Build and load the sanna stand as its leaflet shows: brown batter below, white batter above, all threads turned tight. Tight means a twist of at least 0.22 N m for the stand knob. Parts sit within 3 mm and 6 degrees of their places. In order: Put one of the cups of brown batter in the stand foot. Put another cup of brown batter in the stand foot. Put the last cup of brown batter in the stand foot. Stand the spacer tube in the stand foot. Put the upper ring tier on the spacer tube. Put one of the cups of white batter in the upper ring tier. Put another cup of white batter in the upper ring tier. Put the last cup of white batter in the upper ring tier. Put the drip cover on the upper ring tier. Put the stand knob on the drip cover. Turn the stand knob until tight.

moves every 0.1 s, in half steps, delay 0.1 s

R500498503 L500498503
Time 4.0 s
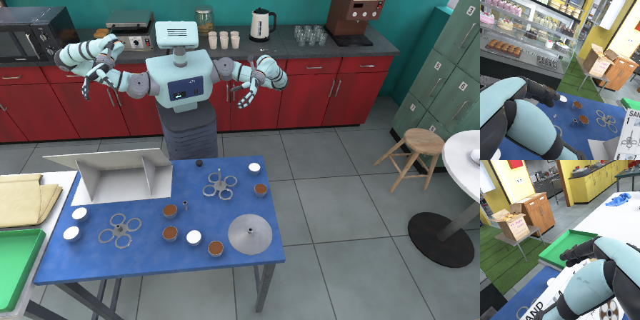C547 R375636461543551425411509455080t513490603i518589604m503590605e313639528 L498656486412541476469489594081t513510603i518411604m503411605e555685569

hold
Ri501500500 L500496503
Rm501500500
Ri502500500m502500500
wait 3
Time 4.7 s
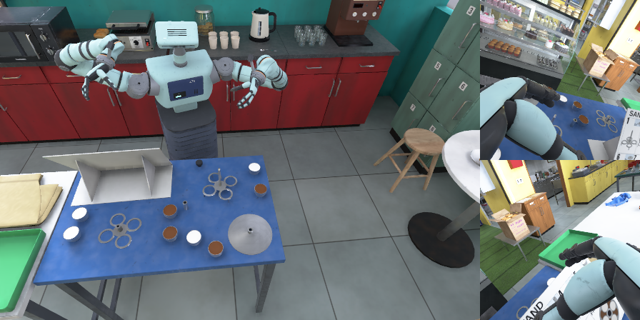C547 R375636461543551426411509455080t513490603i520589604m505590605e313639528 L498656486412541476469489594081t513510603i518411604m503411605e555685569

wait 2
R496492505e500490510 L498490504e501488504
R495478506e503466530 L496476505e502462519
R496460508497500500500e505440544 L498460507497500500500e500440527
R496450511e507426547 L499450508e496430525
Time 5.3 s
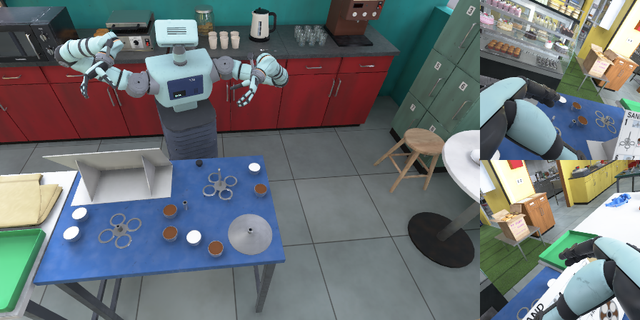C547 R374633461543551425411509455080t513490603i520589604m505590605e313636531 L498652486412540476469489595081t513510603i518411604m503411605e555681570

R497442510e512422543 L499444508e493428518
R500448503e511430532 L500448503e493438510
R500458497e508438521 L500458497e493448508
R500462497e506442518 L500464497e493452508
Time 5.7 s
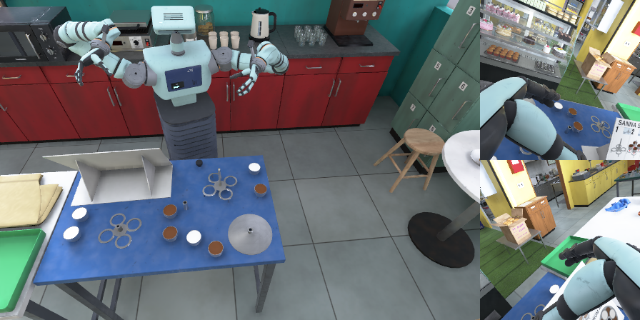C547 R374621462542551425411508455080t513490603i520589604m505590605e315619541 L497641487412540475469490595081t513510603i518411604m503411605e554665575

R500460500e507442520 L500460500e493452508
R500458503e509442518 L500458503e493452508
R498458504e509442518 L500460503e492454506
R498462501e510440517 L500462500e494454505
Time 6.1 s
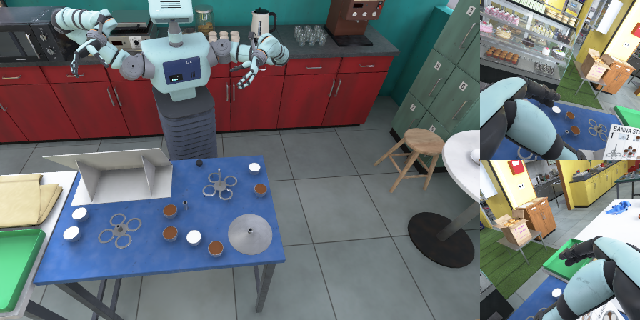C547 R374613461542551425411508455080t513490603i520589604m505590605e317606545 L498632486412540476469490595081t513510603i518411604m503411605e553655577

R500468497e511440514 L502470499e495456506
R500482497502500499500e511454512 L500484497502500499500e495470506
Re509478508 Le498488501
L500498500
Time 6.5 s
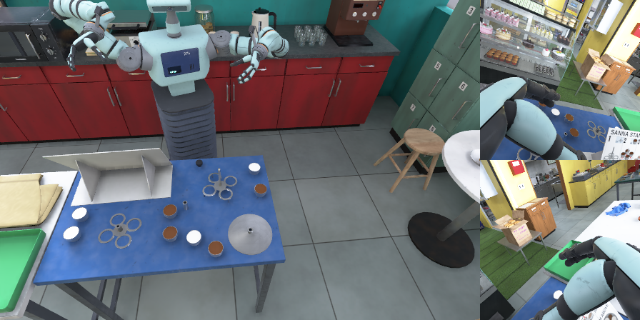C547 R374608461543551425411509455080t513490603i520589604m505590605e319594549 L498628486412541476469490595081t513510603i518411604m503411605e552646579

hold
R498496501
hold
B501502499
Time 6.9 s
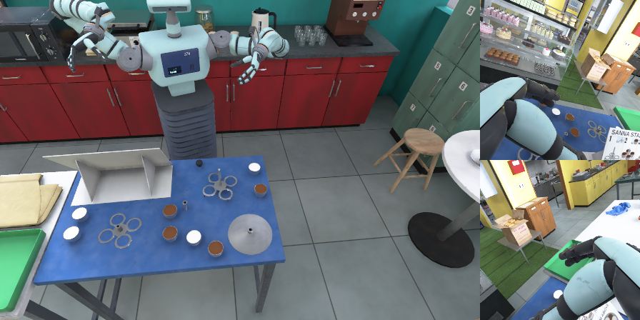C547 R375608460543551425411509455080t513490603i520589604m505590605e320594549 L498628485412541476469489595081t513510603i518411604m503411605e552646579

B503507497
B505515494
B509524490
R514494505500500503500 L512500503500500503500 B512533486
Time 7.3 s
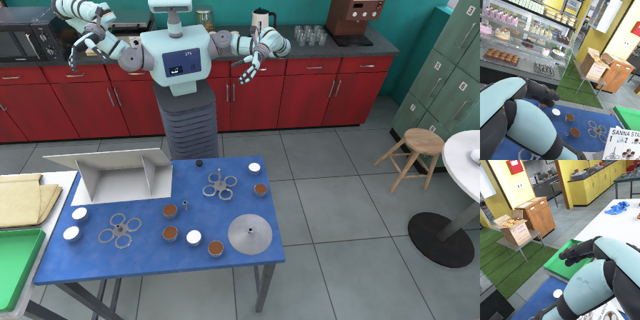C547 R376608461542551425411510456080t513490603i520589604m505590605e323594551 L500627485412541477470490595081t513510603i518411604m503411605e555646578

B515541483
B518547480
B520552478
B522557476
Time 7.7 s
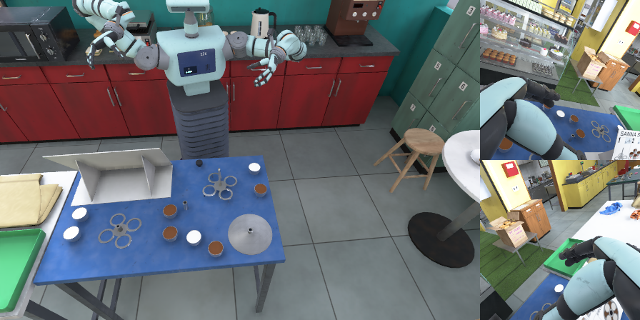C547 R391608465537551423408508461080t513490603i520589604m505590605e340593556 L516628481410540482476489596081t513510603i518411604m503411605e573646571

B524560474
L502496503 B524562473
B524563473
B525563473
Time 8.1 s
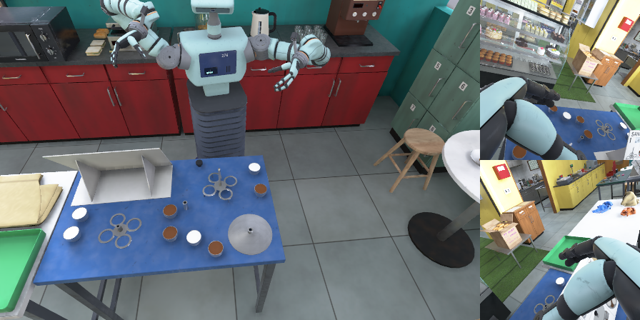C547 R410608468531551420405509469080t513490603i520589604m505590605e365594563 L535628474409540489484489598081t513510603i518411604m503411605e599646560

B524562474
B523559475
B521555476
B519550479
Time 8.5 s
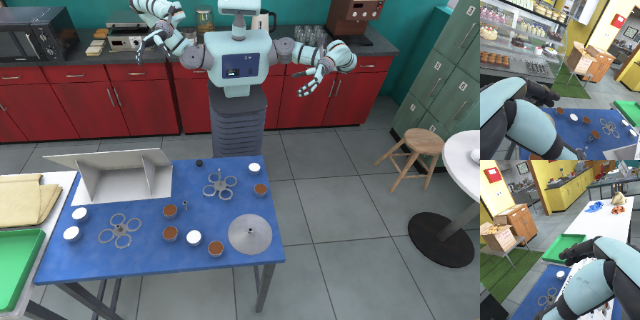C547 R430608469524551418403508477080t513490603i520589604m505590605e393594568 L556628466408540497492489599081t513510603i518411604m503411605e625646546

R491498504 B517544481
B514537484
B511530488
B508521491
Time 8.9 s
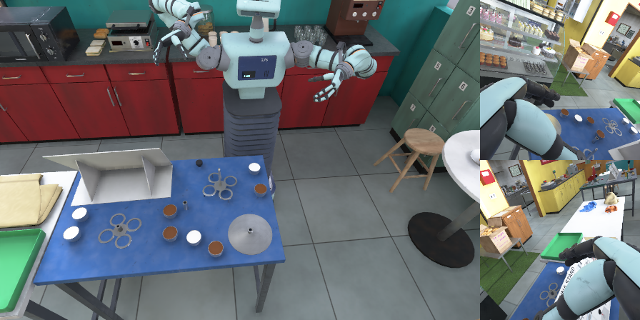C547 R443608470520551417402508482080t513490603i520589604m505590605e413594570 L569628459408540502497489599081t513510603i518411604m503411605e643646534

B505512495
hold
hold
hold
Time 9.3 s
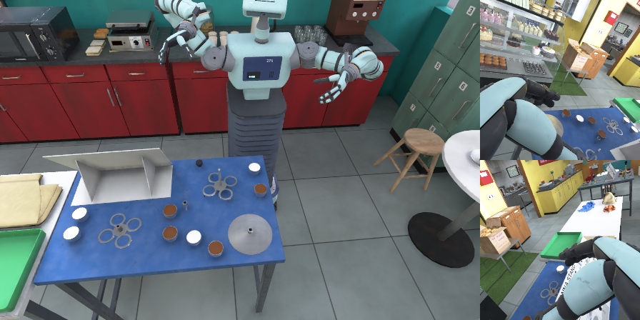C547 R446608469519551416402508483080t513490603i520589604m505590605e419594571 L571628457408540503498489599081t513510603i518411604m503411605e649646531

hold
hold
hold
R503498500500500497500
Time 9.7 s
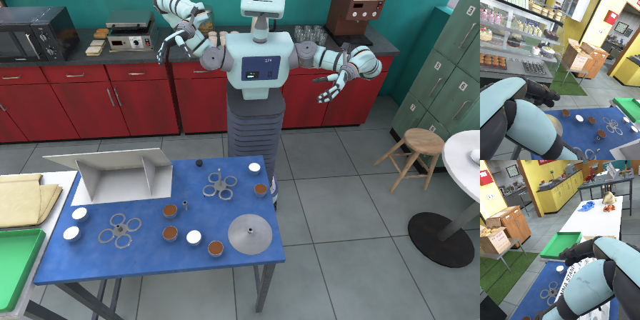C547 R445608470519551416402508483080t513490603i520589604m505590605e419593571 L571628457409540503498489599081t513510603i518411604m503411605e649646531

R499500498498500487500e495504496
R497504490493502468500e487510492
R498506481492502446500e479516486
R502508473491504427500e473522480
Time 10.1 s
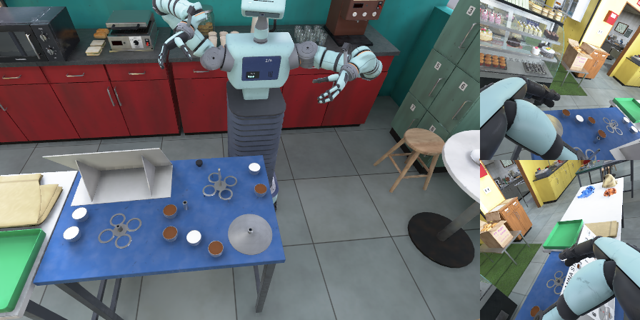C547 R446609467527545415405525483080t513490603i520589604m505590605e418595570 L571628457409540503498489599081t513510603i518411604m503411605e649646531

R504508465491508407500e466530475
R503506458492512389500e463538470
R501500452496518371500e461544464
R497494445501524354500e459550458
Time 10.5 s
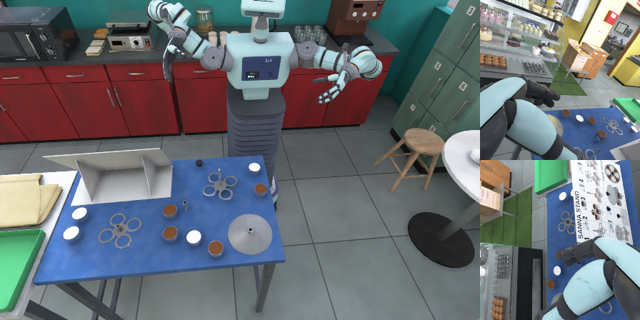C547 R447610458542512410447584486080t513490603i520589604m505590605e410601565 L571628457409540503498489599081t513510603i518411604m503411605e649646531

R485490439506528341500e459558456
R473490433513532330500e461564452
R461494427523532323500e466568448
R448502424529532318500
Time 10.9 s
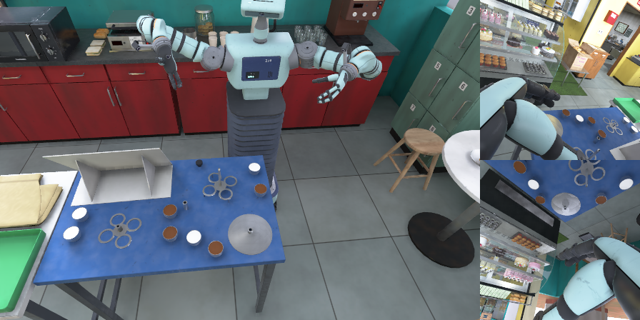C547 R442607443511482402561579493080t513490603i520589604m505590605e402613555 L571628457409540503498489599081t513510603i518411604m503411605e649646531

R435516419534530318500
R426530418534528322500
R422546419533528330500
R425562423530528340500
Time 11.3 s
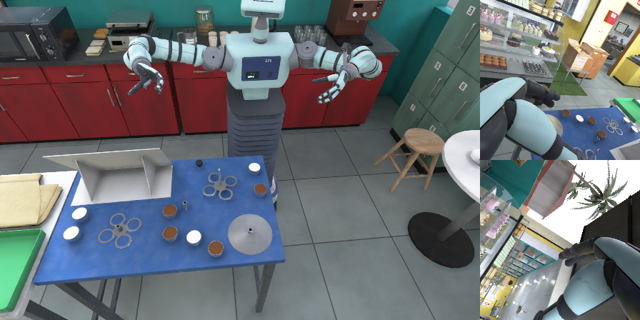C547 R426614425484518403589460478080t513490603i520589604m505590605e397628543 L571628457409540503498489599081t513510603i518411604m503411605e649646531

R430574433527526352500
R437582442523526368500
R447584452519526386500e509548458
R458580461515524406500e511534464
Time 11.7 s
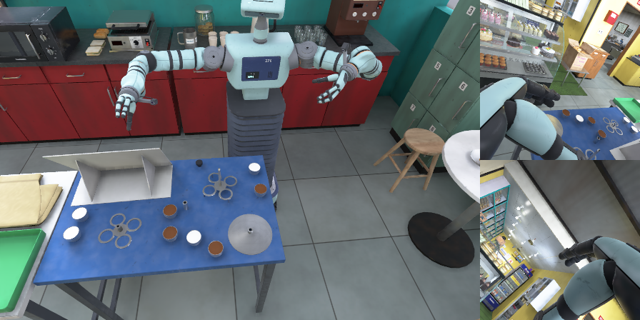C547 R412632410504547412504412453080t513490603i520589604m505590605e398642532 L571628457409540503498489599081t513510603i518411604m503411605e649646531

R470566473512522429500e511530472
R481552484509518448500e509526478
R490526493504512469500
R496512501503506488500
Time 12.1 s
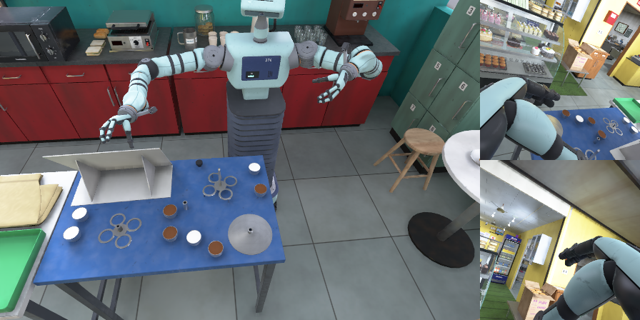C547 R406646404517549414455427449080t513490603i520589604m505590605e399648527 L571628457409540503498489599081t513510603i518411604m503411605e649645531

R500500503
hold
hold
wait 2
R501494504
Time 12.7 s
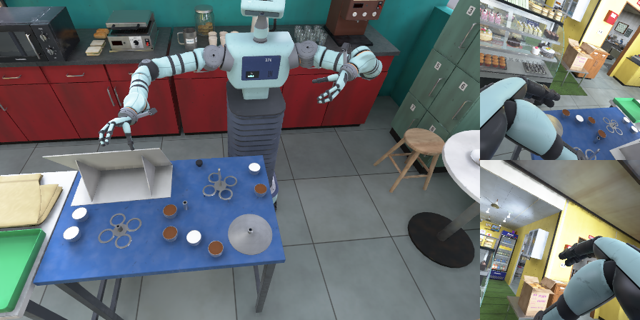C547 R405647404517549415452428449080t513490603i520589604m505590605e400649526 L571628457409540503498489599081t513510603i518411604m503411605e649645531

R502492506
R505492506
R504494505
hold
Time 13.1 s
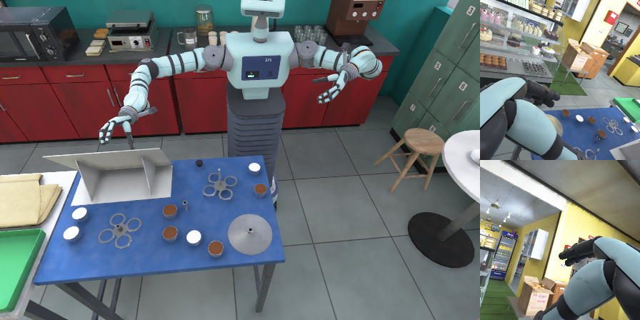C547 R406647404517549415452428449080t513490603i520589604m505590605e400648527 L571628457409540503498489599081t513510603i518411604m503411605e649645531

hold
R515510504504504495500t500503501i500494501m500497500
R534526505507508490500t500504501i500492501m500495500
R552544503511514484500t500504501m500495500
R564558505514518482500t500505501i500497500m500495500
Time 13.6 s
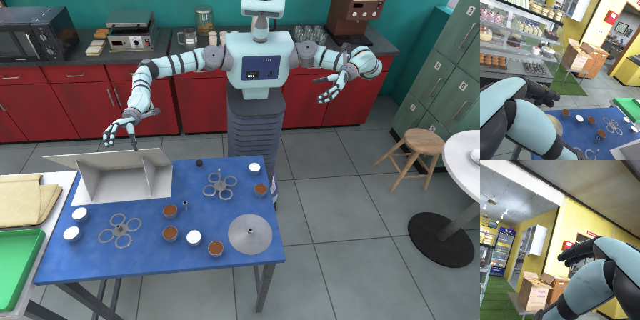C547 R409650405516551415448432449080t513492604i520583605m505587605e400649526 L570628457409540503498489599081t513510603i518411604m503411605e649645531

R566568505517520480500i500499500m500499500e519534466
R564574502517520480500t500508501i500496500m500497500e524538462
R558578501517520480500t500501500i501500500
R551580502517520480500t500504500i500498500m500497500
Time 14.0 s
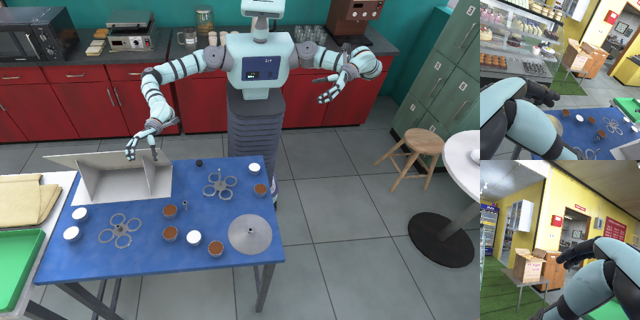C547 R422666405512558420431447451071t513497605i520580605m505583605e403657520 L571628457409540503498489599081t513510603i518411604m503411605e649646531

R540584503517520480500t500511501i499495501m500493500
R531588502517520480500t500499499i500501500m500499500
R521590502517520480500t500496499i500503500m500501500e535544476
R510592503517520480500e533538480
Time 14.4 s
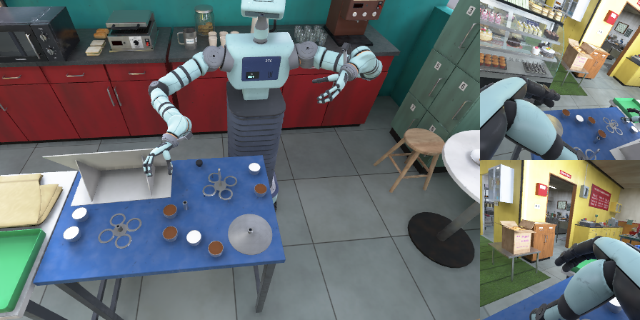C547 R432685405511567426417465457060t513505606i520576606m505578605e411669513 L571628457409540503498489599081t513510603i518411604m503411605e649646531

R500594503517520480500e532538483
R491594504519520478500
R486592505517520480500
R486586505516518481500
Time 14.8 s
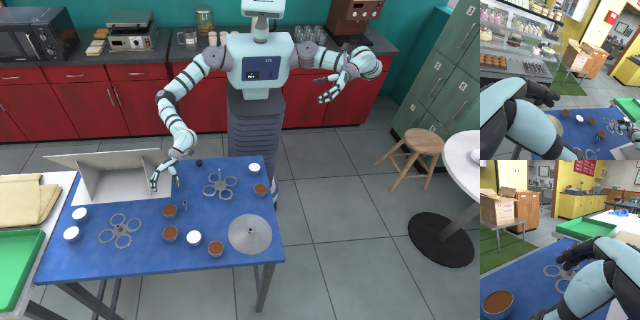C547 R432707405512574434407485467069t513498604i520580606m505580605e417677510 L571628457409540503498489599081t513510603i518411604m503411605e649646531

R489566506514514485500
R491544504510510490500
R495520504504506495500
hold
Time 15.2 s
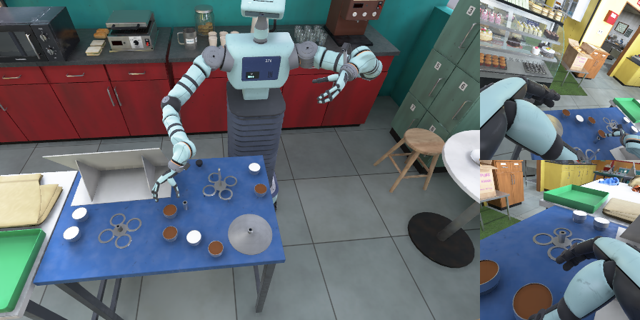C547 R429723406514579441403499476069t513498604i520580606m505580605e423683508 L571628457409540503498489599081t513510603i518411604m503411605e649646531

R500496503
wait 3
R498498501
hold
hold
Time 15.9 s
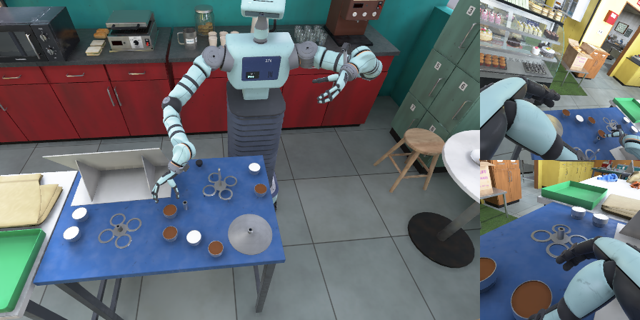C547 R429724406514579441403500477069t513498604i520580606m505580605e423683508 L571628457409540503498489599081t513510603i518411604m503411605e649646531

hold
R504510495
R506526488e524502482
R508534481e530504477
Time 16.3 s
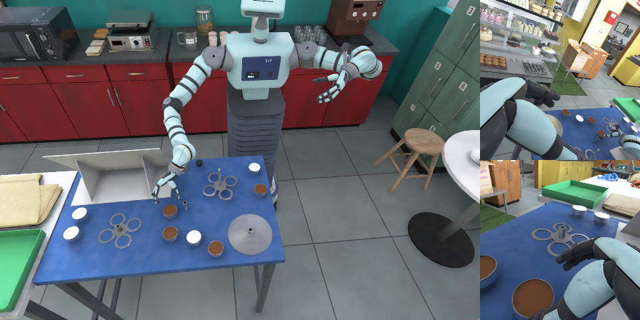C547 R430726405514579441403500477069t513498604i520580606m505580605e424684508 L571628457409540503498489599081t513510603i518411604m503411605e649646531

R507536480t500503500i500499500m500497500e539508476
R506532481t500505500i500496500m500495500e540508477
R506522485t500505500m500495500e534502479
R505510494t500505500i500496500m500495500
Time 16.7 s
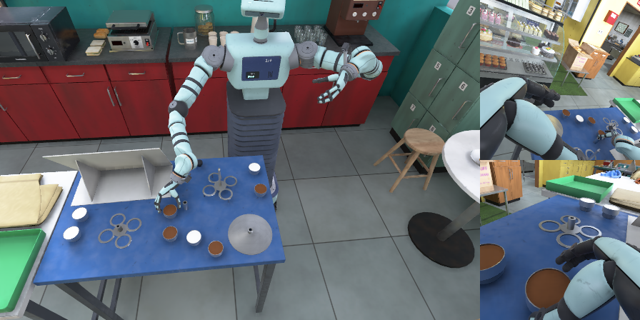C547 R431734400514579441403500477063t513502604i520578606m505577605e431685503 L571628457409540503498489599081t513510603i518411604m503411605e649645531

R500500500t500505500i500496500m500495500
Rt500505500m500495500
Rt500505500i500496500m500495500
Rt500499500i500496500m500499500
Rt500499500m500501500
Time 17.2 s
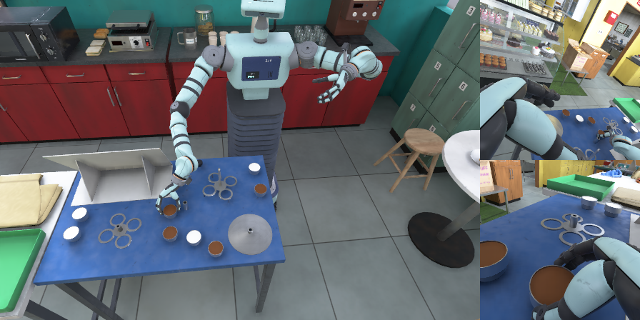C547 R431736399514579441403500477053t513506604i520572606m505571605e433685502 L571628457409540503498489599081t513510603i518411604m503411605e649646531

Ri500496500
Ri500496500
Rt500505500i500499500m500498500
Rt500511500i500498500m500495500
Rt501517499i499495500m500492499
Ri499493500
Rt501515498i499491499m500491498
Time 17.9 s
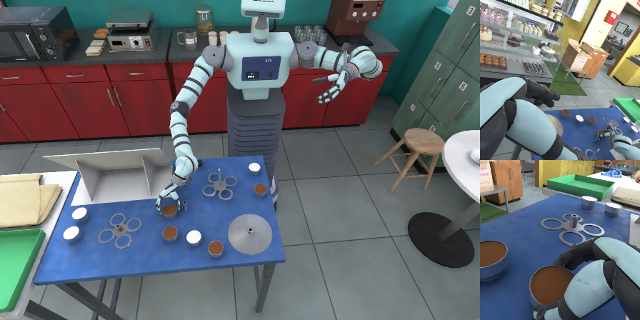C547 R431736399514579441403500477050t513508605i520570606m505571605e433685502 L571628457409540503498489599081t513510603i518411604m503411605e649646531

hold
R500494503
R500482503t501516499i500493499m500492499
R501466504500498500500
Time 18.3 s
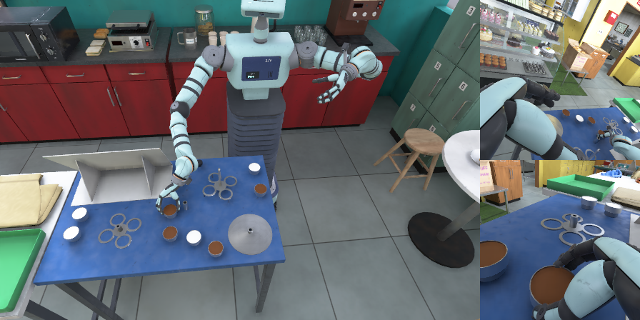C547 R431735399514579441403500477049t513507604i520569605m505570605e433685502 L571628457409540503498489599081t513510603i518411604m503411605e649646531

R506444518500488500500
R512430536500480500500
R524434559500474500500
R542450576500470500500e429480553
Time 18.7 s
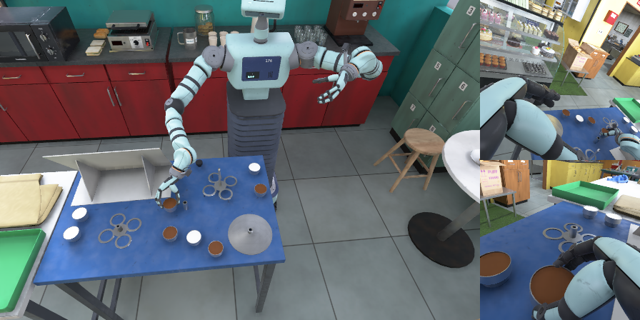C547 R433725403518579442405500470049t513508605i520569605m505570605e425682507 L571628457408540503498489599081t513510603i518411604m503411605e649646531

R560470580500468500500
R571486579502466499500
R578494574502466499500
R581500572502468499500
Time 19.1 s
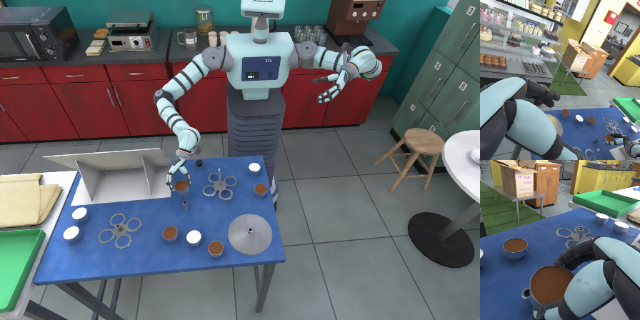C547 R445718419531579447414499449049t513508605i520569605m506570605e412679518 L571628457409540503498489599081t513510603i518411604m503411605e649646531

R583502571500468497500e486500521
R583506571500468497500e490500517
R577512567502470499500
R570520557502472499500
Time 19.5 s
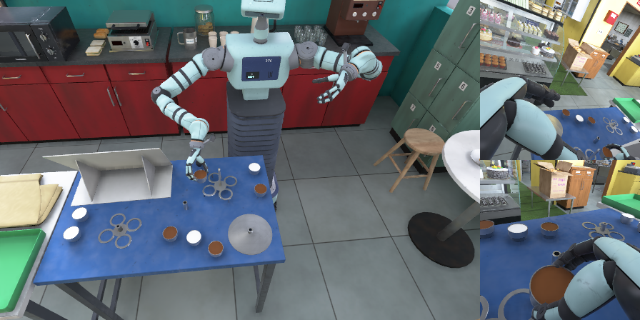C547 R463719435542579456429499430049t513508605i520569605m506570605e408680523 L571628457409540503498489599081t513510603i518411604m503411605e649646531

R549528539502480499500
R527526522
R511516512
R501504504500498500500
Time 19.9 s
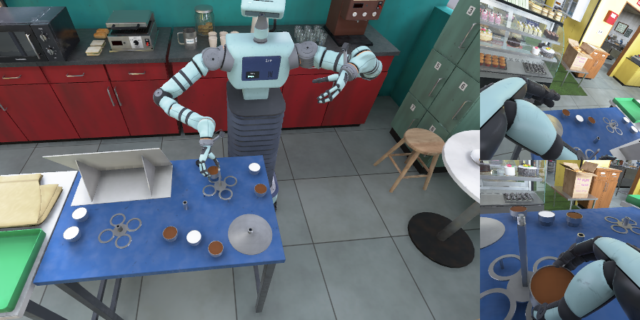C547 R474724444548579463439500421049t513508605i520569605m506570605e409684525 L571628457409540503498489599081t513510603i518411604m503411605e649646531

R500498503
hold
R501498502
R502504499504500502500
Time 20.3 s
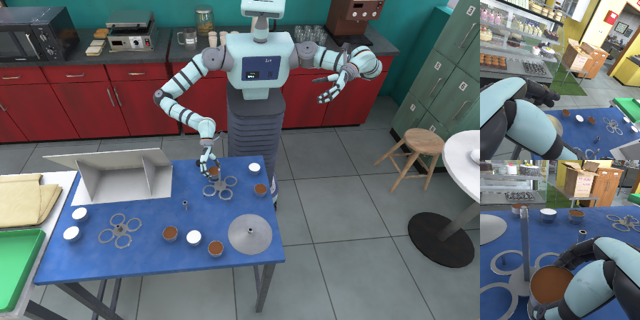C547 R474725444548579463440500420049t513508605i520569605m506570605e409684526 L571628457409540503498489599081t513510603i518411604m503411605e649646531

R502512499506500505500
R501518502504500505500
R500522503t500512499i499495500m500494499
R500520503t500504500i500498500m500498500
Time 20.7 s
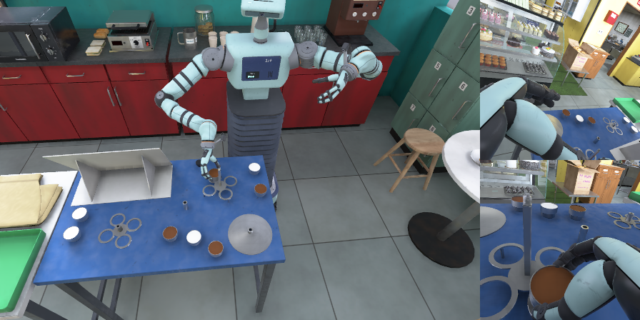C547 R475729444546582466440501420049t513508605i520569605m506570605e411686524 L571628457409540503498489599081t513510603i518411604m503411605e649646531

R500514503t500499500i500501500m500501500
R500506503t500499500i500501500m500501500
Rt500499500i500502500m500502500
Rt500498500i500502500m500502500
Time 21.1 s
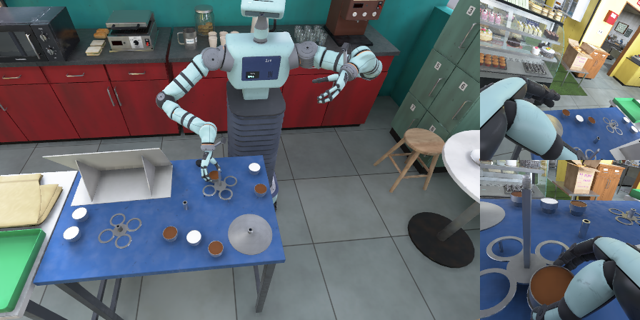C547 R475733444546582466440501420054t513505605i520571605m506572605e411688525 L571628457409540503498489599081t513510603i518411604m503411605e649646531

Rt500495500i500506500m500505500
Rt500496500m500504500
Rt500498500
R500494503e498492494
R492478509
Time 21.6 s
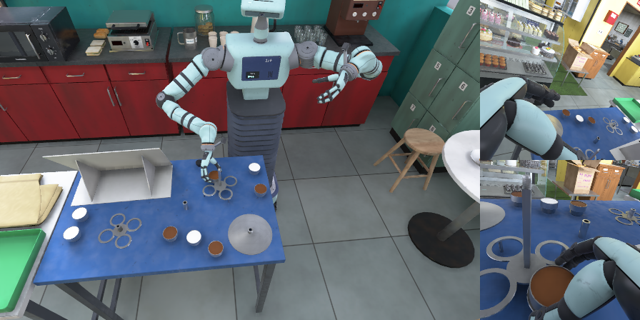C547 R474732444546582466440501420062t513502605i520577605m506576605e411688525 L571628457409540503498489599081t513510603i518411604m503411605e649646531

R488462517500498500500t500497500i500503500m500504500
R510452527500496500500t500496500i500504500
R544450532500494500500
R572462523500492500500
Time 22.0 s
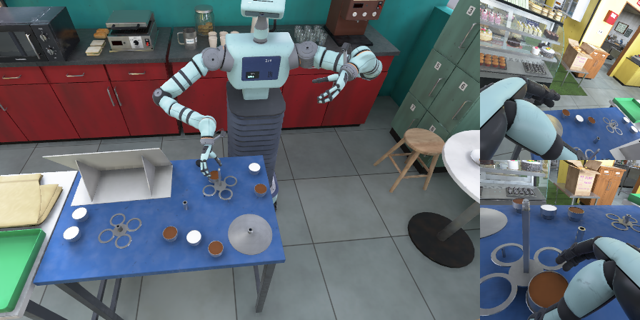C547 R476724448547582466441500419068t513499605i520580605m506580605e408683526 L571628457409540503498489599081t513510603i518411604m503411605e649646531

R592480509499490498500e548530457
R596496488499490498500e562534449
R593504471499492498500e572532449
R587508460499492498500e575524449
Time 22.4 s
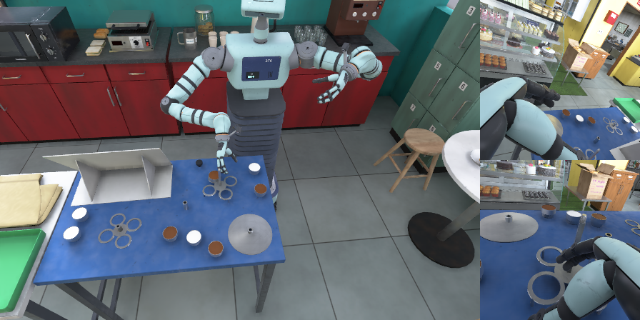C547 R495722448549581469447500415070t513498605i520581605m506580605e418689517 L571628457409540503498489599081t513510603i518411604m503411605e649646531

R581512452499492498500e574514452
R578514447499492498500e574508455
R571512447499492498500e570502457
R555510457499494498500e556500468
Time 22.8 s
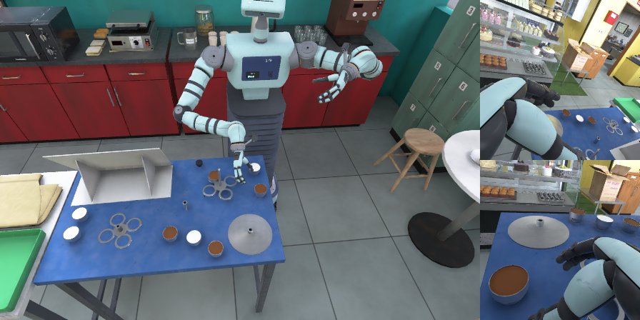C547 R514725437552581472452500412070t513498605i520581605m506580605e435693507 L571628457409540503498489599081t513510603i518411604m503411605e649646531

R537506470499496498500e540498480
R516502485
hold
hold
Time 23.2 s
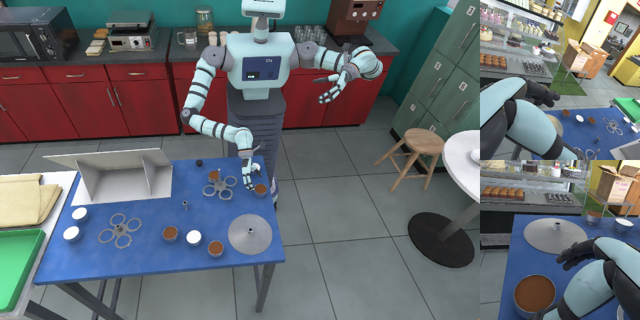C547 R521727431553581473454501411070t513498605i520581605m506580605e444692502 L571628457408540503498489599081t513510603i518411604m503411605e649646531

hold
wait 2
R498498501
hold
R498498501
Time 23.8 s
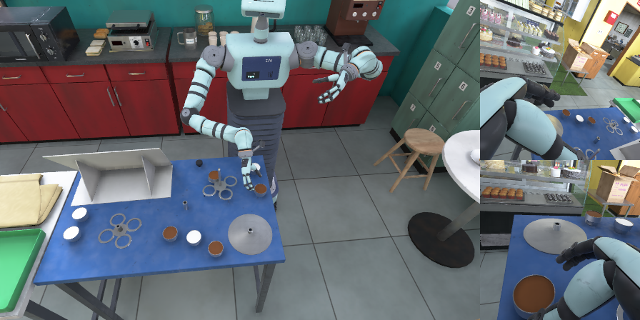C547 R521727431553580473454500411070t513498605i520581605m506580605e444693502 L571628457408540503498489599081t513510603i518411604m503411605e649646531

hold
hold
R509514496498498501500
R520532490t500502500i500497500m500497500
R524536489t500504500i500495500m500495500
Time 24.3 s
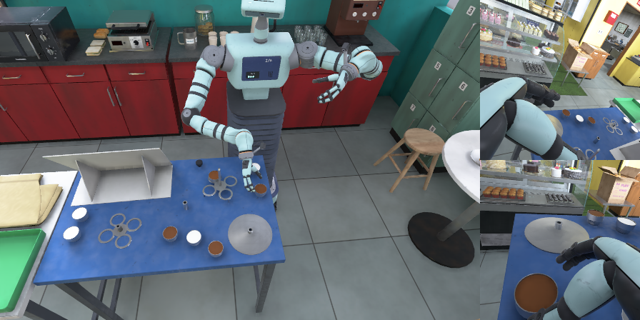C547 R522730430553581473455500411070t513498605i520580605m506580605e445693502 L571628457409540503498489599081t513510603i518411604m503411605e649646531

R523532490t500504500i500495500
R514516495t500504500i500495500m500495500
R503502500t500504500i500495500m500495500
Rt500504500i500495500m500495500
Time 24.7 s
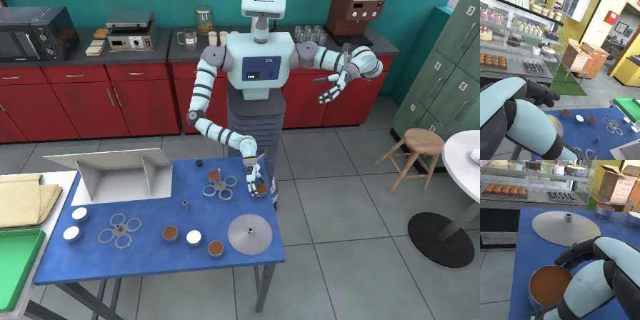C547 R526736427553581473455500411059t513503605i520574605m506574605e451695501 L571628457408540503498489599081t513510603i518411604m503411605e649646531

Rt500504500i500495500m500495500
Rt500504500i500495500m500495500
Rt500499500i500495500m500500499
Rt500504500i499498500m500498500
Rt500511500i499497500m500496499
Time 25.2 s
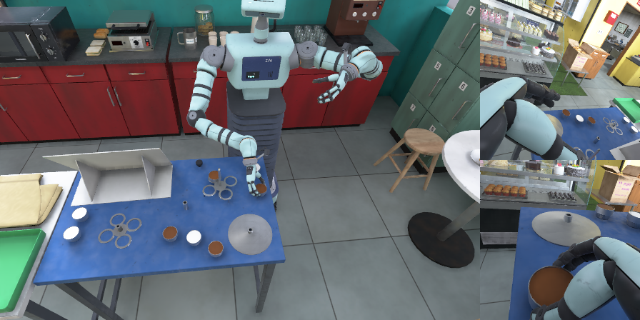C547 R526736428553581473455500411052t513504605i520568605m506570605e451695501 L571628457409540503498489599081t513510603i518411604m503411605e649646531

Rt501517499i499495500m500493499
hold
Rt501516498i500492499m500492498
hold
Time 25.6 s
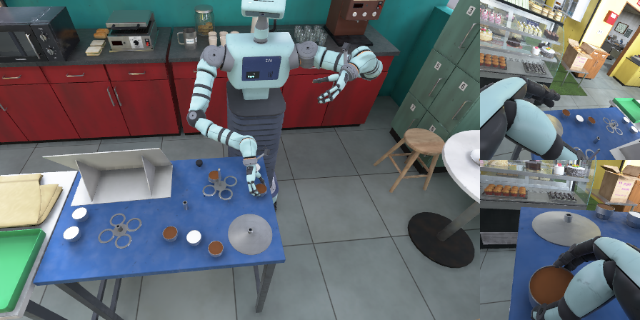C547 R526736428553581473455500411050t513507605i520569606m506570605e451695501 L571628457408540503498489599081t513510603i518411604m503411605e649646531

hold
Rt500516499
hold
hold
hold
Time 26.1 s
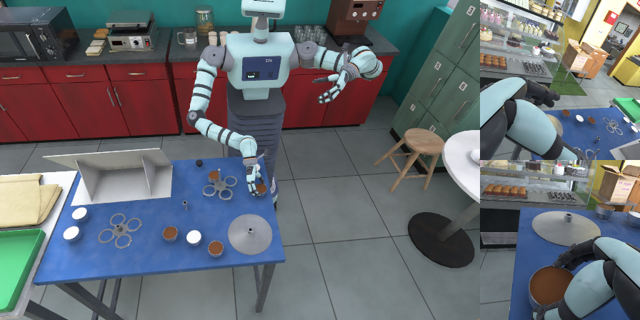C547 R526736428553581473455500411049t513506605i520568605m506569605e451695501 L571628457408540503498489599081t513510603i518411604m503411605e649646531

R500496503
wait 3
R497482502
R493466500e493486490
R471454492500504500500e477476490
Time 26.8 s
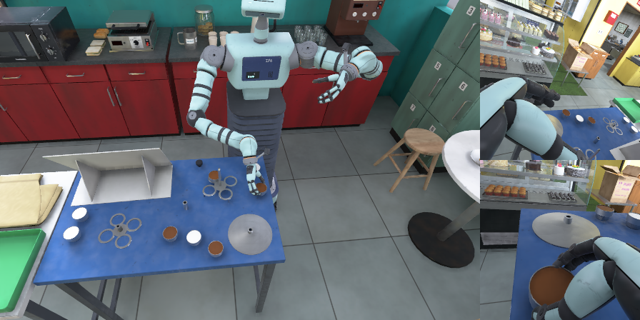C547 R526733428553581473455500411049t512506605i520568605m506569605e451695501 L571628457408540503498489599081t513510603i518411604m503411605e649646531

R447446482500506500500e464472492
R426446475500506500500e452468496
R413450467500506500500e446464498
R408454467500506500500t502516498m499492499e447462502
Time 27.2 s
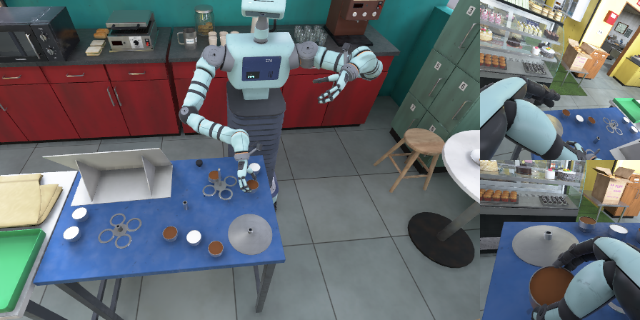C547 R514723423552581471451500413049t512506605i520568605m506569605e443689500 L571628457408540503498489599081t513510603i518411604m503411605e649646531

R405456466500506500500e449464505
R406458468500506500500e453464507
R404460472500508500500e454464509
R400464477498508501500e454466515
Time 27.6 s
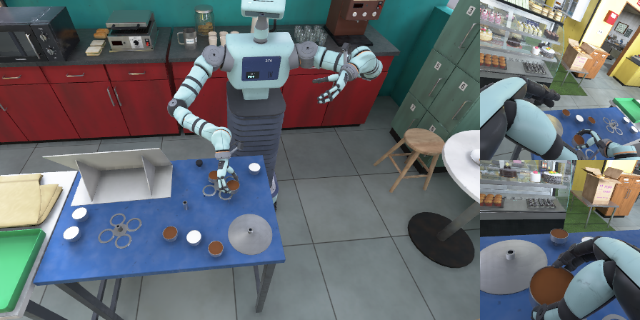C547 R493714415550581469447500415049t513507604i520568605m505569605e431681501 L571628457409540503498489599081t513510603i518411604m503411605e649646531

R400474487498506501500e453472520
R412496519500506500500e448484537
R431520551500506500500
R462542563500506500500
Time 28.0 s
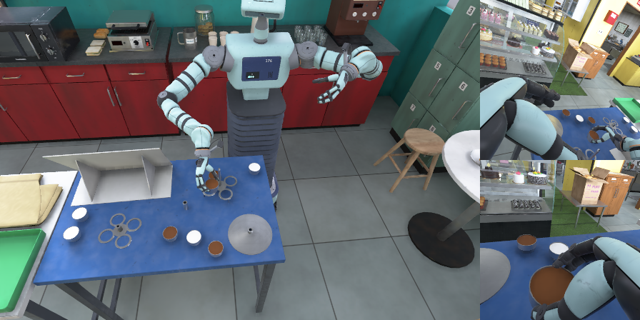C547 R473712416549580466443499418049t513507604i520568605m505569605e419675507 L571628457409540503498489599081t513510603i518411604m503411605e649646531

R489558558500506500500
R502556539
R503542518500502500500
R502522506
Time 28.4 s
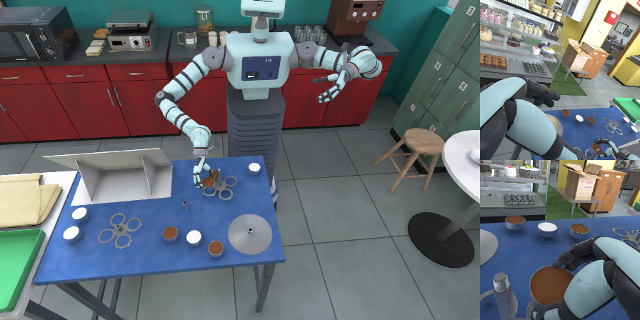C547 R470723426547580464440499420049t513507604i520568605m505569605e414681516 L571628457409540503498489599081t513510603i518411604m503411605e649646531

hold
Rt500516499
hold
hold
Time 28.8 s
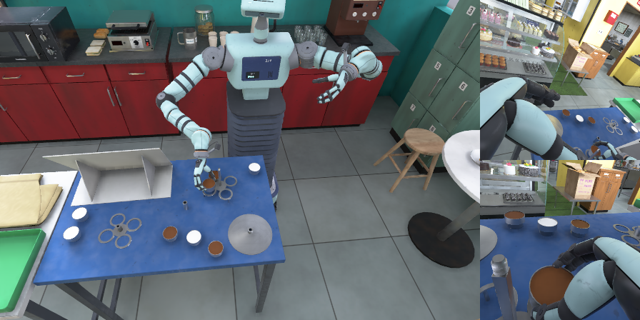C547 R470725426547580464440499420049t513507604i520568605m505569605e414683517 L571628457409540503498489599081t513510603i518411604m503411605e649646531

hold
hold
R501496502
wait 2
R500506500502500503500
R502514499503500508500
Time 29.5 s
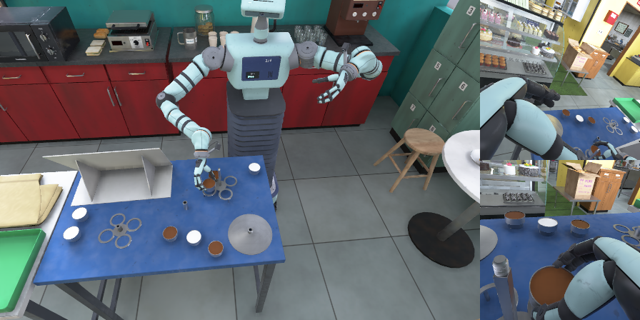C547 R470725426547580464440499420049t513507604i520568605m505569605e414683517 L571628457409540503498489599081t513510603i518411604m503411605e649646531

R500520500
R498524501t500512499i499495499m501494499
R500520503t500504500i500498500m500498500
R500514503t500499500i500501500m500501500e505502496
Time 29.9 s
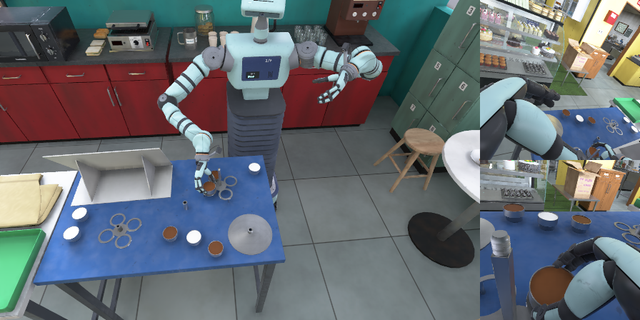C547 R470730425545583465440499420049t513506604i520568605m505569605e416685516 L571628457409540503498489599081t513510603i518411604m503411605e649646531

Rt500499500i500501500
Rt500499500i500502500m500502500
Rt500498500i500503500m500503500
Rt500495500i500507500m500506500
Rt500496500
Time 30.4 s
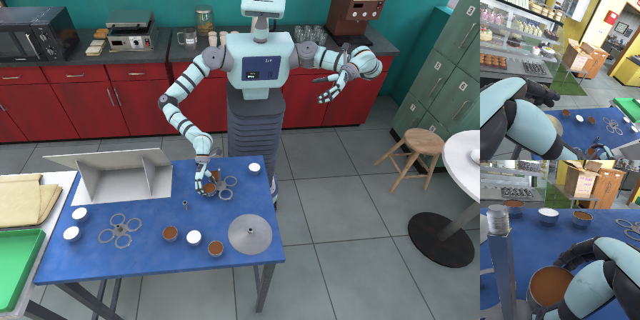C547 R470733425545582465440498420055t513504604i520571605m505572605e417685516 L571628457409540503498489599081t513510603i518411604m503411605e649646531

Rt500499500
hold
hold
Li501500500m501500500
Li502500500
Lm502500500
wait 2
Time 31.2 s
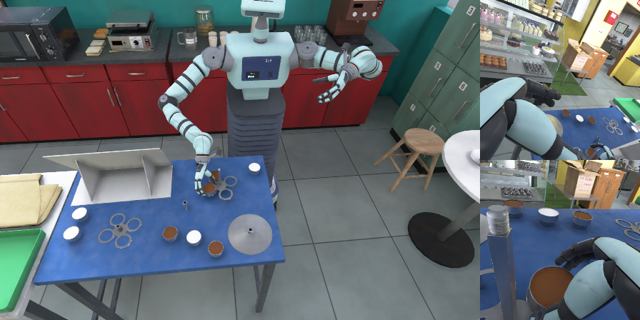C547 R470732425545582465440498420063t513501604i520577605m505577605e417685516 L571628457409540503498489599081t513510603i520411604m505411605e649646531

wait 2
R492480509
R484460515500496500500t500498500i500502500m500502500
R485436514502484499500t500497500i500504500m500504500
R490414507502474499500t500497500
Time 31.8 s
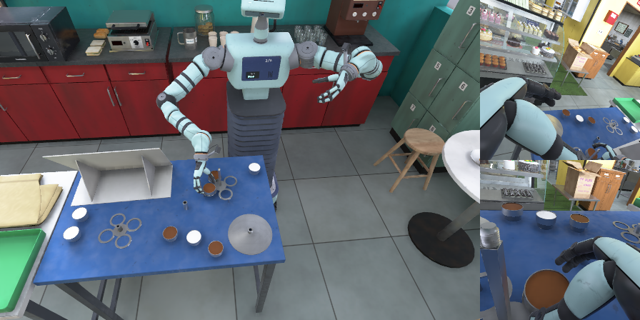C547 R468729427545582466441498419063t513501604i520577605m505577605e414682517 L571628457409540503498489599081t513510603i520411604m506411605e649646531

R502404496502468499500
R515404486502464499500
R522404483499464498500
R528404481499466498500
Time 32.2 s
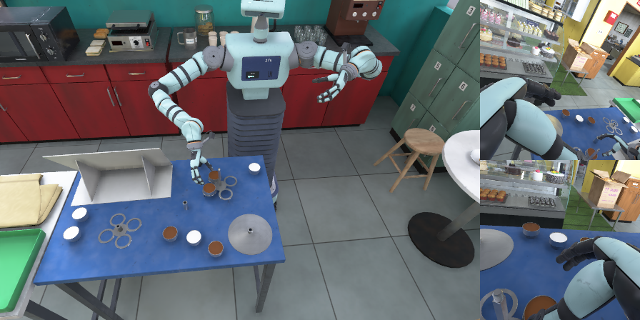C547 R469710426552583478461500408070t513498604i520580605m505580605e408668516 L571628457409540503498489599081t513510603i520411604m506411605e649646531

R538410477502466499500
R545416474502466499500
R550420473500466497500
R548424474499468498500
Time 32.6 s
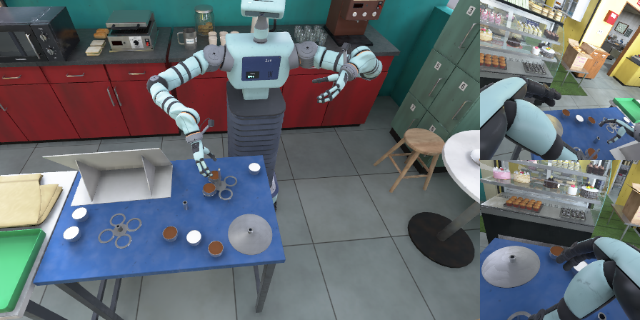C547 R477691421556582492486500401070t513498604i520580605m505581605e412658509 L571628457409540503498489599081t513510603i520411604m506411605e649646531

R538440481499474498500
R527456490499482498500
R513474498
hold
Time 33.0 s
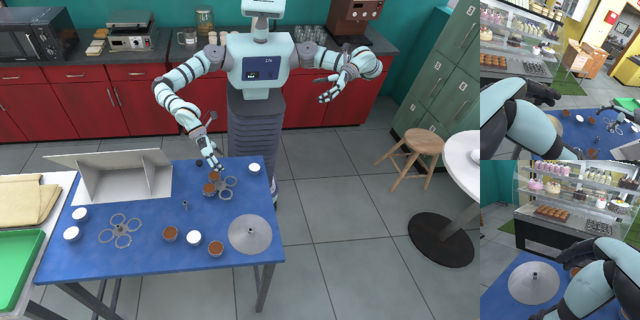C547 R485678417558582503506500400070t513498604i520580605m505581605e420655501 L571628457409540503498489599081t513510603i520411604m506411605e649646531

R498496504500500500500
hold
hold
hold
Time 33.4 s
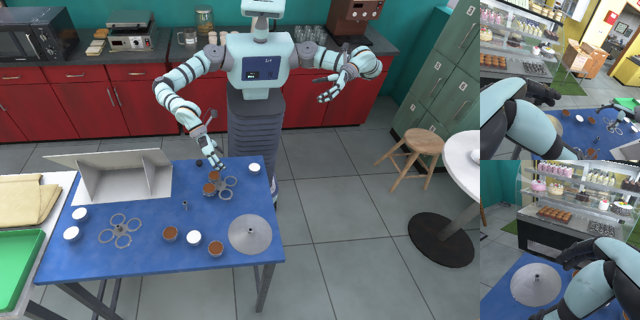C547 R486677417558581504507500400070t513498604i520580605m505581605e420655501 L571628457409540503498489599081t513510603i520411604m506411605e649646531

R501498502
B500499500
B501494500
B503487500
B504480500
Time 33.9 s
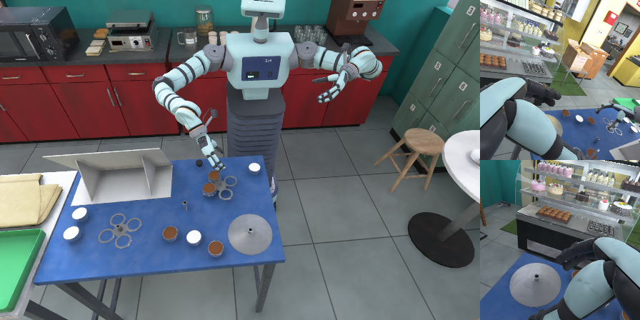C547 R485677417557582504506500400070t513498604i520580605m505581605e419655501 L570628457408540503498490599081t513510603i520411604m506411605e648646531

B505473500
R490500500 B507466499
B508460499
B509455500
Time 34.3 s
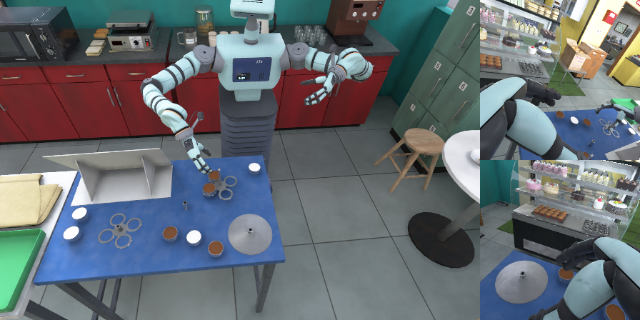C547 R472677412558582504506500400070t513498604i520580605m505581605e408655497 L557628453408540503498489599081t513510603i520411604m506411605e637646527

B510450500
B510445500
B511441500
B512438499
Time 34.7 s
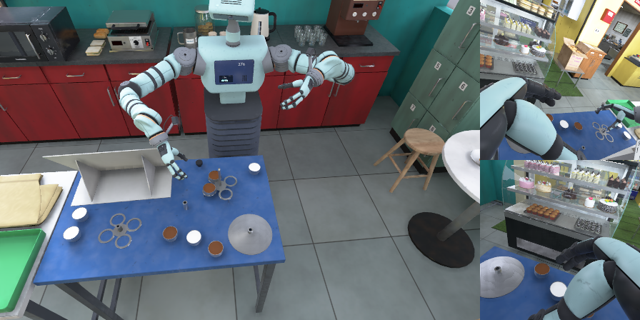C547 R450677406558582504506500400070t513498604i520580605m505581605e387655491 L535628446408540503498489599081t513510603i520411604m506411605e616646521

B513435499
B513432500
B513431500
B513430499
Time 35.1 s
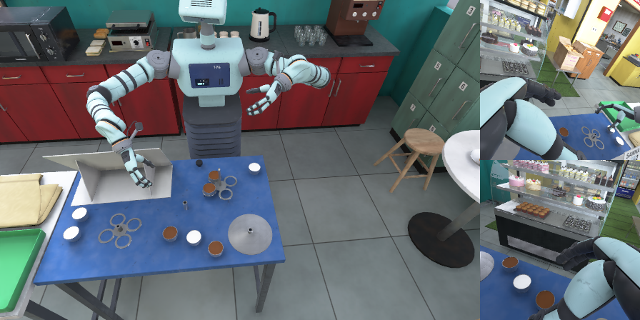C547 R421677397558582504506500400070t513498604i520580605m505581605e359655482 L506628437409540503498489599081t513510603i520411604m506411605e588646512

B514430499
B514430499
B513432500
B513434500
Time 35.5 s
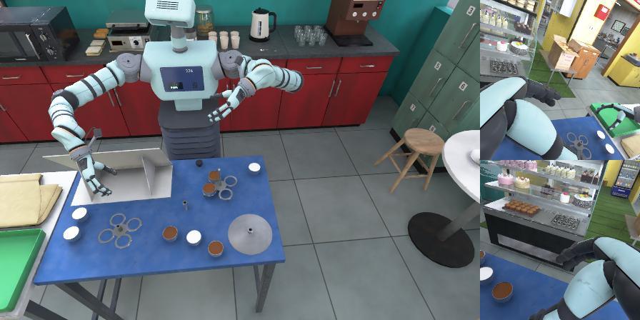C547 R390677388558581503506500400070t513498604i520580605m505581605e328655473 L475628428409540503499489599081t513510603i520411604m506411605e558646502

B512437499
B511440499
B511444500
B510448500
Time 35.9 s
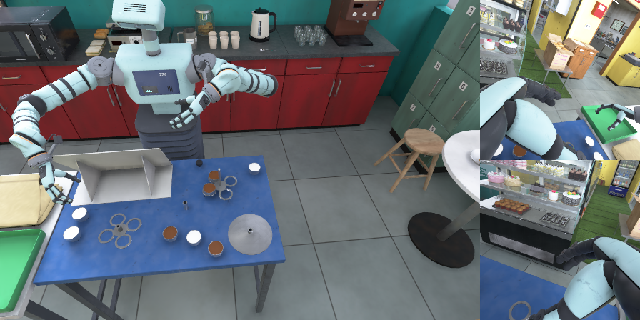C547 R362677380558581503506500400070t513498604i520580605m505581605e301655465 L447628420409540503499489599081t513510603i520411604m506411605e530646494

B509453500
B508459500
B507465500
B505472499
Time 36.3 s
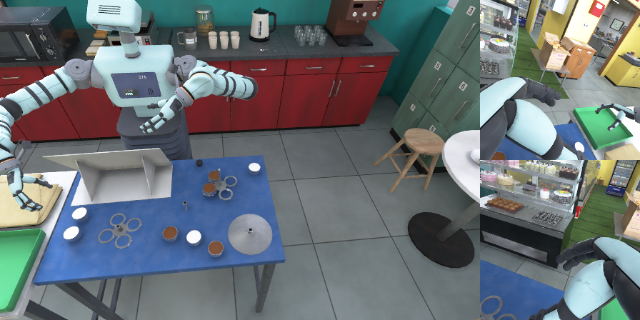C547 R343677374558581503506500400070t513498604i520580605m505581605e280655459 L428628414409541503499489599081t513510603i520411604m506411605e510646488

B504478499
B503485500
B502492500
hold
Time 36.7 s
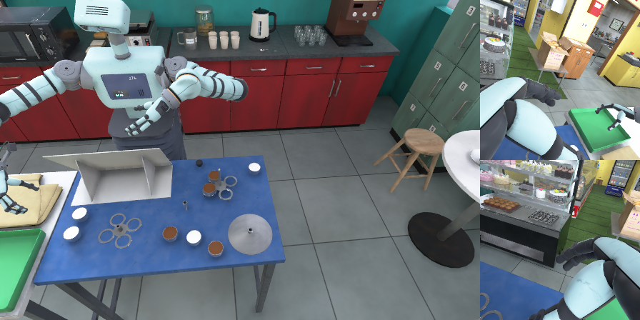C547 R334677371558581503506500400070t513498604i520580605m505581605e270655456 L419628411409541503499489599081t513510603i520411604m506411605e500646485

hold
hold
hold
hold
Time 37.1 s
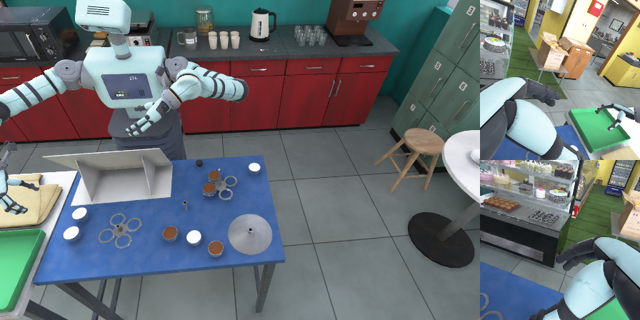C547 R335677371558582503506500400070t513498604i520580605m505581605e269655456 L420628411408540503499489599081t513510603i520411604m506411605e499646484

hold
hold
hold
hold
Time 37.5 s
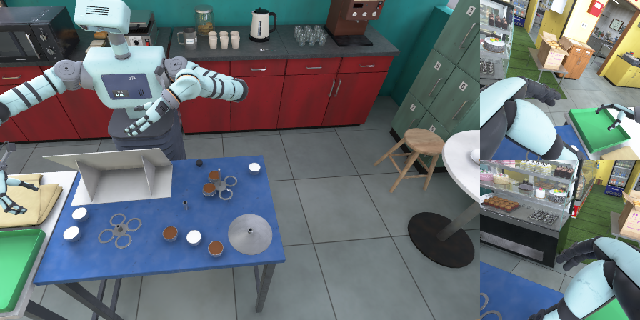C547 R334677371558581503506500400070t513498604i520580605m505581605e269655456 L420628411409540503499489599081t513510603i520411604m506411605e499646484

R500500503 L501500502
R500512503e504520495 L500512500e499512496
R500528500e501538492 L498526501e502526496
R500542500e500550490 L500540500e504540492
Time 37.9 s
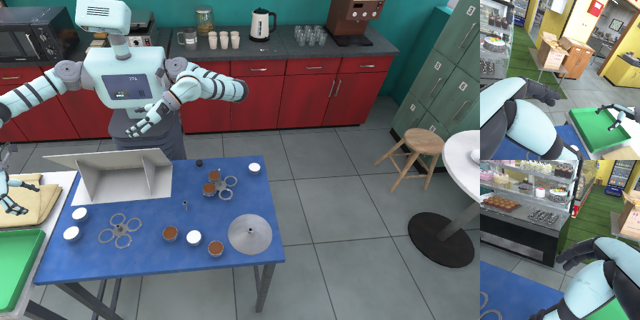C547 R335680371558582503506500400070t513498604i520580605m505581605e269656456 L420630411409540503499489599081t513510603i520411604m506411605e499646484

R500548500502500499500e498554491 L500548497e505544494
R500546500e498550491 L500546500501500502500e506540495
R500540503e497546492 L501540504e505540494
R501534504e497544492 L499536506e504538492
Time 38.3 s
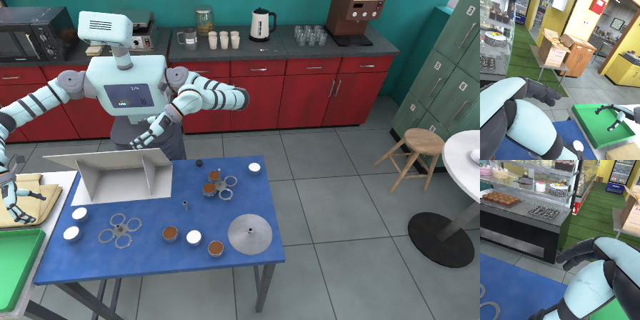C547 R335691371558581504505501400070t513498604i520580605m505581605e269668455 L420641410408540504499488599081t513510603i520411604m506411605e501655484

R501532504e497542490 L500532503e503536490
R500536503e497544490 L500536503e504538489
R498536501e497544490 L500538503e506540491
R501532502e496542491 L501534502e504538489
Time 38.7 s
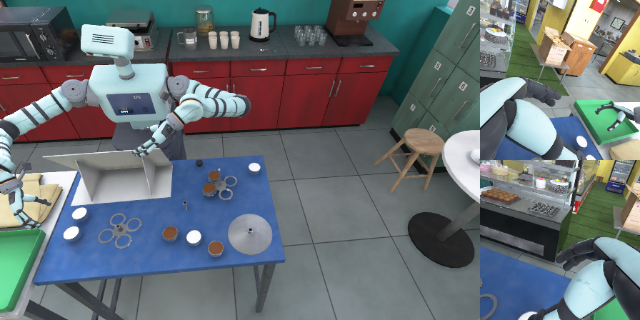C547 R335700371558581504505501400070t513498604i520580605m505581605e267677453 L420650410408540503499489599081t513510603i520411604m506411605e502664483

R501532504500500500500e494542489 L501532504e504538489
R501536504e494546489 L499534506e504542489
R501530504e494544489 L499532506499500498500e504538489
R498518504e493536490 L499520506e504534489
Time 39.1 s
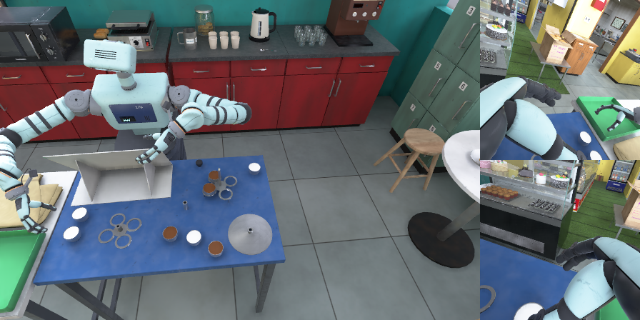C547 R335708371558581504505501400070t513498604i520580605m505581605e265687452 L420659410408540503499489599081t513510603i520411604m506411605e504672482

R499504506498500501500e497522492 L500506507
Re501506494 L499496508
R501492504
hold
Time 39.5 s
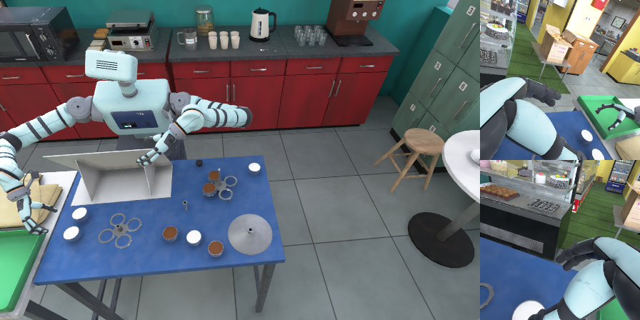C547 R335709371557582503505500400070t513498604i520580605m505581605e263691451 L420660411409540503499489599081t513510603i520411604m506411605e504676481

hold
L503502498i500501500
L514514489500494497500t500496501i500508501m500505500
L528528481502486493500
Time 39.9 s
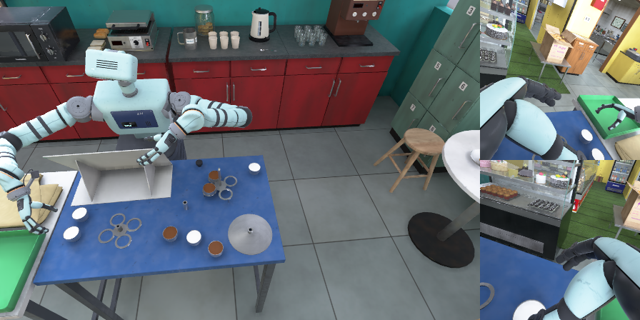C547 R335709371557582503505500400070t513498604i520580605m505581605e263691451 L420661411409541503498489599081t513510603i520412605m506411605e504676481

L545542474503478490500t500496501m500505500
L558554464503474488500t500495500m500505500
R500498503 L563562458505470484500t500492501i500503500m500503500
L562564456505470484500t500498500i500501500
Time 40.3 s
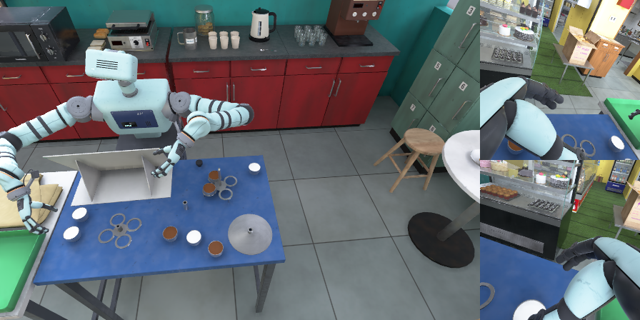C547 R335709371557582503505500400070t513498604i520580605m505581605e263691451 L431671403413548489481487597073t513504605i520419605m505418605e506676486

L562562456505470486500t500495501i500503500m500503500
L563560458506468485500t500501500i500499500m500501500
L563560458505468484500
L562562456505470484500
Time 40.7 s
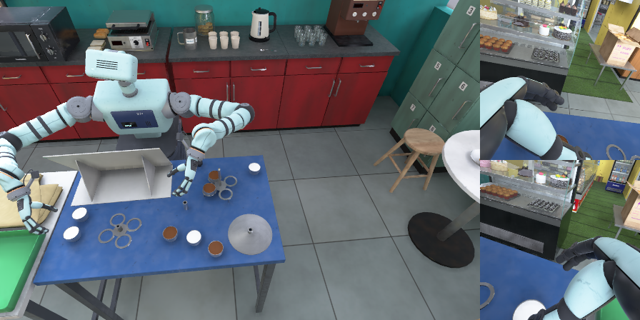C547 R335709371557582503505500400070t513498604i520580605m505581605e263691451 L446686392423558472457486589068t513500605i520421605m505420605e507677487

L562564456505470484500
L562562456504468485500
L562562456504468485500
L561562455505468484500
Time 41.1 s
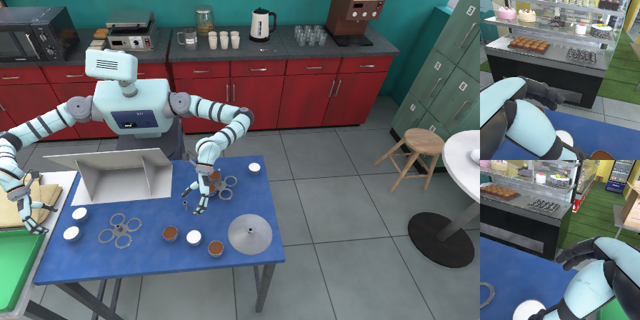C547 R335710371557582503505500400070t513498604i520580605m505581605e263691451 L460700382438567459437489577070t513502605i520420605m505419605e506681485

L559562456505468484500
L559562456505468484500
L559560456504468485500
L558558457504470485500
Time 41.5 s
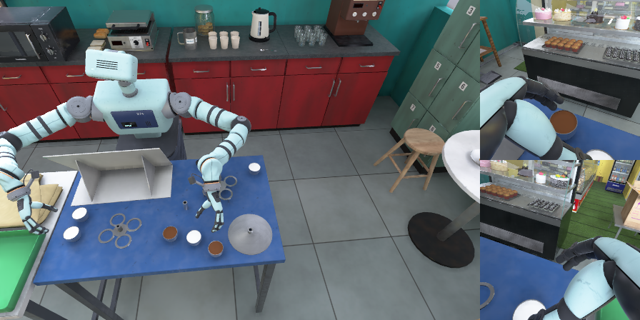C547 R335710371557582503505500400070t513498604i520580605m505581605e263691451 L474715371457575450420494560070t513502605i520420605m505419605e503687478

L545546466503476488500
L530532477503482490500
L517516490
hold
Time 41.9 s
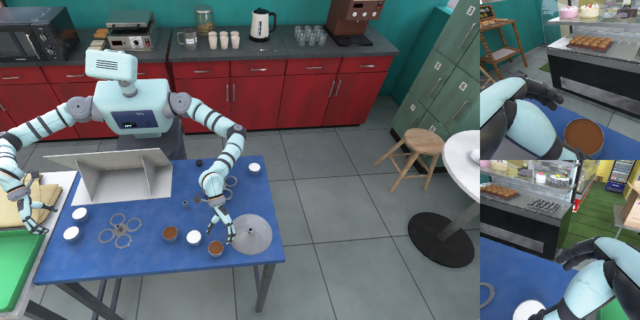C547 R335710371557582503505500400070t513498604i520580605m505581605e263691451 L484725364471580447412499547070t513502605i520420605m505419605e499693471

L498496501
hold
hold
hold
L500494503
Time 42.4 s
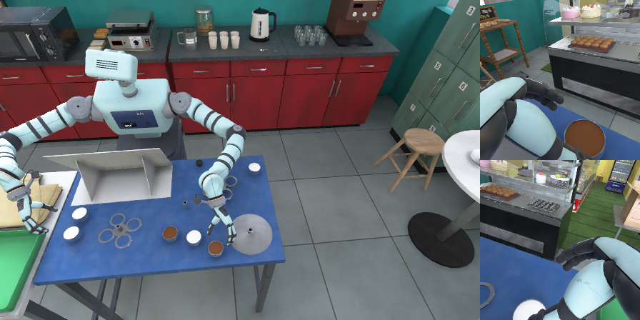C547 R335710371557582503505500400070t513498604i520580605m505581605e263691451 L484725364472579446412500547070t513502605i520420605m505419605e498693471

L498492504
hold
hold
hold
Le498486494
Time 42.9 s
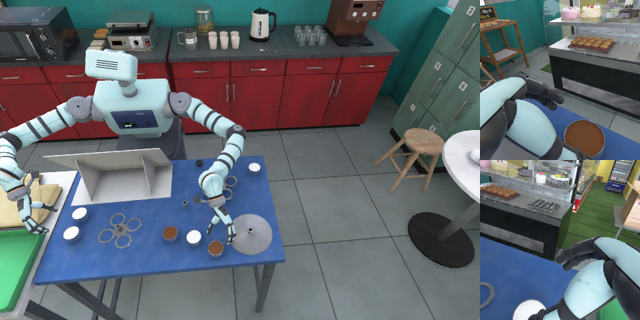C547 R335710371557582503505500400070t513498604i520580605m505581605e263691451 L484724364472579446412500547070t513502605i520420605m505419605e499693471

Le499462496
Le498450494
Le496450491
L500498503e493452490
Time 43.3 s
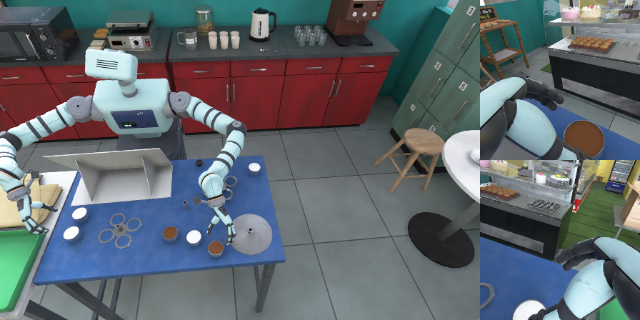C547 R335709371557582503505500400070t513498604i520580605m505581605e263690451 L484724364472579446412500547070t513502605i520420605m505419605e499686470

Le489454488
Le487454490
Le485458486
Le482456486
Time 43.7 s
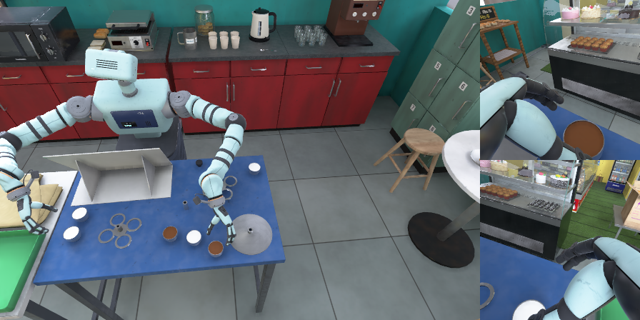C547 R335710371557582503505500400070t513498604i520580605m505581605e263690451 L484725364471579446412500547070t513502605i520420605m505419605e497675469

Le481462484
hold
hold
hold
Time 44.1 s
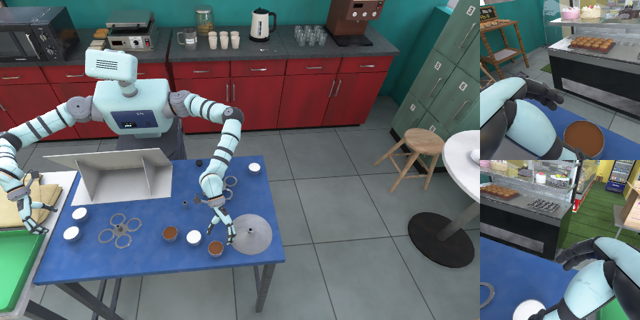C547 R335710371558582503505500400070t513498604i520580605m505581605e263691451 L484724364471579446411500547070t513502605i520420605m505419605e495668468

L500500503
L499512498
L496524495499498498500
L492534489
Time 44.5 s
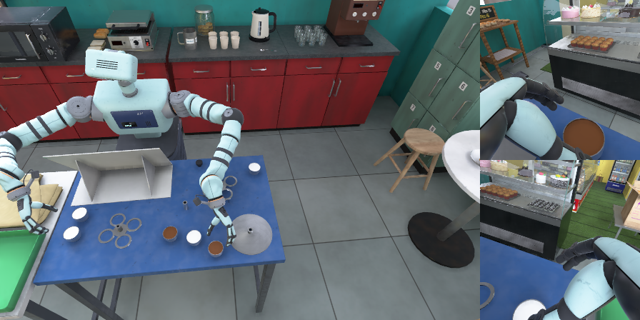C547 R335710371557582503505500400070t513498604i520580605m505581605e263691451 L484727364472579446411500546070t513502605i520420605m505419605e495668467

L491536484t500499500i500503500m500503500
L491530484t500497500i500505500m500505500
L492522486m500505500
L495510494t500497500i500505500m500505500
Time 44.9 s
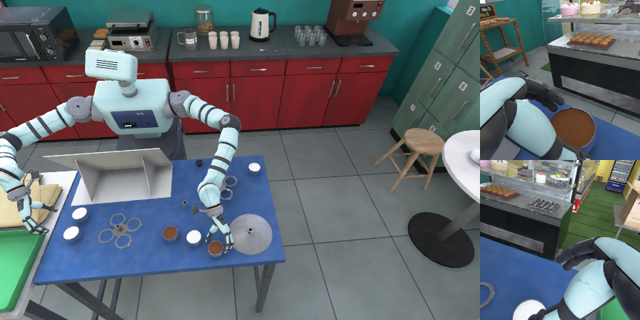C547 R335710371557582503505500400070t513498604i520580605m505581605e263691451 L482734360472579446411500546064t513500605i520423605m505423605e492673463

Lt500497500i500505500m500505500
Li500505500m500505500
Lt500497500i500505500m500505500
Li500505500m500505500
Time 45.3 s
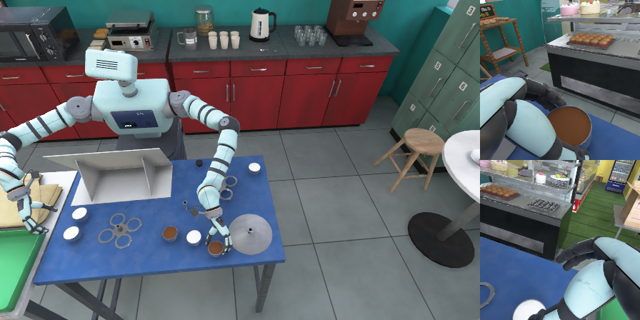C547 R335710371557582503505500400070t513498604i520580605m505581605e263691451 L481735359472579446411501546056t513497605i520429605m505429605e491675461

Lt500498500i500505500m500505500
Lt500499500i500501500m500501500
Lt500493500i500502500m500502499
Lt500486500i500505500m500504499
Lt500484500i500506500m500506499
Lt501484499i499508499m500508499
Lt501485499i499508499
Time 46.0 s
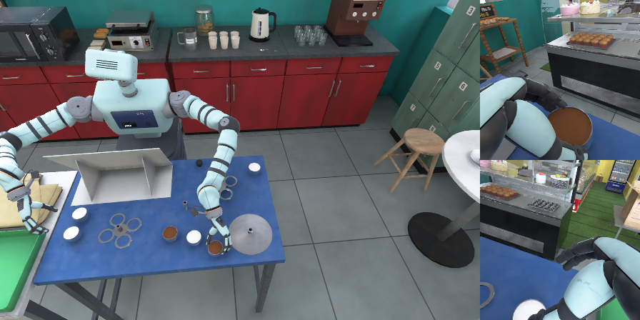C547 R335710371557582503505500400070t513498604i520580605m505581605e263691451 L482735359473579446411500546050t513495605i520432606m505431605e491675461

hold
hold
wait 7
L501484504
L500470507500502500500
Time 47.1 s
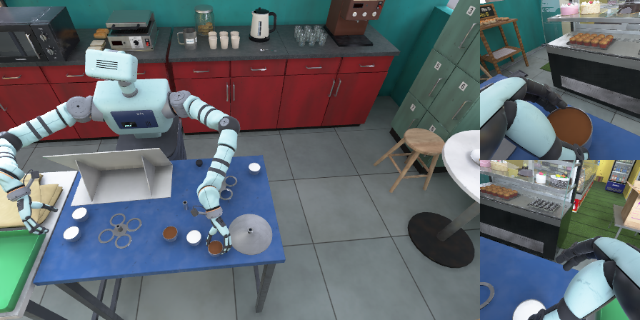C547 R335710371557582503505500400070t513498604i520580605m505581605e263691451 L482735359473579446411500546050t513495605i520432605m505432605e491675461

L504458525500512500500
L510452550500520500500e533468548
L516458575500526500500e545464574
L519470593500532500500e547474587
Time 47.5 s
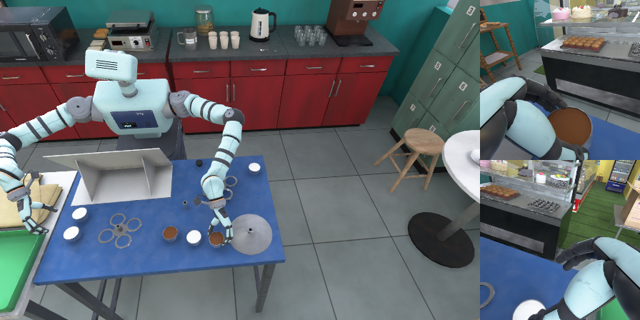C547 R335710371558582503505500400070t513498604i520580605m505581605e263691451 L483727366468579449416501555050t513495605i520433605m505432605e496669468

L515480601500534500500e543478595
L509484603501532502500
L507486602501532502500
L507486602501534502500
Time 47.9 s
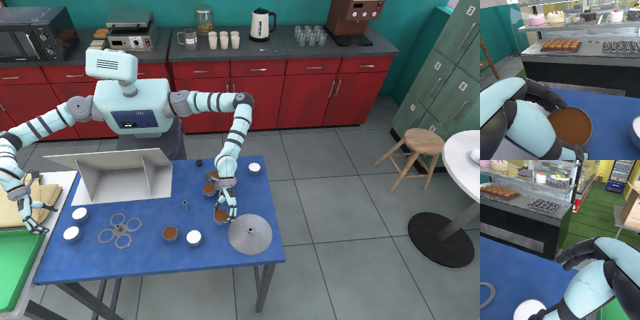C547 R335710371558582503505500400070t513498604i520580605m505581605e263691451 L486723388457579458431501573050t513495605i520433605m505432605e506664489

L509486603501534502500
L511490602501534502500
L510498597500532500500
L508506584500528500500
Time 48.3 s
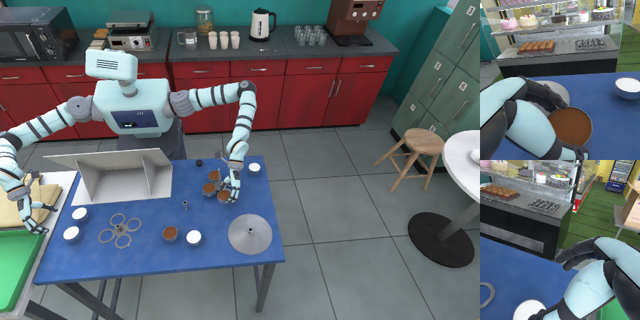C547 R335709371558582503505500400070t513498604i520580605m505581605e263691451 L488721410448580470451501587050t513495605i520433605m505432605e509663512

L503516558501518502500
L501520532501508502500
L501514514
L499502506500502500500
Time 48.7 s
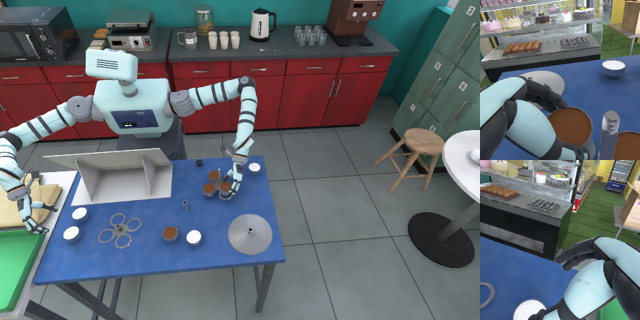C547 R335710371557582503505500400070t513498604i520580605m505581605e263691451 L489725421445579475461501592050t513495605i520433605m505432605e509664522

hold
hold
L497504500502500496500
L495512496502500493500
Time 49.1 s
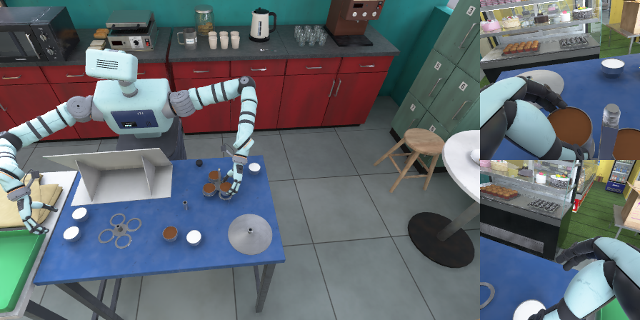C547 R335710371557582503505500400070t513498604i520580605m505581605e263691451 L489726421445580476461501592050t513495605i520433605m505432605e509664522

L495518496
L497524500t500489499i500505499m500505499
L500520503t500496500i500502500m500502500
L500512503t500501500i500499500m500499500
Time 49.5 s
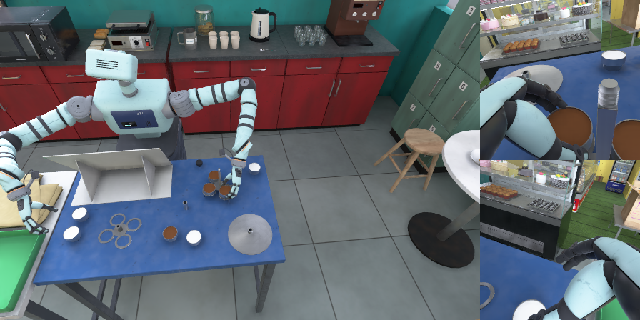C547 R335710371557582503505500400070t513498604i520580605m505581605e263691451 L489731421447581477462501592050t513495605i520433605m505432605e509664519

L500506503t500501500i500498500
Lt500501500i500498500m500498500
Lt500502500i500498500m500497500
Lt500504500i500497500m500496500
Lt500503500i500496500
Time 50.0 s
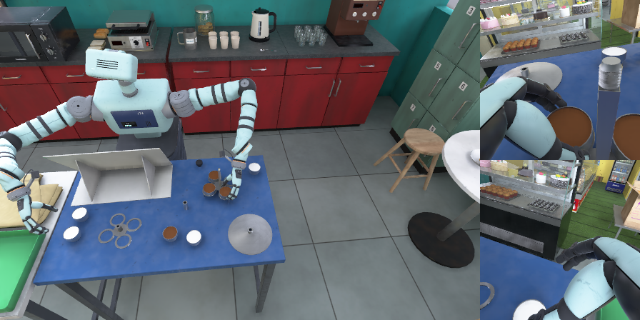C547 R335710371557582503505500400070t513498604i520580605m505581605e263691451 L489733421447581477462501592055t513497605i520430605m505430605e509664518

Lt500501500i500494500m500495500
L500492503t500498500
L509478506
L516462505t500502500i500496500m500496500
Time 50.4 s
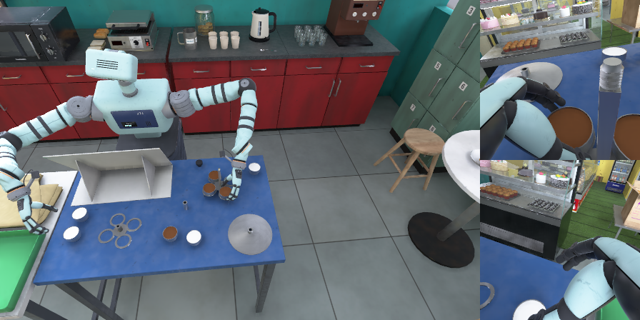C547 R335710371557582503505500400070t513498604i520580605m505581605e263691451 L489732421447581477462501592063t513500605i520424605m506424605e509664518

L501452482500496500500i500496500m500496500
L479450451500494500500
L457464430500494500500
L444478422500494500500
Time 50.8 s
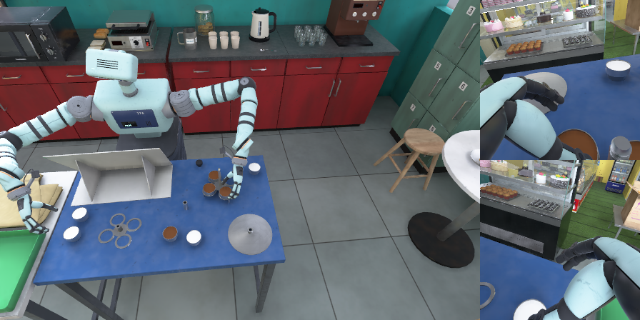C547 R335709372557582503505500400070t513498604i520580605m505581605e263691451 L489723416447581476459501591069t513502605i520420605m506420605e509663517

L434488425500492500500
L427494432498492501500e486494411
L420500440498492501500e481494412
L417504445500492500500
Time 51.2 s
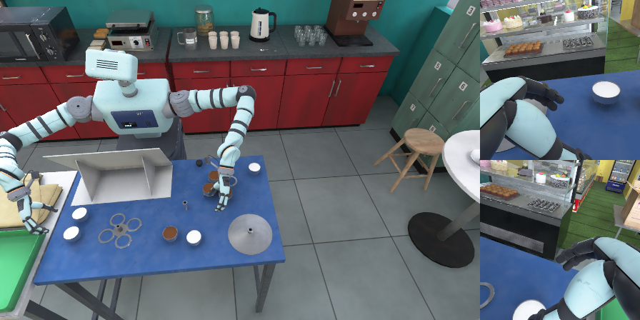C547 R335710371557582503505500400070t513498604i520580605m505581605e263691451 L475721399448581473455500589070t513502605i520420605m506420605e508663500

L415510449500492500500
L413512450498492501500
L415514449498494501500
L420514453500494500500
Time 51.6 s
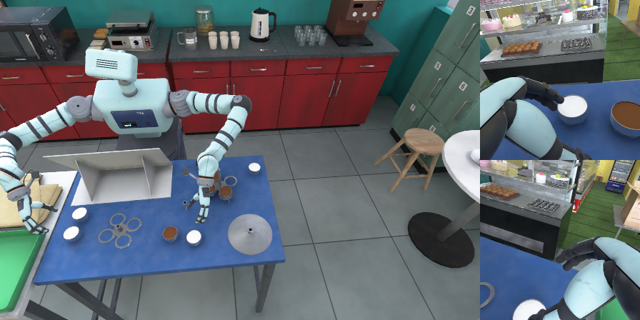C547 R335710371557582503505500400070t513498604i520580605m505581605e263691451 L457723387449581471450500586070t513502605i520420605m506420605e502664481

L435510463500494500500e461512434
L455508476e467506452
L477502490497498500500e484508475
hold
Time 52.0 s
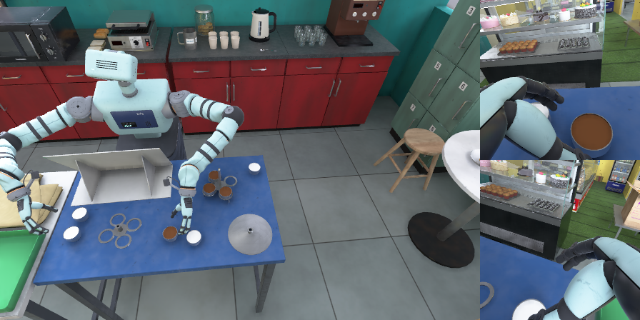C547 R335710371558582503505500400070t513498604i520580605m505581605e263691451 L442727378450581469447499585070t513502605i520420605m506420605e495667468

L500500503500500500500
hold
hold
hold
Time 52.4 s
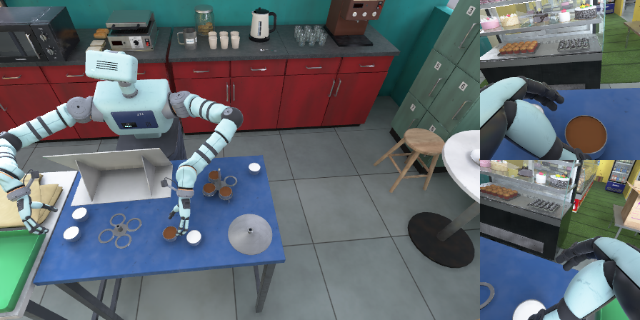C547 R335710371557582503505500400070t513498604i520580605m505581605e263691451 L442727377450581468446500584070t513502605i520420605m506420605e494667467

hold
L496508498
L488518494
L483526490
L483528490t500498500i500502500m500502500
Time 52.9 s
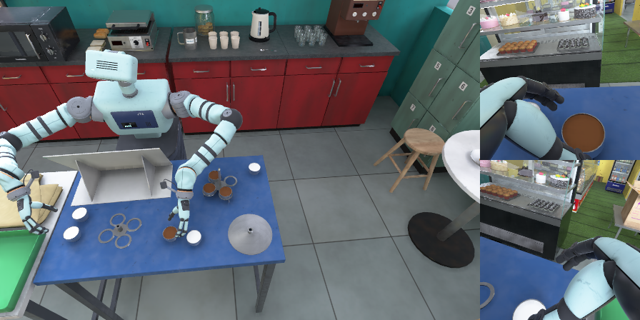C547 R335710371557582503505500400070t513498604i520580605m505581605e263691451 L440729376450581469446500584070t513502605i520420605m506420605e493669465

L484524492t500496500i500505500m500505500
L486518495t500496500
L493508498t500496500i500505500m500505500
Lt500496500i500505500m500505500
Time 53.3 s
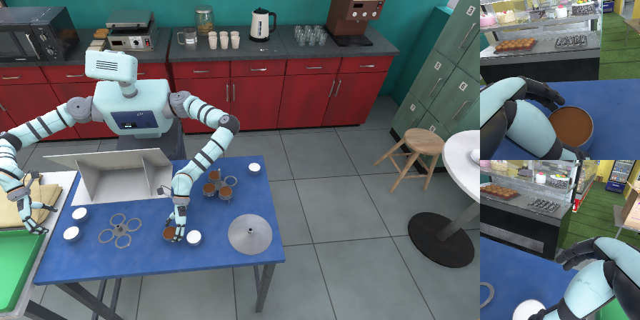C547 R335710371557582503505500400070t513498604i520580605m505581605e263691451 L437735374450581469446500584062t513498605i520424605m506424605e491673461

Lt500496500i500505500m500505500
Lt500496500i500505500m500505500
Lt500496500i500505500m500505500
Lt500501500i500505500m500500499
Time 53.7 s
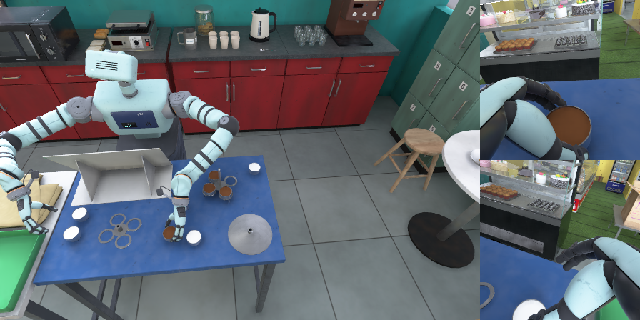C547 R335710371557582503505500400070t513498604i520580605m505581605e263691451 L436735374450581468446500584053t513495605i520430605m505429606e490673461

Lt500495500i500502500m500502499
Lt500488500i499503500m500504499
Lt500483499i499505500m500507499
Li499506499
Li499508499m500508499
Lm500509499
hold
L500498503t501485499
L500496503
L500484503
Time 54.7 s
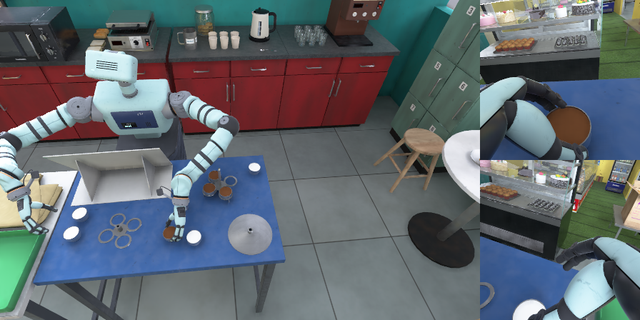C547 R335710371558582503505500400070t513498604i520580605m505581605e263691451 L436735374450581468446500584050t513493605i520431605m505430605e490673461

L504472505
L522458516
L543450530e523464538
L561454545
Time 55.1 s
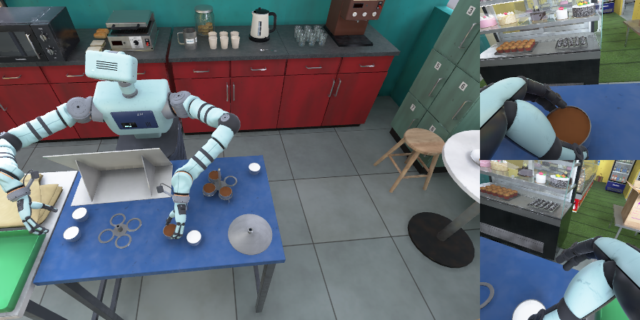C547 R334710371558582503505500400070t513498604i520580605m505581605e263691451 L439730375450581468446500584050t513493605i520431605m505430605e492670464

L573460555
L580466557
L582470556
L581474559
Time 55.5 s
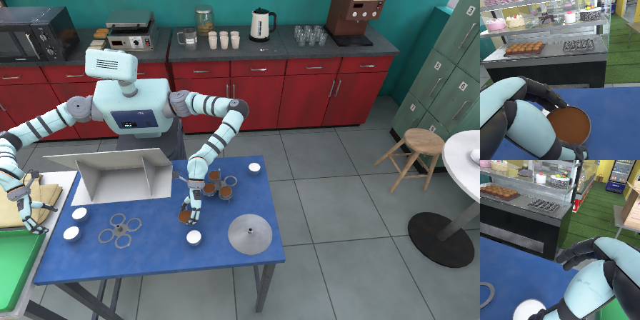C547 R335710371558582503505500400070t513498604i520580605m505581605e263691451 L454722386450581468446500584050t513493605i520431605m505430605e501664479

L581476562
L579480566
L577482567
L576486568
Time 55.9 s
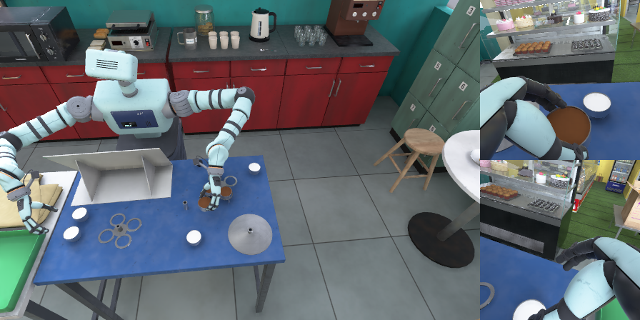C547 R335710371558582503505500400070t513498604i520580605m505581605e263691451 L471717399450581468446500584050t513493605i520431605m505430605e508662499

L574490572
L570496577
L565500581
L552502586e489514586
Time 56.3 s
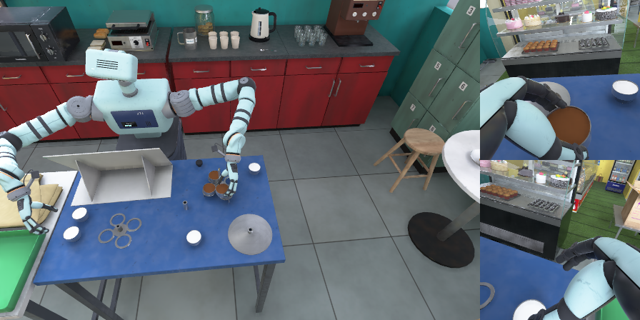C547 R335710371558582503505500400070t513498604i520580605m505581605e263691451 L488716414450581468446500584050t513493605i520431605m505430605e509662520

L535508591
L509520586
L488530574
L486534548
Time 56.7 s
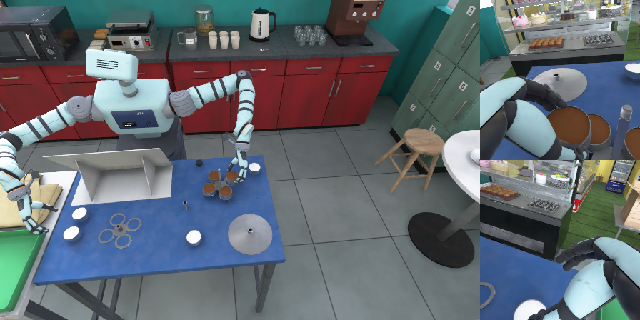C547 R335709371557582503505500400070t513498604i520580605m505581605e263691451 L495718433450581468446500584050t513493605i520431605m505430605e505665539

L492532523e499504506
L496518508
L500504503
L500498503
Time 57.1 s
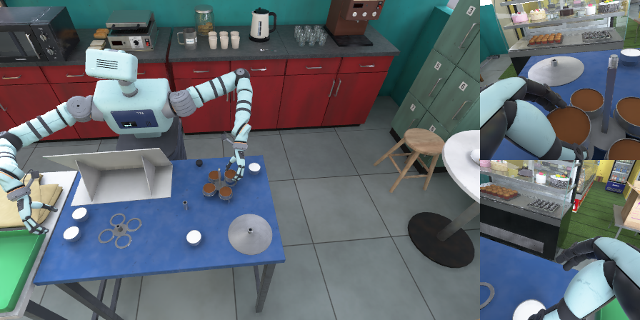C547 R335710371557582503505500400070t513498604i520580605m505581605e263691451 L493725439450581468446500584050t513493605i520431605m505430605e503666543

hold
hold
L498504501502500496500
L497512500504500492500
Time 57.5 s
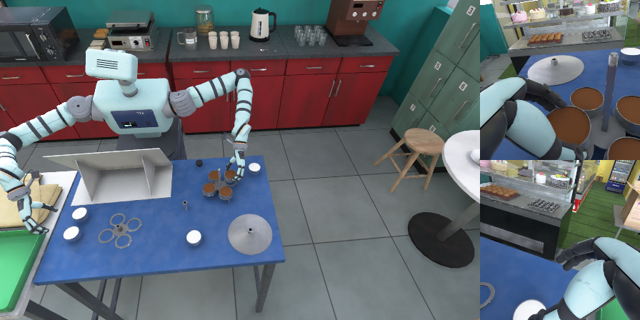C547 R335710371557582503505500400070t513498604i520580605m505581605e263691451 L493726440451581469446500584050t513493605i520431605m505430605e503666543

L496518498502500493500
L497522500t501488499i500505500m500506499
L500520503t500496500i500502500m500502500
L500514503t500501500i500499500m500499500
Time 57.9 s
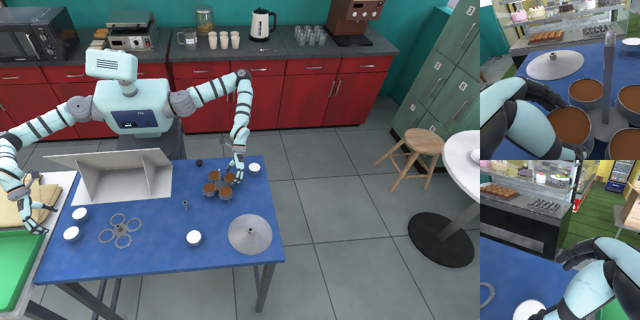C547 R335710371557582503505500400070t513498604i520580605m505581605e263691451 L493731439453583470446500584050t513493605i520431605m505430605e504665540

Lt500501500i500499500m500499500
L500498503t500502500i500498500m500498500
Lt500502500i500497500m500498500
Lt500504500i500496500m500496500
Lt500503500i500495500m500495500
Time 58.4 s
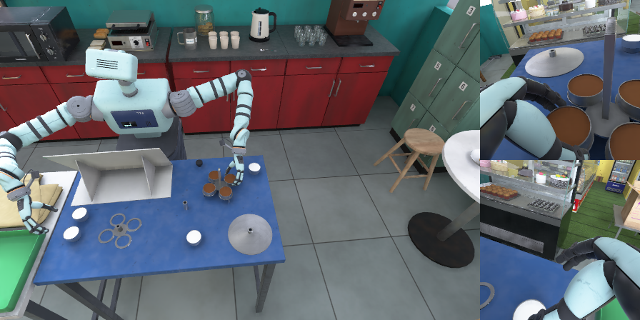C547 R335710371557582503505500400070t513498604i520580605m505581605e263691451 L493732439454583470446500584056t513496605i520428605m506428605e505665539

Lt500501500
L501494504m500498500
L509478508
L513458510502504496500t500499500i500503500m500503500
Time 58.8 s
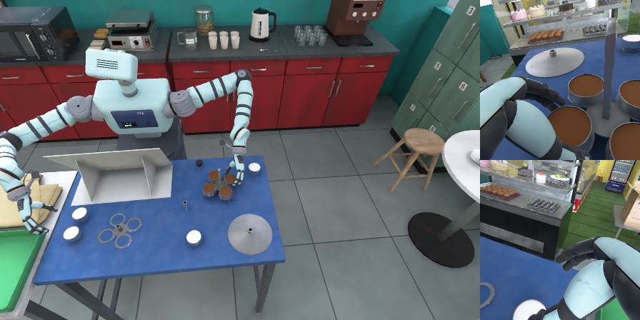C547 R335710371557582503505500400070t513498604i520580605m505581605e263691451 L493732439454583470446500584062t513498605i520424605m506423605e505665539

L493440500503514488500t500493500i500508500m500508500
L466430485503522480500t500489500i500512500m500512500
L443436470503526478500t500490500i500510500m500511500
L429450458506528478500t500491500i500505500m500505500
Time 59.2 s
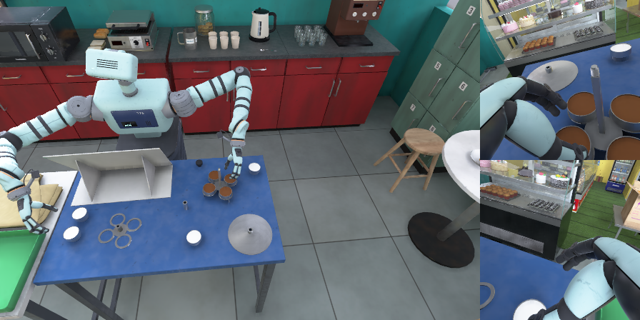C547 R335709372557582503505500400070t513498604i520580605m505581605e263691451 L490719438460589477457504590045t513491605i520433605m506433605e503663542

L421466451506528478500t500497500i500503500m500503500
L419480448505528476500t500497500
L422494446503526478500t500498499i500503499m500503499
L424508445503526478500t500493499i500504499m500504499
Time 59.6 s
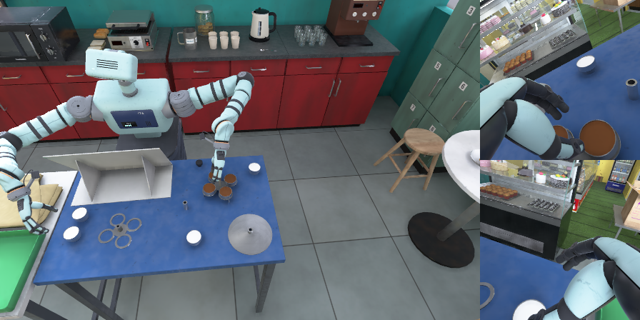C547 R335710371557582503505500400070t513498604i520580605m505581605e263691451 L473714427473596489478505597035t513485605i520437605m506437605e507661526

L424518445503528478500t500499500i500499500m500499500
L424522445503526478500t500501500m500498500e489502378
L425522446503526478500
L429522451504526479500
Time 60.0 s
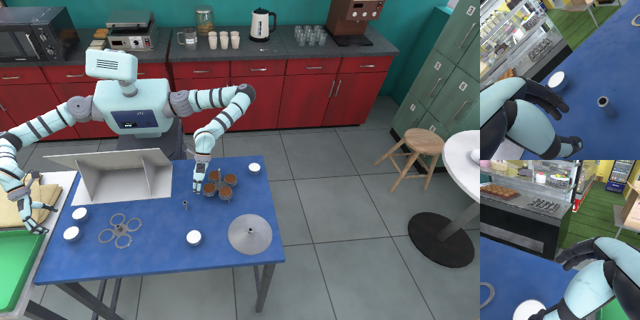C547 R335710371557582503505500400070t513498604i520580605m505581605e263691451 L457718414488599496499504600033t513483604i520438605m506437605e508661501

L440518463504520482500
L458512477500514487500
L480506490
L496500498499502498500
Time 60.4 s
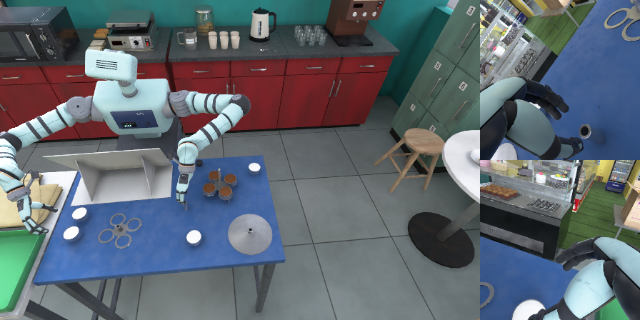C547 R334710371557582503505500400070t513498604i520580605m505581605e263691451 L446723407500600500513500599034t513484604i520437605m506437605e502662482

hold
hold
L500498503
hold
L500504503
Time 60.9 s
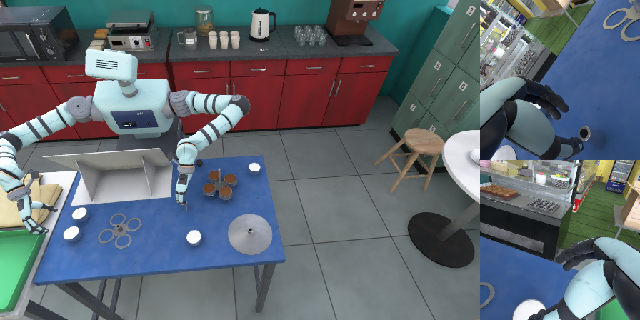C547 R335710371557582503505500400070t513498604i520580605m505581605e263691451 L446723407500600500513500599034t513484604i520437605m506437605e501662481

L502516503501500502500
L502528503
L501536502
L500536503t500495500i500505500m500504500
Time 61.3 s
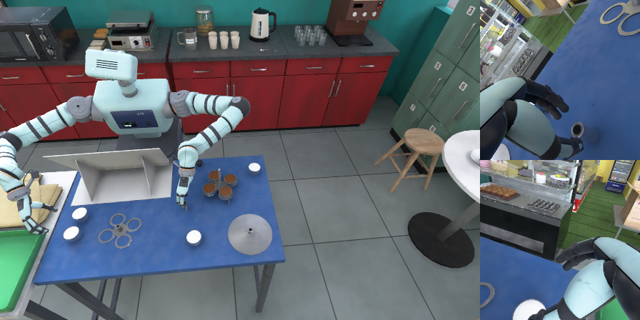C547 R335710371557582503505500400070t513498604i520580605m505581605e263691451 L446728407500600500513500599034t513484604i520437605m506437605e502664480

L500530503
L500518503i500505500m500504500
L500506503t500496500i500505500m500504500
Li500505500m500504500
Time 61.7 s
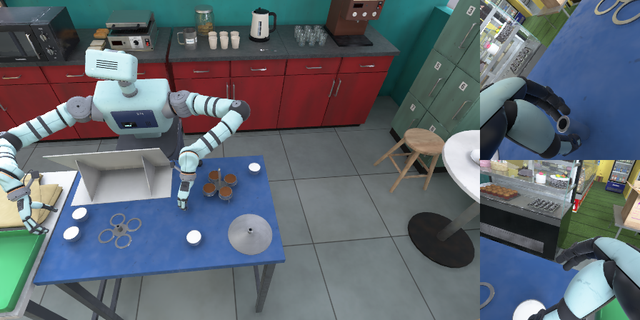C547 R335710371557582503505500400070t513498604i520580605m505581605e263691451 L446734407500600500513500599025t513479604i520442605m505441605e502667479

Lt500497500i500505500m500504500
Lt500496500i500505500m500504500
Li500505500m500504500
Lt500496500i500505500m500504500
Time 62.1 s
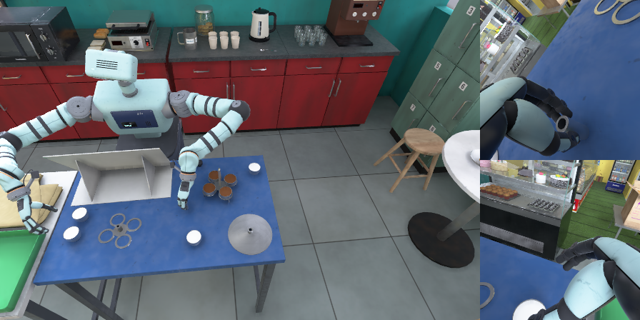C547 R335710371557582503505500400070t513498604i520580605m505581605e263691451 L446734407500600500513500599016t513475604i520448605m505446605e502667479

Lt500501500i500501500m500504500
Lt500499500i500502500m500499500
Lt500495499i499503499m500501500
Lt501490497i499505498m500502498
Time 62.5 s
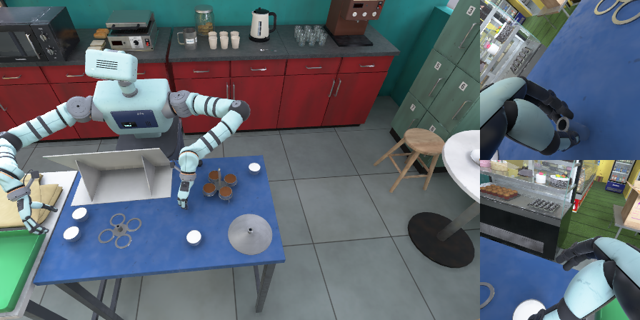C547 R335710371558582503505500400070t513498604i520580605m505581605e263691451 L446734407500600500513500599014t513476605i520450606m506448605e502667479

Lt501490497m500504498
Lt501490497i499506498m500505498
L501490502
L501476502
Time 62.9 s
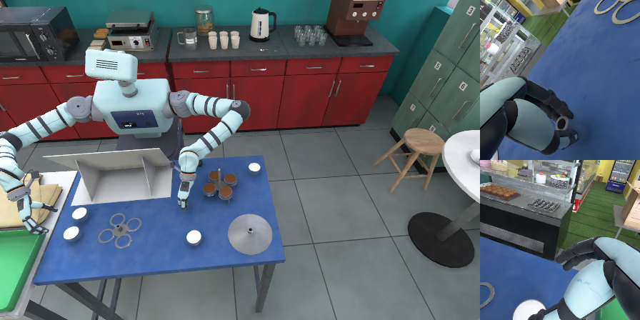C547 R335710371557582503505500400070t513498604i520580605m505581605e263691451 L446734407500600500513500599011t513473604i520451605m506448605e502667479

L508456507500494500500
L520434517500486500500
L538422531500478500500t501490497
L554420542500474500500t501489497
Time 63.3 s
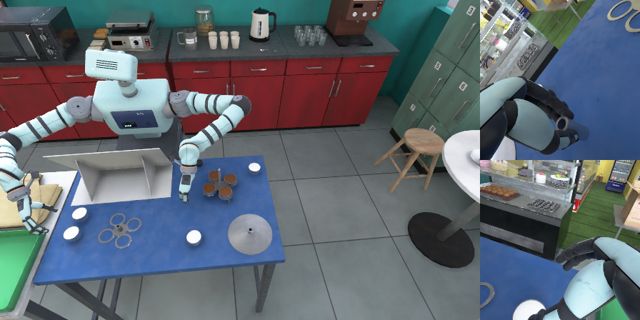C547 R335710371558582503505500400070t513498604i520580605m505581605e263691451 L449723409500600500506500600011t513474604i520451605m506448605e503663483

L564420545500474500500
L565420544502472499500
L565422544503472500500
L565422544503472500500
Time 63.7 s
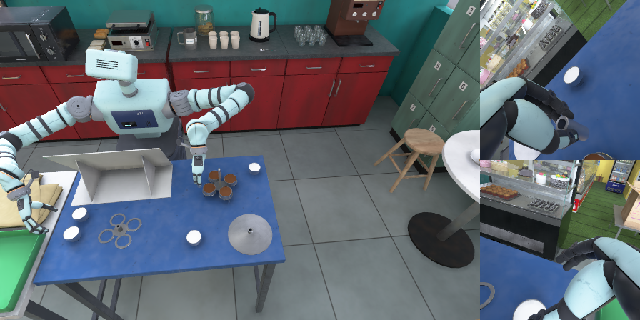C547 R335709371558582503505500400070t513498604i520580605m505581605e263691451 L463706418499600500485500599011t513473604i520451605m506448605e506659499

L566430548502472499500
L565446554500474500500
L557470550500480500500
L540498537502486499500
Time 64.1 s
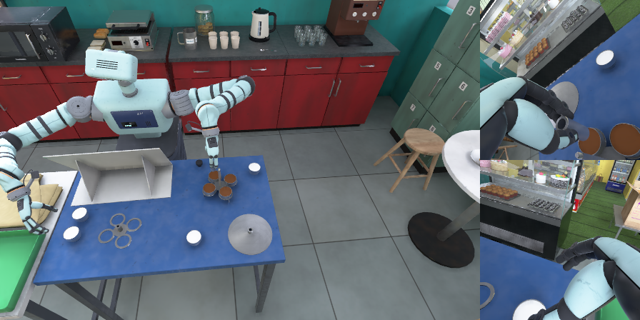C547 R335710371558582503505500400070t513498604i520580605m505581605e263691451 L477694429498600499466500594011t513473604i520451605m506448605e508659514

L521510522502492499500
hold
hold
Lt501493498i499505499m499503499
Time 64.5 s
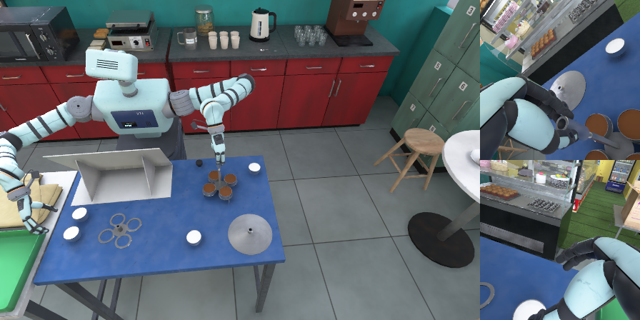C547 R335710371557582503505500400070t513498604i520580605m505581605e263691451 L481695432499600500462500592011t513473604i520451605m506448605e508660520

L500496503
L500498503
L500504503499500498500
L498508501
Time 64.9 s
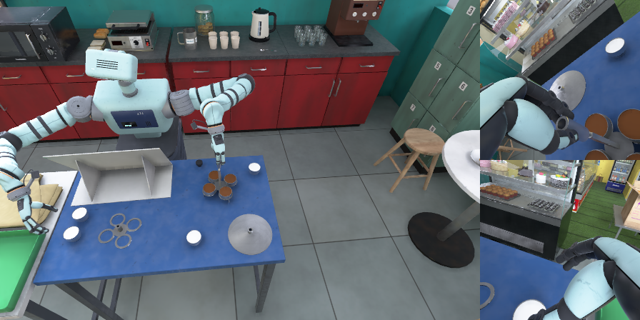C547 R335710371557582503505500400070t513498604i520580605m505581605e263691451 L481695433499600500462500592011t513473604i521451606m505448605e508660520

L498512501
L500514503
L500514503
L500516503
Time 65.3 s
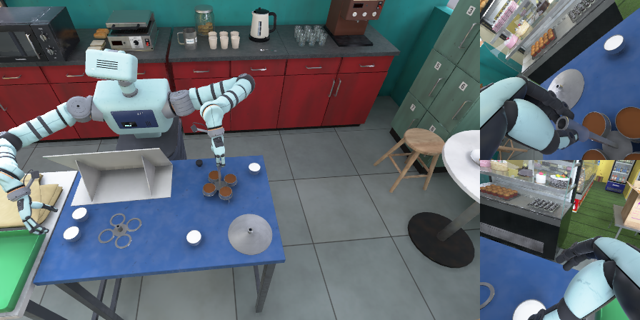C547 R335710371557582503505500400070t513498604i520580605m505581605e263691451 L481699432500600500462500592011t513473604i521451606m505448605e508661521

L500520503t501492498i498506498m500504499
L500524503495500506500
L502530503490500517500
L505536504491500524500t502491497e500514527
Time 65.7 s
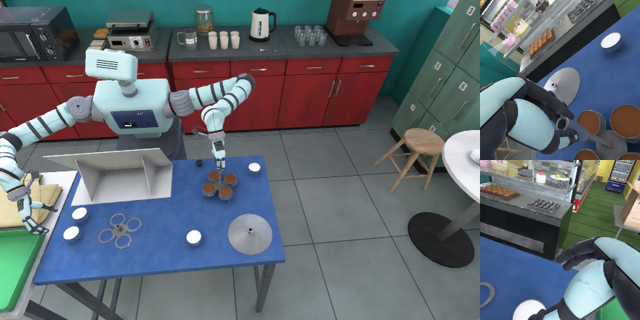C547 R335710371557582503505500400070t513498604i520580605m505581605e263691451 L481705432496600497462501592011t513474604i520451606m505449605e508661522

L504540505490500527500t502489497i499507497m500504498e500516527
L504540505489500528500
L505540504487500530500
L505540504486500528500t501489497
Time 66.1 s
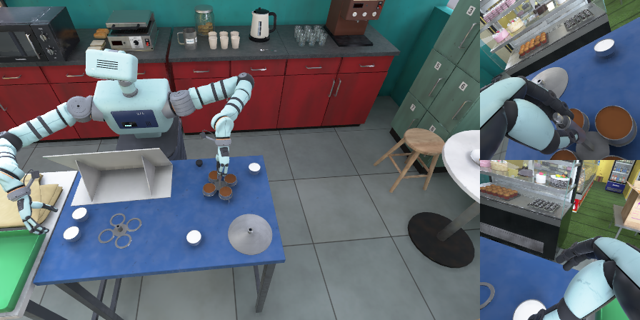C547 R335710371557582503505500400070t513498604i520580605m505581605e263691451 L481714432475596490462500592011t513474604i520451605m505449605e507664529

L504540505488500527500
L502536503491500522500t501491497i499506498m500503499
L502532503t501490497i498506498
L500524503t501491498
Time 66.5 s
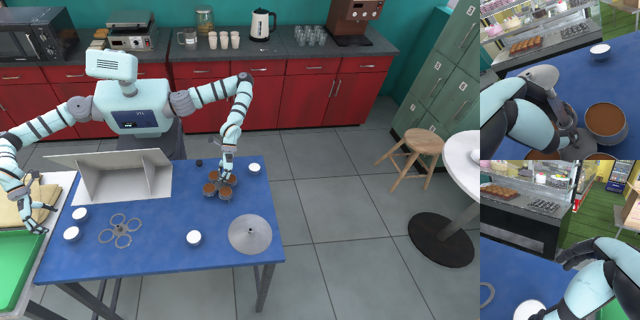C547 R335709371557582503505500400070t513498604i520580605m505581605e263691451 L482723433459590482462501592011t513473604i521451606m505449604e507665532

L500518503t501492498i498506498m500502500
L500510503t500496499i500503499m500501500
Lt500499500i501500500m500501500
Lt500501500i500499500m500499500
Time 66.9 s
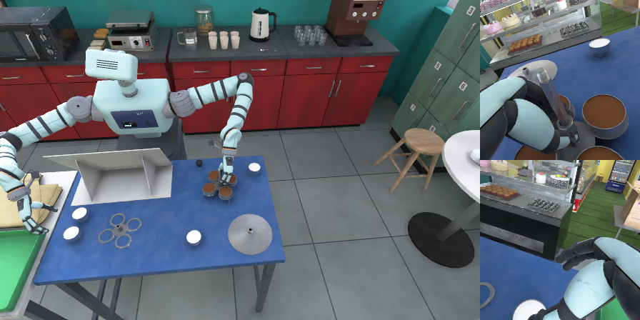C547 R335710371557582503505500400070t513498604i520580605m505581605e263691451 L482727433459590482462501592012t513474604i521450606m505449605e507665531

Lt500501500i500498500m500498500
Lt500502500i500498500m500498500
Lt500503500i500497500m500497500
Lt500508499i500489499m500491500
hold
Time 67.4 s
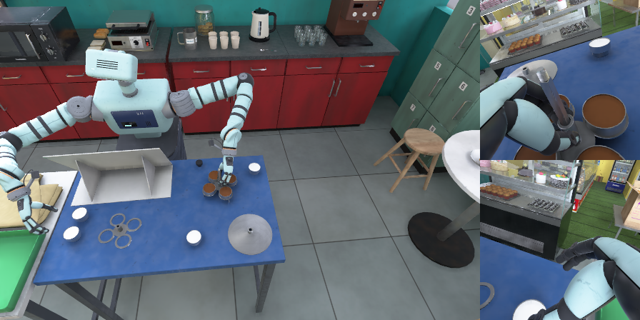C547 R335710371557582503505500400070t513498604i520580605m505581605e263691451 L482727433459590482461500592017t513477605i521448606m505446605e507665531

Lt500506500i499492500
hold
hold
hold
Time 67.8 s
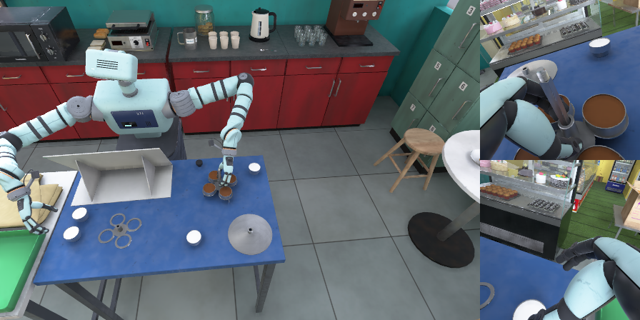C547 R335710371557582503505500400070t513498604i520580605m505581605e263691451 L482727433459590482462501592034t513484604i520437606m505438605e507665531

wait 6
L509474506
L513454508499502498500e497506520
L488442497498514494500e501506502
L457442482497528490500
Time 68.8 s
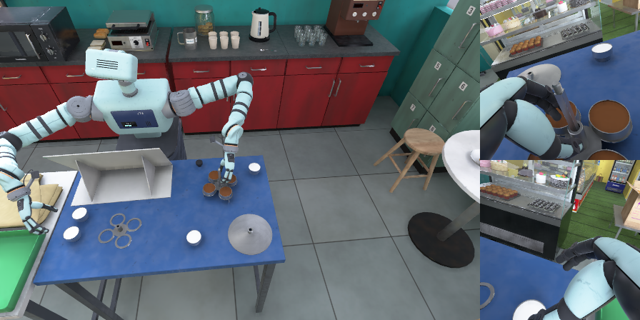C547 R335709371557582503505500400070t513498604i520580605m505581605e263691451 L483720433460590483463501593034t513484604i520437606m505438605e507665534

L430464467497534490500
L412486456497534490500
L405496453496534488500
L405502456494534489500
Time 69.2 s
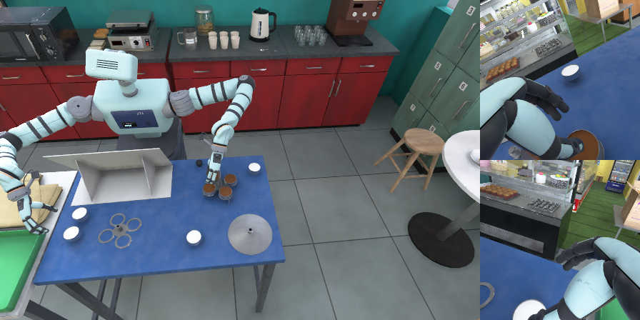C547 R335710371557582503505500400070t513498604i520580605m505581605e263691451 L467715425465593491488505599034t513484604i520437606m505438605e508663523

L406504455494534489500
L409506451494534489500
L411508444496534488500e473484383
L416512441496534488500e461482384
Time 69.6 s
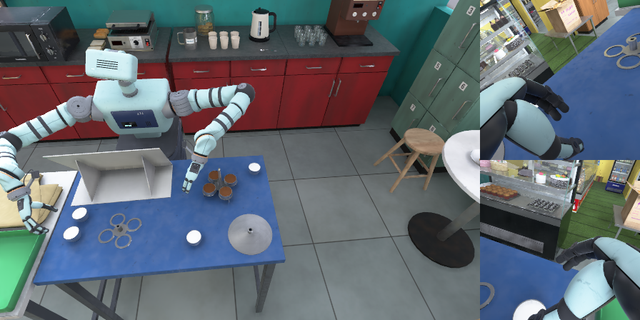C547 R335710371557582503505500400070t513498604i520580605m505581605e263691451 L447716414471596497515508599034t513484604i520437606m505438605e507660500

L418514437494534489500e455492389
L421514437494534489500
L419514438494534489500
L415514443494532489500
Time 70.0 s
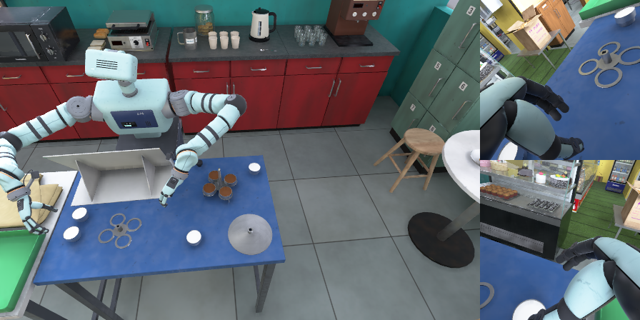C547 R335710371557582503505500400070t513498604i520580605m505581605e263691451 L429720400480598501541508591034t513484604i520437606m505438605e498658476

L410512450494532489500
L408510457494534489500
L406510461494534489500
L404508465494534489500e415524433
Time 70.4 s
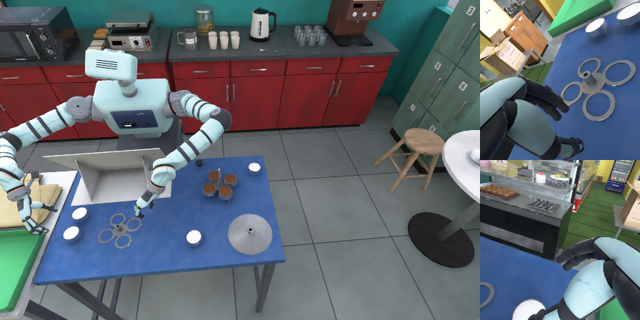C547 R334710371557582503505500400070t513498604i520580605m505581605e263691451 L409723389489599503564505577034t513484604i520437606m505438605e483662457

L403508467493532488500
L408506471494530489500
L426506478496526491500
L449504485495518494500
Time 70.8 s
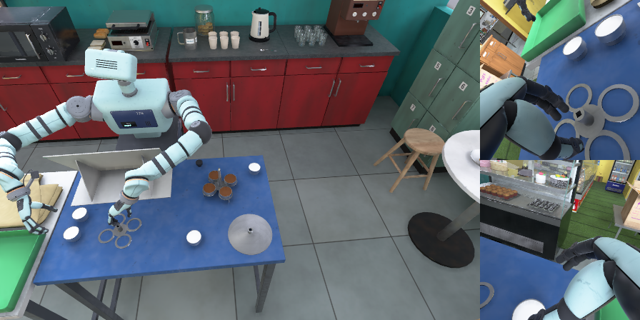C547 R334710371558582503505500400070t513498604i520580605m505581605e263690451 L389726382498600502581500559034t513484604i520437606m505438605e464667444

L475500494496508498500
L494498499498502501500
hold
hold
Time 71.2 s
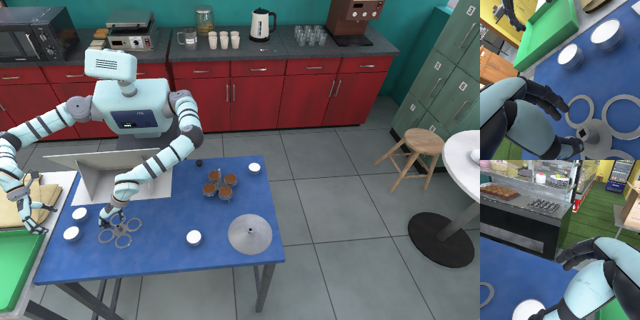C547 R334710371558582503505500400070t513498604i520580605m505581605e263690451 L383726380500600500584500554034t513484604i520437606m505438605e457670441

hold
hold
L504498502
L506496501
L504496502
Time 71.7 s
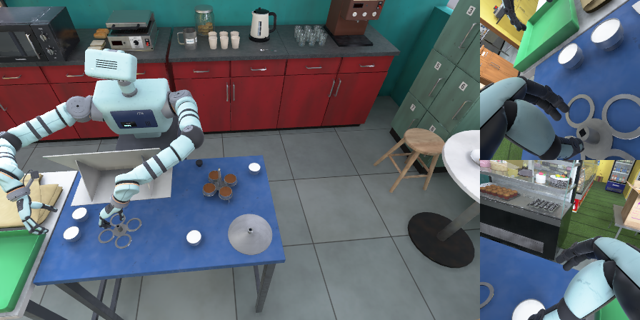C547 R334710371558582503505500400070t513498604i520580605m505581605e263690451 L384726380500600500584500554034t513484604i520437606m505438605e457670441

hold
hold
L502510503
L501524504
L501532504
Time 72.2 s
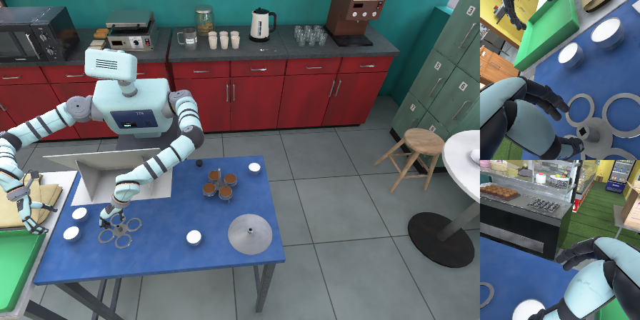C547 R334710371558582503505500400070t513498604i520580605m505581605e263690451 L384727380500600500584500554034t513484604i520437606m505438605e457671441

L501536502t500496500i500504500m501502501
L502532503t500494500i500506500m501504501
L502524503i500506500m500504500
L501514504t500495500i500506500m500506500
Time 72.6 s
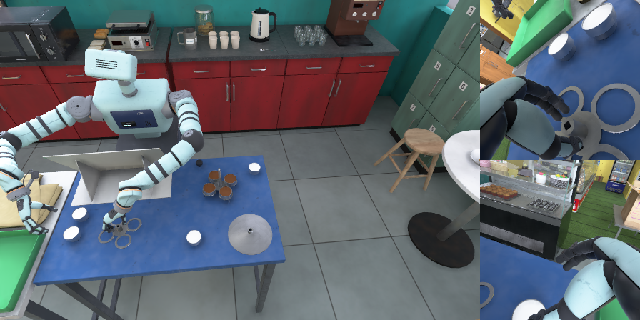C547 R334710371558582503505500400070t513498604i520580605m505581605e263690451 L384735380500600500584500554029t513482605i520440606m506440606e457676440

Lt500496500i500506500m500506500
Lt500496500i500507500m500505500
Lt500496500i500507500m500506500
Lt500496500i500503500m500506500
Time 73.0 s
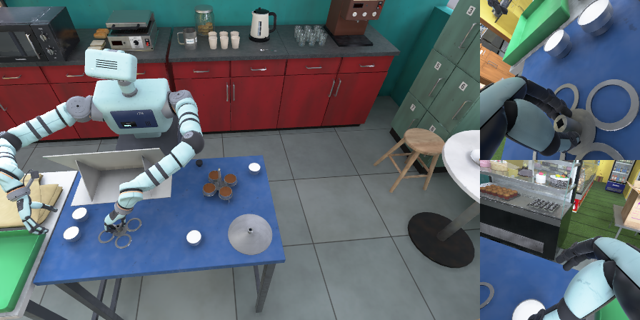C547 R334710371558582503505500400070t513498604i520580605m505581605e263690451 L384738380500600500584500554017t513476605i520447606m506446606e457677440

Lt500496499i499504499m500502499
Lt501489496i499506497m499504497
Lt501486495i499508497m499505496
Li499507497
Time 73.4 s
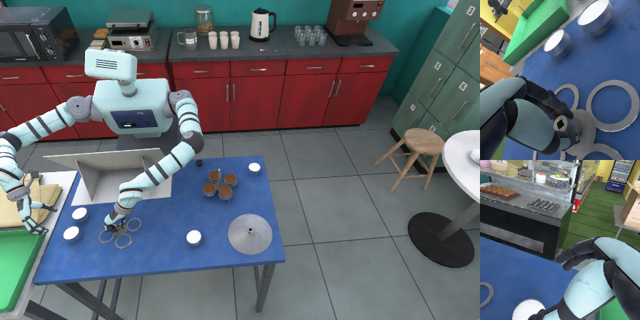C547 R334710371558582503505500400070t513498604i520580605m505581605e263690451 L384738380500600500584500554013t513475604i520450606m505448605e457677440

Lt501486496i498508498m500506498
Lm500507498
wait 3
L502482503e497492500
L508466504e501480502
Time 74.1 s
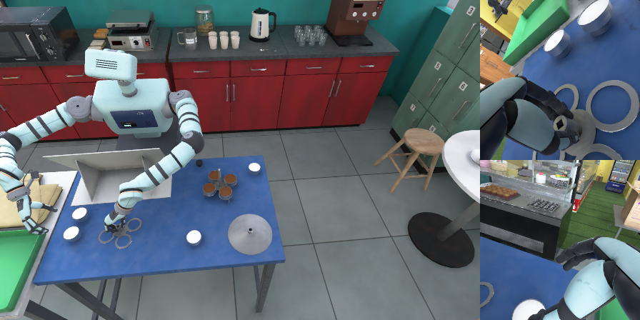C547 R334710371558582503505500400070t513498604i520580605m505581605e263690451 L384738380500600500584500554013t513475604i520450606m505449605e457677440

L530454510500492500500
L559448519500486500500t501484495i499509497m500507497
L583454528500482500500t502483494i498510496m500508496
L598464531500478500500t502481494i498511496m500509496
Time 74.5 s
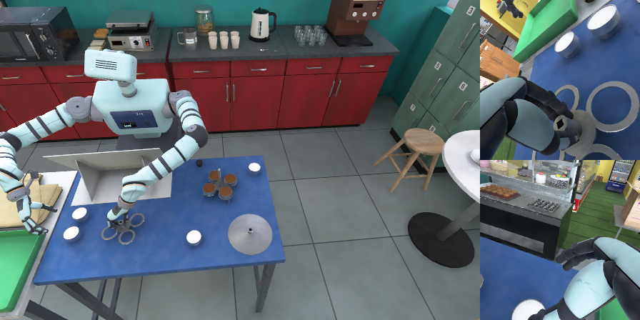C547 R334710371558582503505500400070t513498604i520580605m505581605e263691451 L390729382500600500581500558012t513474604i520450606m505449605e463669443

L602468533500478500500
L600468537502478499500e570466557
L597464540502478499500t502481493e564468559
L594458545502480499500e561476565
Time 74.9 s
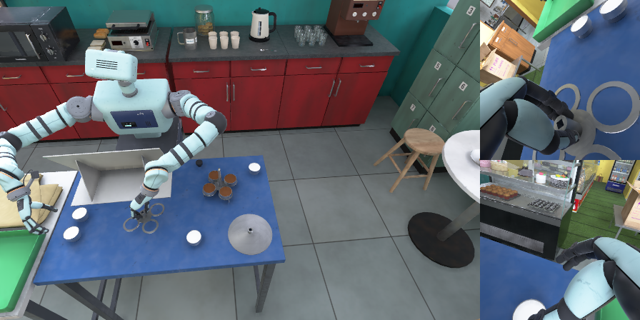C547 R335710371558582503505500400070t513498604i520580605m505581605e263691451 L412723389500600499570500571012t513474604i520451606m506449605e480661455

L591456549503480500500e558478571
L589454553501478502500e553478578
L586450555502478499500
L582448556502478499500
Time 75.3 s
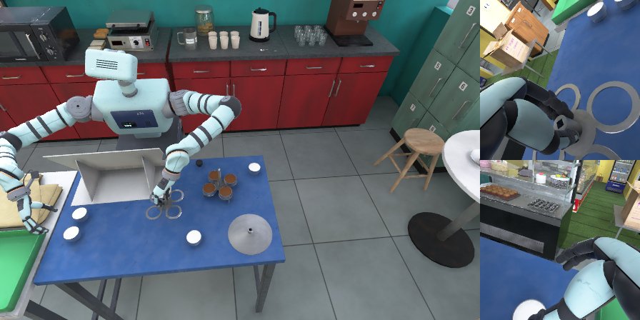C547 R335710371558582503505500400070t513498604i520580605m505581605e263691451 L432714399500600499558501581012t513474604i520451606m506449605e494655472

L580448557502478499500
L580448560502478499500
L581450562502478499500
L583454561503478500500
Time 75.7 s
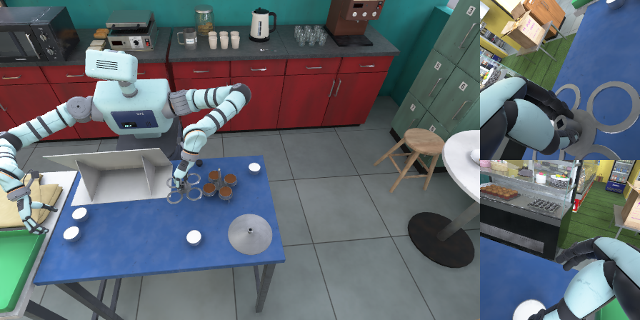C547 R335710371558582503505500400070t513498604i520580605m505581605e263691451 L450703411500600499544501590012t513474604i520451606m506449605e503654492

L584458559503480500500
L585468561502480499500
L583484558502480499500
L578500551502480499500
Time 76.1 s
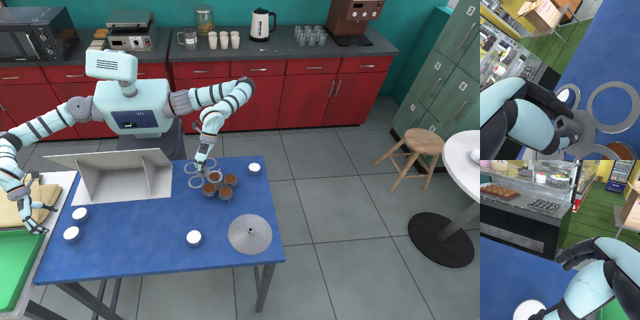C547 R335710371558582503505500400070t513498604i520580605m505581605e263691451 L468696424500600499529501596012t513474604i520451606m506449605e508659512

L559512539502486499500
L535516524502492499500
L516510511
L504500505
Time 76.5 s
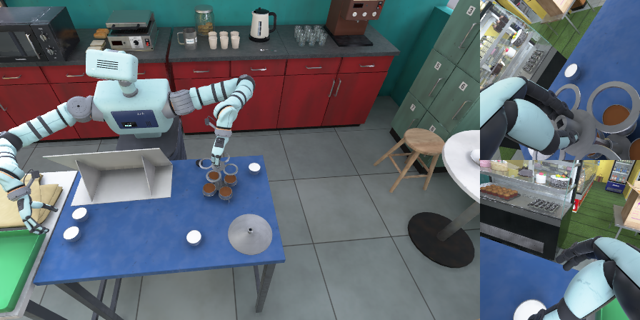C547 R335709371557582503505500400070t513498604i520580605m505581605e263691451 L481698432500600500519500598012t513474604i520451606m506449605e508664525

hold
hold
hold
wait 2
L497494502
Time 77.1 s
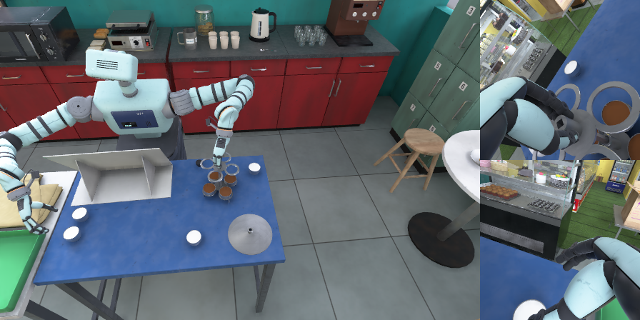C547 R335710371557582503505500400070t513498604i520580605m505581605e263691451 L482699433500600500518500598012t513474604i520451606m506449605e508664525

hold
hold
hold
L497500502497494502500t503482494
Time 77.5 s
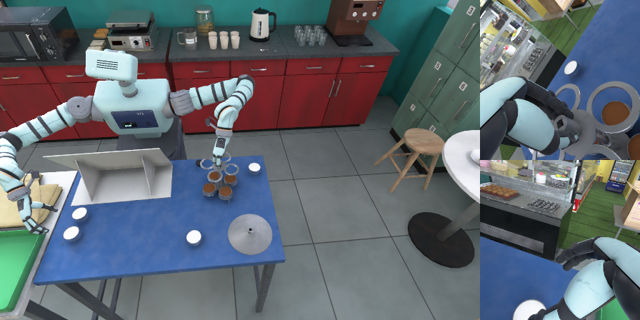C547 R335710371557582503505500400070t513498604i520580605m505581605e263691451 L481699433500600500518500598012t513474604i520451606m506449605e508664525

L496504501494492502500
L497510502496494501500
L498512504
L500514503500500500500
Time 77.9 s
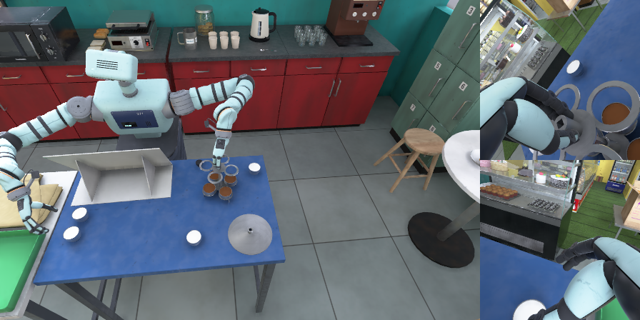C547 R335710371557582503505500400070t513498604i520580605m505581605e263691451 L481701433499600497514503599012t513474604i520451606m506449605e508665526

L498514501
L498516501
L498520504
L500526503
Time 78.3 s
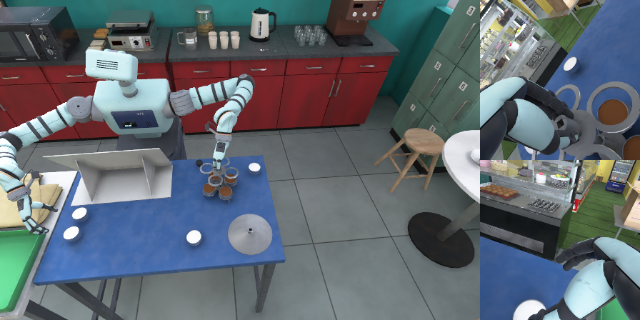C547 R335710371557582503505500400070t513498604i520580605m505581605e263691451 L481706432499600498514502599012t513474604i520451606m506449605e508665527

L498532501e504506495
L498536504
L498534504
L498526501
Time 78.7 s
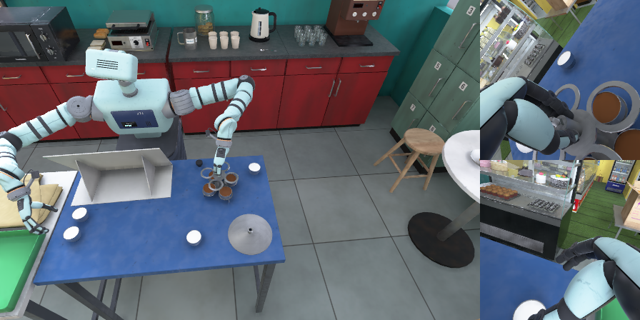C547 R335710371557582503505500400070t513498604i520580605m505581605e263691451 L481714433499600498514503599012t513474604i520451606m506449605e508666527

L498518501
L498512504
L498508504t502486495i498508497m499507497
Lt501495499i499503499m500502499
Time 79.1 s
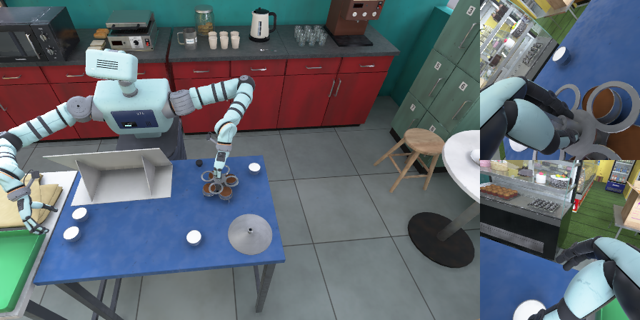C547 R335710371557582503505500400070t513498604i520580605m505581605e263691451 L481719433499600498514502599012t513474604i520451606m506449605e508665526

Lt500501500i500499500m500499500
Lt500501500i500499500
Lt501502500i500498500m500498500
Lt501502500i500498500m500498500
Lt501505500i500493500m500495500
Lt500509500i500488500m500491500
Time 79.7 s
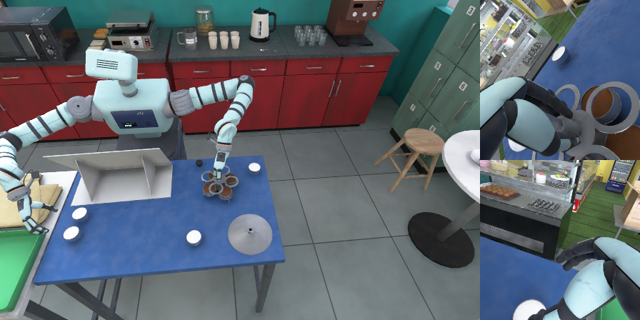C547 R335710371557582503505500400070t513498604i520580605m505581605e263691451 L481719433499600498514503599018t513477605i520447606m505445606e508665526

Lt499506500i500491499
hold
hold
hold
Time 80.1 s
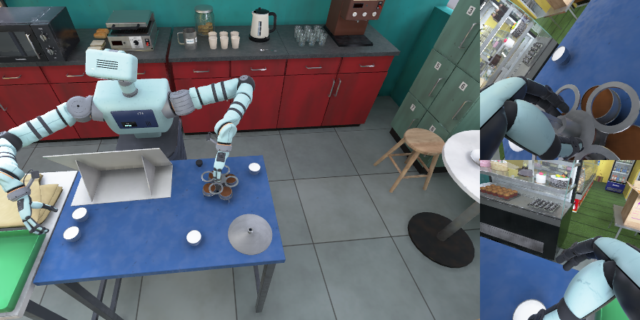C547 R335710371557582503505500400070t513498604i520580605m505581605e263691451 L481719433499600498514503599034t512484605i520438605m505437606e508665526

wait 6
R500514503499500498500 L500474503
R500536503 L500450503501500502500
R501556504 L497426502503500510500
R502566506 L492408503503500520500t500502500i500497500m500498499
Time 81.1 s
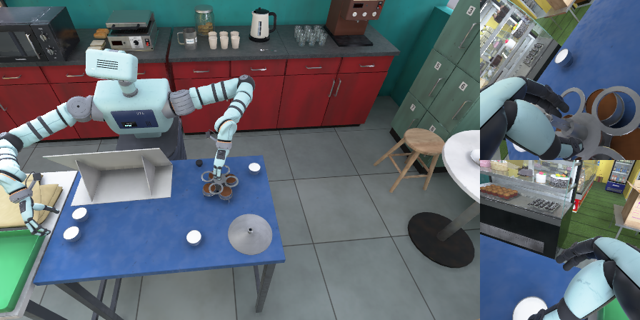C547 R335714371558581503505500400070t513498604i520580605m505581605e263693452 L481714433499600498514502599035t512484605i520437605m505437606e508665527

R501558504 L481404504505500526500t500508500i500492500m500492499
R501540504 L468406504506500528500t500513500i500487500m500487500
R500520503 L461408504506502531500t500517500i500484500m500484500
L456410505506502531500t500516500i500485500m500485500
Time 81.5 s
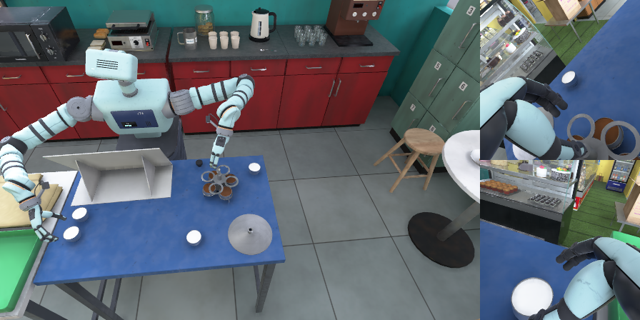C547 R335726372558581503505500400070t513498604i520580605m505581605e263699453 L476694433481598501514502599048t512491605i520430605m505430605e508664526

L455410506504500529500
R500496503 L456410505504500529500
L458412504507500530500m500498500
L461416504506500528500
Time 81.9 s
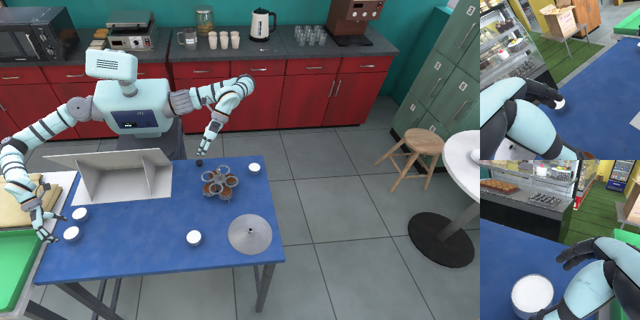C547 R335727372558581503505500400070t513498604i520580605m505581605e263699453 L466674434459591505514501599079t512506604i520415605m505415605e508661521

L468432504504500522500
L477452502502500516500
L488474501
L497490502501500504500
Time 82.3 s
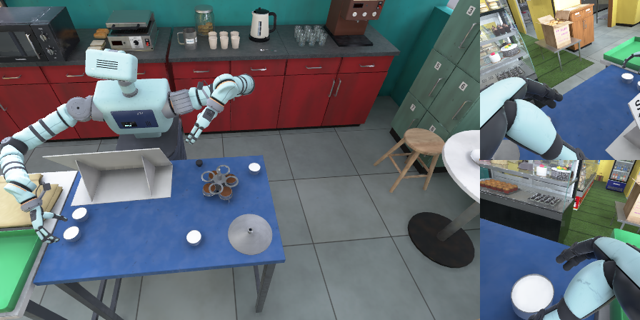C547 R335727372558581503505500400070t513498604i520580605m505581605e263699453 L459659434445583508514500599079t512506604i520415605m506414605e508658516

hold
hold
hold
hold
R512514503502502499500
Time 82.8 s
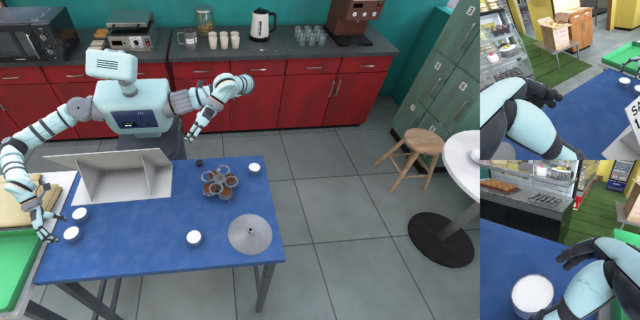C547 R335727372558581503505500400070t513498604i520580605m505581605e263699453 L458658434443582508514500599079t512506604i520415605m506414605e508658516

R526530505t500504500i500496500m500497500
R531534504t500506500i500494500m500495500
R525530504t500506500m500495500
R515518504t500506500i500494500m500495500
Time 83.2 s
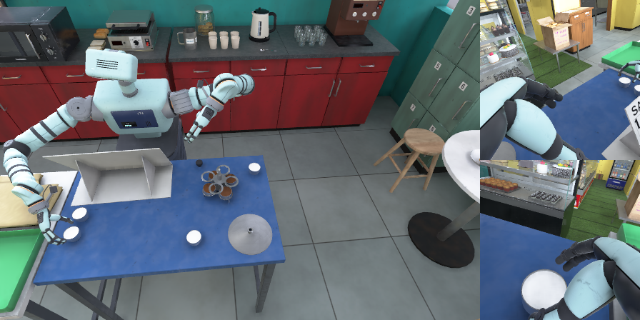C547 R340733372558581503504501400064t513501604i520577605m505578605e265703452 L458658434443582508514500599079t512506604i520415605m506414605e508658516

Rt500506500i500494500m500495500
Rt500505500i500494500m500495500
Rt500501500i500495500m500495500
Rt500503500i499499500m500499500
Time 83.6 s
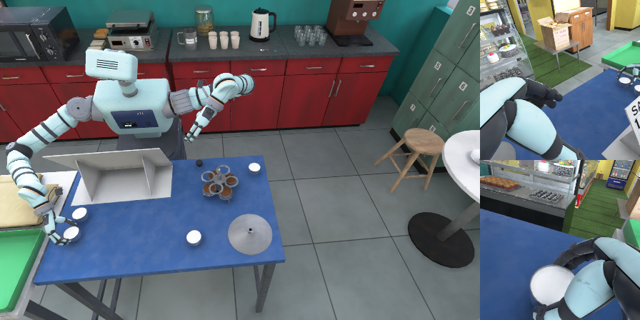C547 R342736373558581503504501400053t513506604i520571605m505573605e266705451 L458658434443582508514500599079t512506604i520415605m506414605e508658516

Rt500510500i499497500m500497500
Rt501517499i499494500m500495499
Rt501517499i499493500m500494499
Rt501516498i499491499m500492498
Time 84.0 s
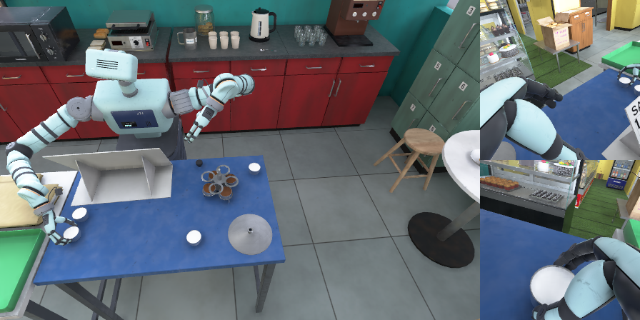C547 R342735373558581503504501400051t513508605i520570605m505572605e266705451 L458658434443582508514500599079t512506604i520415605m506414605e508658516

hold
Rm500492499
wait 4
R497498502
hold
hold
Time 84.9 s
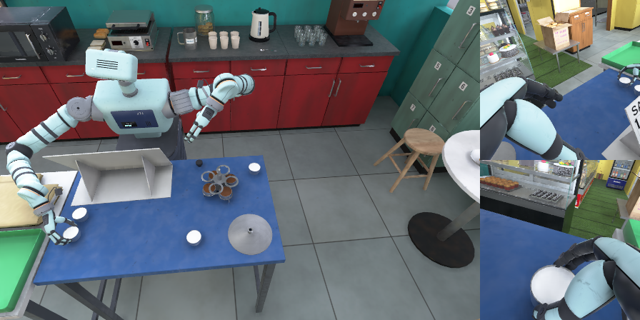C547 R341736373558581503504501400050t513508604i520570605m505571605e266705451 L458658434443582508514500599079t512506604i520415605m506414605e508658516

hold
R500484503 L501498482499498498500
R500466503 L503498458499496498500
R503444508 L505496434500494500500
R508422517 L509498421500492500500
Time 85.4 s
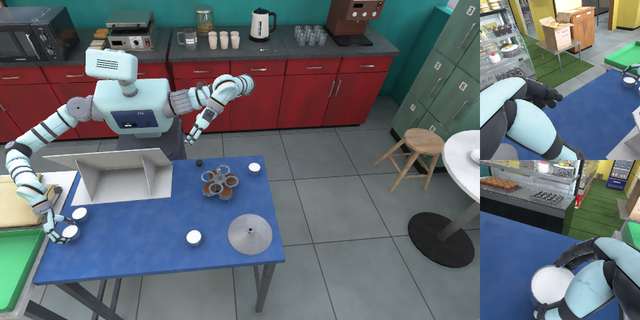C547 R341732373558581503504501400050t513508604i520570605m505571605e266703451 L459658430443582507513500599079t512506604i520415605m506414605e507657512

R512408526 L507498432500492500500
R515400534 L504498452497494500500
R516398538 L500496477497496500500
R517398540
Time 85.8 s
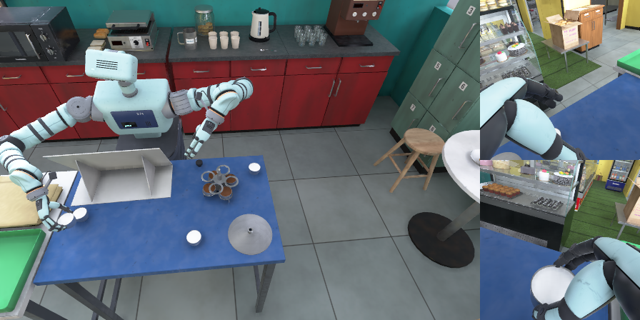C547 R344714377558581503504500400050t513508604i520570605m505571605e264693451 L460658415443582505508499600079t512506604i520415605m506414605e505654501

R521398542
R522402543
R521404544
R522404546
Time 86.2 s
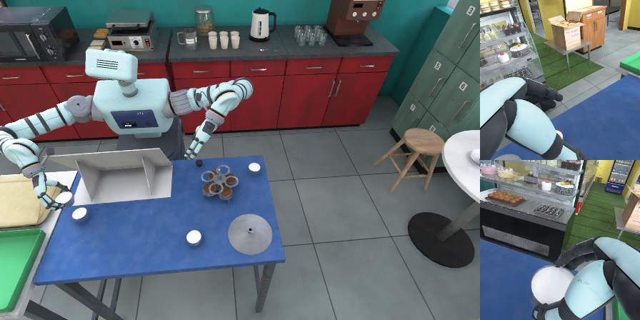C547 R348693386558581503504500400050t513508604i520570605m505571605e264682450 L460658414443582504507500600079t512506604i520415605m506414605e505653501

R523406548
R524406549
R523410548
R522420543
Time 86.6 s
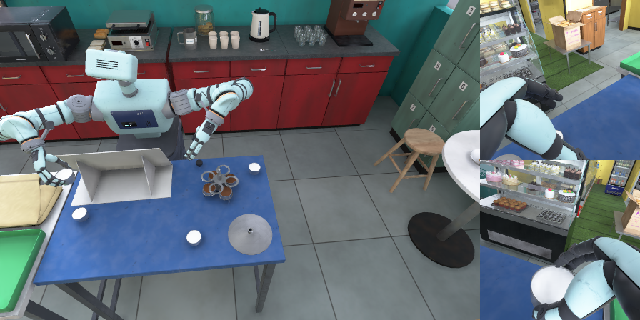C547 R354672396558581503504500400050t513508604i520570605m505571605e267670449 L460658414443582504507500600079t512506604i520415605m506414605e505654501

R517438532
R510456523
R504478512
hold
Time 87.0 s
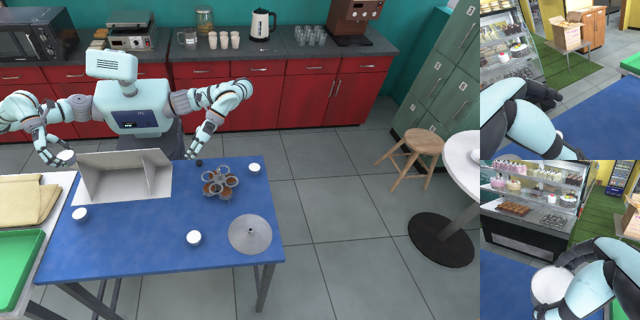C547 R358659403558581503504501400050t513508604i520570605m505571605e270662448 L461658414443582504507500600079t512506604i520415605m506414605e505653500

hold
B499500500
B493505500
B482513499
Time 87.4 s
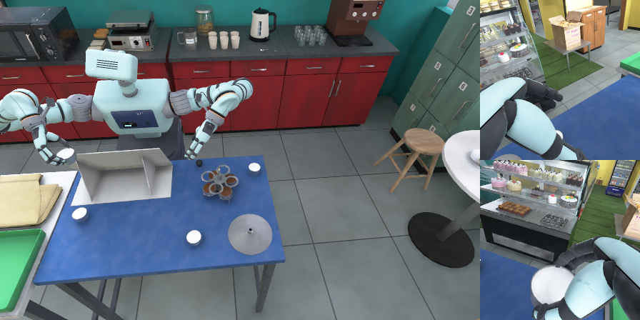C547 R358659404558581503504501400050t513508604i520570605m505571605e270661448 L460659414443582504507500600079t512506604i520415605m506414605e505654501

B470522499
Ri500492500 B461528499
B456530499
B457530499
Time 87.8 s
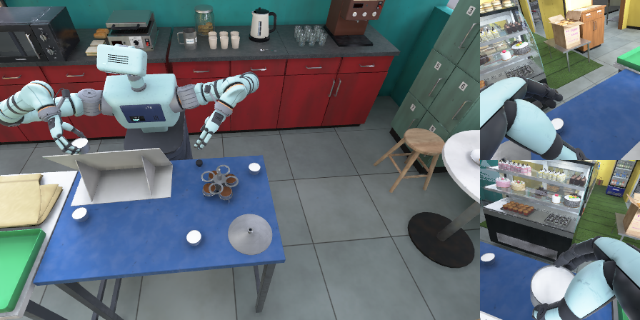C547 R366658420558581503504500400050t513508604i520570605m505571605e278661462 L469658429443582504507500600079t512506604i520415605m506414605e512654514

B462527499
B472520499
R493502490 B485511500
hold
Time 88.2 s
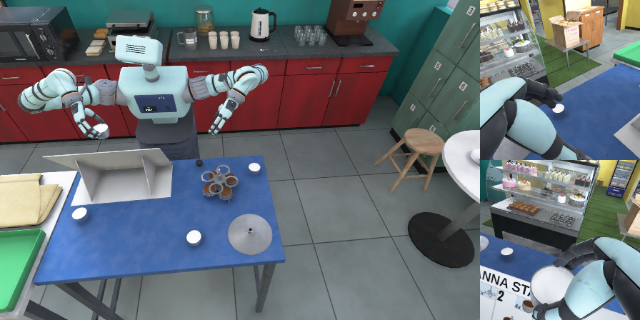C547 R376658436558581502504500400050t513508604i520570605m505571605e287662479 L478658445443582504508500600079t512506604i520415605m506414605e522653529

hold
hold
hold
hold
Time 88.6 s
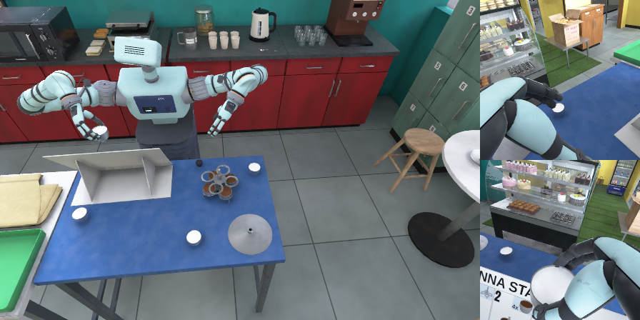C547 R375659434559581503504501400050t513508604i520570605m505571605e288662480 L477659444443582505508500600079t512506604i520415605m506414605e522653531

hold
hold
hold
hold
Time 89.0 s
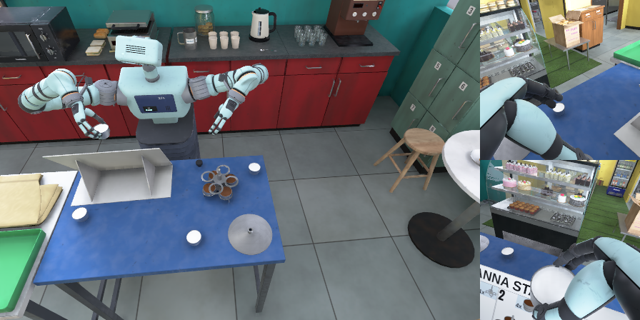C547 R375658435558581503504501400050t513508604i520570605m505571605e288661480 L478658445443582504508500600079t512506604i520415605m506414605e523653531

hold
R512500509
R528508514
R552518519
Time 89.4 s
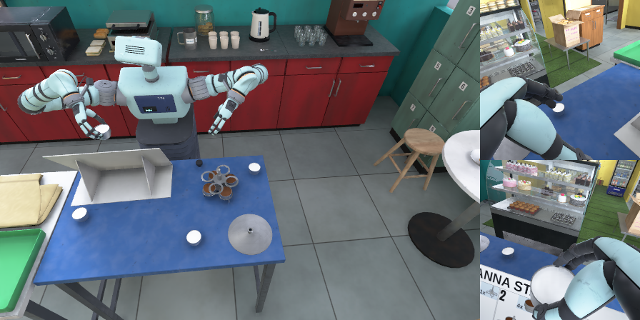C547 R377659436558581503504500400050t513508604i520570605m505571605e288661480 L478658445443582504508500600079t512506604i520415605m506414605e523654531

R572526523
R587530530
R594534535
R596534535
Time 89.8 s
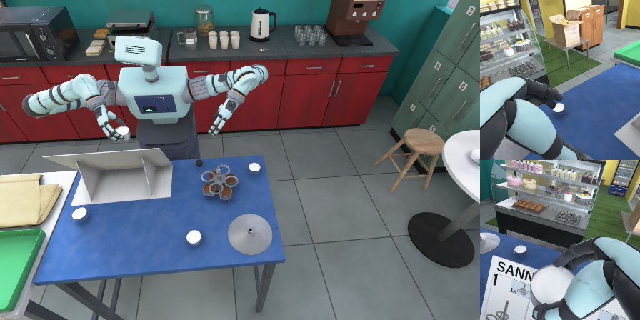C547 R394666441558581503504501400050t513508604i520570605m505571605e297660473 L478658445443582504508500600079t512506604i520415605m506414605e523653531

R596534535
R597536533
R596538531e592510466
R596538525
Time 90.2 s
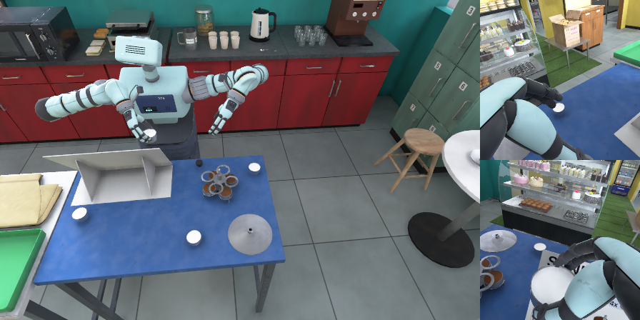C547 R416674448558581503504501400050t513508604i521570605m505571605e315658465 L478658445443582504508500600079t512506604i520415605m506414605e523653531

R596540518
R592546503
R588552487
R582556473
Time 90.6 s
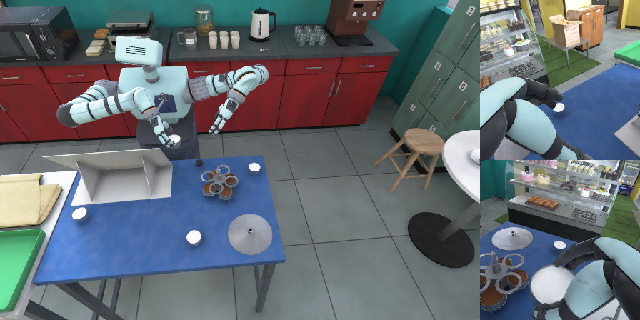C547 R437685450558582503504501400050t513508604i521570605m505571605e336661460 L478658445443582504508500600079t512506604i520415605m506414605e523654531

R581558465
R578558461
R574560459
R568564464
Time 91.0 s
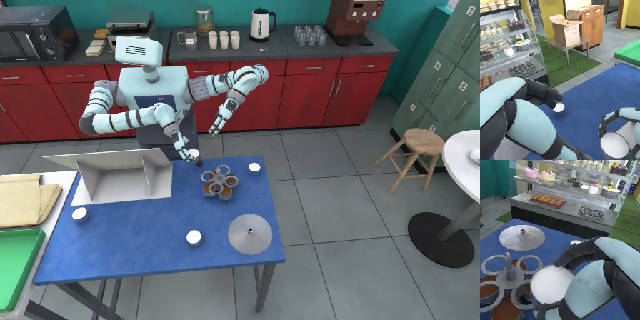C547 R456699442558582503504501400050t513508604i521570605m505571605e353671460 L478658445443582504508500600079t512506604i520415605m506414605e523654531

R557564470
R536552478
R516538488
R504520495499500498500
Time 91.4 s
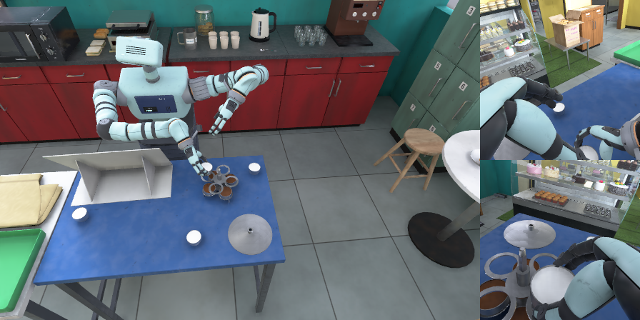C547 R467712436558582503504501400050t513508604i521570605m505571605e365681462 L478658445443582504508500600079t512506604i520415605m506414605e523654531

R497504500
R496496501499500498500
hold
hold
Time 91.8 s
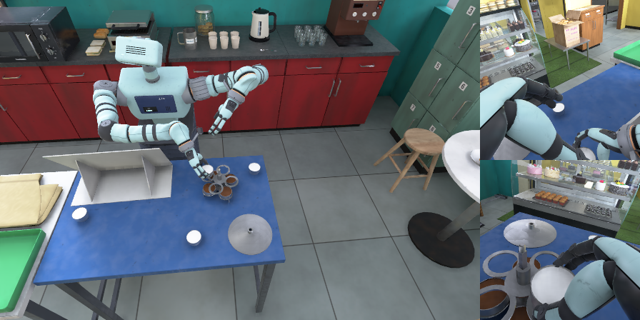C547 R468714436559581503505500400050t513508604i521570605m505571605e366683463 L478658445443582504508500600079t512506604i520415605m506414605e523654531

R500504500
R501512502
R501518502
R498522501t502512499i499494499m499494499
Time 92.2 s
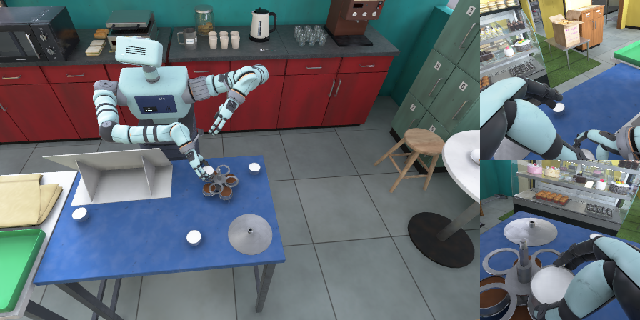C547 R468716436559581503505500400050t513508604i521570605m505571605e367684463 L478658445443582504508500600079t512506604i520415605m506414605e523654531

R497520502t501504500i500498500m500498500
R497514502t500499500i500501500m500501500
Rt499499500i500501500
Rt500499500i500502500m500502500
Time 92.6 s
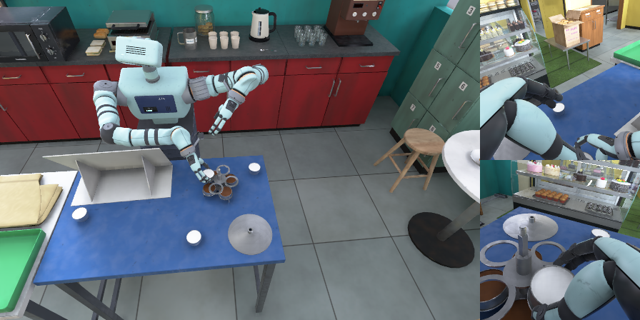C547 R468720435559581503504500400053t513506604i520571605m505573605e367687463 L478658445443582504508500600079t512506604i520415605m506414605e523654531

Rt500498500i500502500m500503500
Rt500495500i500505500m500505500
R497498502m500503500
Rt500497500
hold
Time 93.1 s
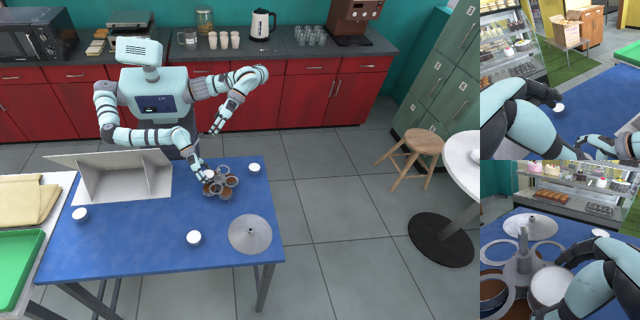C547 R468721436559581503504500400062t513502604i520576605m505577605e367687463 L478658445443582504508500600079t512506604i520415605m506414605e523654531

hold
R484476502
R474452505t500498500i500503500m500503500
R478426514500498500500t500497500i500504500m500504500e484456495
R491404524501496502500t500497500
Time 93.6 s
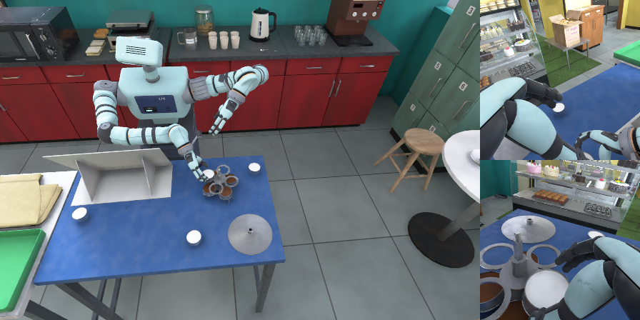C547 R466716436559581503504500400064t513501604i520577605m505578605e364685462 L478658445443582504508500600079t512506604i520415605m506414605e523654531

R504396532501496502500
R512396536500496500500 L498500501t500497500i500503500m500503500
R511396534500494500500 L494510489500492500500t500498500i500501500m500501500
R499398528500494500500 L491524474500484500500t500492502i499504501m500504500
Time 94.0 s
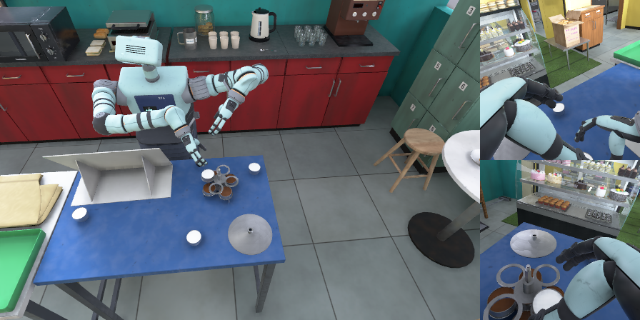C547 R466695442558581505507501400070t512498604i520580605m505581605e365672463 L478659445443582504508500600078t512506605i520416605m505415605e523653531

R470408510500496500500 L486540461500476500500t500498500i500502500
R440420493500496500500 L485552449498468501500t500494501i500504501m500503500
R419436475500494500500 L480558443498464501500t500488501i500506501m500506501
R408452464500494500500 L480558443497464500500t500502499i500499499m500501500
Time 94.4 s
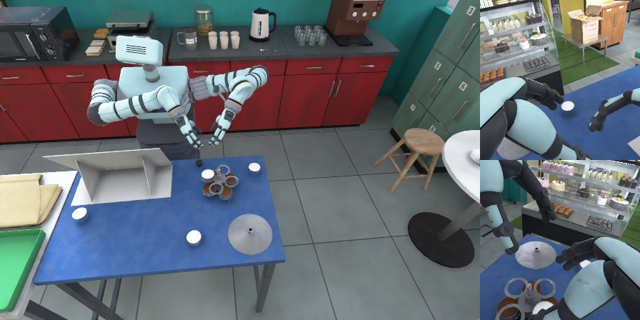C547 R461675444558581507511501401070t513498604i520580605m505581605e361661464 L476668436442581495490500600069t513500606i520419606m505419605e522654528

R404464459500496500500 L483558443497464500500t500499500i500501500m500503500
R403472457500496500500 L483558443498464501500t500507498i500497499m500498499
R402478456500494500500 L483560443498464501500
R401484454500494500500 L481560442497464500500t500504499m500498500
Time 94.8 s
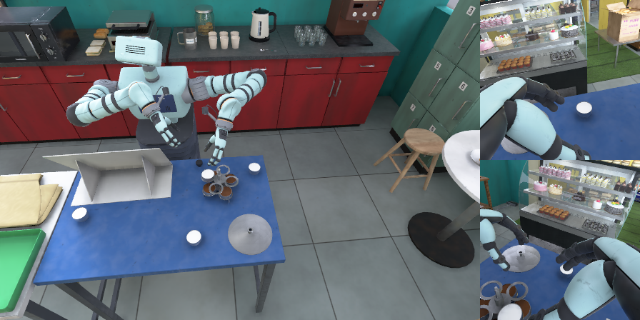C547 R441667435558581509515500401070t513498604i521580605m505581605e343661460 L473681422445581479464500593064t513498605i520421606m505422605e520655520

R403486453500496500500 L481558442497464500500
R403488453501496502500 L481558442497464500500e464504432
R403490453501496502500 L483558443497462500500e457504430
R403490453500496500500 L481558442497462500500
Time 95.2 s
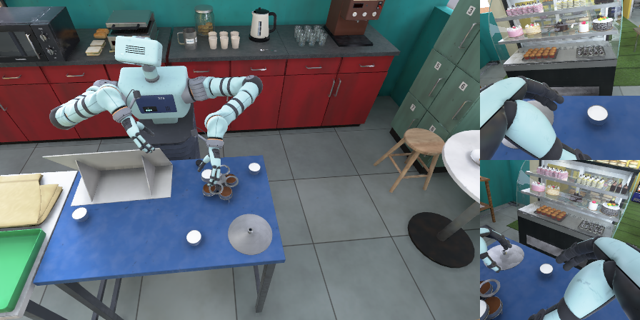C547 R419664425557581511518500402070t513498604i521580605m505581605e326665460 L469695408452581465441500581070t512502604i520419605m505420605e514655507

R404492452500496500500 L481558442498464501500
R404494452500496500500 L481560442498464501500
R403498453500496500500 L481560442497462500500
R404500455500494500500 L481558442497462500500
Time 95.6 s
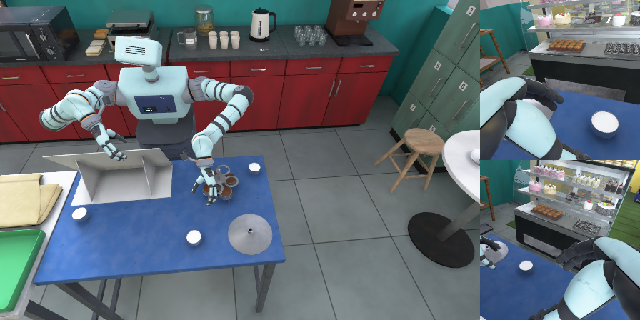C547 R398663414557581513522500402070t513498604i521580605m505581605e314669462 L466709394463580453421499562070t512502604i520419605m505420605e503659492

R404502455 L481558442497464500500
R404506455500496500500 L484556445497466500500
R405510456498496501500 L488544457497472500500
R408514457498496501500 L491528472497480500500
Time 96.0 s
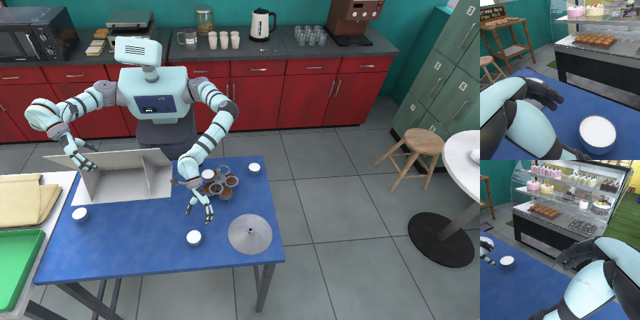C547 R377664403557581515526500403070t513498604i521580605m505581605e306672465 L463722381476580445408499539070t512502604i520419605m505420605e487669477

R407522459501496502500 L496512488499488498500
R411530461501496502500
R415540466498496501500
R420552470498496501500
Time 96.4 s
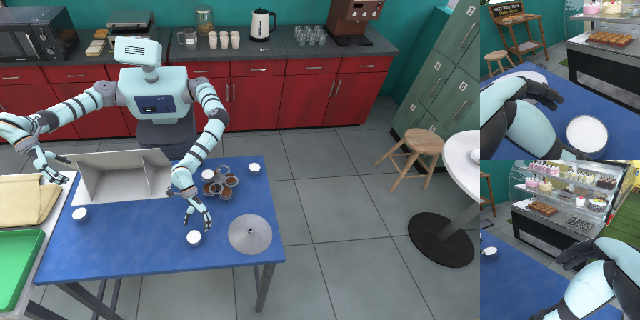C547 R356669393556581518529501404070t513498604i520580605m505581605e303674466 L462727376482580442405500530070t512502604i520419605m505420605e480673474

R430570477500496500500
R445582486500496500500
R462592499498496501500
R479598508498496501500
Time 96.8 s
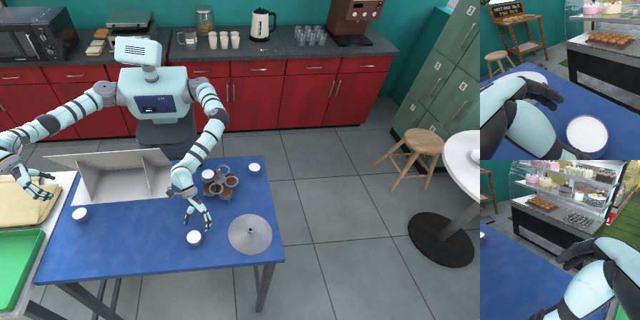C547 R340685387556580520532500405070t513498604i520580605m505581605e301681467 L461727376482580442405500530070t512502604i520419605m505420605e480673474

R488602514501496502500
R491602514501496502500
R492602516500496500500
R495596516500496500500
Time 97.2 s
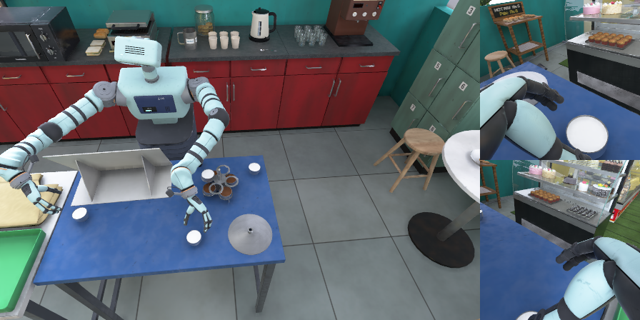C547 R336708389555581521535500406070t513498604i520580605m505581605e295695471 L461727377482580442405500530070t512502604i520419605m505420605e480673474

R495578514500496500500
R496552511
R500526507
hold
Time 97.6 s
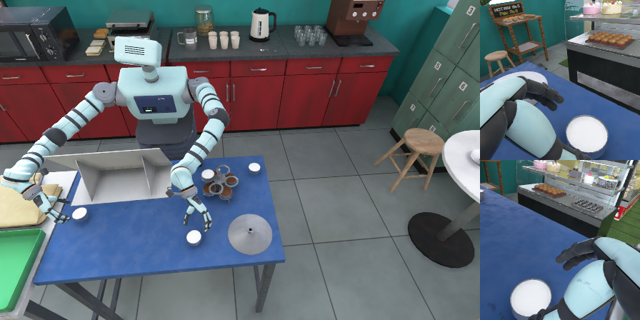C547 R334726391554581522538500407070t513498604i520580605m505581605e294705474 L461727376482580442405500530070t512502604i520419605m505420605e480673474

hold
hold
R500496503
hold
L502498503
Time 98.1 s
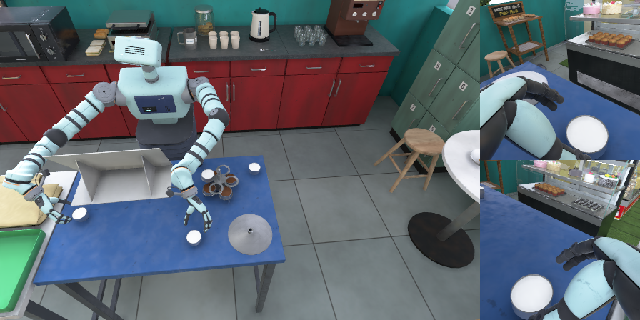C547 R334727391554581523538500407070t513498604i520580605m505581605e294705475 L461727377482580442405500530070t512502604i520419605m505420605e480673473

R502496503
hold
L502496503
hold
L501498502
L499506496
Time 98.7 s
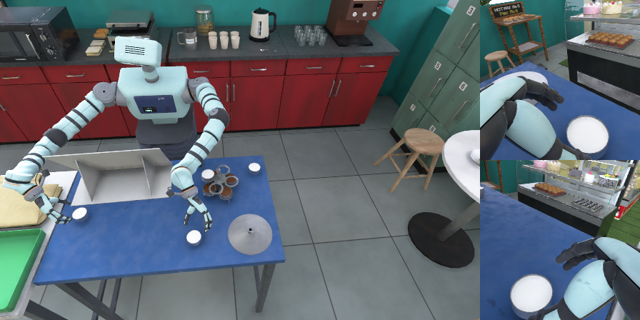C547 R334727391554581522538500407070t513498604i520580605m505581605e294705475 L462727376482580442405500530070t512502604i520419605m505420605e480673474

L496516488498500501500
L495524484
L496526481t500497500i500502500m500503500
L494524482t500495500i500505500m500505500
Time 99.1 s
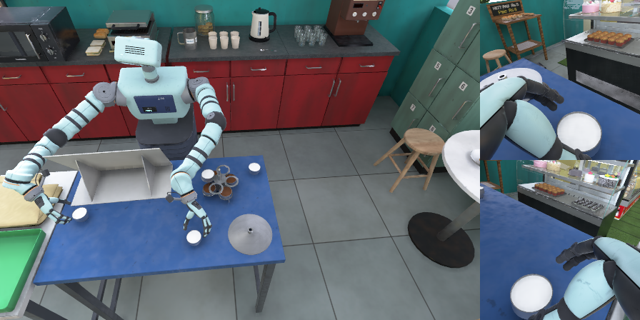C547 R334727391554581522538500407070t513498604i520580605m505581605e294705475 L461732373482579442405500530070t512502604i520419605m505420605e477677472

L496518488t500495500
L499510496t500495500i500505500m500505500
Lt500495500i500505500m500505500
Lt500495500i500505500m500505500
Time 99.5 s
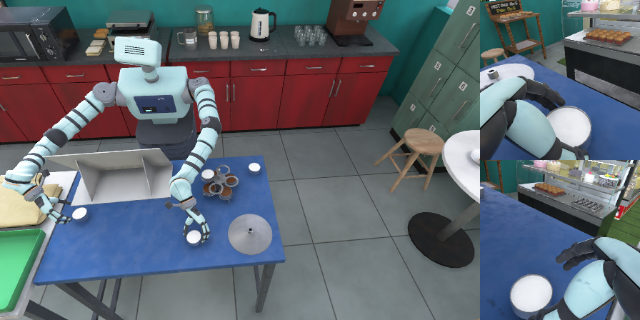C547 R334727391554581522538500407070t513498604i520580605m505581605e294705475 L460736370482579442405500530058t513496605i520425605m505426605e472682470

Lt500495500i500505500m500505500
Lt500501500i500505500m500505500
L501496504t500501500i500505500m500500499
Lt500494500i500501500m500502500
Lt501486500i500502500m500503500
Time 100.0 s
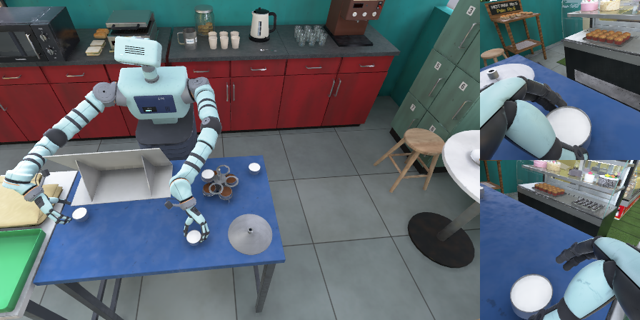C547 R334727391554581523538500407070t513498604i520580605m505581605e294705475 L460736370482579442405500530052t512496604i520431605m505430605e472682470

Lt501481499i499504500m500507499
Lt501484498i499506499
Li499508499m500509498
hold
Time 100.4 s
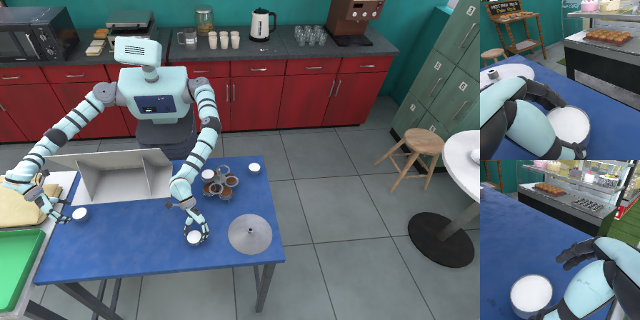C547 R334727391554581522538500407070t513498604i520580605m505581605e294705475 L460736370482579442405500530050t513492605i520430605m505429605e472682470

hold
hold
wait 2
L502494506
hold
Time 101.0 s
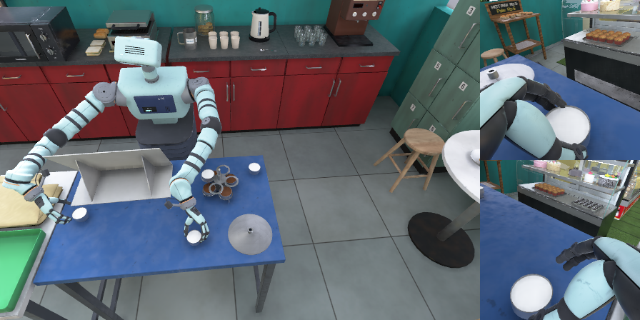C547 R334727391554581522538500407070t513498604i520580605m505581605e294705475 L460736370482579442405500530049t513492604i520431605m505430605e472682470

hold
L501496504
hold
L501490504e490496500
L501476504
L511460512500504500500
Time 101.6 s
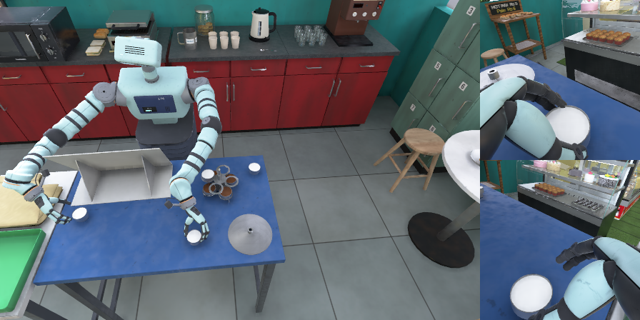C547 R334727391554581523538500407070t513498604i520580605m505581605e294705475 L460735370482579442405500530049t513492604i520431605m505430605e472681470

L526444525500508500500
L544434539501512502500
L560434550501514502500
L567438560500516500500
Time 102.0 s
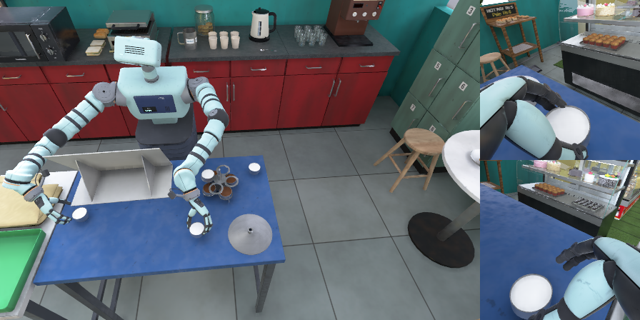C547 R334727391554581523538500407070t513498604i520580605m505581605e294705475 L465724374479579443406500535049t513492604i520431605m505430605e482672475

L569442566500516500500e586458565
L565448571501516502500e579460573
L561456579501516502500
L557466587503516500500
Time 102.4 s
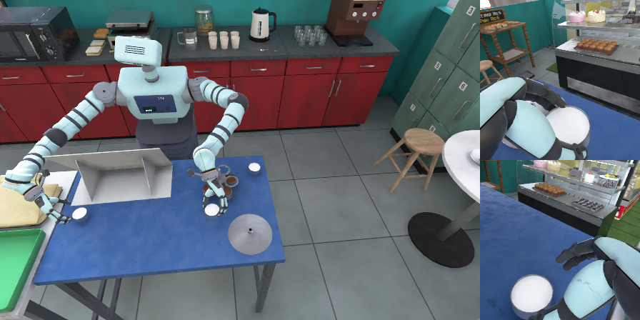C547 R334727391554581523538500407070t513498604i520580605m505581605e294705475 L479712388472579445411500546049t513492604i520431605m505430605e502662489

L553474591502516499500
L546482595500516500500
L541488599501516502500
L535492601503518500500t500484499i500507500
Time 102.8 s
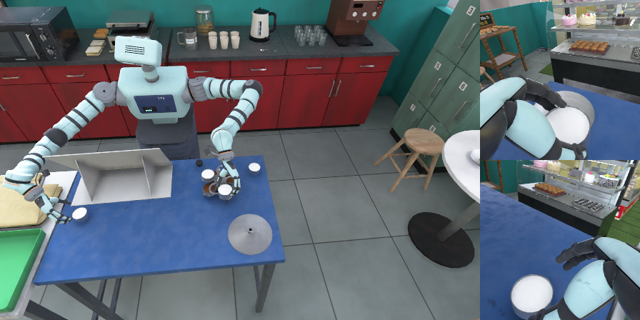C547 R334727391554581523538500407070t513498604i520580605m505581605e294705475 L490707407466579449417500556049t513492604i520431605m505430605e517659510

L529494603503518500500
L515496604501516502500
L497498602501516502500
L473506590502516499500
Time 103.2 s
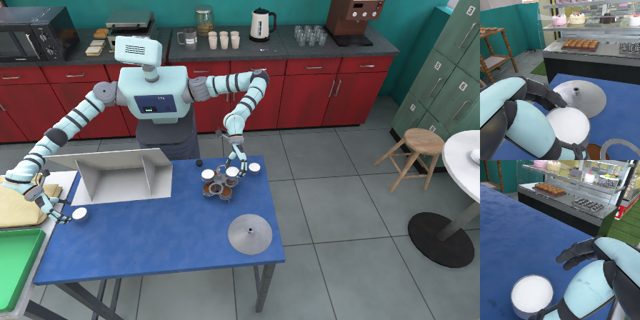C547 R334727391554581523538500407070t513498604i520580605m505581605e294705475 L496706430460579453424500566049t512492605i520431605m505430605e525660534

L449516568502516499500
L448524544501512502500
L468530524501506502500
L486526511
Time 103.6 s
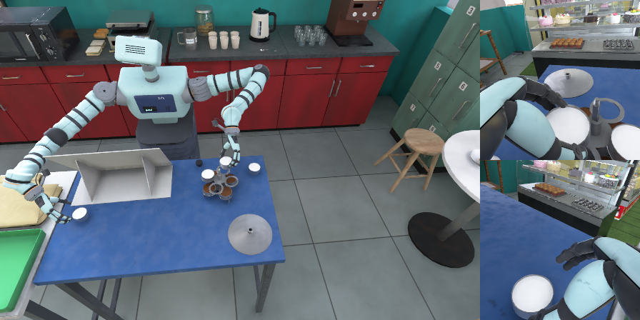C547 R334727391554581522538500407070t513498604i520580605m505581605e294705474 L487709445455579458432500573049t512492605i520431605m506430605e526661545

L496512505503502500500
hold
hold
hold
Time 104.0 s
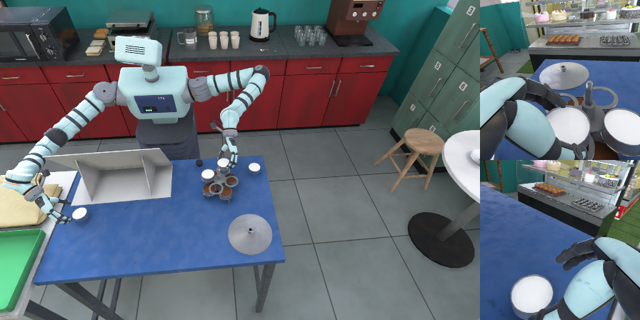C547 R335727391554581522538500407070t513498604i520580605m505581605e294705474 L485713446455579459433499574049t512492605i520431605m506430605e526662544

L498496501
hold
L496504501
L493514498499500498500
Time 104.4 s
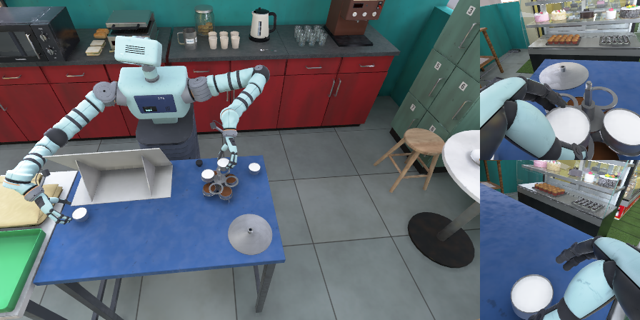C547 R334727391554581522538500407070t513498604i520580605m505581605e294705474 L485713446455579459433499574049t512492605i520431605m506430605e526662544

L494520499
L498524501t501488499i499505500m500506499
L500520503t500496500i500502500m500502500
L500514503t500501500i500499500m500499500
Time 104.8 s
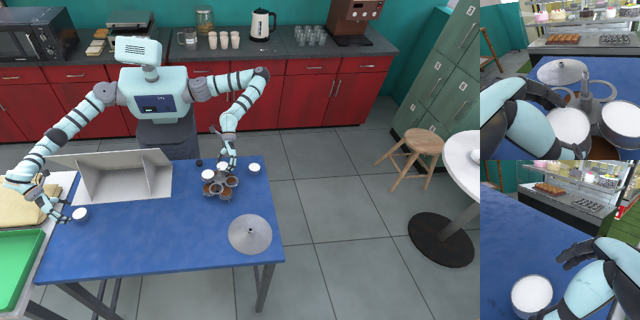C547 R334727391554581522538500407070t513498604i520580605m505581605e294705474 L484719445455579459433500574050t512492605i520431606m506430605e527662541

Lt500501500i500499500m500499500
Lt500502500i500498500m500498500
Lt500502500i500497500m500498500
L500498503t500505500i500494500m500495500
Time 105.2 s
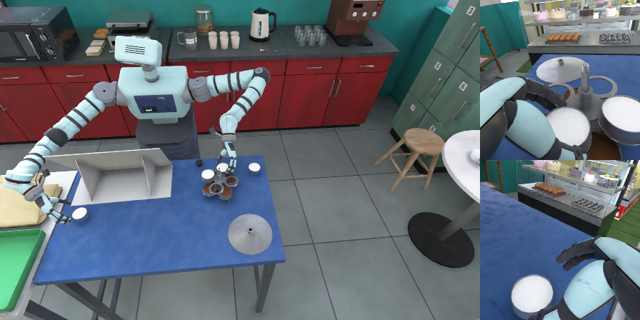C547 R334727391554581522538500407070t513498604i520580605m505581605e294705474 L484720445455579459433500574054t512495605i520429606m506427605e527662540

Lt501503500m500496500
hold
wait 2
L500496500
hold
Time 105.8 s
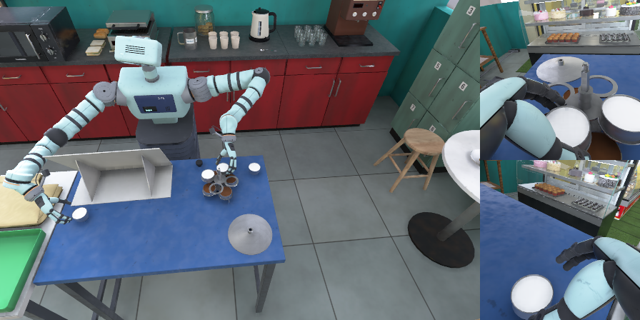C547 R334727391554581522538500407070t513498604i520580605m505581605e294705474 L484720445455579459433500574062t513498605i520423606m506423605e527663540

L498498501
L498498501
hold
hold
L510480510
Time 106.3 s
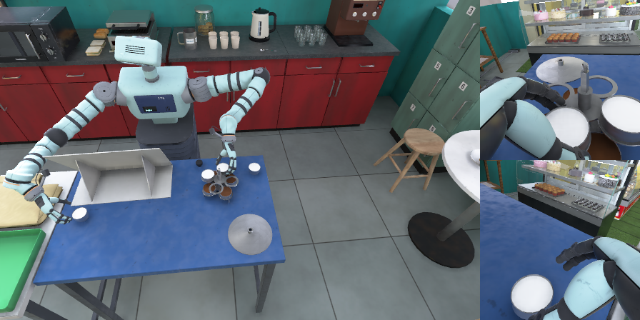C547 R334727391554581522538500407070t513498604i520580605m505581605e294705474 L484720445455579459433500574062t513498605i520423606m506423605e527663540

L524464515502498499500t500503500i500497500m500497500
L543460498502496499500t500504500i500496500m500496500
L562464476502494499500
L572466476502494499500
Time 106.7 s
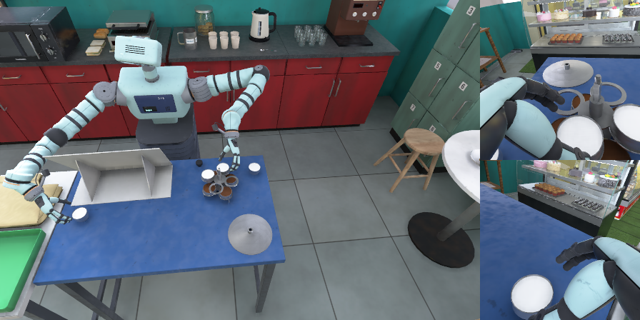C547 R334727391554581522538500407070t513498604i520580605m505581605e294705474 L490715446456580459432500573067t513500605i520421606m506421605e527662545

L576460491500494497500
L570446520499494498500e498506541
L559438546500494500500e497512560
L553438561502494499500
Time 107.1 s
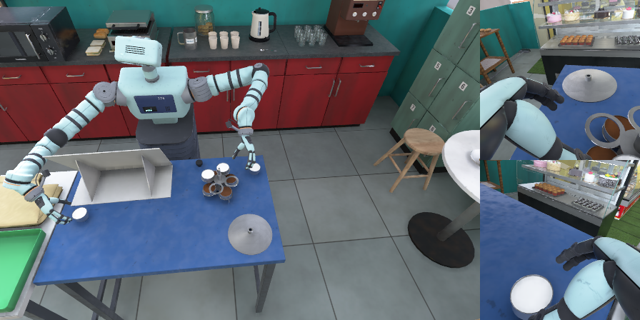C547 R335727391554581523538500407070t513498604i520580605m505581605e294705474 L506706444459581458428500570070t513502605i520420606m506420605e526662551

L552448566500494497500
L553484565500494497500
L549524559503494498500
L536560541503494498500e491512532
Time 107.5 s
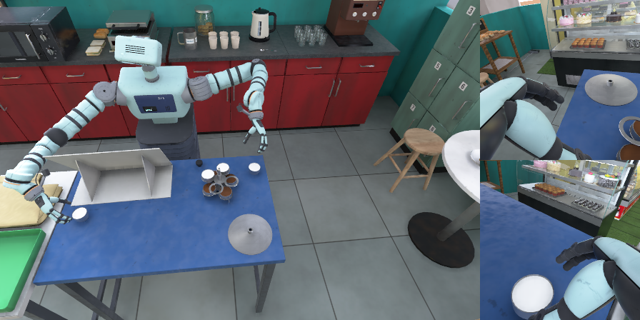C547 R334727391554581522538500407070t513498604i520580605m505581605e294705474 L518697457462581456425501566070t513502605i520420606m506420605e524665567

L520584523502494499500e498510511
L512592513502494499500e504504495
L507588510502494499500e506502485
L504570509502494499500
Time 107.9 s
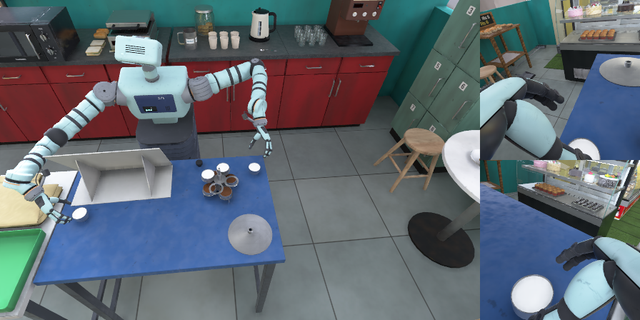C547 R335727391554581522538500407070t513498604i520580605m505581605e294705474 L524714463464582456422500563070t513502605i520420606m506420605e523667572

L503548508
L501524504
hold
hold
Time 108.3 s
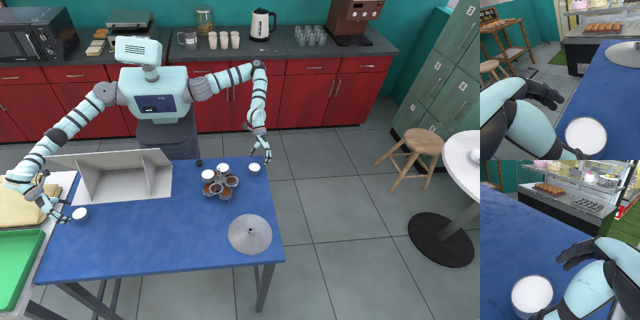C547 R335727391554581522538500407070t513498604i520580605m505581605e294705474 L525726464466583455421500561070t513502605i520420606m506420605e523668569

hold
L492514493
L486532485t500498500i500502500m500503500
L486538481t500496500i500504500m500505500
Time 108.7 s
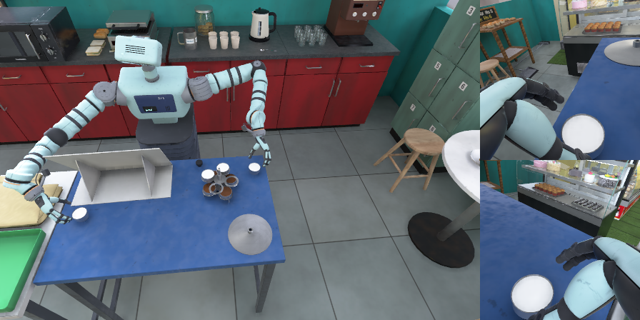C547 R334727391554581522538500407070t513498604i520580605m505581605e294705474 L524729463466583455421500561070t513502605i520420606m506420605e524668568

L485532484500498500500t500496500m500505500
L490516490t500496500i500504500m500505500
L496502498t500496500i500504500m500505500
Lt500496500i500504500m500505500
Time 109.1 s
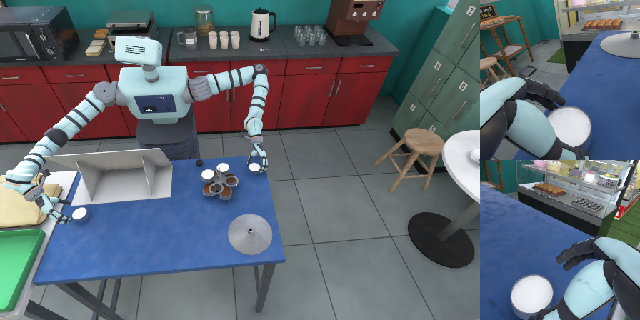C547 R335727391554581523538500407070t513498604i520580605m505581605e294705474 L521735460466583455420500560060t513497605i520424606m506426605e526668561

Lt500496500i500504500m500505500
Lt500496500i500504500m500505500
Lt500501500i500504500m500499500
L500496503i500504500m500499500
Li500505500
Lt500495500i500501500m500503500
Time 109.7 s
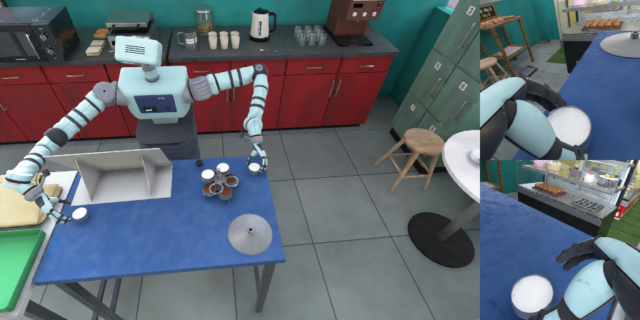C547 R334727391554581522538500407070t513498604i520580605m505581605e294705474 L521735460466583455420500560054t513496605i520430606m506428605e526668561

Lt500488500i499502500m500506499
Lt501483499i499505499m500508499
Lt501484499i499507499
Lt501484498i499508499m500509498
hold
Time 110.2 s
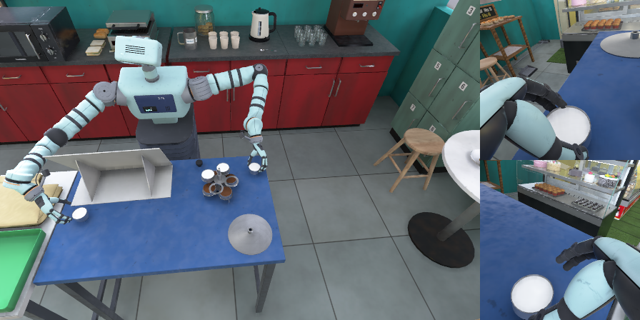C547 R334727391554581522538500407070t513498604i520580605m505581605e294705474 L521735460466583455420500560050t513493605i520431605m506430605e526668561

L498494501
L498486501
L498472501
L492454496
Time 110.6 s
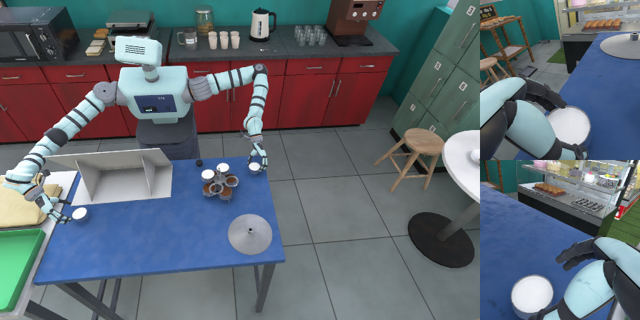C547 R335727391554581522538500407070t513498604i520580605m505581605e294705474 L521734460466583455420500560050t513493604i520431605m506430605e526668561

L482438486
L467432470
L455432454
L447438445
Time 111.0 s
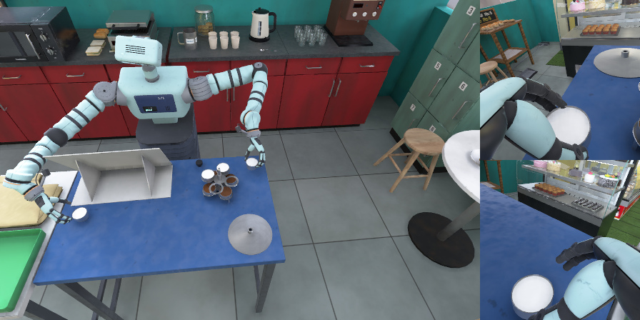C547 R334727391554581522538500407070t513498604i520580605m505581605e294705474 L516721454466583455420500560050t513493604i520431605m506430605e526666561

L443448443
L441458437
L441466434
L445480436
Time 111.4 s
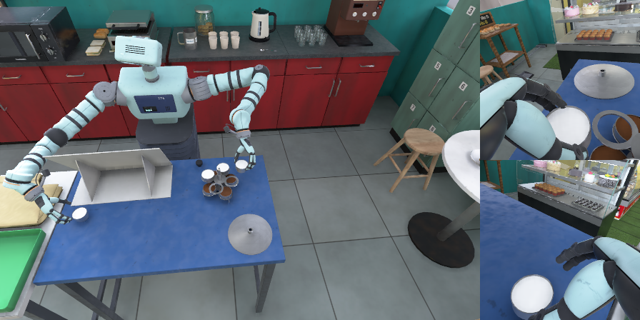C547 R335727391554581522538500407070t513498604i520580605m505581605e294705474 L504711440466583456420500560050t513493604i520431605m506430605e527662546

L451494444
L468508464
L485518484
L495514496
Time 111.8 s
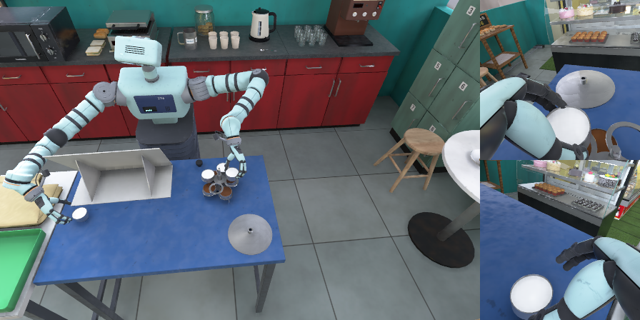C547 R334727391554581523538500407070t513498604i520580605m505581605e294705474 L495712430466583456420500560050t513493604i520431605m506430605e524659530

hold
hold
hold
L500504503500502497500
L498512501502502493500
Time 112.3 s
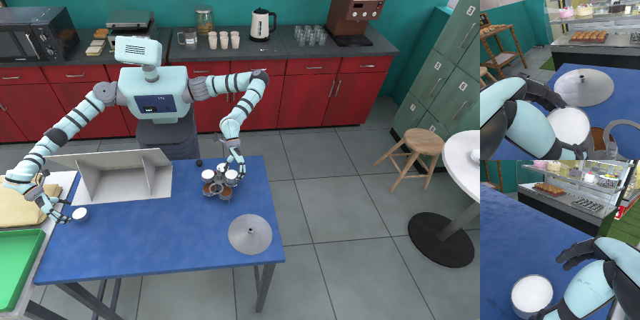C547 R334727391554581522538500407070t513498604i520580605m505581605e294705475 L495713429466583455420500560050t513493604i520431605m506430605e524659528

L498520501
L500522503t500488499i500506499m500506499
L500518503t500496500i500502500m500502500
L500514503t500501500i500499500m500499500
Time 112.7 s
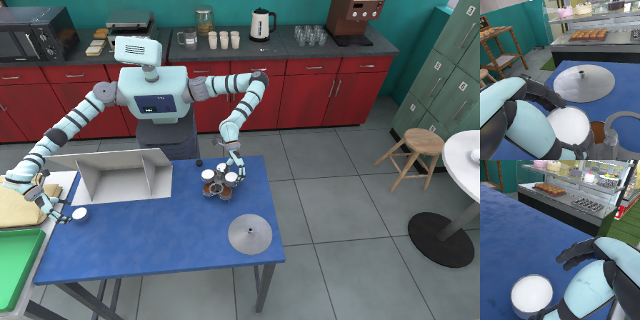C547 R334727391554581522538500407070t513498604i520580605m505581605e294705474 L494718429468584457421502561050t513493604i520431605m506430605e524660526

Lt500501500i500498500m500499500
Lt500501500i500498500m500498500
Lt500502500i500497500m500498500
Lt500505500i500494500m500495500
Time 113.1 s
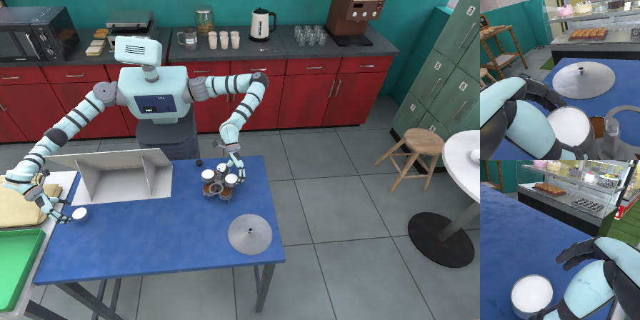C547 R334727391554581522538500407070t513498604i520580605m505581605e294705475 L494720429468584456421502561054t512495604i520429605m506429605e524660525

Lt500503500
hold
R502498503 L501496504
R508506507 L506482511t500499500
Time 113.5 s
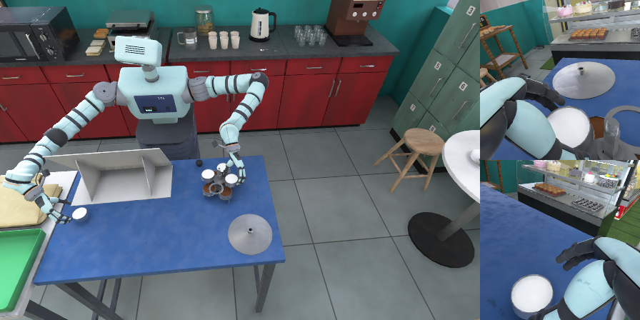C547 R334727391554581522538500407070t513498604i520580605m505581605e294705474 L494720429468584456421502561062t512499604i520424605m506424605e524660525

R514516509500498500500 L514466519t500502500i500498500m500497500
R518522511 L531458534498504501500t500507500i500492500m500492500
R522526513t500503500i499497500m500497500 L548458544500508503500t500508500i500491500m500491500
R521524512t500506500i499495500m500495500 L564472549498508504500
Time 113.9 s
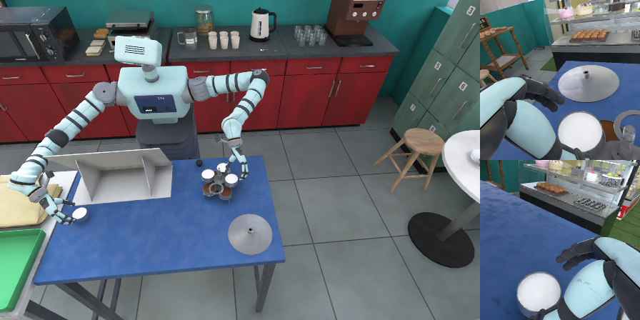C547 R337731392554581523539500408070t513498604i520580605m505581605e294708475 L498715433468584456422502562068t512501604i520421605m506421605e525660533

R516520508i500495500 L573486551498510504500
R509510506t500505500i500495500m500495500 L577494547500510503500
R502500503t500505500i500495500m500495500 L574496539500508503500e499516553
Rt500505500i500495500m500495500 L560496527498506501500
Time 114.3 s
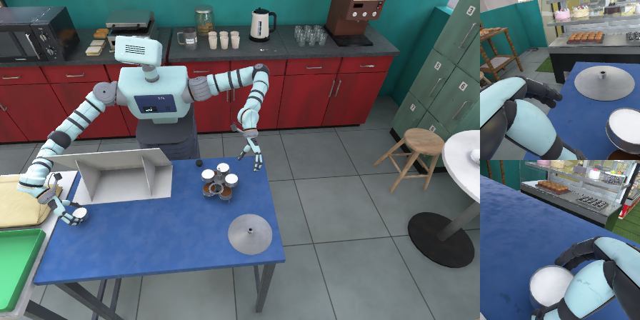C547 R341735394554581523539500408059t513504604i520575605m505576605e294711476 L513711444462583458426500567080t512507604i520414605m506414605e526663551

Rt500505500i500495500m500495500 L542496519498504501500
Rt500499500i500495500m500498500 L520496510500502500500
Rt500503500i500499500 L505496504
Rt500510500i500498500m500497499
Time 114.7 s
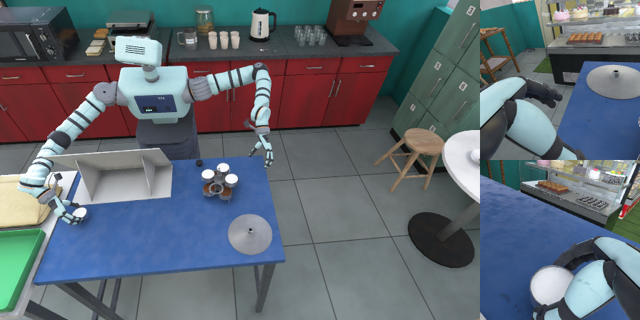C547 R341735394554581523539500408052t513506604i520570605m505571605e294711476 L523711448460582459428500570080t512507604i520414605m506414605e526665557

Rt501516499i500495500m500494499
Rt501517499i499493500m500493499
Rt501516498i499492499m500492498
hold
Rm500491499
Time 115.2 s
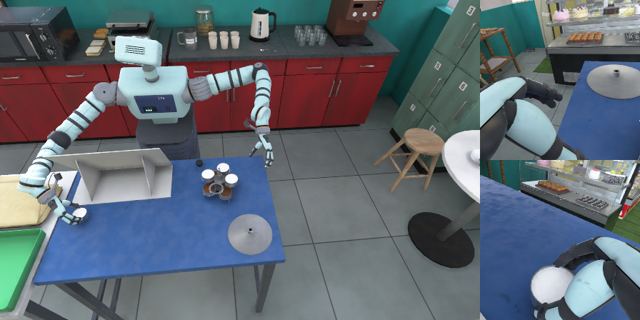C547 R341735394554581523539500408049t513509605i520570606m505571605e294711476 L523711448460582459428500570080t512507604i520414605m506414605e526665557

Rm500492499
hold
R500494503
R500484503
R497472502
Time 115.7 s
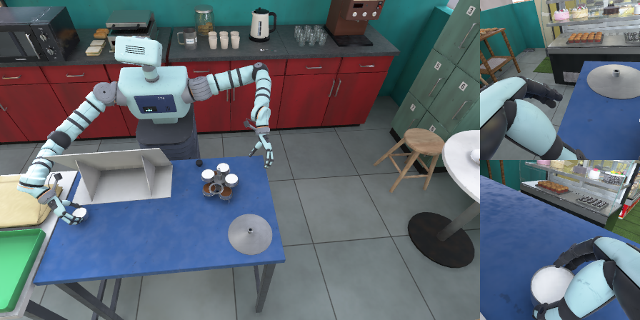C547 R341735394554581523539500408049t513508604i520570605m505571605e294711476 L523711448460582459428500570080t512507604i520414605m506414605e526665557

R478458504499502498500
R456448505499504498500
R432452513500504500500
R416458525500504500500
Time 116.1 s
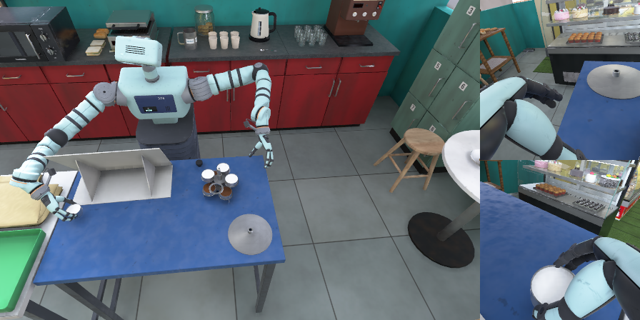C547 R336727394555581522537500407049t513508604i520570605m505571605e291707477 L523711448460582459428500570080t512507604i520414605m506414605e526665557

R417456539500504500500
R427450552500506500500
R437446562500506500500
R444444569500504500500
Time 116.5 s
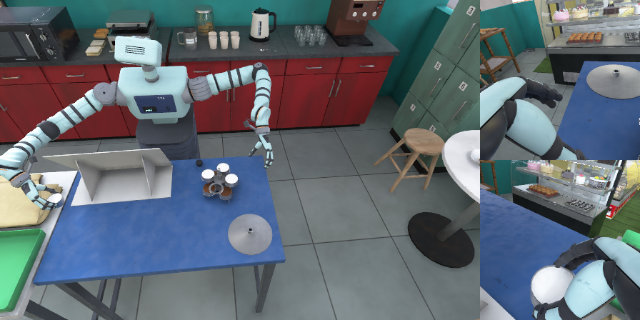C547 R319718402556581519533499406049t513508604i520570605m505571605e280702486 L523711448460582459428500570080t512507604i520414605m506414605e526665557

R456444575502504499500
R468444581502504499500e452452573
R482444586502504499500
R494446589502504499500
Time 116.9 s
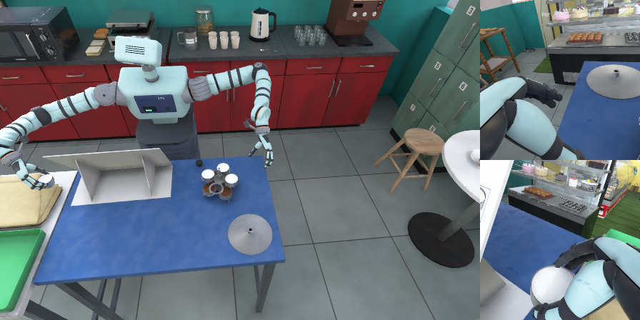C547 R309706418556581516529499404049t513508604i520570605m505571605e268693502 L523711448460582459428500570080t512507604i520414605m506414605e526665557

R503450585
R509456576503502500500e483478560
R507466560
R504476542502502499500
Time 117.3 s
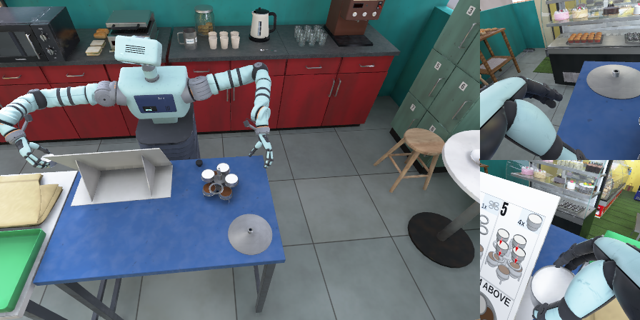C547 R309696435556581515526499403049t513508604i520570605m505571605e262684519 L523711448460582459428500570080t512507604i520414605m506414605e526665556

R502486523
hold
hold
hold
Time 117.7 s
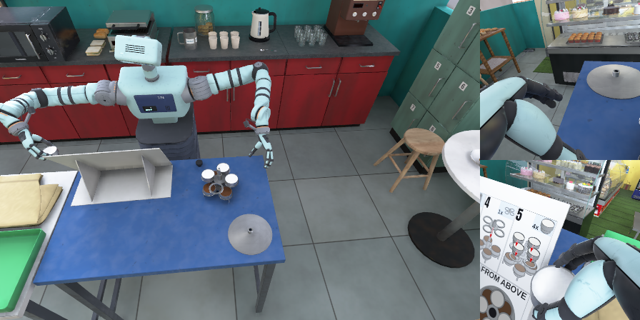C547 R310693440557581514525500403049t513508604i520570605m505571605e261685523 L523711448460582459428500570080t512507604i520414605m506414605e526664556

hold
hold
R501498504
hold
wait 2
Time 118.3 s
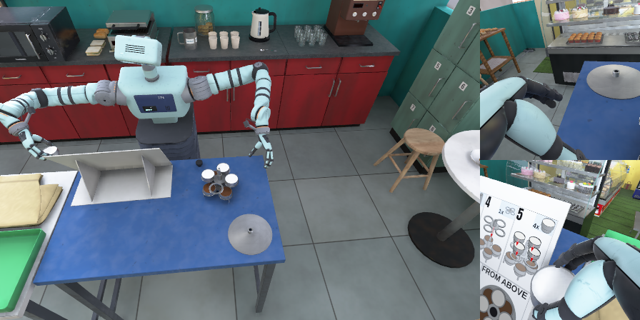C547 R310693441557581515525500403049t513508604i520570605m505571605e261685523 L523711448460582459428500570080t512507604i520414605m506414605e526664556

R501492504 L500492503
R501478504e501480502 L501480504e498474497
R499464506e501460504 L501464504e496448495
R499452508497500500500e500444507 L499452506498500501500e496436495
R500444507e501438504 L499444506e498440497
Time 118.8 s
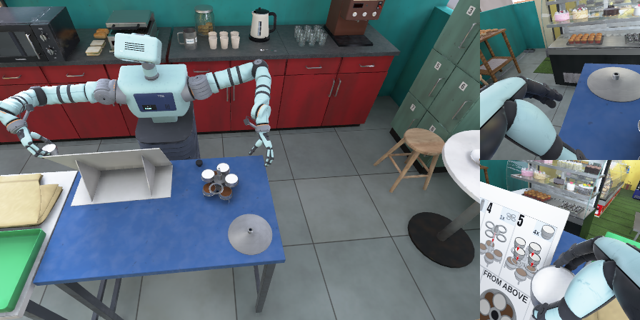C547 R310689441557581515525500403049t513508604i520570605m505571605e261681523 L523707448460582459428500570080t512507604i520414605m506414605e526659557

R501448504e503440500 L500448503e499448496
R498456501e503446500 L500458500e501454494
R500460500e501450502 L502462499e501458494
R500462500e501454502 L501462502499500498500e502460496
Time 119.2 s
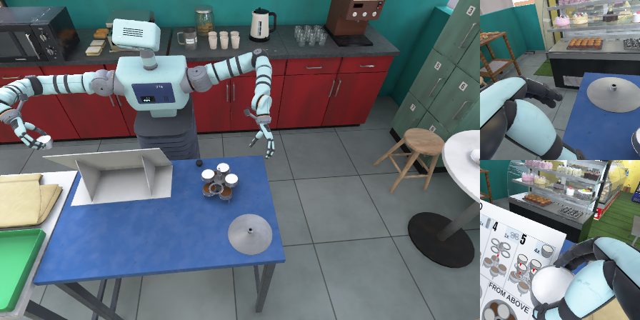C547 R310678442557581514525499403049t513508604i520570605m505571605e262669525 L523696449460581458428500570080t512507604i520414605m506414605e525647556

R500460503e503456500 L500460503e502460496
R501456504e502454499 L500454503500500500500e502458496
R500458503e503456498 L500458503e501460494
R498458501500500500500e502460496 L500460500e501464494
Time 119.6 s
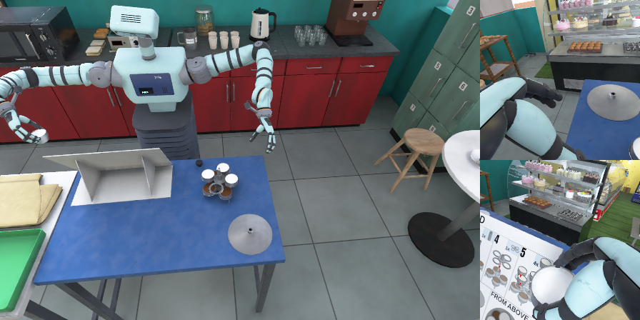C547 R310669441557581514525499403049t513508604i520570605m505571605e262658525 L523687448460582458429501570080t512507604i520414605m506414605e526638556

R500462500e504466495 L502464499e501468494
R500468500e504470495 L500468500e502470496
R500476500e502474496 L500476500e504474495
R500488500501500502500e502484496 L501488502502500499500e504488495
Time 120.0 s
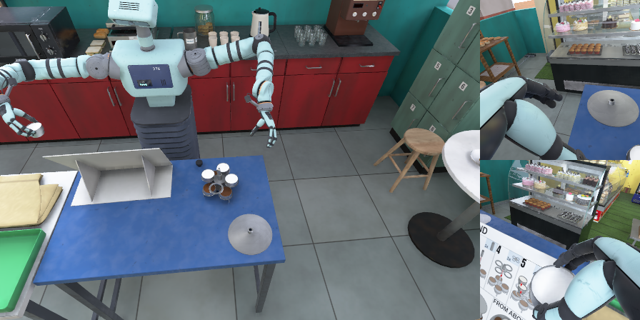C547 R310662441557581515526499403049t513508604i520570605m505571605e263650525 L523679448460582459429500570080t512507604i520414605m506414605e526630556

hold
hold
R500494503
hold
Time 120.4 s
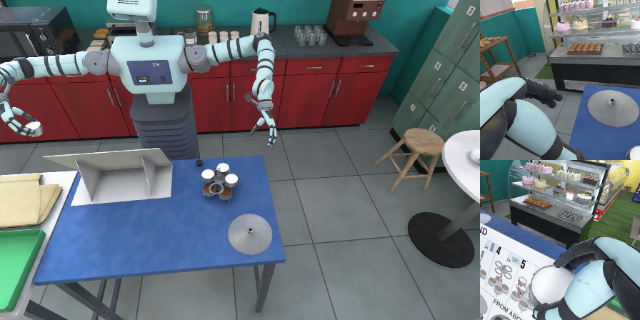C547 R310661441557581515526500403049t513508604i520570605m505571605e263648524 L523679448460582459429500570080t512507604i520414605m506414605e526629555

hold
B500503500
B501508500
B503515500
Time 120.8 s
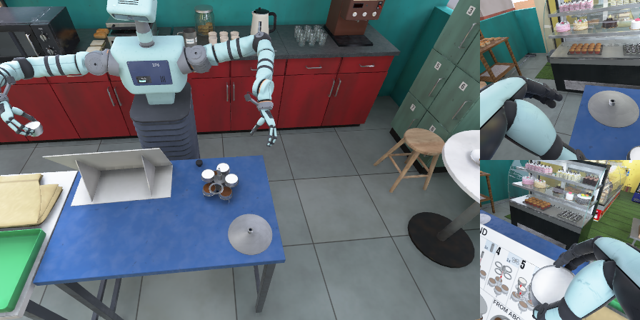C547 R310661441557581515526500403049t513508604i520570605m505571605e263648525 L523678448460582459429500570080t512507604i520414605m506414605e527628555

B505522500
L510504500 B506529500
B507535500
B508541500
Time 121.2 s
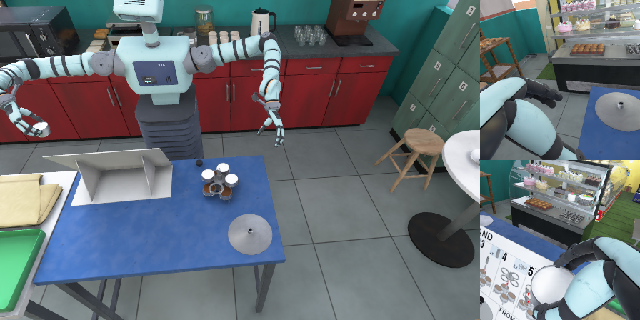C547 R319661440557581515526500403049t513508604i520570605m505571605e273648523 L532678447460582459429500570080t512507604i520414605m506414605e536629554

B509546499
B511551499
B512556500
B512560500
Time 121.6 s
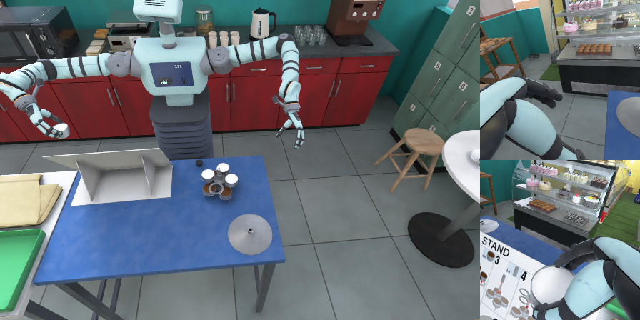C547 R339660438557581515525500403049t513508604i520570605m505571605e293648522 L552678445460582459429501570080t512507604i520414605m506414605e556629552

B512563500
B513566500
B514568499
B514569499
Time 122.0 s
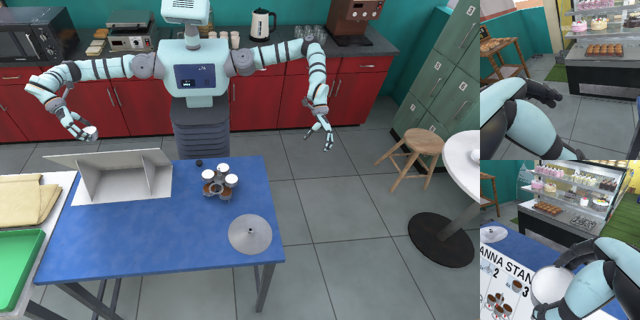C547 R368660435557581515526500403049t513508604i520570605m505571605e321648519 L581678441460582459429500570080t512507604i520414605m506414605e584629549

B514570500
B514570500
B514569500
B514568500
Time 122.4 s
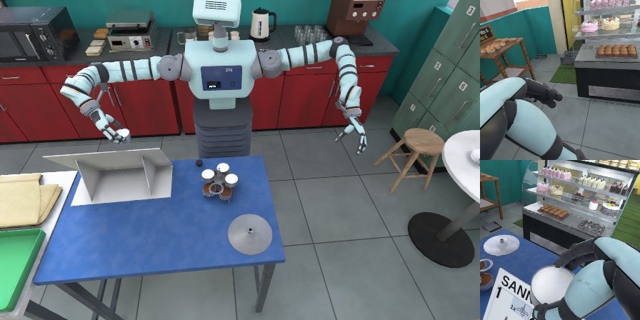C547 R399660431557581515525500403049t513508604i520570605m505571605e352648516 L612678438460582459429500570080t512507604i520414605m506414605e616629545

B513565499
B513562499
B512559500
B511555500
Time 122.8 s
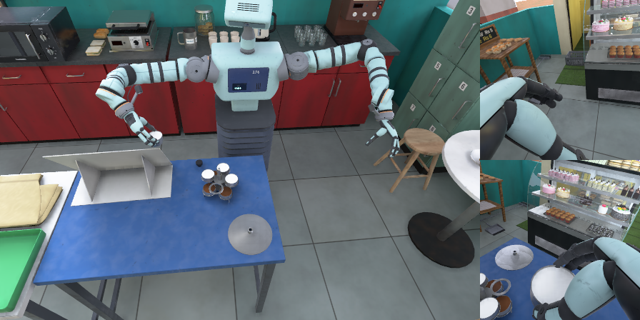C547 R429660428556581515525500403049t513508604i520570605m505571605e382648513 L642679435460582459429500570080t512507604i520414605m506414605e645629542

B510550500
B509545500
B508540499
B507534499
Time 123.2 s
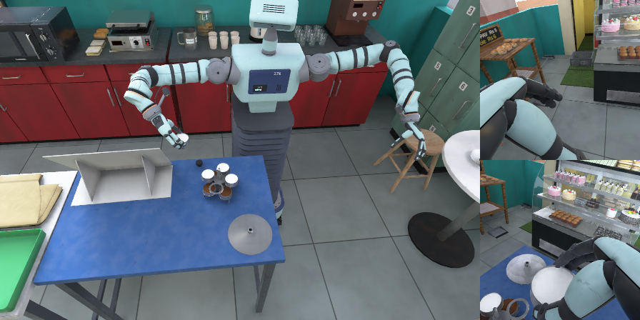C547 R452660426556581515525500403049t513508604i520570605m505571605e404648510 L665679432460582459429500570080t512507604i520414605m506414605e668628540

B505527500
B504520500
B503514500
L492494503500500500500 B501507500
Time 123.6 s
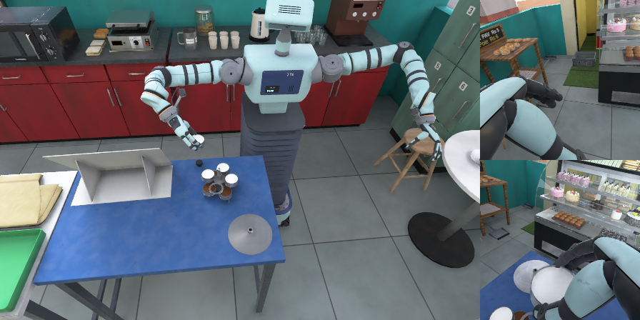C547 R464660425556581515525500403049t513508604i520570605m505571605e417648509 L678679430460582459429500570080t512507604i520414605m506414605e681628538

hold
L495494504
hold
hold
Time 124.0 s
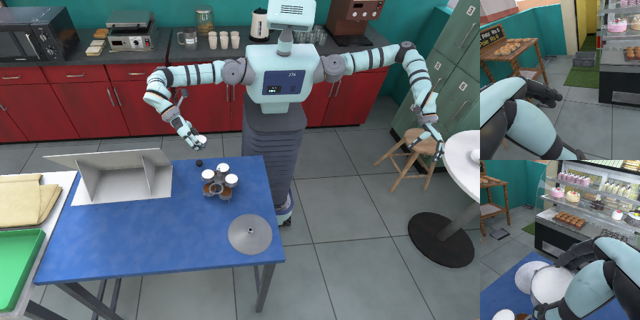C547 R465660425557581515525500403049t513508604i520570605m505571605e419648509 L679678431460582460429500571080t512507604i520414605m506414605e682628538

hold
hold
hold
hold
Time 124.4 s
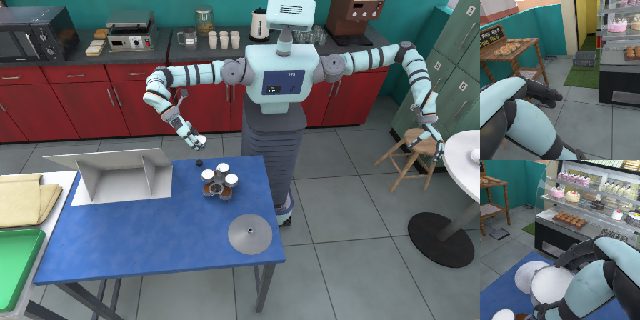C547 R465660424557581515525500403049t513508604i520570605m505571605e419648509 L679679430460582460429500571080t512507604i520414605m506414605e682629538

R500498503
R503508500500502500500
R506520498
R512538496500506500500
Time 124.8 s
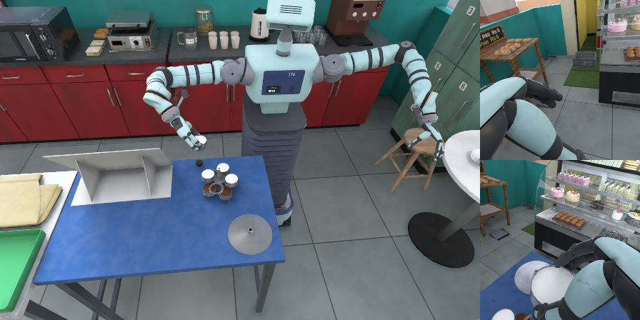C547 R466661424557581514525500403049t513508604i520570605m505571605e419648509 L679678430460582460429500570080t512507604i520414605m506414605e682628538

R518556494500508500500
R519572496500510500500
R520584497500510500500
R520588500500510500500
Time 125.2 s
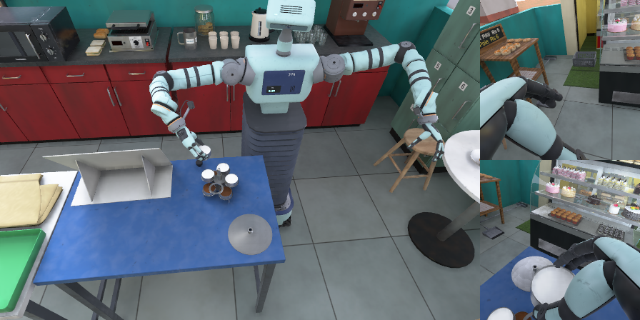C547 R469674423557581512519501402049t513508604i520570605m505571605e419654509 L679678430460582460429500570080t512507604i520414605m506414605e682629538

R520588500499512498500
R522590499500512500500
R522588496500512500500
R519582496498512501500
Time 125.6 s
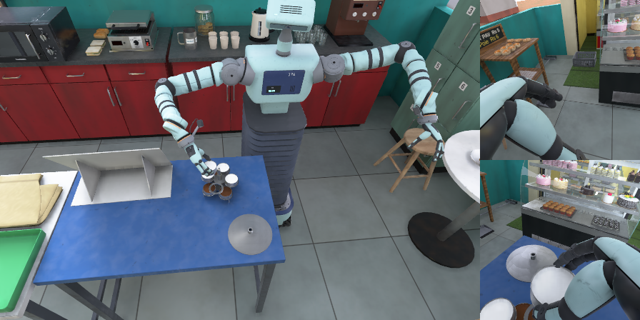C547 R474695422558581507511501401049t513508604i520570605m505571605e419664511 L679678430460582460429500570080t512507604i520414605m506414605e682628538

R514572499498510501500
R508554501
R504536502500502500500
R501516502
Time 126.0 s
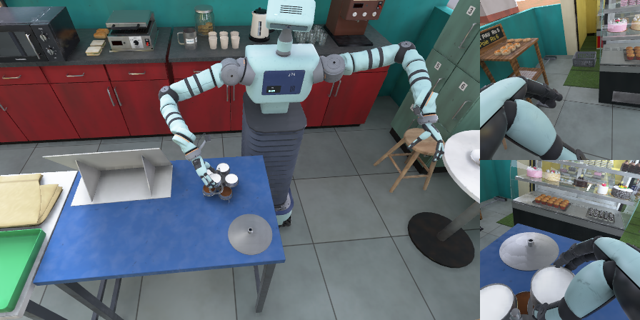C547 R477711421559581503504500400049t513508604i520570605m505571605e421673511 L679678430460582460429500570080t512507604i520414605m506414605e682628538

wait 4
R498496501
hold
R498496501
hold
hold
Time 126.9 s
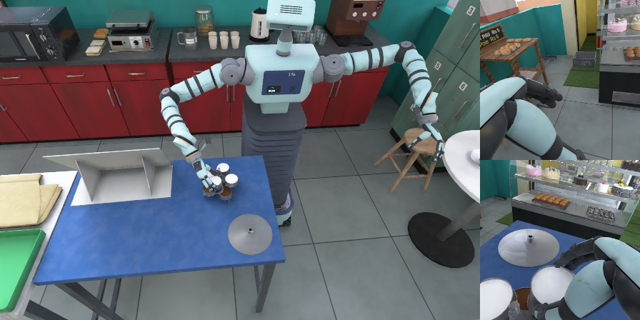C547 R477713420559581503504501400049t513508604i520570605m505571605e422674510 L679678430460582460429500570080t512507604i520414605m506414605e682628538

R504504499498500504500
R508514497496500505500
R503520498
R500524500t501512499i500494500m500494500
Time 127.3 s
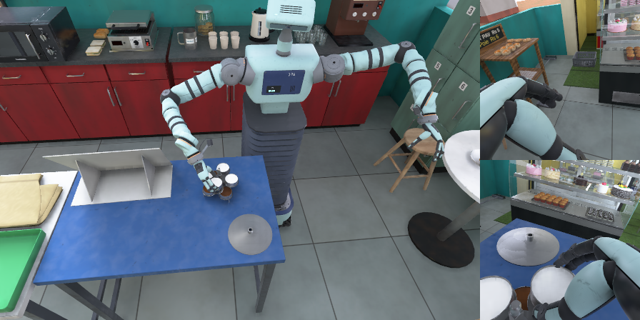C547 R478716420557582502504499400049t513508604i520570605m505571605e422675510 L679678430460582460429500570080t512507604i520414605m506414605e682628538

R501520502t500504500i500498500m500498500
R500514503t500499500i500501500m500501500
Rt500499500i500501500
R500500503t500498500i500502500m500502500
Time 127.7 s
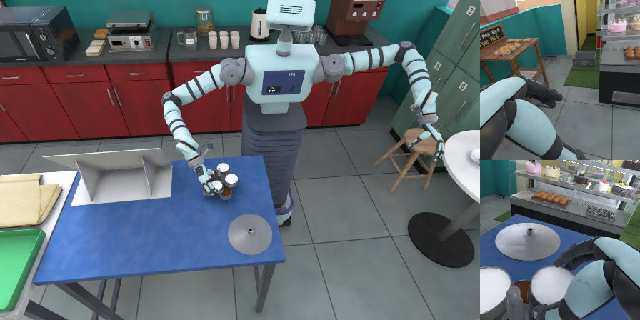C547 R478720419557582502504499400052t512507604i520571605m505572605e423678510 L679678430460582460429500571080t512507604i520414605m506414605e682628538

Rt500498500i500502500m500502500
Rt500495500i500505500m500505500
Rm500504500
Rt500497500m500502500
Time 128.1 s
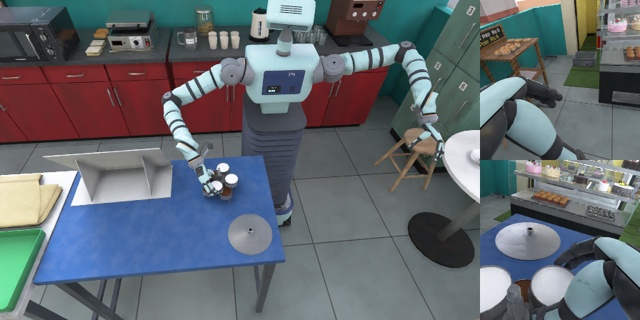C547 R478720419557582502504499400059t512504604i520575605m505576605e424679510 L679678430460582460429500570080t512507604i520414605m506414605e682628538

R497494502
R488478501501500502500
R482462496501500504500t500503500i500497500m500497500
R500456470498500514500t500509500i500491500m500492500
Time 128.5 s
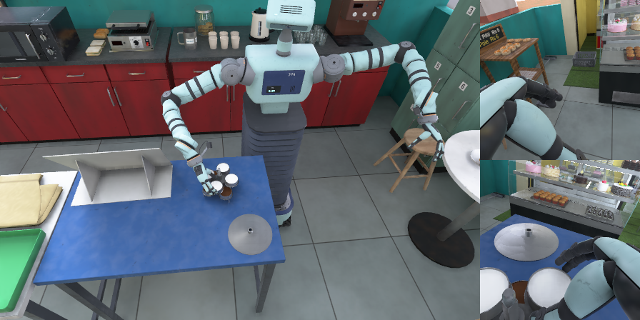C547 R477718419556583502504500400062t512502604i520576605m505577605e423677510 L679678430460582460429500571080t512507604i520414605m506414605e682629538

R529460441498500524500t500512500i500488500m500488500
R553476428499500528500t500507500i500493500m500492500
R569494426499502528500t500504500i500498500m500498500
R575508429499502528500t501500500i500498500m500498500
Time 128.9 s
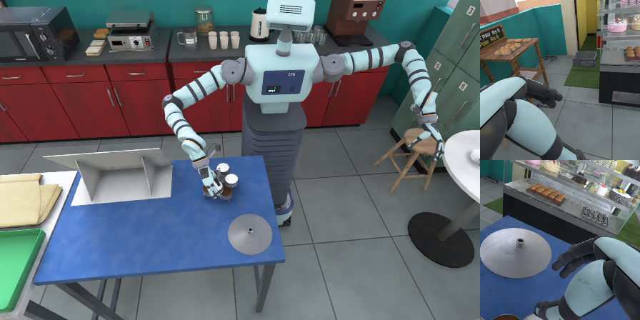C547 R484712406541591502504500400042t512512605i520566605m505566605e427674497 L679678430460582460429500570080t512507604i520414605m506414605e682629538

R575516434497500530500t500503500i500497500m500496500
R575526437497500530500t500501500i500499500m500499500
R575532439497500530500t500507499i500497499m500497499
R575534439497500530500t500502500i500499500m500499500
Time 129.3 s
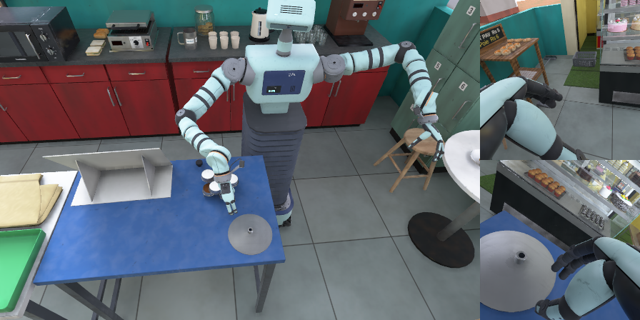C547 R499718391520598501504500400038t513514605i520564605m505564605e444678477 L679678430460582460429500570080t512507604i520414605m506414605e682628538

R570532440498500527500t500503500i500498500m500498500
R557526453497500522500t500507499i499496500m500495499
R540518470498500517500t500499500i500500501m501500500
R519508486t500498500i500501500
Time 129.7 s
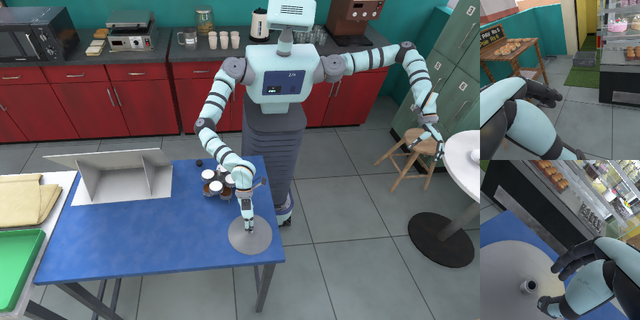C547 R513724379502600501504501400028t513519604i520561605m505561605e466679464 L679679430460582460429500570080t512507604i520414605m506414605e682628538

hold
Rm500501500
hold
hold
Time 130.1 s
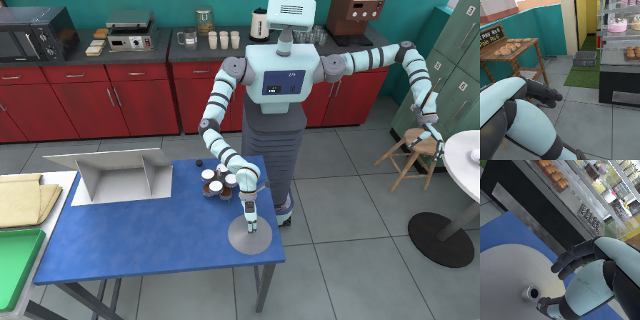C547 R514725378500600500504500400033t513516604i520562605m506563605e470679463 L679678431460582460429500570080t512507604i520414605m506414605e682628538

hold
R500498503
R500500503
hold
hold
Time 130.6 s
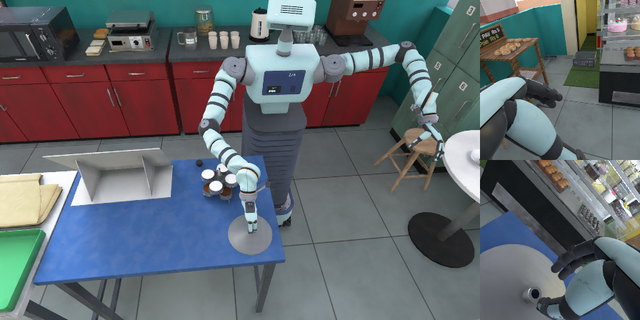C547 R514726378500600500504500400034t513516604i520562605m506563605e470679463 L679679430460582460429500570080t512507604i520414605m506414605e682628538

hold
R497518502500502500500
R497540502t500502500i500498500m500497500
R497546502t500504500i500496500m500495500
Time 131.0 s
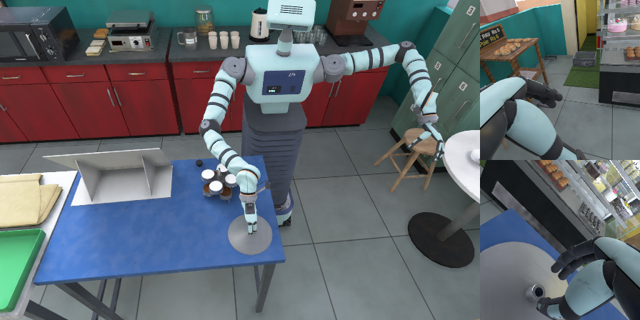C547 R514729378500600500503500400034t513516604i520562605m506563605e471680463 L679678431460582460429500570080t512507604i520414605m506414605e682628538

R497540502t500504500i500496500
R497522502t500504500i500496500m500495500
R498506504t500503500i500496500m500495500
Rt500503500i500496500m500495500
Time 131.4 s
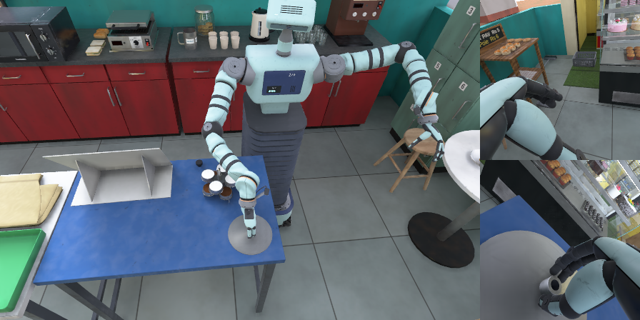C547 R514736378500600500503500400024t513521604i520558605m506557605e473683464 L679679430460582460429500570080t512507604i520414605m506414605e682628538

Rt500503500i500496500m500495500
Rt500504500i500496500m500495500
Ri500496500m500499500
Rt500499500i500495500
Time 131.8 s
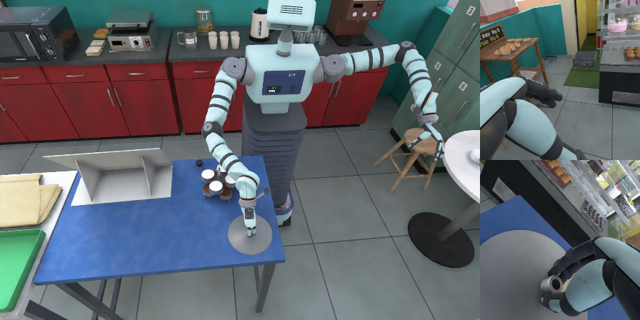C547 R514736378500600500503500400016t513524604i520553605m506552606e473683464 L679678430460582460429500570080t512507604i520414605m506414605e682628538

Rt499500500i500499500m500499499
Rt500508498i499498499m499495498
Rt501514496i499496498m499493497
Rt501514496i499495498
hold
Rm500493498
hold
R497494502
hold
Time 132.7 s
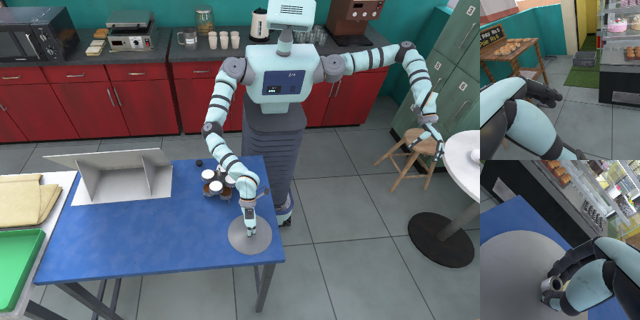C547 R514736378500600500503500400013t513525604i520551605m505551605e473683464 L679678430460582460429500570080t512507604i520414605m506414605e682628538

hold
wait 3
R497482502
R496466505500498500500
R490446517500490500500
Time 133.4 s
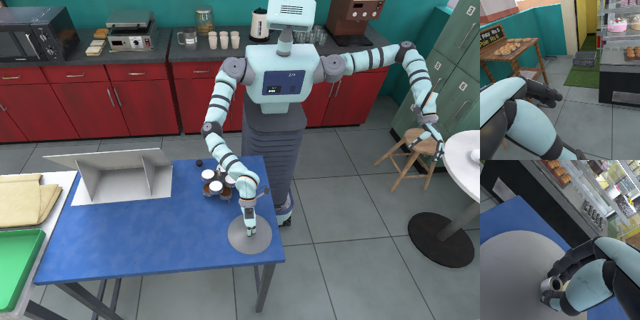C547 R514735378500600500503500400013t513525604i520551605m505551606e472683464 L679679430460582460429500570080t512507604i520414605m506414605e682628538

R483430530500482500500t501513496i499494498
R472422546500478500500t501515495i499493498m500492496
R466418558500476500500t501517495m500491496
R462420566502474499500t501517494i499492497m500490495
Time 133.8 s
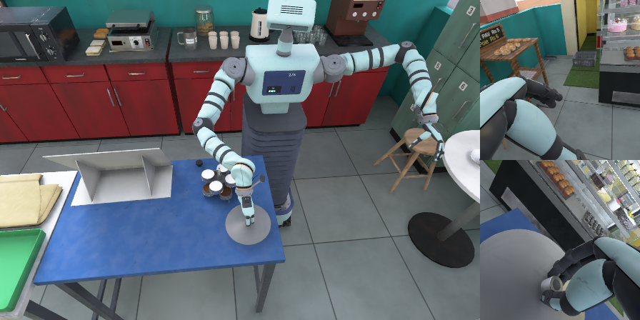C547 R510722384499600499515499401013t513525604i520551605m505551606e461679466 L679679430460582460429500571080t512507604i520414605m506414605e682628538

R461424569502472499500
R461430572502472499500
R461432574503474500500
R459436578503474500500
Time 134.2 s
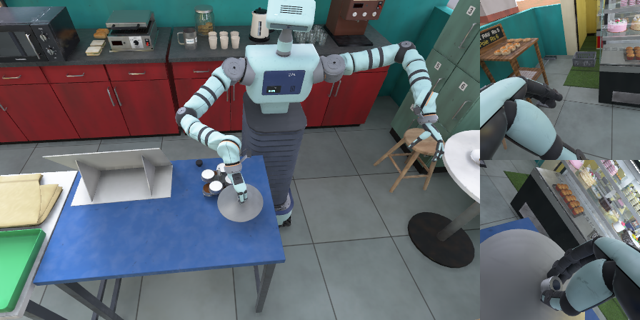C547 R502706398500600498534499406013t513525604i520550605m506551605e444672475 L679678430460582460429500571080t512507604i520414605m506414605e682628538

R457444582504472499500
R451454584503472498500
R446468585502474499500
R444488582503476500500
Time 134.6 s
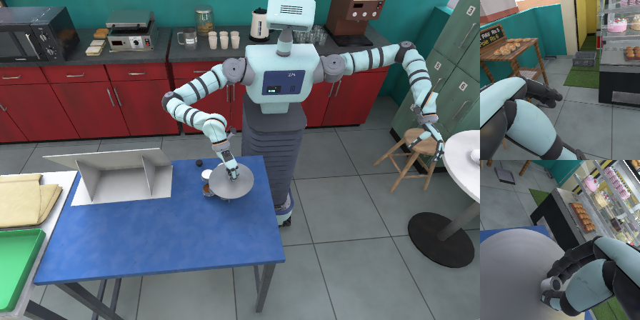C547 R493694416500600499552499415013t513525604i520550605m506551605e429662488 L679678430460582460429500571080t512507604i520414605m506414605e682628538

R445506571503478500500
R460516550502482499500
R476518531502490499500
R488510514503496500500
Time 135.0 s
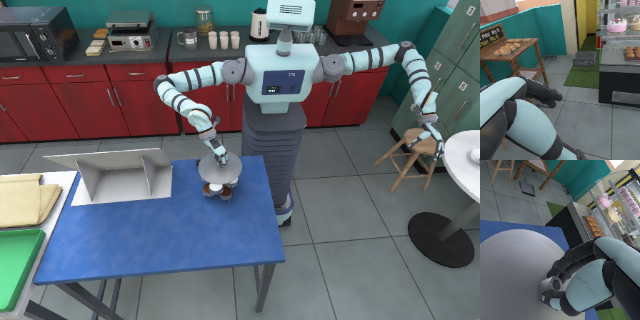C547 R482695430500600499565499424013t513525604i520550605m506551605e420654504 L679678431460582459429500571080t512507604i520414605m506414605e682628538

R496500505
hold
hold
hold
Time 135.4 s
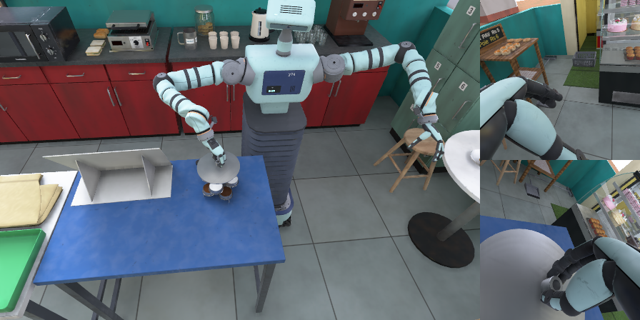C547 R481697432500600500567500426013t513525604i520550605m506551605e420654506 L679678430460582460429500571080t512507604i520414605m506414605e682629538

hold
hold
R500498503
hold
hold
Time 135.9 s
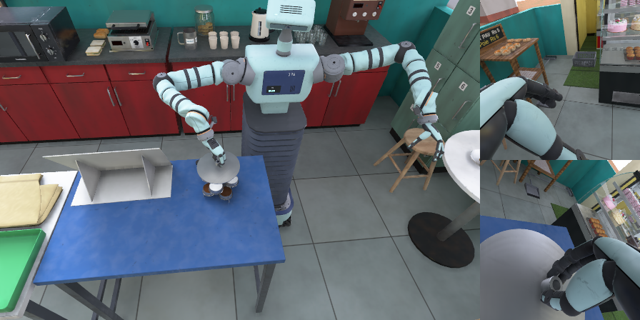C547 R481697432500600500567500426013t513525604i520550605m506551605e420654506 L679678430460582460429500570080t512507604i520414605m506414605e682628538

hold
R502506503494500502500
R504518502491498504500
R504522502t502518494i498494498
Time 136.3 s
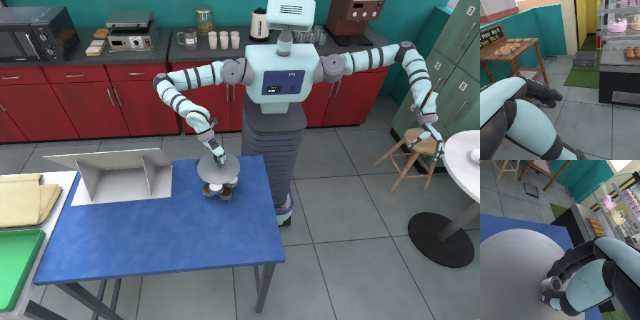C547 R481699432499600498567499426013t513525604i520550605m506551605e419654507 L679678430460582460429500570080t512507604i520414605m506414605e682628538

R502524503
R500524503
R500520503
R500518503
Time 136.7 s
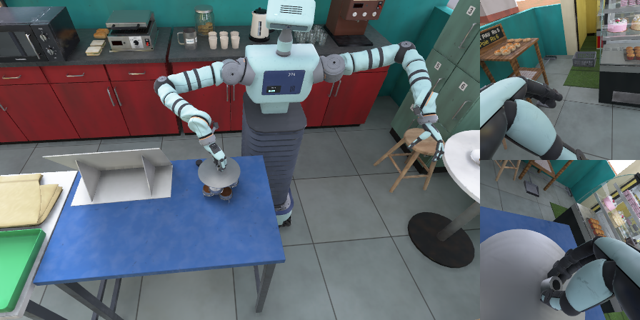C547 R481705432498600496567499426013t513525604i520551605m506551605e420658507 L679678430460582460429500570080t512507604i520414605m506414605e682628538

R500518503
R500514503
R500510503t501513496i499495499m499493497
Rt500505499i500498500m499497499
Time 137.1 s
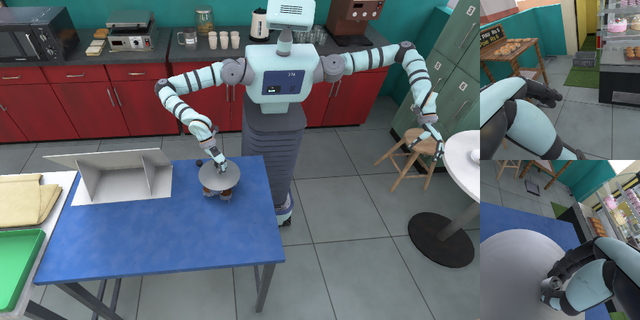C547 R481709432498600496567499426013t513525604i520551605m506551605e420661507 L679678430460582460429500570080t512507604i520414605m506414605e682628538

Rt500499500i500501500m500501500
Rt500499500
Rt500498500i500502500m501502500
Rt500498500i500502500m500502500
Rt500495500i500506500m500507500
Rt500492500i500509500m500509500
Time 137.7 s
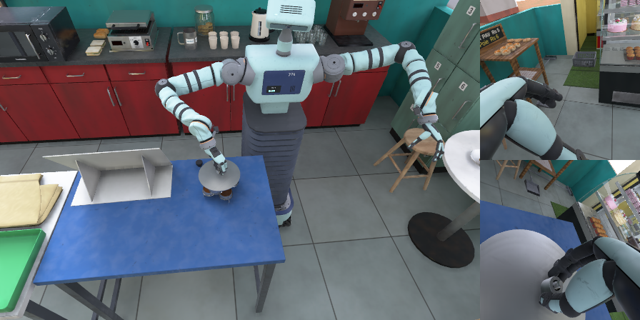C547 R481709432498600496567499426019t513522604i520553605m506554606e420661507 L679678430460582460429500570080t512507604i520414605m506414605e682629538

Rt500495500m499508500
Rm499504500
Ri500502500
hold
hold
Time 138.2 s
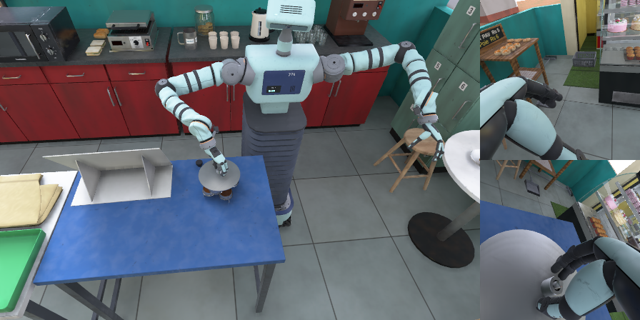C547 R481709432498600496567499426034t513516604i520562605m505563606e420661507 L679678430460582460429500570080t512507604i520414605m506414605e682629538

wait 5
R500476503
R496454508t500497500i500503500m500502499
R476446528500496500500t500493500i500507500m500507499
R459448546502494499500
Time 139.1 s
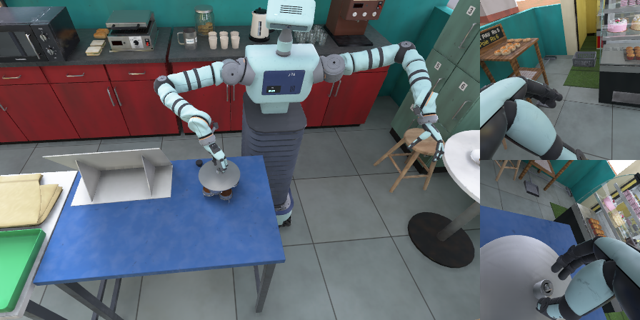C547 R481703433498600496568499426036t513515604i520564605m505564605e419658507 L679678430460582460429500571080t512507604i520414605m506414605e682628538

R462468546502494499500m500505500
R470492537502496499500
R474504529502496499500
R478508527e505458524
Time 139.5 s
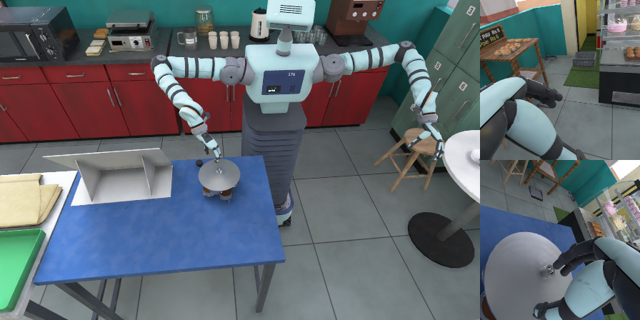C547 R473698442499600497571498429047t513510604i520569605m505570605e418640518 L679678431460582459429500571080t512507604i520414605m506414605e682628538

R479508528502496499500e492512533
R470516543502494499500
R454534559503494500500
R449550568503492500500
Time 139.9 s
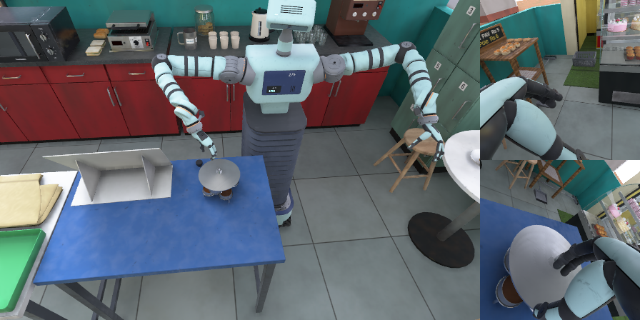C547 R467702450500600497573498432047t513509604i520569605m506570605e416642526 L679679430460582460429500571080t512507604i520414605m506414605e682629538

R453558567503492500500
R460566560503492500500
R467574552503492500500
R476566541503492500500
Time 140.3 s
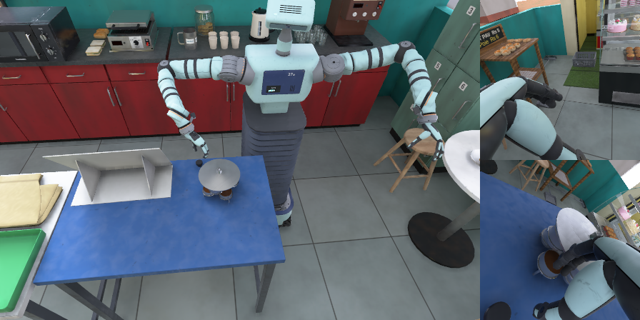C547 R457716463500600499577499436047t513509604i520569605m506570605e416658543 L678678431460582459429500571080t512507604i520414605m506414605e682629538

R484548529
R490528517
R496510508500498500500
hold
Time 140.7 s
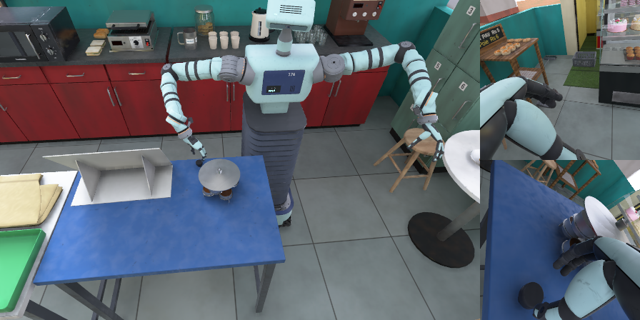C547 R454726469500600500579500438047t513509604i520569605m506570605e417665550 L679678430460582460429500571080t512507604i520414605m506414605e682629538

hold
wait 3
R500496500
hold
hold
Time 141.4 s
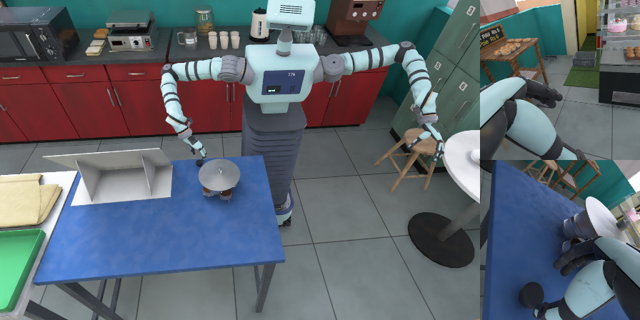C547 R454726468500600500579499439047t513509604i520569605m506570605e417665549 L679678430460582460429500570080t512507604i520414605m506414605e682629538

R500500503
R500512503
R498524501501502502500
R498532501
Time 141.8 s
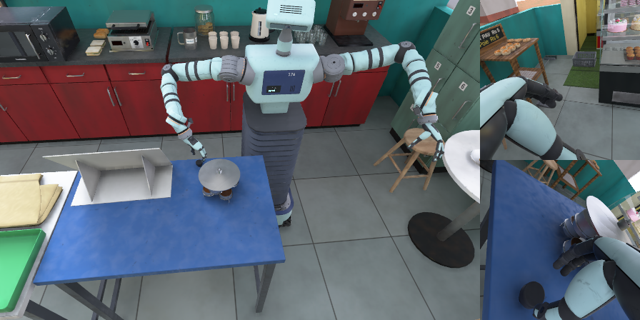C547 R454727468500600500579499439047t513509604i520569605m506570605e418666549 L679678430460582460429500570080t512507604i520414605m506414605e682629538

R500536503t500504500i500497500m500497500
R500532503t500506500i500495500m500495500
R500524503t500506500i500495500
R500514503t500505500i500495500m500495500
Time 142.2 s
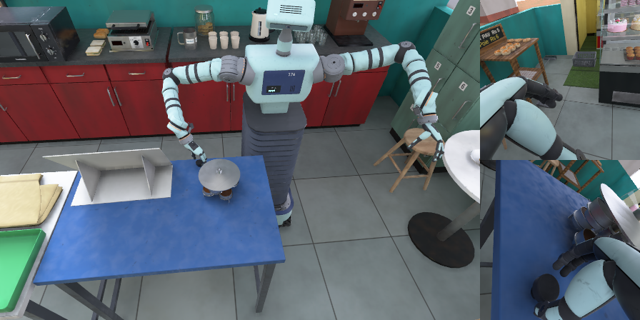C547 R454735468500600500579500438042t513512604i520567605m505568605e418671548 L679678430460582460429500571080t512507604i520414605m506414605e682629538

R501502502t500504500i500495500m500495500
Rt500503500i500495500m500495500
Rt500504500i500495500m500495500
Ri500495500m500495500
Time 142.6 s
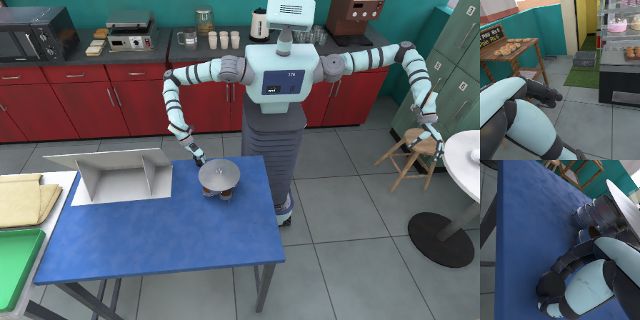C547 R454737468500600500579500438031t513517604i520561605m505561605e419672548 L679678430460582460429500570080t512507604i520414605m506414605e682629538

Rt500499500i500499500m500495500
Rt500507499i500497499m500498499
Rt501516496i499493498m500495498
Rt502524493i499490497m499492496
Rt502521494
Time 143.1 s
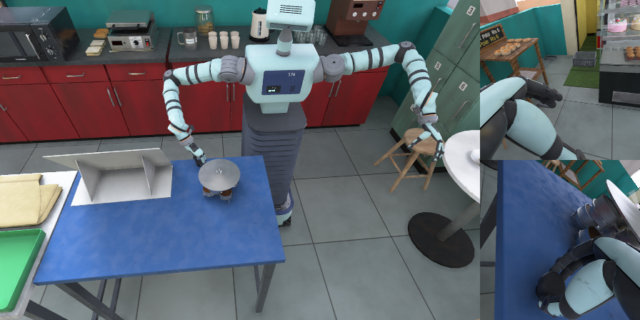C547 R454737468500600500579500438026t513519604i520558605m506559605e419672548 L679678430460582460429500570080t512507604i520414605m506414605e682629538

Rt502521494i499488497m500490497
Rm500490497
R498496501
R498484501
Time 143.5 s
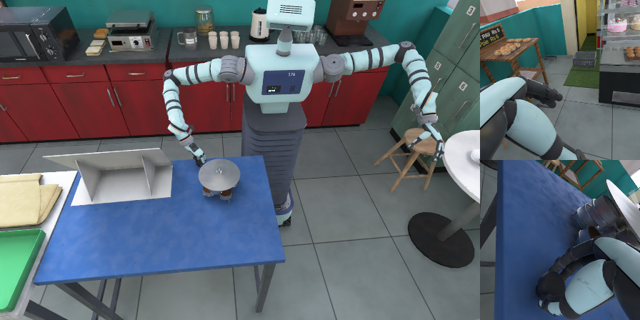C547 R454737468500600500579500438026t513519604i521557605m505558605e419672548 L679678430460582460429500570080t512507604i520414605m506414605e682629538

R498470501500496500500
R503458498500486500500
R508450494500476500500
R510446487500470500500
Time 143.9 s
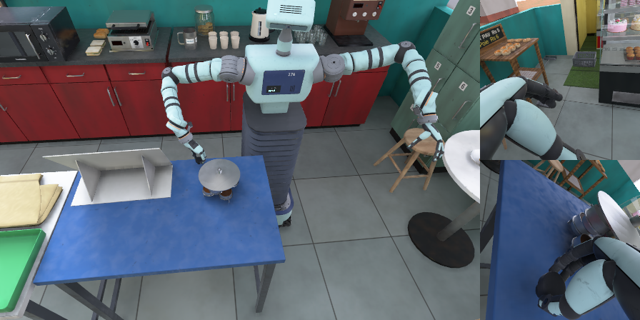C547 R454730468499600500583500444025t513519604i521557605m505558605e418668547 L679678431460582460429500570080t512507604i520414605m506414605e682629538

R513442480500466500500
R516442475502464499500
R520444473502464499500
R523446470499464498500
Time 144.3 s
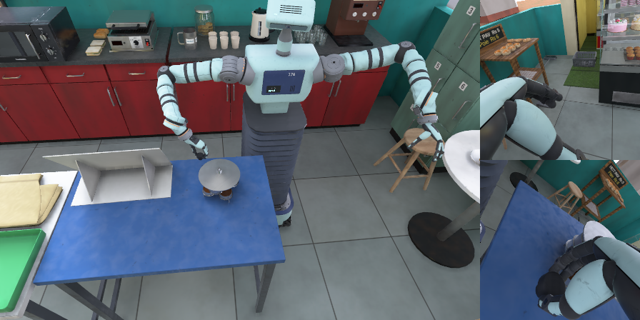C547 R458718463499600500595501468025t513519604i521557605m505558605e416662538 L679678430460582460429500570080t512507604i520414605m506414605e682629538

R526448471499462498500
R527448470500464500500
R528450467500464500500
R531454464500464500500
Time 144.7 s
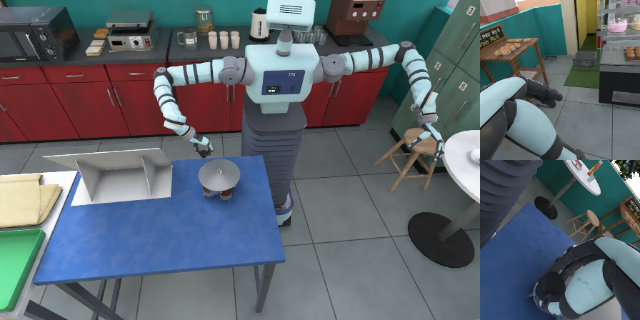C547 R463707456499600500600501495025t513519604i521557605m505558605e416657524 L679678430460582460429500570080t512507604i520414605m506414605e682629538

R532458463499464498500
R536462461499464498500
R536466458500466500500
R536472455500466500500
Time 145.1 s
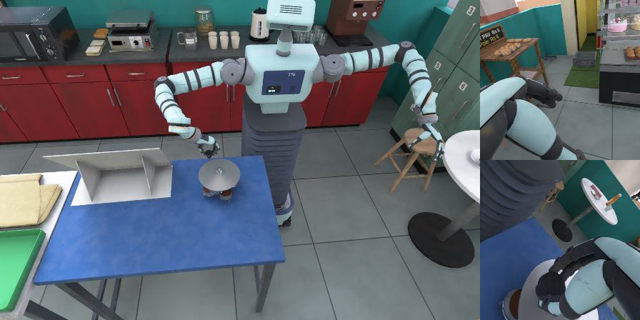C547 R471699447500600500597500523025t513519604i521557605m505558605e420659507 L679678430460582460429500570080t512507604i520414605m506414605e682629538

R537480452497464500500
R534490452497466500500
R530496457500470500500
R524504469500478500500
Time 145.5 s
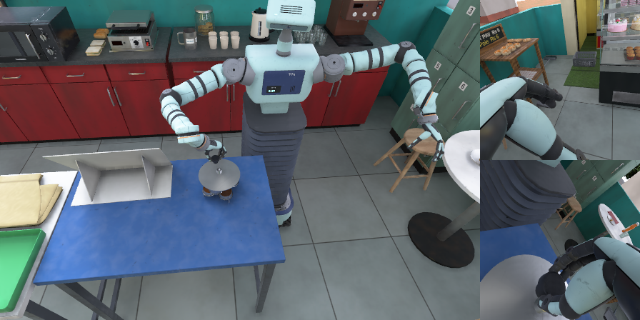C547 R478697436500600500588500548025t513519604i521557605m505558605e429662489 L679678430460582460429500570080t512507604i520414605m506414605e682628538

R514510482497488500500
R505506494497494500500
hold
hold
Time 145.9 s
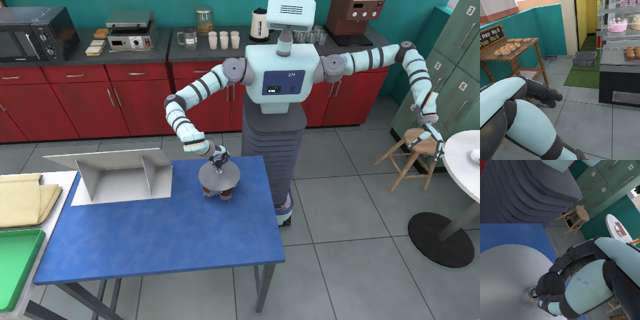C547 R481698432500600500583500556025t513519604i521557605m505558605e434664482 L679678430460582460429500570080t512507604i520414605m506414605e682628538

hold
hold
hold
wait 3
R497504502t503522493i497489497
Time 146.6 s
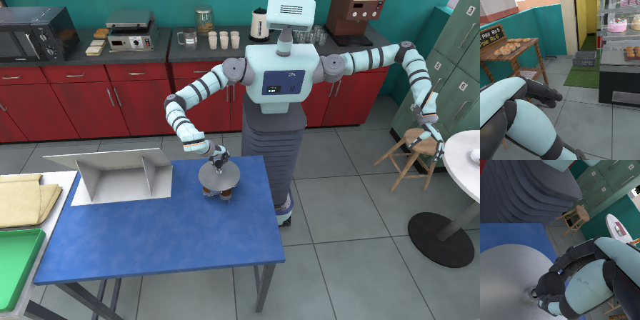C547 R481698432500600500583500556025t513519604i521557605m505558605e434664482 L679678430460582460429500570080t512507604i520414605m506414605e682628538

R497508502
R498508504
R500506503
R500504503
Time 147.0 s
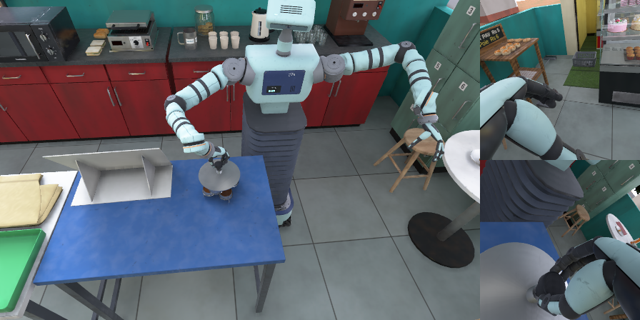C547 R481700433500600500583500556025t514520604i519558605m505558605e434665483 L679678430460582460429500570080t512507604i520414605m506414605e682628538

R498506501
hold
hold
hold
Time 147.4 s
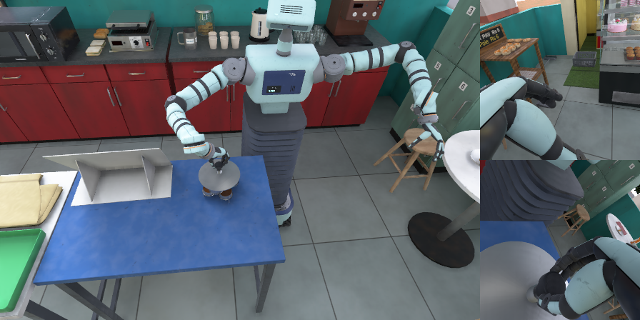C547 R481701432500600500583500556025t514520604i519558605m505558605e434666483 L679678431460582459429500570080t512507604i520414605m506414605e682628538

R497502502501542502500t501520494i499489497m500491497
R500502503501584502500t500518495i499490497m500492497
R498502504500598500500t500516496i499491498m500493498
R497502502499600498500t500516496e458500571
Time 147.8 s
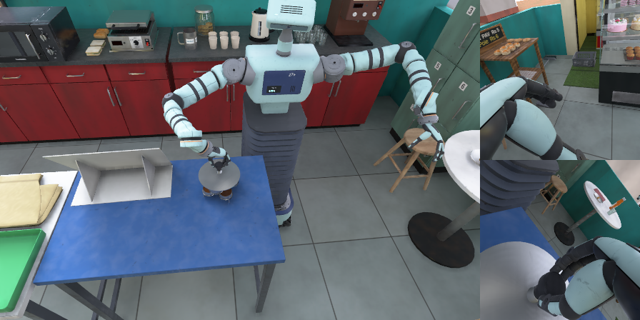C547 R481701433499600501598501518026t513519604i519557605m505558605e430666488 L679679430460582460429500571080t512507604i520414605m506414605e682628538

R497502500497602500500t502515496i499492498
R497502500498600501500
R497502500500600500500
R498502501499600498500t502517496i499490498e484462532
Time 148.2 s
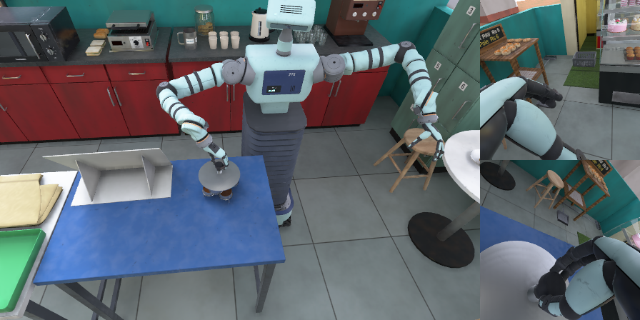C547 R481701432499600501584502446026t513519604i520558605m505558605e422662502 L679678431460582459429500571080t512507604i520414605m506414605e682629538

R497502502499600498500t501519495m500492497
R497502502499600498500i499490497m500491497
R498502501500600500500
R498502501500600500500t502518495m500491497
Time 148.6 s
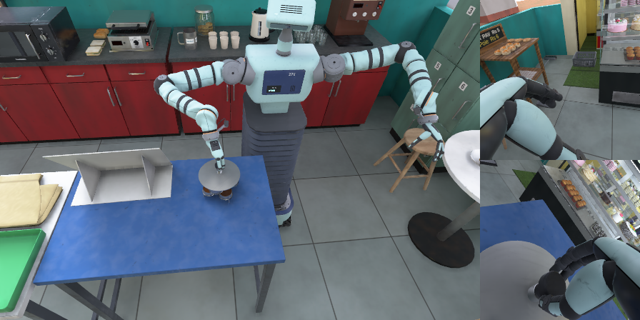C547 R481701432500600501524501403026t512520604i520558605m505559605e420656505 L679679431460582460429500570080t512507604i520414605m506414605e682629538

R496502501498602501500
R496502501498602501500
R498502501498600501500
R498502501500592503500t502515496i498492498m500493498
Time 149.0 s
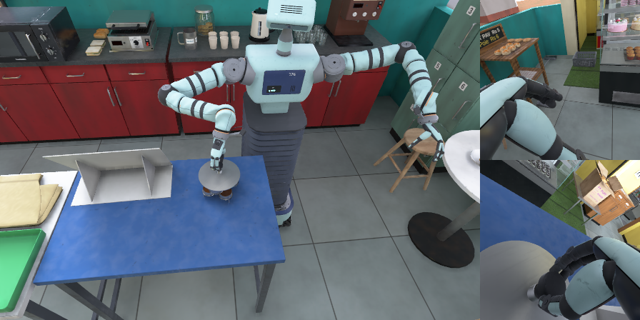C547 R481701432501600500450501414026t513519604i520557605m506558605e426660493 L679679431460582460429500570080t512507604i520414605m506414605e682628538

R497500500500558503500t501505499i499497499m500498499
Rt501500500i500501500m500501500
R497500502t501499500i501502500m500502500
Rt501499500i501503500m500502500
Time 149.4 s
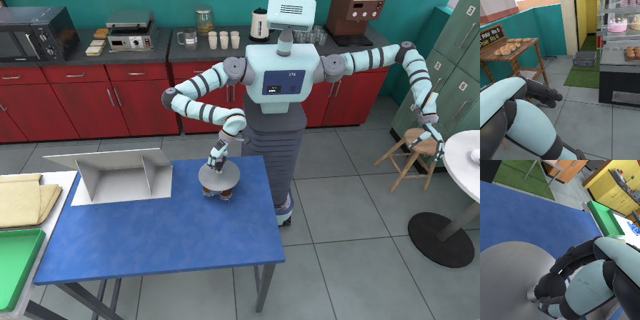C547 R481701432500600500423500436029t512517604i520558605m506559605e433657482 L679679430460582460429500570080t512507604i520414605m506414605e682628538

Rt501499500i500503500m500503500
Rt500497500i500503500m500503500
hold
hold
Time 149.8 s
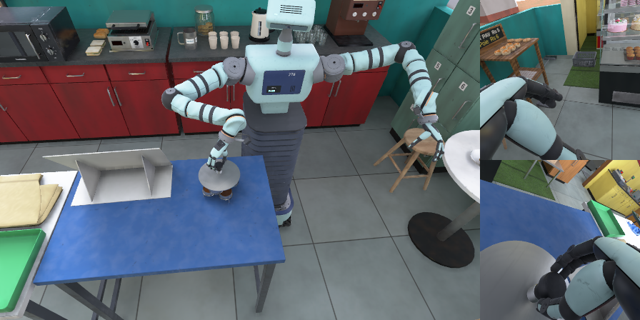C547 R481702432500600500423500436034t512515604i521562605m506562605e433657482 L679678430460582460429500570080t512507604i520414605m506414605e682628538

R498496504i500501500m500501500
R498496504500494500500t501500500i500501500
R500496503502458499500i499501500
R500498503502420499500
R497498502499404498500i500501500
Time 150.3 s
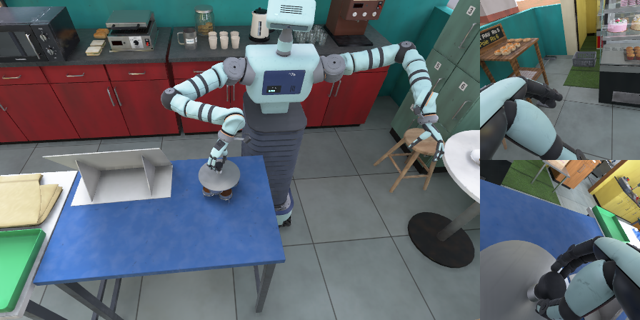C547 R481701432500600501433501426037t513514604i520563605m506564605e431658485 L679679430460582460429500571080t512507604i520414605m506414605e682628538

R497496502497400500500e457508580
R500496503497400500500
R500498500499400498500
R500498500499398498500
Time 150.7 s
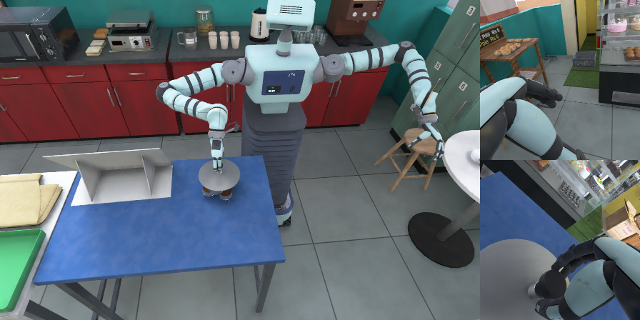C547 R481702433499600501500501400037t513514604i520564605m506564605e422660501 L679678431460582459429500571080t512507604i520414605m506414605e682629538

R498496501499400498500e494502519
R497496500500400497500
R498496501500400497500
R498496501500402497500
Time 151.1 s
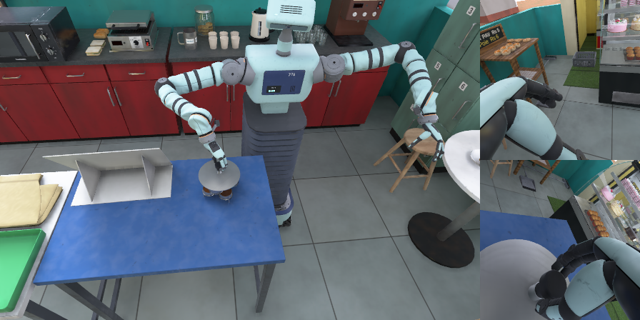C547 R481702433499600501569502428037t513514604i520564605m506564605e420660506 L679678431460582460429500571080t512507604i520414605m506414605e682629538

R500498503500400497500
R501498502500400497500
R501498502500400500500t500503500i500498500m499498500
R500496503501400502500t500505500i500496500m499496500
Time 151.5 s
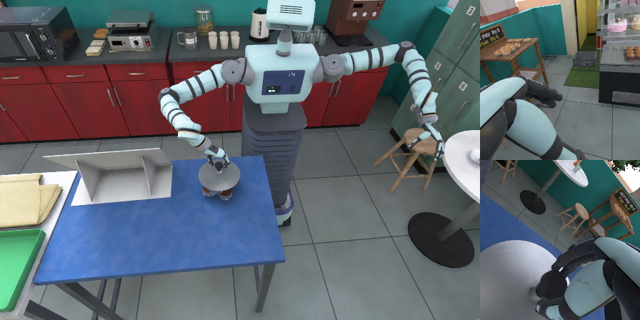C547 R481702432500600500600500495037t513514604i520564605m506564605e426667495 L679678430460582460429500570080t512507604i520414605m506414605e682629538

R500496503501408502500
R501496502500442500500t500504500i500496500m500499500
Rt500504500i500496500m500502500
R498496504500496503500i499499500m500498500
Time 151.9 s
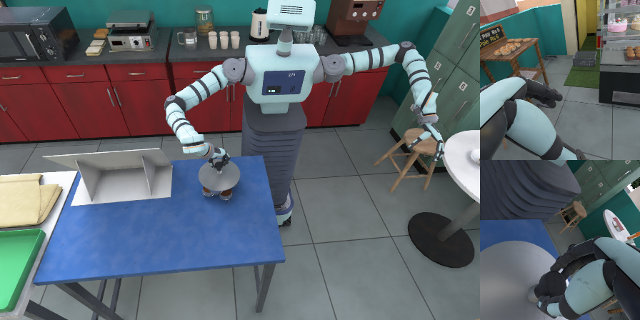C547 R481701432501600500584500554030t513518604i520560605m505561605e434666483 L679679430460582460429500570080t512507604i520414605m506414605e682628538

R498498504500506503500t500515496i499494499m500493498
R500498503500542500500t502524492i498490497m500488496
R501498502500580500500t502525491i499488497m500488496e467516552
R500498503500596500500t503526491i498487497m500487496
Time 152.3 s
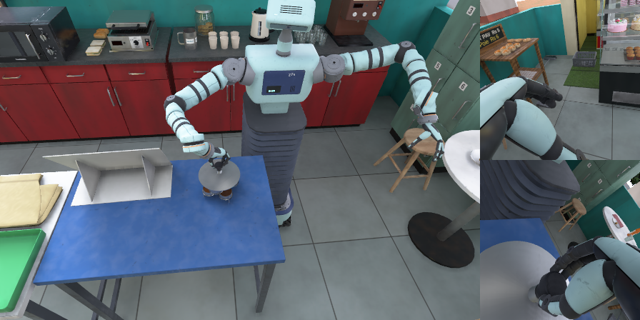C547 R481701433499600500590500544026t513520604i520559605m505560605e432666485 L679678430460582460429500571080t512507604i520414605m506414605e682628538

R500498503500600500500
R500498500500600500500t502524492i498488497
R500498500499600498500t502522493i499489497m499489497
R500498500497600500500t502520494i499491497m499490497e473464550
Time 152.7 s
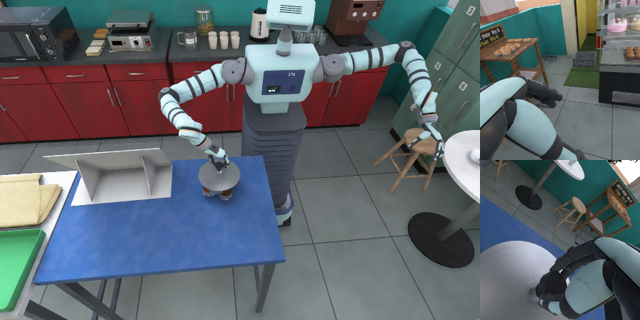C547 R481701433499600501596501471025t513521604i520558605m506559605e424665499 L679678431460582459429500571080t512507604i520414605m506414605e682628538

R497498500498598501500t502517495i499492498m500492498
R497498500500598500500t501515496i498494498m500493498
R498498501499598498500t501514496e501490494
R498500501499600498500t500514497m500494498
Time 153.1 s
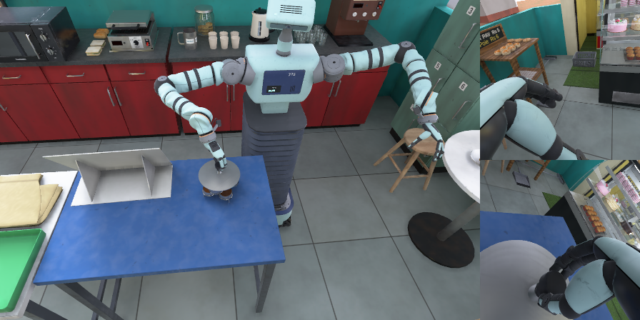C547 R481701433499600501550501413026t514520604i521558605m505559605e420657506 L679678431460582459429500570080t512507604i520414605m506414605e682629538

R497498500500600500500t501514496i499493499m500493498
R497498500500600500500t501519494i499491498m500491497
R497498500498600501500t501520494i499490498
R496498501500600503500
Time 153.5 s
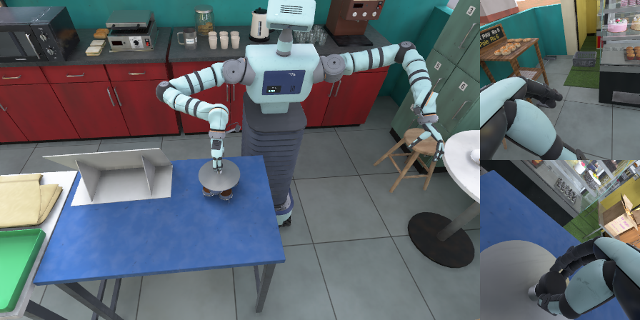C547 R481702432501600501476501403026t514520604i520558605m505559605e424660497 L679678430460582460429500570080t512507604i520414605m506414605e682629538

R496498501501592502500m499491497
R497498500501558502500
hold
Rt502518495i498493498m500492498
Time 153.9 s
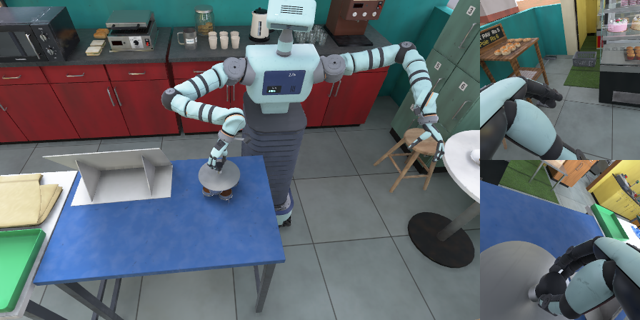C547 R482702432501600500424500435026t512520604i521558605m505559605e432657483 L679679430460582460429500570080t512507604i520414605m506414605e682629538

hold
Rt502513497i499495499m500494499
Rt500505499i500498499m500498499
Rt499500500i501500500m500501500
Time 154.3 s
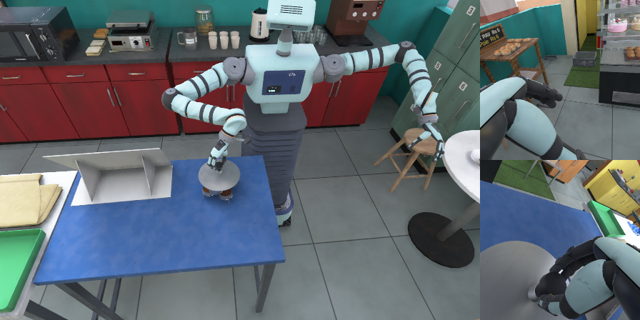C547 R481701432500600500423500436027t513519604i520558605m505559605e433657482 L679678431460582460429500570080t512507604i520414605m506414605e682628538

Rt500499500i500501500
Rt500499500i500502500m500502500
Rt500499500i500503500m500503500
Rt500497500i500504500m500504500
Rm500502500
hold
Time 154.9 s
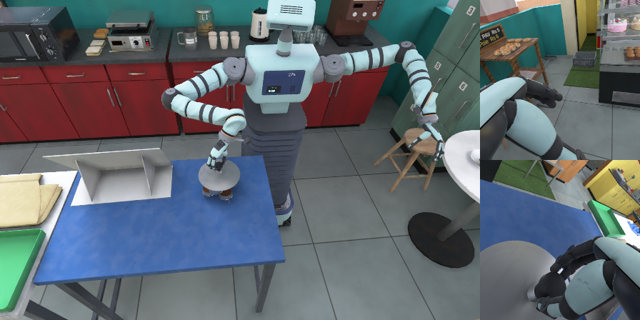C547 R481702432500600500423500436033t513516605i521561605m505563605e433657482 L679678430460582460429500571080t512507604i520414605m506414605e682628538

Ri500501500
hold
Rm500501500
R500498503500494500500
R500498503500458500500i499501500
R498498504499420498500
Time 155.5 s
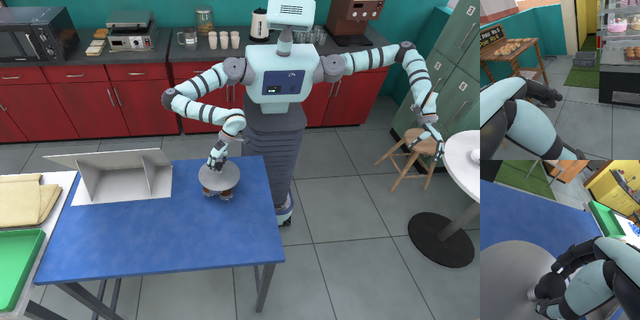C547 R481702432500600500424500434037t513514605i521563605m505564605e433657483 L679678430460582460429500570080t512507604i520414605m506414605e682628538

R495498504499404498500
R497496502499400498500
R500496503499400498500e467492570
R500496500497400500500m501500500
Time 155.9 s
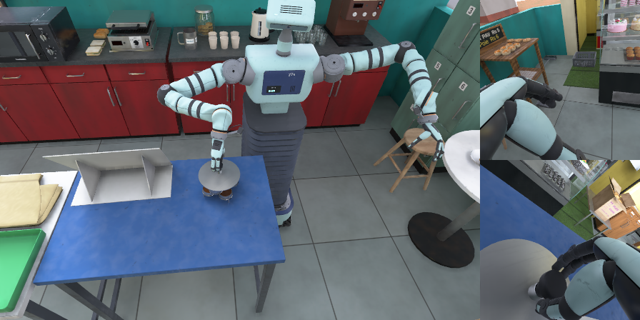C547 R481702432500600502481502402037t513514605i520564605m505564605e424661498 L679678431460582459429500571080t512507604i520414605m506414605e682628538

R500498500499398498500
R498498501499400498500e493502520
R498496501499400498500
R498496501500400497500
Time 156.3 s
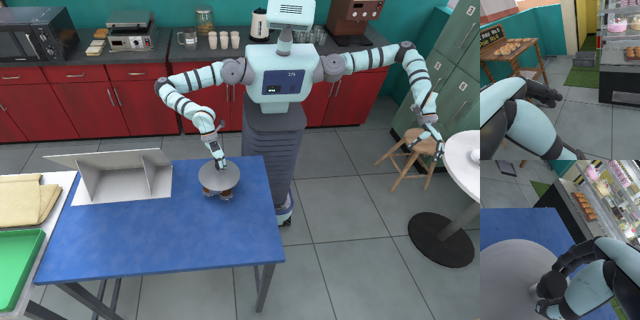C547 R481702433499600501554502416037t513514605i520564605m506564605e420659506 L679679430460582460429500571080t512507604i520414605m506414605e682628538

R498496501500400497500e521542462
R501496502500400497500
R501496502502400499500
R501496502500400500500t500503500i500498500m500497500
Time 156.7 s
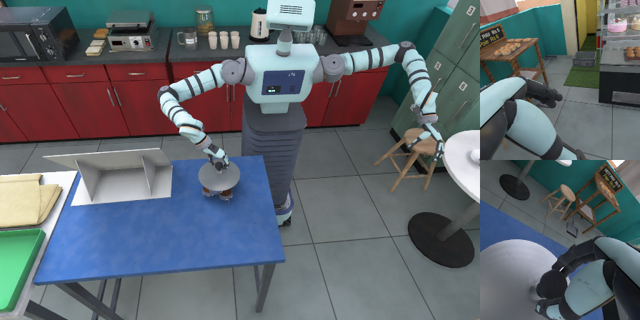C547 R481702433499600500597501476037t513514605i520564605m506564605e424667499 L679678430460582460429500570080t512507604i520414605m506414605e682629538

R501496502500400500500t500505500i500496500m500495500
R500496503500406500500t500505500i500496500m500495500
R500496503500440500500t500505500i500496500m500495500
Rt500500499i500496500m499500500
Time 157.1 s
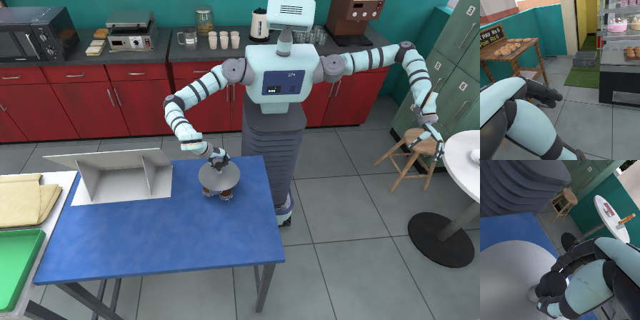C547 R481702433500600500588500548031t513518605i520561605m506561605e433667485 L679678430460582460429500570080t512507604i520414605m506414605e682628538

Rt500506499i500498500m500497499
R498498504501506502500t501516496i500494499m500493497
R498498501501542502500t502524493i499491498m500489496
R500498503500580500500t502520494i499492498m500491497
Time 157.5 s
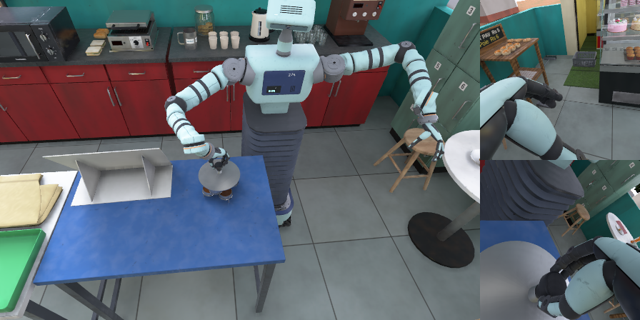C547 R481702433500600500584500554028t513519604i520559605m505560605e434667483 L679678431460582460429500570080t512507604i520414605m506414605e682628538

R500498503500596500500t502521493i499491497m499490496e459510566
R500498503499600498500t502523492i499490497m499489496
R498496501497602500500
R500496500498600501500
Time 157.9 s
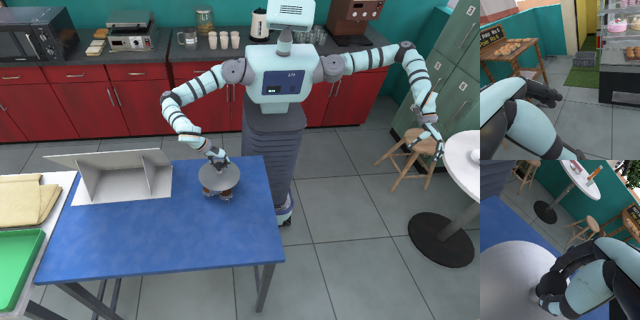C547 R481702433499600501600501490026t513520604i520558605m505559605e426667496 L679678431460582460429500571080t512507604i520414605m506414605e682628538

R500498500499600498500t502522493e476464545
R500498500499600498500t502521494i498491498
R500498500499598498500t502520494m500490497
R500498500499598498500t501519494i498492498e503488490
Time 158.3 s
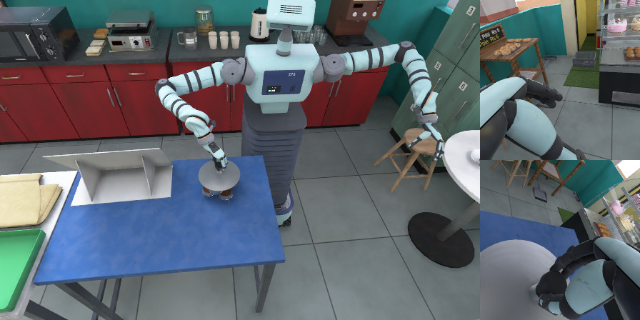C547 R481702433499600501565501424026t513521604i520559605m505559605e420659506 L679678431460582459429500571080t512507604i520414605m506414605e682628538

R498498501500600500500t501518495m500491497
R497498500498600501500t501517495i499493498
R497498500498600501500i499492498
R497498500500600500500t501519494
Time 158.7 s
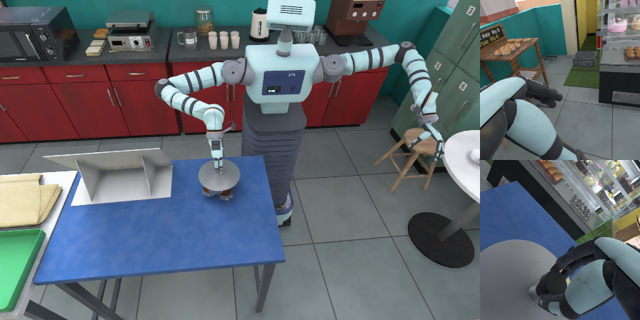C547 R481702432500600501495501400026t513520604i520559605m506559605e422659501 L679678430460582460429500570080t512507604i520414605m506414605e682629538

R497498500500600500500
R496498501500592503500t501516496i499493499m499492498
R497496500500558503500t500506499i500498499m500497499
Rt500499500i500501500m500501500
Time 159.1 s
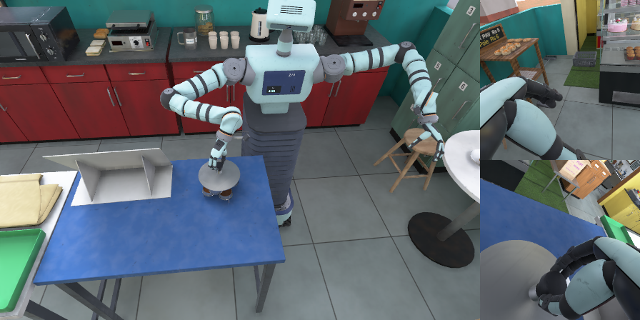C547 R481702432501600500429500429026t513520604i520559605m505559605e431659485 L679679430460582460429500570080t512507604i520414605m506414605e682629538

Ri500502500m501502500
Rt501499500i500503500m500502500
Rt501499500i500503500m500503500
Rt501499500
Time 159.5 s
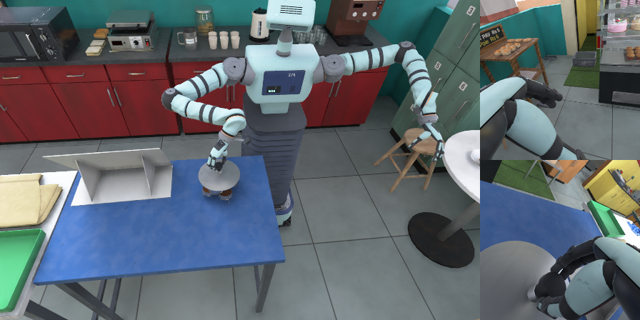C547 R481702432500600499423500436031t513517604i520560605m506561605e433657482 L679678431460582459429500570080t512507604i520414605m506414605e682629538

Rt500499500
hold
R498498504
Rt500499500
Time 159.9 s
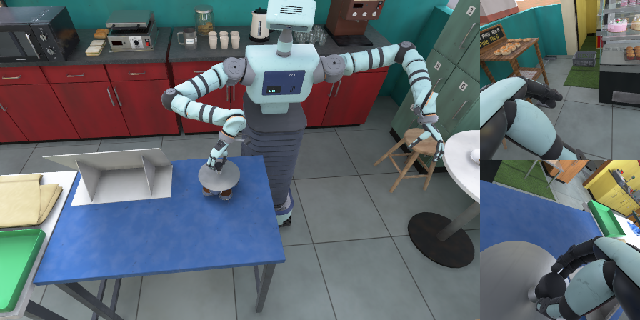C547 R481702432500600500423500436035t513515604i520562605m506563605e433657482 L679678430460582460429500570080t512507604i520414605m506414605e682629538

Ri500501500m500501500
hold
R498498501500494500500
R500498503502458499500
R500498503502420499500
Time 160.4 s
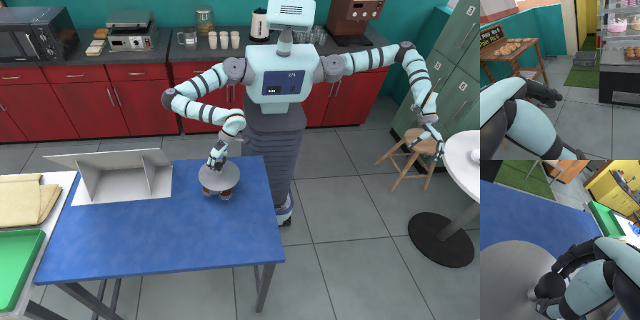C547 R481702432500600500424500434036t513515604i520563605m506564605e432657483 L679678430460582460429500570080t512507604i520414605m506414605e682629538

R498498504499404498500i500501500e457530580
R497496502497400500500
R497496502497400500500
R498498501499400498500
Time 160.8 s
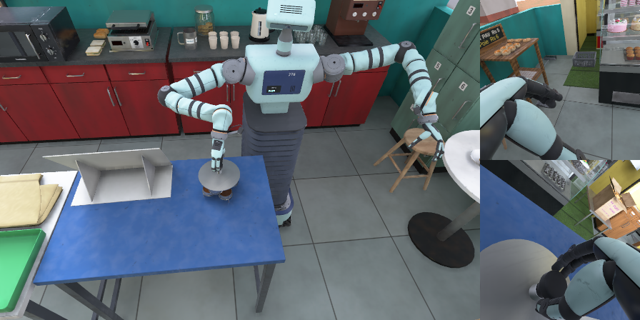C547 R481702432500600501481501402037t513515604i520564605m506564605e424662498 L679678431460582459429500571080t512507604i520414605m506414605e682628538

R500498500499398498500
R500496500499400498500e491502522
R498496501499400498500
R498496501500400497500
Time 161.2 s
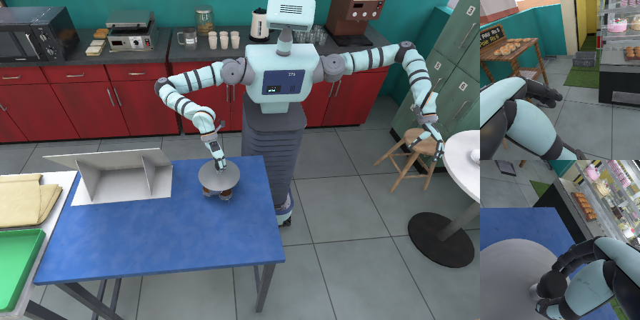C547 R481702433499600501554502416037t513515604i520564605m506564605e420660506 L679679430460582460429500571080t512507604i520414605m506414605e682628538

R498496501500400497500e523542460
R501496502500400497500
R501496502502400499500
R501498502500400500500t500503500i500499500m500498500
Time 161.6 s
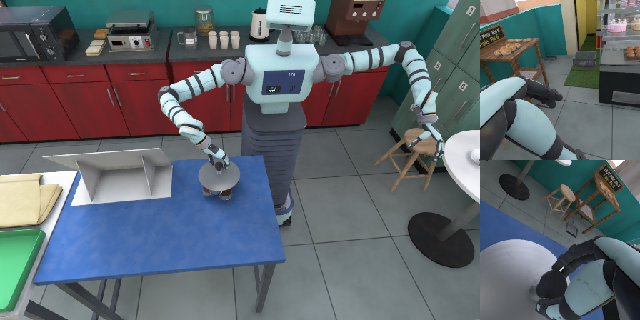C547 R481702433499600500597501476037t513515604i520564605m506564605e424667499 L679678430460582460429500570080t512507604i520414605m506414605e682628538

R500496503500400500500t500505500i500496500m500495500
R500496503500406500500
R501496502500440500500t500504500i500496501m500495500
Rt500499500i500497501m500501500
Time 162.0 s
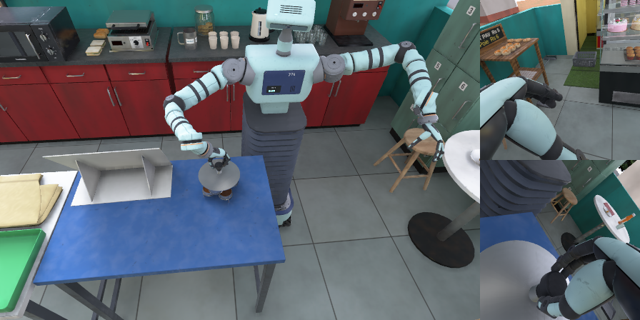C547 R481702433500600500588500547030t513518605i520561605m506561605e433667485 L679678430460582460429500570080t512507604i520414605m506414605e682628538

Rt499500500i500498500m499500500
R498496504501506502500t499511498i500497499m500495499
R498498501501542502500t501521494i499493498m500490497
R498498501500580500500
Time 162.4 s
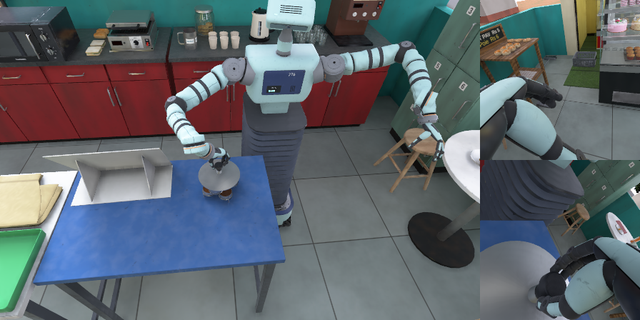C547 R481702433500600500584500554029t513518605i520559605m505560605e434667483 L679678431460582460429500570080t512507604i520414605m506414605e682628538

R500498503500596500500t502520494i499493498e457510567
R500498503500598500500t502520494i499491498m499490497
R500498503497600500500t502522493m499489496
R500498500497600500500t503523493i499490498
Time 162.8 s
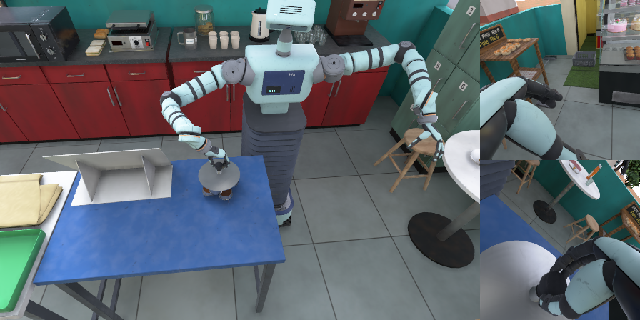C547 R481702433499600501599501490026t513520604i520559605m505559605e426667496 L679678431460582460429500571080t512507604i520414605m506414605e682629538

R500498500499600498500t503521493e476466545
R500498500500598500500t502521494i498491498
R498498501500598500500t502519494i498492498m500491497e494470509
R498498501499598498500t501518495i499493498
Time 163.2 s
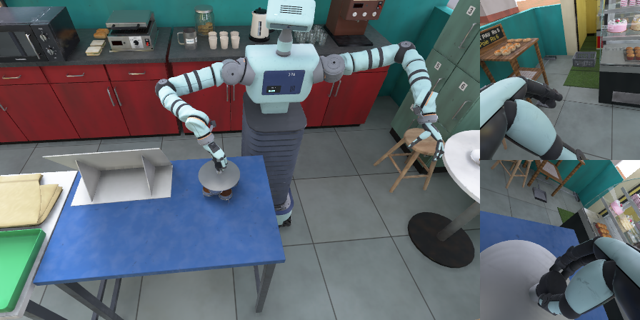C547 R481702432499600501565501424026t514520604i520558605m505559605e420660506 L679678431460582459429500571080t512507604i520414605m506414605e682629538

R498498501497600500500t501516495m500492497
R498498501498600501500t501516496m500492498
R497498500500600500500t501515496i499494499
R497498500500600500500t501517495i498493498m500491497
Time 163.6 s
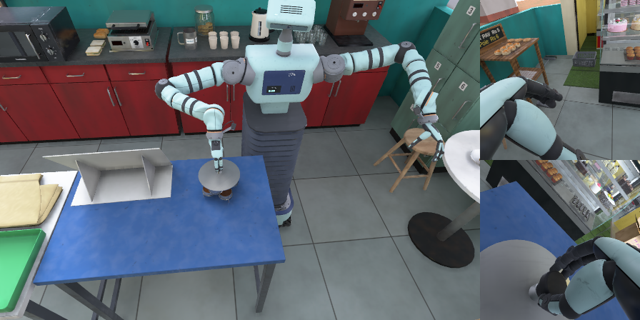C547 R481702432500600501495501400026t513520604i521559605m505559605e422659501 L679678431460582460429500570080t512507604i520414605m506414605e682629538

R498498501501600502500
R497498500501592502500t501513497i499494499m500494498
R497498500500558503500t500504500i500498500m500498500
Rt501500500i501501500m500501500
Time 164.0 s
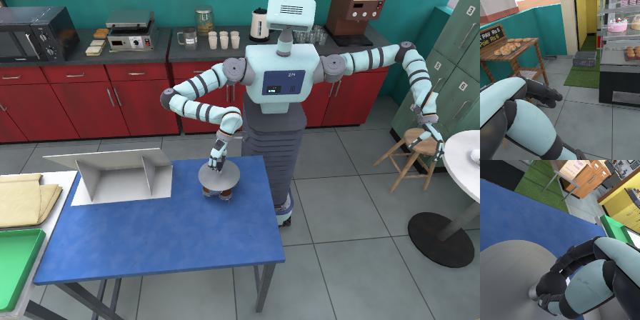C547 R481702432501600500429501429027t513519604i520559605m506559605e431659485 L679679430460582460429500570080t512507604i520414605m506414605e682629538

Rt501500500i501502500m500502500
Rt501499500i500503500m500502500
Rt501499500i500503500m500503500
Rt501498499i500503500m500503500
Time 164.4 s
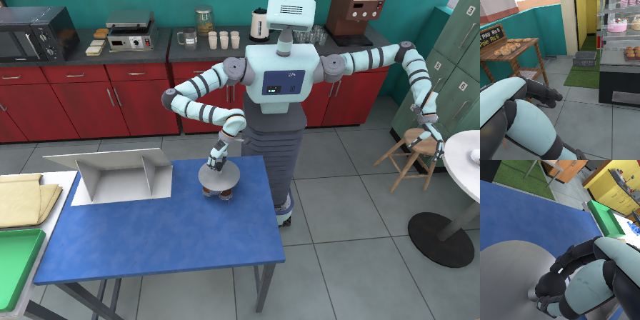C547 R481702432500600500423500436031t513517605i521560605m506561605e433657482 L679678431460582459429500570080t512507604i520414605m506414605e682629538

Rt501498499
hold
Rt500499500
hold
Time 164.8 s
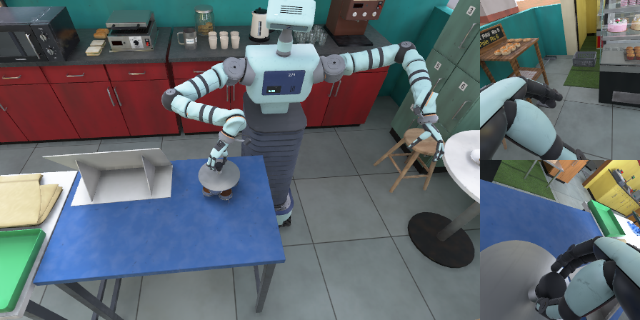C547 R481702432500600500423500436036t514515604i521563605m506564605e433657482 L679678430460582460429500570080t512507604i520414605m506414605e682629538

Rt499500500i499501500
R500496503500494500500
R500498503502458499500
R500498503502420499500
R495498504499404498500
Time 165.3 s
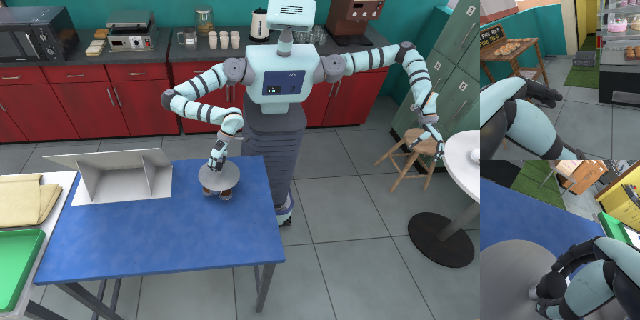C547 R481702432501600501439501421037t513515604i520564605m506564605e431660485 L679679430460582460429500571080t512507604i520414605m506414605e682629538

R495498504497400500500e458508581
R500496503497398500500
R500496500499400498500
R500498500499400498500e483492540
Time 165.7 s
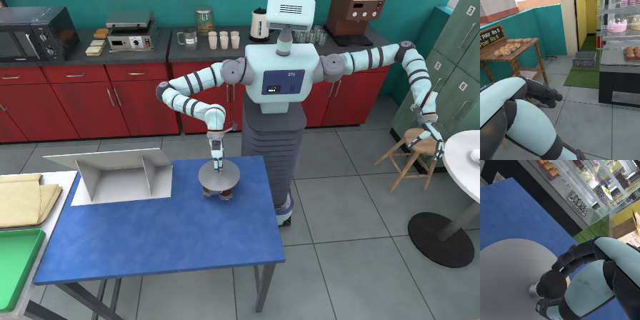C547 R481702433499600501510501400037t513515604i520564605m506564605e422661501 L679678431460582459429500571080t512507604i520414605m506414605e682628538

R498498501499400498500
R497496500499400498500
R497496500500400497500e513536478
R498496501500400497500
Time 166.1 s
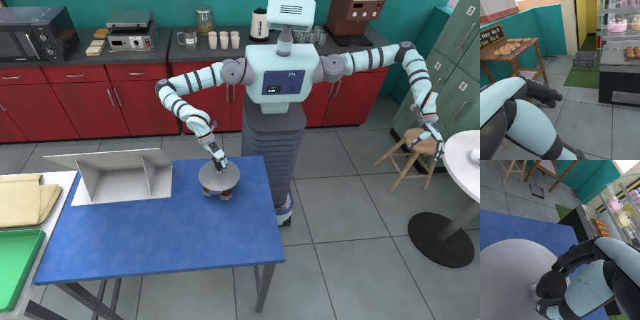C547 R481702432498600501575502434037t513515604i520564605m506564605e420661506 L679678430460582460429500571080t512507604i520414605m506414605e682629538

R500496503500400497500
R501496502502400499500
R501496502500400500500t500502500i500498500m500497500
R501496502500400500500t500504500i500496500m500495500
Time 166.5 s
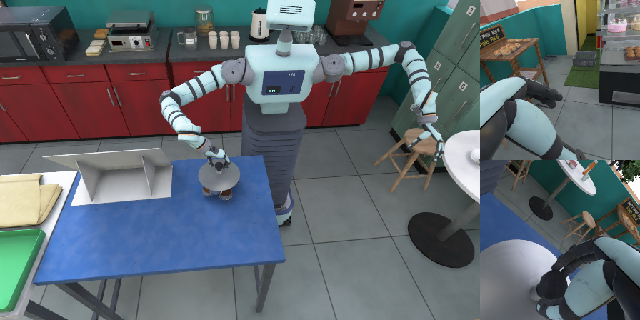C547 R481702432500600500600500504037t513515604i520564605m506564605e426668495 L679678430460582460429500570080t512507604i520414605m506414605e682629538

R500496503500406500500i500496500
R500496503500442500500t500504500i500496500m500495500
R500498503501480502500t500503501i500496501m500501500
Rt500504500i500498500m500497499
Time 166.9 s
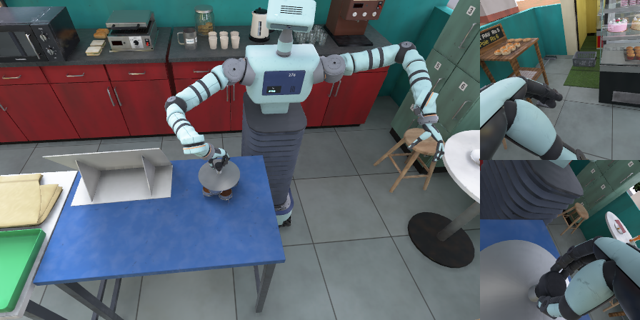C547 R481702432500600500584500555029t513518604i520560605m506560606e434667483 L679679430460582460429500570080t512507604i520414605m506414605e682629538

Rt500514496i499494498m499493497
R498498501500506500500t501524492i499490496m499488495
R498498501500542500500t501520494i499492498m500490497
R501498502500580500500t501515496i499494499m500491498
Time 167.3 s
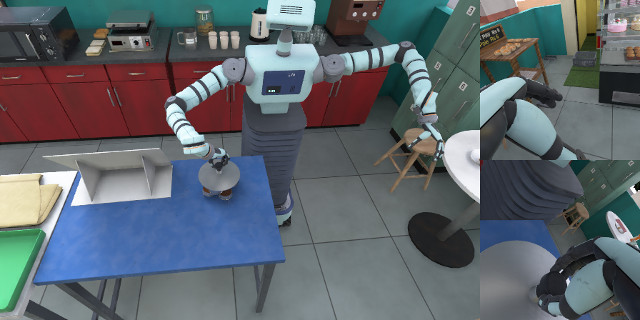C547 R481702433500600500587500550026t513520604i520558605m505559605e434667483 L679678430460582460429500570080t512507604i520414605m506414605e682628538

R500498503500596500500t501517495i499493498m500491497e460514567
R500498503500600500500t501520494i499492498m499490496
R500498500497600500500t502521494i499491498m499488496
R500498500497600500500t502522493
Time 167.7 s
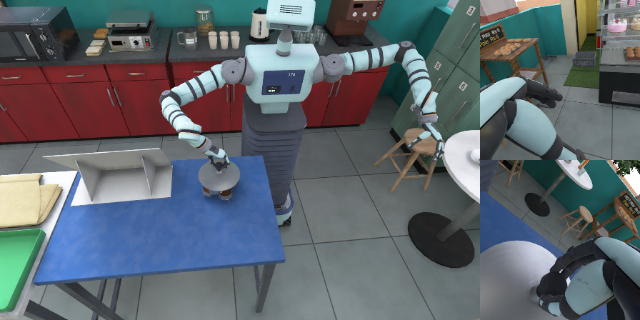C547 R481702433499600501598501480026t513520604i520558605m505559605e426668496 L679678431460582460429500571080t512507604i520414605m506414605e682628538

R498498501499598498500
R497498500499598498500t501521493m500489496e484464529
R497498500500600500500
R498498501500600500500t501520494
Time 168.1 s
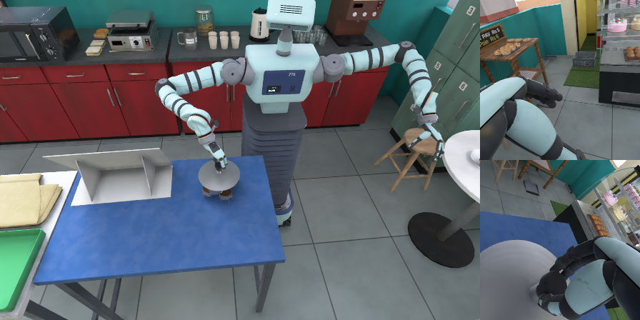C547 R481702433500600501557501418026t513520604i520558605m505559605e420661506 L679678431460582460429500571080t512507604i520414605m506414605e682629538

R498498501500598500500t501518495i499492498m500490497
R497500500499600498500
R497498500498600501500t501517495
R496498501498600501500t500517495i499493498m500491497
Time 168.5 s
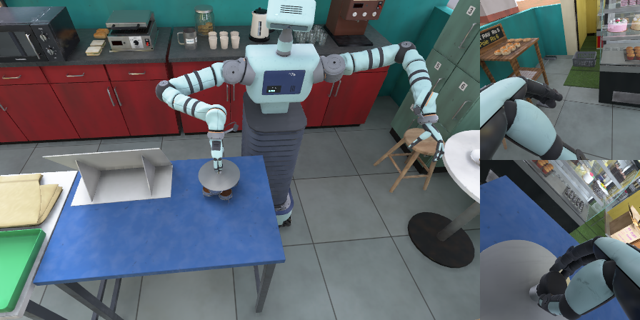C547 R481702432501600501485501401026t514520604i520558605m506559605e422660501 L679678430460582460429500570080t512507604i520414605m506414605e682629538

R497500502500600500500t500516495
R498498501501592502500
R497498500500558503500t500517495i498493498
Rt501520494i498492498m499490497
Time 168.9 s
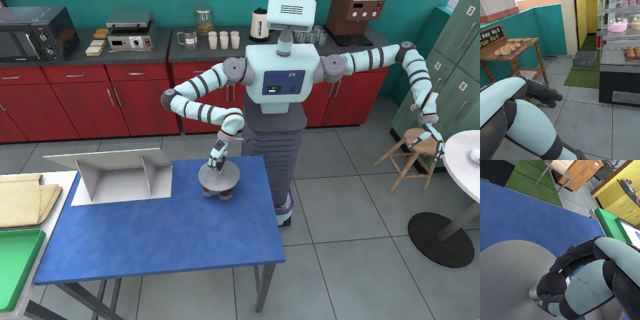C547 R481702432500600500426500433026t512520604i520558605m506559605e431659485 L679679430460582460429500570080t512507604i520414605m506414605e682629538

R495496504t503522493m499489496
hold
Rt502518495m499490497
R497498502502500499500t500506499i500497499m500497499
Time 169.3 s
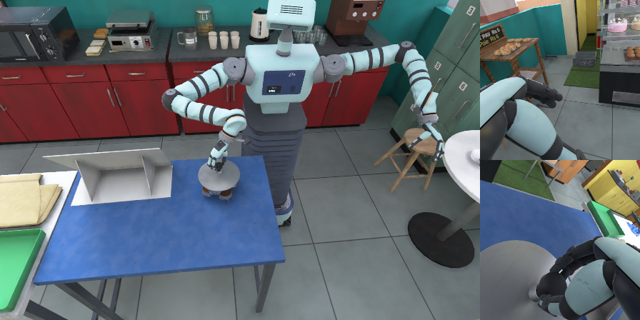C547 R481702432500600499423499436026t513520604i520558605m506559605e433658482 L679678430460582460429500570080t512507604i520414605m506414605e682628538

Rt499499500i500501500m500501500
Rt499499500m500502500
Rt499499500i500502500m500502500
Rt499498500i500503500m500503500
Rt499498500i500503500
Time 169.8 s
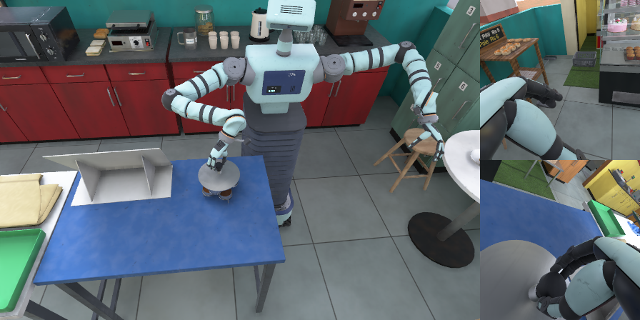C547 R481702432500600500423500436031t513517604i520560605m505561605e433658482 L679678430460582460429500570080t512507604i520414605m506414605e682628538

Rt499498500
Rt500499500m500501500
Ri500501500m500501500
R500498503500494500500i500501500
R500498503500458500500i500501500
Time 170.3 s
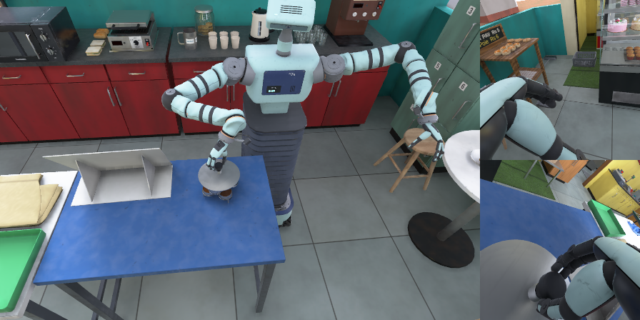C547 R481702432500600500423500436035t512515604i520562605m506563605e433658482 L679678430460582460429500571080t512507604i520414605m506414605e682628538

R498498504502420499500
R495498504499404498500e455526581
R497496502499400498500i500501500
R498496501499400498500
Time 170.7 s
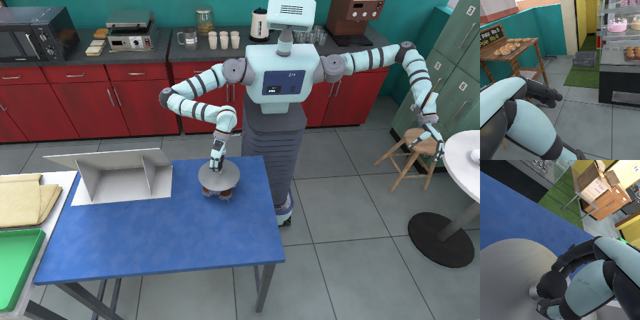C547 R481702432500600501463501407036t512515604i520563605m506564605e426663494 L679678430460582460429500571080t512507604i520414605m506414605e682628538

R498498501497398500500
R498498501499400498500e482496543
R500496500499400498500
R500496500498400497500
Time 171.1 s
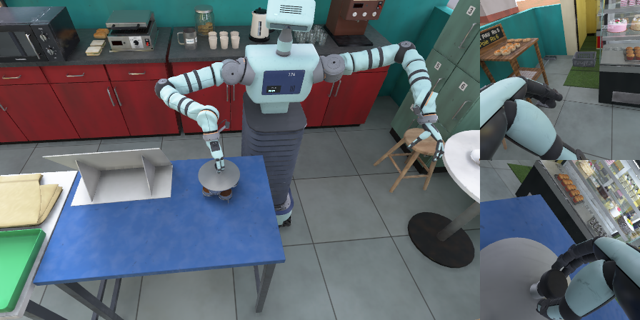C547 R481702433499600502537502407036t512515604i520564605m506564605e420660506 L679678431460582460429500571080t512507604i520414605m506414605e682629538

R498496501500400497500
R498496501500400497500e523538458
R498496501500400497500
R501496502502400499500
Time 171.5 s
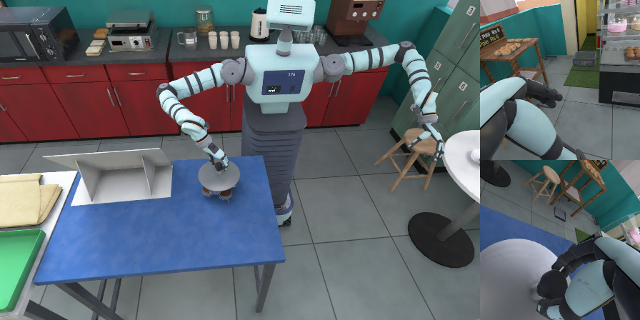C547 R481702433499600500591501458036t512515604i520564605m506564605e423666502 L679678430460582460429500570080t512507604i520414605m506414605e682629538

R501496502500400500500t501502500i500498500m500497500
R500496503500400500500t501505500i500496500m500495500
R500496503500406500500m500495500
R500496500500442500500i500496500m499500500
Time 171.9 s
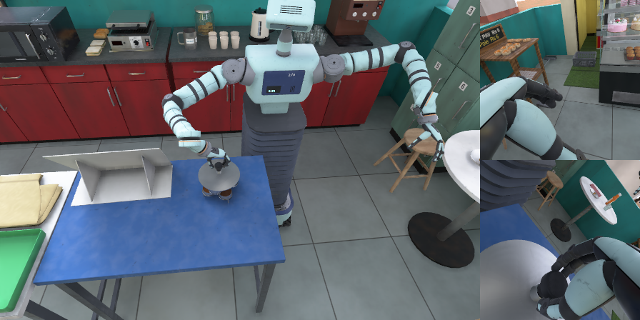C547 R481702433500600500595500532033t513517604i520562605m506562605e431668488 L679678430460582460429500570080t512507604i520414605m506414605e682629538

R498496501501480502500t500499501i500496501m500501500
Rt499500500i500501500m500499499
R498498504500506500500t500510498i499496499m500493498
R500498503500542500500t501519495i499492498m500490497
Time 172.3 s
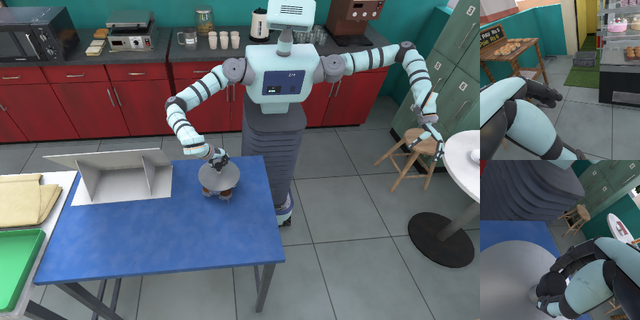C547 R481702433500600500583500556030t513517605i520560606m505561605e434667483 L679678430460582460429500570080t512507604i520414605m506414605e682628538

R501498502500580500500t501511497i499496499m500494498
R500498503498596501500t501514497i499495499m500493498e461512564
R500498503498600501500t501516496i499494499m500492498
R498498501499600498500t502518495i499492498m499490497
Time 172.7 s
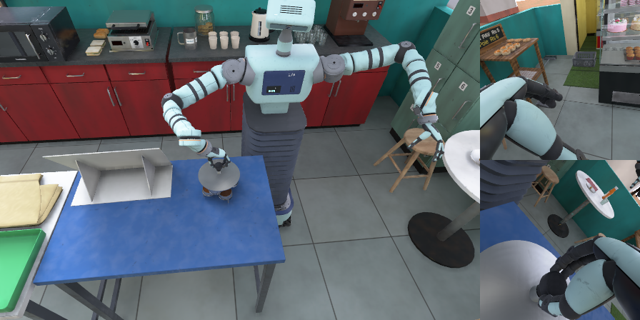C547 R481702433499600500600501509027t513520604i520559605m505560605e428668492 L679678430460582460429500571080t512507604i520414605m506414605e682628538

R498498501499600498500t503521494i499491498m499489497
R498498501500600500500t503523493i499490498m499488496
R498498501499598498500t502523492i499489497m500488496e484462529
R498500501499598498500t501522493
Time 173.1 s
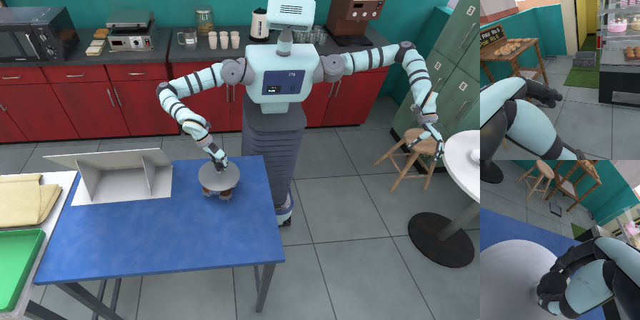C547 R481702433499600501578501437026t514521604i520559605m505559605e421662505 L679678431460582460429500571080t512507604i520414605m506414605e682629538

R498500501500598500500t501520493i498491497m500489496
R497498500498600501500t501519494i498492498
R497498500498600501500t501517495m500490497
R497498500500600500500i499492498
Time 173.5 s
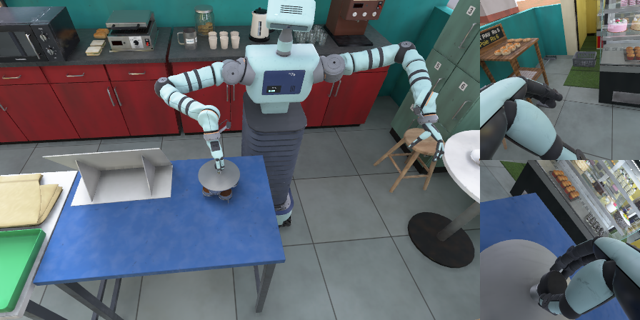C547 R481702432500600501514501401026t513521604i520559605m505559605e421659504 L679678431460582460429500570080t512507604i520414605m506414605e682629538

R496498501500600500500
R496500501500600500500
R496498501500594503500t500513497i499494499m500493498
R497498502500558503500t500505499i499498500m500498500
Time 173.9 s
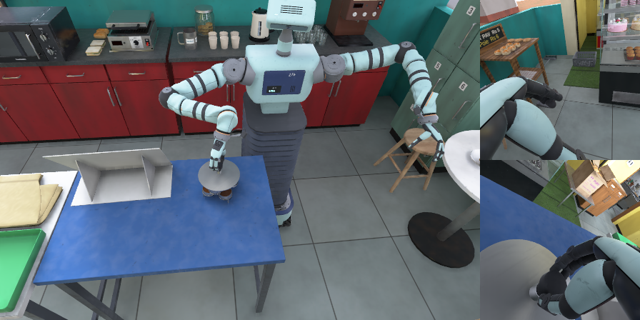C547 R481702432502600500442501419026t514520604i521558605m506559605e429661489 L679679430460582460429500570080t512507604i520414605m506414605e682629538

Rt499500500i500501500m500501500
R497498502t500499500i500502500m500502500
Rt501499500i500502500m500502500
Rt501499500i500503500m500503500
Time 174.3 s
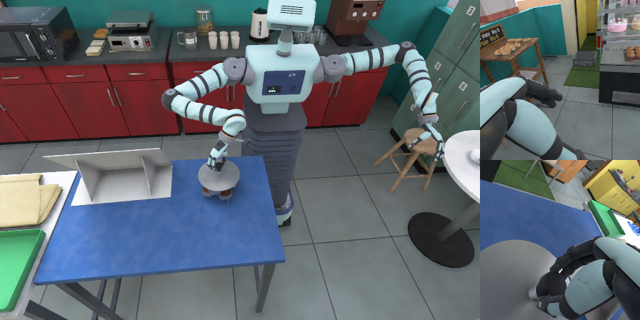C547 R481702432500600500423500436030t513518605i520560605m506560605e433658483 L679678430460582460429500570080t512507604i520414605m506414605e682628538

Rt500498500i500503500
R498498501t500498500i500502500
hold
Rt500498500
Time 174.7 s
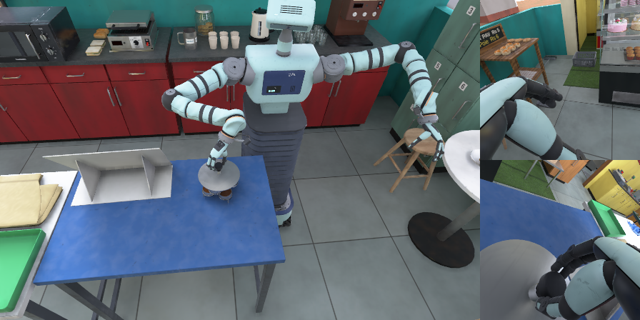C547 R481702432500600500423500436034t514516605i520563605m506563605e433658483 L679678430460582460429500570080t512507604i520414605m506414605e682629538

Rt499499500
Ri500501500m500501500
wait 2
R500498503502458499500
R500498503502416499500
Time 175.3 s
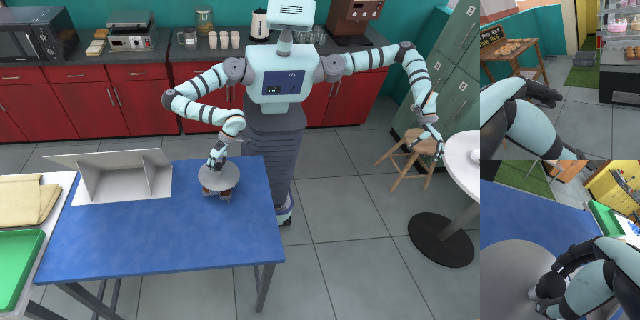C547 R481702432501600500426501432037t513514605i520564605m506564605e433658483 L679679430460582460429500570080t512507604i520414605m506414605e682629538

R495498504499402498500e457532582
R497496502497400500500
R500496503497400500500
R500498503499400498500
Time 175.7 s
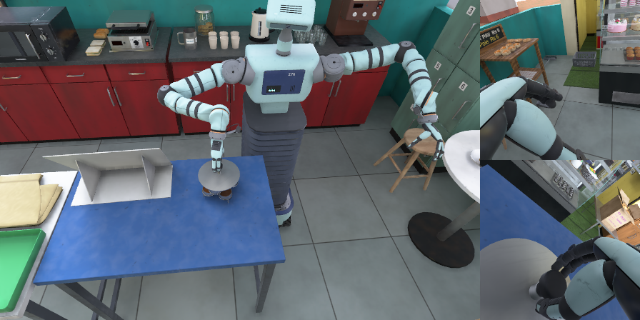C547 R481702433500600502491502400037t513514605i520564605m506564605e424663498 L679678431460582459429500571080t512507604i520414605m506414605e682628538

R500498500499400498500
R499496498499400498500
R497496500499400498500e503520498
R498496501498400497500
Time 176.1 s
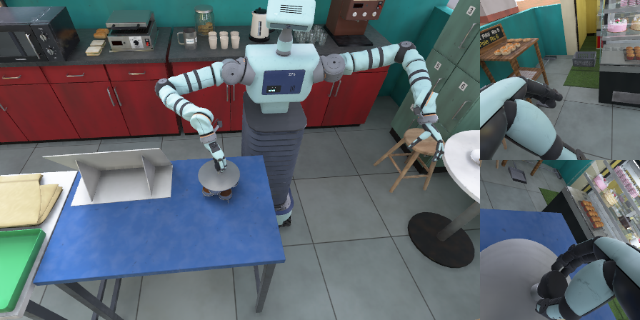C547 R481702432498600501562502421037t513514605i520564605m506564605e420661506 L679678430460582460429500571080t512507604i520414605m506414605e682628538

R498496501500400497500
R498496501502400499500
R501496502500400497500
R502498503502400499500t500503500i500498500m500497500
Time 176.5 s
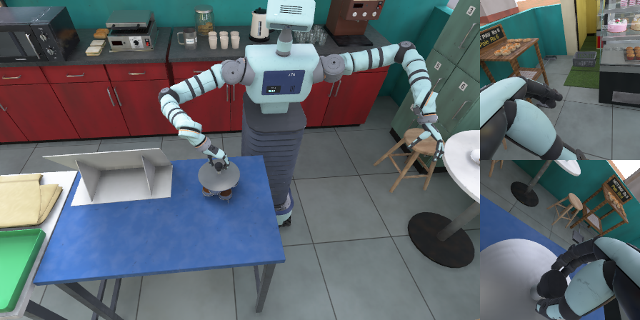C547 R481702432499600500599501485037t513514605i520564605m506564605e424667499 L679678430460582460429500570080t512507604i520414605m506414605e682629538

R500496503500400500500t500505500i500496500m500495500
R498496501500406500500t500505500i500496500m500495500
R498496501498442501500t500505500i500496500m500495500
R500496503500480503500t500501500i499500500m500499500
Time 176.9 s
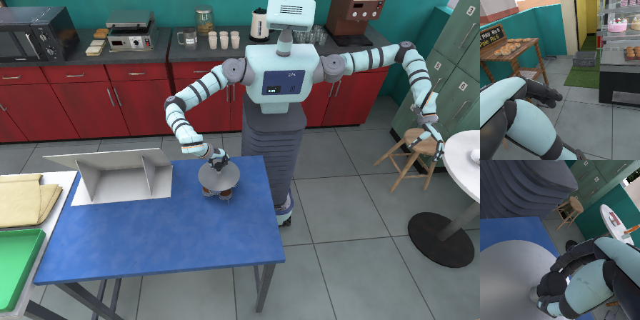C547 R481702432501600500585500552030t513518605i520560605m506561605e433668485 L679678430460582460429500570080t512507604i520414605m506414605e682628538

R500496503501496502500t500510497i499496499m499495498
R498498504500506500500t501521494i499491498m499491496
R500498503500542500500t501527491i499488497m499487495
R500498503500580500500e467516552
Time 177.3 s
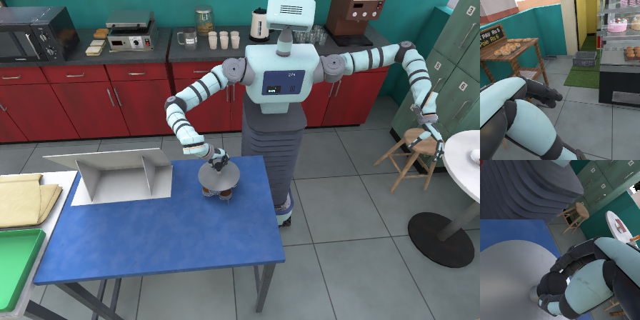C547 R481702433500600500587500550026t513520604i520558605m505559605e434667483 L679678430460582460429500570080t512507604i520414605m506414605e682628538

R500498503500596500500t501523493
R500498503500598500500t502524492
R500498500500600500500
R500498500500600500500t503522493i498491498m501488496e469478558
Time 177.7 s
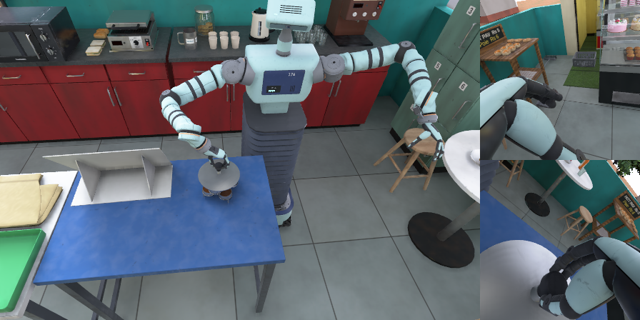C547 R481702433499600501598501480026t512520604i520558605m504559605e426668496 L679678431460582459429500571080t512507604i520414605m506414605e682628538

R500498500497600500500t502520494m501489497
R498498501497598500500t502519494i498492498m500490497
R498498501499598498500t501518495i499493498m499491497e491472514
R498498501500600500500t501517495
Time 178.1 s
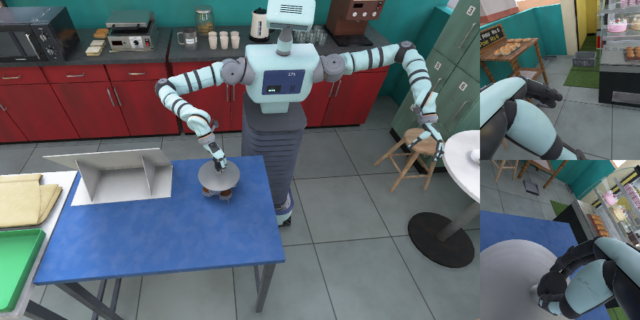C547 R481702433500600501558501418026t513520604i520558605m505560605e420661506 L679678431460582460429500571080t512507604i520414605m506414605e682628538

R497498500500600500500t501516496i499493499
R497498500498600501500
R496498501498600501500
R496500501500600500500
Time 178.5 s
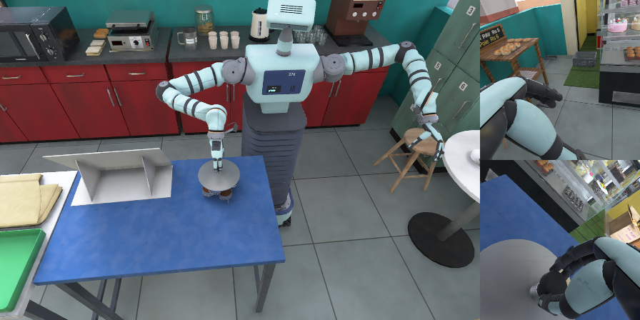C547 R481702432500600501485501401026t513520604i520559605m505559605e422661501 L679679431460582460429500570080t512507604i520414605m506414605e682628538

R497500500500600500500
R497498502498592501500t500512497i499495498m500494498
R497498502500556503500t500504500i500498500m500498500
R497498502501520502500t501500500i500501500m500501500
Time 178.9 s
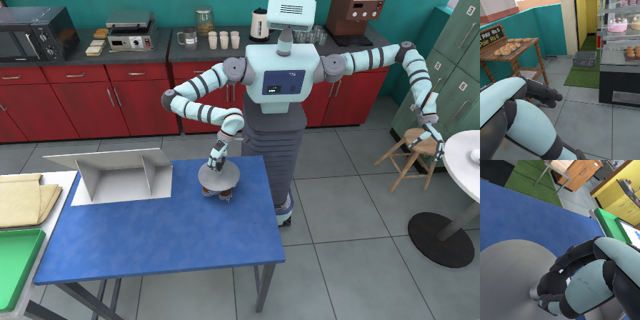C547 R481703432500600499426500433027t513520604i520558605m505560605e431660485 L679679430460582460429500570080t512507604i520414605m506414605e682628538

Rt501499500i500502500m500501500
Rt501499500i500503500m500502500
R497498502t500498500i500503500m500503500
Rt500497500i500504500m500504500
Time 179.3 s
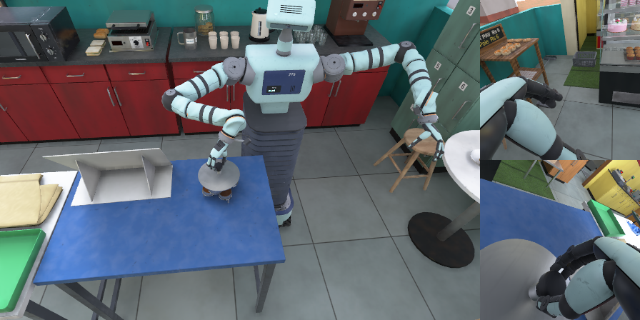C547 R481702432500600500423500436031t514517605i521561605m505561605e433658483 L679678431460582459429500570080t512507604i520414605m506414605e682628538

Rt500497499i500503500m500502500
hold
Rt500499500
hold
Ri499500500
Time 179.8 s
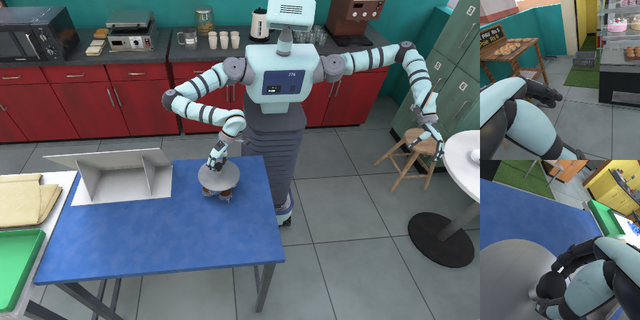C547 R481703432500600500423500436037t513514604i521564605m505564605e433658483 L679678430460582460429500570080t512507604i520414605m506414605e682628538

R498498501500494500500
R500498503502458499500
R500498503500420497500t499500500
R497498502499404498500
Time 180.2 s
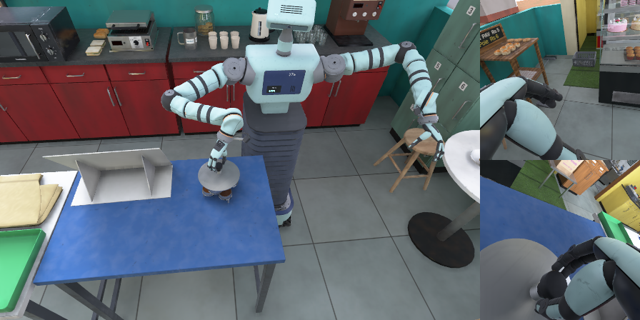C547 R481703432501600502439502421037t513514605i520564605m505564605e431661486 L679679430460582460429500571080t512507604i520414605m506414605e682628538

R497496502497400500500e459508578
R500496503497400500500
R498498501499400498500
R500498500499398498500
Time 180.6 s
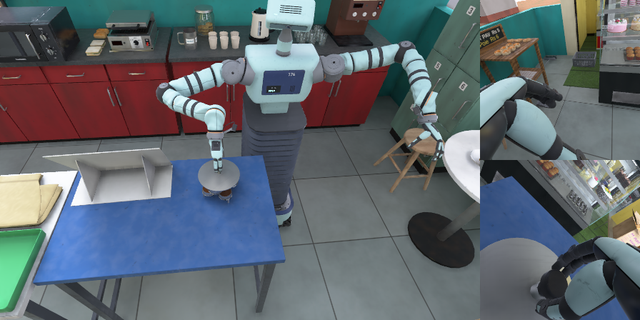C547 R481703433499600502509502400037t512514605i520564605m505564605e422663502 L679678431460582459429500571080t512507604i520414605m506414605e682628538

R500496500499400498500e493506520
R497496500499400498500
R498496501500400497500
R498496501500400497500
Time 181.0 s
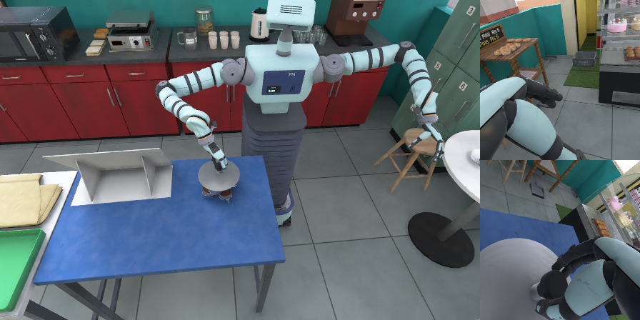C547 R481703432499600501576502435037t512514605i520564605m505564605e420663506 L679678430460582460429500571080t512507604i520414605m506414605e682629538

R500496503500400497500
R501496502500400497500
R501498502500400500500t500503500i500498500m501497500
R500496503501400502500t500505500i500495500m501495500
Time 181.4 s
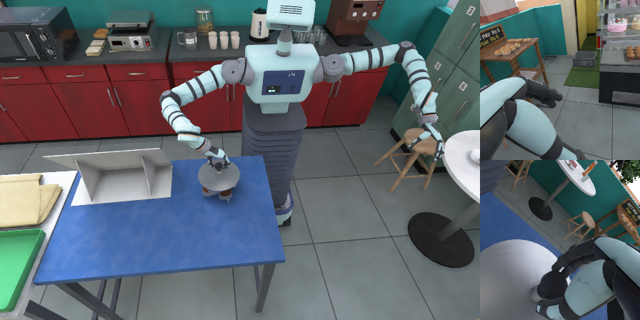C547 R481703433500600500600500504037t512514605i520564605m505564605e426668496 L679678430460582460429500570080t512507604i520414605m506414605e682629538

R500496503501408502500t500505500m500495500
R500496500500442500500t500505500i500495500m500495500
Rt500504499i500499500m500498499
Rt501514497i499494499m500494498
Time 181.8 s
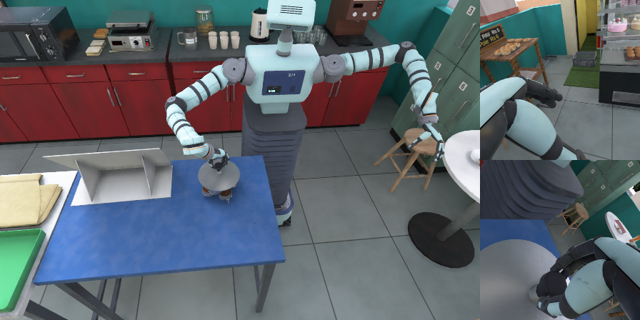C547 R481703432501600500583500555029t513518605i520560605m505560606e434667483 L679679430460582460429500570080t512507604i520414605m506414605e682628538

Rt501523493i499489497m499490496
R498496504500506500500t502526491i499488496m499488495
R501498504501542502500t502526491i499487496m500487495e485514526
R501498504501580502500t502525492i499488497
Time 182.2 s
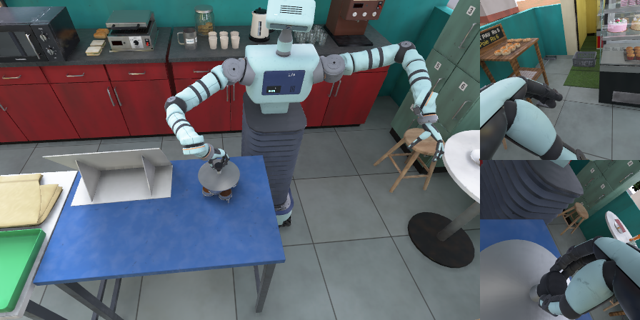C547 R481703432500600500587500550026t512520604i520558605m505559605e434667483 L679678430460582460429500570080t512507604i520414605m506414605e682628538

R500496503500596500500t502524492m500488496
R500498503497600500500t503523493i498490498m499489497
R500498503497600500500t504520494i498492498m499490497
R498498501500600500500t504518495i498493498m499491497e467478560
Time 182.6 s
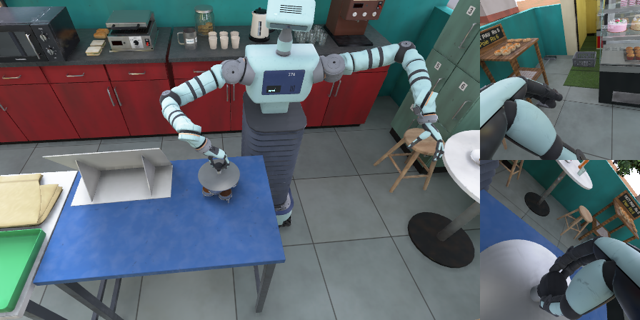C547 R481703433499600500598501480026t511520604i520558605m505559605e426668496 L679678431460582460429500571080t512507604i520414605m506414605e682628538

R500498500500600500500t504515496i499493498m500492497
R498498501499598498500t503514497i499493499m500492498
R498498501497598500500t502514497m500493498e491472514
R500498503498600501500t501516496i499493498m500492498
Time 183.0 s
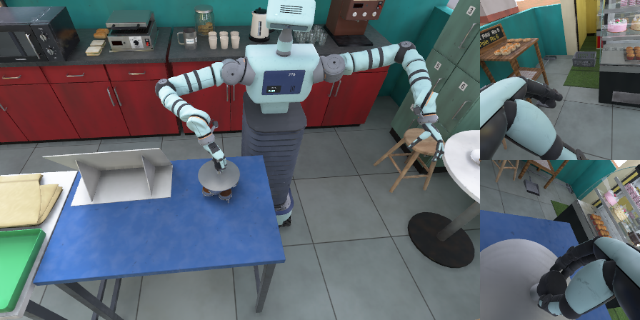C547 R481703432499600501558501419027t513520604i520559605m505559605e420661506 L679678430460582460429500571080t512507604i520414605m506414605e682629538

R500498503499600498500i499492498
R498498501499600498500t502515496
R498498501498602501500
R498498501498602501500
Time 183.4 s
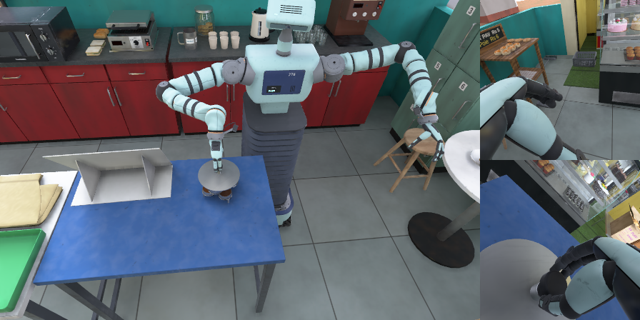C547 R481703432501600501486501401027t513520604i520559605m506559605e422661501 L679678430460582460429500570080t512507604i520414605m506414605e682628538

R498498501500600500500
R498498501500592503500t502516496m499491497
R498496501500556503500
R497496500500520503500
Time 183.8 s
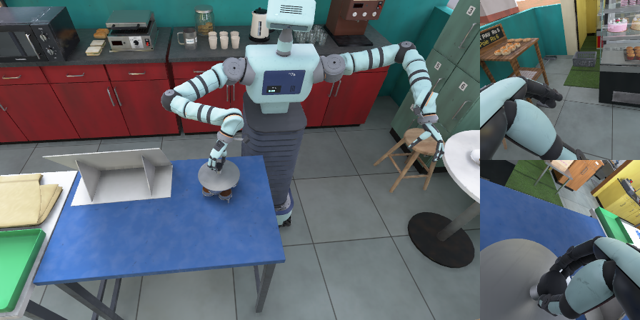C547 R481703432501600500426500433026t513520604i520559605m505559605e431660485 L679679430460582460429500570080t512507604i520414605m506414605e682628538

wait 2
Rt501513497i499494499m500494498
R497498502t500505499i500498499m500498499
Rt500499500i500501500m500501500
Rt500499500i500501500m500502500
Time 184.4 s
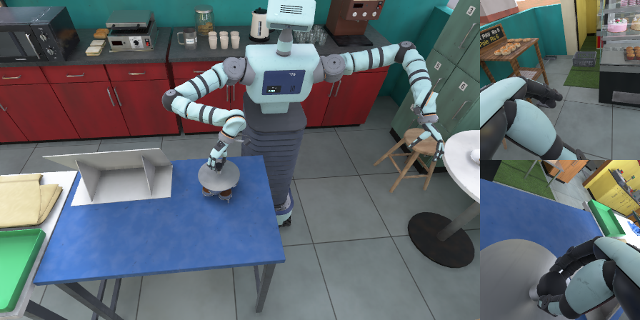C547 R481703432500600500423500436028t513518605i520559605m505559605e433659483 L679678430460582460429500570080t512507604i520414605m506414605e682628538

Rt500499500i500502500m500502500
Rt500498500i500503500m500503500
Rt500497500i500504500m500503500
Rt500497500
hold
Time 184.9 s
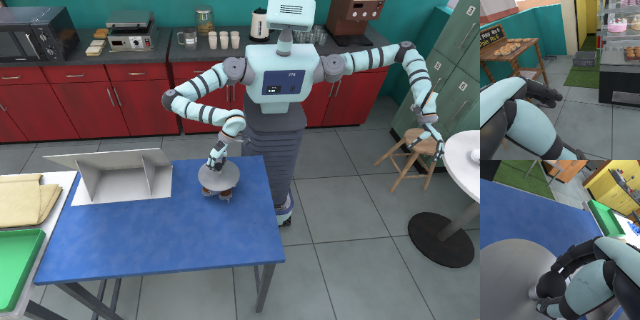C547 R481703432500600500423500436035t513515605i520563605m505563605e433659483 L679678430460582460429500570080t512507604i520414605m506414605e682628538

Rt500499500m500501500
hold
Rt500501500
R498498501500494500500
R498498501502460499500
R500498503502422499500
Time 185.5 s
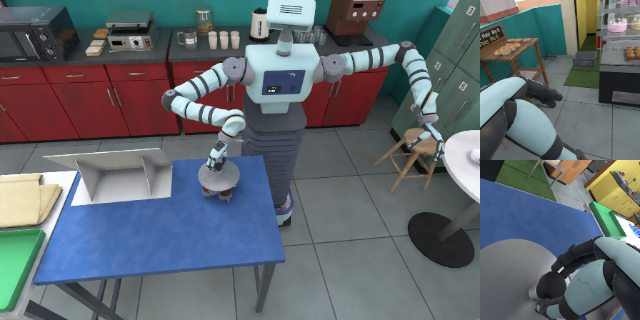C547 R481703432500600500427500431037t513514605i520564605m505564605e432659483 L679679430460582460429500571080t512507604i520414605m506414605e682628538

R496498505499406498500e457530580
R495496504499402498500
R497496502497402500500
R500498500497402500500
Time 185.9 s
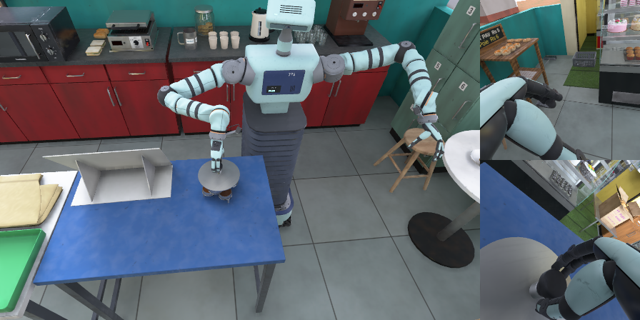C547 R481703433500600502489502401037t513515605i520564605m505564605e424664498 L679678431460582459429500571080t512507604i520414605m506414605e682628538

R500498500499402498500
R500496500500402497500e491500522
R498496501499402498500
R498496501499402498500
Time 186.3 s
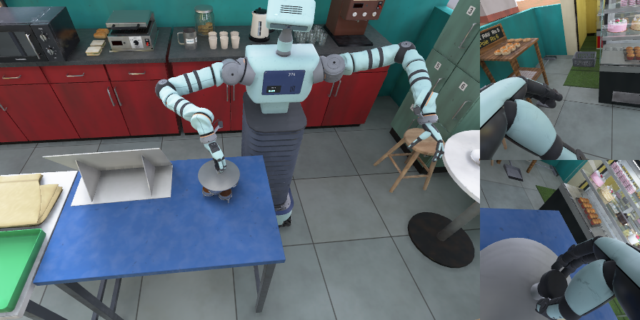C547 R481703432499600501559502419037t513515605i520564605m505564605e420662507 L679679430460582460429500571080t512507604i520414605m506414605e682629538

R498496501500402497500e521536464
R500498503500402497500
R500498503502402499500
R501496502502402499500t500503500i500497500m500497500
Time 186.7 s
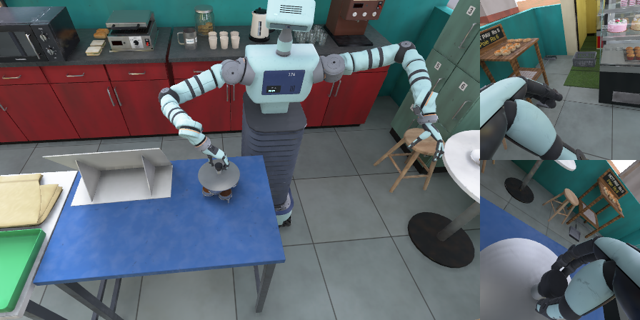C547 R480703433499600500598501480037t513515605i520564605m505564605e424668500 L679678430460582460429500570080t512507604i520414605m506414605e682628538

R501496502500402500500t500506500i500495500m500495500
R500496503500410500500m500495500
R500496503500444500500t500505500i500495500m501500500
R500496503501480502500t500509498i499496499m500496498
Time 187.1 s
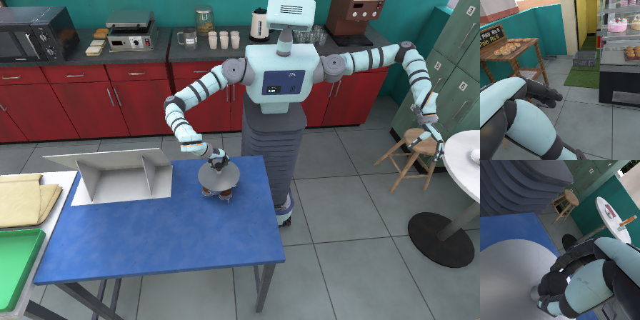C547 R481703432500600500589500546029t513519605i520560605m505561606e432668486 L679679430460582460429500570080t512507604i520414605m506414605e682628538

Rt501519495i499492498m500491497
R498496501500506500500t501519494
R500498503500540500500t501518495i499491498m500491498
R500498503500578500500t501516495
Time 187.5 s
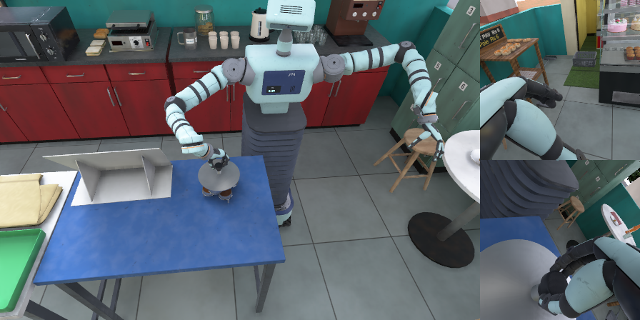C547 R480703432500600500590500544026t513521604i521559605m505560605e433668484 L679678430460582460429500570080t512507604i520414605m506414605e682628538

R500498503500592500500t501517495m499490497e462510563
R500498503500596500500t501519494i498491498
R500500500500596500500t502521494i498490498m500489497
R499500498497596500500
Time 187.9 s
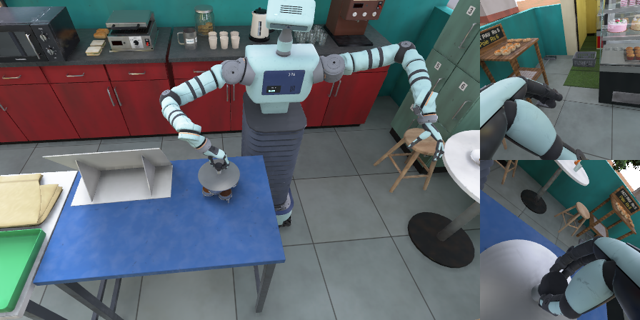C547 R481703433499600501597501476026t513520604i520559605m505560605e426669497 L679678431460582459429500571080t512507604i520414605m506414605e682628538

R497500500497596500500e476470545
R497502500500594500500t501520494m499490497
R497502500500596500500t500518495i499491498m499491497
R497502500500596500500t500516495i499492498e499492496
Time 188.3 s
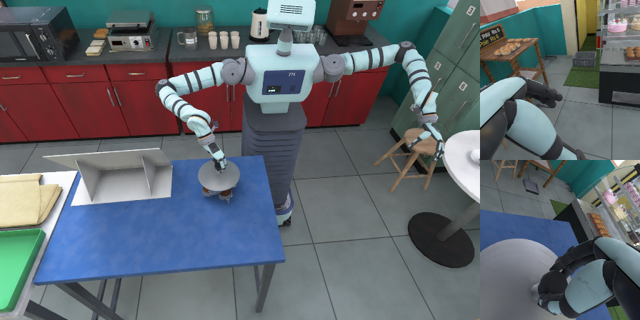C547 R481703433499600501557501418026t514520604i520559605m505560605e420662506 L679678431460582459429500571080t512507604i520414605m506414605e682629538

R497502500497596500500t500516496m500492498
R496504501498596501500t500515496i499493498
R496504501500596500500t501517496
R494502499500590500500t502517495i498492498
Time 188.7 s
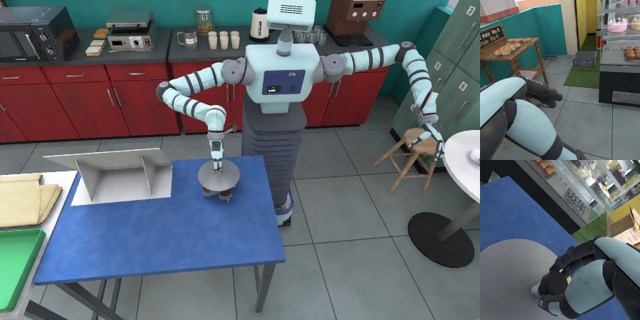C547 R481703432501600501488501401026t512520604i521558605m505560605e422662502 L679679431460582460429500570080t512507604i520414605m506414605e682629538

R494502499500556503500t503518495
Rm499491497
Rt505519495
R492502503
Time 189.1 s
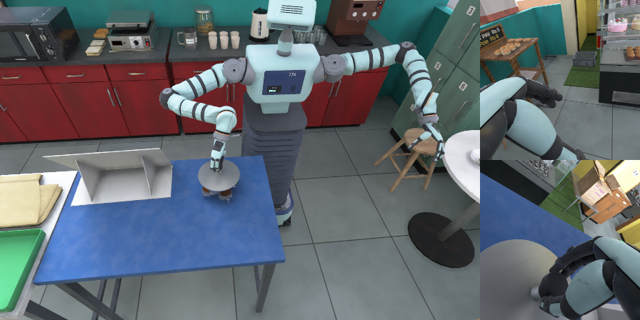C547 R481703432500600500456500410026t510519604i520557605m505559605e427664493 L679679430460582460429500570080t512507604i520414605m506414605e682629538

Rt504515497i499495499m500494498
R494500502t501505499i500498499m500498499
R495498504t499500500i500501500m500501500
R495498504500502500500t499499500i500501500m500501500
R497496502500494500500t499498500i500502500m500502500
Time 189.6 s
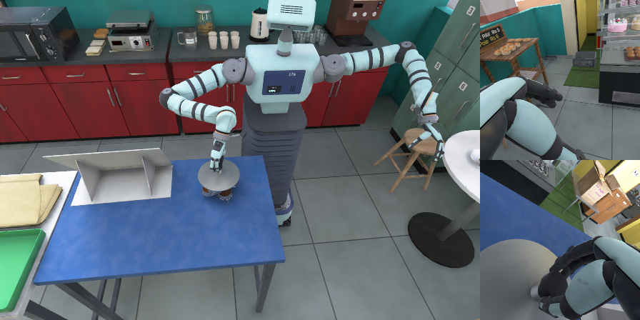C547 R481703432500600500456500410028t511518604i521559605m505560605e427663493 L679679430460582460429500570080t512507604i520414605m506414605e682628538

R497496502500454500500t500498500i500502500m500502500
R497496502500422500500t500495500i500505500m500505500
R497496502498442501500t501496500m500504500e478498544
R498496501497478500500i499504500
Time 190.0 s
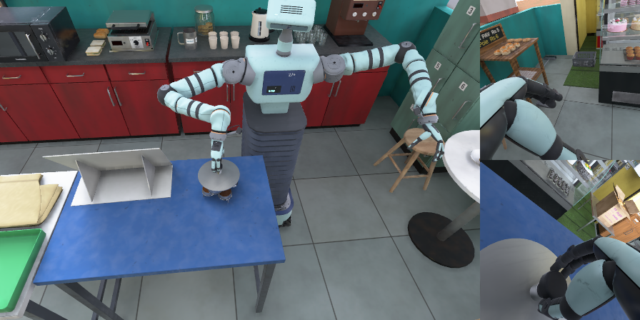C547 R481703432500600501485501401034t511515605i521562605m505563605e423662499 L679678430460582460429500571080t512507604i520414605m506414605e682628538

Rt502499500
R500498500
Rt501504500i500498500m500497500
R500496503502498499500t500506500i500495500m500495500
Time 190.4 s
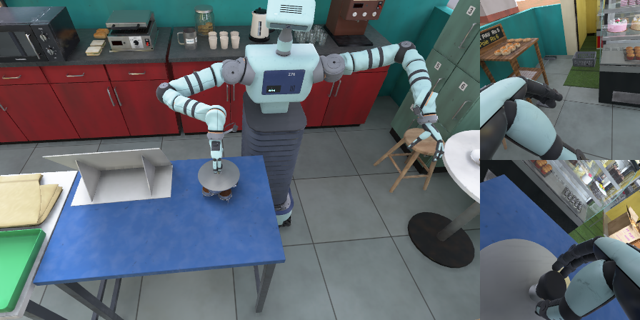C547 R481703432500600500495500400040t512513605i520565605m505566605e422662501 L679679430460582460429500571080t512507604i520414605m506414605e682628538

R500494503
Rt500505500i500496500m500495500
Rt500499500i500496500m500495500
Rt500499500i500496500m500495500
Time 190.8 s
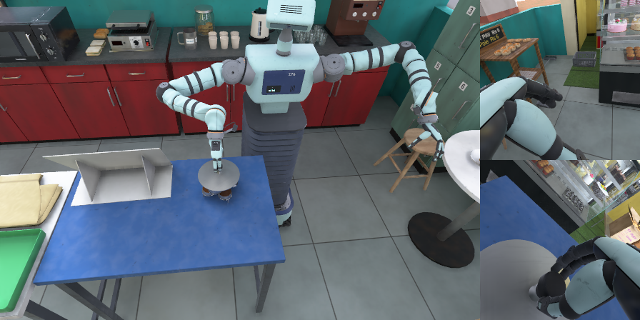C547 R481702432501600500496500400030t513518605i520560605m505561605e422662501 L679678431460582460429500570080t512507604i520414605m506414605e682628538

Ri500498500m500501500
Rt501512498i500498500m500497499
R500498503t502522494i499494498m500492497
R500504503t503529491i499489497m499488496
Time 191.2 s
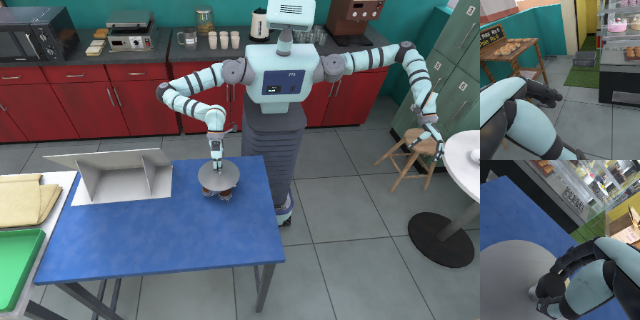C547 R481702432501600501496501400029t513517605i520558605m505559605e422662501 L679678430460582460429500571080t512507604i520414605m506414605e682628538

R501508502500502500500t502526491m499488495
R500508500501516502500t502526491i499488497m499487495
R502506499500530500500t503526491
R502506499500536500500
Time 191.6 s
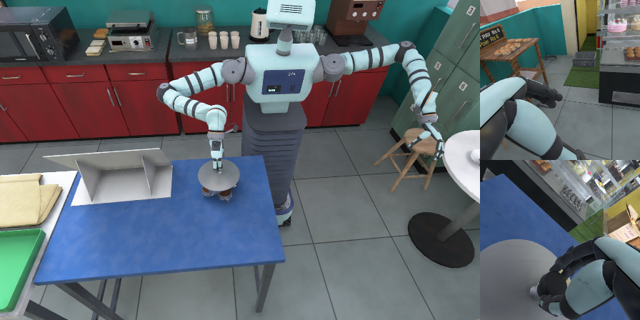C547 R481703432500600500491500400025t511520604i520558605m505558605e423663500 L679678431460582459429500571080t512507604i520414605m506414605e682628538

R503508500502536499500t506526491
R503508500502536499500
R503506500500538500500t511527491i498491497
R503506500500538500500
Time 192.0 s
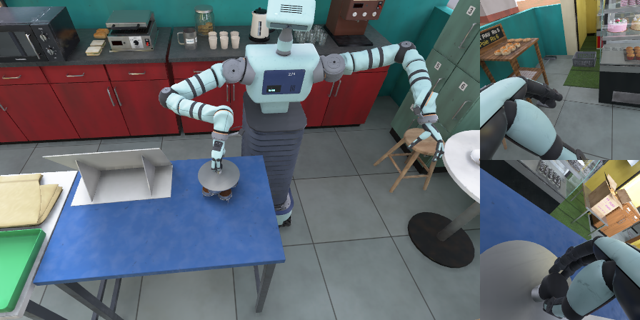C547 R482703432501600500465500406025t506520604i521556605m505559605e426664494 L679678431460582460429500571080t512507604i520414605m506414605e682628538

R503506500502538499500
R504506499503538500500t514527491m500486495
R504506499501536502500
R504506499500522500500
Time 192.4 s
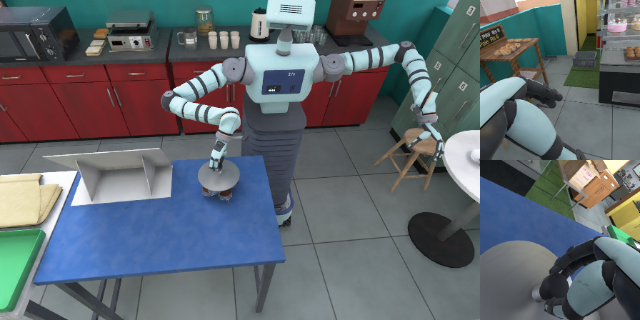C547 R482703432500600500440501420025t505520603i520556604m505559605e430663487 L679678431460582459429500570080t512507604i520414605m506414605e682628538

Rt516527491m499485495
hold
Rt518527491
Rt512521494i498493498m499488496
R498502501t504507499i499498500m499496499
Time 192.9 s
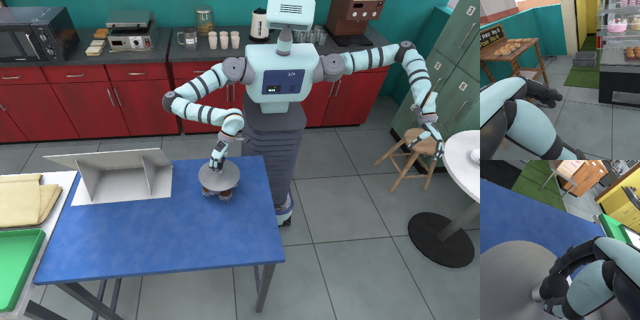C547 R482703431500600500433500426025t507520604i520556604m506559605e432663485 L679678431460582459429500571080t512507604i520414605m506414605e682628538

R497500502t498500500i500501500m500501500
R494498505t498499500i500501500m500501500
R490494507500498500500t499499500i500502500m500502500
R492496506500476500500t500499499i500503500m500502500
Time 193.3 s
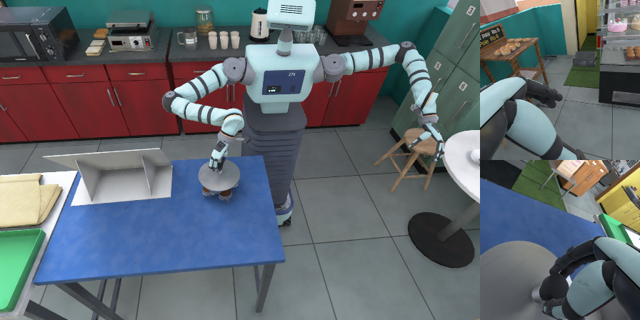C547 R482703431500600500433501426029t506518604i520557604m506561605e431662485 L679679430460582460429500570080t512507604i520414605m506414605e682628538

R495496504500452500500t501494499i500506500m500506500
R495496504500442500500t504494500i500508500m500504500e473520548
R497498502499444498500t505496501i500505501
R500498500499466498500t505499501m499500500
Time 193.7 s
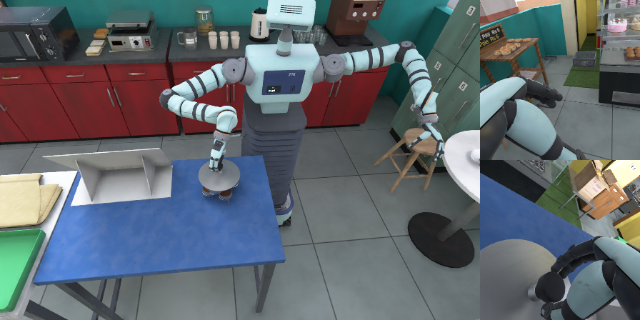C547 R481702432500600501458501409039t507513603i520563605m506565605e427664493 L679678431460582459429500570080t512507604i520414605m506414605e682628538

R500496500500488500500
R501498502500498500500t502501500
hold
Rt501504500i500497500m500498500
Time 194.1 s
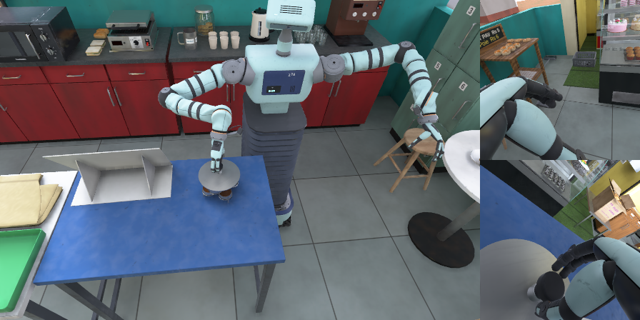C547 R481702432500600501473501404041t512512604i520565605m505566605e425665496 L679678430460582460429500571080t512507604i520414605m506414605e682629538

Rt501505500i500495500m500495500
R501498504497502500500t500505500i500495500
Rt500504500i500494500m500495500
Rt500504500i500494500m500495500
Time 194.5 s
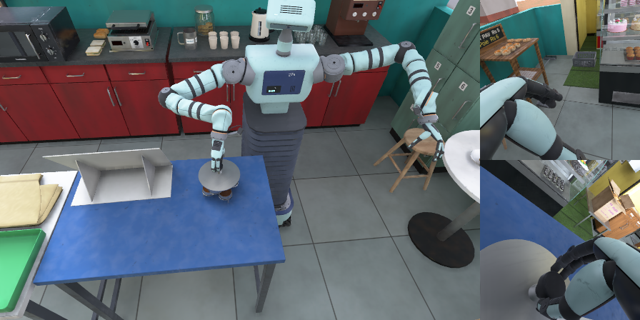C547 R481702432500600500472500404032t513516604i520561606m505562605e425665496 L679678431460582460429500570080t512507604i520414605m506414605e682629538

Rt500504500i500499500
Rt500504499i499497499m500499499
Rt501514497i499492498m500495498
Rt502522493i499488496m500490496
R498502501
R498508501500502500500t502522493i498487496m500489496
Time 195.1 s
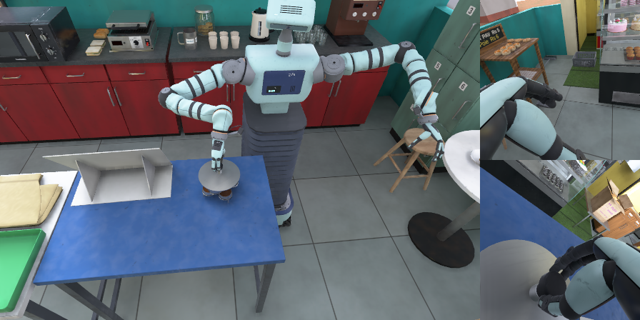C547 R481703432500600500472500404026t513520604i521558605m505559605e425665496 L679678430460582460429500570080t512507604i520414605m506414605e682629538

R501508502500514500500t502524493i498487497
R501506502502528499500t502525492i498486496m499488496
R500506500502536499500t504525492
R502506499501538502500
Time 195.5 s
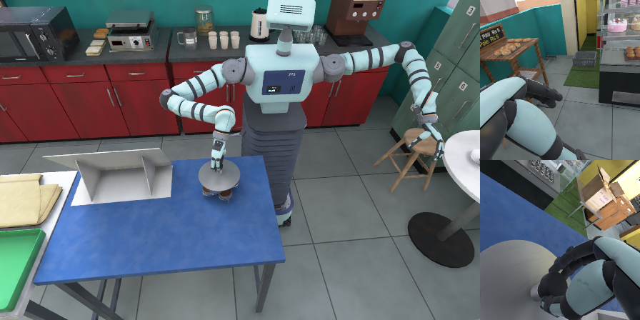C547 R482703432501600500458500409025t510520604i521557605m505559604e427666494 L679678431460582460429500570080t512507604i520414605m506414605e682629538

R503506500501538502500
R500506500500538500500t510525492i497489497m500487496
R500506500500538500500t513525492i497489497
R501506502500534500500
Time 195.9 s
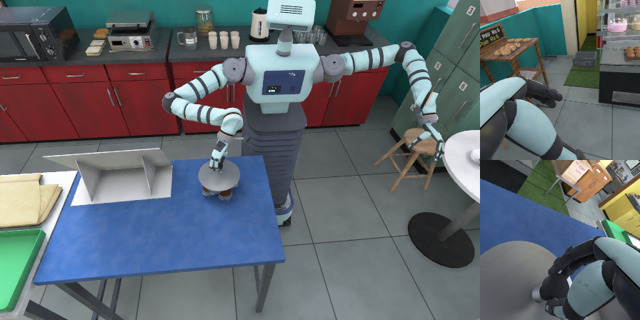C547 R482703431500600499435499424024t504521603i521555605m506559605e431664486 L679678431460582460429500570080t512507604i520414605m506414605e682629538

R501506502502522499500t517525492m499486495
hold
Rt519526492m498485495
R501506502
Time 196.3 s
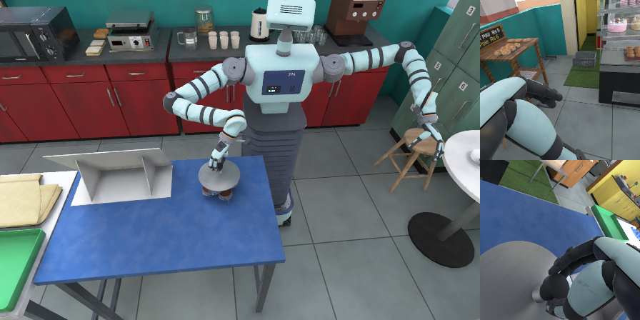C547 R482703431500600499426499433024t503521603i521555605m506560605e433662482 L679678431460582460429500571080t512507604i520414605m506414605e682629538

Rt512520495i498491498m499489497
R500502503t505507499i499497499m500496499
R496500505t500499500i500501500m501500500
R495498506t500499500m500501500
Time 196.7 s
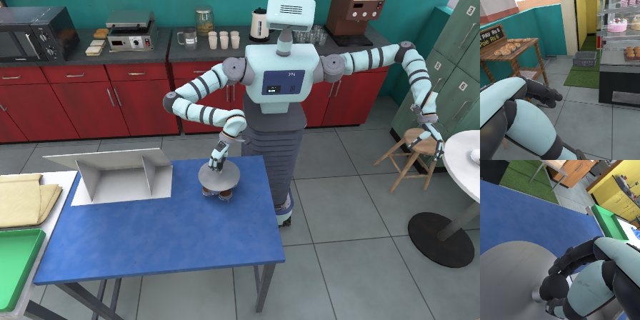C547 R482703431500600500426500433025t503520603i521556605m506560605e433661482 L679678431460582460429500570080t512507604i520414605m506414605e682629538

R493496508500498500500t501498500i500502500m500502500
R493496508500472500500t501498500i500502500m500502500
R496496505500442500500t502494500i500506500m500505500
R496498505499428498500t505494501i499508500m500505500
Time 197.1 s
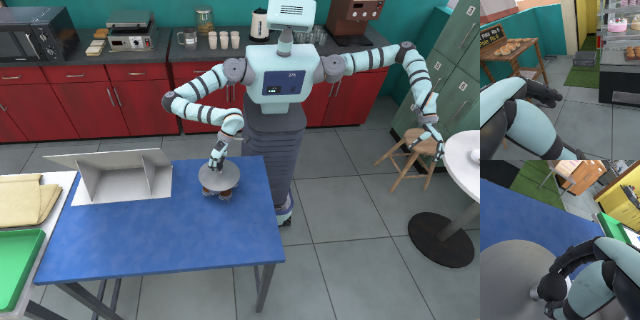C547 R482703432500600500437500422031t504517603i521559605m506563605e431662485 L679679430460582460429500571080t512507604i520414605m506414605e682628538

R497498502499432498500t506496501i499507500m499503500
R498496501498458501500t506499501i499503500m499500500
R499496498498484501500t504500500
Rt503500500
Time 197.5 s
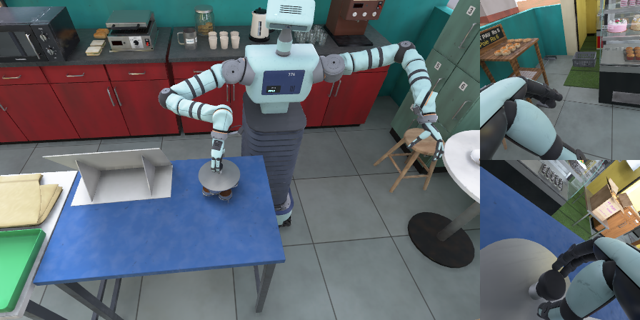C547 R481702432500600500472500404041t510513604i520566605m506566605e425665496 L679678431460582459429500571080t512507604i520414605m506414605e682629538

hold
Rt501503500i500497500m500497500
Rt501505500i500495500m500495500
Ri500495500m500495500
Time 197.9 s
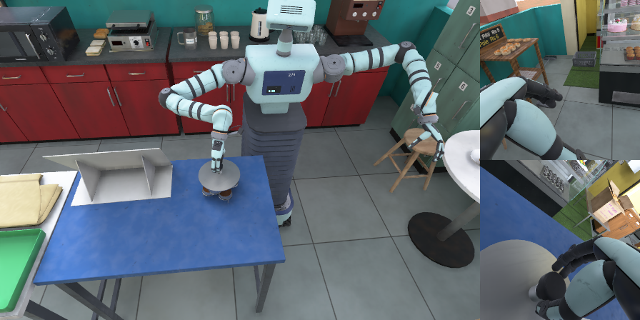C547 R481702432500600500472500404038t512514604i520564605m506564605e425665496 L679678430460582460429500571080t512507604i520414605m506414605e682629538

Rt500504500i500495500m500495500
Rt500503500i500495500m500495500
Rt500499500i500495500m500495500
Rt500503500i500498500m500498500
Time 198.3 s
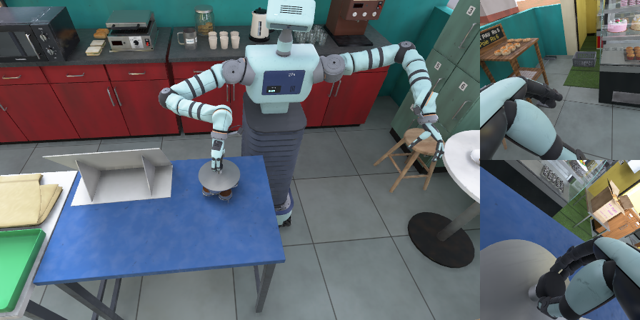C547 R481702432500600500472500404029t512517604i520559605m506559605e425665496 L679678430460582460429500570080t512507604i520414605m506414605e682629538

Rt501514497i499495498m500494497
Rt502524493i499491497m499490496
R500502503t503526491i498489496m499489495
R500508503500504500500t503526492i498487497m499487496
R501508502502516499500
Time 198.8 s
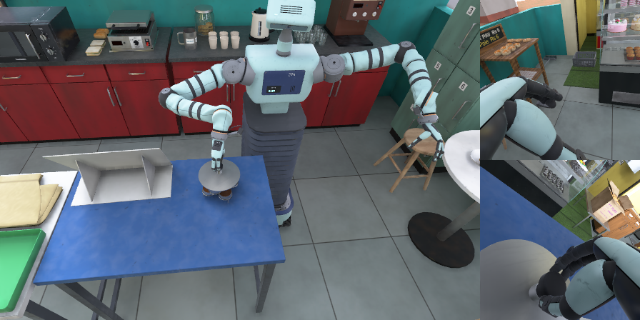C547 R481703432500600500472499404025t512520604i520558605m505558605e425666496 L679678431460582459429500570080t512507604i520414605m506414605e682629538

R500506500502530499500
R502508499500536500500m500486495
R502508499500536500500
R500506500502538499500t509525492
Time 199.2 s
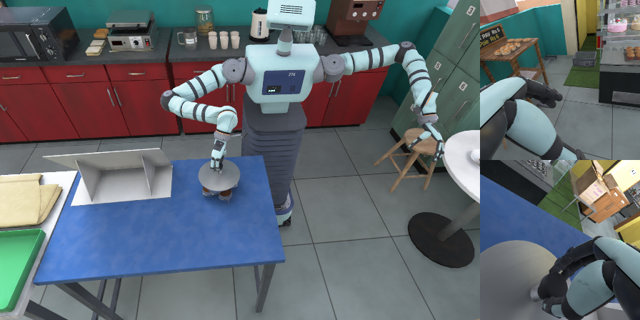C547 R482703432500600499452499412025t507520604i520556605m505558605e428666492 L679679431460582460429500570080t512507604i520414605m506414605e682629538

R501506502502538499500
R503506500500538500500t513525492i498490497
R501506502500536500500
R501506502502524499500t518525492m499485494
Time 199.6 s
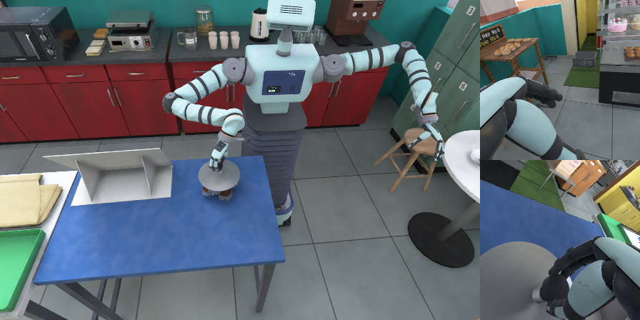C547 R482703431500600499430499428024t502521603i520555605m505559605e432663485 L679678430460582460429500570080t512507604i520414605m506414605e682629538

hold
Rt520526492
R500506503
Rt513520495i498493498m499488496
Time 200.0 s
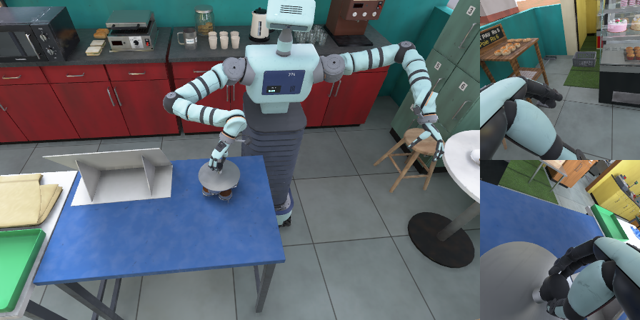C547 R482703431500600499426499433024t503521603i520555605m505559605e433662482 L679678431460582460429500570080t512507604i520414605m506414605e682629538

R498502504t506507499i499498499m500496499
R496500505t499500500i500501500m500501500
R493498508t500499500i500501500m500501500
R492492509500502500500t500498500i500502500m500501500
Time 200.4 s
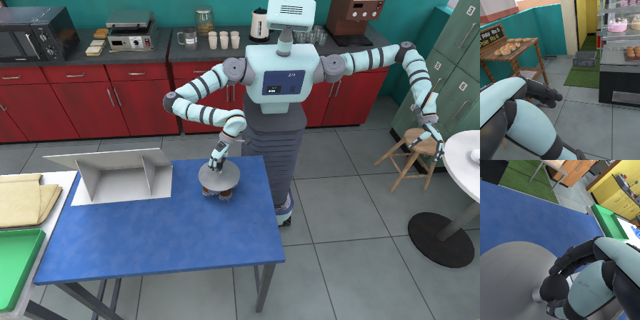C547 R482703431500600500426500433027t502519603i520556605m506561605e433661483 L679679430460582460429500570080t512507604i520414605m506414605e682629538

R493478508t500498500i500502500m500502500
R496462505t502494500i499505500m500505500e501458494
R500444510t506490501i499512500m500511500e499430496
R502428519t508486501i500516500m500515500e498414501
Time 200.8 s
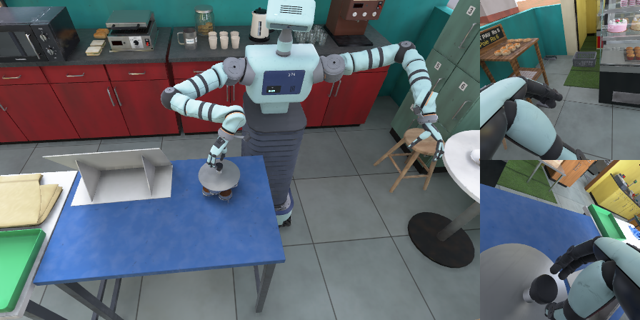C547 R481697433500600499425500434035t503515603i520561605m506565605e432656483 L679678431460582459429500570080t512507604i520414605m506414605e682628538

R502428533t507489501m500510500e497420510
R504434542m500504500e495430516 Le500504497
R503448538t503498500i500502500e496446515
R500466527e498466511
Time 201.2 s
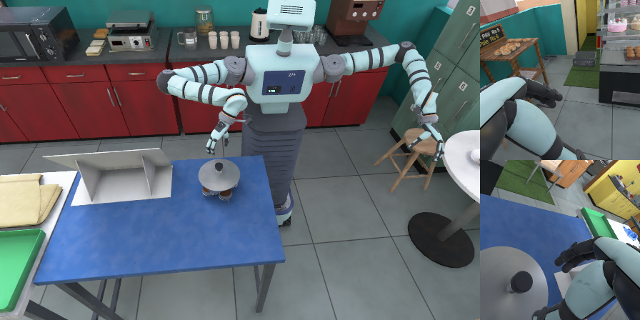C547 R482683439500600499425499434060t511503604i520575605m506576605e431639485 L679679430460582460429500571080t512507604i520414605m506414605e682629538

R499484516t501500500e499482506
hold
R498496501
hold
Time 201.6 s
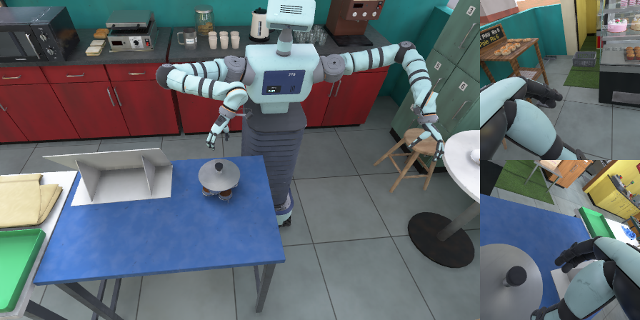C547 R482680442500600499425500434060t512503604i520576605m506576605e431634487 L679678430460582460429500571080t512507604i520414605m506414605e682629538

hold
hold
hold
hold
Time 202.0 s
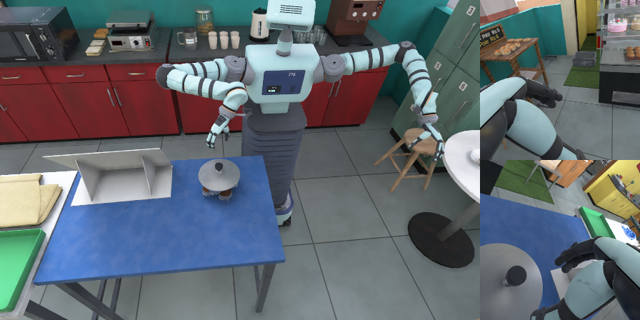C547 R482680442500600499425500434060t512503604i520576605m506576605e431634487 L679678431460582460429500570080t512507604i520414605m506414605e682628538

hold
hold
hold
hold
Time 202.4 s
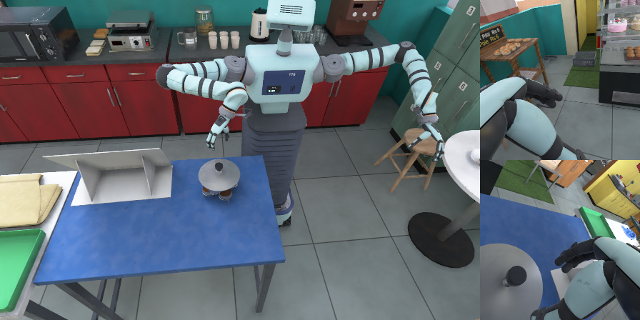C547 R482680442500600500425500434060t512503604i520576605m506576605e431634487 L679678430460582460429500570080t512507604i520414605m506414605e682628538

hold
hold
hold
hold
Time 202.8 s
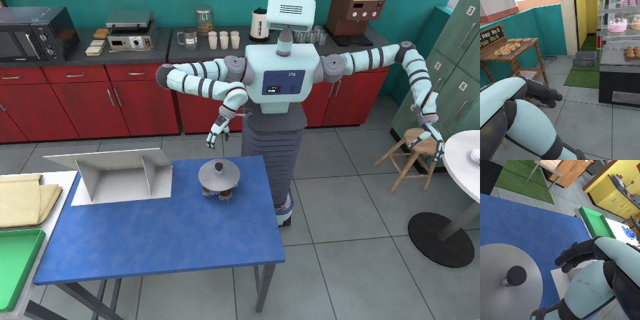C547 R482680442500600500425500434060t512503604i520576605m506576605e431634487 L679678430460582460429500570080t512507604i520414605m506414605e682628538

done
